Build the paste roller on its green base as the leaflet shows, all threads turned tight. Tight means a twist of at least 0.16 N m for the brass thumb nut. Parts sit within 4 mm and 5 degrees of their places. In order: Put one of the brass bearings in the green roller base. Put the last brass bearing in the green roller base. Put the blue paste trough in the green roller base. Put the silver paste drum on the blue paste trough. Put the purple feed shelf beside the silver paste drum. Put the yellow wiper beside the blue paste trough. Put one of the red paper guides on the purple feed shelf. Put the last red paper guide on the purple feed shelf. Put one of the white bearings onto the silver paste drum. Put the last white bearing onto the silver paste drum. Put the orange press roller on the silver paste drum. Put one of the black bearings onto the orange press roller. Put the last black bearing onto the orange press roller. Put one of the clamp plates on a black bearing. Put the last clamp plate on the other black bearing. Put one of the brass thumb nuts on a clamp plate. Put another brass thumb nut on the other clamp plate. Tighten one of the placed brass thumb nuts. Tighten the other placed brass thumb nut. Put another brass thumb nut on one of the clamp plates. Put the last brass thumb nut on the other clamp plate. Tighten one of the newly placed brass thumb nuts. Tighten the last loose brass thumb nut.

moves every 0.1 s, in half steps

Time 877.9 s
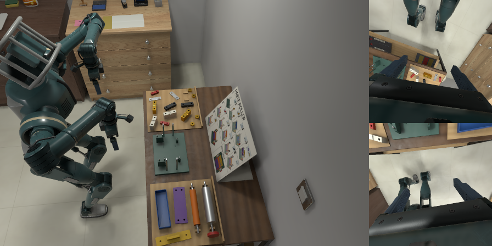C553 R428773431500600500526500403110e391707367 L398766507500600500474500597110e387727579

hold
B504498497
B514494488
B528488477
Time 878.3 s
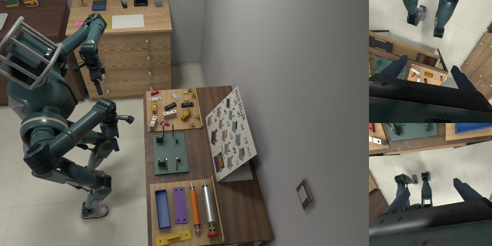C553 R430773429500600500524500403110e392707366 L401766505500600500476500597110e391727578

B541482466
B550477459
B555475455
B554475455
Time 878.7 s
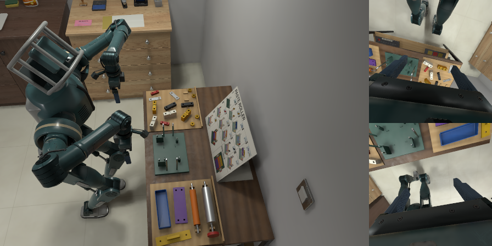C553 R447773413500600500512500401110e401707356 L428766492500600500488500599110e423727567

B550478458
B542481465
B530487476
B516493487
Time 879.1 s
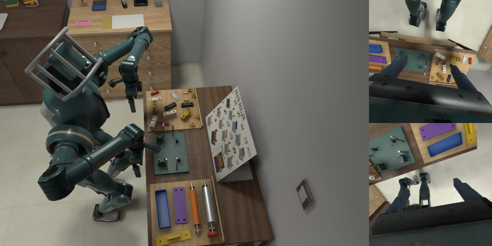C553 R459774399499600500503500400110e408707346 L447766480499600500497500600110e451727553

hold
hold
hold
hold
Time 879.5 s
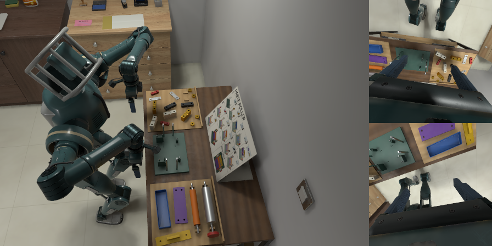C553 R458773400500600500503500400110e408707345 L446766480500600500497500600110e453727553

hold
hold
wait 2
R501500496500502500500
R503498490501506498500
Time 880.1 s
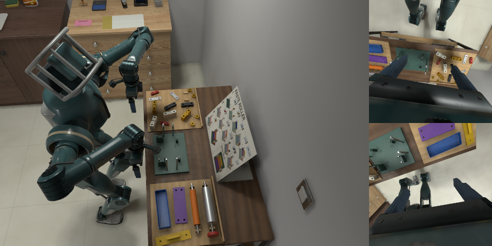C553 R459773399499600500502500400110e408707345 L447766480500600500497500600110e453727553

R505496484501510498500
R506496479501514496500e482502494
R508494473501518496500e476502492
R508492466502520497500e471506488
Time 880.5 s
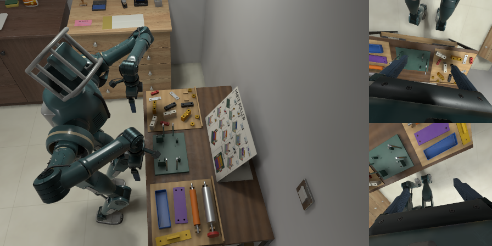C553 R460772395502600501493501400110e404708343 L447766480500600500497500600110e453727553

R507494460504524495500e468512486
R506494455504528495500e465514484
R506494452505530494500e463518482
R506496449506532495500e462522481
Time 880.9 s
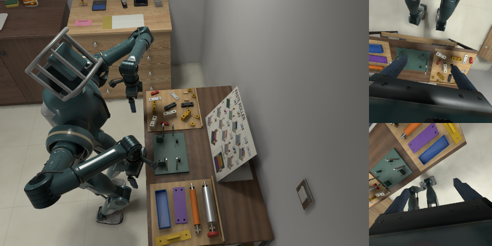C553 R461771386506600503474505404110e397711340 L447766480500600500497500600110e453727553

R502500447508532496500e462528481
R501504446508534496500e463532480
R501508446510536497500e464534481
R501512448512536497500e467540480
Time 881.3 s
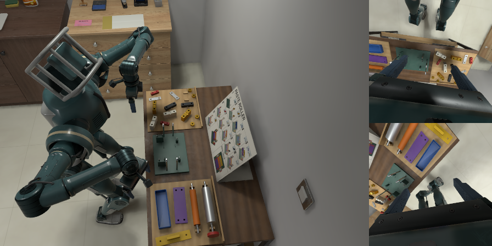C553 R462772375510599508451512414110e389718336 L447766480500600500497500600110e453727553

R500516453514536498500e470548480
R500522457514534501500e477550480
R502528461516532502500e483554482
R504532468515532504500e488554483
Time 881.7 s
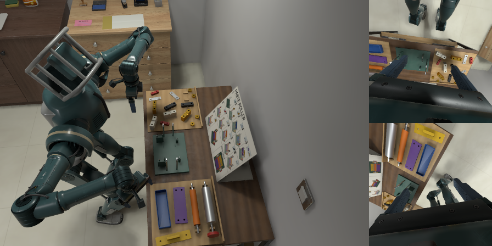C553 R462776366513598516431521430110e384728332 L447766480500600500497500600110e453727553

R506536475515530504500e498556486
R509538482515528506500e502554487
R512540491515524506500e511556488
R514540498512522507500e517552490
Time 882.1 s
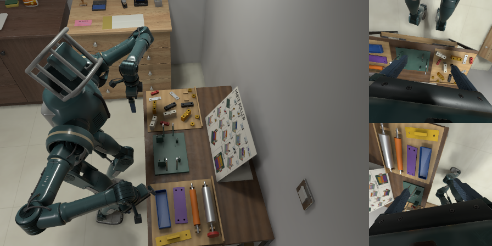C553 R464784362514596524418525448110e384740329 L447766480500600500497500600110e453727553

R519540504511520508500e526548492
R521538508509516512500e532542494
R523536512506514512500e538536496
R525534514503512510500e540528497
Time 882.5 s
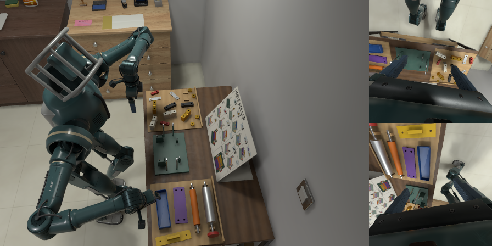C553 R468792363510595529411522461110e391749328 L447766480500600500497500600110e453727553

R525530516500512510500
R525524516497510510500
R524520515496510509500e543516502
R526516512494508508500e539496504 Le500496500
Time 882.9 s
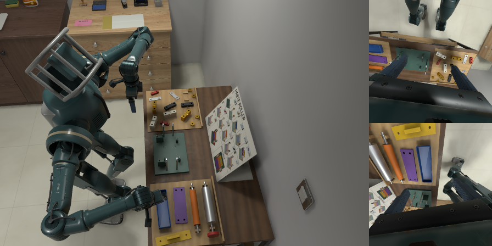C553 R473797366506596527406515468110e400754328 L447766480500600500497500600110e453727553

R524514508491508508500e538486506 Le498498499
R526510505487508508500e541486508
R526506502484510508500e544482511
R523500500484510505500e536478509 Le500500500
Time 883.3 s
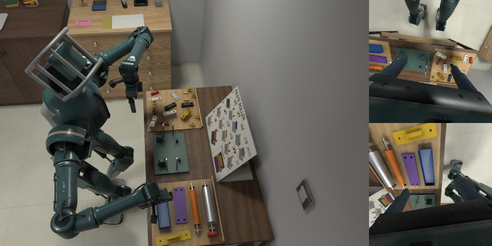C553 R478799368502598520404507472110e408751330 L447766480500600500497500600110e453727553

R516502495486508505500e528482509
R516496492486508502500e526480509
R514496491486508502500e520480507
R513494490487508500500e515480506
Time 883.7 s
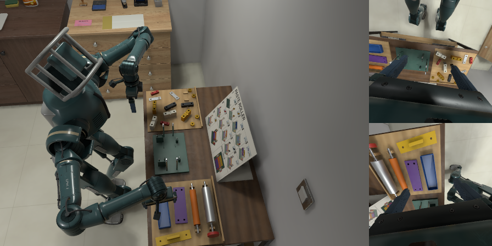C553 R482799366500600510403503478110e413747331 L447766480500600500497500600110e453727553

R511494488489506502500e515484506
R508494489492506501500e511482506
R507494490492504501500
R506494492493504500500
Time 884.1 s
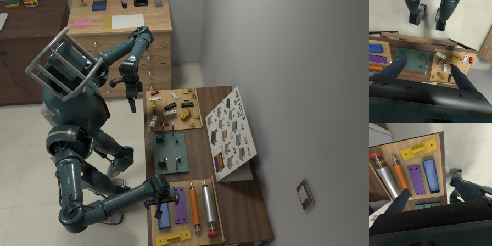C553 R484798364500600503402500482110e415743332 L447766480500600500497500600110e453727553

R504496495
R502498497497502500500
hold
hold
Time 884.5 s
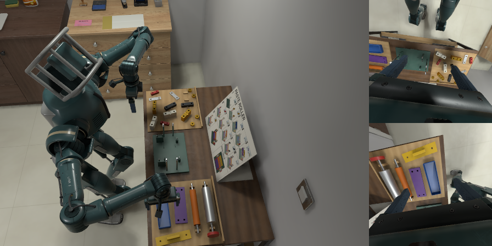C553 R484797363500600500401500483110e416743333 L447766480500600500497500600110e453727553

hold
hold
hold
R499500502
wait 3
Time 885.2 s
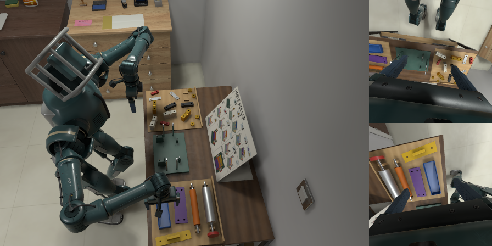C553 R484797364500600500401500483110e416743333 L447766480500600500497500600110e453727553

R498524499500500500460 L506522522499500504478
R498548499 L512546544500500510500
R498568499 L518566563500500513500
R498576499e504508501 L520574570499500514500
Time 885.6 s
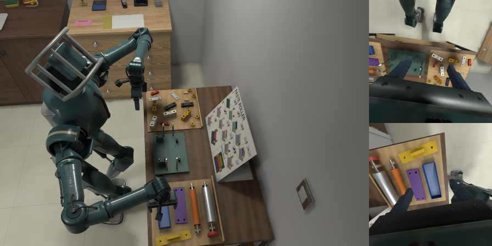C553 R484807363499600500401499483087e416745332 L449776489493600500497500600088e451735561

R497578498 L522578574499500514500
R501570498500500497500 L522580574499500514500
R500558497 L522580574502500514500
R498546499 L522582574502500514500
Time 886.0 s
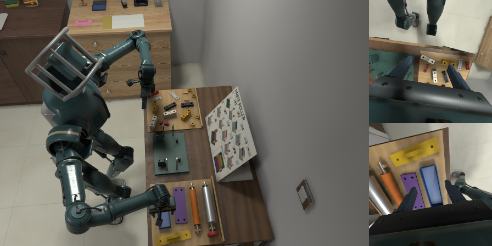C553 R484821363500600500401500483070e417747333 L454793505482598499497500600088e442748575

R500524500 L520580573501500516500
R500508500 L520580573499500514500
L522582571500500513500e461528528
L523582570500500513500e469522522
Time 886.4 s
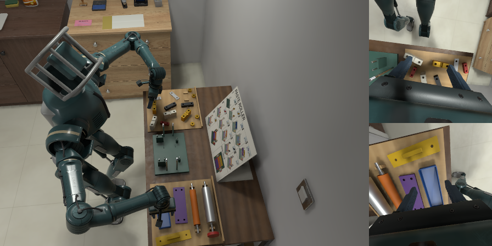C553 R483823363500600500401500483070e418747333 L458810520471596499497500600088e433756582

L521580566500500513500
L517578560500498513500
L514566545501500508500
L509554532501500506500
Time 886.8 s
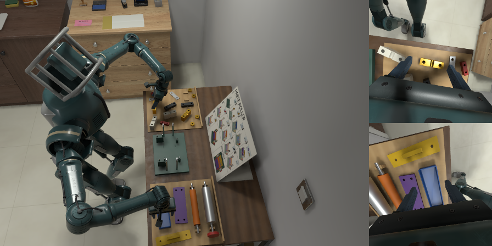C553 R483823363500600500401500483070e417748333 L461826532463593499497500600088e429761584

L506530515
hold
hold
hold
L500500500
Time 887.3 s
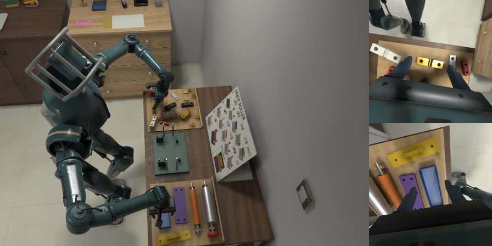C553 R483823363500600500401500483070e417748333 L462828533463593499496500600088e429763584

L500504500
L500524500
L499544502
L499550502
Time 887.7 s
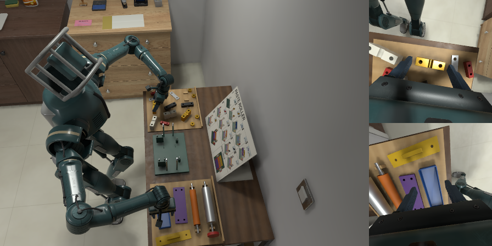C553 R483823363500600500401500483070e417748333 L461834533462593499496500600088e429764584

L499538502
L500522500
hold
hold
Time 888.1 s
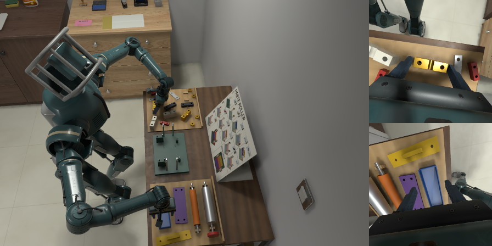C553 R483823363500600500401500483070e417748333 L462838534463593499496500600088e430766583

L500500500500498500481
hold
hold
hold
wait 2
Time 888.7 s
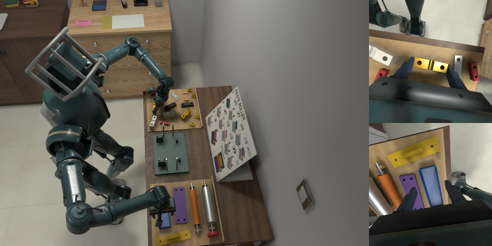C553 R483823363500600500401500483070e417748333 L462838534463593498495500600076e430767583

L501468496500498500490
L502434487500494500500
L510408470498486499500
L513400452500478500500e518468493
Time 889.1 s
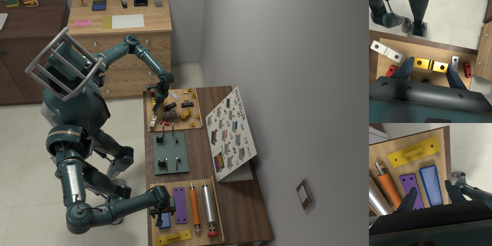C553 R483823363500600500401500483070e417748333 L462827531463593496490500600076e430763584

L518404436500470500500e530470483
L520414423500464500500e540472473
L523426412499460502500e546478465
L528432403500456500500e546482462
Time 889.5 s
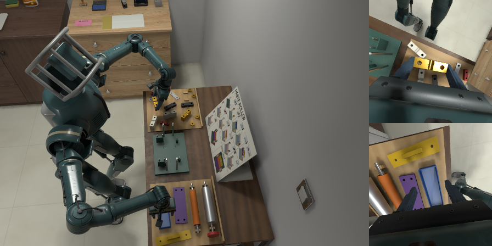C553 R483823363500600500401500483070e417748333 L467809515465593488467500594076e437758579

R500500500 L529442399500452500500e548484456
L528450396500450500500e546478455
L531458393499448502500
L533462390498446499500
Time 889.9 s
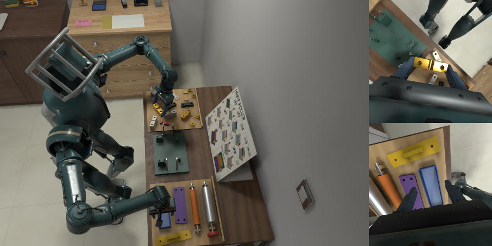C553 R483824363500600500401500483070e417748333 L473799493471593477436499577076e448754568

L533472390498446499500
L534478388498444499500
L534486388498444499500
L535492386498444499500e536482425
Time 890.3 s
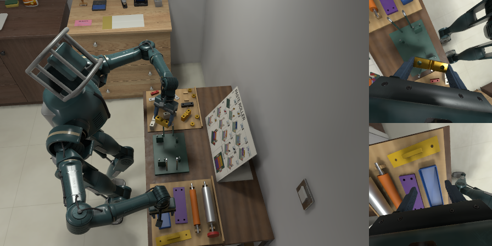C553 R484823363500600500401500483070e417748333 L480794470483593467411500546076e457751555

L535500386498444499500e534484418
L536508389498446499500e529486414
L534522395498448499500e524494415
L532526404498452499500
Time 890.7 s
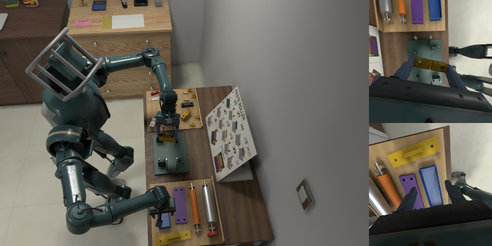C553 R483824363500600500401500483070e417748333 L486796450495593464401500514076e463748537

L528528423498460499500
L520526443498470499500
L513516470498482499500
hold
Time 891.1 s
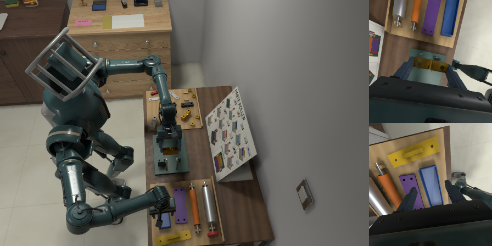C553 R484823363500600500401500483070e417748333 L491801435505593463401500488076e465749525

hold
hold
L502498501
hold
L501500498
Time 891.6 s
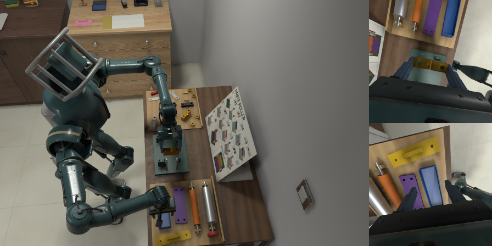C553 R483823363500600500401500483070e417748333 L492802434505593463401500486076e465749525

L501502496
L500504493
L502504491500502500500
L502504491
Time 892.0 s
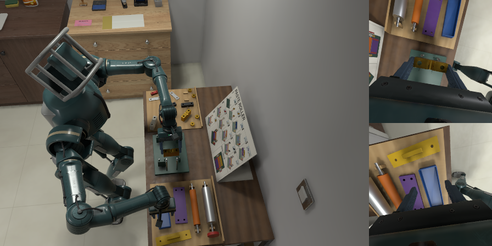C553 R483823363500600500401500483070e417748333 L492803433505593463401500487076e465750524

L500504490
L502502491
L502502491500500500500
L502504491
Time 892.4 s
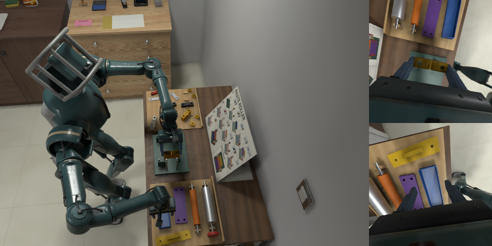C553 R483823363500600500401500483070e417748333 L492804431505593463401500487076e465751522

L500504493
L502504494
L501506496
L500508497
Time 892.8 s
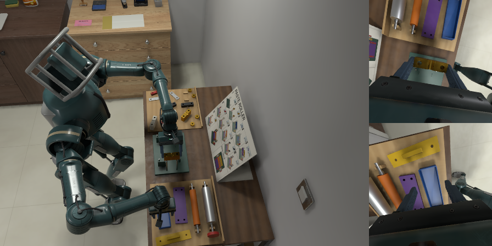C553 R483823363500600500401500483070e417748333 L493806430505593464401500487076e465752520

L498508499
L500508500
L500508500
L500508500
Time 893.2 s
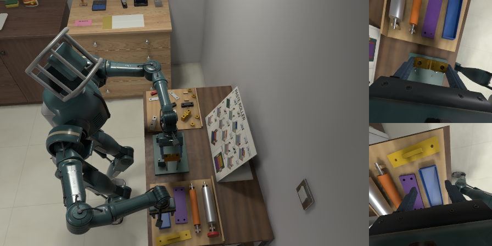C553 R483823363500600500401500483070e417748333 L493808430505593464401500487076e465753520

L499508502
L499508502
L499508502
L500508500
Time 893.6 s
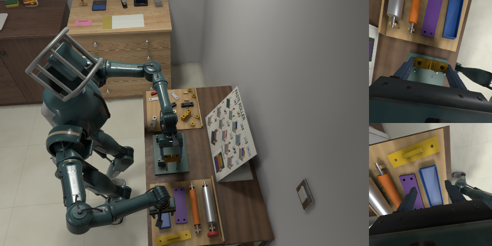C553 R483823363500600500401500483070e417748333 L492810430505593464401500487076e465754520

L500508500
L500506500
hold
hold
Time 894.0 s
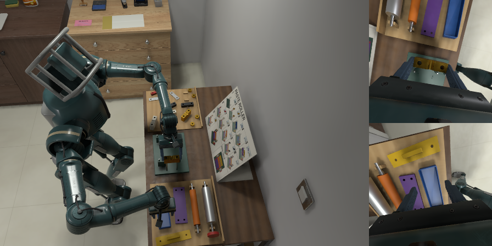C553 R483823363500600500401500483070e417748333 L493813430505593464401500487076e465755520

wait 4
L497496500
hold
L500496500
hold
L500502500
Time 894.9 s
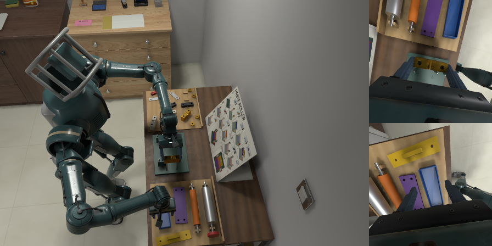C553 R483823363500600500401500483070e417748333 L492812430505593464401500487076e465755520

L499526502
L499554502
L500576500
L500582500
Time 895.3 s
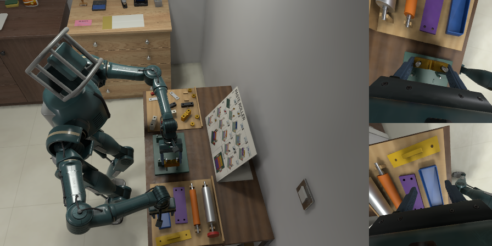C553 R483823363500600500401500483070e417748333 L493825430505593464401500487076e465760519

L497570500
L499552502
L500534500
L498522499
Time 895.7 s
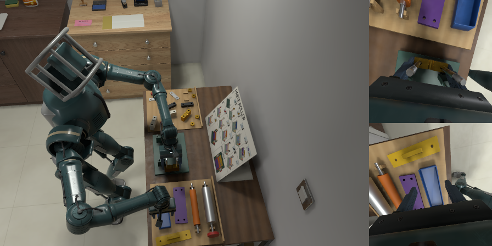C553 R484823363500600500401500483070e417748333 L492836430505593464401500487076e464767518

hold
L499500502
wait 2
L499502502500502500510
L500500500500502500507
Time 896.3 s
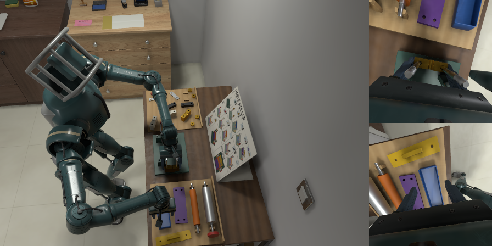C553 R483823363500600500401500483070e417748333 L492836430504593464401500487081e464768517

L500500500
hold
hold
hold
R497510520 L500468500
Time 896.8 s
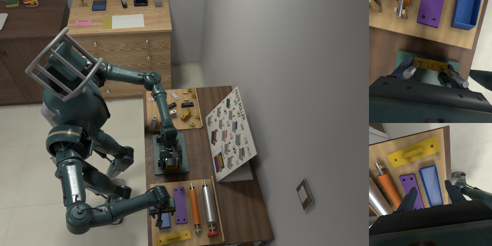C553 R483823363500600500401500483070e417748333 L492836430504593464401500488083e464768517

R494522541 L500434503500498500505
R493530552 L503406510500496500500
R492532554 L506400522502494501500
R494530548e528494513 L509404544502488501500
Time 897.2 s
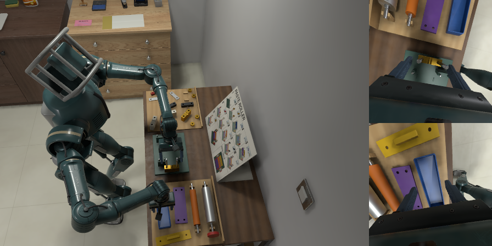C553 R482829373500600500401500483070e422749335 L493819432505593464401500485088e465759521

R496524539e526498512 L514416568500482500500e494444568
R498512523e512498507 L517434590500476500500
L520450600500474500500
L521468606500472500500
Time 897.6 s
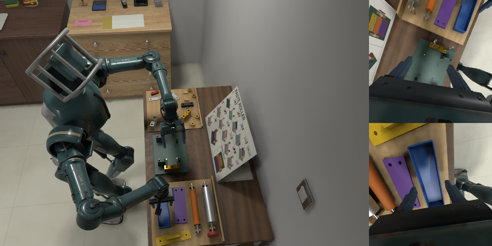C553 R481832378500600500401500483070e426748337 L496805449511593465405500470088e463750538

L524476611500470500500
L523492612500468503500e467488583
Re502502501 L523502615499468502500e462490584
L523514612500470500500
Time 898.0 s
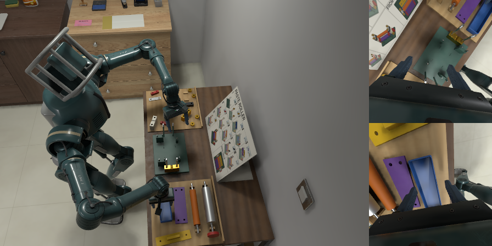C553 R482832378500600500401500483070e426748337 L501801472519593468414500449088e456747556

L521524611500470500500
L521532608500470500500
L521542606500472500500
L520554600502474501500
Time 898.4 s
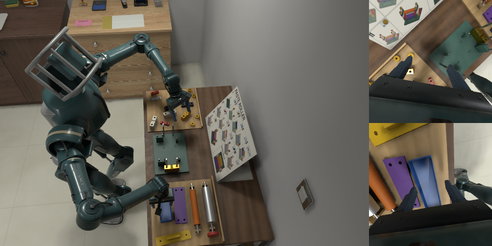C553 R481832378500600500401500483070e425748336 L505808495525593472427500432088e446750570

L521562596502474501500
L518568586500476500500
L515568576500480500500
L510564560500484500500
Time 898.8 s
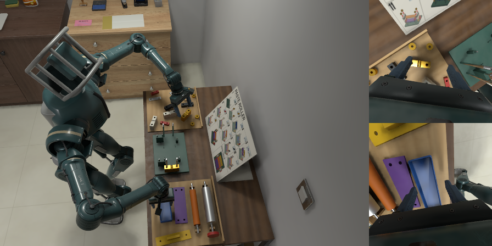C553 R481832378500600500401500483070e425748336 L508822514529593477439499420088e440756577

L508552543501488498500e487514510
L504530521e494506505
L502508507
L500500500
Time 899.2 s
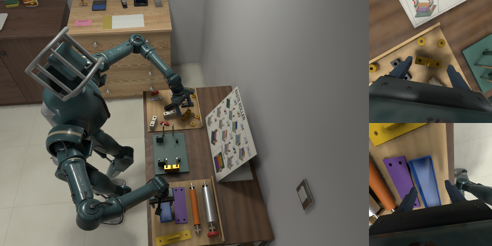C553 R481832378500600500401500483070e425748336 L509829520531593479444500417088e438758578

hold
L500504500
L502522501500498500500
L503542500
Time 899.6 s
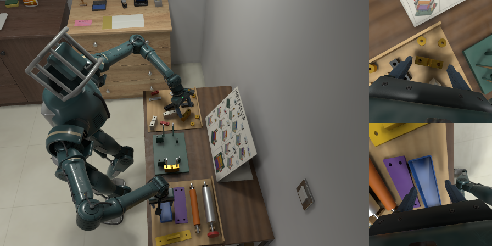C553 R481832378500600500401500483070e425748336 L509832520531593480444500417088e438759578

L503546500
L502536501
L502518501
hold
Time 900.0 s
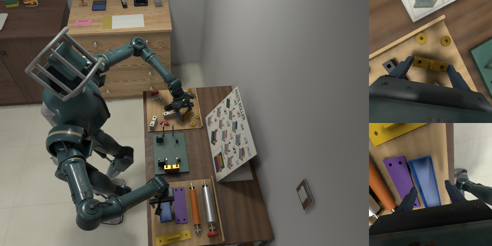C553 R481832378500600500401500483070e425748336 L510838520531593480445500417088e439762577

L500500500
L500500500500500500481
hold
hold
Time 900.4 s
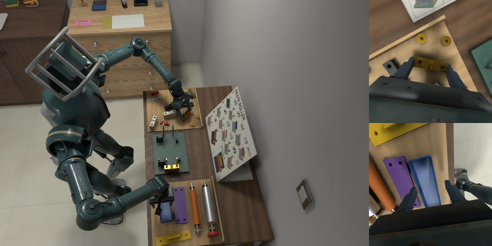C553 R481832378500600500401500483070e425748336 L510838520531593480445500417076e439762577

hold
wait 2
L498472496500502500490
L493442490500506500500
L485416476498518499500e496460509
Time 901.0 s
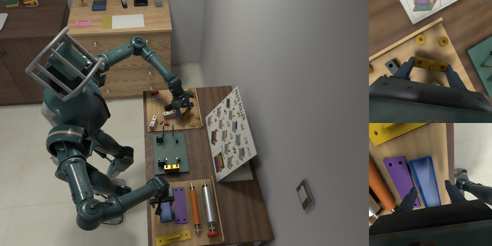C553 R482832378500600500401500483070e425748336 L509835520530593480444500417076e439760578

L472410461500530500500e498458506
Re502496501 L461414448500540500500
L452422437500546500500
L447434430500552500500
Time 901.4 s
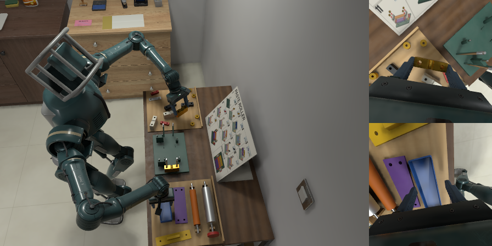C553 R482832378500600500401500483070e425748336 L502816509524593472424500436076e438752578

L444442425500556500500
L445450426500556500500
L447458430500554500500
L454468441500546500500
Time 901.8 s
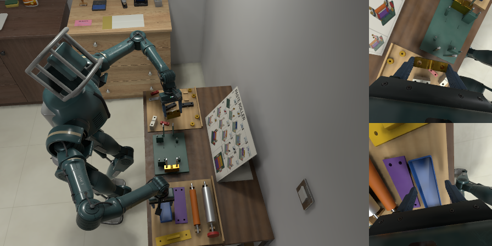C553 R481832378500600500401500483070e425748336 L491806494511593465404500470076e443749574

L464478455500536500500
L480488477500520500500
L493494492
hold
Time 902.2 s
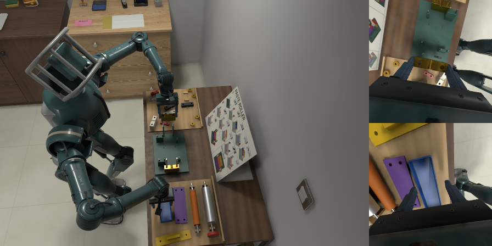C553 R481832378500600500401500483070e425748336 L486803488504593464401500487076e445749572

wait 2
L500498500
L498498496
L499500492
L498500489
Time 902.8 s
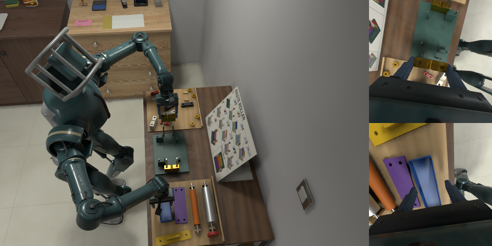C553 R481832378500600500401500483070e425748336 L486804487505593464401500487076e446749571

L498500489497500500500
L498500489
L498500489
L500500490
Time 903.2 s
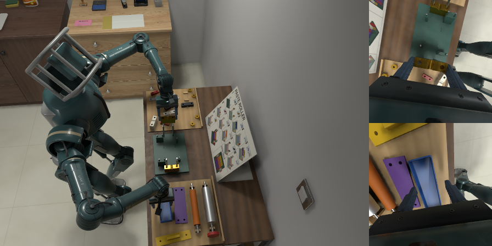C553 R481832378500600500401500483070e425748336 L485804484504593463401499487076e447749570

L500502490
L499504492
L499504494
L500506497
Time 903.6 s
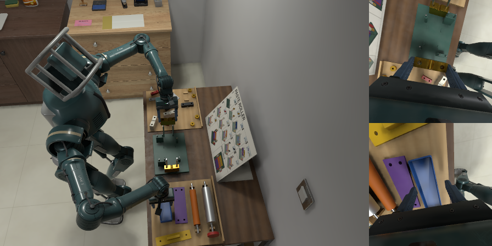C553 R481832378500600500401500483070e425748336 L485806483504593463401500487076e448750569

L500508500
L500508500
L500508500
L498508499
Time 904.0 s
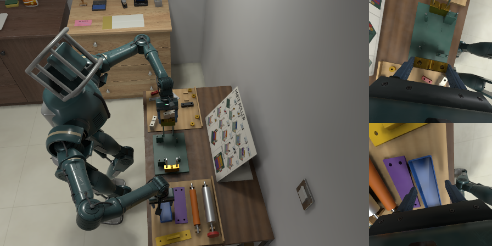C553 R481832378500600500401500483070e425748336 L486808483504593463401500487076e448751568

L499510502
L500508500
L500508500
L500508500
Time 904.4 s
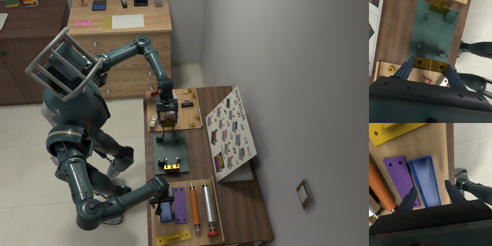C553 R481832378500600500401500483070e425748336 L485810483504593463401500487076e448752568

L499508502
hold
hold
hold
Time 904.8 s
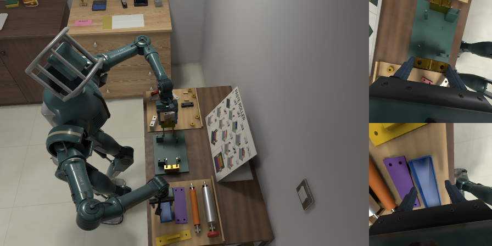C553 R481832378500600500401500483070e425748336 L485812483504593463401500487076e448753568

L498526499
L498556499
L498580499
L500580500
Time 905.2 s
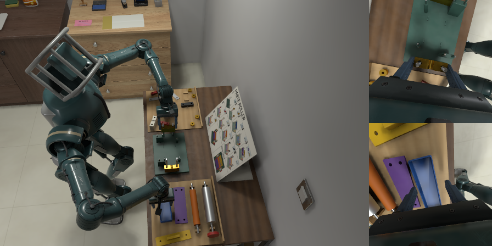C553 R481832378500600500401500483070e425748336 L485822483504593464401499487076e448758568

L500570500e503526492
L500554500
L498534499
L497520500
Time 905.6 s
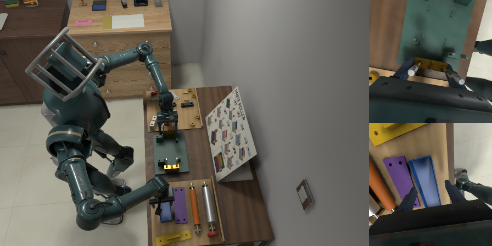C553 R481832378500600500401500483070e425748336 L485834483505593464401500487076e449763566

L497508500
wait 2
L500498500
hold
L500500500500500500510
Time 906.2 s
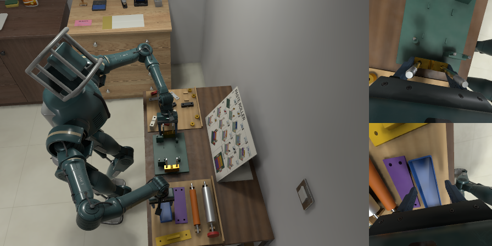C553 R481832378500600500401500483070e425748336 L485836483505593464401500487076e449763566

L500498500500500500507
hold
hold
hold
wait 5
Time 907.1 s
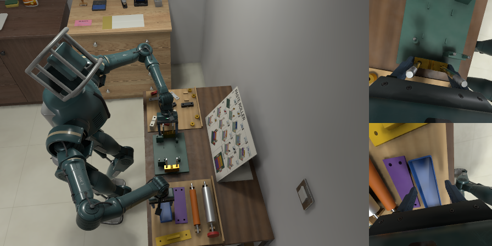C553 R481832378500600500401500483070e425748336 L485836483505593464401500487083e449763566

R502494517 L499470502
R508490533 L499436502
R508496539 L502408501
R504508531 L502400501
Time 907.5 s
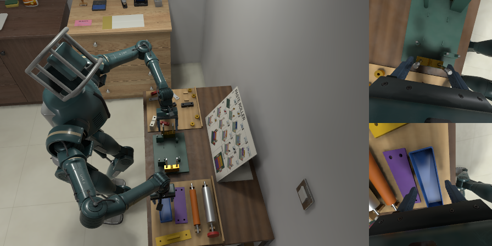C553 R482831383500600500401500483070e429748338 L485824483505593464401500487083e448758567

R502508517 L500394500
R501504506 L498398503500500500481
R502500501 L493414522504500501500e486452515
L486440549506498502500
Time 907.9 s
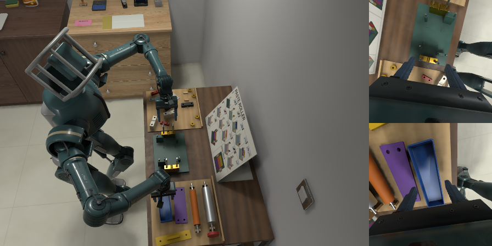C553 R483832385500600500401500483070e431748339 L485803485505593464401500487070e447749570

L478476579510496503500
L472502597513496502500
L469518604514496501500
L468524606513496502500
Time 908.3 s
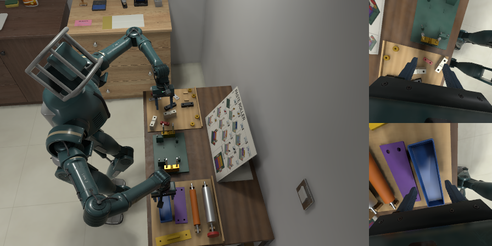C553 R483832385500600500401500483070e431748339 L479802503505596472401500484064e435747581

L469528604513496502500
L471530606515496504500
L470534603515496504500
L469536602515496504500
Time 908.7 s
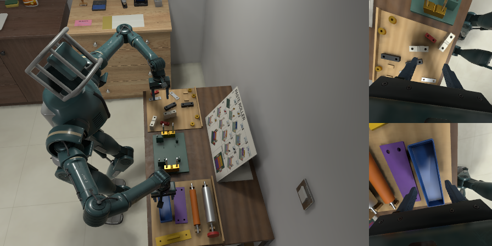C553 R483832385500600500401500483070e431748339 L472808525503598482402500481064e420750590

L470540600513498502500
L471544598513498502500
L472550597513496502500
L472554594513496502500
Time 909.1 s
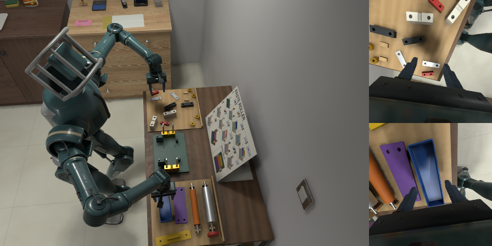C553 R483832385500600500401500483070e431748339 L466817546502600491402500479064e406753595

L475558586512496501500
L477558578512498501500
L480552563509498502500
L486540545506498502500
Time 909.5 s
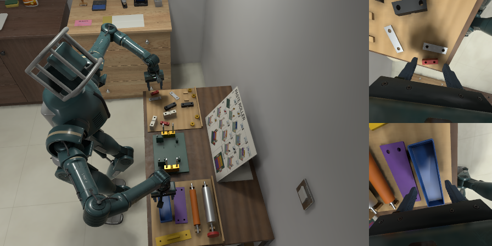C553 R483832385500600500401500483070e431748339 L461829562500600498403500477064e397754597

L494524525
hold
hold
hold
hold
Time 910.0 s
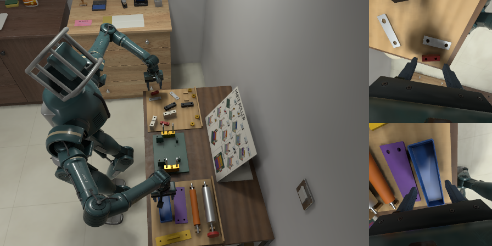C553 R483832385500600500401500483070e431748339 L460832565500600500403500476064e396755597

hold
L502498497
hold
hold
hold
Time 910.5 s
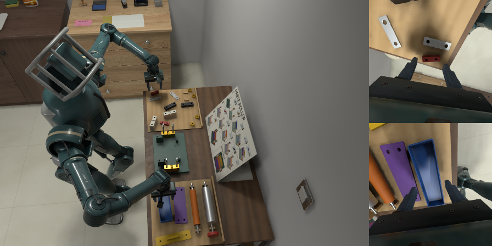C553 R483832385500600500401500483070e431748339 L460832565500600500403500476064e396755597

R500518500
R500536500
R498540499
R500530500
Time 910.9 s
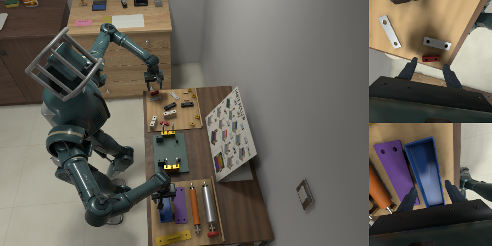C553 R483838385500600500401500483070e432750340 L460832565500600500403500476064e396755597

R500516500
hold
hold
R500500500500500500484
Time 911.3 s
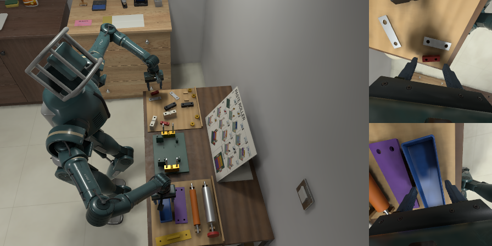C553 R483840385500600500401500483070e433751341 L460832565500600500403500476064e396755597

hold
hold
hold
hold
hold
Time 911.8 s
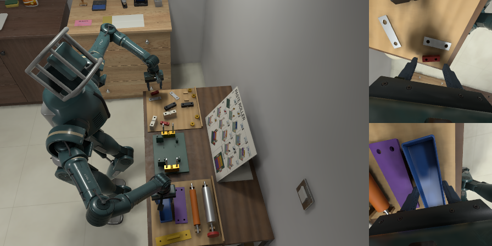C553 R483840385500600500401500483058e433751341 L460832565500600500403500476064e396755597

R500468503500500500495 L500506500500482500500
R500432507 L500512500500466500500
R502402517 L500516500500462500500
R502394527e496458502 L500514500500468500500
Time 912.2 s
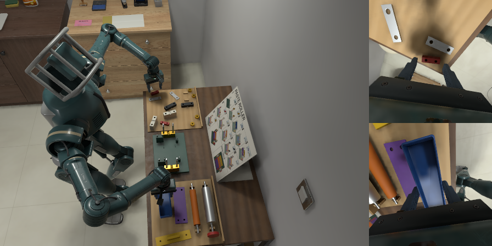C553 R483825388501600500401501483057e430747339 L460834565500600500410500456064e397755597

R504394541 L500508500500480500500
R504396555
R504404568500502503500
R507414578
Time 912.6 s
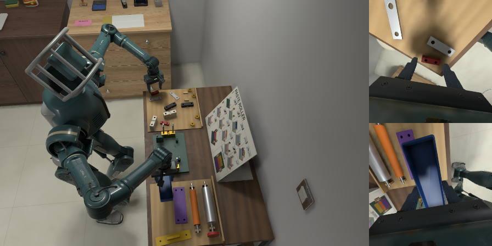C553 R484804400500600500401500484057e434739343 L460835565500600500413500451064e397755597

R509426587500502500500
R509438594e550456557
R509448604e554458568
R510460610e555466576
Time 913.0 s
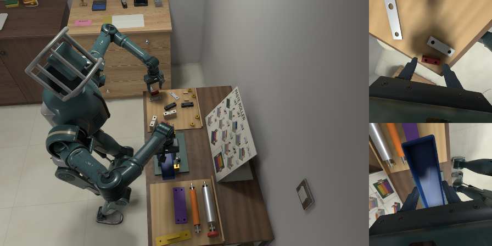C553 R486792420500600500401500485057e444730355 L460835565500600500413500451064e397755597

R512478614500502500500e555476584
R513492615e553482590
R510514613e550496593
R511534606e545510589
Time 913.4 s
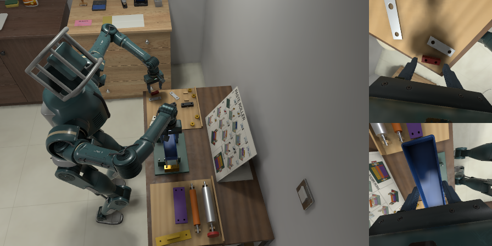C553 R488792444499600499401499486057e456726374 L460835565500600500413500451064e397755597

R509562592501502498500e540526580
R509582572e534538565
R505600544e526548545
R503602520e520552527
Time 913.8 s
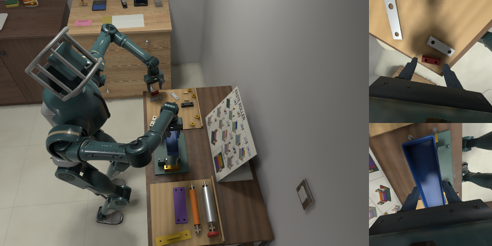C553 R489810457500600500401500486057e463733389 L460835565500600500413500451064e397755597

R502590504e512544511
R501568498
R501538498
hold
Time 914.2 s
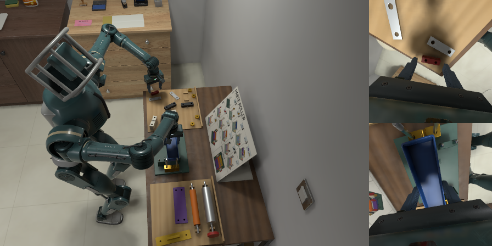C553 R489822457500600500401500487057e465741391 L460835565500600500413500451064e397755597

hold
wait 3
L499502502
hold
R501498498
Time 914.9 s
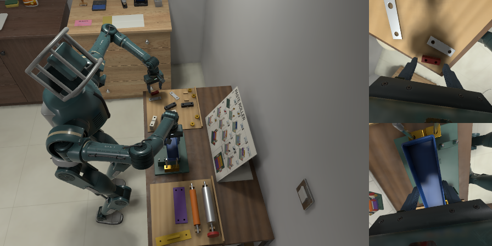C553 R489822457500600500401500487057e465741391 L460835565500600500413500451064e397755597

hold
hold
R493516500
R486536499499502502500
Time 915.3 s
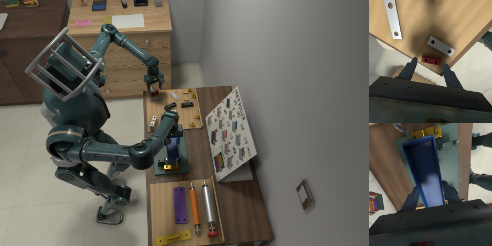C553 R489822457500600500401500487057e465741390 L460835565500600500413500451064e397755597

R487554498
R496560499500500500500
R498554499
R496540499
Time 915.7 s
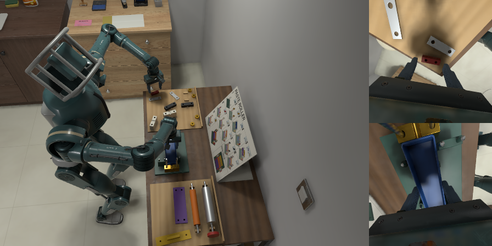C553 R487834457500600500401499487057e466747392 L460835565500600500413500451064e397755597

R496526499
R497518500
hold
hold
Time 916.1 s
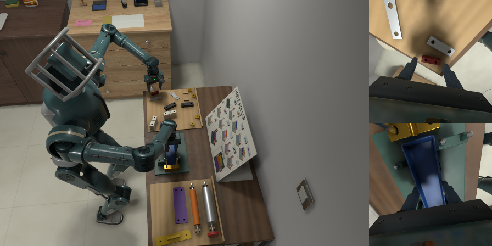C553 R487838457500600500401500487057e466750392 L460835565500600500413500451064e397755597

hold
hold
R500502500500500500510
R500500500500500500508
hold
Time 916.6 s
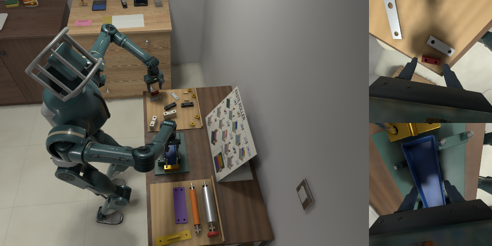C553 R487838457500600500401500487067e466750392 L460835565500600500413500451064e397755597

hold
hold
hold
R500468500
R502432497500500500491
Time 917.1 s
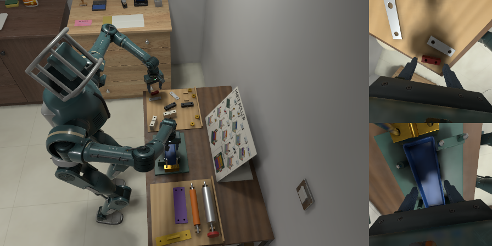C553 R487834457500600500401500487065e466749392 L460835565500600500413500451064e397755597

R509406484500500497500
R516400469501500496500e483438462
R528406449500500493500
R539420432500500490500
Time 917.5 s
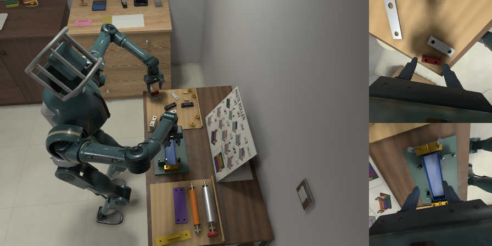C553 R491814449504600500401504487056e463737384 L460835565500600500413500451064e397755597

R545440416501500488500
R553454407502500487500
R557470400502500484500
R559482399502500484500
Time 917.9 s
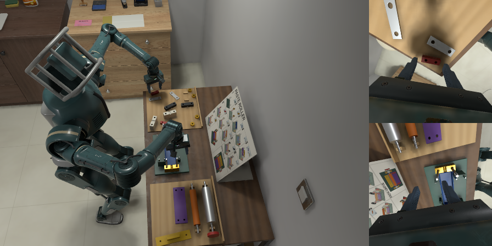C553 R503805429515599502402515487056e456733369 L460835565500600500413500451064e397755597

R559496399502502484500
R560508397502502484500e465512446
R557518398500500483500e468516453
R556524399500500483500e470522457
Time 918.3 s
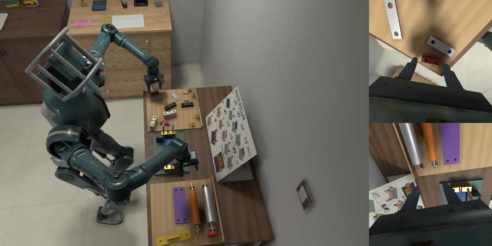C553 R515807408526596503404527488056e448736357 L460835565500600500413500451064e397755597

R553536402502500484500e476528465
R554544405501500486500
R551550413501500486500 L500500500
R546554422501502486500
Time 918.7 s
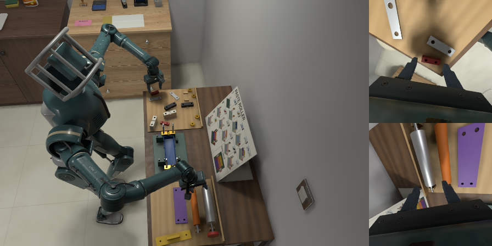C553 R526817389536593504408536488056e444742351 L460835565500600500413500451064e397755597

R537550438501502488500
R526542455500500493500
R512524477
hold
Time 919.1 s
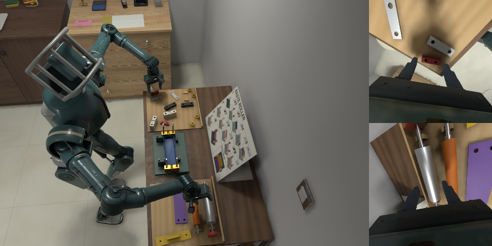C553 R530824381540592505409540489056e444748349 L460835565500600500413500451064e397755597

R500500500
hold
R502504501
R510522503
R519540504
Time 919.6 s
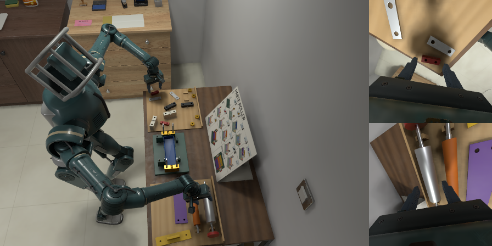C553 R531826381540591505409540489056e444749350 L460835565500600500413500451064e397755597

R522550504
R522550504
R519542504
R515532504
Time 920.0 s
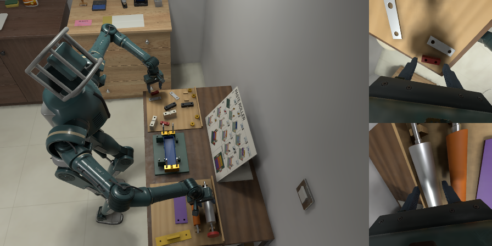C553 R535836382540592505409540489056e449755355 L460835565500600500413500451064e397755597

R509516502
hold
hold
R498500499500500500481
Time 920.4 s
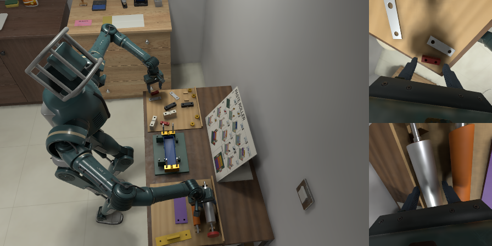C553 R536838382540592505409540489056e450756356 L460835565500600500413500451064e397755597

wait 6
R500500500500500500490
hold
hold
hold
hold
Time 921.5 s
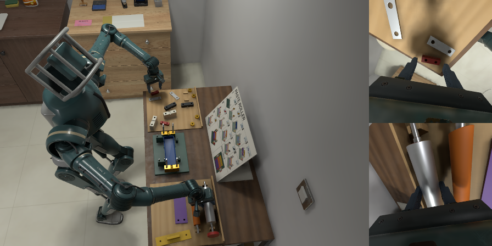C553 R536838382540592505409540489044e450756356 L460835565500600500413500451064e397755597

R499468502
R495436506
R488402523500500500500e490444487
R474392541499500504500
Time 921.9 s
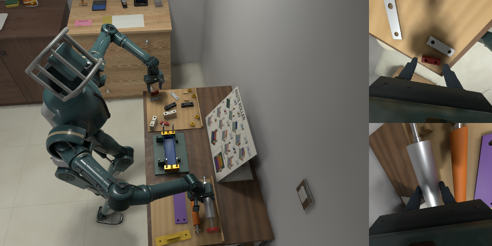C553 R535828384539592505409539489044e448750354 L460835565500600500413500451064e397755597

R464402558498500509500
R456414569497500510500
R448426579499498512500
R446430585499498512500
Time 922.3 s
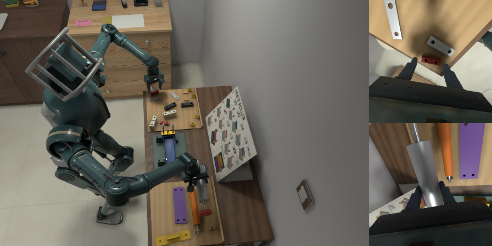C553 R525809399531595504406531489044e447740355 L460835565500600500413500451064e397755597

R444440588498498513500
R443448592498500513500
R439454594499500514500e518462539
R438460596499498514500
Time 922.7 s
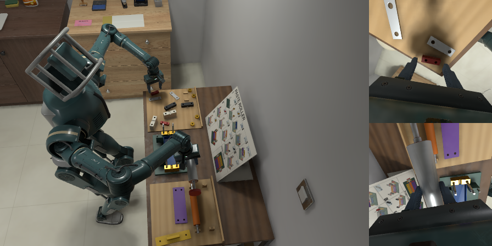C553 R513799418521598503403521488044e450733361 L460835565500600500413500451064e397755597

R438470596496498515500
R437478598496500515500
R437490598498500516500
R435502596499500514500
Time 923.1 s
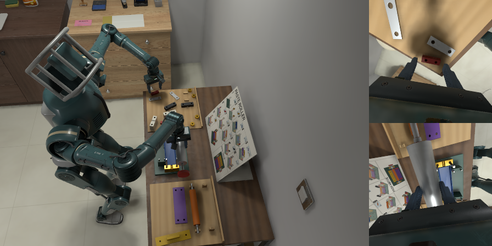C553 R499796438510600501401510488044e456728372 L460835565500600500413500451064e397755597

R439522592498498513500e528498566
R443542585498498513500e528508569
R456566569499500512500e529526562
R467586550498500509500e527544550
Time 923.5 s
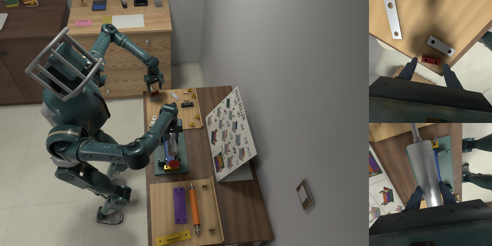C553 R489808454501600500401501487044e462731385 L460835565500600500413500451064e397755597

R482596527e521548536
R492596511e515546524
R497582500500500500500e511540516
R500562500
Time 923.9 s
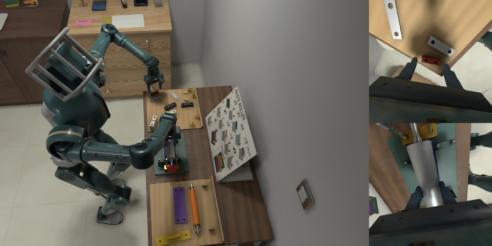C553 R487827457499600500401499487044e465741391 L460835565500600500413500451064e397755597

R501532498
hold
hold
hold
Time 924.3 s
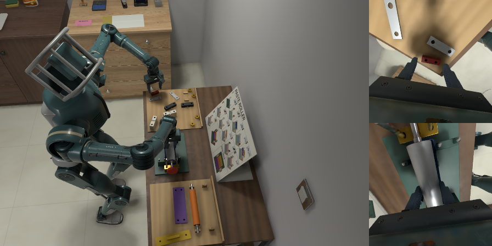C553 R487830457500600500401500487044e466744392 L460835565500600500413500451064e397755597

R500500500
R500508500
R500512500497500500500
R498510499
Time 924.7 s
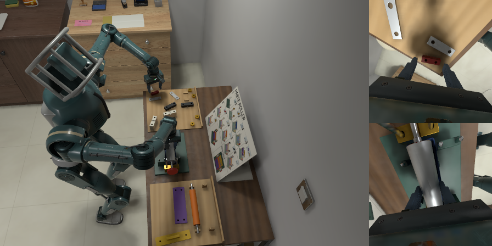C553 R487832457499600499401499487044e466745392 L460835565500600500413500451064e397755597

R498508499
R498508499
R500504500
hold
hold
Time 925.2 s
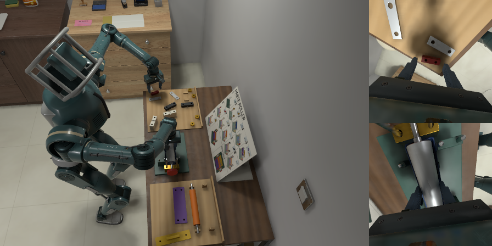C553 R487834457499600499401499487044e466746393 L460835565500600500413500451064e397755597

R500502500500500500510
R500502500500500500508
R500500500
hold
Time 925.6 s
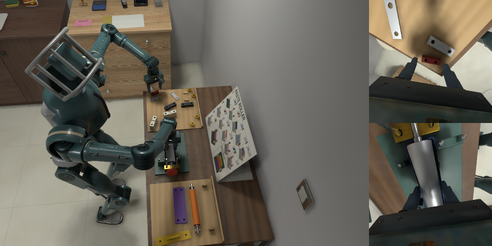C553 R487834457499600499401499487052e466746393 L460835565500600500413500451064e397755597

hold
hold
R500468500
R500434500500500500518
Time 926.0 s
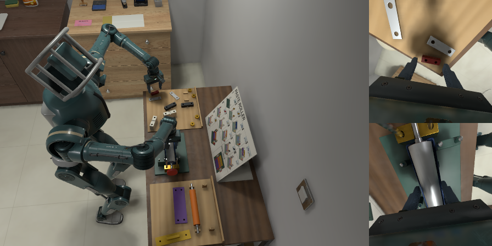C553 R487830457499600499401499487052e466745392 L460835565500600500413500451064e397755597

R501406496
R501398488
R505398466
R510410443
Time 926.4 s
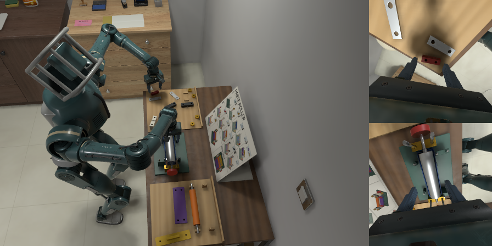C553 R488809452500600499401500487070e463735386 L460835565500600500413500451064e397755597

R517434418e467466430
R521458403502502501500e463480422
R521486393e463500420
R523504387500502500500e462510424
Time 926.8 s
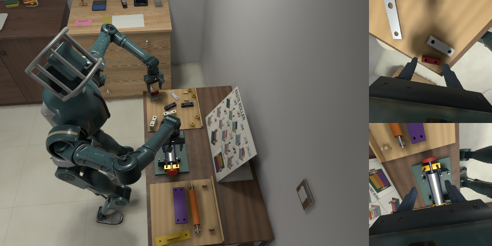C553 R492802432499600500401499488070e456730370 L460835565500600500413500451064e397755597

R523520390
R523530392
R521542396499502502500
R521552398
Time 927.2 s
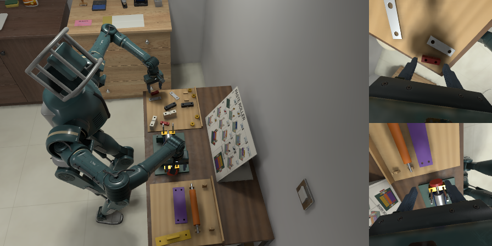C553 R497809409499600500401499489070e448735357 L460835565500600500413500451064e397755597

R521560403498502499500
R519566409e477530468
R517570418e484526478
R516572429500502500500
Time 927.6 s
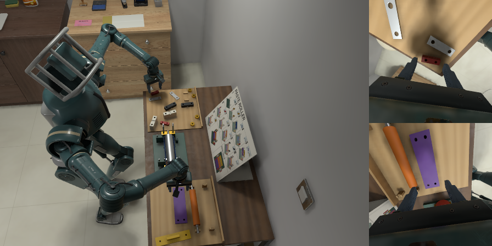C553 R500823391499600500401499489070e443742350 L460835565500600500413500451064e397755597

R512564444
R508552459
R504528478
R503510492
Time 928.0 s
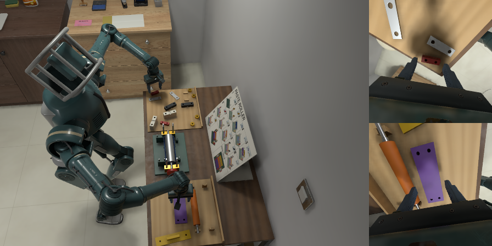C553 R502832384499600500401499490070e443747349 L460835565500600500413500451064e397755597

hold
hold
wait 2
R499500502
hold
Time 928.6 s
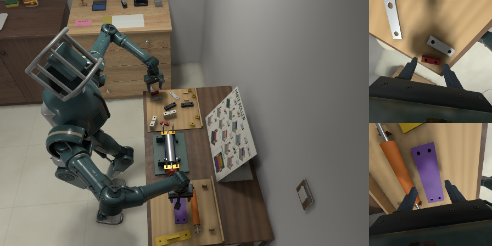C553 R502832384500600500400500490070e443747349 L460835565500600500413500451064e397755597

R499500502
hold
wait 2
R498526499
R498552499
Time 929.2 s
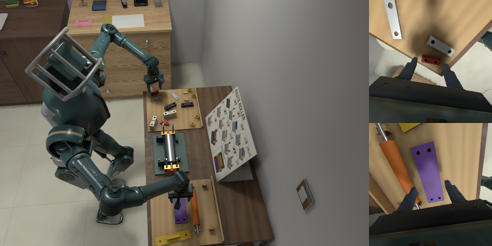C553 R502834384500600500400500490070e443748349 L460835565500600500413500451064e397755597

R498558499
R498542499
R498522499
hold
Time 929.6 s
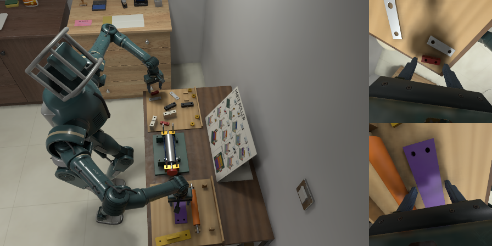C553 R501843384499600500400499490070e445752350 L460835565500600500413500451064e397755597

hold
R502500501500500500482
hold
R500500500
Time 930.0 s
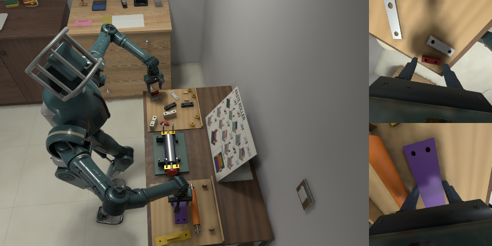C553 R502843384499600500400499490058e445752350 L460835565500600500413500451064e397755597

hold
hold
hold
hold
R500500500500500500490
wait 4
R499468502
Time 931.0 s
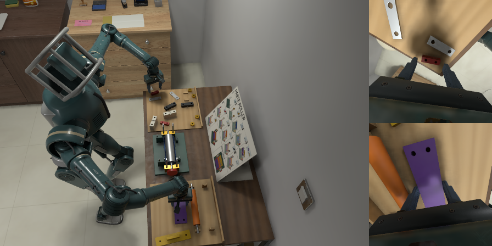C553 R501843384499600500401499490057e445752350 L460835565500600500413500451064e397755597

R498434506
R494406515e482456487
R488398526e484452491
R484394538e488452496
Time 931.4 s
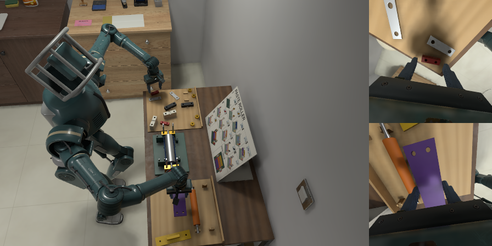C553 R500823387500600500400500490057e442744348 L460835565500600500413500451064e397755597

R478400549500498500500e492456501
R474410561
R469416572
R467426580
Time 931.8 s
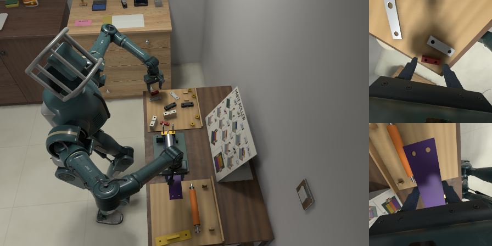C553 R494804401500600500401500489057e441736349 L460835565500600500413500451064e397755597

R462436587
R460450593
R458460599500498503500e530464547
R456474602e534466555
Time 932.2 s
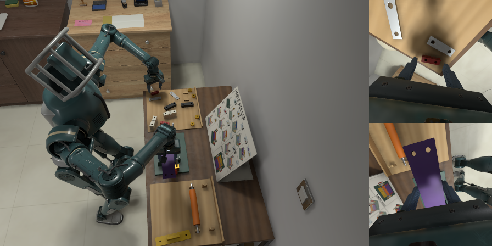C553 R486794420499600499401499488057e445729356 L460835565500600500413500451064e397755597

R457488603e536474559
R457506603e539486564
R456524602e540492570
R460544593500498500500
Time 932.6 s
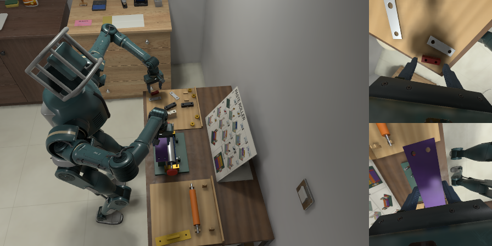C553 R477797442499600499401499488057e453725370 L460835565500600500413500451064e397755597

R466562582
R474580565
R482588544
R489582524
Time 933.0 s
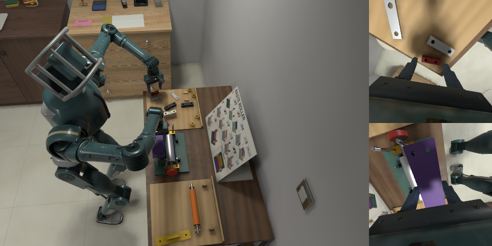C553 R471814454499600499401499487057e461731384 L460835565500600500413500451064e397755597

R494564511
R500536503
R500512500
hold
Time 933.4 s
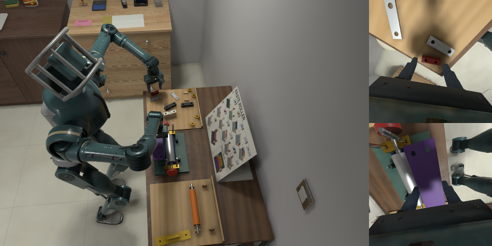C553 R471820455499600499401499487057e463735386 L460835565500600500413500451064e397755597

hold
hold
hold
R501500498
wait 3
R503500500
R506502499503500500500
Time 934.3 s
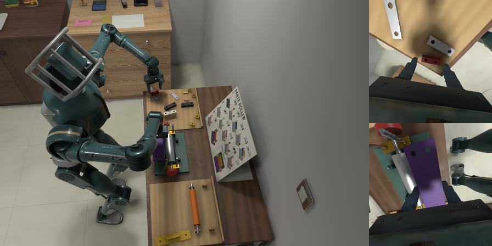C553 R471820454499600499401499487057e463735386 L460835565500600500413500451064e397755597

R507504500
R509506502
R509506502
R509506502502500501500
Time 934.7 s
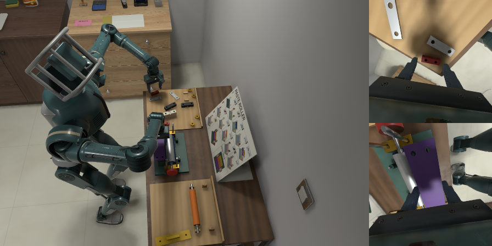C553 R473821455499600501401499487057e463737386 L460835565500600500413500451064e397755597

R510506500503500500500
R510506500
R507506500e500498503
R504508501e501496506
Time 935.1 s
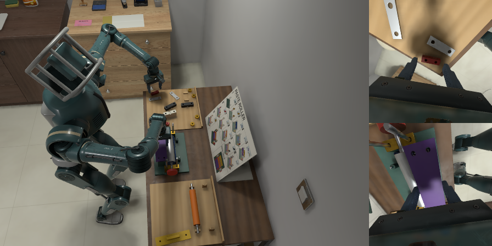C553 R475823455499600502401499487057e463738386 L460835565500600500413500451064e397755597

R502510501e502504504
R502510501e502506501
R500510500
R500510500
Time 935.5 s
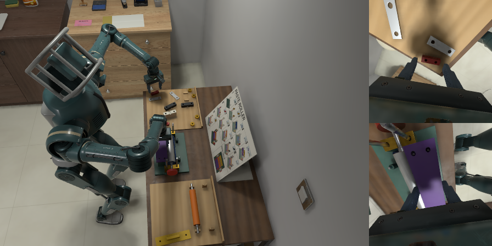C553 R475825455499600502401499487057e464738386 L460835565500600500413500451064e397755597

R500510500
R500512500
R500510500
R500510500
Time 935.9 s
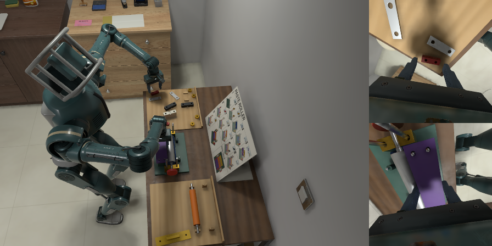C553 R475827455499600502401499488057e464740387 L460835565500600500413500451064e397755597

R500510500
R500512500
R500512500502498501500
R500500500
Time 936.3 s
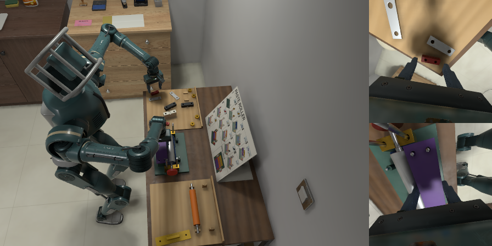C553 R475828455501600502401501488057e464740387 L460835565500600500413500451064e397755597

R500500500500500503500
hold
hold
hold
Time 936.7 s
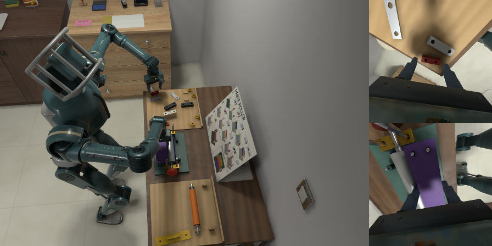C553 R475828455500600502401500488057e464740387 L460835565500600500413500451064e397755597

R500500500
R497500500500498503510
R496500499500498503506
R497500500
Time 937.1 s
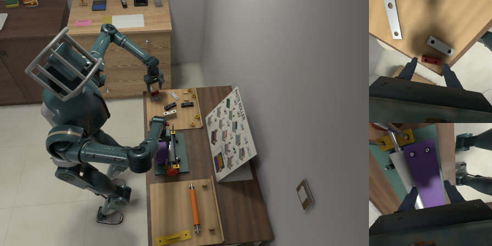C553 R475827455499600502401499487063e464740386 L460835565500600500413500451064e397755597

hold
hold
hold
hold
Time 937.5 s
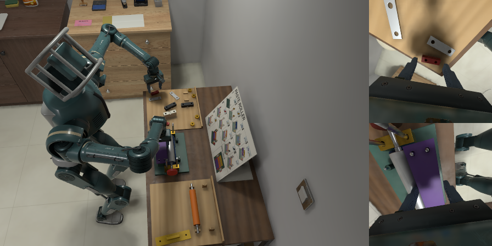C553 R475827455499600502401499487063e464740386 L460835565500600500413500451064e397755597

hold
R501470496500502500500
R501438488500506500460
R505416466500512500500
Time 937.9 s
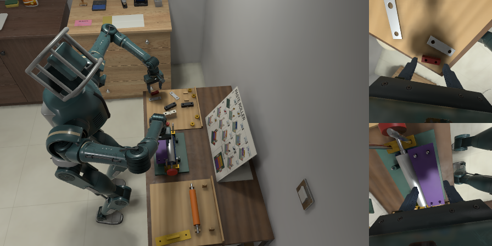C553 R475819453499600502401499490059e463737384 L460835565500600500413500451064e397755597

R509418442500520500500
R516432419500530500500
R518450403500536500500e450472417
R519470394497540500500
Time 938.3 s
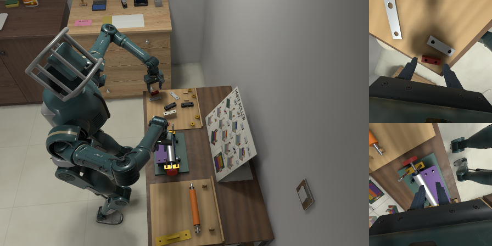C553 R478806435500600503401500512023e454730369 L460835565500600500413500451064e397755597

R519484392497542500500
R521496388499542502500
R521504388500542500500
R520510387498542499500
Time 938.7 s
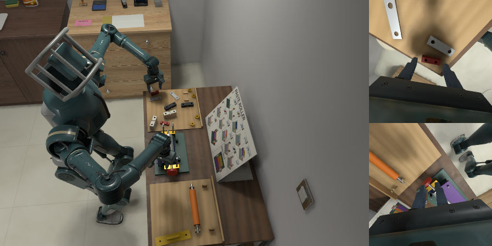C553 R483805412500600502409499541023e443731353 L460835565500600500413500451064e397755597

R520516387497540500500e448514449
R520522390497540500500
R521526393500540500500
R521532393500540500500
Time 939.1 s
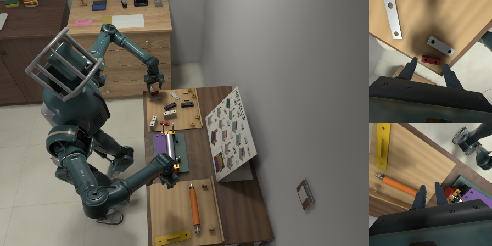C553 R487810389500600502425499566023e432736342 L460835565500600500413500451064e397755597

R521536393497540500500e466542469
R518540396497540500500e471538476
R518544396500538500500e478526483
R518548396500538500500
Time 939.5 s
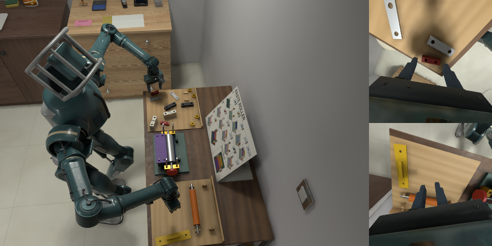C553 R491819367500600501446499584023e426743337 L460835565500600500413500451064e397755597

R519550402498536499500
R517554408497534500500e498530496
R515554416497532500500e501532498
R512548431500526500500e504526501
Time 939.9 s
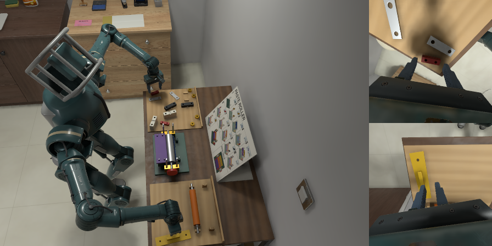C553 R494830349500600500469500595023e425748336 L460835565500600500413500451064e397755597

R510538450500520500500e509514504
R506522472498510499500e508508503
Re500502500
R500500500
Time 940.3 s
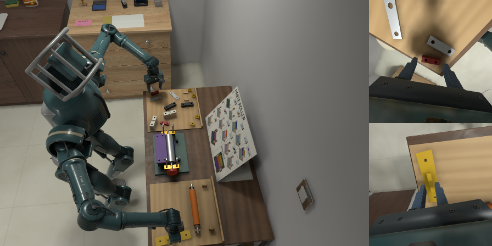C553 R495834344500600500475500597023e426751337 L460835565500600500413500451064e397755597

R500500500500500500500
hold
hold
R499518502
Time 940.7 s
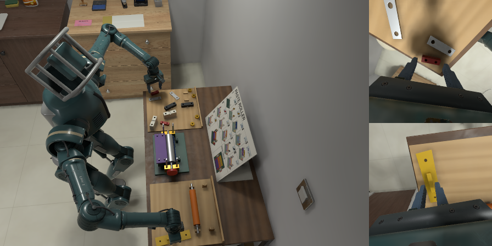C553 R495834344500600500475500597023e426751337 L460835565500600500413500451064e397755597

R499538502
R500542500
R500532500
R499516502
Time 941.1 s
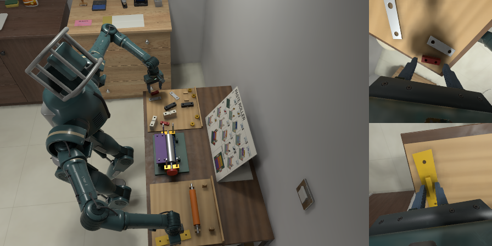C553 R495842344500600500475500597023e428753338 L460835565500600500413500451064e397755597

hold
hold
R500500500500500500484
hold
hold
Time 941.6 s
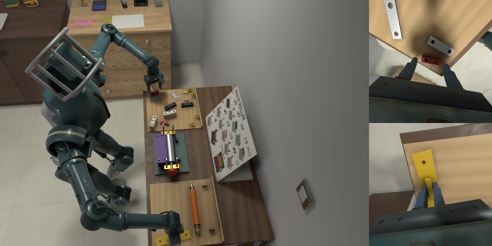C553 R495842344500600500475500597012e428753338 L460835565500600500413500451064e397755597

hold
hold
hold
R501468506500498500500
R500434513500496500500
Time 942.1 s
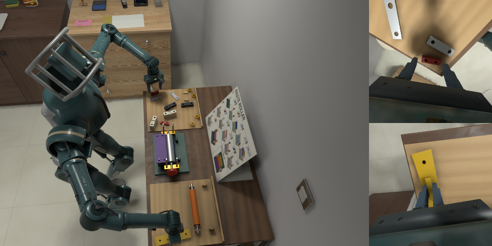C553 R495838345500600500474500597011e428753337 L460835565500600500413500451064e397755597

R503410532500488500500
R502410554500480500500e494468498
R505416576500472500500e502464504
R504426588502468501500
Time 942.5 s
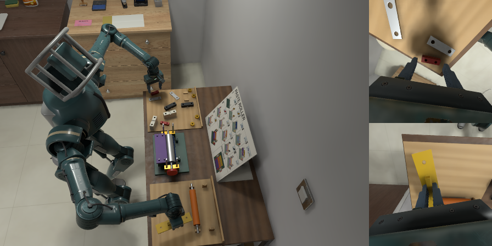C553 R496820357500600500459501591011e425746337 L460835565500600500413500451064e397755597

R507438598500466503500
R507446603500464500500
R507454608500460500500
R505458609502458501500
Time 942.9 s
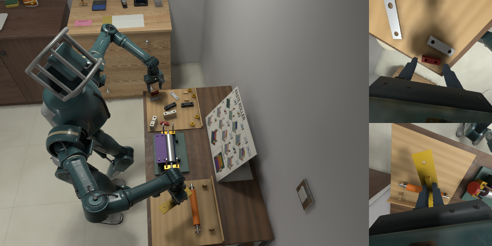C553 R497809378500600500436500577011e432741341 L460835565500600500413500451064e397755597

R506466612502460501500e549472542
R507470613500460500500
R506474615500458500500
R506478615500458500500
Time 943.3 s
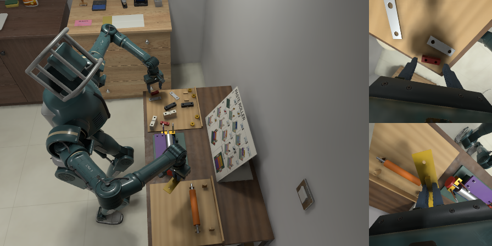C553 R498803402500600500416500554011e442736350 L460835565500600500413500451064e397756597

R506484615500458500500
R508488616502458501500
R508494616502458501500
R507500618501458498500e549494582
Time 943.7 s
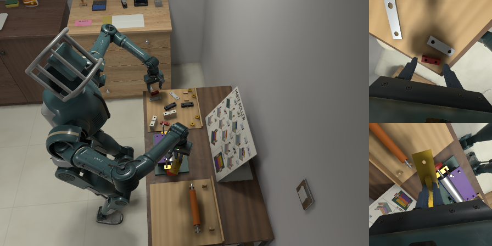C553 R500801426499600500404499527011e454735365 L460835565500600500413500451064e397756597

R506506615501458498500e545496586
R506514612500458500500
R507530610500460500500
R507548600500464500500
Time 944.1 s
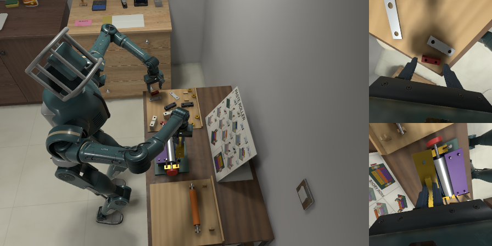C553 R501806450499600499400499497011e463736384 L460835565500600500413500451064e397755597

R504570571501474498500
R502588537501484498500
R502584511
R500566503
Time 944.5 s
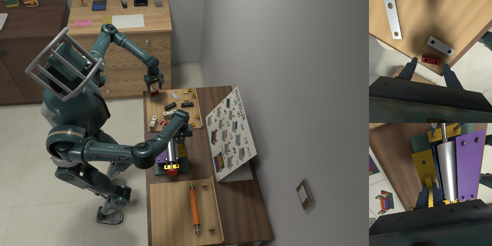C553 R501822457499600500401499487011e466746394 L460835565500600500413500451064e397755597

R500538500
hold
R501500498
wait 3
R498500499
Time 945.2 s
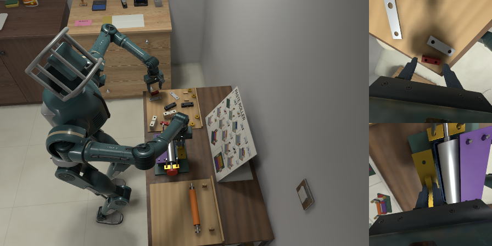C553 R501825457500600500401500487011e467748394 L460835565500600500413500451064e397755597

R496502499
R493504500
R491506498502500501500
R491506498
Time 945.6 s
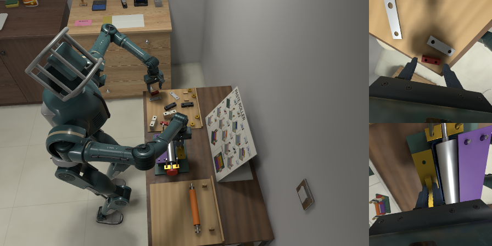C553 R500826457500600500401500487011e466749394 L460835565500600500413500451064e397755597

R491506498
R491506498
R491508498
R494508501
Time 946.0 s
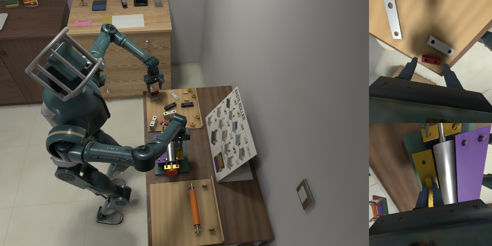C553 R498827457499600500401499487011e466749393 L460835565500600500413500451064e397755597

R497510500
R500510500
R500510500
R500510500
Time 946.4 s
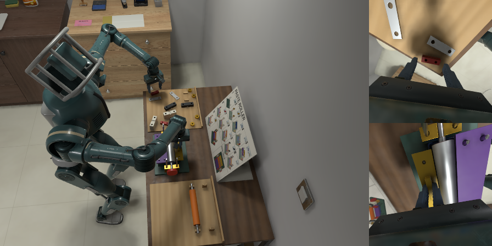C553 R498830457499600500401499487011e466750393 L460835565500600500413500451064e397755597

R500510500
R500510500
R500510500
R500508500
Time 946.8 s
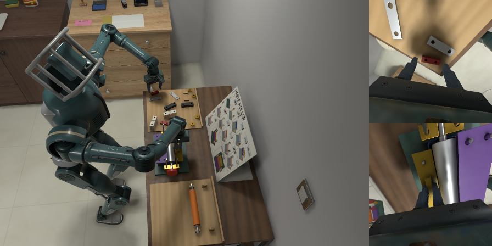C553 R498832457499600500401499487011e466751393 L460835565500600500413500451064e397755597

hold
hold
L500518500
L497534500
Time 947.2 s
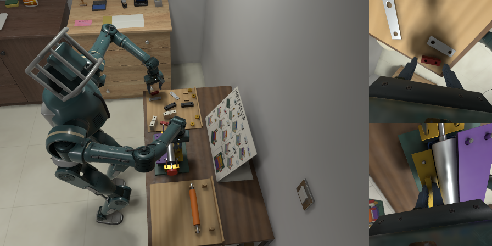C553 R498832457499600500401499487011e467751393 L460837565500600500413500451064e397755597

L497538500
L500528500
L500516500500498500500
hold
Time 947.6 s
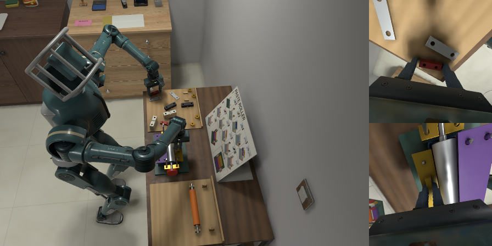C553 R498832457499600500401499487011e466751393 L459842565500600500413500450064e399757596

hold
R500506500500498500510 L500500500500500500481
R500506500500498500508
R500504500500500500500
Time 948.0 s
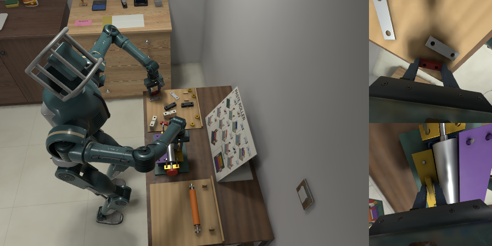C553 R498832457499600500401500486020e467751393 L459842565500600500413500450052e399757596

hold
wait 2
L500500500500500500490
R500498500 L500494500
R500470500 L501468496
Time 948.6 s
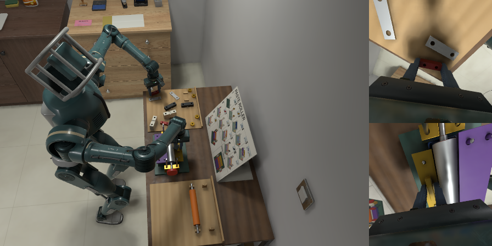C553 R498832457499600500401499487019e467751393 L459841565500600500413500450052e399756596

R500436497500500500525e498460493 L504438488500502500500
R503408490e492442481 L504416468500504500500
R505398476 L508410446500506500500
R513404452 L511416426500506500500
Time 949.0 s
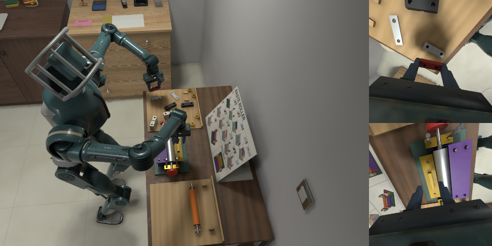C553 R499813453500600500401500486044e465741389 L461824557501600500412500453052e398755597

R518422429 L513428412502506501500
R524448408 L513440402502508501500
R527468398 L515448396499510502500
R530488390 L517456395499510502500
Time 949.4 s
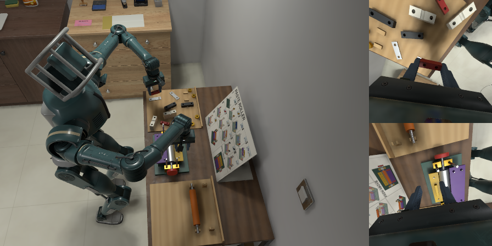C553 R504802434500600501401500486044e460737376 L464812536500600500409500458052e412754593

R530502387500502500500 L516464392500510500500
R530516387 L516470389500510500500
R529522392e475512454 L517474388498510499500e600474437
R529528394 L517480388500510500500e596470425
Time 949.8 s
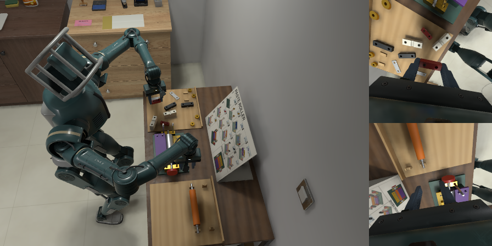C553 R510806411500600501401500487044e454739364 L468805513500600501406500465052e433751582

R529532394 L517486388500510500500
R528538393 L517492385499510502500
R528540396 L519496384497510500500
R526542402498500499500 L517502385498510499500
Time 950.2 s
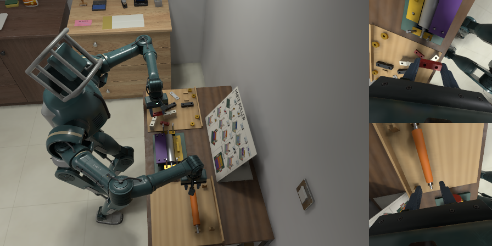C553 R516814389500600501401500487044e450744357 L472804489499600500404499472052e451748564

R524544408e497520490 L517508385498510499500
R518540426 L517514388498510499500
R514534445498502499500 L517520388498510499500
R509520472 L516528389500510500500
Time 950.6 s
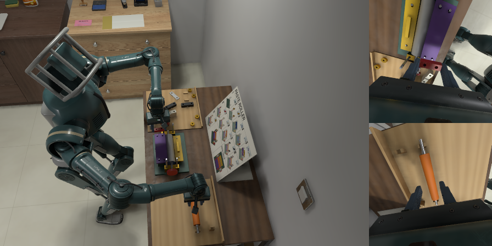C553 R520821375500600500401500488044e449749355 L475807465499600500402500479052e462749542

R504506491 L517534390500510500500
L517542398498508499500
L515546406498508499500
L512544424498508499500
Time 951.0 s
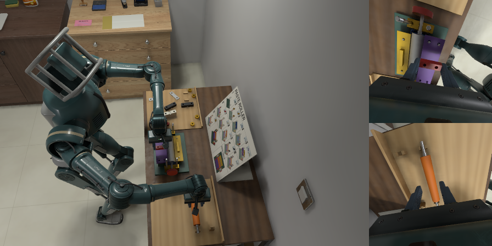C553 R520822375500600500401500488044e449749356 L478816444499600501401499485052e465754520

L510538443
L507522470498502499500
hold
hold
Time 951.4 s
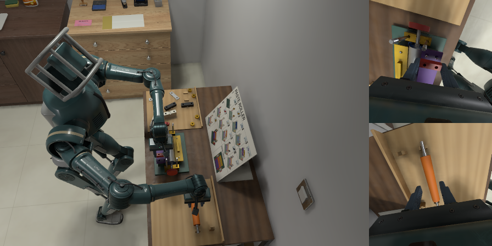C553 R520822375500600500401500488044e449749356 L479820439499600500401499487052e464757511

hold
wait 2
L498502499
L499504494
L502506491
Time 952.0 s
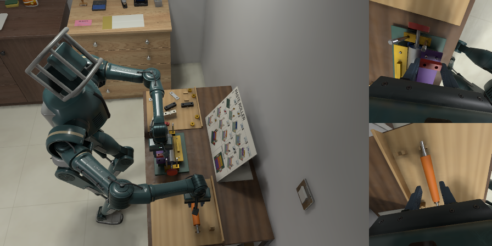C553 R520822375500600500401500488044e449749356 L479820438499600500401499487052e464758511

L502506491
L499506492
L499504492
L500506493
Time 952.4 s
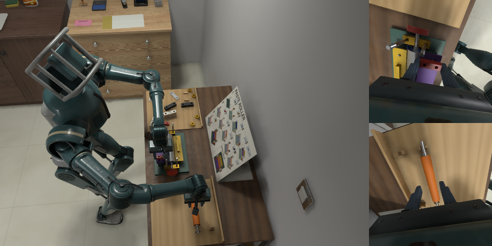C553 R520822375500600500401500488044e449749356 L479821436499600500401499487052e464758509

L501508496
L501510498
L500510500
L500510500
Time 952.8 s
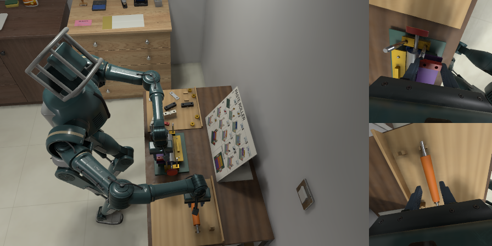C553 R520822375500600500401500488044e449749356 L479823436499600500401499487052e464759509

L500510500
L500510500
L500510500
L500508500
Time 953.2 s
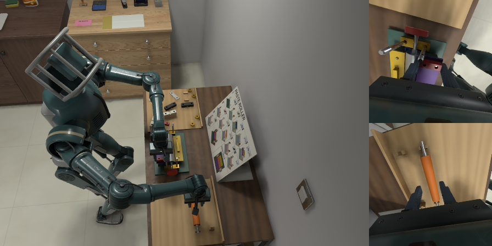C553 R520822375500600500401500488044e449749356 L479825436499600500401499487052e464760508

hold
hold
L500502500500500500510
L500502500500500500508
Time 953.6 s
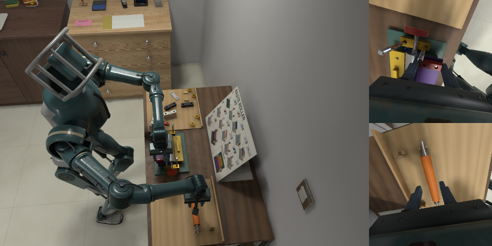C553 R520822375500600500401500488044e449749356 L479826436500600500401500487059e464760508

hold
hold
hold
hold
L500468500
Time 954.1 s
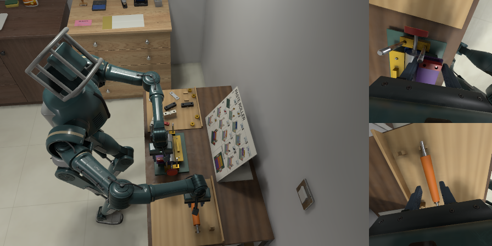C553 R520822375500600500401500488044e449749356 L479825436499600500401499487060e464761508

L499438504500498500469
L500416523500488500500
L501416546500478500500
L502424571500464500500
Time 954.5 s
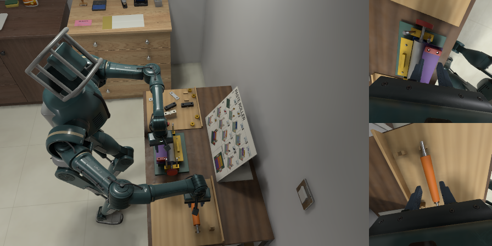C553 R520822375500600500401500488044e449749356 L479808442500600500403500476029e465753514

L498440589500456500500
L500454600502450501500
L499464604500448503500
L499476607502446501500
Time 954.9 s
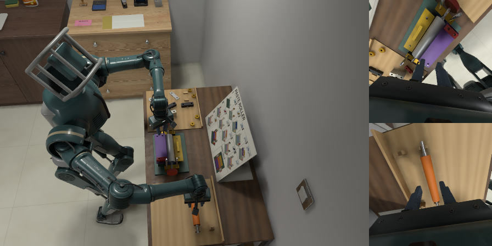C553 R520822375500600500401500488044e449749356 L479799463500600500418500443029e464747534

L498486609500446500500e471486601
L499498612500444500500e464494601
L500512610500446500500e459502594
L499532604500448503500
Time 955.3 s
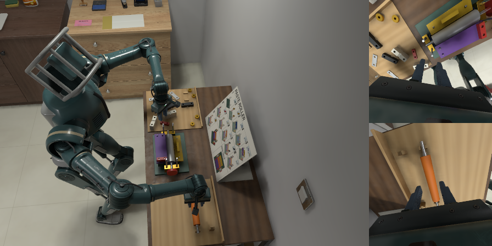C553 R520822375500600500401500488044e449749356 L479800486501600499447500416029e456746555

L499548597500452503500
L499566582500460500500
L500582567500466500500
L500592547500476500500
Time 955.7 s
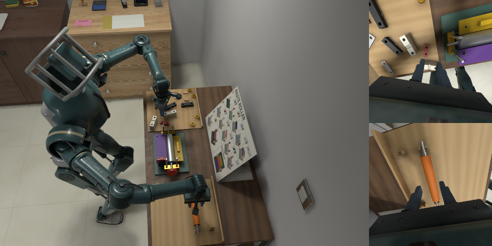C553 R520822375500600500401500488044e449749356 L478815503500600499473499404029e447752569

L500594530502484501500
L499580514
L501562506
L500536503
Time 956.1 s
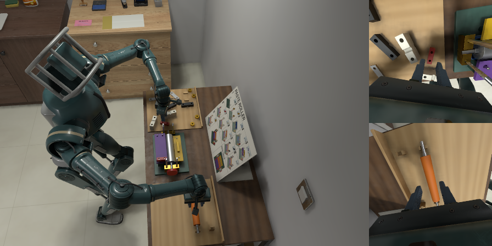C553 R520822375500600500401500488044e449749356 L478830506499600500477500403029e445760571

L500512500498500499500
hold
hold
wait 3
L503498500
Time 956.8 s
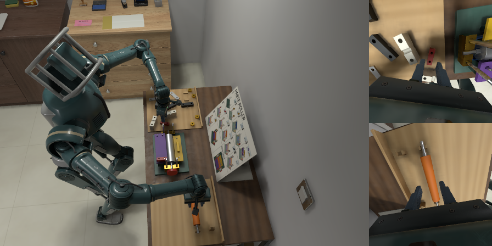C553 R520822375500600500401500488044e449749356 L478831506500600500477500403029e445761571

hold
hold
hold
L500518500500498500500
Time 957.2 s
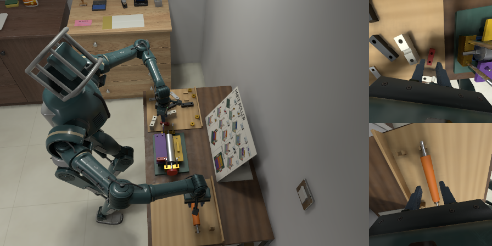C553 R520822375500600500401500488044e449749356 L479830506500600500477500403029e445761571

L501538498e505508494
L501546498e505512494
L501540498
L500534500500498500500
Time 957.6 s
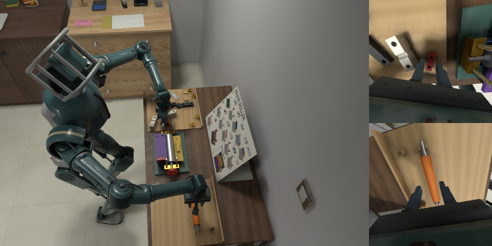C553 R520822375500600500401500488044e449749356 L479838505500600500478500402029e446764569

L500526500
L500514500
hold
hold
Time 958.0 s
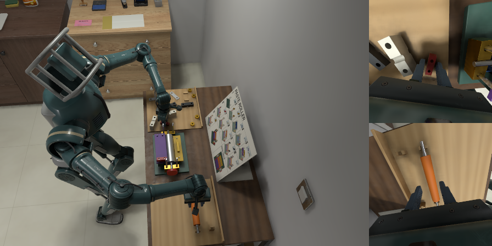C553 R520822375500600500401500488044e449749355 L479842505500600500479500402029e446765569

L500500500500500500481
hold
hold
hold
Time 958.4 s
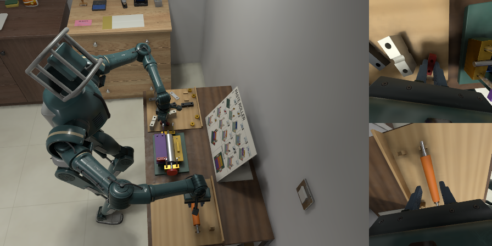C553 R520822375500600500401500488044e449749355 L479842505500600500479500402015e446765569

hold
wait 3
L498468499
L500436497
L499410494501498498500
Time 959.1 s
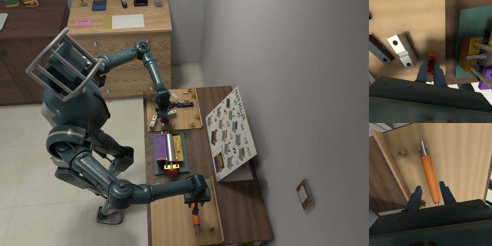C553 R520822375500600500401500488044e449749356 L479833505500600500479500402015e446763570

L496400489502494501500
L491392478502492501500
L487396468502490501500
L480408453500482500500e523452470
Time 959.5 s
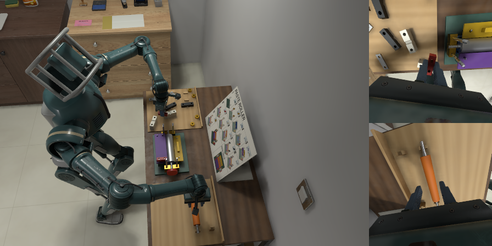C553 R520822375500600500401500488044e449749356 L477812500500600500486500401015e447754569

L474426435499476502500
L465460416499470502500
L463498410500468500500
L469540424500472500500
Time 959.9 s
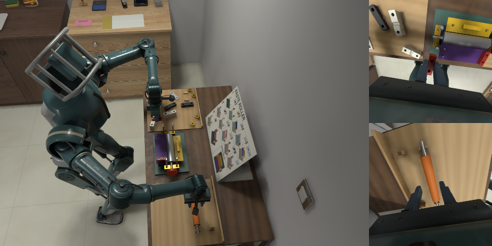C553 R520822375500600500401500488044e449749356 L470806482500600500507500400015e455748558

L478566446499480502500
L489570472
L496560489
L500534500
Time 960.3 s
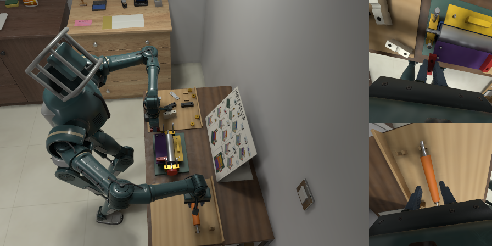C553 R520822375500600500401500488044e449749356 L468819477499600500513500401015e459755551

hold
L500500500
L500500500500498500500
hold
L500500500500500500500
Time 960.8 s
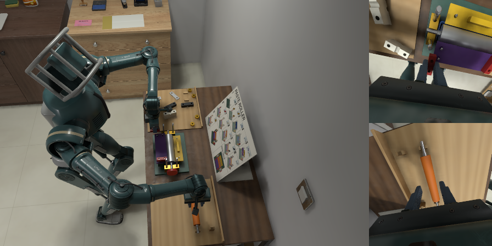C553 R520822375500600500401500488044e449749356 L468820477499600500514500401015e458756551

hold
L504500498
L508500496
L509502494
L509502494
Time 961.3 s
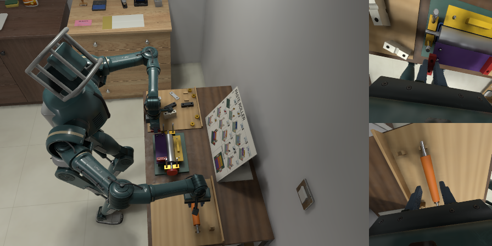C553 R520822375500600500401500488044e449749356 L469820477499600500514500401015e459756550

L509502494
L509502494
L509502494
L509502494
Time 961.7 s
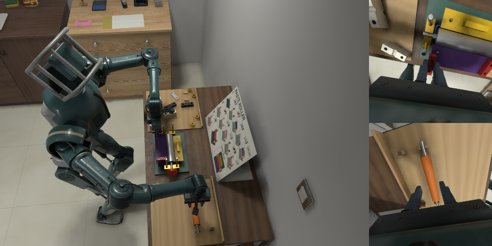C553 R520822375500600500401500488044e449749356 L471820476499600500514500401015e459757549

L509502494
L509502494
L509502494
L509502494
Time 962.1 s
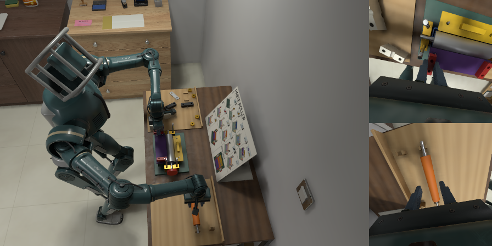C553 R520822375500600500401500488044e449749356 L473821474499600500514500401015e460757547

L509502494
L509504494
L505506496
L503508500
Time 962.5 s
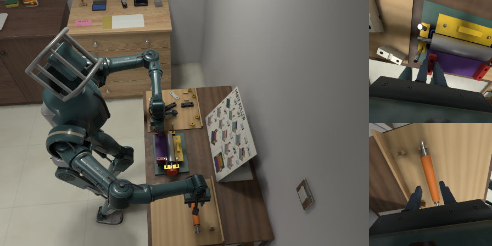C553 R520822375500600500401500488044e449749356 L475821473499600500514500401015e460757546

L500510500
L500512500
L500512500
L500510500
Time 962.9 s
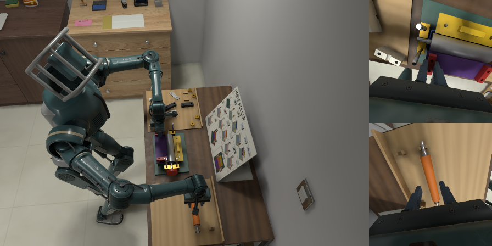C553 R520822375500600500401500488044e449749356 L475824473499600500514500401015e460759546

L500510500
L500510500
hold
hold
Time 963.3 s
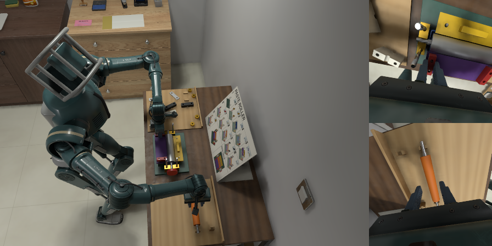C553 R520822375500600500401500488044e449749356 L475825473500600500514500401015e460759546

L500502500502500501510
L500502500502500501508
hold
hold
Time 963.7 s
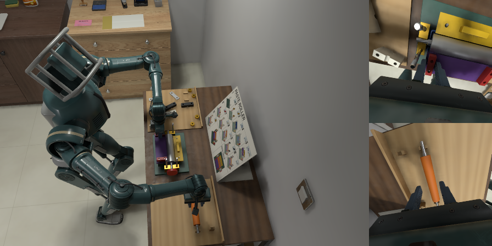C553 R520822375500600500401500488044e449749356 L475826473499600501514501401023e460760545

hold
hold
L500468500
L499438504500500500540
L493424522501506498540e494452525
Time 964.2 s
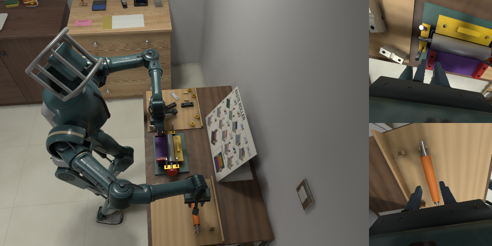C553 R520822375500600500401500488044e449749356 L475817474499600501513501401023e460756546

L482432547500516500540
L472450574500524500540
L463476592500530500540
L462510597500532500540
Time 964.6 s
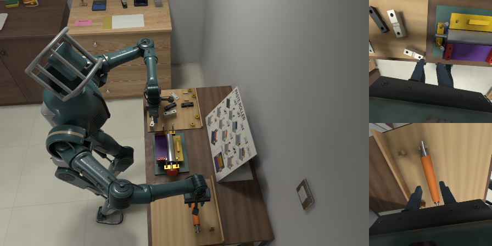C553 R520822375500600500401500488044e449749356 L468809490500600500495500400036e454750560

L465536589500532500540
L472564567499524502540
L481578546499516502539
L489578524500508500500
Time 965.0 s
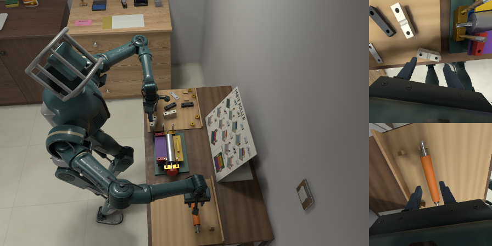C553 R520822375500600500401500488044e449749356 L463822503500600500479499402072e443756574

L496562509
L499536502500502500500
hold
hold
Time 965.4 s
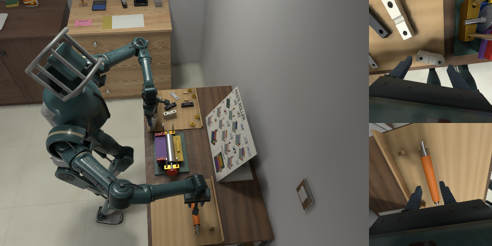C553 R520822375500600500401500488044e449749356 L463829504500600500478500402088e442760574

hold
L500526500e504504495
L500550500500498500500
L500556500
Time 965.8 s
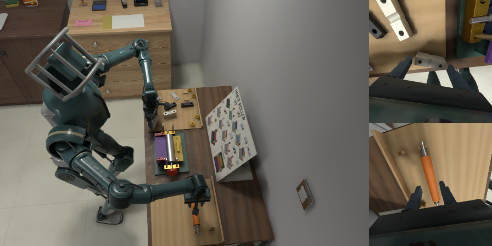C553 R520822375500600500401500488044e449749356 L463836504500600500479500402088e443762574

L502542501
L500522500
L500508500
hold
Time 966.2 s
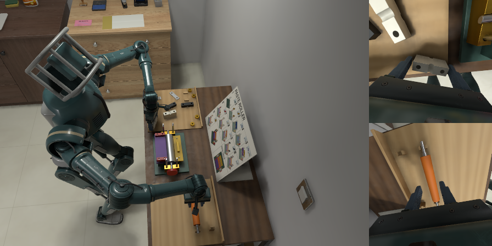C553 R520822375500600500401500488044e449749356 L463840504500600500479500402088e443765573

L500500500500500500481
hold
hold
hold
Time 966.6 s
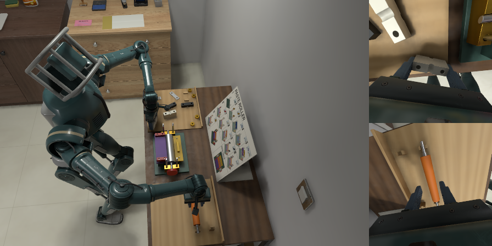C553 R520822375500600500401500488044e449749356 L463840504500600500479500402076e443765573

hold
hold
L502468497500502500490
L506432492500504500500
L510406480501510498500
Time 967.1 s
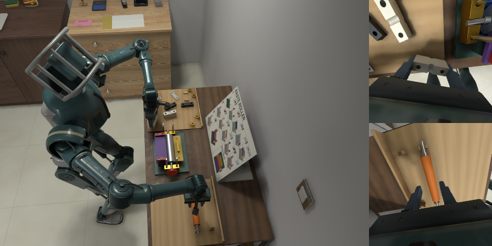C553 R520822375500600500401500488044e449749356 L464831503500600500477500403076e443762573

L512402467503518500500
L520404450502526501500
Re500500500 L528410436502532501500e545452444
L535422421500538500500e551454426
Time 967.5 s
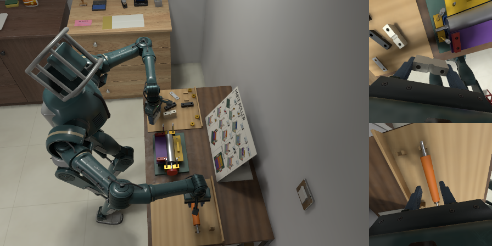C553 R520822375500600500401500488044e449749356 L468811491500600500458500409075e450753565

L536434412500544500500
L539448404500548500500
L542460401500548500500
L543472397500550500500
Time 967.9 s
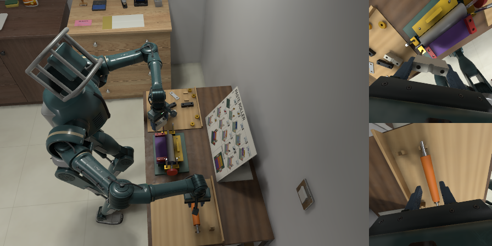C553 R520822375500600500401500488044e449749356 L475802474499600501433500426075e460747546

L545480394498552499500
L545492394500554497500
L546504392500554497500
L544518398501552498500
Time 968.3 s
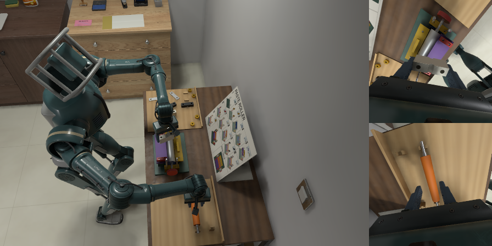C553 R520822375500600500401500488044e449749356 L486800449499600501408499461075e465746523

L541526406500548500500
L535530424498538499500
L526528445500528497500
R500500500 L516518469500516497500
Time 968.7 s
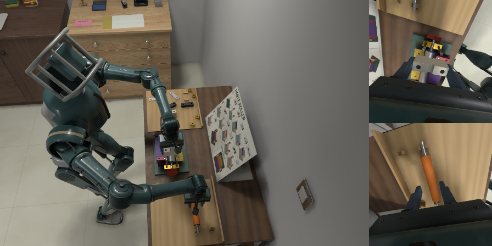C553 R520822375500600500401500488044e449749356 L492805434499600501401499486075e463750503

hold
hold
hold
hold
hold
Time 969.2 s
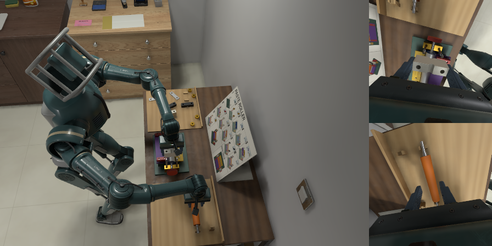C553 R520822375500600500401500488044e449749356 L492805434500600501401500486075e463750502

L502502501
hold
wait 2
L498500499
L498502493
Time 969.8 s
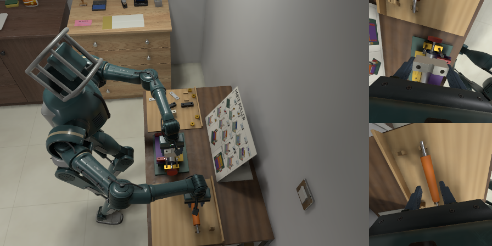C553 R520822375500600500401500488044e449749356 L492806434500600501401500486075e463750502

L498502489
L498504489
L500504490499500502500
L500504490
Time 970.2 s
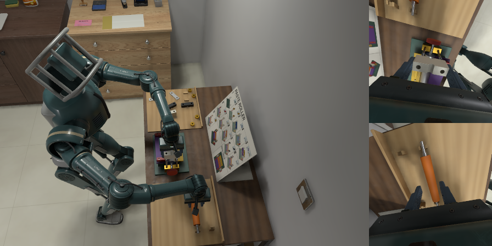C553 R520822375500600500401500488044e449749356 L492807431499600501401499486075e462751499

L498502489
L499504492
L501508496
L500510497
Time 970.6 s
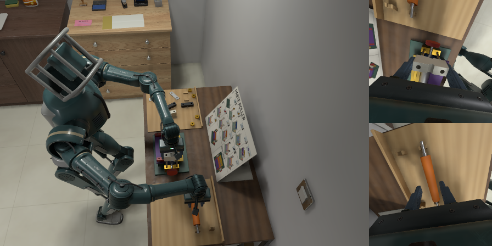C553 R520822375500600500401500488044e449749356 L492808430499600500401499486075e462752498

L498510499
L500510500
L500510500
L500510500
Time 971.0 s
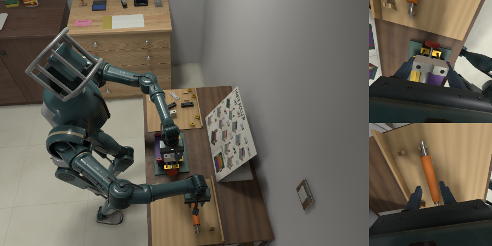C553 R520822375500600500401500488044e449749356 L492810430499600500401499486075e462753498

L500510500
L500512500
L500512500
L500510500
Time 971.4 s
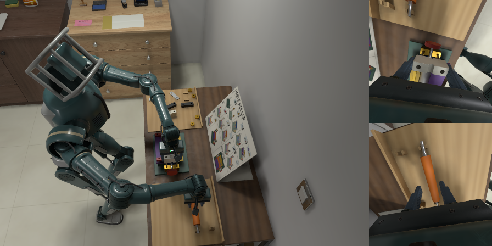C553 R520822375500600500401500488044e449749356 L492813430499600500401499486075e462754497

L500506500
L500504500
hold
hold
hold
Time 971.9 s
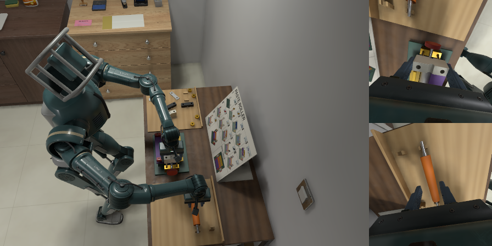C553 R520822375500600500401500488044e449749356 L492813430499600500401499486075e462754497

L500528500
L500554500
L497564500
L500554500498502499500
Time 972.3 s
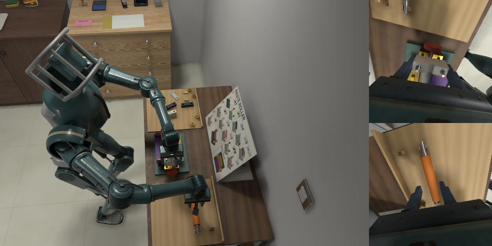C553 R520822375500600500401500488044e449749356 L492822430499600501401499486075e461759497

L500542500
L500526500
L500510500
hold
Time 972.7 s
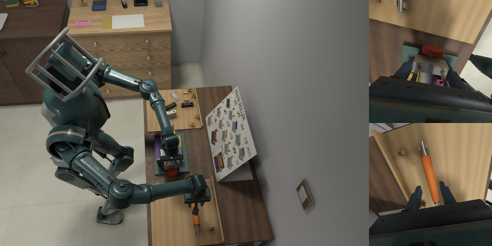C553 R520822375500600500401500488044e449749356 L492828430499600500401499487075e461762497

hold
L500502500500500500510
L500500500500500500508
hold
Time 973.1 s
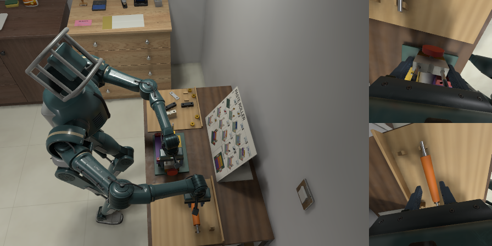C553 R520822375500600500401500488044e449749356 L492829430499600500401499487084e461762497

hold
hold
hold
R498518516 L500468500
R496538532 L500432503500498500505
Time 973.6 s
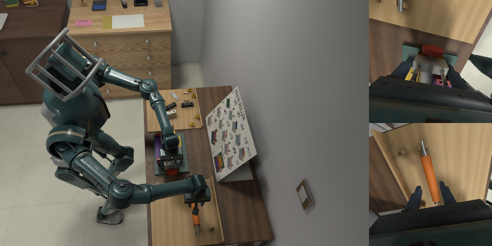C553 R520823375500600500401500488044e450749356 L492826430499600500401499487083e461761497

R494544538 L500404510
R496536532 L500398520
R497522520 L498398543500496500500
L496412565502494501500
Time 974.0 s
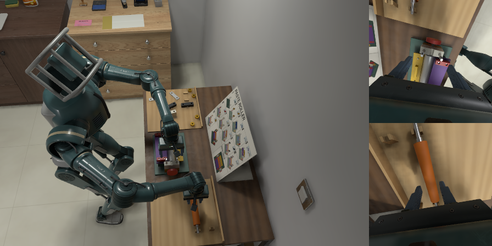C553 R519830382500600500401500488044e451752358 L492806434500600500401500485088e463750503

R500500500 L494436591502494501500
L492460604500492500500
L492484614500490500500
L493500615502490501500
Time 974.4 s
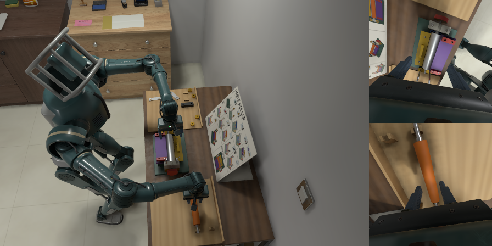C553 R519830382500600500401500488044e451752358 L490796455500600499402500480088e464745525

L493516615500492503500
L493528612500492503500
L493538612502492501500
L493544610500492500500
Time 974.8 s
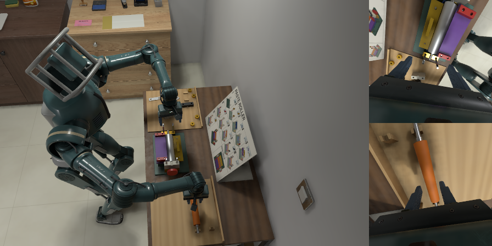C553 R519830382500600500401500488044e451752358 L489801478500600500403500474088e460748547

L492550607500492500500
L493554602502492501500
L494560598502492501500
L495564594500492500500
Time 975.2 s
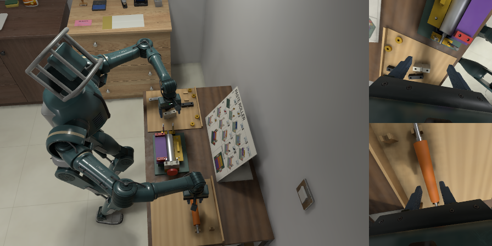C553 R519830382500600500401500488044e451752358 L487812500500600500405500468088e451754565

L494568591500492500500
L494568581500494500500e457516548
L496560565500496500500e464516535
L498546549500496500500e475512524
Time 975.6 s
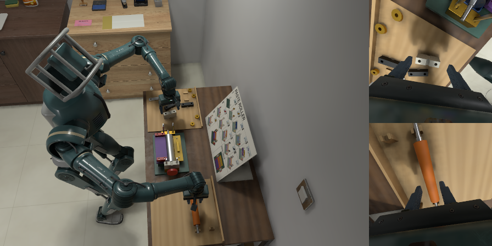C553 R519830382500600500401500488044e451752358 L486826517500600500407500464088e441758575

L500526527e486508512
L500510510
hold
hold
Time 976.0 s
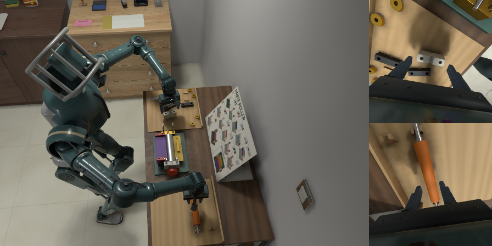C553 R519830382500600500401500488044e451752358 L486829521500600500407500463088e439759577

L498528499
L498552499
L497556498
L500542497
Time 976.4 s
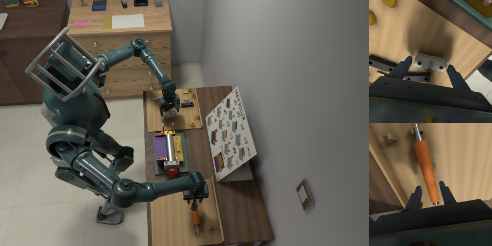C553 R519830382500600500401500488044e451752358 L485837520500600500407500463088e440763576

L498522499
L500508500
hold
L500500500500500500481
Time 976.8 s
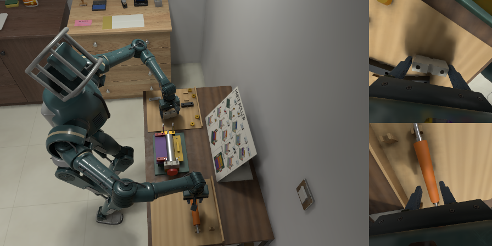C553 R519830382500600500401500488044e451752358 L485840520500600500407500463088e440764576

hold
hold
hold
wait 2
L501468496500502500490
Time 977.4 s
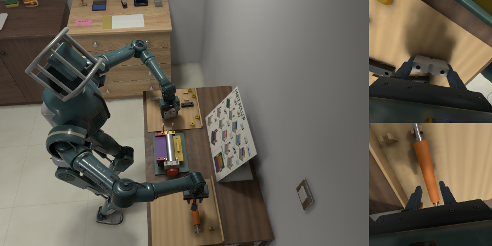C553 R519830382500600500401500488044e451752358 L485840520500600500407500463076e440764576

L500436487500504500500
L500418460500508500500
L498420433500514500500
L497424415500518500500
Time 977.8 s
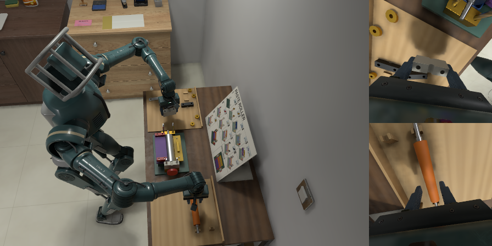C553 R519830382500600500401500488044e451752358 L485826513500600500405500469076e443759573

L496426409500518500500
Re501500498 L496432412502518501500e547466440
L497438418502516501500
L497448430500514500500
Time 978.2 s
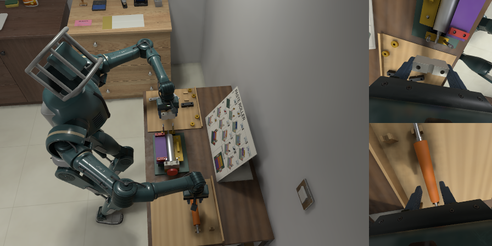C553 R519830382500600500401500488044e451752358 L485812496500600500402500480076e453752561

L498462446500512500500
L500480470
L501492488
hold
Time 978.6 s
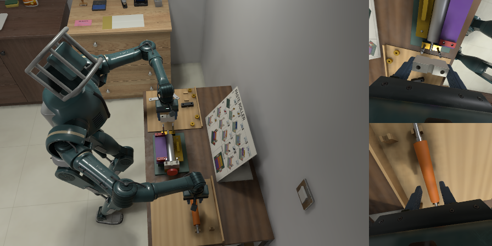C553 R519830382500600500401500488044e451752358 L484806486499600501401499487076e456750555

hold
hold
L501502496
L500504493
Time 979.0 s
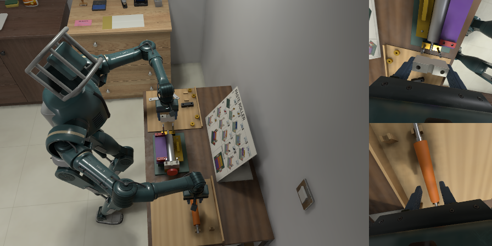C553 R519830382500600500401500488044e451752358 L485806486499600501401499486076e457750555

L503504490
L503504490498500499500
L501504488
L500504490
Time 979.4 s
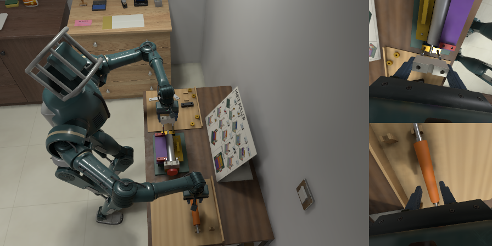C553 R519830382500600500401500488044e451752358 L485807484500600500401500486076e457751554

L502506491
L502508494
L502508497
L501510498
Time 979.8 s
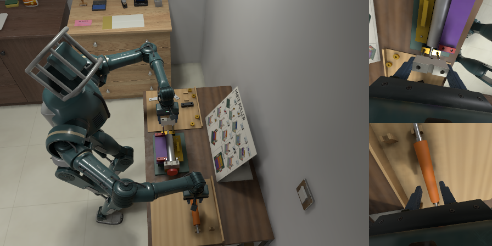C553 R519830382500600500401500488044e451752358 L485808483500600500401500486076e458752552

L500510500
L497512500
L499510502
L500510500
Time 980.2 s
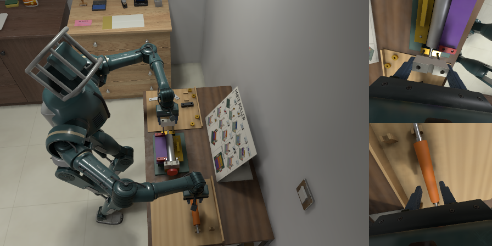C553 R519830382500600500401500488044e451752358 L485811483500600500401500486076e458753552

L501510498
L500512500
L500510500
L500510500
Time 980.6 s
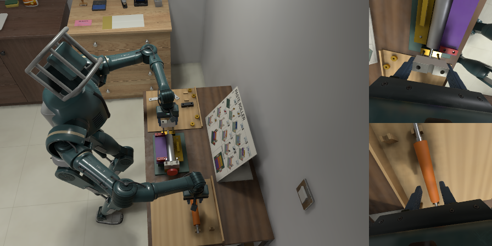C553 R519830382500600500401500488044e451752358 L485813483500600500401500486076e458754552

hold
hold
hold
hold
L500528500
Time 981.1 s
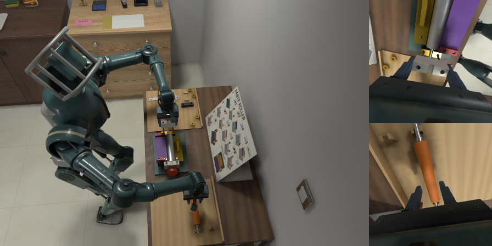C553 R519830382500600500401500488044e451752358 L485814483500600500401500486076e458754552

L500556500
L498566499
L500554500
L500540500
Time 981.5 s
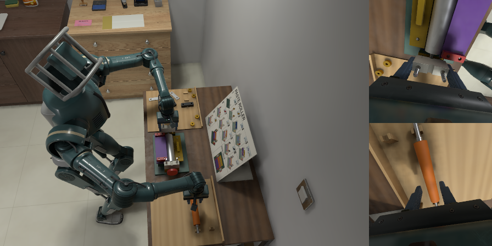C553 R519830382500600500401500488044e451752358 L485825483500600500401500486076e458760551

L500526500
L500512500
hold
hold
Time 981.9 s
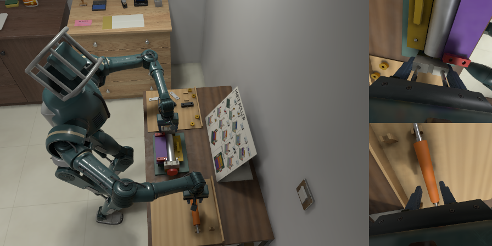C553 R519830382500600500401500488044e451752358 L485829483500600500401500486076e458762551

R500526500
R501550498
R501556498 L500500500
R502540501
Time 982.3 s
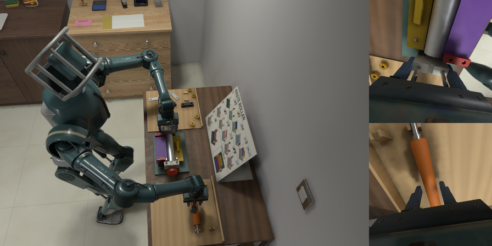C553 R519838382500600500401500488044e452756360 L485829483500600500401500486076e458762551

R499522502
R500508500
hold
R500500500500500500481 L500500500500500500510
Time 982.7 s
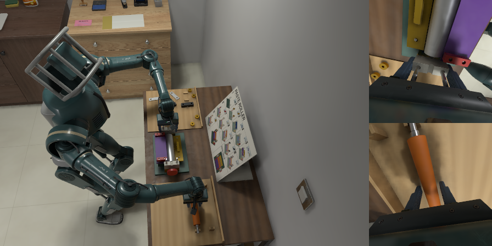C553 R519841382500600500401500488044e453758360 L485829483500600500401500486076e458762551

L500500500500500500508
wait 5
R500500500500500500490
hold
hold
hold
hold
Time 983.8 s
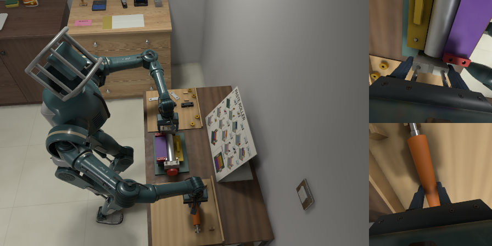C553 R519841382500600500401500488031e453758360 L485829483500600500401500486084e458762551

R499468502 L500468500
R497436508 L500432503500500500505
R490412523 L500404510500498500500
R482408541 L499402524500494500500e493446522
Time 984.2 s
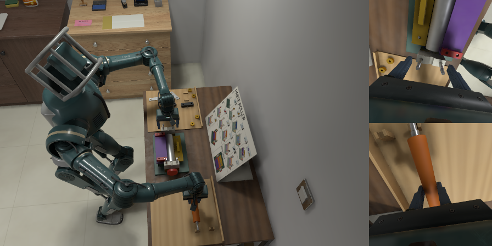C553 R518831384500600500401500488031e451753358 L485817484500600500401500486089e458756553

R477410558 L500416553500488500500
R470418570 L501442581500480500500
R467428580e501460508 L501482601500474500500
R466436585e507458518 L502514607500474500500
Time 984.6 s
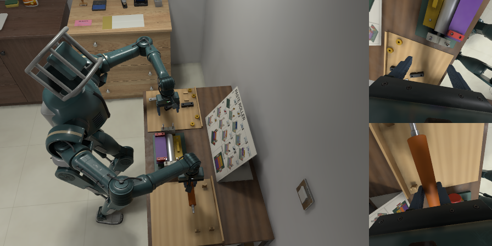C553 R512813398500600500401500488031e450744357 L485804499500600500404500473089e450750565

R464444588500498503500 L501540606502474501500
R461450591 L501554601502476501500
R461458596 L502564594500476500500
R459464597 L500572590500478500500
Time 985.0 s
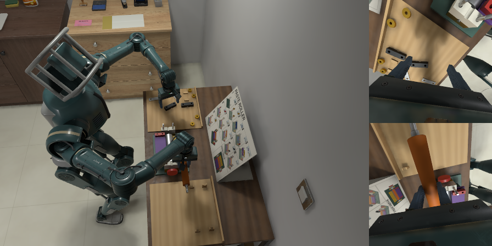C553 R506804414499600500401499487031e453737363 L485813518500600500409500458089e439755578

R458472599 L500576580500480500500
R457482600 L502576571500482500500
R457496603e526484559 L500566557500486500500e475514516
R459510602 L499552542500490500500
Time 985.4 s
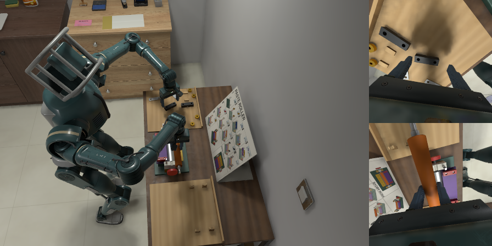C553 R497799435499600500401499487031e458734374 L485829534500600500416500445089e431759584

R461530596 L502528521
R463550585 L501510508
R474568565 L500500500
R481580546
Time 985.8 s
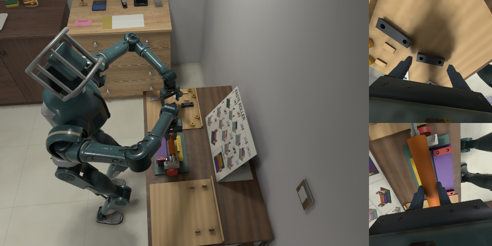C553 R488809455499600500401499487031e464737387 L485834538500600500418500443089e430760584

R489576524
R496560512500498500500
R500532503
R500510500
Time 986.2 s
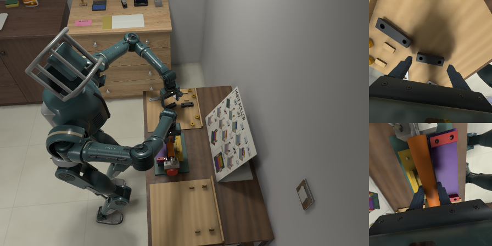C553 R487821459499600500401499486031e466744391 L485834538500600500418500443089e430760584

hold
hold
R501506498501502498500
R501514498503502500500
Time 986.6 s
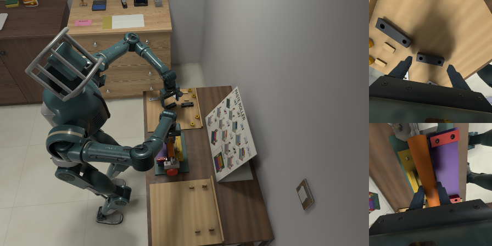C553 R487822459500600500401500487031e466744390 L485834538500600500418500443089e430760584

R500520500
R500518500
R500510500
hold
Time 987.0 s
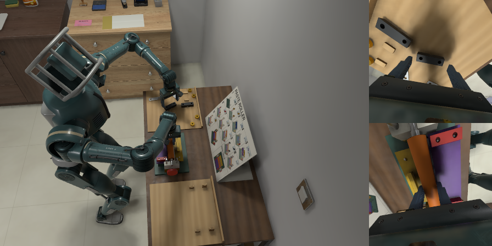C553 R487825459499600500401499487031e466746391 L485834538500600500418500443089e430760584

R500502500
hold
L500504500
L500520500
L501536498
L501538498
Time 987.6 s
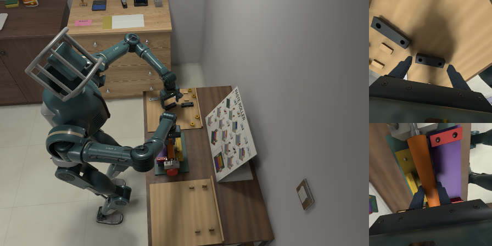C553 R487825459499600500401499487031e466746391 L485837538500600500418500443089e430762584

L500532500
L502518501
L500506500
hold
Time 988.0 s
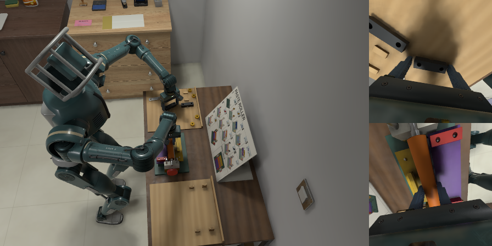C553 R487825459499600500401499487031e466746391 L485842538500600500418500443089e431763583

R500504500502500501510 L500500500500500500481
R500502500502500501508
L500500500
hold
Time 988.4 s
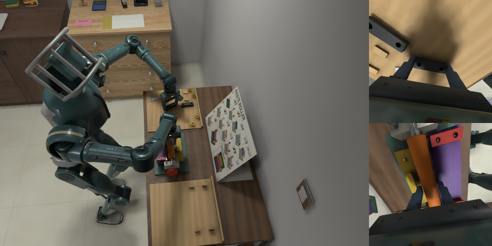C553 R487826459499600501401499487039e466746390 L485842538500600500418500443076e431763583

hold
hold
hold
L500500500500500500490
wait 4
R500468500e497476498 L500468490
R500434500500500500497 L502438477500502500500
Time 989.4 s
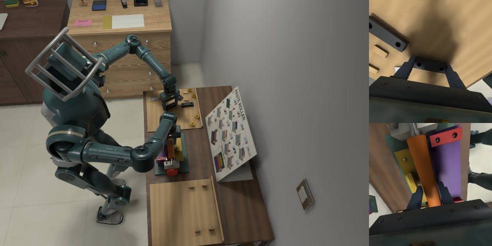C553 R487824459499600501401499487039e466745390 L485840537500600500418500443075e431763583

R500404493501496498500 L503418452501506498500
R502396481500492500500 L504418431500510500500
R509398462500480500500 L504422418500510500500
R512408441499468502500 L505426411500512500500e551472458
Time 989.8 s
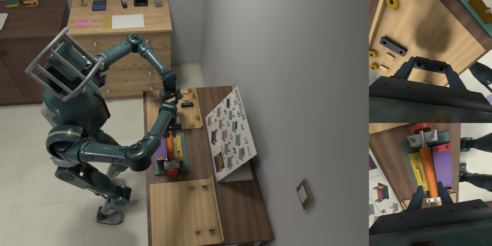C553 R488803455499600501402500480036e462734384 L486823524500600500415500448075e437758579

R516430419499458502500 L505432406500512500500e556472449
R521450403500450500500 L506436402500514500500e558470443
R523474392500444500500 L506442399500514500500
R523490387498442499500 L505446396500514500500
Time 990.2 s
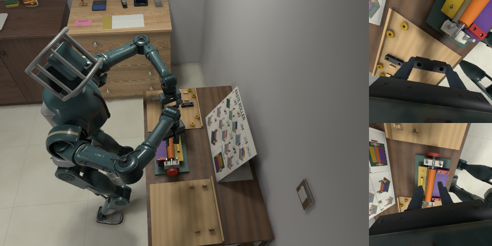C553 R492791436499600501414500448036e456732369 L487810504500600500410500456075e448752568

R523502387498440499500 L507452395500512500500
R523512390499440502500e461518438 L507458395500514500500
R523522390499440502500e460522443 L506464389500514500500
R523528390498442499500e461522448 L507470388500514500500
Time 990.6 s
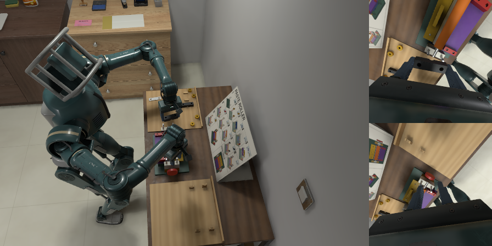C553 R497793412499600501444500417036e447736356 L489800482500600500406500466075e459748550

R522534391498442499500 L505478386500514500500
R522538394498444499500 L507488385498516499500
R521542398500446500500 L507500385498516499500
R521542406500448500500 L508512386498516499500
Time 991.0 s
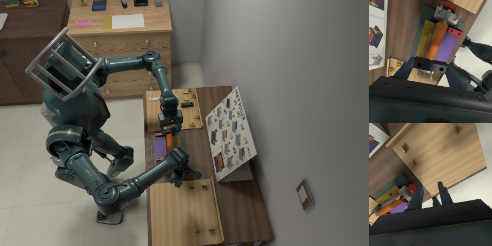C553 R501801390499600500480500402036e440742347 L490797458500600500403500476075e464746527

R518538423498458499500 L506528392500514500500
R512530444498468499500 L505540404500512500500
R506518469500482500500 L505544424498510499500
L505540446498508499500
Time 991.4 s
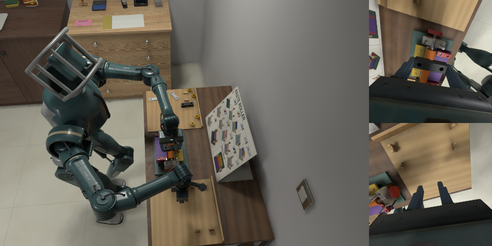C553 R504808377499600500504500400036e437746344 L491804437499600500401499485075e464750506

R500500500 L503526472
R502498501498500499500
hold
hold
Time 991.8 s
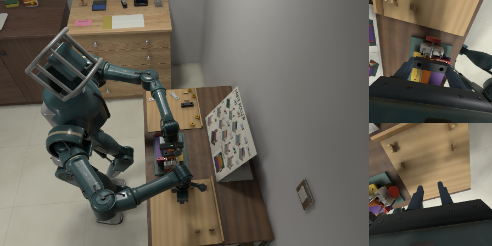C553 R504808377500600500504500400036e437746344 L492808434499600500401499487075e463752502

L500500500
L501502496
L500504493
L500504490
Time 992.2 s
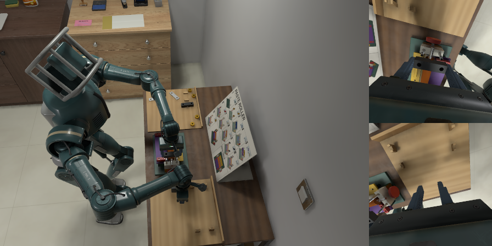C553 R504808377500600500504500400036e437746344 L492808433499600500401499487075e463752502

L500504490
L500504490
L502506491
L502506491
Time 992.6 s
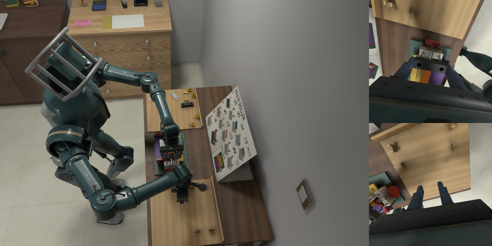C553 R504807378500600500504500400036e437746344 L492809431499600500401499487075e462752499

L500508493
L500508497
L500510500
L500510500
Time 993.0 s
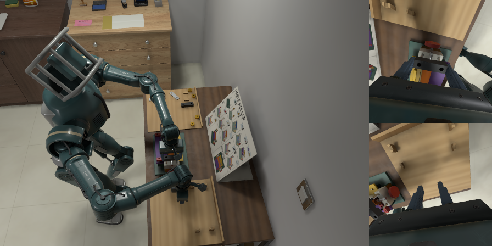C553 R504807378500600500504500400036e437746344 L492811430499600500401499487075e462753498

L500510500
L500510500
L500512500
L500512500
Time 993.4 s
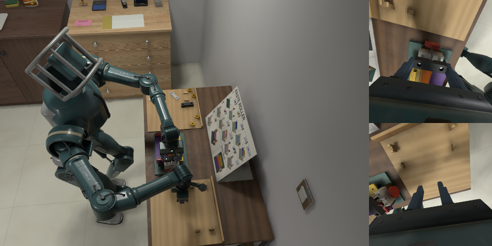C553 R504808378500600500504500400036e437746344 L492814430499600500401499487075e462755498

L500512500
L500510500
L500512500
L500500500
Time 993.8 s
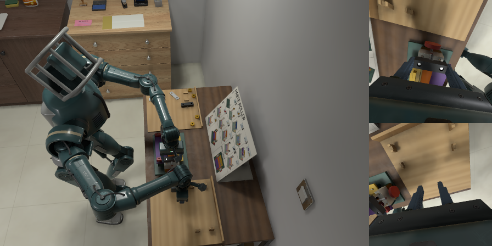C553 R504807378500600500504500400036e437746344 L492814430499600500401499487075e462755498

hold
hold
hold
hold
hold
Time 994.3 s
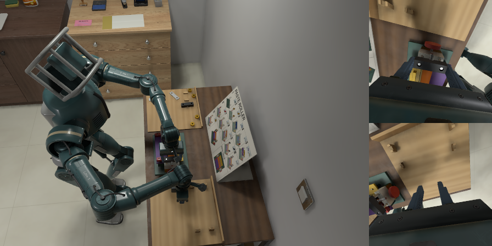C553 R504808378500600500504500400036e437746344 L492814430499600500401499487075e462755498

hold
L498500499
L497502498
hold
L500502497
L501500498
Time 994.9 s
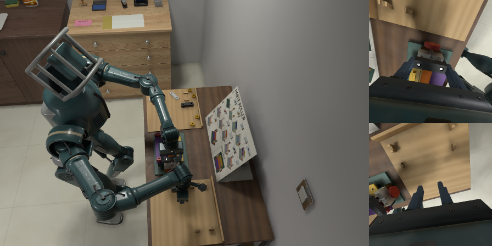C553 R504808378500600500504500400036e437746344 L492815430499600500401499487075e462755498

L503500500
L503500502
L502500504
hold
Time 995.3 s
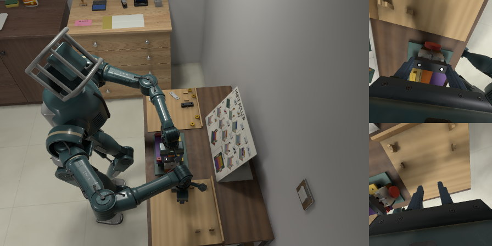C553 R504808378500600500504500400036e437746344 L492815430499600500401499487075e462755498

L498498503
hold
L496500502
L497504500
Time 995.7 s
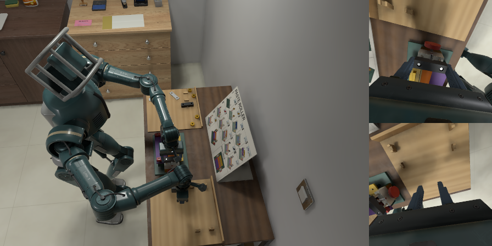C553 R504808377500600500504500400036e437746344 L492815430500600500401500487075e462755498

L499508502
L499510502
L499512502
L499512502
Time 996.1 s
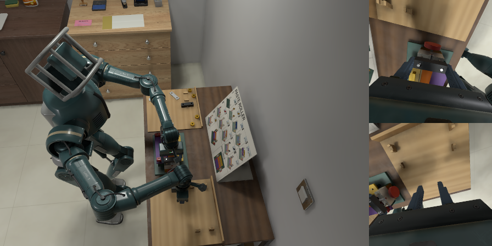C553 R504808377500600500504500400036e437746344 L492816430500600500401500487075e462756498

L499514502
L500512500
L500512500
L500512500
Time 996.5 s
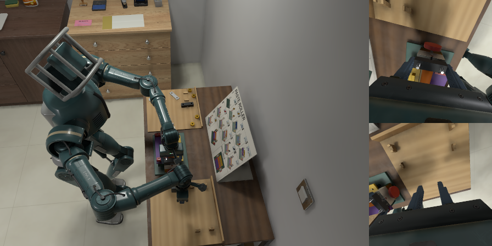C553 R504808378500600500504500400036e437746344 L492819430499600500401499487075e462757498

L500512500
L500512500
L500510500
L500508500
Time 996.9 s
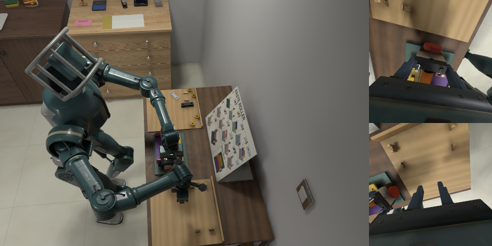C553 R504807378500600500504500400036e437746344 L492821430499600500401499487075e462759498

hold
hold
L500500500
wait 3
L500500500500500500510
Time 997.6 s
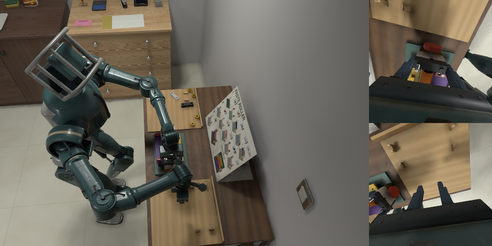C553 R504808378500600500504500400036e437746344 L492821430499600500401499487075e462759498

L500502500500500500508
L500504500
L500504500
hold
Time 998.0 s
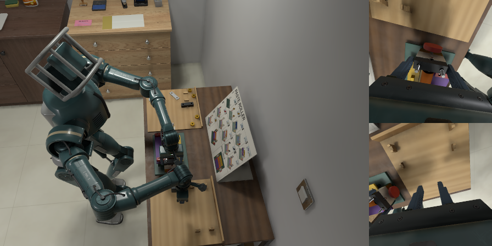C553 R504807378500600500504500400036e437746344 L492822430499600500401499487083e462759497

hold
L500468500
L502434504500500500505
L505416524
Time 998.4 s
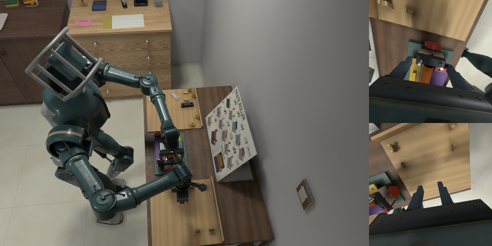C553 R504807377500600500504500400036e437746344 L492813430499600500401499487088e462755498

L508424549
L514446581500498500500
L517470603
L520488613
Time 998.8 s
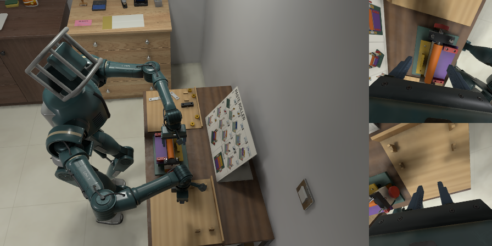C553 R504808378500600500504500400036e437746344 L495803448500600500401500486088e465749514

L522496614
L521504616502498501500
L519508614
L520514613
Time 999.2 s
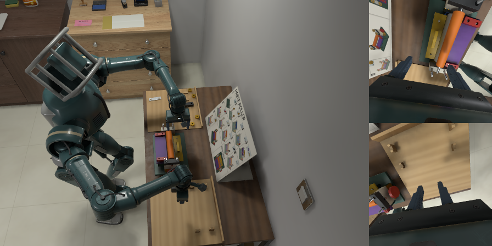C553 R504808378500600500504500400036e437746344 L499803472500600500401500485088e463749535

L520518613500498500500
L520522613
L520524613
L520530610
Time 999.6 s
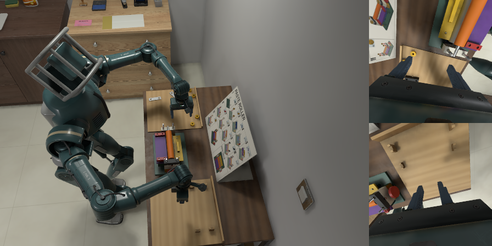C553 R504807378500600500504500400036e437746344 L503808496500600500401500484088e458752553

L521534608
L519540607502498501500
L519544607
L519550604
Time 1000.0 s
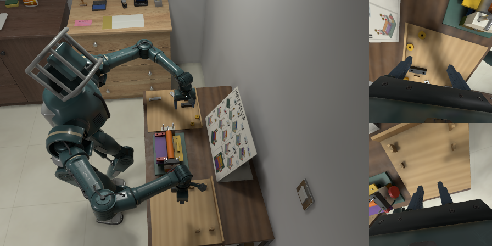C553 R504808378500600500504500400036e437746344 L507817518499600500401499483088e451755565

L518552599
L517558593501498498500
L516560585
L513556570
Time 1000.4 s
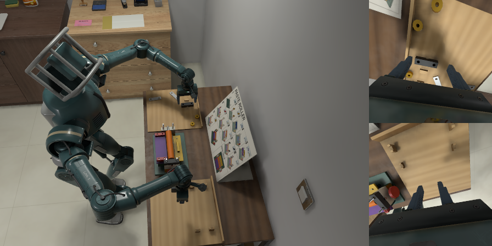C553 R504807378500600500504500400036e437746344 L510829537500600500402500482088e445760571

L510546550
L505526526
hold
hold
hold
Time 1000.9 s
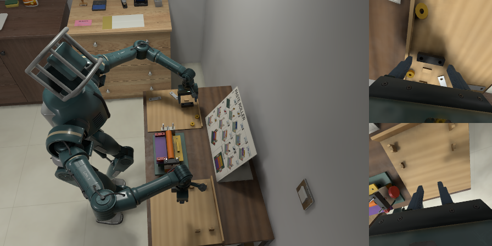C553 R504807377500600500504500400036e437746344 L511834542500600500402500482088e444763572

hold
L500520500
L498538499
L498542499
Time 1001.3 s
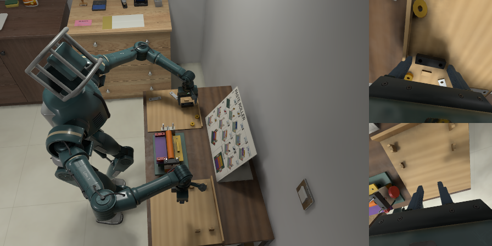C553 R504808378500600500504500400036e437746344 L511839542500600501402500482088e445765571

L500530497
L500516497
hold
hold
L500500500498500499481
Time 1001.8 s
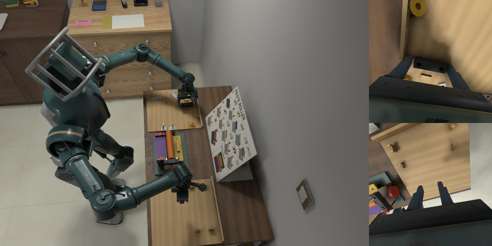C553 R504807378500600500504500400036e437746344 L511842542500600501402500482088e445766570

hold
hold
hold
hold
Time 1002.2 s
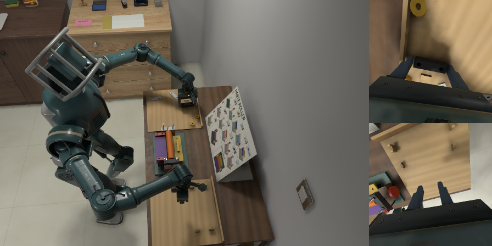C553 R504808378500600500504500400036e437746344 L511842542501600500402501482079e445766570

hold
hold
hold
hold
L500500500500500500490
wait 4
L498468493
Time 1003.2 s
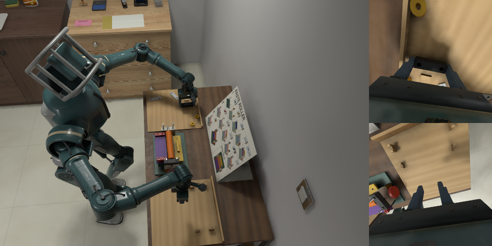C553 R504808378500600500504500400036e437746344 L511841542500600500402500482075e445766570

L492436484
L483414462e500456510
L472416444500500503500
L464422425500502503500
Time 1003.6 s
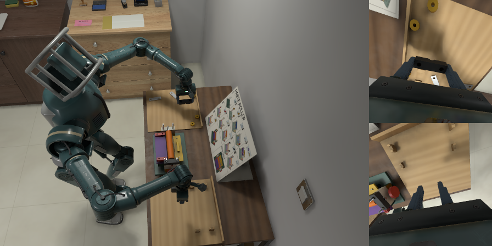C553 R504808377500600500504500400036e437746344 L507824533500600500402500483075e444759572

L458434416
L454444408500502500500
L454452405500502500500
L453460400499502502500
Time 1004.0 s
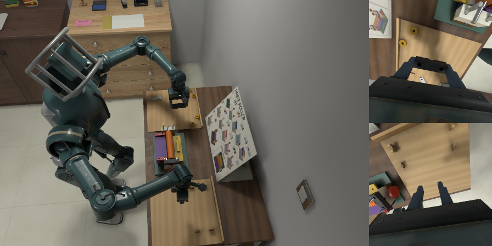C553 R504807378500600500504500400036e437746344 L498813513500600500401500484075e447754570

L453468400499502502500
L452474401499502502500
L454480408499502502500
L462488421
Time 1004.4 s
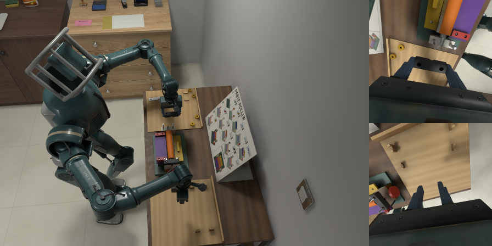C553 R504807378500600500504500400036e437746344 L488808493499600500401499486075e453752561

L471494438500502500500
L484498465
hold
hold
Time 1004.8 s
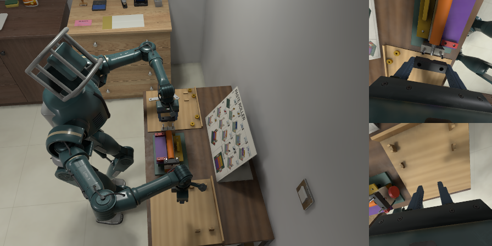C553 R504807378500600500504500400036e437746344 L485807487500600500401500486075e456752556

hold
L500500500
hold
L501502496
L499504492
L498504489
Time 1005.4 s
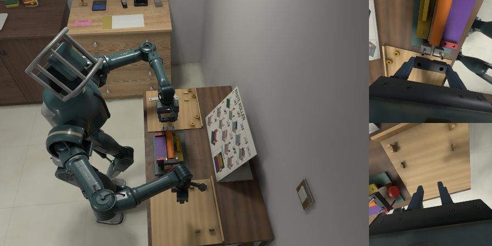C553 R504807378500600500504500400036e437746344 L485808486499600500401500486075e457752555

L500504490
L500504490
L500504490
L500506490
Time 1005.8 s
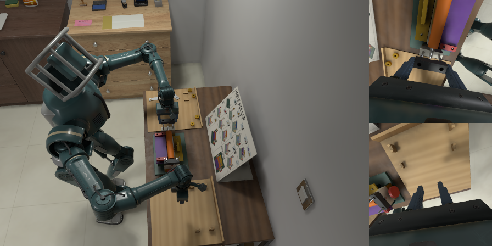C553 R504808378500600500504500400036e437746344 L485809484499600500401500486075e457753553

L502506491e504496495
L501508496
L500510497
L498512499
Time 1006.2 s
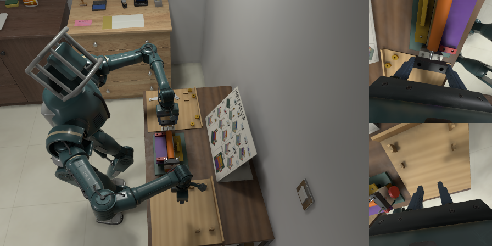C553 R504807378500600500504500400036e437746344 L485811483500600500401500486075e458753552

L500510500
L500510500
L500512500
L500512500
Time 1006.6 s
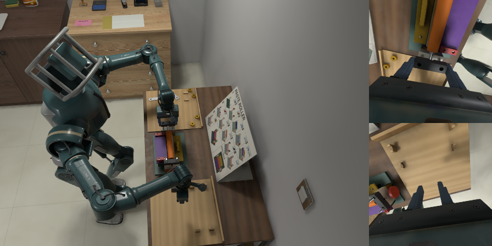C553 R504808378500600500504500400036e437746344 L485813483500600500401500486075e458754552

L500512500
L500510500
L500510500
L500510500
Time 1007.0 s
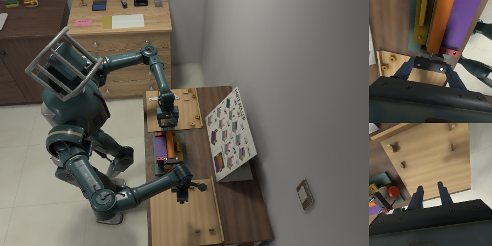C553 R504808378500600500504500400036e437746344 L485815483500600500401500486075e458755552

L500512500
L500512500
L500512500
L500510500
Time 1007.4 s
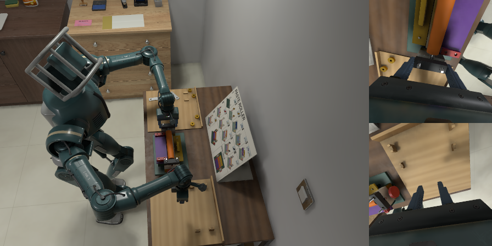C553 R504808378500600500504500400036e437746344 L485818483500600500401500486075e458756552

L500510500
L500510500
L500512500
L500512500
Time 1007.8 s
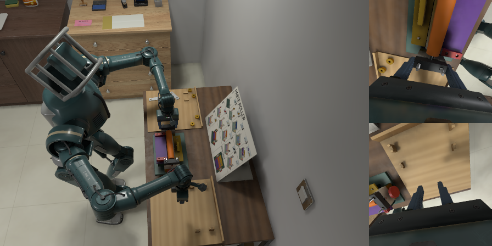C553 R504807378500600500504500400036e437746344 L485820483500600500401500486075e458758552

L500510500
hold
hold
L500500500500500500500
hold
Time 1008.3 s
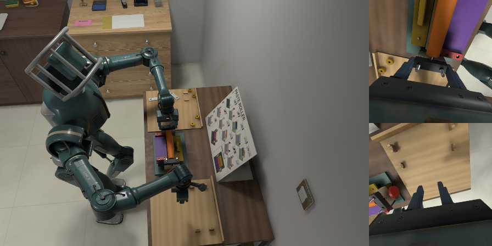C553 R504808378500600500504500400036e437746344 L485821483501600500401501486075e458758552

hold
hold
L500500500500500500510
L500502500500500500508
L499504502499500502500
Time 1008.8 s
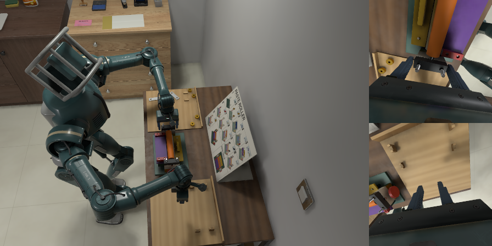C553 R504808378500600500504500400036e437746344 L485821483500600500401500486083e458758552

hold
hold
hold
L500468500
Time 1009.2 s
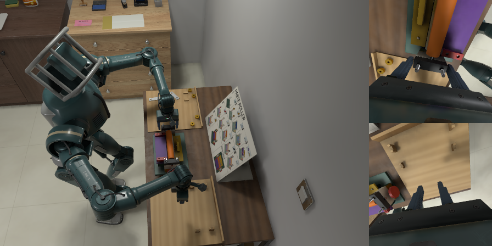C553 R504808378500600500504500400036e437746344 L485821483500600500401500486083e458758552

L499436504500500500505
L491418526
L480426553502498501500
L473452582502496501500
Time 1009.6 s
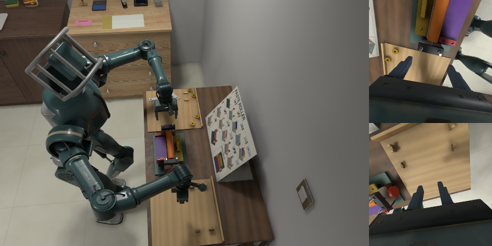C553 R504808377500600500504500400036e437746344 L482805490500600500401500485088e455751558

L467484600500496500500
L464508608500496500500
L464520608500496500500
L463530605502496501500
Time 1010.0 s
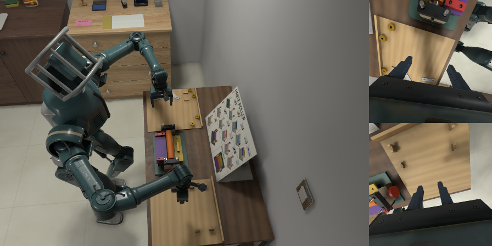C553 R504808378500600500504500400036e437746344 L475807513501600500402500482088e441752576

L465538604502496501500
L467546600500496500500
L467554598500496500500
L469560592500496500500
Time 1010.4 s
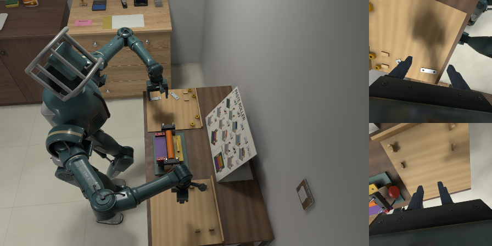C553 R504807378500600500504500400036e437746344 L468817533500600500402500480088e422755589

L470566590502496501500
L473572582
L477572570500498500500
L481564556500498500500
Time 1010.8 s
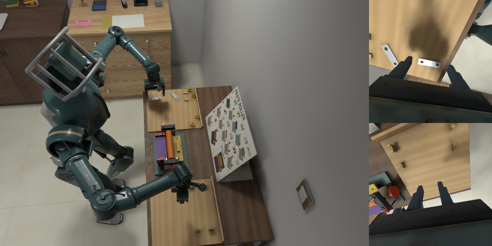C553 R504807378500600500504500400036e437746344 L462832550500600500403500478088e407757595

L487552540500498500500
L492530521500498500500
hold
L500500500
hold
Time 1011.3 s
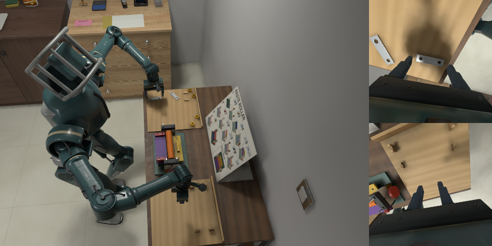C553 R504807377500600500504500400036e437746344 L460837554500600500403500477088e403758595

L500502500
L500514500
L500528500
L500530500e511500498
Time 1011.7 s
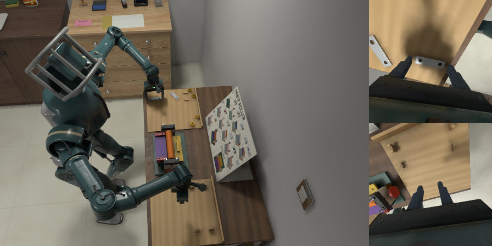C553 R504808378500600500504500400036e437746344 L460841554500600500403500477088e404759595

L500522500
L502510501
hold
hold
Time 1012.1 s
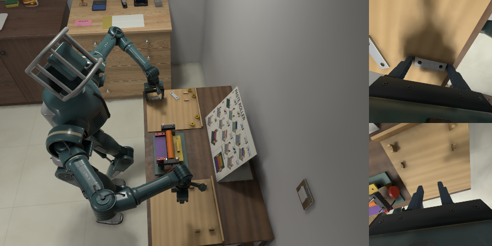C553 R504807378500600500504500400036e437746344 L461843554500600500403500477088e406759595

L500500500500500500481
hold
hold
hold
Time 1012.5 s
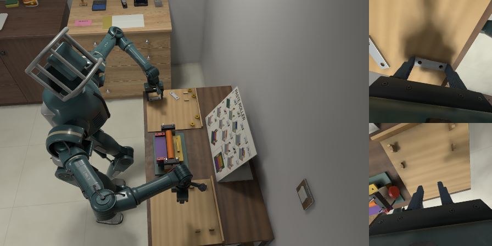C553 R504807378500600500504500400036e437746344 L461843554500600500403500476076e406759595

hold
hold
L502470494500500500490
L504440485
L510420467
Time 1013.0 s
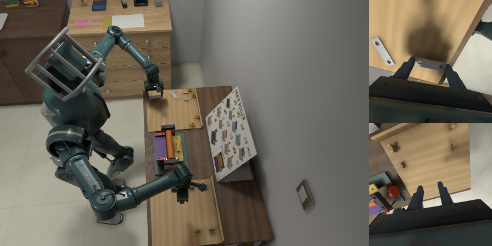C553 R504807378500600500504500400036e437746344 L461835552500600500403500476076e405757595

L512416447500502500500
L518422429
L521432418500502500500
L523444410500502500500
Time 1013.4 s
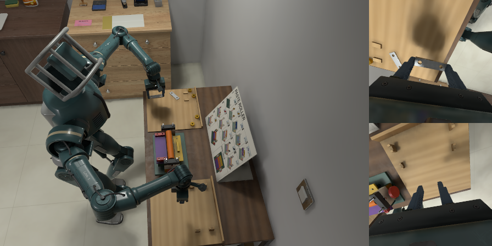C553 R504807378500600500504500400036e437746344 L465820537500600500402500478076e414756593

L524452405500502500500
L523460402499502502500e592486451
L526464399500502500500
L527468398500504500500
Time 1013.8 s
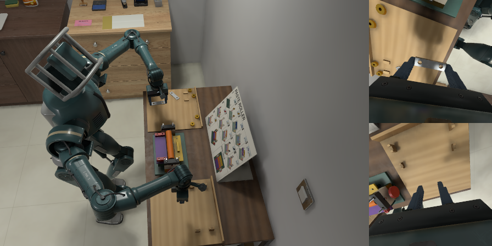C553 R504807378500600500504500400036e437746344 L470812519500600500402500479076e433753583

L525474396
L525478396
L527482395498502499500
L528484396498504499500
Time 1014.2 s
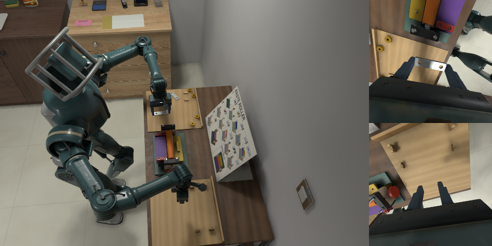C553 R504807378500600500504500400036e437746344 L476807494500600500402500481076e449752566

L527488395500504500500e558488406
L528490393
L528494393500502500500
L527498395498502499500
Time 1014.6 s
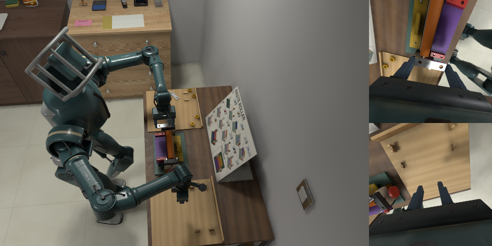C553 R504808377500600500504500400036e437746344 L482805472499600501401499483076e461751546

L527500395500504497500
L528504393
L528506393
L529512399498502499500
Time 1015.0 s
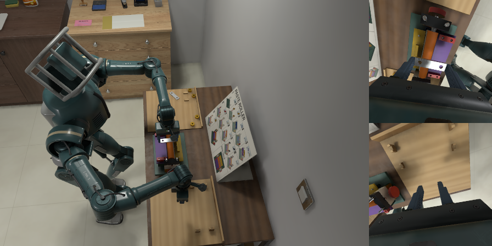C553 R504808377500600500504500400036e437746344 L487806449499600501401499485076e465751523

L527514405498504499500
L522516421
L516514442
L510510470
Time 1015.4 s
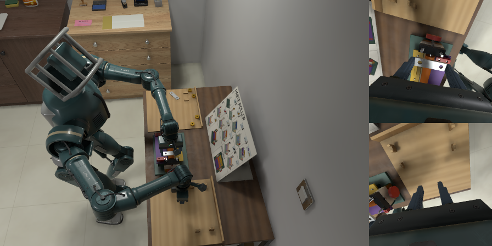C553 R504808377500600500504500400036e437746344 L491809434499600501401499486076e463753504

hold
hold
hold
L501500498
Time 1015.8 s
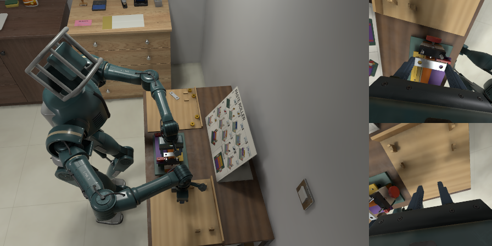C553 R504807378500600500504500400036e437746344 L492809434500600500401500486076e463753503

L501502496
L502502491
L500504490
L500504490
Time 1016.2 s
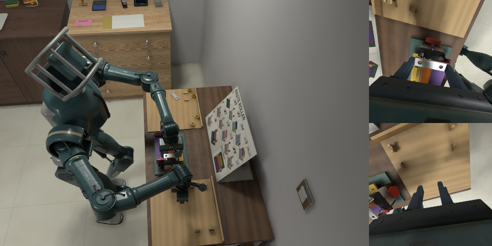C553 R504808378500600500504500400036e437746344 L492809432500600500401500487076e463753501

L502504491
L503504490
L502504491
L499506492
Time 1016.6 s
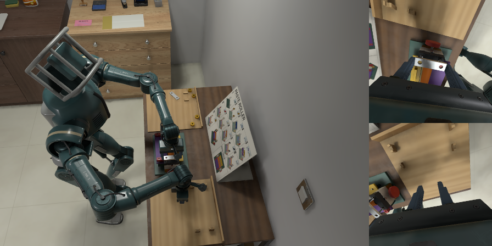C553 R504808377500600500504500400036e437746344 L492810430500600500401500487076e462754499

L501508496
L501510498
L500512500
L499512502
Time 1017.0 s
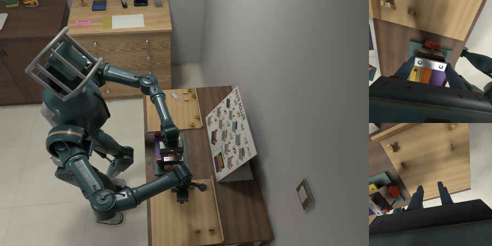C553 R504808378500600500504500400036e437746344 L492813430500600500401500486076e462755498

L500510500
L500510500
L500510500
L500510500
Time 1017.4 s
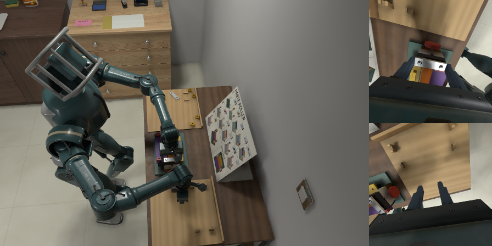C553 R504808378500600500504500400036e437746344 L492815430500600500401500486076e462756498

L500510500
L500512500
L500512500
L500510500
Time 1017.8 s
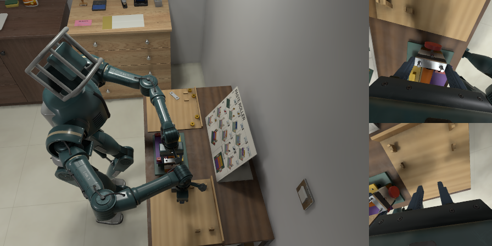C553 R504807378500600500504500400036e437746344 L492817430500600500401500486076e462757498

hold
hold
L498504499500500500510
L500504500500500500508
L500502500
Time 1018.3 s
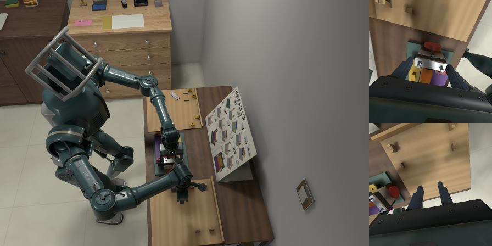C553 R504808378500600500504500400036e437746344 L492818430499600500401499486085e462757498

hold
L500498500500500500500
hold
hold
L499468502
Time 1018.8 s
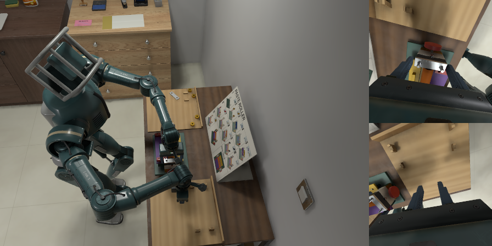C553 R504808378500600500504500400036e437746344 L492817430499600500401499486084e462757498

L500434507500502500505
L501412528500506500500
L500414553500510500500
L500426580500516500500
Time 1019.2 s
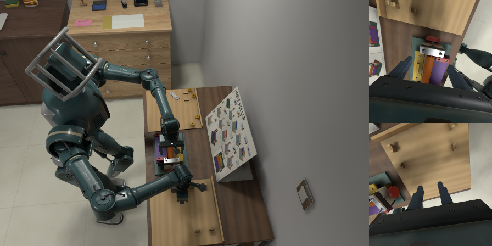C553 R504808377500600500504500400036e437746344 L492802435500600500400500491089e463749505

L499444597502520501500
L500462610502522501500
L499478612502524501500
L499490614502526501500
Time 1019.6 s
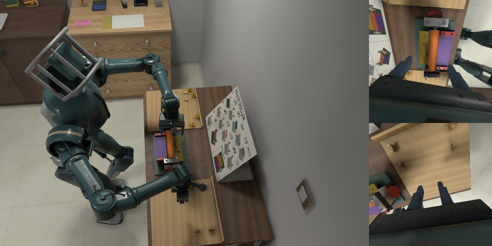C553 R504808377500600500504500400036e437746344 L492792457500600500400500506089e464745526

L499500614502524501500
L499508617502524501500
L499514617500524500500
L499520614500524500500
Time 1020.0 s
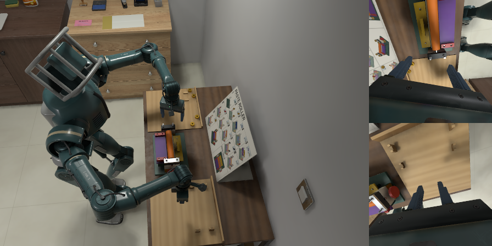C553 R504808378500600500504500400036e437746344 L491794481500600500403500524089e459747548

L500526613502524501500
L500532613502524501500
L500534610502524501500
L498540609500524500500
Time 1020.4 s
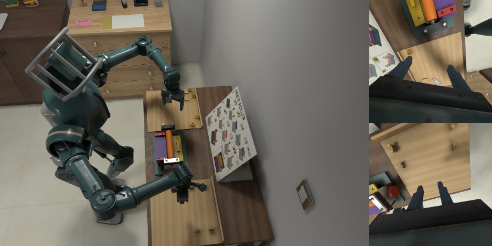C553 R504808378500600500504500400036e437746344 L491800505500600500409500541089e449751566

L501542606500522500500
L501548606502522501500
L500552603502522501500
L499558602500522500500
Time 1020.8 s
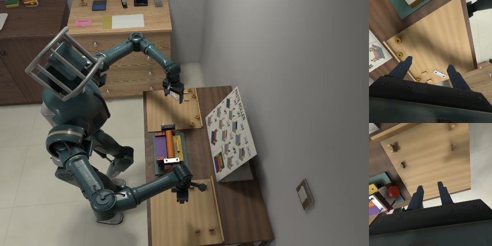C553 R504808378500600500504500400036e437746344 L491810527499600500416500555089e438755579

L499560597500520500500
L501564596501520498500
L501570591501520498500e462510524
L501572586500520500500
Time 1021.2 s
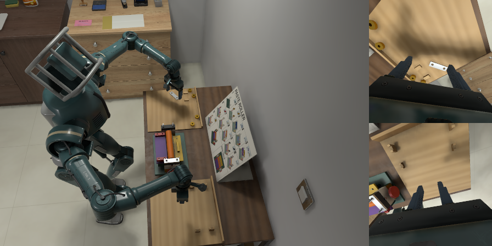C553 R504807378500600500504500400036e437746344 L491823547500600500425500566089e428759586

L500570577500518500500
L499562562500514500500
L501550546500510500500
L501528526
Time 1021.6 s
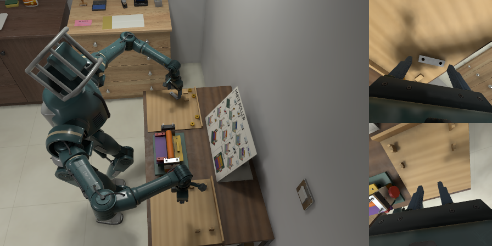C553 R504807378500600500504500400036e437746344 L490836561500600499433500574089e424762588

hold
hold
hold
hold
L501514498
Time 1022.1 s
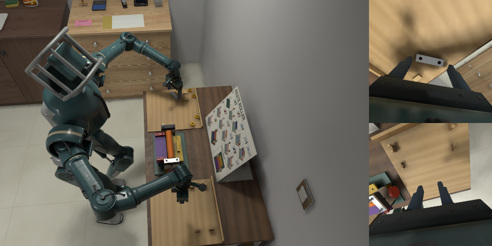C553 R504808378500600500504500400036e437746344 L490837562500600500433500574089e423762588

L501526498
L501530498
L501522498
hold
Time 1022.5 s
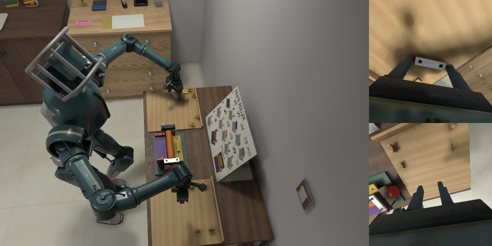C553 R504808378500600500504500400036e437746344 L491843562500600500433500574089e425764587

hold
L500500500
L500500500500500500481
hold
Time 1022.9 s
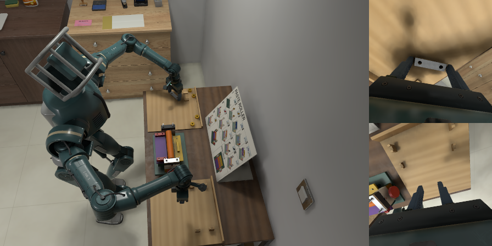C553 R504807378500600500504500400036e437746344 L491843562500600500433500574084e425764587

hold
hold
hold
hold
L500500500500500500490
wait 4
L501472496
L500442487500496500500
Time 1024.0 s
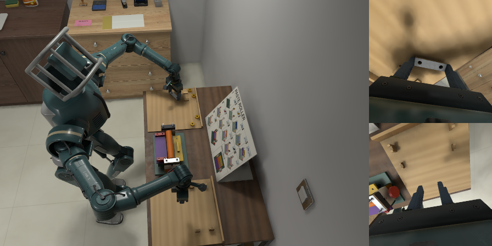C553 R504808378500600500504500400036e437746344 L491841561500600500433500574076e424763587

L497422468501488498500
L494422448500480500500
L493428430500472500500
L493436417499468502500
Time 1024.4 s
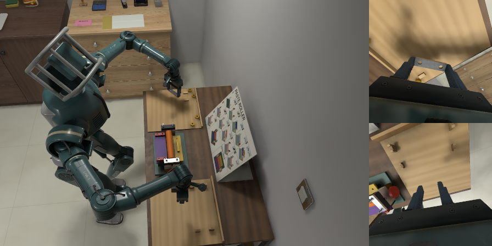C553 R504807378500600500504500400036e437746344 L490825551500600500424500565076e425759587

L493446410499466502500e534484481
L493452407500466500500e542484474
L491460403500464500500e546490469
L490464400499462502500e552492461
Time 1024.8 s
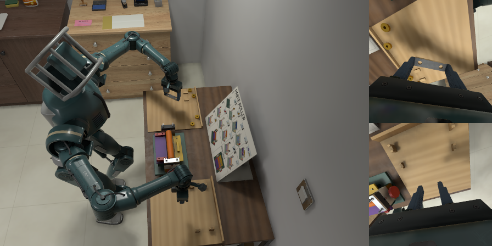C553 R504807378500600500504500400036e437745344 L488815532500600500410500544076e433757582

L490468400499460502500e552494457
L490474397500460500500e556494449
L490480397500460500500e556494442
Re500502500 L491484396499460502500e554494441
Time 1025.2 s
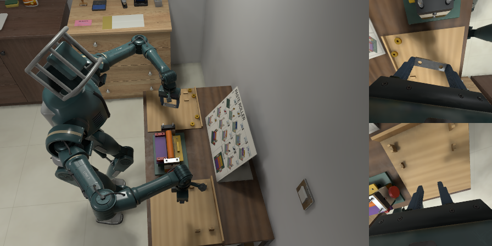C553 R504807378500600500504500400036e437745344 L486809510500600501401499517076e445755572

L490492400497462500500
L491498408500466500500
L493500422500470500500
L494504441500476500500
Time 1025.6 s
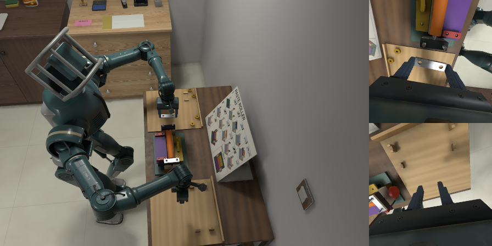C553 R504807378500600500504500400036e437746344 L485808491499600501400499492076e455755559

L497504468
L498502489498496499500
hold
hold
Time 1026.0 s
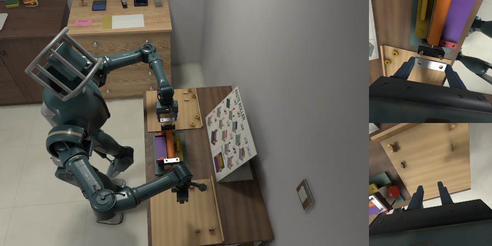C553 R504807378500600500504500400036e437746344 L484809487499600500401500486076e456756556

hold
L502502497
L503502492
L503504490
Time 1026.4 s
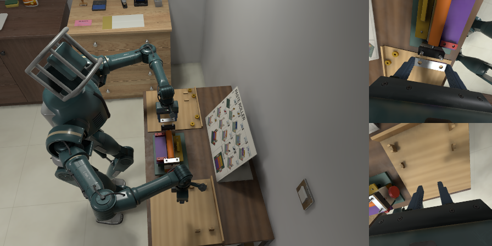C553 R504807378500600500504500400036e437746344 L485809486499600500401499486076e456756555

L501504488
L501504488
L503502490
L502504491
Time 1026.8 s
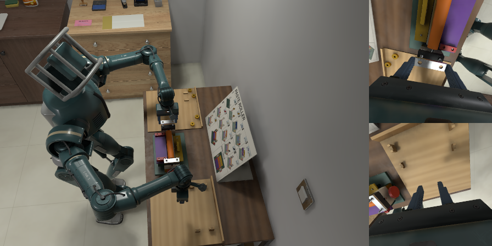C553 R504808378500600500504500400036e437746344 L485810484499600500401499487076e457756553

L500506493
L501508496
L501510498
L500512500
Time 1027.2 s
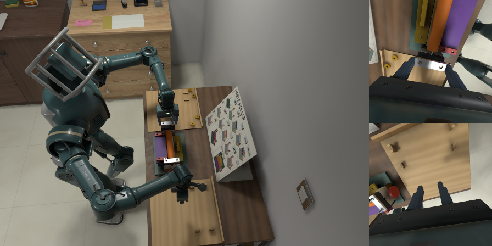C553 R504808378500600500504500400036e437746344 L485811483500600500401500486076e458757552

L498512499
L500510500
L500510500
L500510500
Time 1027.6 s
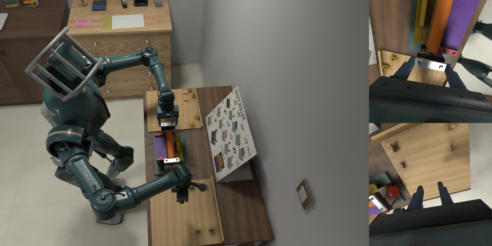C553 R504808378500600500504500400036e437746344 L485814483499600500401499486076e458758552

L500510500
L500510500
L500512500
L500512500
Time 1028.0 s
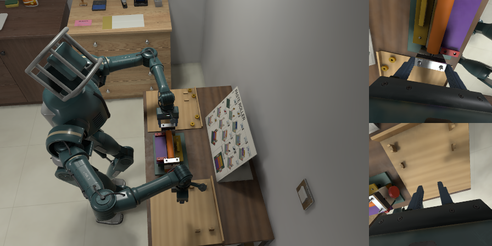C553 R504807378500600500504500400036e437746344 L485816483500600500401500486076e458759552

L500510500
hold
hold
L500502500500500500510
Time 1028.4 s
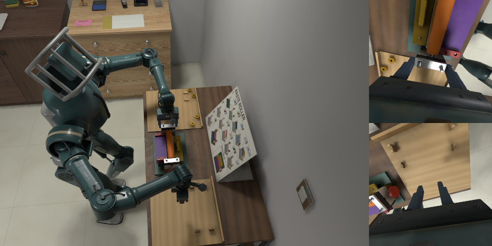C553 R504807378500600500504500400036e437745344 L485817483500600500401500486076e458760552

L500502500500500500508
hold
hold
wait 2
L500468500
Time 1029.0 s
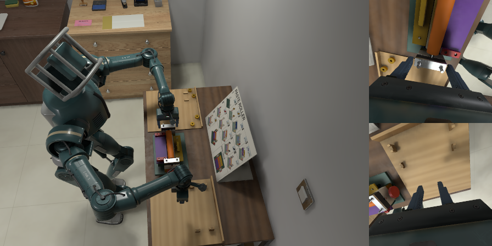C553 R504808378500600500504500400036e437746344 L485817483500600500401500486084e458760552

L502432501500498500460
L508406506500496500460
L521402516500494500460
L547416530500486500463
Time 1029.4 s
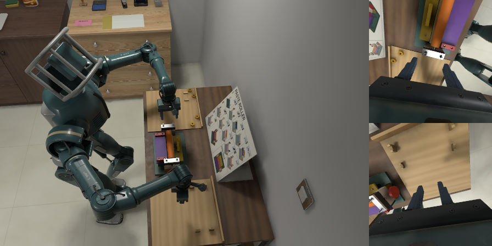C553 R504807378500600500504500400036e437746344 L488798485500600500401500483060e458752553

L574444545500478500500
L586490555500472500500
L586530555500474500500
L576564549500476500500
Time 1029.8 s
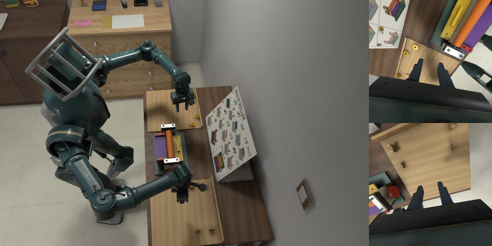C553 R504807378500600500504500400036e437746344 L505798496499600499406499465037e458750553

L564584541501480498500
L550600533501484498500
L542604527501488498500
L534608521501490498500
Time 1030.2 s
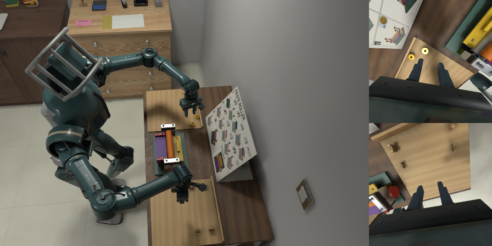C553 R504807378500600500504500400036e437746344 L514815502499600500410499456037e458758551

L528602516500490497500
L520586510
L514566508500496500500
L509536504
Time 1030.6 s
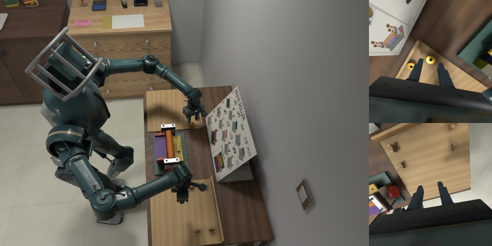C553 R504807378500600500504500400036e437746344 L519834505500600500413500451037e459767547

L503512502
hold
hold
L498518499
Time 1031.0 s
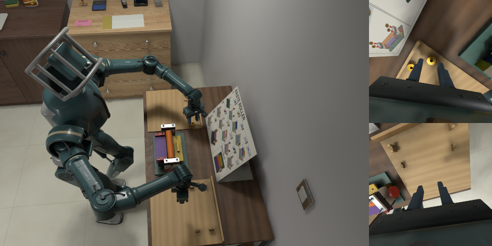C553 R504807378500600500504500400036e437746344 L519835505500600500413500451037e459768547

L497534498
L496538499
L497526500
L498514499
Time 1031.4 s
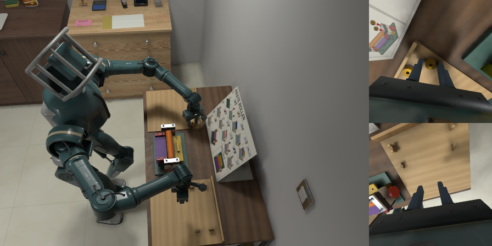C553 R504807378500600500504500400036e437746344 L519842505500600500413500451037e458771546

hold
hold
L500500500500500500481
hold
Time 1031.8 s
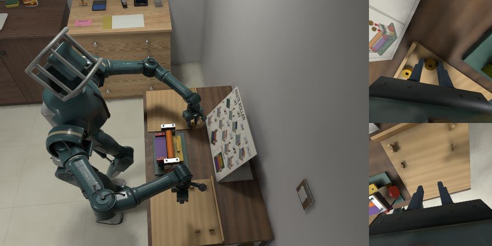C553 R504807378500600500504500400036e437746344 L519842505500600500413500451030e458771546

hold
hold
hold
hold
L498468496500500500490
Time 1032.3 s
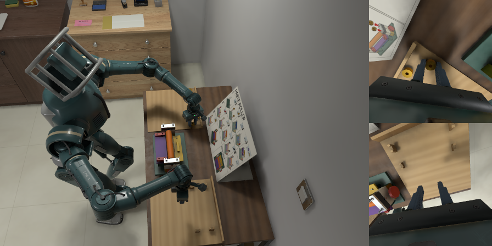C553 R504808378500600500504500400036e437746344 L519842505499600500413500451025e458771546

L495438486500498500500
L488422459498492499500
L478428429500486500500e513464480
L473434410500484500500e518466463
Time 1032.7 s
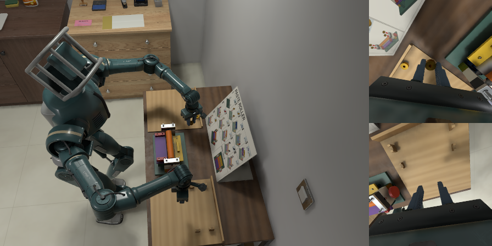C553 R504807378500600500504500400036e437745344 L516827495500600500417500445025e460765545

L471442403500482500500e519468454
L469448402500482500500e519478444
L470452400500482500500e517482438
L470454397499482502500e513480432
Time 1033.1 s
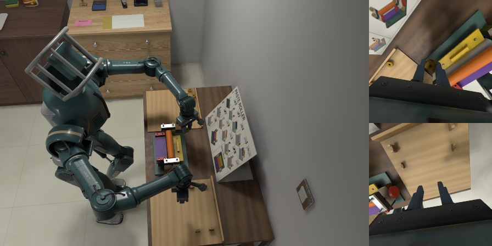C553 R504807378500600500504500400036e437745344 L510816474500600500424500434025e463759534

L469460394499480502500
L468464393500480500500
L468468393500482500500
L469476394498482499500
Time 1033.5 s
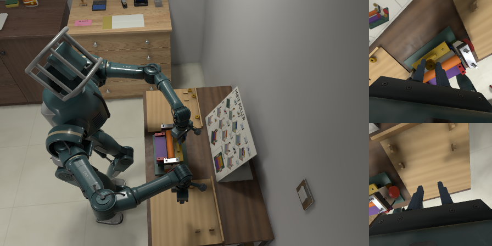C553 R504808378500600500504500400036e437745344 L503809451499600500434500425025e465755518

L472486401498482499500
L475496416498484499500
L481502436500488500500
L489502464
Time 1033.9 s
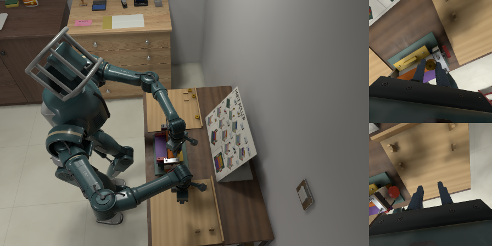C553 R504808378500600500504500400036e437745344 L498808435500600500442500418025e463754502

hold
L502500501
hold
hold
L501502496
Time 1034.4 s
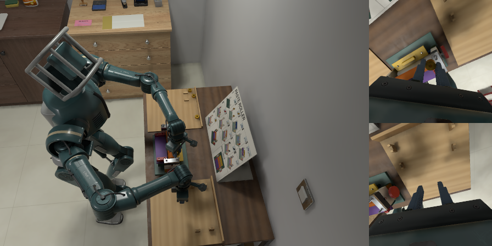C553 R504808378500600500504500400036e437745344 L498808435500600500442500418025e463754500

L499504492
L498504489
L498504489
L500504490
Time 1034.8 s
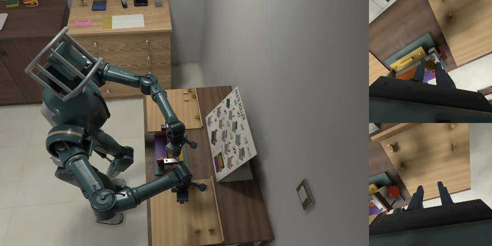C553 R504808378500600500504500400036e437745344 L498809433500600500442500418025e462755498

L499506492
L499506492
L500506493
L501508496
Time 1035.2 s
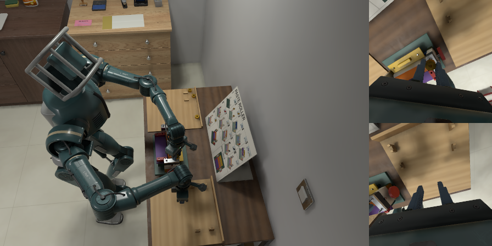C553 R504808378500600500504500400036e437745344 L498810431500600500442500418025e461755496

L501510498
L500510500
L500510500
L500512500
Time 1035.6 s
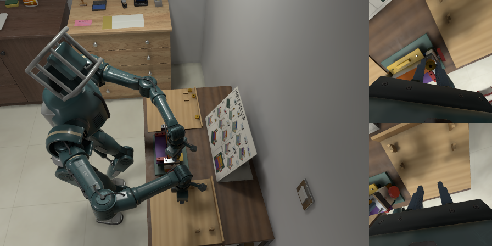C553 R504808378500600500504500400036e437745344 L498812431500600500442500418025e461756496

L500512500
L498510499
L498510499
hold
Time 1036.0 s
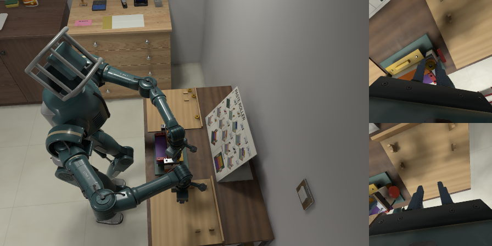C553 R504807378500600500504500400036e437745344 L498813431500600500442500418025e461757495

L500500500
hold
hold
hold
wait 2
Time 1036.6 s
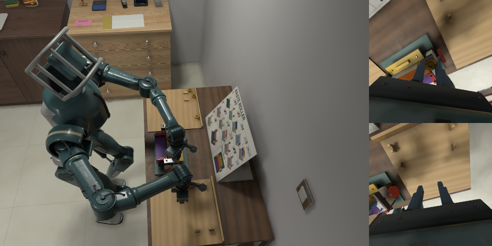C553 R504808378500600500504500400036e437745344 L498813431500600500442500418025e461757495

L498500499500500500510
L498500499500500500507
hold
hold
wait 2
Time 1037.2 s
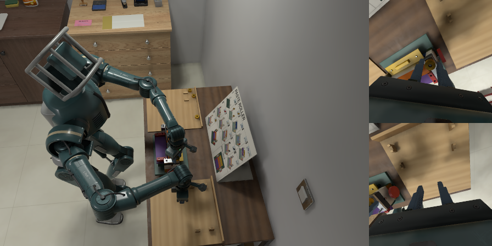C553 R504807378500600500504500400036e437745344 L498813431500600500442500418032e461757495

L500466503
R499500504500498500500 L503434510500498500503
R497496528500490500500 L512426537500492500500
R492492557500480500500 L522440567500486500500
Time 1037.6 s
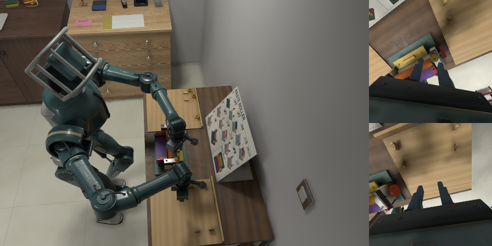C553 R503807381500600500509500400036e438745345 L500801435500600500445500416035e462752499

R491486581500470500500 L530474593500482500500
R489478594500466500500 L532506604499480502500
R488476599500464500500 L532532607500478503500
R487476600500462500500 L533542605502478501500
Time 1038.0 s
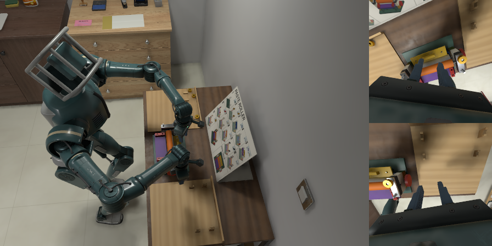C553 R501803401500600500533500406036e444743350 L506803457499600500458500409035e465752517

R486484602500462500500e539484544 L531550601500480500500
R486494602500462500500e542486551 L533552600500482500500
R488510596500466500500e540496553 L531554598500482500500
R489524584500470500500e537506550 L532554597500480500500
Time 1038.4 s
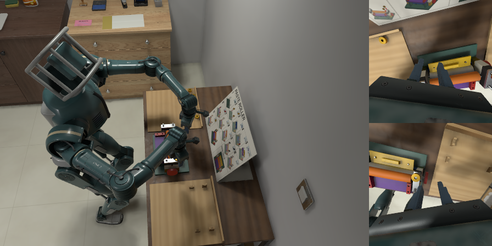C553 R498803421500600499556499417036e452741360 L513814478500600500471500404035e464757532

R492532567500476500500 L531556598500480500500
R496530549502482501500 L531556598500480500500
R496520525502490501500 L532554597500482500500
L532552597501482498500
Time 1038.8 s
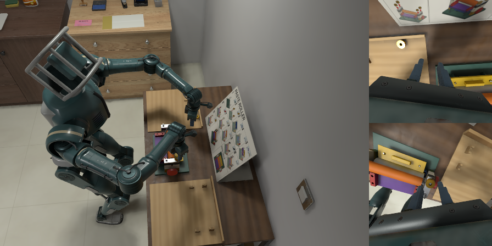C553 R497808430500600500565500424036e457743367 L519826498500600499485499401035e461762543

R500500500 L531548596501482498500
L529544592500482500500
L527534578500484500500
L520524560500488500500
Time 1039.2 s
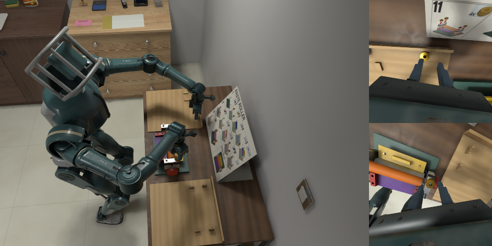C553 R497808430500600500565500424036e457744367 L525834516500600500497500400035e458766548

L512512534501492498500
hold
hold
hold
hold
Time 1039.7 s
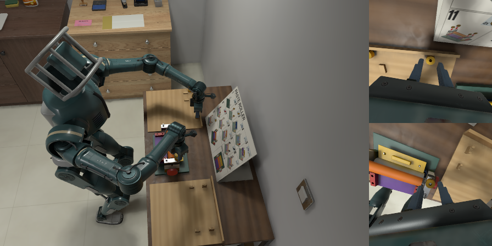C553 R497808430500600500565500424036e457744367 L525835519500600500500500400035e458767549

L500516500500500500497
L500532500
L500536500
L501528498
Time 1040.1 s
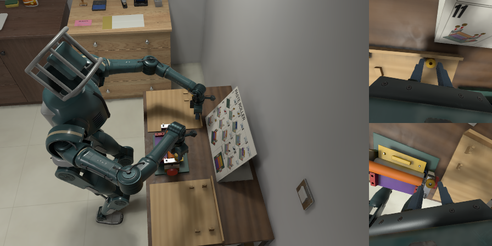C553 R497808430500600500565500424036e457744367 L525840519500600500500500400032e458769547

hold
L500506500
hold
L500500500500500500486
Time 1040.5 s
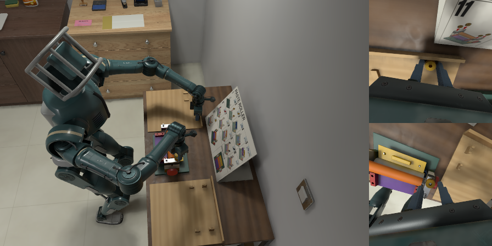C553 R497808430500600500565500424036e457744367 L526842519500600500500500400032e458770546

hold
hold
hold
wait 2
L500468500500500500490
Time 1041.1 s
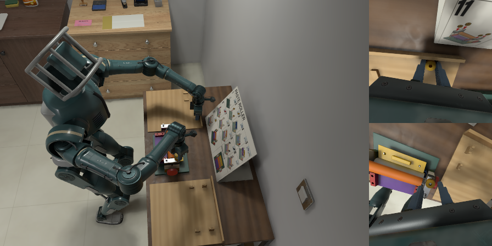C553 R497808430500600500565500424036e457744367 L526842519500600500500500400025e458770546

L498436499
L486412489500490500500
L468410476499480502500
L452414461499468502500
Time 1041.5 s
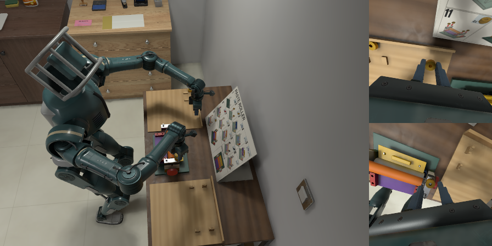C553 R497808430500600500565500424036e457744367 L523826516500600500507500400025e457763552

L439426452499460502500
L429438442502454501500
L424444438500450503500
L421452435499446502500
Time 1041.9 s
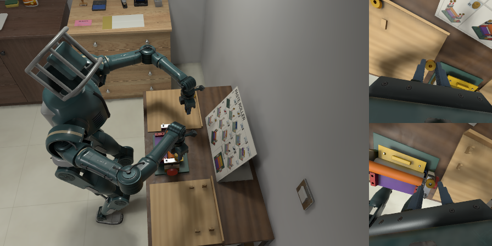C553 R497808430500600500565500424036e457744367 L509812505500600501537500407025e455758557

L419460434499446502500
L416470432499444502500
L416478429499444502500
L416490432499444502500
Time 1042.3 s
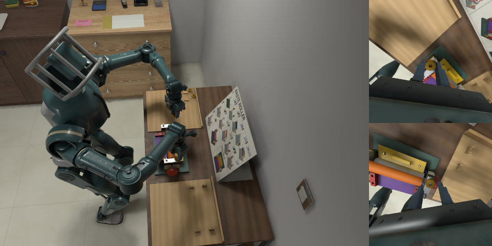C553 R497808430500600500565500424036e457744367 L492805491500600500570500429025e456756556

L422502437499448502500
L437514448499456502500
L453518460499466502500
L472512477499482502500
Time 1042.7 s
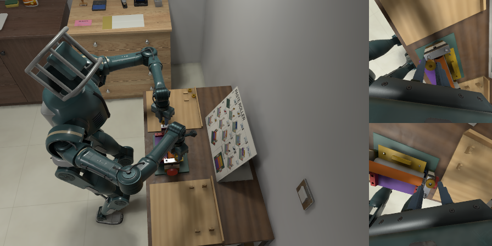C553 R497808430500600500565500424036e457744367 L479807480500600500589500454025e458758551

L490504493499494502500
hold
hold
hold
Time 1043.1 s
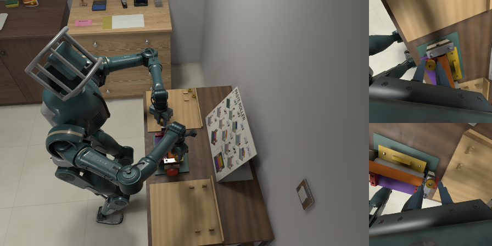C553 R497808430500600500565500424036e457744367 L477808479499600500590501456025e458758551

hold
L502502504
L503504510
L504506511
L503506510501500498500
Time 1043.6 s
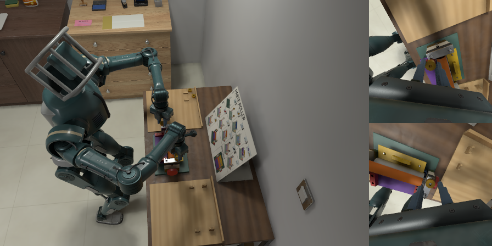C553 R497808430500600500565500424036e457744367 L478808480499600500590501456025e458759552

L503506510
L503506510
L502508507
L502510501
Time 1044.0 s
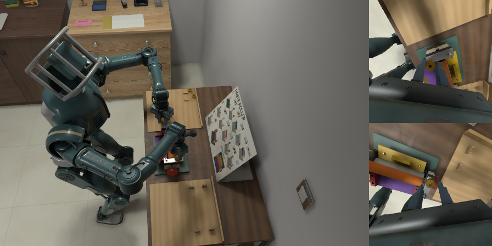C553 R497808430500600500565500424036e457744367 L478810482500600500590500456025e457759553

L500510500
L498512499
L498512499
L498512499
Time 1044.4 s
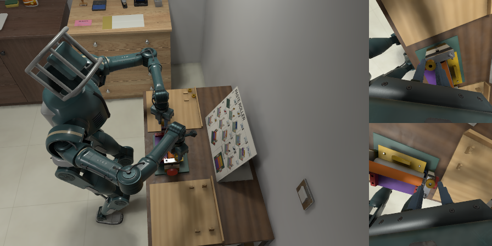C553 R497808430500600500565500424036e457744367 L479812482500600500590500457025e457760553

L498512499
L497510500
L497510500
L498500499
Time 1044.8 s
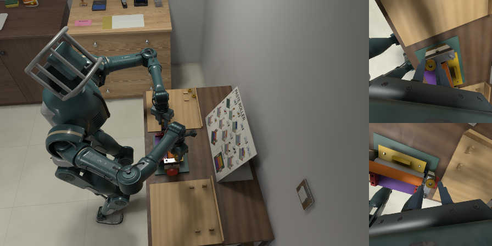C553 R497808430500600500565500424036e457743367 L479813482500600500590500457025e457761553

hold
hold
hold
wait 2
L497500500500532500504
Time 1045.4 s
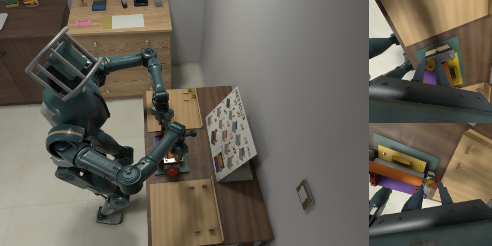C553 R497808430500600500565500424036e457744367 L479813482500600500589500455025e457761553

L497500500500566500500
L497500500502592501500
L497500500502604501500
L497500500500610500500
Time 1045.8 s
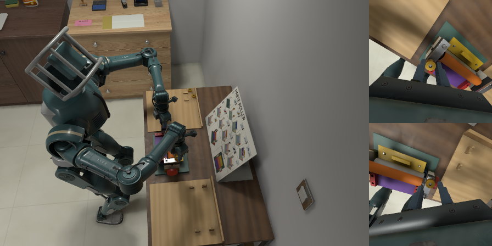C553 R497808430500600500565500424036e457744367 L479813482500600500543500410025e457760553

R500502500 L497500500500610500500
R500512500500496500500 L497500500502610501500
R500522500500494500500 L497500500502610501500
R500526500500494500500 L497500500502608501500
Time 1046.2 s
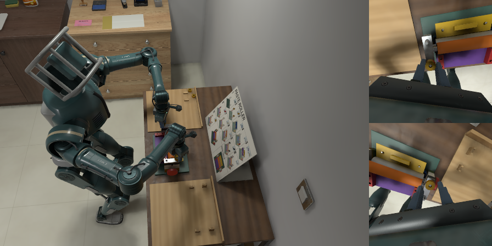C553 R497811430500600500567500426036e457745367 L479813482500600500467500406025e457759553

R499522502500498500495 L497500500502610501500
R502516501 L497500500500610500500
R500512500500506500487 L497500500500612500500
R500506500500534500500 L497500500502610501500
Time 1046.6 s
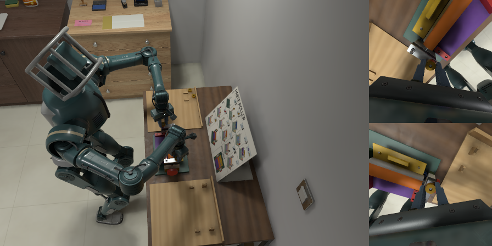C553 R497814430500600500565500424024e457746367 L479813482500600500410500456025e457759553

R501502498500568500500 L497500500502610501500
R500502500500594500500 L497500500502610501500
R500502500500610500496 L497500500500612500500e501488498
R500502500501616498500 L497500500500612500500
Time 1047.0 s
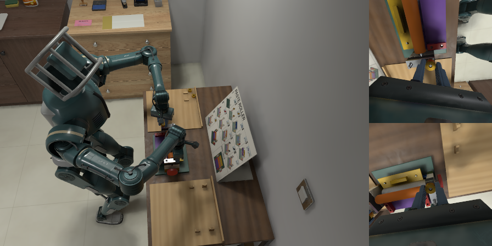C553 R497814430499600500513500401024e457747367 L479813482500600500402500522025e457757553

R500502500501616498500e498490499 L497500500500610500500
R500502500500616500500 L497500500500610500500
R500502500500618500500 L497500500500610500500
R500502500500618500500 L497500500500612500500
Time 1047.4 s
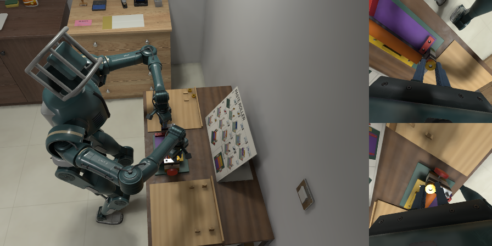C553 R497814430500600500427500431024e457745368 L479813482500600500455500589025e457756553

R500502500501616498500 L497500500500612500500
R499502502501614498500 L497500500502610501500
R502502501501616498500e500490503 L497500500502610501500
R502502501500616500500 L497500500500610500500
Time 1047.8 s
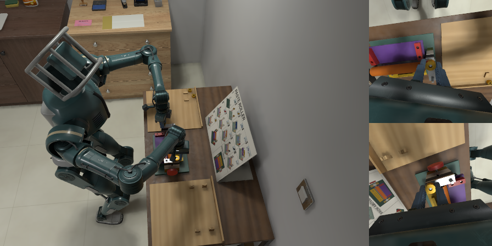C553 R497814429500600500400500507024e457744368 L479813482500600500531500595025e457756553

R502502501501616498500 L497500500500608500500
R502502501501616498500 L497500500502598501500
R502502501501616498500 L497500500502578501510
R502502501501616498500 L497500500500518500506
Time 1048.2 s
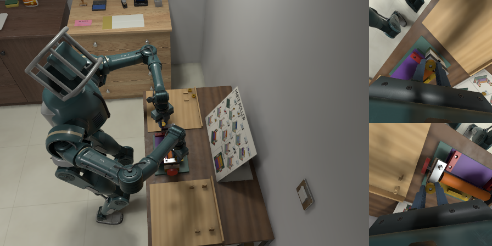C553 R497814430500600500437500578024e457744368 L479813482500600500579500561030e457756553

R502502501501616498500e500492503 L497500500500454500500
R502502501501616498500 L502500501500410500500
R503502500500616500500 L502500501500392500500e500498500
R503502500500616500500 L500500500500384500500
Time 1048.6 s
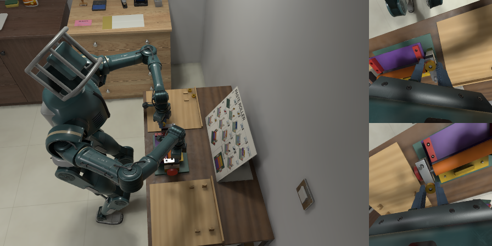C553 R497814430499600500515500599024e457742368 L478813482500600500527500596031e457756553

R503502500501616498500 L500500500500384500500
R503502500501616498500 L501502498499384502500
R503502500500616500500e499490502 L503500500499384502500
R503502500500616500500 L502500501500384500500e500500500
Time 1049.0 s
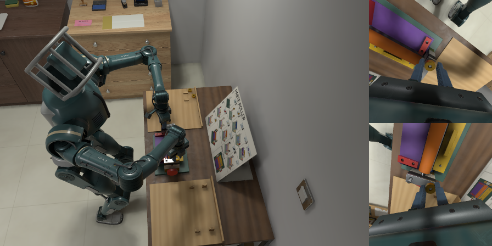C553 R497814430500600500583500556024e457741369 L478813482499600500447499585031e457757553

R503502500500614500500 L500500500500384500500
R501502498500604500500 L501500498500386500500
R501502498501582498510 L500500500500386500500
R501502498500520500507 L500500500500384500500
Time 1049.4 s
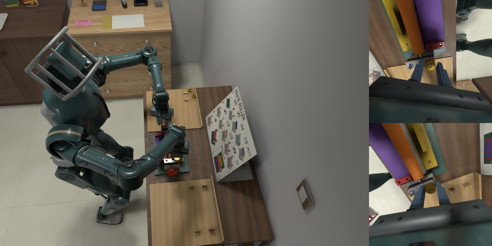C553 R497814430500600500600500494033e457739369 L479813482499600501402499518031e457757553

R501500498500454500500 L500500500500384500500
R500498500500408500500 L500500500500384500500e501496498
R500500500500392500500 L500500500500386500500
R500500500500386500500e502504501 L500500500498386499500
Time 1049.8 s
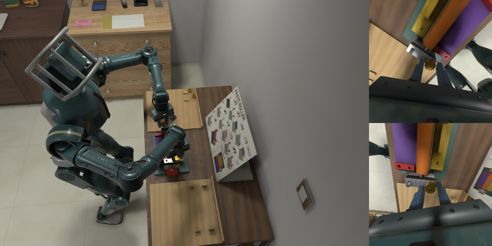C553 R497814430500600500583500555031e457741368 L478813482499600501420500440031e457758553

R500500500500384500500 L500500500498384499500
R500500500500382500500 L500500500500382500500
R500502500500384500500 L500500500500384500500
R500500500500386500500 L500500500500386500500
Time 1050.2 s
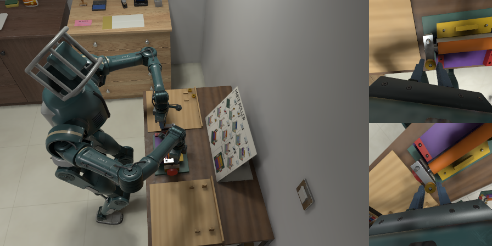C553 R497814430499600501515500599031e457742368 L479813482500600500491500400031e457759553

R500500500498386499500e500502500 L500500500500386500500
R500500500498384499500 L500500500500384500500
R500500500500384500500 L500500500500384500500
R500500500500384500500 L500500500500384500500
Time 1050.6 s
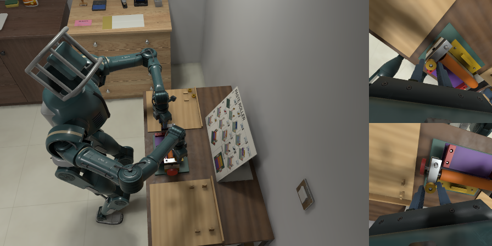C553 R497814430500600500437500577031e457744368 L478813482500600501567501426031e457761553

R500500500500386500500 L500500500500386500500
R500500500500386500500e500500500 L500500500498398499500e499502502
R500500500500384500500 L500500500498418499490
R500500500500384500500 L500500500500482500500
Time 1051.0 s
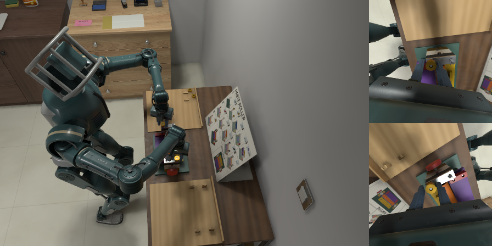C553 R497814430500600500400500506031e457744368 L479813482501600500598500482027e457762553

R500500500500384500500 L500500500499548502500
R500500500500384500500 L498500499502592501500
R500500500500392500500e500500500 L497500500502602501500
R500500500500430500500 L497500500500570500494
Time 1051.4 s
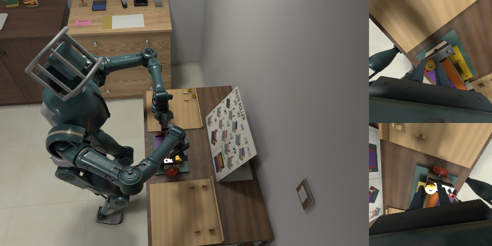C553 R497814430500600501425500434031e457746367 L479813482500600501571500430025e457761553

L497500500499530502500
hold
hold
R500500500498472499500 L497500500500534500500
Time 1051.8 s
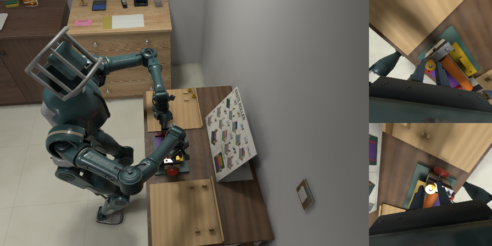C553 R497814430500600501429500430031e457745367 L479813482500600500566500425025e457761553

R500500500498442499500 L497500500502568501500
R499500502500420500500 L497500500502592501500
R500500500500412500500 L497500500500604500500
R500500500500408500500 L497500500500608500500
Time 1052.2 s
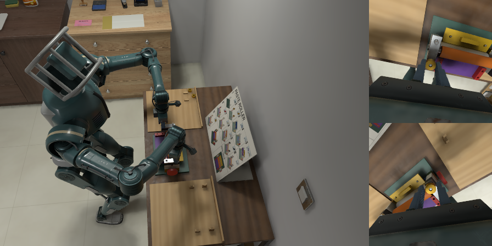C553 R497814430500600500480501402031e457746367 L478813482499600500505500400024e457760553

R500500500499406502500 L500500500501608498500
R500500500500406500500e500500500 L500500500501608498500
R500500500500408500500 L500500500500608500500
R498500499500416500500 L500500500500608500500
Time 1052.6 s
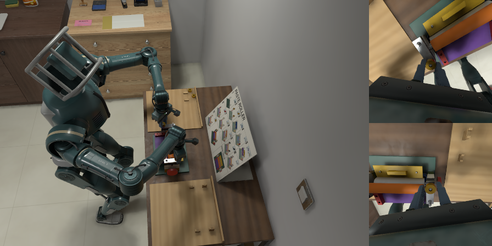C553 R497814430500600501544501410031e457747367 L479813482500600500434500425024e457759553

R500500500500430500500 L498500499500602500500
R500500500500456500500 L498500499500566500500
hold
L498500499500504500500
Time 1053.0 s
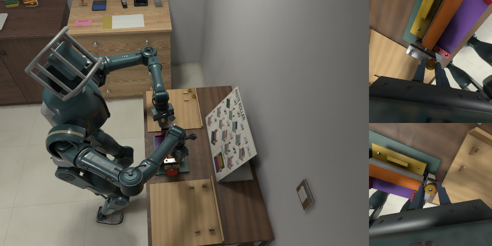C553 R497814430500600501566501425031e457747367 L479813482500600500410500456024e457759553

hold
hold
R500500500500534500490 L498500499500532500500
R500500500500572500500e502494504 L498500499500568500500
R500500500500598500500 L498500499500594500500
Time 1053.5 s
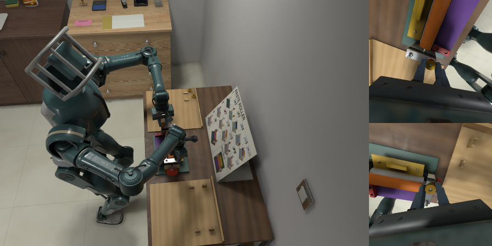C553 R497814430500600500546501411026e457747367 L479813482500600500402500478024e457758554

R500500500500608500500 L498500499500606500500
R500500500500614500500 L497500498501612498500e502486497
R500500500500614500494 L497500498501612498500
R500500500500616500500e500488503 L497500498500612500500
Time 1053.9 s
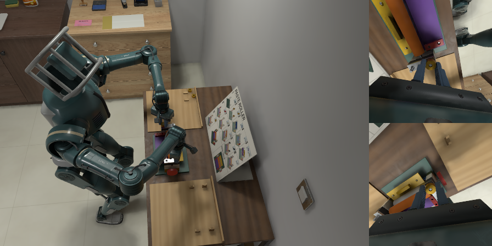C553 R497814430500600500469500405025e457747367 L479813482500600500415500552024e457756553

R500500500500616500500 L497500498502612501500
R500500500500616500500 L496500499502612501500
R500500500500616500500 L496502499502614501500
R499500502500616500500 L496500499500614503500
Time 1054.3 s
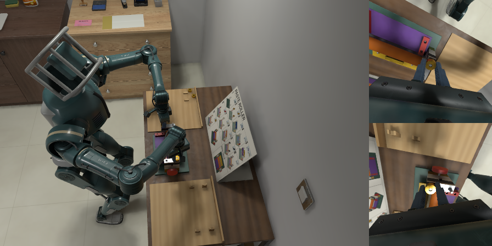C553 R497814430500600500409500459025e457745367 L479813482501600500479500598024e457756553

R502500501500616500500 L494500501502612501500
R502498501500616500500 L494500501502612501500
R502498501501616498500e500490503 L494502501502612501500
R502498501501616498500 L494502501502602501500
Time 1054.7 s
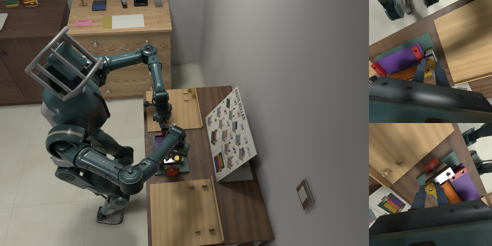C553 R497814430499600500408499539025e457744368 L479814482501600500555500583024e457755553

R502498501500616500500 L496502502502580501510
R502498501500614500500 L496500502502516501507
R503498502501616498500 L499500502502452501500
R503498502501616498500 L500500500502408501500
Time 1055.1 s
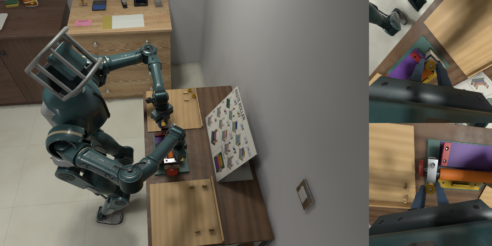C553 R497815430499600500467499594025e457744368 L478814482500600500568500573031e457755553

R503498500500616500500e500490503 L500500500500392500500
R503498500500616500500 L500500500500386500500
R503498500498616499500 L500500500500384500500
R503498500498616499500 L500500500500384500500e500500500
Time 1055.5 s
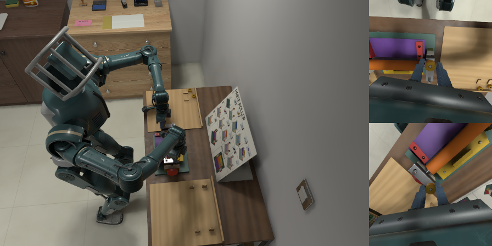C553 R497815430499600500547500588025e457742368 L478814482500600501495499600031e457756553

R503498500501616498500 L502500501498386499500
R503498500501616498500e499488502 L502500501498384499500
R503498500500614500500 L500500500500384500500
R501498498500604500500 L500500500500386500500
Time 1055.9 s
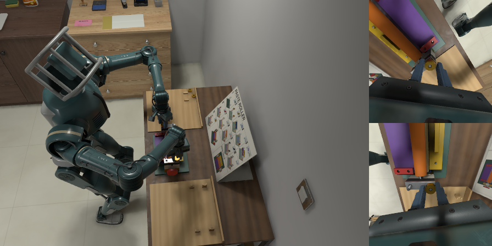C553 R497815430500600501597500525025e457740369 L479814482500600501423499564031e457757553

R501498498500582500510 L500500500498386499500e499502502
R501498498500518500506 L500500500498386499500
R501498498498452499500 L500500500500384500500
R500502500500408500500 L500502500499384502500
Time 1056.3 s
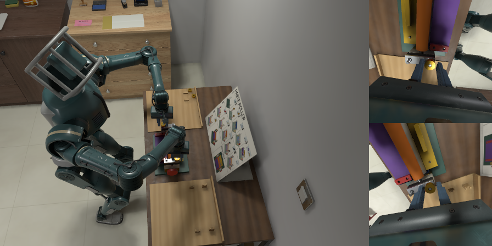C553 R497814430500600500600500507031e457740369 L479814482500600501401500487031e457758553

R500502500500392500500 L500500500499384502500e500500500
R498502499500388500500 L500500500500386500500
R498500499498384499500e500502500 L500500500500384500500
R500500500498384499500 L500500500500384500500
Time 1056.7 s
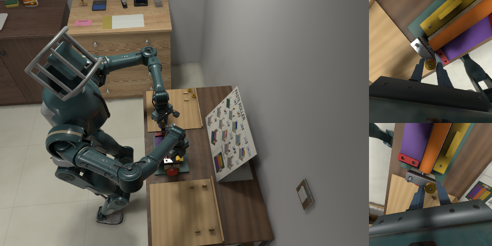C553 R497815430500600501565500576031e457742368 L479814482500600500442500418031e457759553

R502500501500384500500 L500500500500384500500
R500500500500384500500 L500500500500384500500
R501500498500384500500 L500500500500384500500
R500500500500384500500e500500500 L500500500500384500500
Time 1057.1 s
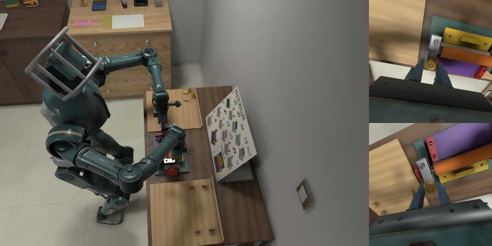C553 R497815430500600501488499599031e457743368 L479814482499600500522501402031e457760553

R500500500498384499500 L500500500500384500500
R500500500498384499500 L500500500500386500500e500500500
R500500500500384500500 L500500500500386500500
R500500500500386500500 L500500500500396500500
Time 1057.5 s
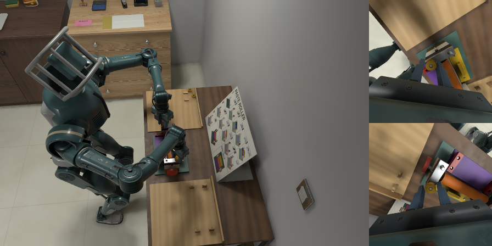C553 R497814430500600500418500558031e457744368 L479814482500600500586501450031e457761553

R500500500500384500500 L500500500500418500490
R499500502500384500500 L500500500500482500500
R500500500500384500500 L498500499500548500500
R500500500498384499500e500500500 L498500499500592500500
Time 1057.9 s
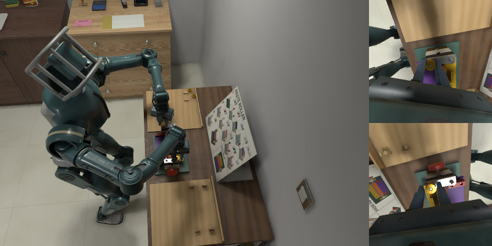C553 R497815430500600501402500478031e457746367 L479814482500600500594500466025e457762553

R500500500498386499500 L497500500500608500495
R500500500500386500500 L497500500500614500500
R500500500499384502500 L497500500502616501500
R500498500500384500500 L497500500502616501500
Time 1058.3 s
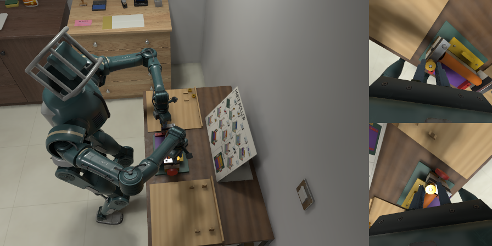C553 R498815430500600500450500414031e457746367 L479814482500600500542500409024e457760553

R499500502500384500500e500500500 L497500500500616500500
R498500499500386500500 L497500500500616500500
R500500500498386499500 L497500500500616500500
R500500500500394500500 L497500500502618501500
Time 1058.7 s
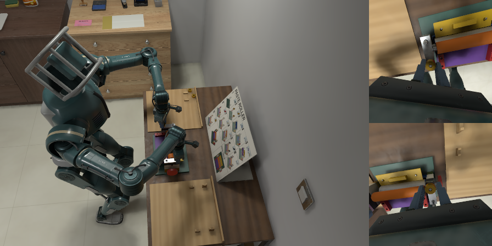C553 R498815430500600500530500405031e457747367 L479814482500600500461500408024e457759553

R499500502500412500500 L497500500502608501500
R500498500500448500500 L497500500500570500500
R498500499500480500500 L497500500500528500500
hold
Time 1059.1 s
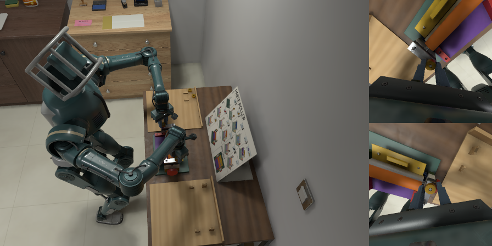C553 R497814430500600501566501425031e457748367 L479814482500600500421500439024e457759553

hold
L498500499500532500500
R500500500498508499490 L498500499500564500500
R500500500500536500500e502492504 L498500499500588500500
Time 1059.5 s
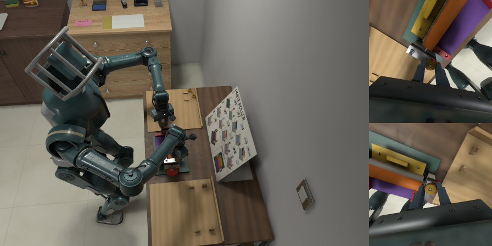C553 R497815430500600500565500424027e457748367 L479814482500600500409500458024e457759553

R500500500500568500500 L497500500500600500500
R500500500500594500500 L497500500502606501500
R500500500500608500500 L497500500502606501500
R500500500500616500494 L497500500502606501500
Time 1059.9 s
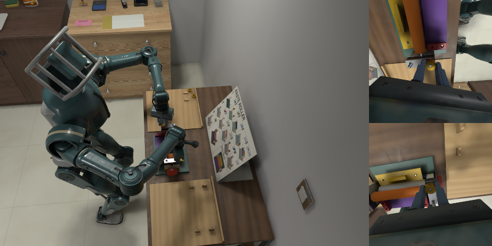C553 R497815430500600500510500401025e457747367 L479814482500600501404500529024e457758553

R500500500500616500500e500490503 L497500500500606500500
R500500500500616500500 L497500500500606500500e501490498
R500500500500616500500 L497500500502606501500
R500500500500616500500 L497500500502606501500
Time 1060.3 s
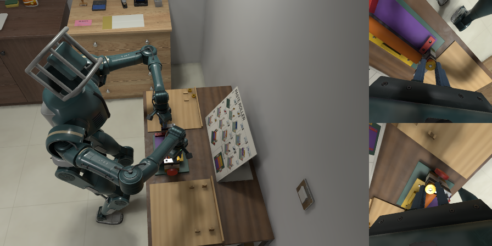C553 R497815430500600500433500426025e457745368 L479814482500600500451500587024e457756553

R500500500500614500500 L497500500502606501500
R500500500501616498500 L497500500502606501500
R502500501501616498500 L497500500502606501500
R502500501500616500500e500490503 L497500500502606501500
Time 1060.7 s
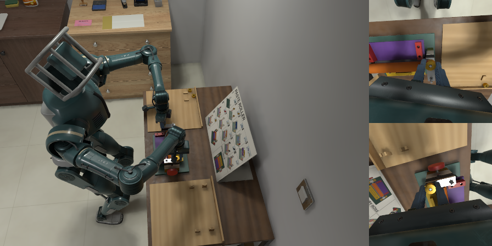C553 R497815430500600500400500500025e457745367 L479814482500600500524500597024e457756553

R502498501500614500500 L497500500500604500500
R502498501501616498500 L497500500500596500500
R502498501501616498500 L497500500502574501510
R502498501501618498500 L497500500502516501507
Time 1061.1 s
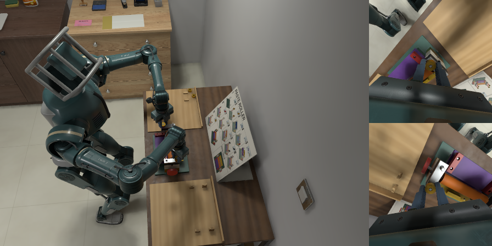C553 R497815430500600500432500573025e457744368 L478814482500600500578500562030e457755553

R502498501500616500500 L500500500500452500500
R502498501500616500500e500490503 L502500501500408500500
R503498500501616498500 L502500501500390500500
R503498500501616498500 L500500500500386500500
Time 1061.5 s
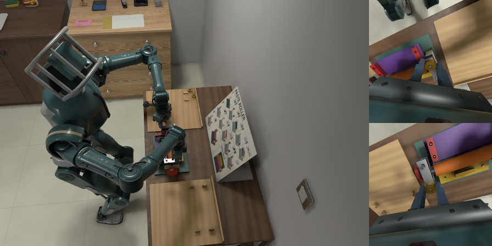C553 R497815430500600500509500600025e457743368 L479814482500600500536500593031e457756553

R503498500500616500500 L500502500500386500500e500500500
R503498500500616500500 L500500500500384500500
R503498500501616498500 L500500500500384500500
R503498500500616500500e499488502 L500500500500384500500
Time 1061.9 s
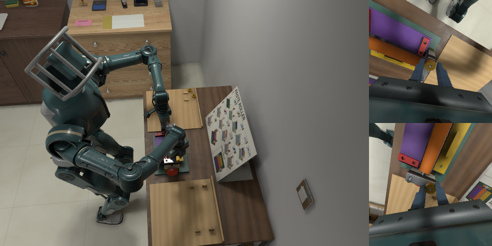C553 R497815430500600500579500561025e457742368 L478814482499600501456499590031e457756553

R503498500500614500500 L500500500498384499500
R503498500500606500500 L501500498498384499500
R501498498500584500510 L500500500500384500500
R501498498498518499506 L500500500500384500500e500500500
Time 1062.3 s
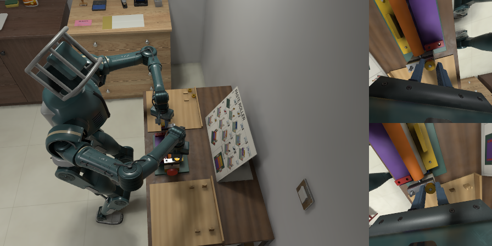C553 R497815430500600501600501493026e457740369 L479814482500600500404500528031e457758553

R501500498498452499500 L500500500500384500500
R499502502500408500500 L500500500500384500500
R500502500500392500500 L500500500500384500500
R500500500500386500500e500502500 L500500500500386500500
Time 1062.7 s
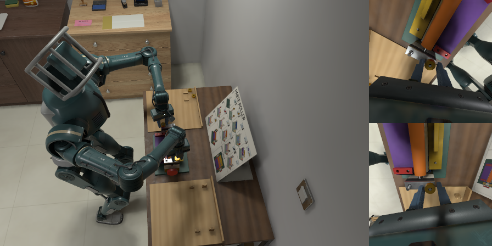C553 R497815430500600500590500543031e457742368 L479814482500600501414500448031e457759553

R500498500500384500500 L500500500498384499500e500498500
R500498500500384500500 L500500500498384499500
R500500500500384500500 L502500501500384500500
R500502500500386500500 L500500500499386502500
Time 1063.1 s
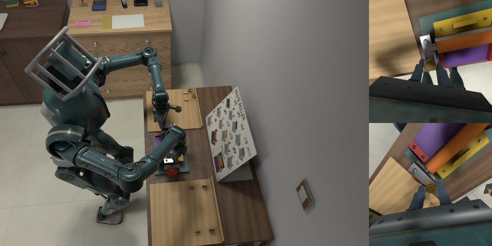C553 R497815430500600501529499596031e457742368 L479814482500600500480500402031e457759553

R500502500498384499500 L500500500500384500500
R498500499498384499500 L500500500500384500500
R498500499500384500500e500500500 L501500498500386500500
R500500500500384500500 L501500498500384500500
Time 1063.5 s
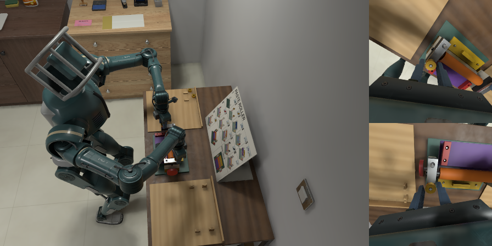C553 R497815430500600500449500586031e457744368 L479814482500600500559500419031e457761553

R502500501500384500500 L500500500500386500500
R500500500500386500500 L500500500500396500500
R500500500500386500500 L500500500500418500490e500500500
R500500500500384500500 L500500500500482500500
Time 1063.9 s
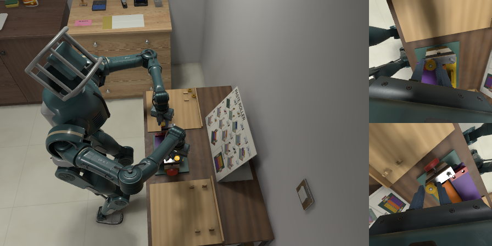C553 R497815430500600501402500520031e457745367 L479814482500600501598500479026e457762553

R500500500498384499500 L500500500500548500500
R500500500498384499500 L499500502500592500500
R500500500500386500500e500500500 L500500500500608500494
R500500500499384502500 L500500500500616500500
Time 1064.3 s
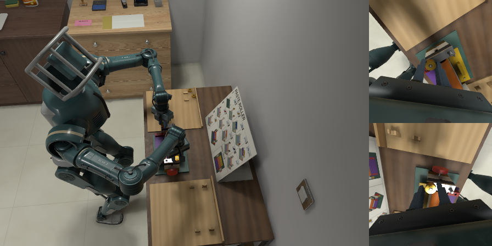C553 R497815430500600500419500441031e457746367 L479814482500600500574501433025e457761553

R500500500500386500500 L500500500500614500500
R500500500500386500500 L500500500500616500500
R500500500500384500500 L500500500500616500500
R500500500500384500500e500500500 L500500500500616500500
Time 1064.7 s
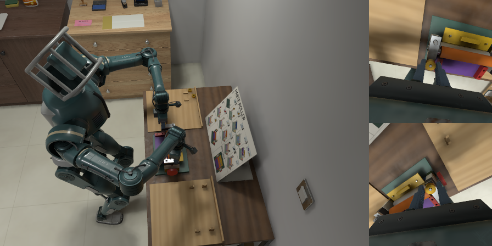C553 R497815430500600500488500401031e457747367 L479814482500600500501500400025e457760553

R500500500500386500500 L500500500501616498500
R500500500498396499500 L500500500501614498500
R500500500498412499500 L500500500500608500500
R500500500500446500500 L500500500500570500500
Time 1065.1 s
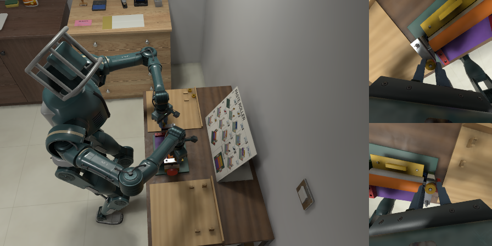C553 R497815430500600500559500419031e457747367 L479814482500600500428500431025e457759553

R500500500 L500500500500528500500
hold
hold
L500500500500530500500
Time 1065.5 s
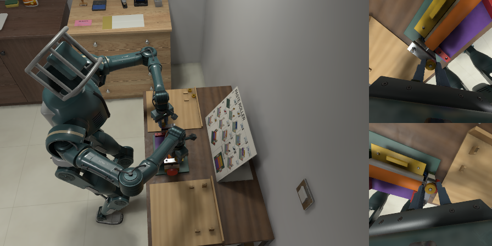C553 R497815430500600501566500425031e457748367 L479814482500600500420500440025e457759553

R500500500500506500490 L500500500500564500500
R500500500500534500500 L500500500500588500500
R500500500500568500500e502494504 L500500500500598500500
R500500500500594500500 L500500500501604498500
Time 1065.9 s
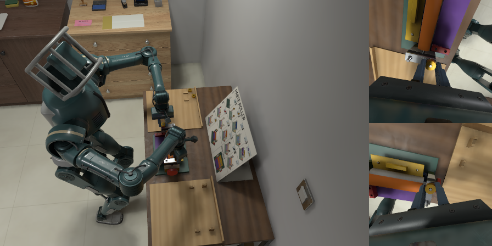C553 R497815430500600500546500411025e457747367 L479814482499600500400499492025e457758553

R500500500500608500494 L498500499501604498500
R500500500500614500500 L498500499500604500500
R500500500500616500500e500490503 L498500499500606500500
R500500500500616500500 L498500499500606500500
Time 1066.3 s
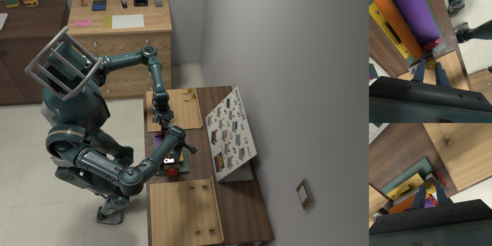C553 R497815430500600500468500405025e457746367 L479814482500600500422500563025e457757553

R500500500500614500500 L497500500502604501500e501492498
R500500500500616500500 L497500500502604501500
R500500500500616500500 L497500500500606500500
R500500500501616498500 L497500500500606500500
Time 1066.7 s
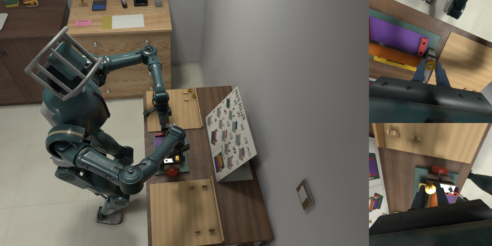C553 R497815430500600500409500459025e457745368 L479814482500600500486500599025e457756553

R502500501501616498500 L497500500502606501500
R502500501500616500500 L497500500502606501500
R502500501500616500500e500492503 L499500502502604501500
R502500501501616498500 L499500502500594500500
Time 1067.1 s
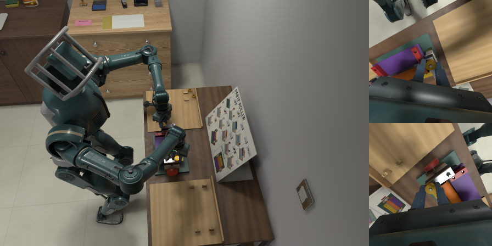C553 R497815430499600500408499540025e458745368 L479814482500600500557500582025e457756553

R502500501501616498500 L499500502500574500510
R502500501501614498500 L499500502502514501507
R502500501501614498500 L499500502502452501500e501494498
R502500501501616498500e500490503 L500500500500408500500
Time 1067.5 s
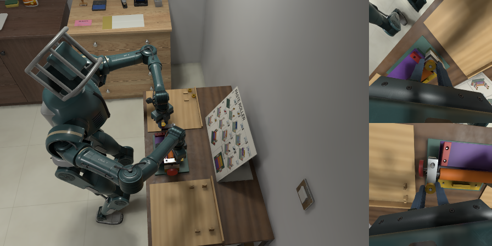C553 R497815430500600500467500594025e457744368 L479814482499600500568500573032e457755553

R503500500500616500500 L500500500500392500500
R503500500500616500500 L500500500500386500500
R503500500501616498500 L501500498500384500500
R503500500501616498500 L501502498500384500500
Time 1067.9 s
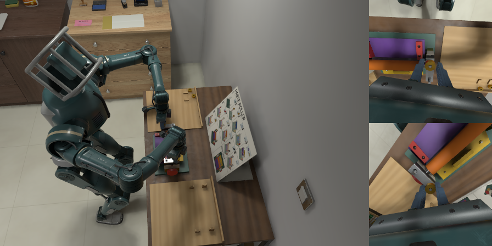C553 R497815430500600500547500588025e457743368 L479814482500600501496499600032e457756553

R503500500500616500500e499488502 L500502500500384500500
R503500500500614500500 L500500500500386500500
R503500500500612500500 L500500500498386499500
R503500500500604500500 L502500501498384499500e499500502
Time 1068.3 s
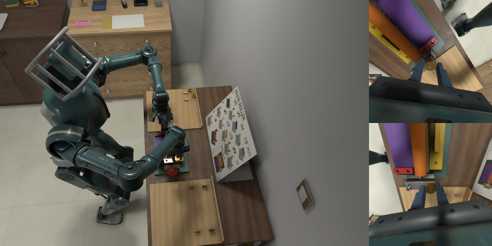C553 R497815430499600500597501525025e458741369 L479814482500600500423499564032e457757553

R501500498500582500510 L502500501500384500500
R501500498500520500506 L502500501500384500500
R500500500500454500500 L500500500500384500500
R500500500500410500500 L498500499500384500500
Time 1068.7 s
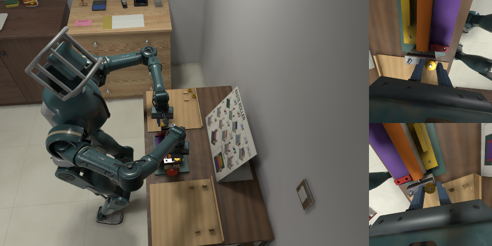C553 R497815430500600500600500507031e458741369 L479814482500600501401500487032e457758553

R500500500500390500500 L498500499500384500500
R500500500500384500500e500500500 L500500500500384500500
R500500500500384500500 L500500500498384499500e499502502
R500500500498386499500 L500500500498384499500
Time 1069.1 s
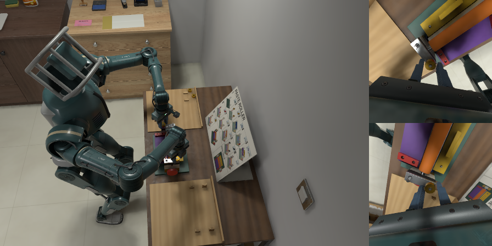C553 R497815430499600500564500577031e458742369 L479814482500600500443500418032e457759553

R500500500498386499500 L500500500500386500500
R500500500500386500500 L502500501500386500500
R500500500500384500500 L500500500500384500500
R500500500500384500500 L500500500499384502500e500500500
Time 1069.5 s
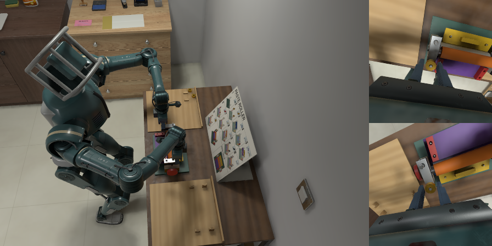C553 R497815430500600500488500599031e458743368 L479814482500600501522501402032e457761553

R500500500500384500500 L500500500499384502500
R498500499500384500500 L500500500500384500500
R500500500500384500500e500500500 L500500500500386500500
R500500500500384500500 L501500498500396500500
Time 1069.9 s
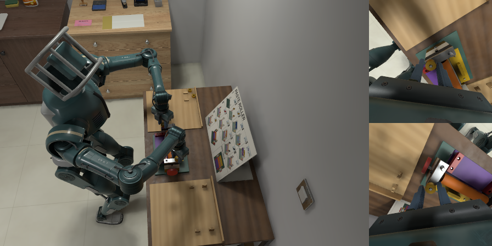C553 R497815430500600500418500557031e457745368 L479814482500600500587501450032e457761553

R500500500500384500500 L500500500500418500486
R500500500500384500500 L498500499500482500500
R500500500500386500500 L498500499500548500500
R500500500498384499500 L498500499500592500500
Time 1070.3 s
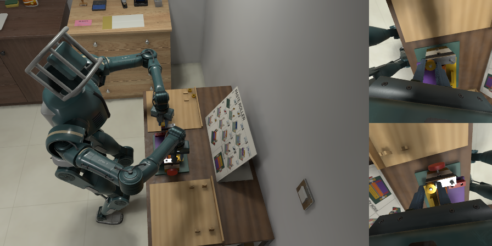C553 R497815430500600501401500488031e457746367 L479814482500600500596500473025e457762553

R500500500498384499500e500500500 L498500499500608500500
R500500500500384500500 L498500499500616500490
R500500500499384502500 L498500499500616500500
R500500500499386502500 L498500499500616500500
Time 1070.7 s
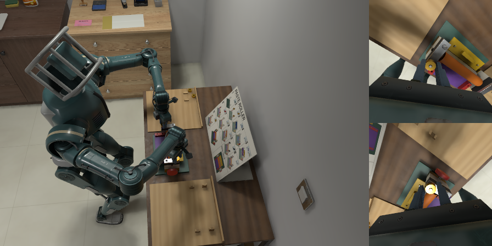C553 R498815430500600500450500413031e457746367 L479814482499600500542500409025e457761553

R499500502500384500500e500500500 L498500499500616500500
R500500500500384500500 L497500500500616500500
R498500499500386500500 L497500500501616498500
R500500500500396500500 L499500502501616498500
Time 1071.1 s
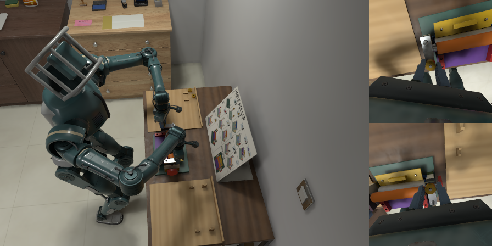C553 R497815430500600500529500404031e457747367 L479814482500600500462500408025e457760553

R500500500500412500500 L499500502500610500500
R500500500500446500500 L499500502502570501500
L499500502502528501500
hold
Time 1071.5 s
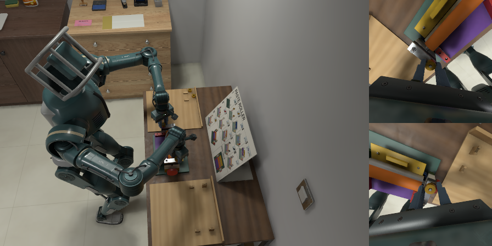C553 R497815430499600501566501425031e457748367 L479814482500600500421500439025e457759553

L499500502500500500500
R500500500498506499486 L499500502500504500500
R500498500500534500500 L499500502500530500500
R500498500500568500500e498490499 L499500502500562500500
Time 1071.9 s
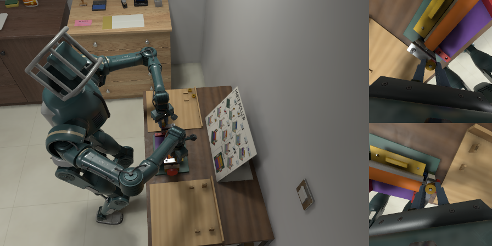C553 R497815430500600500559500419025e457748367 L479814482500600500416500446025e457759553

R500498500500596500500 L499500502501586498500
R500498500500608500500 L499500502501600498500
R500498500500614500500 L499500502503606500500e502488497
R500498500500616500490 L499500502502604501500
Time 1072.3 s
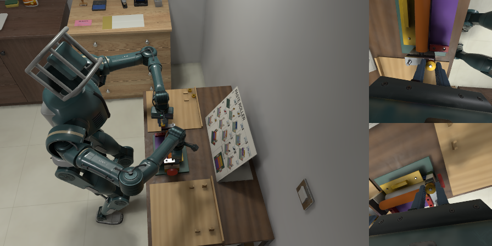C553 R497815430500600500489500401025e457747367 L479814482500600500401500511025e457758553

R500498500500616500500 L499500502500604500500
R500498500500616500500e498492499 L499500502500606500500
R500498500500614500500 L499500502500606500500
R500498500500616500500 L499500502500606500500
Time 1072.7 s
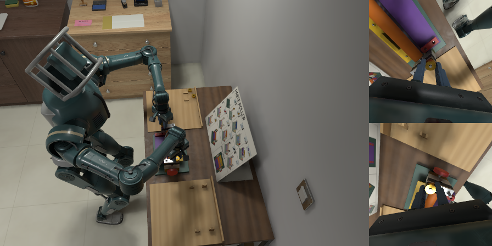C553 R497815430500600500426500433025e457746367 L479814482500600500428500569025e457757553

R500498500500616500500 L499500502501608498500
R500500500500486500500 L500500500500488500500
hold
hold
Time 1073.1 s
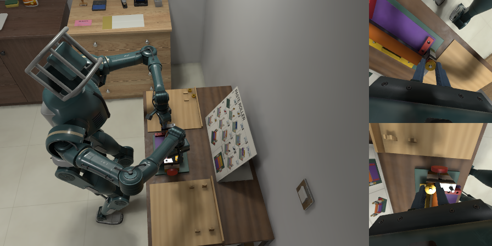C553 R497815430500600500411500455025e457746367 L479814482499600500446500584025e457757553

hold
hold
R500500500500534500500
R500500500500568500500
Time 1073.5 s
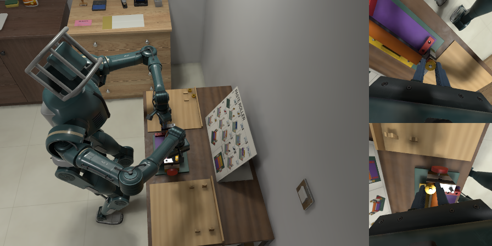C553 R497815430500600500408500460025e457746367 L479814482499600500446500584025e457757553

R500500500500594500500e500488503
R500500500500604500500
R500500500500610500500
R500500500500612500500
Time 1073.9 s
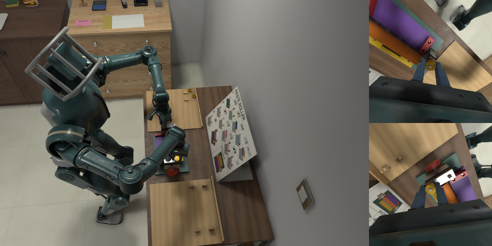C553 R497815430500600500405500531025e457745368 L479814482499600500446500584025e457757553

R500500500500610500500
R500500500500610500500
R500500500500612500500
R500500500500612500500e500490503
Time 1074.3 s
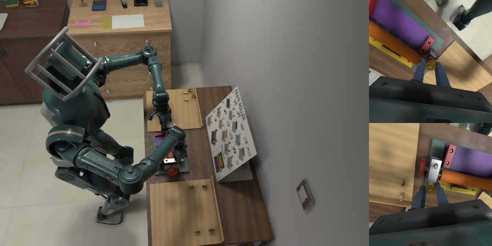C553 R497815430500600500455500589025e457745368 L479814482499600500446500584025e457757553

R500500500500612500500
R500500500500472500500 L500500500500500500500
R500500500500428500490
R500500500500446500490
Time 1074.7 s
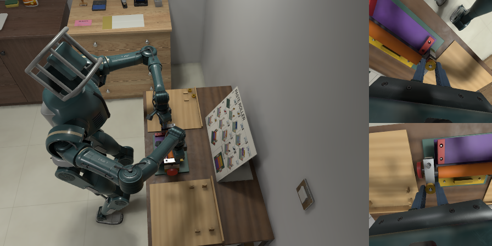C553 R497815430499600500467500594023e457744368 L479814482499600500446500584025e457757553

R500500500500490500490
hold
R500500500500510500500 L500500500500510500500
R500500500500540500500 L500500500500540500500
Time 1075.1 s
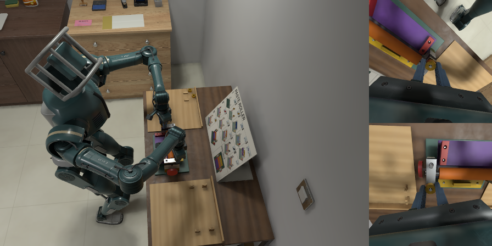C553 R497815430499600500464500593023e457744368 L479814482499600500447500585025e457757553

R500500500500572500500 L500500500500572500500
R500500500500596500500 L500500500500598500500
R500500500500606500500 L500500500500608500500
R500500500500606500500 L500500500500606500500
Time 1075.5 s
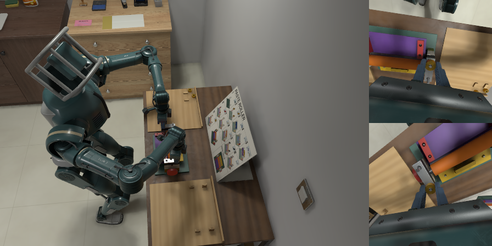C553 R497815430500600500524500597025e457744368 L479814482499600500506500600025e457757553

R500500500500590500508 L498500499500588500510
R501500498500554500500 L498500499500552500508
L500500500500520500500
hold
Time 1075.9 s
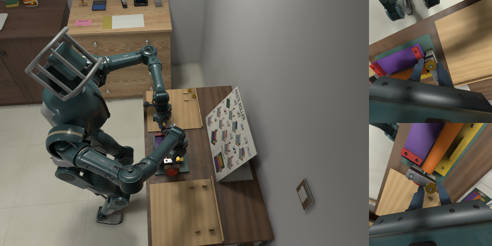C553 R497815430500600500561500579033e457744368 L479814482499600500546500589034e457756553

hold
hold
R499470502 L500468500
R498440499500498500503 L501436506500498500504
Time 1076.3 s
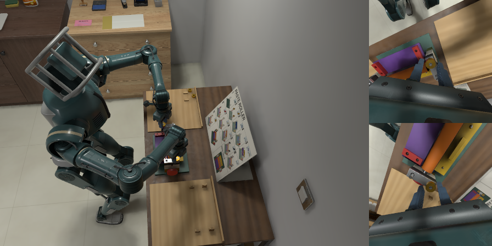C553 R497811430500600500561500579033e457743368 L479810482499600500546500589034e457756553

R498426483500482500500 L511418528501490498500
R494436465500462500500 L524426555500482500500
R493456450499444502500 L534446581500474500500
R493478442499434502500e470492460 L541470596500470500500
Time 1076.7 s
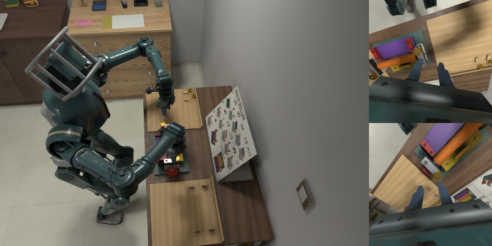C553 R496800422499600500535500594036e453738362 L484797495500600500533500595038e453749560

R494492438500432500500e468498459 L545488606500466500500
R494498438500432500500 L545500606500466500500
R492502437500430500500 L544510608501466498500
R492506437498430499500 L543520605503466500500e467504538
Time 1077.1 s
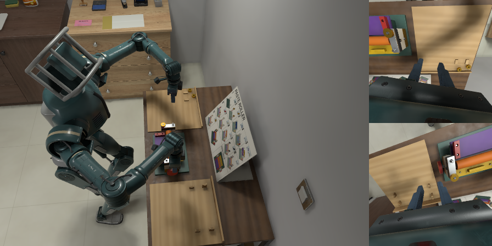C553 R495800409500600500486500599036e446739353 L493797517500600500509500600038e445749572

R492508437498430499500 L545528606502466501500e469504532
R494508438499430502500 L543534602500468500500
R494510438499430502500 L543540602501468498500
R494506438500430500500 L541544598501470498500
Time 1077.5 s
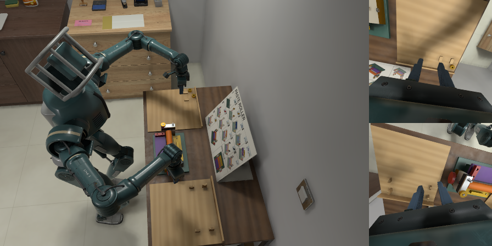C553 R494801396500600500441500580036e439742346 L502804539500600500485500599038e439751578

R491512438500430500500 L541554596500470500500
R494512438500430500500 L539560592500470500500
R494512441500434500500 L538566586501472498500
R493510442500436500500e470506480 L534572581501474498500
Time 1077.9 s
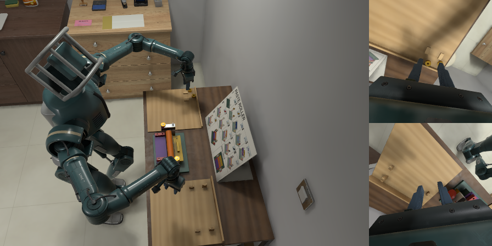C553 R492804383500600500410500543036e431745340 L509817558500600500464500593038e438756579

R493508452498446499500e472498484 L530576573501478498500
R496506462498456499500e483502490 L528578566501480498500
R498504479499474502500 L523570552501484498500
L518554536501488498500
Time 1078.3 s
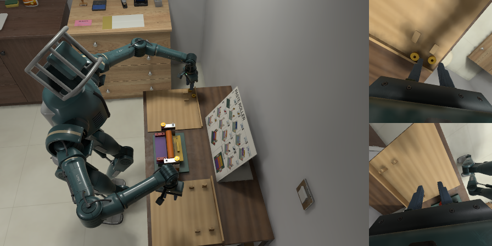C553 R491805376500600500402500518036e427745337 L514832571500600500452500588038e441762575

R500502500500500500500 L510532517
L504510505500498500500
R498500499
hold
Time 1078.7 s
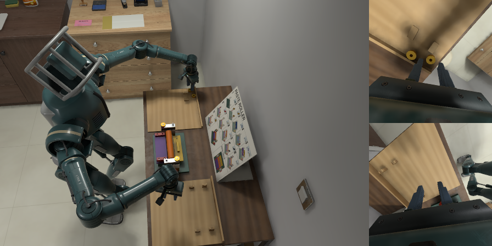C553 R491805376500600500402500518036e427746337 L515835572500600500450500587038e442764573

hold
hold
L500518500
L498534499
L498538499
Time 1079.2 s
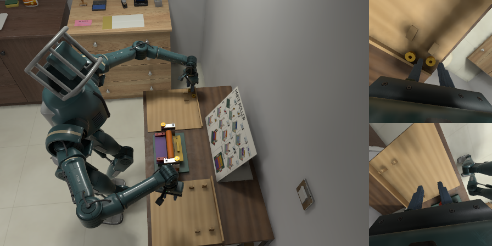C553 R491805376500600500402500518036e427746337 L515838572500600500450500587038e442765573

L498528499
L498516499
hold
hold
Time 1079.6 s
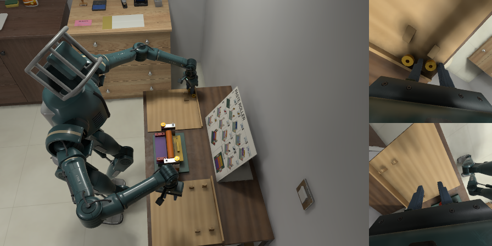C553 R491805376500600500402500518036e427746337 L515842572500600500450500587038e443767572

L500500500500500500481
hold
hold
hold
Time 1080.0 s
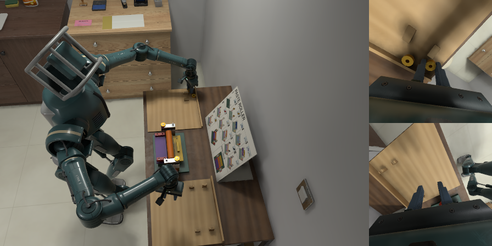C553 R491805376500600500402500518036e427746337 L515842572500600500450500587024e443767572

L500500500500500500492
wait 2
R500504500500478500500 L500468500
R500508500500454500500 L499434494500498500500
R500508500500438500500 L495408474500490500500
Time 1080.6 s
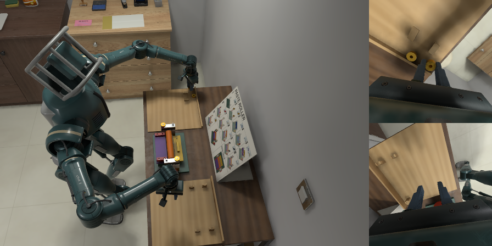C553 R491806376500600500400500497036e427746337 L514834571500600500449500586024e442764574

R500504500500434500500 L487408450500482500500
R500502500500430500500 L484418428500472500500
R500502500500428500500 L481432413500466500500
R500504500500428500500e502498501 L479446399500462500500
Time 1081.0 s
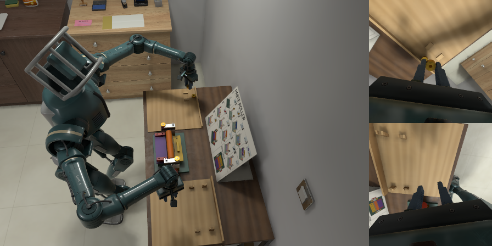C553 R491806376500600500414500449036e427747337 L511817555500600501433500574024e440757577

R501504498500430500500 L477456395497462500500
R500502500500428500500 L476464389497460500500
R500502500500428500500 L476470389497458500500e524484478
R500502500500430500500e502500501 L476476389500458500500
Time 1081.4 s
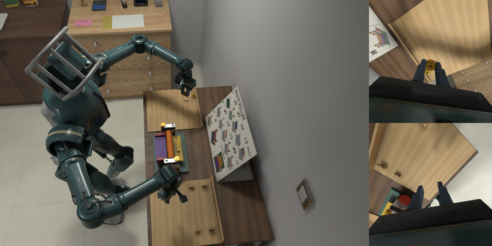C553 R491807376500600500445500417036e427747337 L507811535500600500416500555024e443754574

R500502500500430500500 L476480389500458500500
R500500500498430499500 L474482388498458499500
R500502500498432499500 L475486386497456500500
R500502500500444500500 L475488386499456502500
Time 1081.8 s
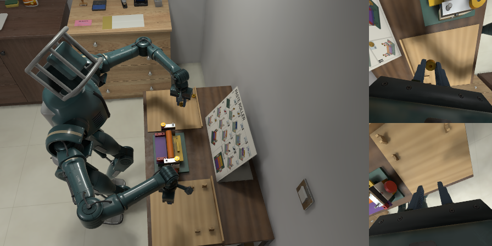C553 R491807376501600500497500400036e427747337 L501807509500600500403500523024e450752566

R500504500500456500500 L475490386500456500500
R500504500500476500500 L477492388498458499500
R500500500500490500500 L475492386498458499500
L474496385500456500500
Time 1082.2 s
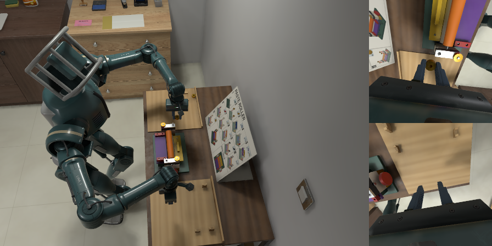C553 R491808376500600500513500401036e427748337 L496805485500600501400500493024e458752551

L477498388500456500500
L477500388498458499500
L475500386498458499500
L475502386498456499500
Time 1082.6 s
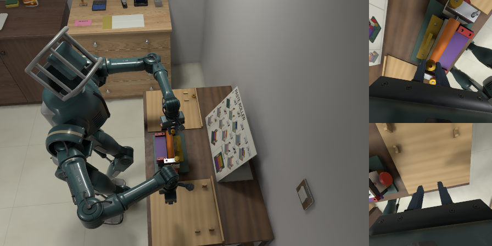C553 R491808376500600500512500401036e427748337 L492805461500600501407500463024e464752533

L475506386499456502500
L475508391499458502500
L479510399498462499500
L483512417500470497500
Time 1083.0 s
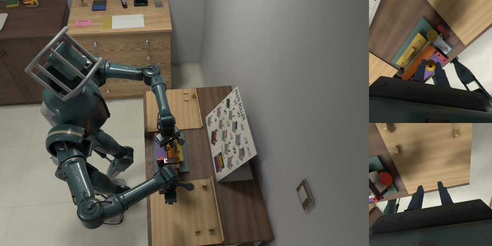C553 R491808376500600500512500401036e427748337 L487807439499600501422500438024e465753512

L485514436498476499500
L492510464
hold
L502500501500500500500
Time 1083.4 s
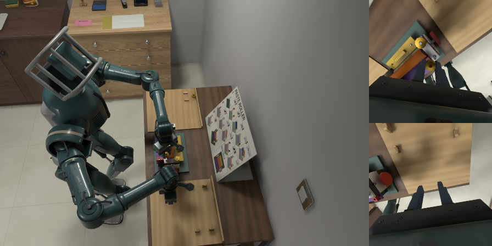C553 R491808376500600500512500401036e427748337 L486809433500600501427500432024e463754503

hold
L500500500
L500500497
L499502492
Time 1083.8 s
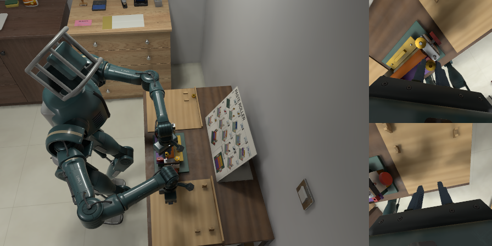C553 R491808376500600500512500401036e427748337 L486809432500600501427500432024e463754503

L500504490
L500504490
L500502490
L500502490
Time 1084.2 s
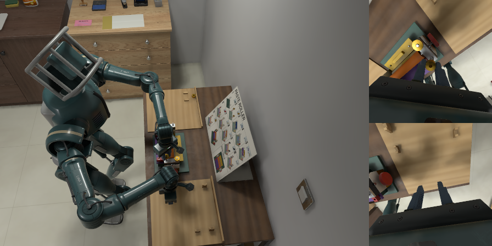C553 R491808376500600500512500401036e427748337 L486809430499600501427500432024e463754501

L499504492
L499508494
L501508496497500500500
L501510498
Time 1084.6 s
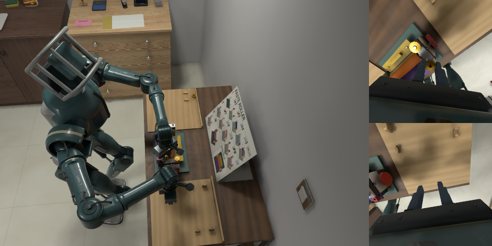C553 R491808376500600500512500401036e427748337 L486811429499600500427499432024e462755500

L500510500
L500510500
L500510500
L500510500
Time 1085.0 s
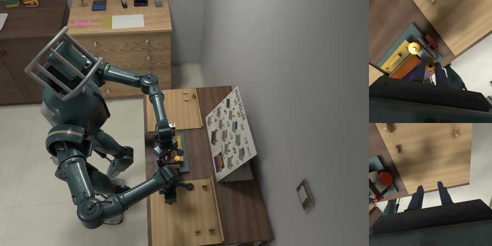C553 R491808376500600500512500401036e427748337 L486813429499600500427499432024e462756500

L498510499
L498508499
L499508502
L500500500
hold
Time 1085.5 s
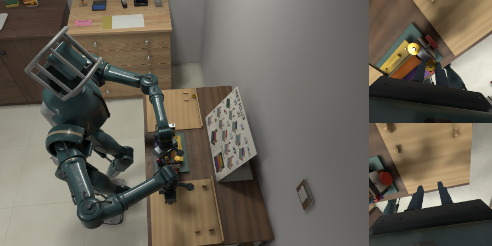C553 R491808376500600500512500401036e427748337 L486813429499600500427499432024e462756500

hold
hold
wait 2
L500500500500500500510
L499500502500500500509
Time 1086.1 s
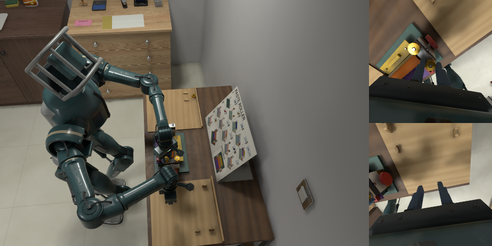C553 R491808376500600500512500401036e427748337 L486813429499600500427499432031e462756500

hold
hold
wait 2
L500466500
R499500504500498500500 L502436504500498500497
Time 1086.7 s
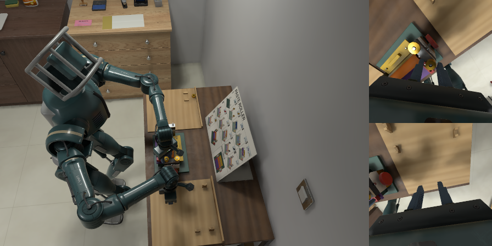C553 R491808376500600500512500401036e427748337 L485811429499600500427499432033e463755500

R497496528500488500500 L508424523501494498500
R492492557500478500500 L514440551502490501500
R490484580500468500500 L523460582502486501500
R489478594500464500500 L527482603500482500500
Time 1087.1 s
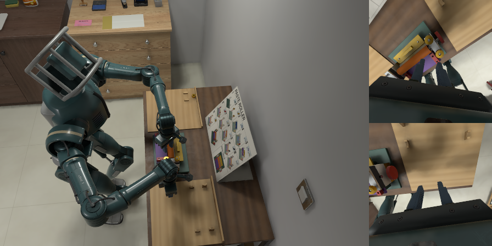C553 R490806386500600500526500403036e431747340 L488798439499600500431500427030e464749509

R488474599500462500500 L530494613500480500500
R486476602500460500500e550480540 L531500611500480500500
R486484602500458500500 L530504610502482501500
R487494600500460500500 L530506610502482501500
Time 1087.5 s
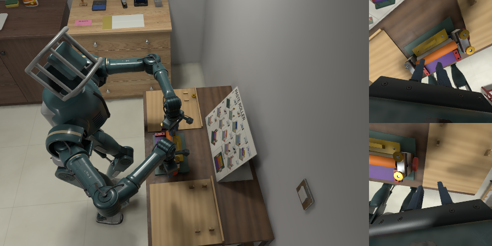C553 R487801407501600500553500415036e441744348 L494798462500600500442500418030e464749530

R488508596500462500500 L531508611500480500500
R489522587500466500500 L531510611500480500500
R491530568500472500500 L531514611500480500500
R494530548500480500500 L531516608500480500500
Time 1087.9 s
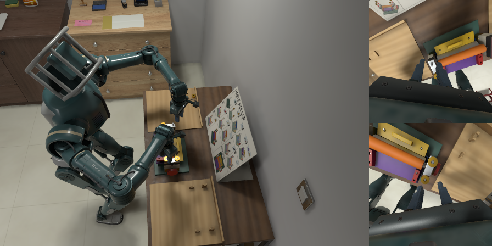C553 R485805425500600500572500431036e451745358 L501800485500600500455500411030e460750548

R496520525 L531520608500480500500
L529522607502482501500
L531528608502482501500
L531530608500480500500
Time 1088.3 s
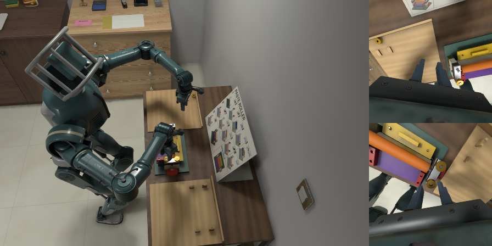C553 R484807428500600500575500434036e453746360 L507805508499600500467500406030e454753560

L529536607501480498500
L529538604501482498500
L529544602500482500500
L529548602500482500500
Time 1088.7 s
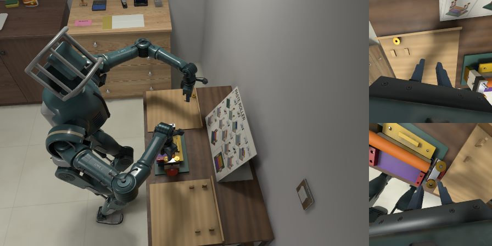C553 R484807428500600500575500434036e453746360 L513813530500600500481499402030e448756568

L529554597501482498500
L527560593501484498500
L524564588500484500500
L521564581500486500500
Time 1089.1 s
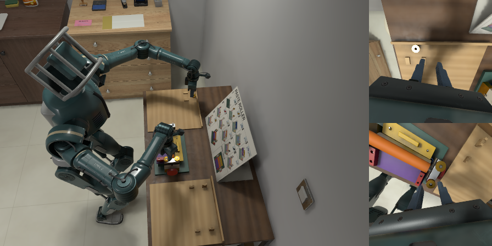C553 R484807428500600500575500434036e453746360 L518825550500600499493499400030e446761569

L518558563501490498500
L514548545501492498500
L509526524
L504508508
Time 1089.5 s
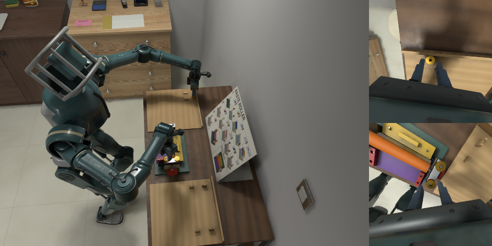C553 R484807428500600500575500434036e453746360 L521835561500600500499500400030e447766567

hold
hold
hold
L500500500
L500510500
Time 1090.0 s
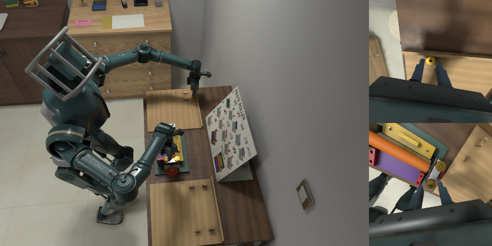C553 R484807428500600500575500434036e453746360 L521835561500600500499500400030e448766567

L500526500
L498536499
L498534499
L500522500
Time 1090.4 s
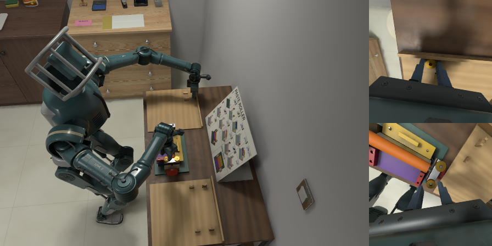C553 R484807428500600500575500434036e453746360 L521841561500600500499500400030e448768565

hold
L500502500
hold
L500500500500500500489
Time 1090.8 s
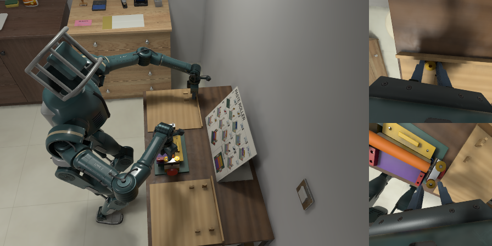C553 R484807428500600500575500434036e453746360 L521842561500600500499500400030e448769565

L500500500
hold
hold
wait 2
L500470500500500500490
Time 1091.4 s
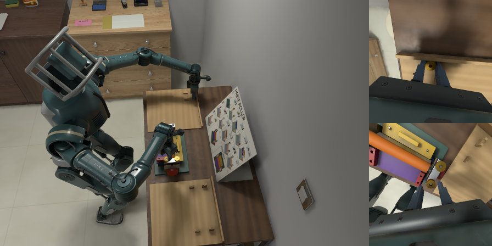C553 R484807428500600500575500434036e453746360 L521842561500600500499500400025e448769565

L498438496500498500500
L493414482500490500500
L483412462500482500500
L477420440500472500500
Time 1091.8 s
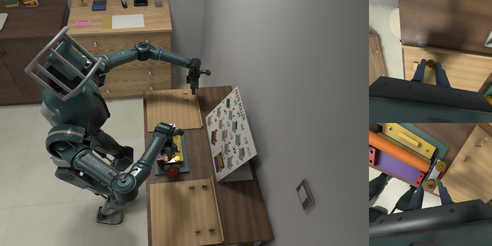C553 R484807428500600500575500434036e453746360 L519827557500600500506500400025e446762570

L470430423499464502500
L466440412499460502500e499474504
L465448411499458502500e503472500
L463456407499456502500
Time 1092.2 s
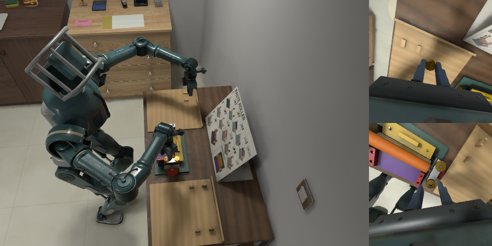C553 R484807428500600500575500434036e453746360 L513814539500600500533500405025e445756571

L464460405499454502500
L463464402500452500500
L462470401500452500500
L461476398499452502500
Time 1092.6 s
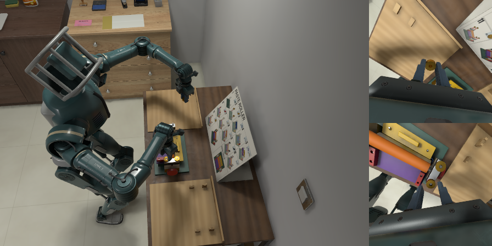C553 R484807428500600500575500434036e453746360 L505806519500600501562501421025e449754567

L461482398499452502500
L460488397499452502500
L459496399500452500500
L461506403500452500500
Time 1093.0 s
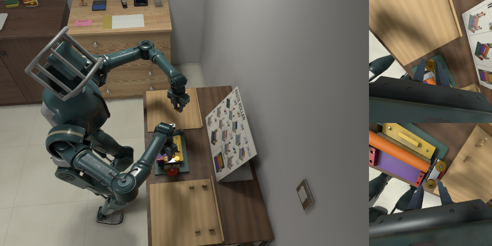C553 R484807428500600500575500434036e453746360 L497803498499600501585501447025e455753558

L466516409499456502500
L472520427497464500500
L478520446497474500500
L487514470500484500500
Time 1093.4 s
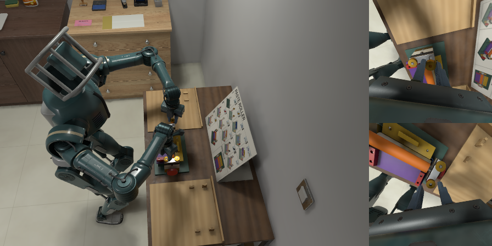C553 R484807428500600500575500434036e453746360 L491807482499600500596501470025e459755549

L496506489500494500500
hold
hold
L502500501
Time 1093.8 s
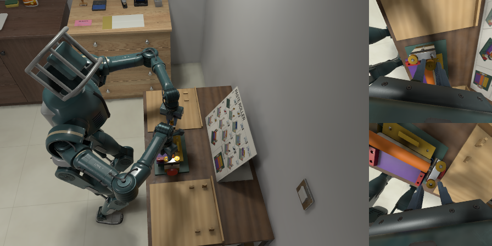C553 R484807428500600500575500434036e453746360 L490808481499600500596501473025e460756548

L502502504
L503504510
L502506511
L503506510
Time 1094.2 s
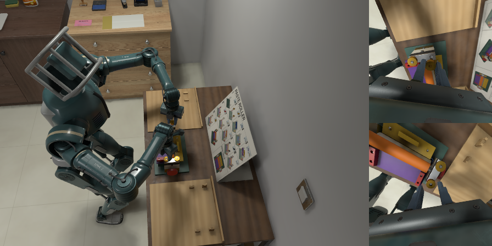C553 R484807428500600500575500434036e453746360 L491809482499600500596501473025e459756549

L503506510
L503506510
L501508506
L500508500
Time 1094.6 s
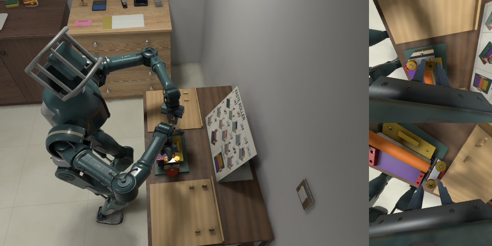C553 R484807428500600500575500434036e453746360 L491810484499600500596501473025e459757550

L500510500
L500512500
L500512500
L500510500
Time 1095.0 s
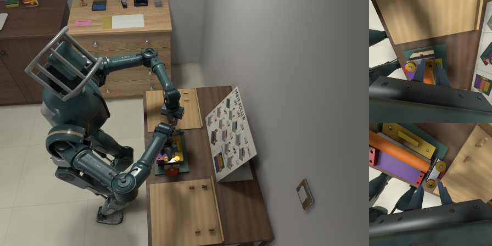C553 R484807428500600500575500434036e453746360 L491812484499600500596501473025e459758550

L500510500
L498510499
L497508500
L500500500
hold
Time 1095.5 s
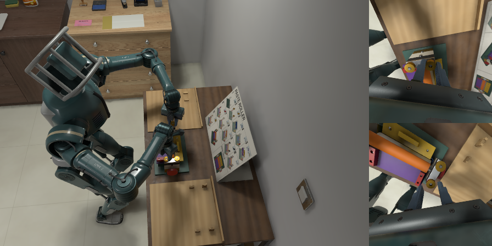C553 R484807428500600500575500434036e453746360 L492813484499600500596501473025e459759550

hold
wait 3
L497500500500532500505
L497500500500566500500
L497500500500592500500
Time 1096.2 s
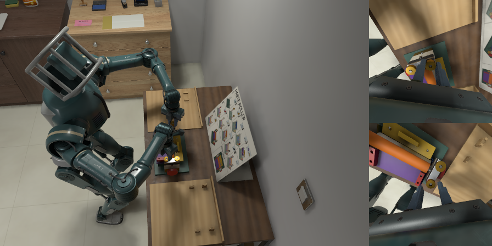C553 R484807428500600500575500434036e453746360 L492813484499600500588501453025e458758550

L497500500500604500500
L497500500500608500500
R500502500 L497500500500610500500
R500512500500498500500 L497500500500610500500
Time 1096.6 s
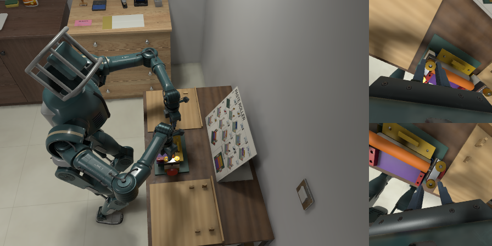C553 R484807428500600500575500434036e453746360 L492813484500600500532500405025e458758550

R501522498500494500500 L499500502500610500500
R501526498 L502500501500610500500
R500524500500498500495 L500500500500610500500
R500518500 L500500500500608500500
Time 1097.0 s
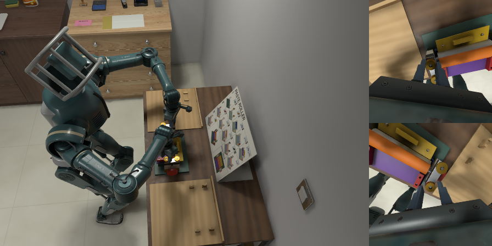C553 R485812428500600500576500436031e453748360 L491813484499600500456500410024e458757551

R500512500500506500490 L500500500500608500500
R500506500500534500500 L500500500500608500500
R501502498500568500500 L501500498500608500500
R498502499500594500500 L500500497500610500500
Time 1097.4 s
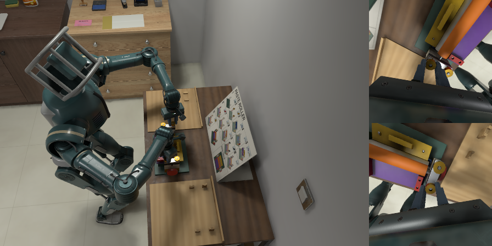C553 R485813428500600500559500419024e453749361 L491813484499600500406499467024e459757551

R498502499500608500496e500498500 L498500499500610500500
R498502499502614501500 L498500499500610500500
R500502500502616501500 L497500498500610500500
R499502502500616500500 L497500498500608500500
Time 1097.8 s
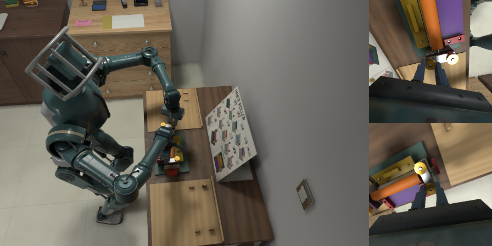C553 R485814428500600500484500401024e453749360 L492813484499600500410499544024e459756550

R499502502500616500500e500494500 L497500498500608500500
R499502502501616498500 L497500498500610500500e501492498
R499502502501616498500 L496500499500610500500
R500502503501614498500 L496500499499610502500
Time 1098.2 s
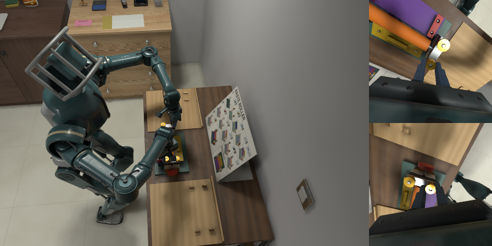C553 R485814428500600499416499446024e453748361 L492813484500600500466500594024e459755550

R500502503501614498500 L496500499500610503500
R500502503501614498500 L494500501502608501500
R502502504501616498500 L494500501502606501500
R502502504501616498500 L494500501502598501500
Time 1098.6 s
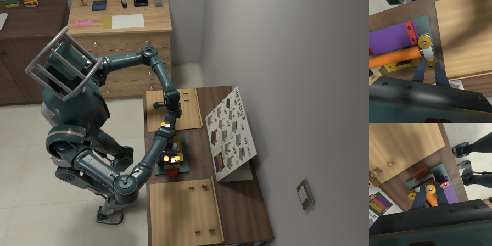C553 R484814428499600499403499524024e453749360 L492813484500600500541500591024e459755550

R502502504501616498500e500496500 L496500502502578501510
R503502502500616497500 L496500502502518501507
R505502504500616497500 L499500502502452501500
R505502504500616497500 L500502500499408502500
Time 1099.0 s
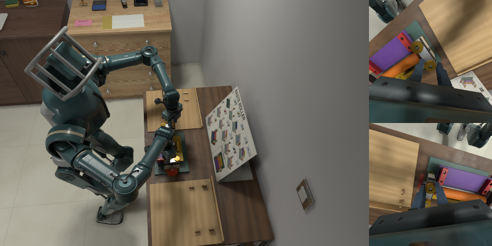C553 R484814428499600499452500588024e453748361 L491813484500600500556500583031e459755550

R505502504501614498500 L500502500499392502500
R506502502500614497500e500496500 L502502501500386500500
R504502501500616497500 L502500501500384500500e501494498
R504502501500616497500 L500500500500384500500
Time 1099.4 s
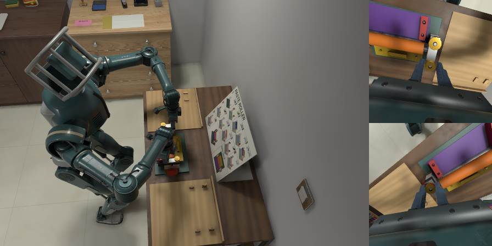C553 R484814428499600500532501595024e453748361 L491814484499600500480500598031e459756550

R506502499500616497500 L500500500500384500500
R506502499500614497500 L501502498500386500500
R504502498500614497500 L503500500500384500500
R504502498501604498500e498494499 L502500501500384500500
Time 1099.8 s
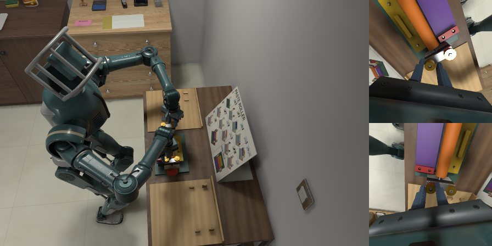C553 R484814428499600500591500541024e453749361 L491814484499600500414499551031e459756550

R504502498501582498510 L500500500500384500500
R504502498498520499507 L500500500500384500500
R501502498500454500500 L501500498498384499500
R500500500500408500500 L500500500498384499500
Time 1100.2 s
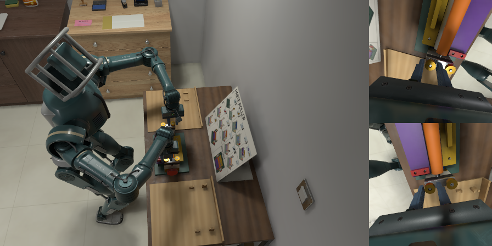C553 R485814428500600500597500524031e453748361 L492813484500600500404500471031e459757550

R500498500500392500500 L500500500500384500500
R500498500500386500500 L500500500500384500500e500494500
R500500500500384500500 L500500500500386500500
R500500500500384500500 L500500500500384500500
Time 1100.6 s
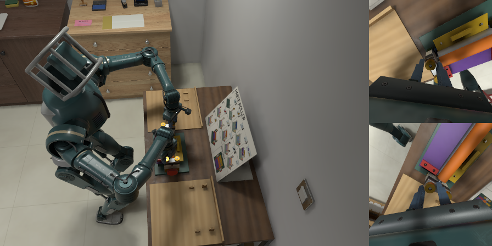C553 R485814428500600500551500586031e453749361 L491813484500600500457500410031e459756550

R500502500500384500500 L500502500500384500500
R500500500500384500500e500498500 L500500500500384500500
R500500500500386500500 L500500500500386500500
R500498500500384500500 L500500500500384500500
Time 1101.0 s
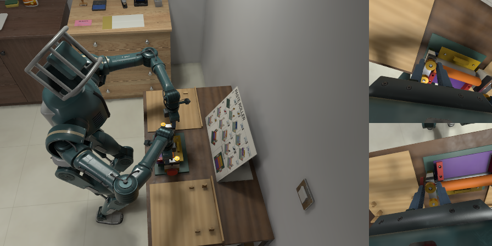C553 R485814428500600500471500596031e453749361 L491813484499600500537501407031e459757550

R500502500500384500500 L500500500500384500500
R500500500500384500500e498494499 L500500500500384500500
R500500500500384500500 L500500500500386500500e500504500
R500498500500384500500 L500500500498396499500
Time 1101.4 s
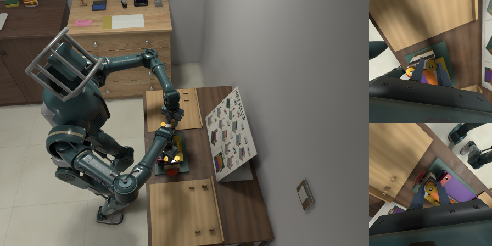C553 R484814428500600500410500543031e453748361 L491814484499600501594501465031e458759550

R502498501500384500500 L501498498498418499490
R500502500500386500500 L498502499500482500500
R500500500500386500500 L500500500500548500500
R498500499500386500500 L497500500500592500500
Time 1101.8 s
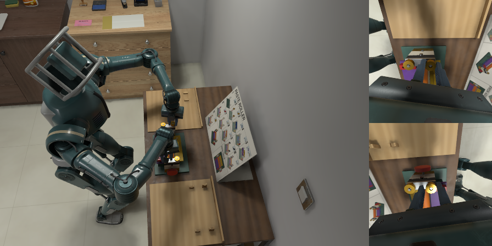C553 R485814428500600500407500462031e453749360 L492814484500600500598500482025e458759551

R500500500500392500500 L497500500502600501500
R500500500500430500500 L497500500502570501495
R500500500500472500500
L497500500500506500500
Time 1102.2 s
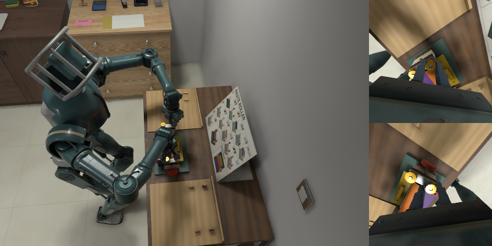C553 R485814428500600500438500421031e453749360 L492814484500600500579500438024e458759550

hold
R500500500500496500500 L497500500500506500500
R500500500500474500500 L497500500500532500500
R500500500498446499500 L497500500502564501500
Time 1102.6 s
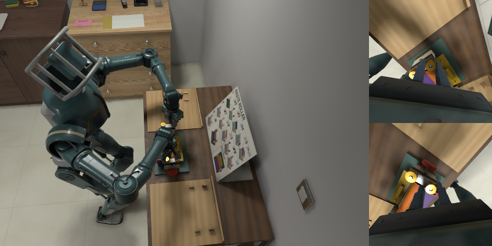C553 R485814428500600500444500417031e453749360 L492814484500600500573500432024e458759551

R500498500498424499500e500494500 L497500500502590501500
R499498502500412500500 L497500500502604501500
R499500502499406502500 L499500502500608500500
R498502499499404502500 L499500502500610500500
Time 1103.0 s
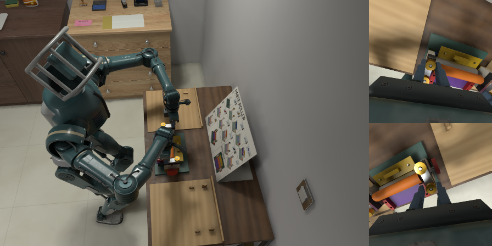C553 R485814428500600500501500400031e453749361 L491814484500600500512500401024e458758550

R500500500500406500500 L500500500500608500500
R500500500500408500500e500498500 L500500500500608500500
R500500500500416500500 L500500500500608500500
R500500500500428500500 L500500500500602500500
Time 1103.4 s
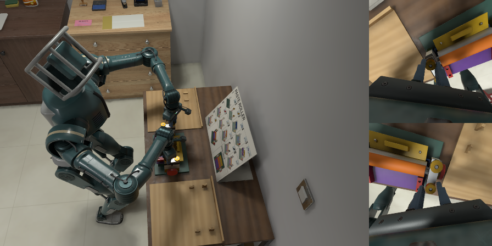C553 R485814428500600500561500421031e453749361 L491814484500600500439500421024e458757551

R500500500500456500500 L500500500500566500500
L498500499500526500500
hold
hold
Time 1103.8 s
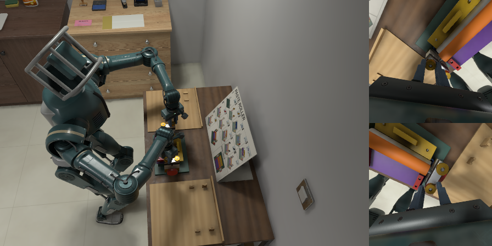C553 R485814428500600500576500435031e453749361 L491814484500600500419500442024e458757551

R500500500500536500490 L498500499500534500500
R500500500500572500500 L498500499500568500500
R500500500500596500500e500496500 L498500499500594500500
R500500500500608500500 L498500499500606500500
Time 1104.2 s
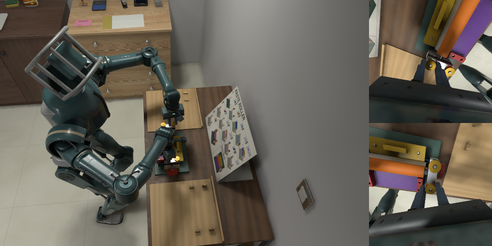C553 R485814428500600500542500409025e453749361 L492814484499600500402499479024e458757551

R500500500500614500500 L498500499500610500500
R500500500501614498494 L498500499500612500500
R499500502501616498500e498494499 L498500499500614500500
R499500502500616500500 L498500499500614500500e501494498
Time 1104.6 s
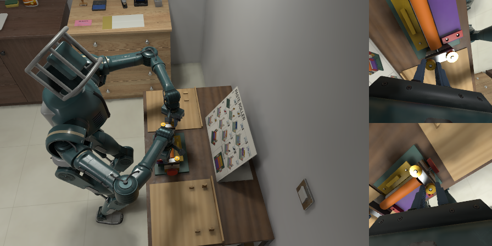C553 R485814428500600500462500408025e453749361 L492814484499600500417500555024e459757551

R499500502500616500500 L497500500500614500500
R499500502501616498500 L496500499500614500500
R500500503501614498500 L496500499500612500500
R500500503501614498500 L496500499502612501500
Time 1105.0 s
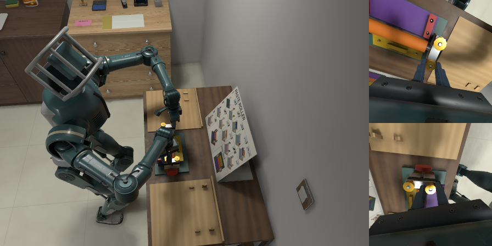C553 R484814428499600499406499465025e453748361 L492814484500600500482500598024e459755551

R500500503501616498500 L497500500502614501500
R502500504501616498500 L497500500502612501500
R502500504501616498500 L496500502502602501500
R502500504501616498500e500496500 L496500502502580501510
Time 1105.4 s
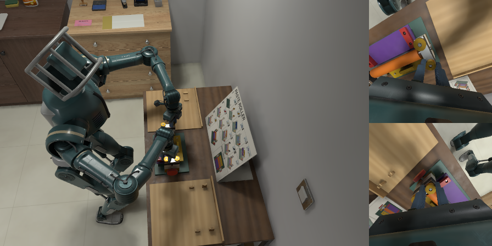C553 R484814428499600500411499546025e453749360 L492814484500600500557500582024e459755550

R503500502500616497500 L496500502500518500507
R503500502500616497500 L499500502500452500500
R503500502500614497500 L502500501500408500500
R503500502501614498500 L500500500500392500500
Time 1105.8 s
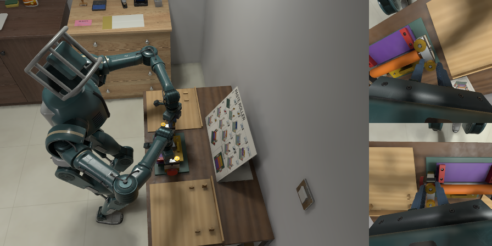C553 R484814428499600500474500597025e453749361 L491814484500600500540500592031e459755551

R504500501501614498500e498494499 L500500500500386500500
R504500501500616497500 L500502500499384502500e501496498
R504500501500616497500 L500500500499386502500
R504500501501616498500 L503498500500384500500
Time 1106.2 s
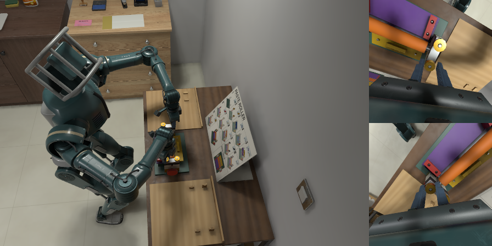C553 R484814428500600500554500584025e453748361 L491814484499600500460500592031e459755551

R504500501501616498500 L502502501500384500500
R504500498500614500500 L500502500500384500500
R504500498500604500500 L500500500500386500500
R504500498500582497510 L501500498500386500500
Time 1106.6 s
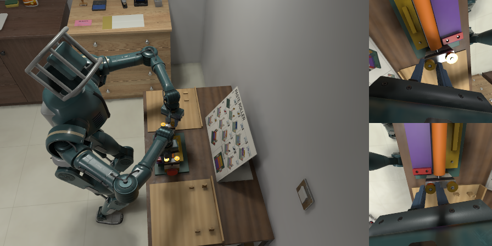C553 R484814428499600500598501521025e453749361 L491814484499600500405499532031e459756550

R503500500498520499506 L501500498500384500500
R501500498500454500500 L500500500500384500500
R498500499500408500500 L499500502500384500500
R498500499500390500500e498496499 L500500500500384500500
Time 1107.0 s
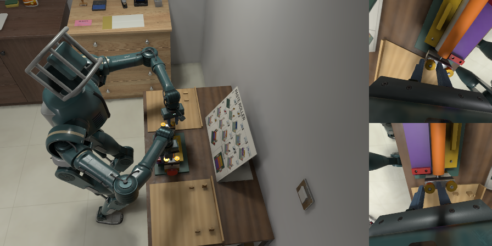C553 R485814428500600500592500538031e453749360 L491814484499600500412499452031e459757550

R500500500499386502500 L500500500500384500500e500500500
R502500501500386500500 L500500500500386500500
R500500500500384500500 L500500500500384500500
R498502499500384500500 L500502500500384500500
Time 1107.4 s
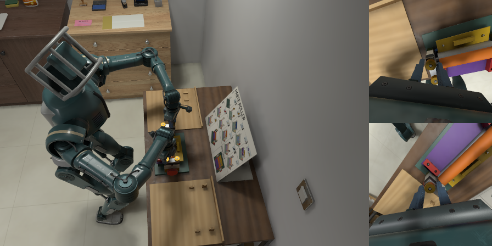C553 R485814428500600500535500594031e453748361 L491814484499600500476500403031e459758550

R500500500500384500500 L501500498500384500500
R500500500500384500500 L500500500500384500500
R500500500500384500500 L500500500500386500500
R500500500500384500500e500494500 L500500500500384500500
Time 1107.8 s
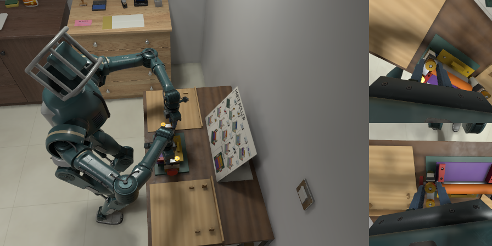C553 R485814428500600500454500589031e453749360 L491814484499600500555500417031e458759550

R500500500500384500500 L500500500500384500500
R500500500500384500500 L500498500500386500500
R500502500500386500500 L500500500500396500500
R500500500500384500500 L500500500500418500490e501500498
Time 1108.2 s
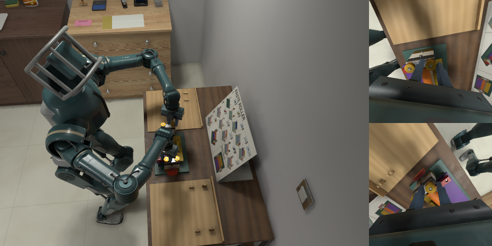C553 R485814428500600500404500527031e453749360 L491814484499600500598501482031e458760550

R500498500500384500500 L500500500500482500500
R500498500500384500500e502494504 L500500500500548500500
R500500500500384500500 L499500502500590500500
R500500500500384500500 L499500502500608500500
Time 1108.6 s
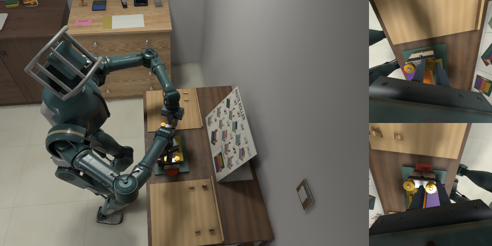C553 R485814428500600500416500446031e453749361 L492814484500600500593500464025e458759550

R500500500500386500500 L499500502502614501495
R500500500498386499500 L499500502502616501500
R500500500498384499500 L499500502501616498500
R500500500500384500500 L499500502501616498500
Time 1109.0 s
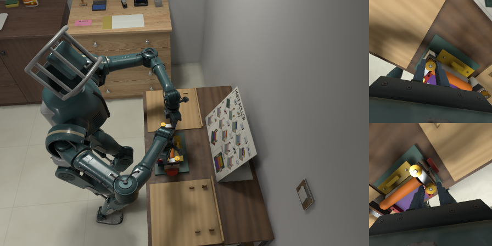C553 R485814428500600500482500402031e453749360 L492814484500600500537500407024e458758550

R500500500499384502500e502494504 L499500502500616500500
R500500500499386502500 L499500502502616501500
R500498500500396500500 L499500502502616501500
R500500500500412500500 L499500502500608500500
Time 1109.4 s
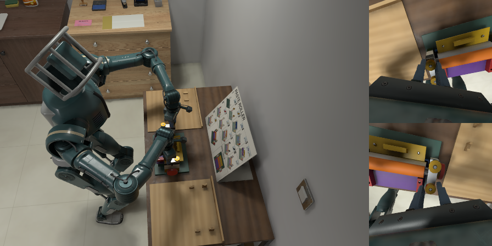C553 R485814428500600500558500419031e453749360 L492814484499600500456500410024e459758550

R500500500500446500500 L499500502500570500500
R499500502
hold
hold
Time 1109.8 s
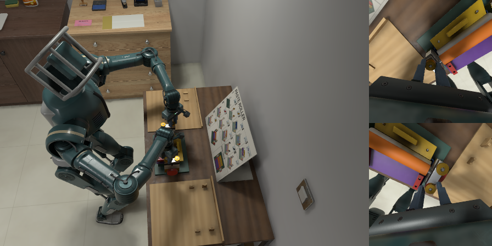C553 R485814428500600500576500435031e453749360 L492814484500600500431500428024e458757551

L499500502500532500500
R500500500500506500490 L499500502500564500500
R500500500500534500500 L499500502502588501500
R500500500500568500500 L499500502503598500500
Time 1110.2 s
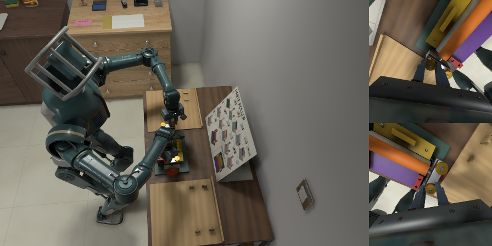C553 R484814428500600500569500428025e453749360 L492814484499600500409499459024e458757551

R500500500500594500500e502494504 L499500502501604498500
R500500500500608500500 L498500499500604500500
R500500500500616500494 L498500499500606500500
R500500500500616500500 L497500500502604501500
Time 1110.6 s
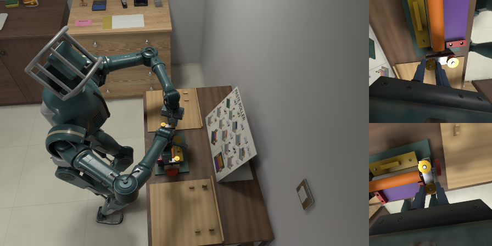C553 R485814428500600500502500400025e453749360 L492814484500600500405500532024e459756550

R500500500500614500500 L499500502502604501500
R500500500500616500500 L499500502500606500500
R502500501500616500500e502494504 L499500502500606500500
R502500501500616500500 L499500502502606501500
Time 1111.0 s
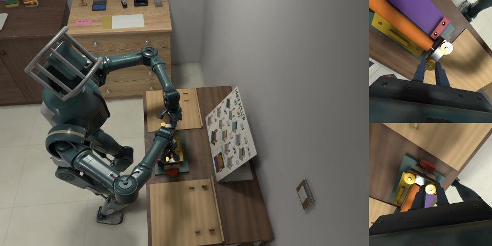C553 R484814428499600500428500431025e453749360 L492814484500600500453500588024e459756551

R502500501500616500500 L497500500502606501500
R502500501501614498500 L497500500502604501500
R502500501500616497500 L497500500500606500500
R502500501498616499500 L499500502500604500500
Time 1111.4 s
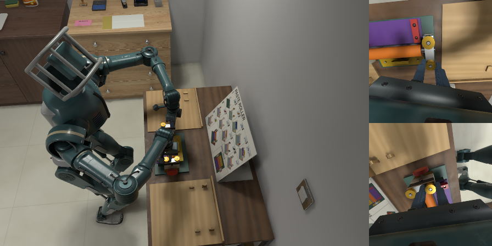C553 R484814428499600500400499506025e453749360 L492814484500600500526500596024e459756551

R503500502501616498500e502494504 L499500502502594501500
R503500502501616498500 L499500502502574501510
R503500502501614498500 L499500502500514500507
R503500502500616497500 L499500502500452500500
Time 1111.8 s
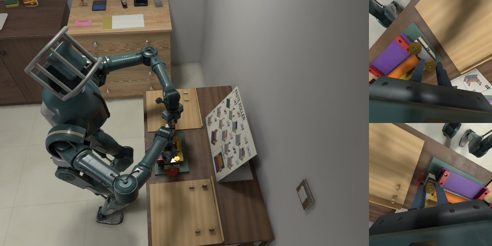C553 R484814428499600500437499578025e453749360 L491814484499600500566500575033e458756551

R503500502500616497500 L500500500500408500500e501494498
R503500502501616498500 L501500498500390500500
R503500502501614498500e500498500 L501500498500386500500
R504500501501614498500 L500500500500386500500
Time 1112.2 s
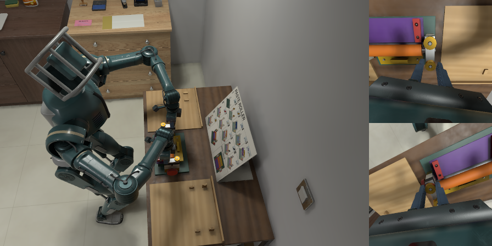C553 R484815428500600500514500599025e453749360 L491814484500600500500500600031e459755550

R504500501501616498500 L500500500500384500500
R503500500500616500500e502496504 L502502501500384500500
R503500500500616500500 L502502501500384500500
R503500500500616497500 L500500500500384500500
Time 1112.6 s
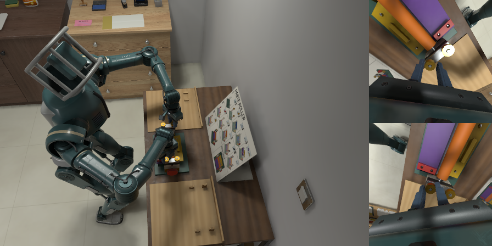C553 R484815428499600500583500556025e453749361 L491814484500600501426499568031e459756550

R503500500500606497500 L498500499498384499500
R503500500500582500510 L501500498498386499500
R503500500500518500506 L500500500499384502500
R500500500500452500500 L500500500499384502500
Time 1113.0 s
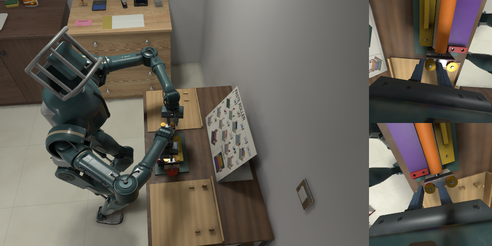C553 R485815428500600500600500508034e453749361 L491814484499600500400499491031e459757550

R500500500500408500500e500494500 L500500500500386500500e501496498
R500500500500392500500 L500500500500384500500
R500500500500386500500 L500500500500384500500
R500500500500384500500 L500500500500384500500
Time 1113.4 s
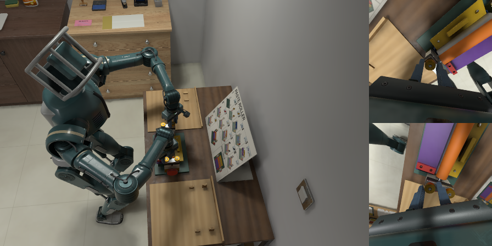C553 R485815428500600500570500572031e453749361 L491814484499600500439499421031e459757550

R500500500500384500500 L500500500500384500500
R500500500500386500500e500496500 L500500500500384500500
R500500500500384500500 L500500500500384500500
R500500500500384500500 L500500500500386500500
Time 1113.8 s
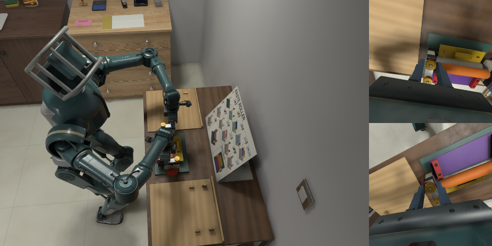C553 R485814428500600500494500600031e453749361 L491814484499600500518500402031e458758550

R500500500500384500500 L500500500500386500500
R500500500500384500500 L500500500500384500500
R500500500500384500500e498494499 L500500500500384500500
R500500500500384500500 L500500500500386500500e501500498
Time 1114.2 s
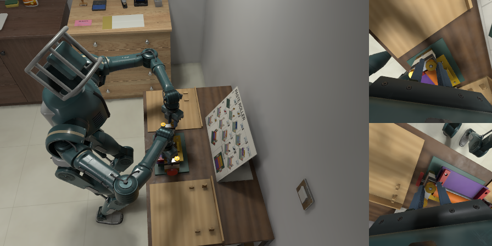C553 R485815428500600500422500563031e453749361 L491814484500600500584500446031e458760550

R500498500500384500500 L500498500500396500500
R500498500500386500500 L501498498500418500490
R500502500500384500500 L500502500500480500500
R500500500500384500500 L500502500500548500500
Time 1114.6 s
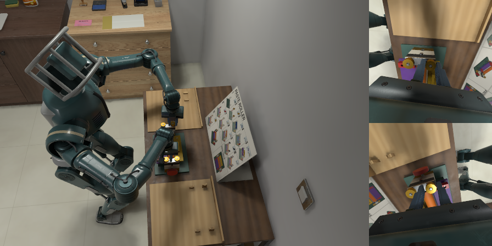C553 R485814428500600500401500485031e453749361 L492814484500600500600500495025e458759550

R500500500500386500500 L499502502500592500500
R500500500500386500500 L499502502500608500495
R500502500500384500500 L499502502502614501500
R500500500498384499500e502496504 L500502500502616501500
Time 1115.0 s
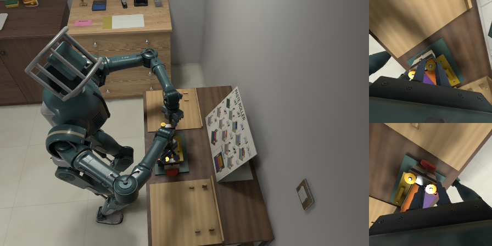C553 R485815428500600501444500417031e453750360 L492814484500600500572500430024e458759550

R500500500497386500500 L500502500500616500500
R500498500499384502500 L500502500500616500500
R500500500499384502500 L500502500500616500500
R500500500500386500500 L500502500500616500500
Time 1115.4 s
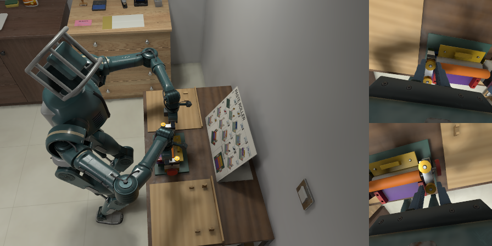C553 R485814428500600500523500403031e453749361 L492814484499600500497500400024e459758550

R500500500500396500500e500498500 L500502500500616500500
R500500500500412500500 L500502500500608500500
R500500500500446500500 L500502500500570500500
L500502500500528500500
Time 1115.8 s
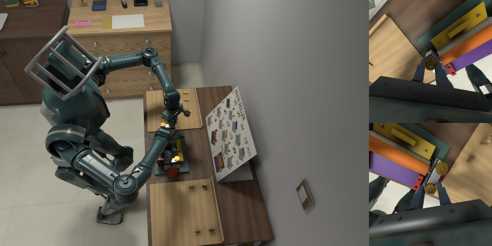C553 R484814428500600500575500434031e453749361 L492814484499600500433500426024e459757550

hold
R500500500500500500500
hold
L500502500500504500500
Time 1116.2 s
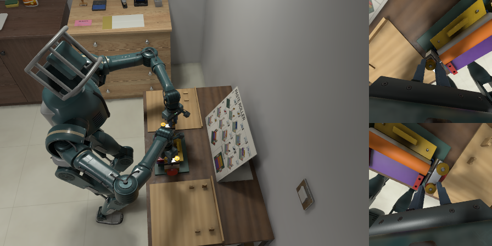C553 R484814428500600500576500435031e453749360 L492814484499600500431500428024e459757550

L500502500500530500500
R500500500500506500490 L500502500500560500500
R501500498500534500500 L500502500500586500500
R500500500500568500500 L500502500500598500500
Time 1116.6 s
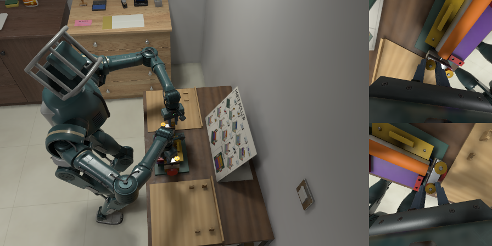C553 R484814428500600500564500423025e453749360 L492814484499600500406499467024e459757550

R500500500500594500500e502496504 L500502500500604500500
R500500500500608500500 L500502500500604500500
R500500500500614500494 L500502500500604500500
R500500500500616500500 L498502499500606500500
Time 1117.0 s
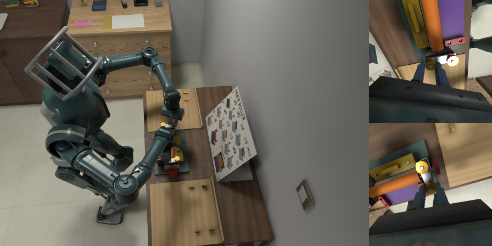C553 R485814428500600500492500400025e453749361 L492814484499600500408499540024e459756550

R500500500500614500500e500498500 L498502499500606500500
R500500500501616498500 L498502499500606500500
R502500501501616498500 L498502499500604500500
R502500501501616498500e500500500 L497502500500604500500
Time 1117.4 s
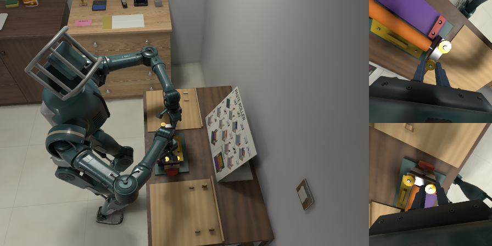C553 R484815428500600500421500438025e453749360 L492814484500600500461500592024e459756550

R500500503501614498500 L497502500500604500500
R500500503501614498500 L497502500500606500500
R502500501501616498500e498494499 L497502500502606501500
R502500501501616498500 L497502500502604501500e501496498
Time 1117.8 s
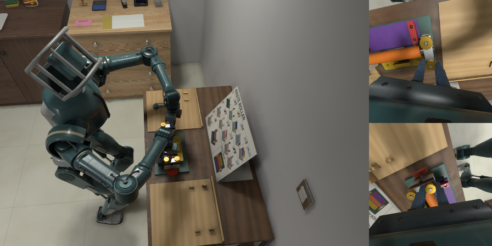C553 R484815428499600500401500516025e453749361 L492814484500600500534500594024e459756550

R503500502501616498500 L499502502502594501500
R503500502501614498500 L500502500500574500510
R503500502501614498500 L500502500500514500507
R503500502501616498500 L500502500500452500500
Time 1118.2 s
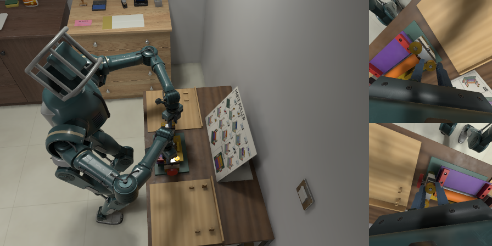C553 R484815428499600500445500584025e453749361 L491815484500600500561500579031e459755550

R503500502500616497500 L500498500500408500500
R503500502500614497500 L500498500500392500500
R504500501501616498500 L500500500500386500500
R504500501501616498500e500498500 L500502500500384500500
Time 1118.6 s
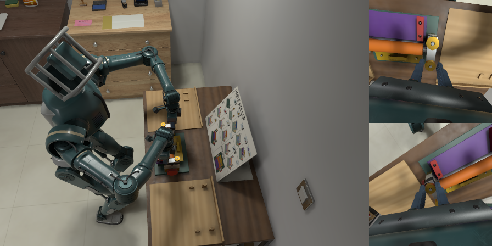C553 R484815428500600500525500597025e453749360 L491814484500600501489499599031e459756550

R504500501500616500500 L500500500499382502500
R503500500500616500500 L500500500498384499500
R503500500500616497500 L502500501500386500500
R503500500500612497500e500496500 L502500501500386500500e501498498
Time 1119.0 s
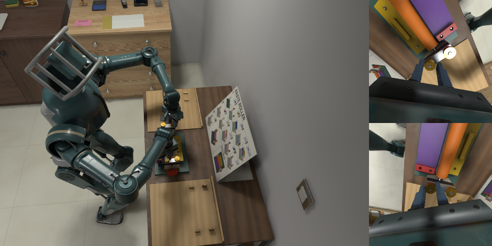C553 R484815428500600500588500548025e453750361 L491814484499600500419499559031e459757550

R503500500500604500500 L501500498500384500500
R503500500500584500510 L500500500498384499500
R503500500500520500506 L500500500498384499500
R500502500500452500500 L500500500500384500500
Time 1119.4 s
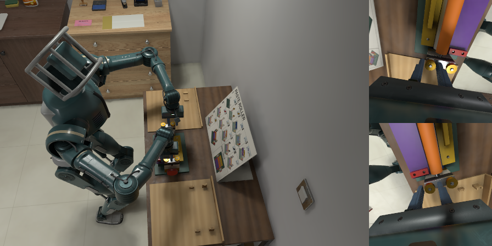C553 R485815428500600500599500514031e453749361 L491814484500600500402500480031e458757551

R500502500500408500500 L500500500500384500500
R500500500500392500500e500494500 L500500500500386500500e501496498
R500500500500386500500 L500500500500384500500
R500500500500384500500 L500500500500384500500
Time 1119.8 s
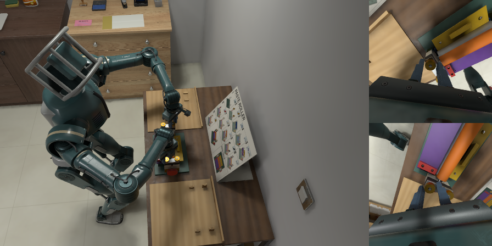C553 R485815428500600500561500579031e453749361 L491814484499600500449500414031e459757550

R500500500500384500500 L500500500500384500500
R500500500500384500500 L500500500500386500500
R498500499500384500500e498494499 L500500500498384499500
R498500499500386500500 L500500500498384499500
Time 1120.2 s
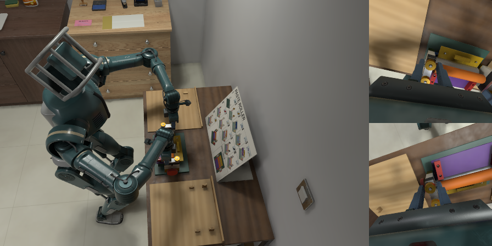C553 R484815428500600500483500599031e453749361 L491814484500600500529500404031e458758550

R500498500500386500500 L500500500500386500500
R502500501500384500500 L500500500499386502500
R500500500500384500500 L500502500499386502500e499498502
R500500500500386500500 L500500500500386500500
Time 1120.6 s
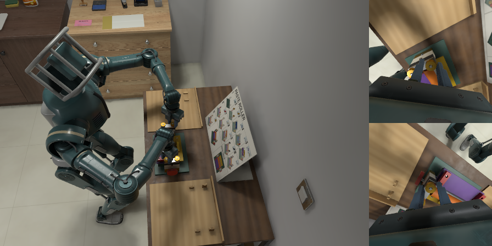C553 R485815428500600500416500554031e453749361 L492814484499600500590500456031e458759551

R500500500500386500500 L500498500500396500500
R500502500500384500500 L498502499500418500486
R500500500500384500500 L500500500500482500500
R500500500500384500500e502494504 L500500500500548500500
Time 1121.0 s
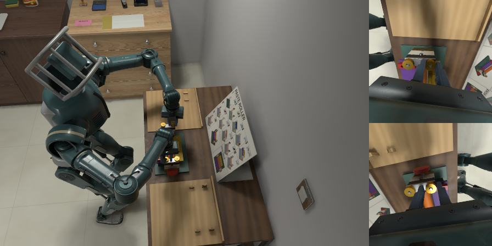C553 R485815428500600500403500474031e453750360 L492814484500600500599500490024e458759550

R500500500498386499500 L500500500502592501500
R500500500498386499500 L500500500502608501500
R500500500499384502500 L500500500500614500500
R500500500499384502500 L500500500500616500490
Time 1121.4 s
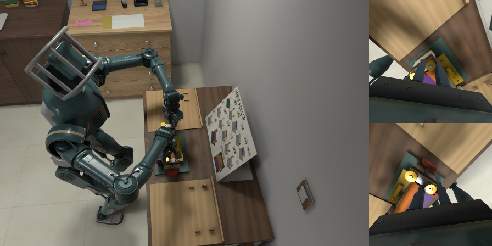C553 R485815428500600500453500411031e453749361 L492814484499600500565500424024e458759550

R500500500500384500500 L500500500500616500500
R500500500500384500500 L500500500500616500500
R500500500500384500500e498492499 L500500500500616500500
R500500500500386500500 L500500500500616500500e501496498
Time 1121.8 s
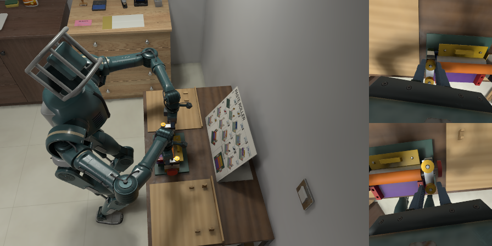C553 R485815428500600500534500406031e453749361 L492814484499600500487500401024e459758550

R500498500499398502500 L500500500500614500500
R500498500500412500500 L500500500500608500500
R500502500500446500500 L500500500500570500500
hold
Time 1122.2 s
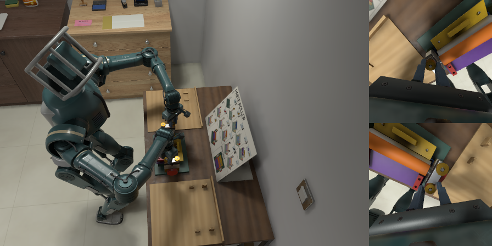C553 R485815428500600500575500434031e453748361 L492814484499600500433500425024e459757550

R500500500
hold
L500500500500506500500
L500500500500532500500
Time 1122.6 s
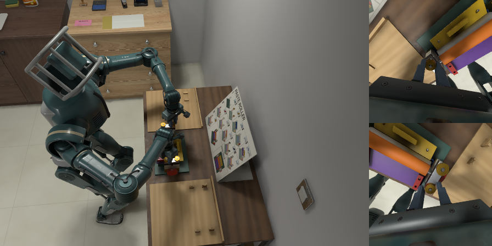C553 R485815428500600500576500435031e453748361 L492814484499600500429499430024e459757550

R500500500500506500486 L500500500500562500500
R500500500500534500500 L500500500500586500500
R500500500500568500500 L500500500500598500500
R500500500500594500500 L500500500500602500500
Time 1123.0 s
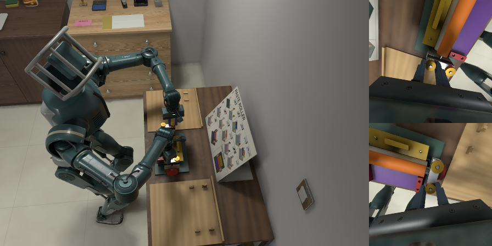C553 R484815428500600500551500414025e453748361 L492814484499600500401499484024e459757550

R500500500500608500500 L500500500500606500500
R500500500500614500500 L500500500500606500500
R500500500500616500490 L498500499500606500500
R500500500500616500500 L498500499500606500500
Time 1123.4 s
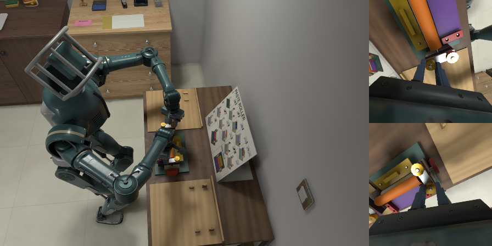C553 R485815428500600500473500404025e453749361 L492815484499600500417499556024e459756550

R500500500500612500500e500498500 L498500499500602500500
R500500500500458500500 L500500500500462500500
hold
hold
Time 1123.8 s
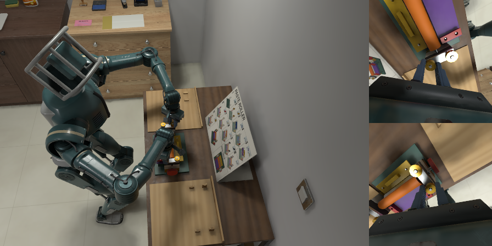C553 R485815428500600500480500402025e453749360 L492815484499600500413499550024e459757550

L500500503500490500490
L502500501500500500490
L502500501500518500490
L502500501500550500490
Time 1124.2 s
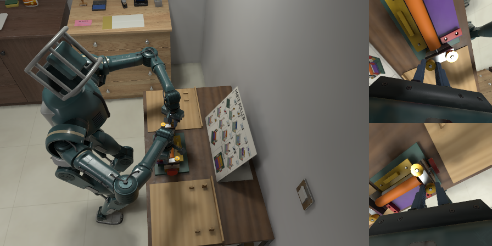C553 R485815428500600500481500402025e453749360 L492815484499600500417499556024e459757550

L500500500500582500500
L500500500500604500500
L498500499500610500500
L500500500500604500500
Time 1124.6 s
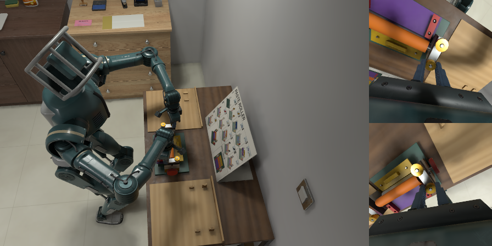C553 R485815428500600500481500402025e453749360 L492815484499600500474499596024e459756550

L500500500500576500509
L500500500500540500500
hold
hold
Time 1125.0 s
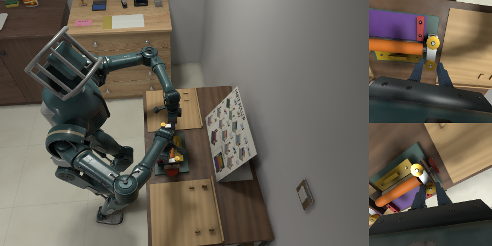C553 R485815428500600500481500402025e453749360 L492815484499600500500500600033e459756550

hold
hold
R500500500500532500500 L500500500500522500500
R500500500500568500500 L500500500500544500497
R500500500500592500500 L500500500500556500500
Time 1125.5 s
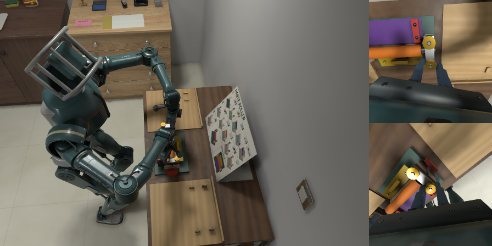C553 R484815428500600500452500412025e453750360 L492814484499600500520500598030e459756550

R500500500500602500500 L500500500500552500500
R500500500500608500500 L500500500500532500500
R500500500500610500500e502496504 L500500500500512500500
R502500501500612500500
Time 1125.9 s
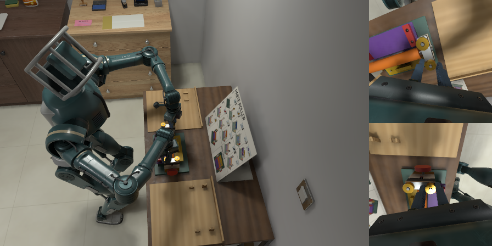C553 R484815428499600500408499462025e453750360 L492814484499600500539500592030e459756550

R502500501500610500500
R502500501500608500500
R502500501500610500500
R502500501500610500500e500498500
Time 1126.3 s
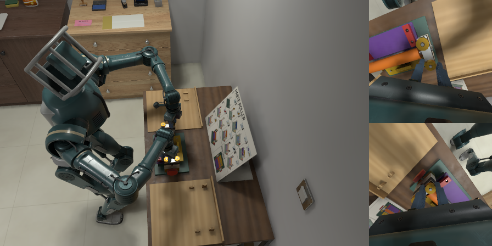C553 R484815428499600500412499548025e453750360 L492814484499600500539500592030e459756550

R502500501498612499500
R502500501498610499500
R502500501501610498500
R502500501501610498500e498498499
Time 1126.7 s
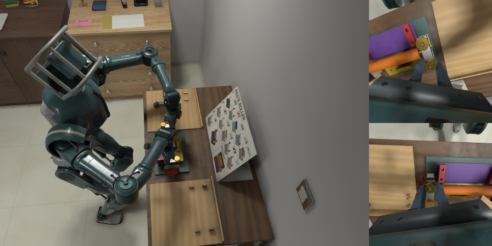C553 R485815428500600500472500596024e453751360 L492815484499600500539500592030e459756550

R500500500500612500500
R500500500500612500500
R500500500500490500500
R500500500500446500490
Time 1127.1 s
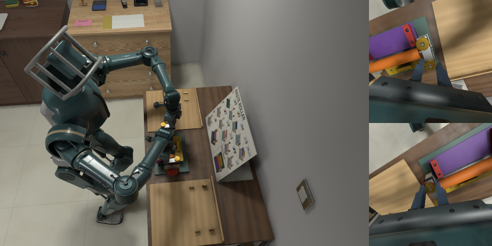C553 R485815428500600500500500600024e453751360 L492815484499600500539500592030e459756550

R500500500500466500490
R500500500500500500490
R500500500500500500490
R500500500500502500490
R500500500500528500500
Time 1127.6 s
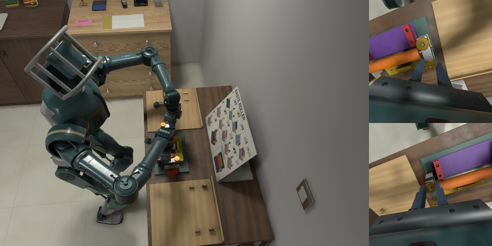C553 R485815428500600500498500600023e453751360 L492814484499600500539500592030e459756550

R500500500500560500500
R500500500500590500500e501498498
R500500500500608500490
R500500500500610500490
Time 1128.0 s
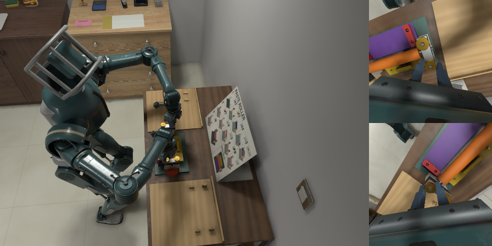C553 R484815428500600500558500581025e453751360 L492814484499600500539500592030e459755550

R500500500500600500507
R502500501500568500500e502498501
R500500500500530500500
hold
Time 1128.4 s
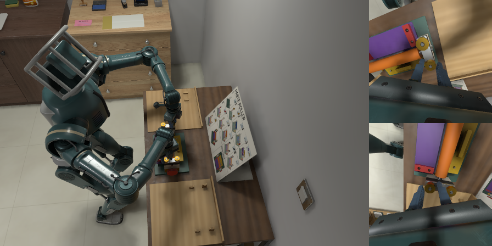C553 R485815428500600500585500552033e453751360 L492815484499600500539500592030e459755550

hold
hold
R500474500 L500472500
R500446497500500500540 L498442503500500500540
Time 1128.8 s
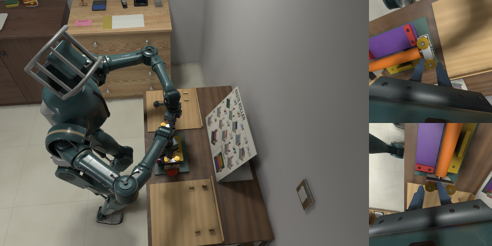C553 R485811428500600500585500552033e453750360 L492811484499600500539500592031e459755550

R496428482500500500540 L484426518500500500540
R492428461500500500540 L467432538500500500540
R490434440500500500540 L451444558500500500540
R486446425500500500540 L440462570500500500540
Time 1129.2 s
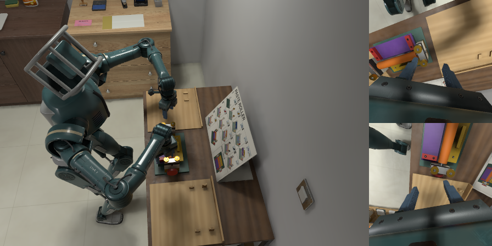C553 R483797419500600500585500552068e448744354 L484798492500600500539500592066e455748558

R485462414500498500540 L432474577500500500540
R484476408500498500538 L431482578502500501539
R486492412 L435490574
R486504419 L440496567
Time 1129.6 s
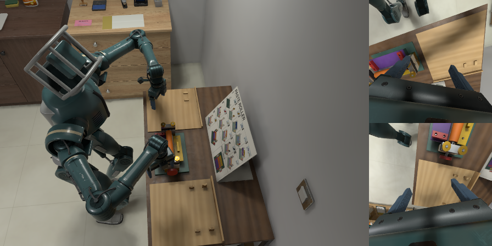C553 R480793400501600500585499553104e435744342 L470794508500600500539500592102e443747574

R489514434499500502500 L448502559
R492516451 L461506546
R496512475 L479504524500500500500
R499506492
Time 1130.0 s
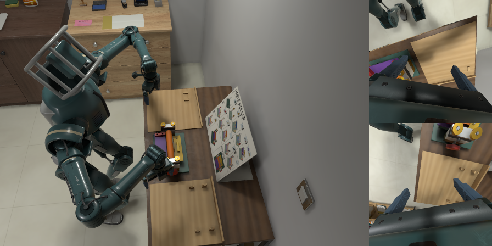C553 R478796392500600500585500553110e427746337 L463795516501600500539500592110e432748583

hold
hold
hold
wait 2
R502500501
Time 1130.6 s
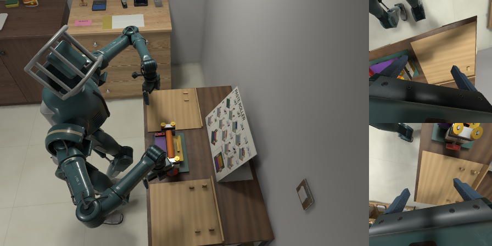C553 R478796392500600500585500553110e427746337 L463795516500600500539500592110e432748583

hold
hold
hold
hold
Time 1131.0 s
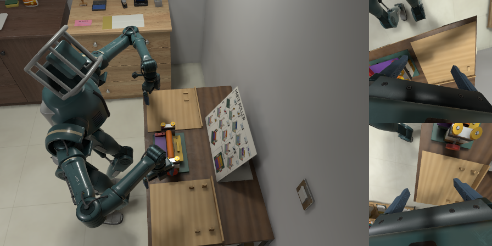C553 R479796392500600500585500553110e427746337 L463795516500600500539500592110e432748583

hold
hold
hold
hold
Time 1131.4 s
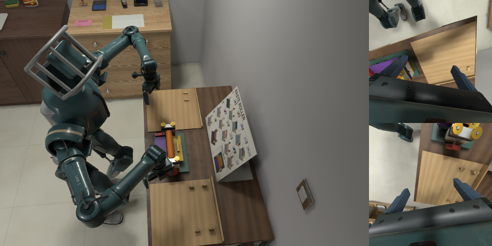C553 R479796392500600500585500553110e427746337 L463795516500600500539500592110e432748583

done
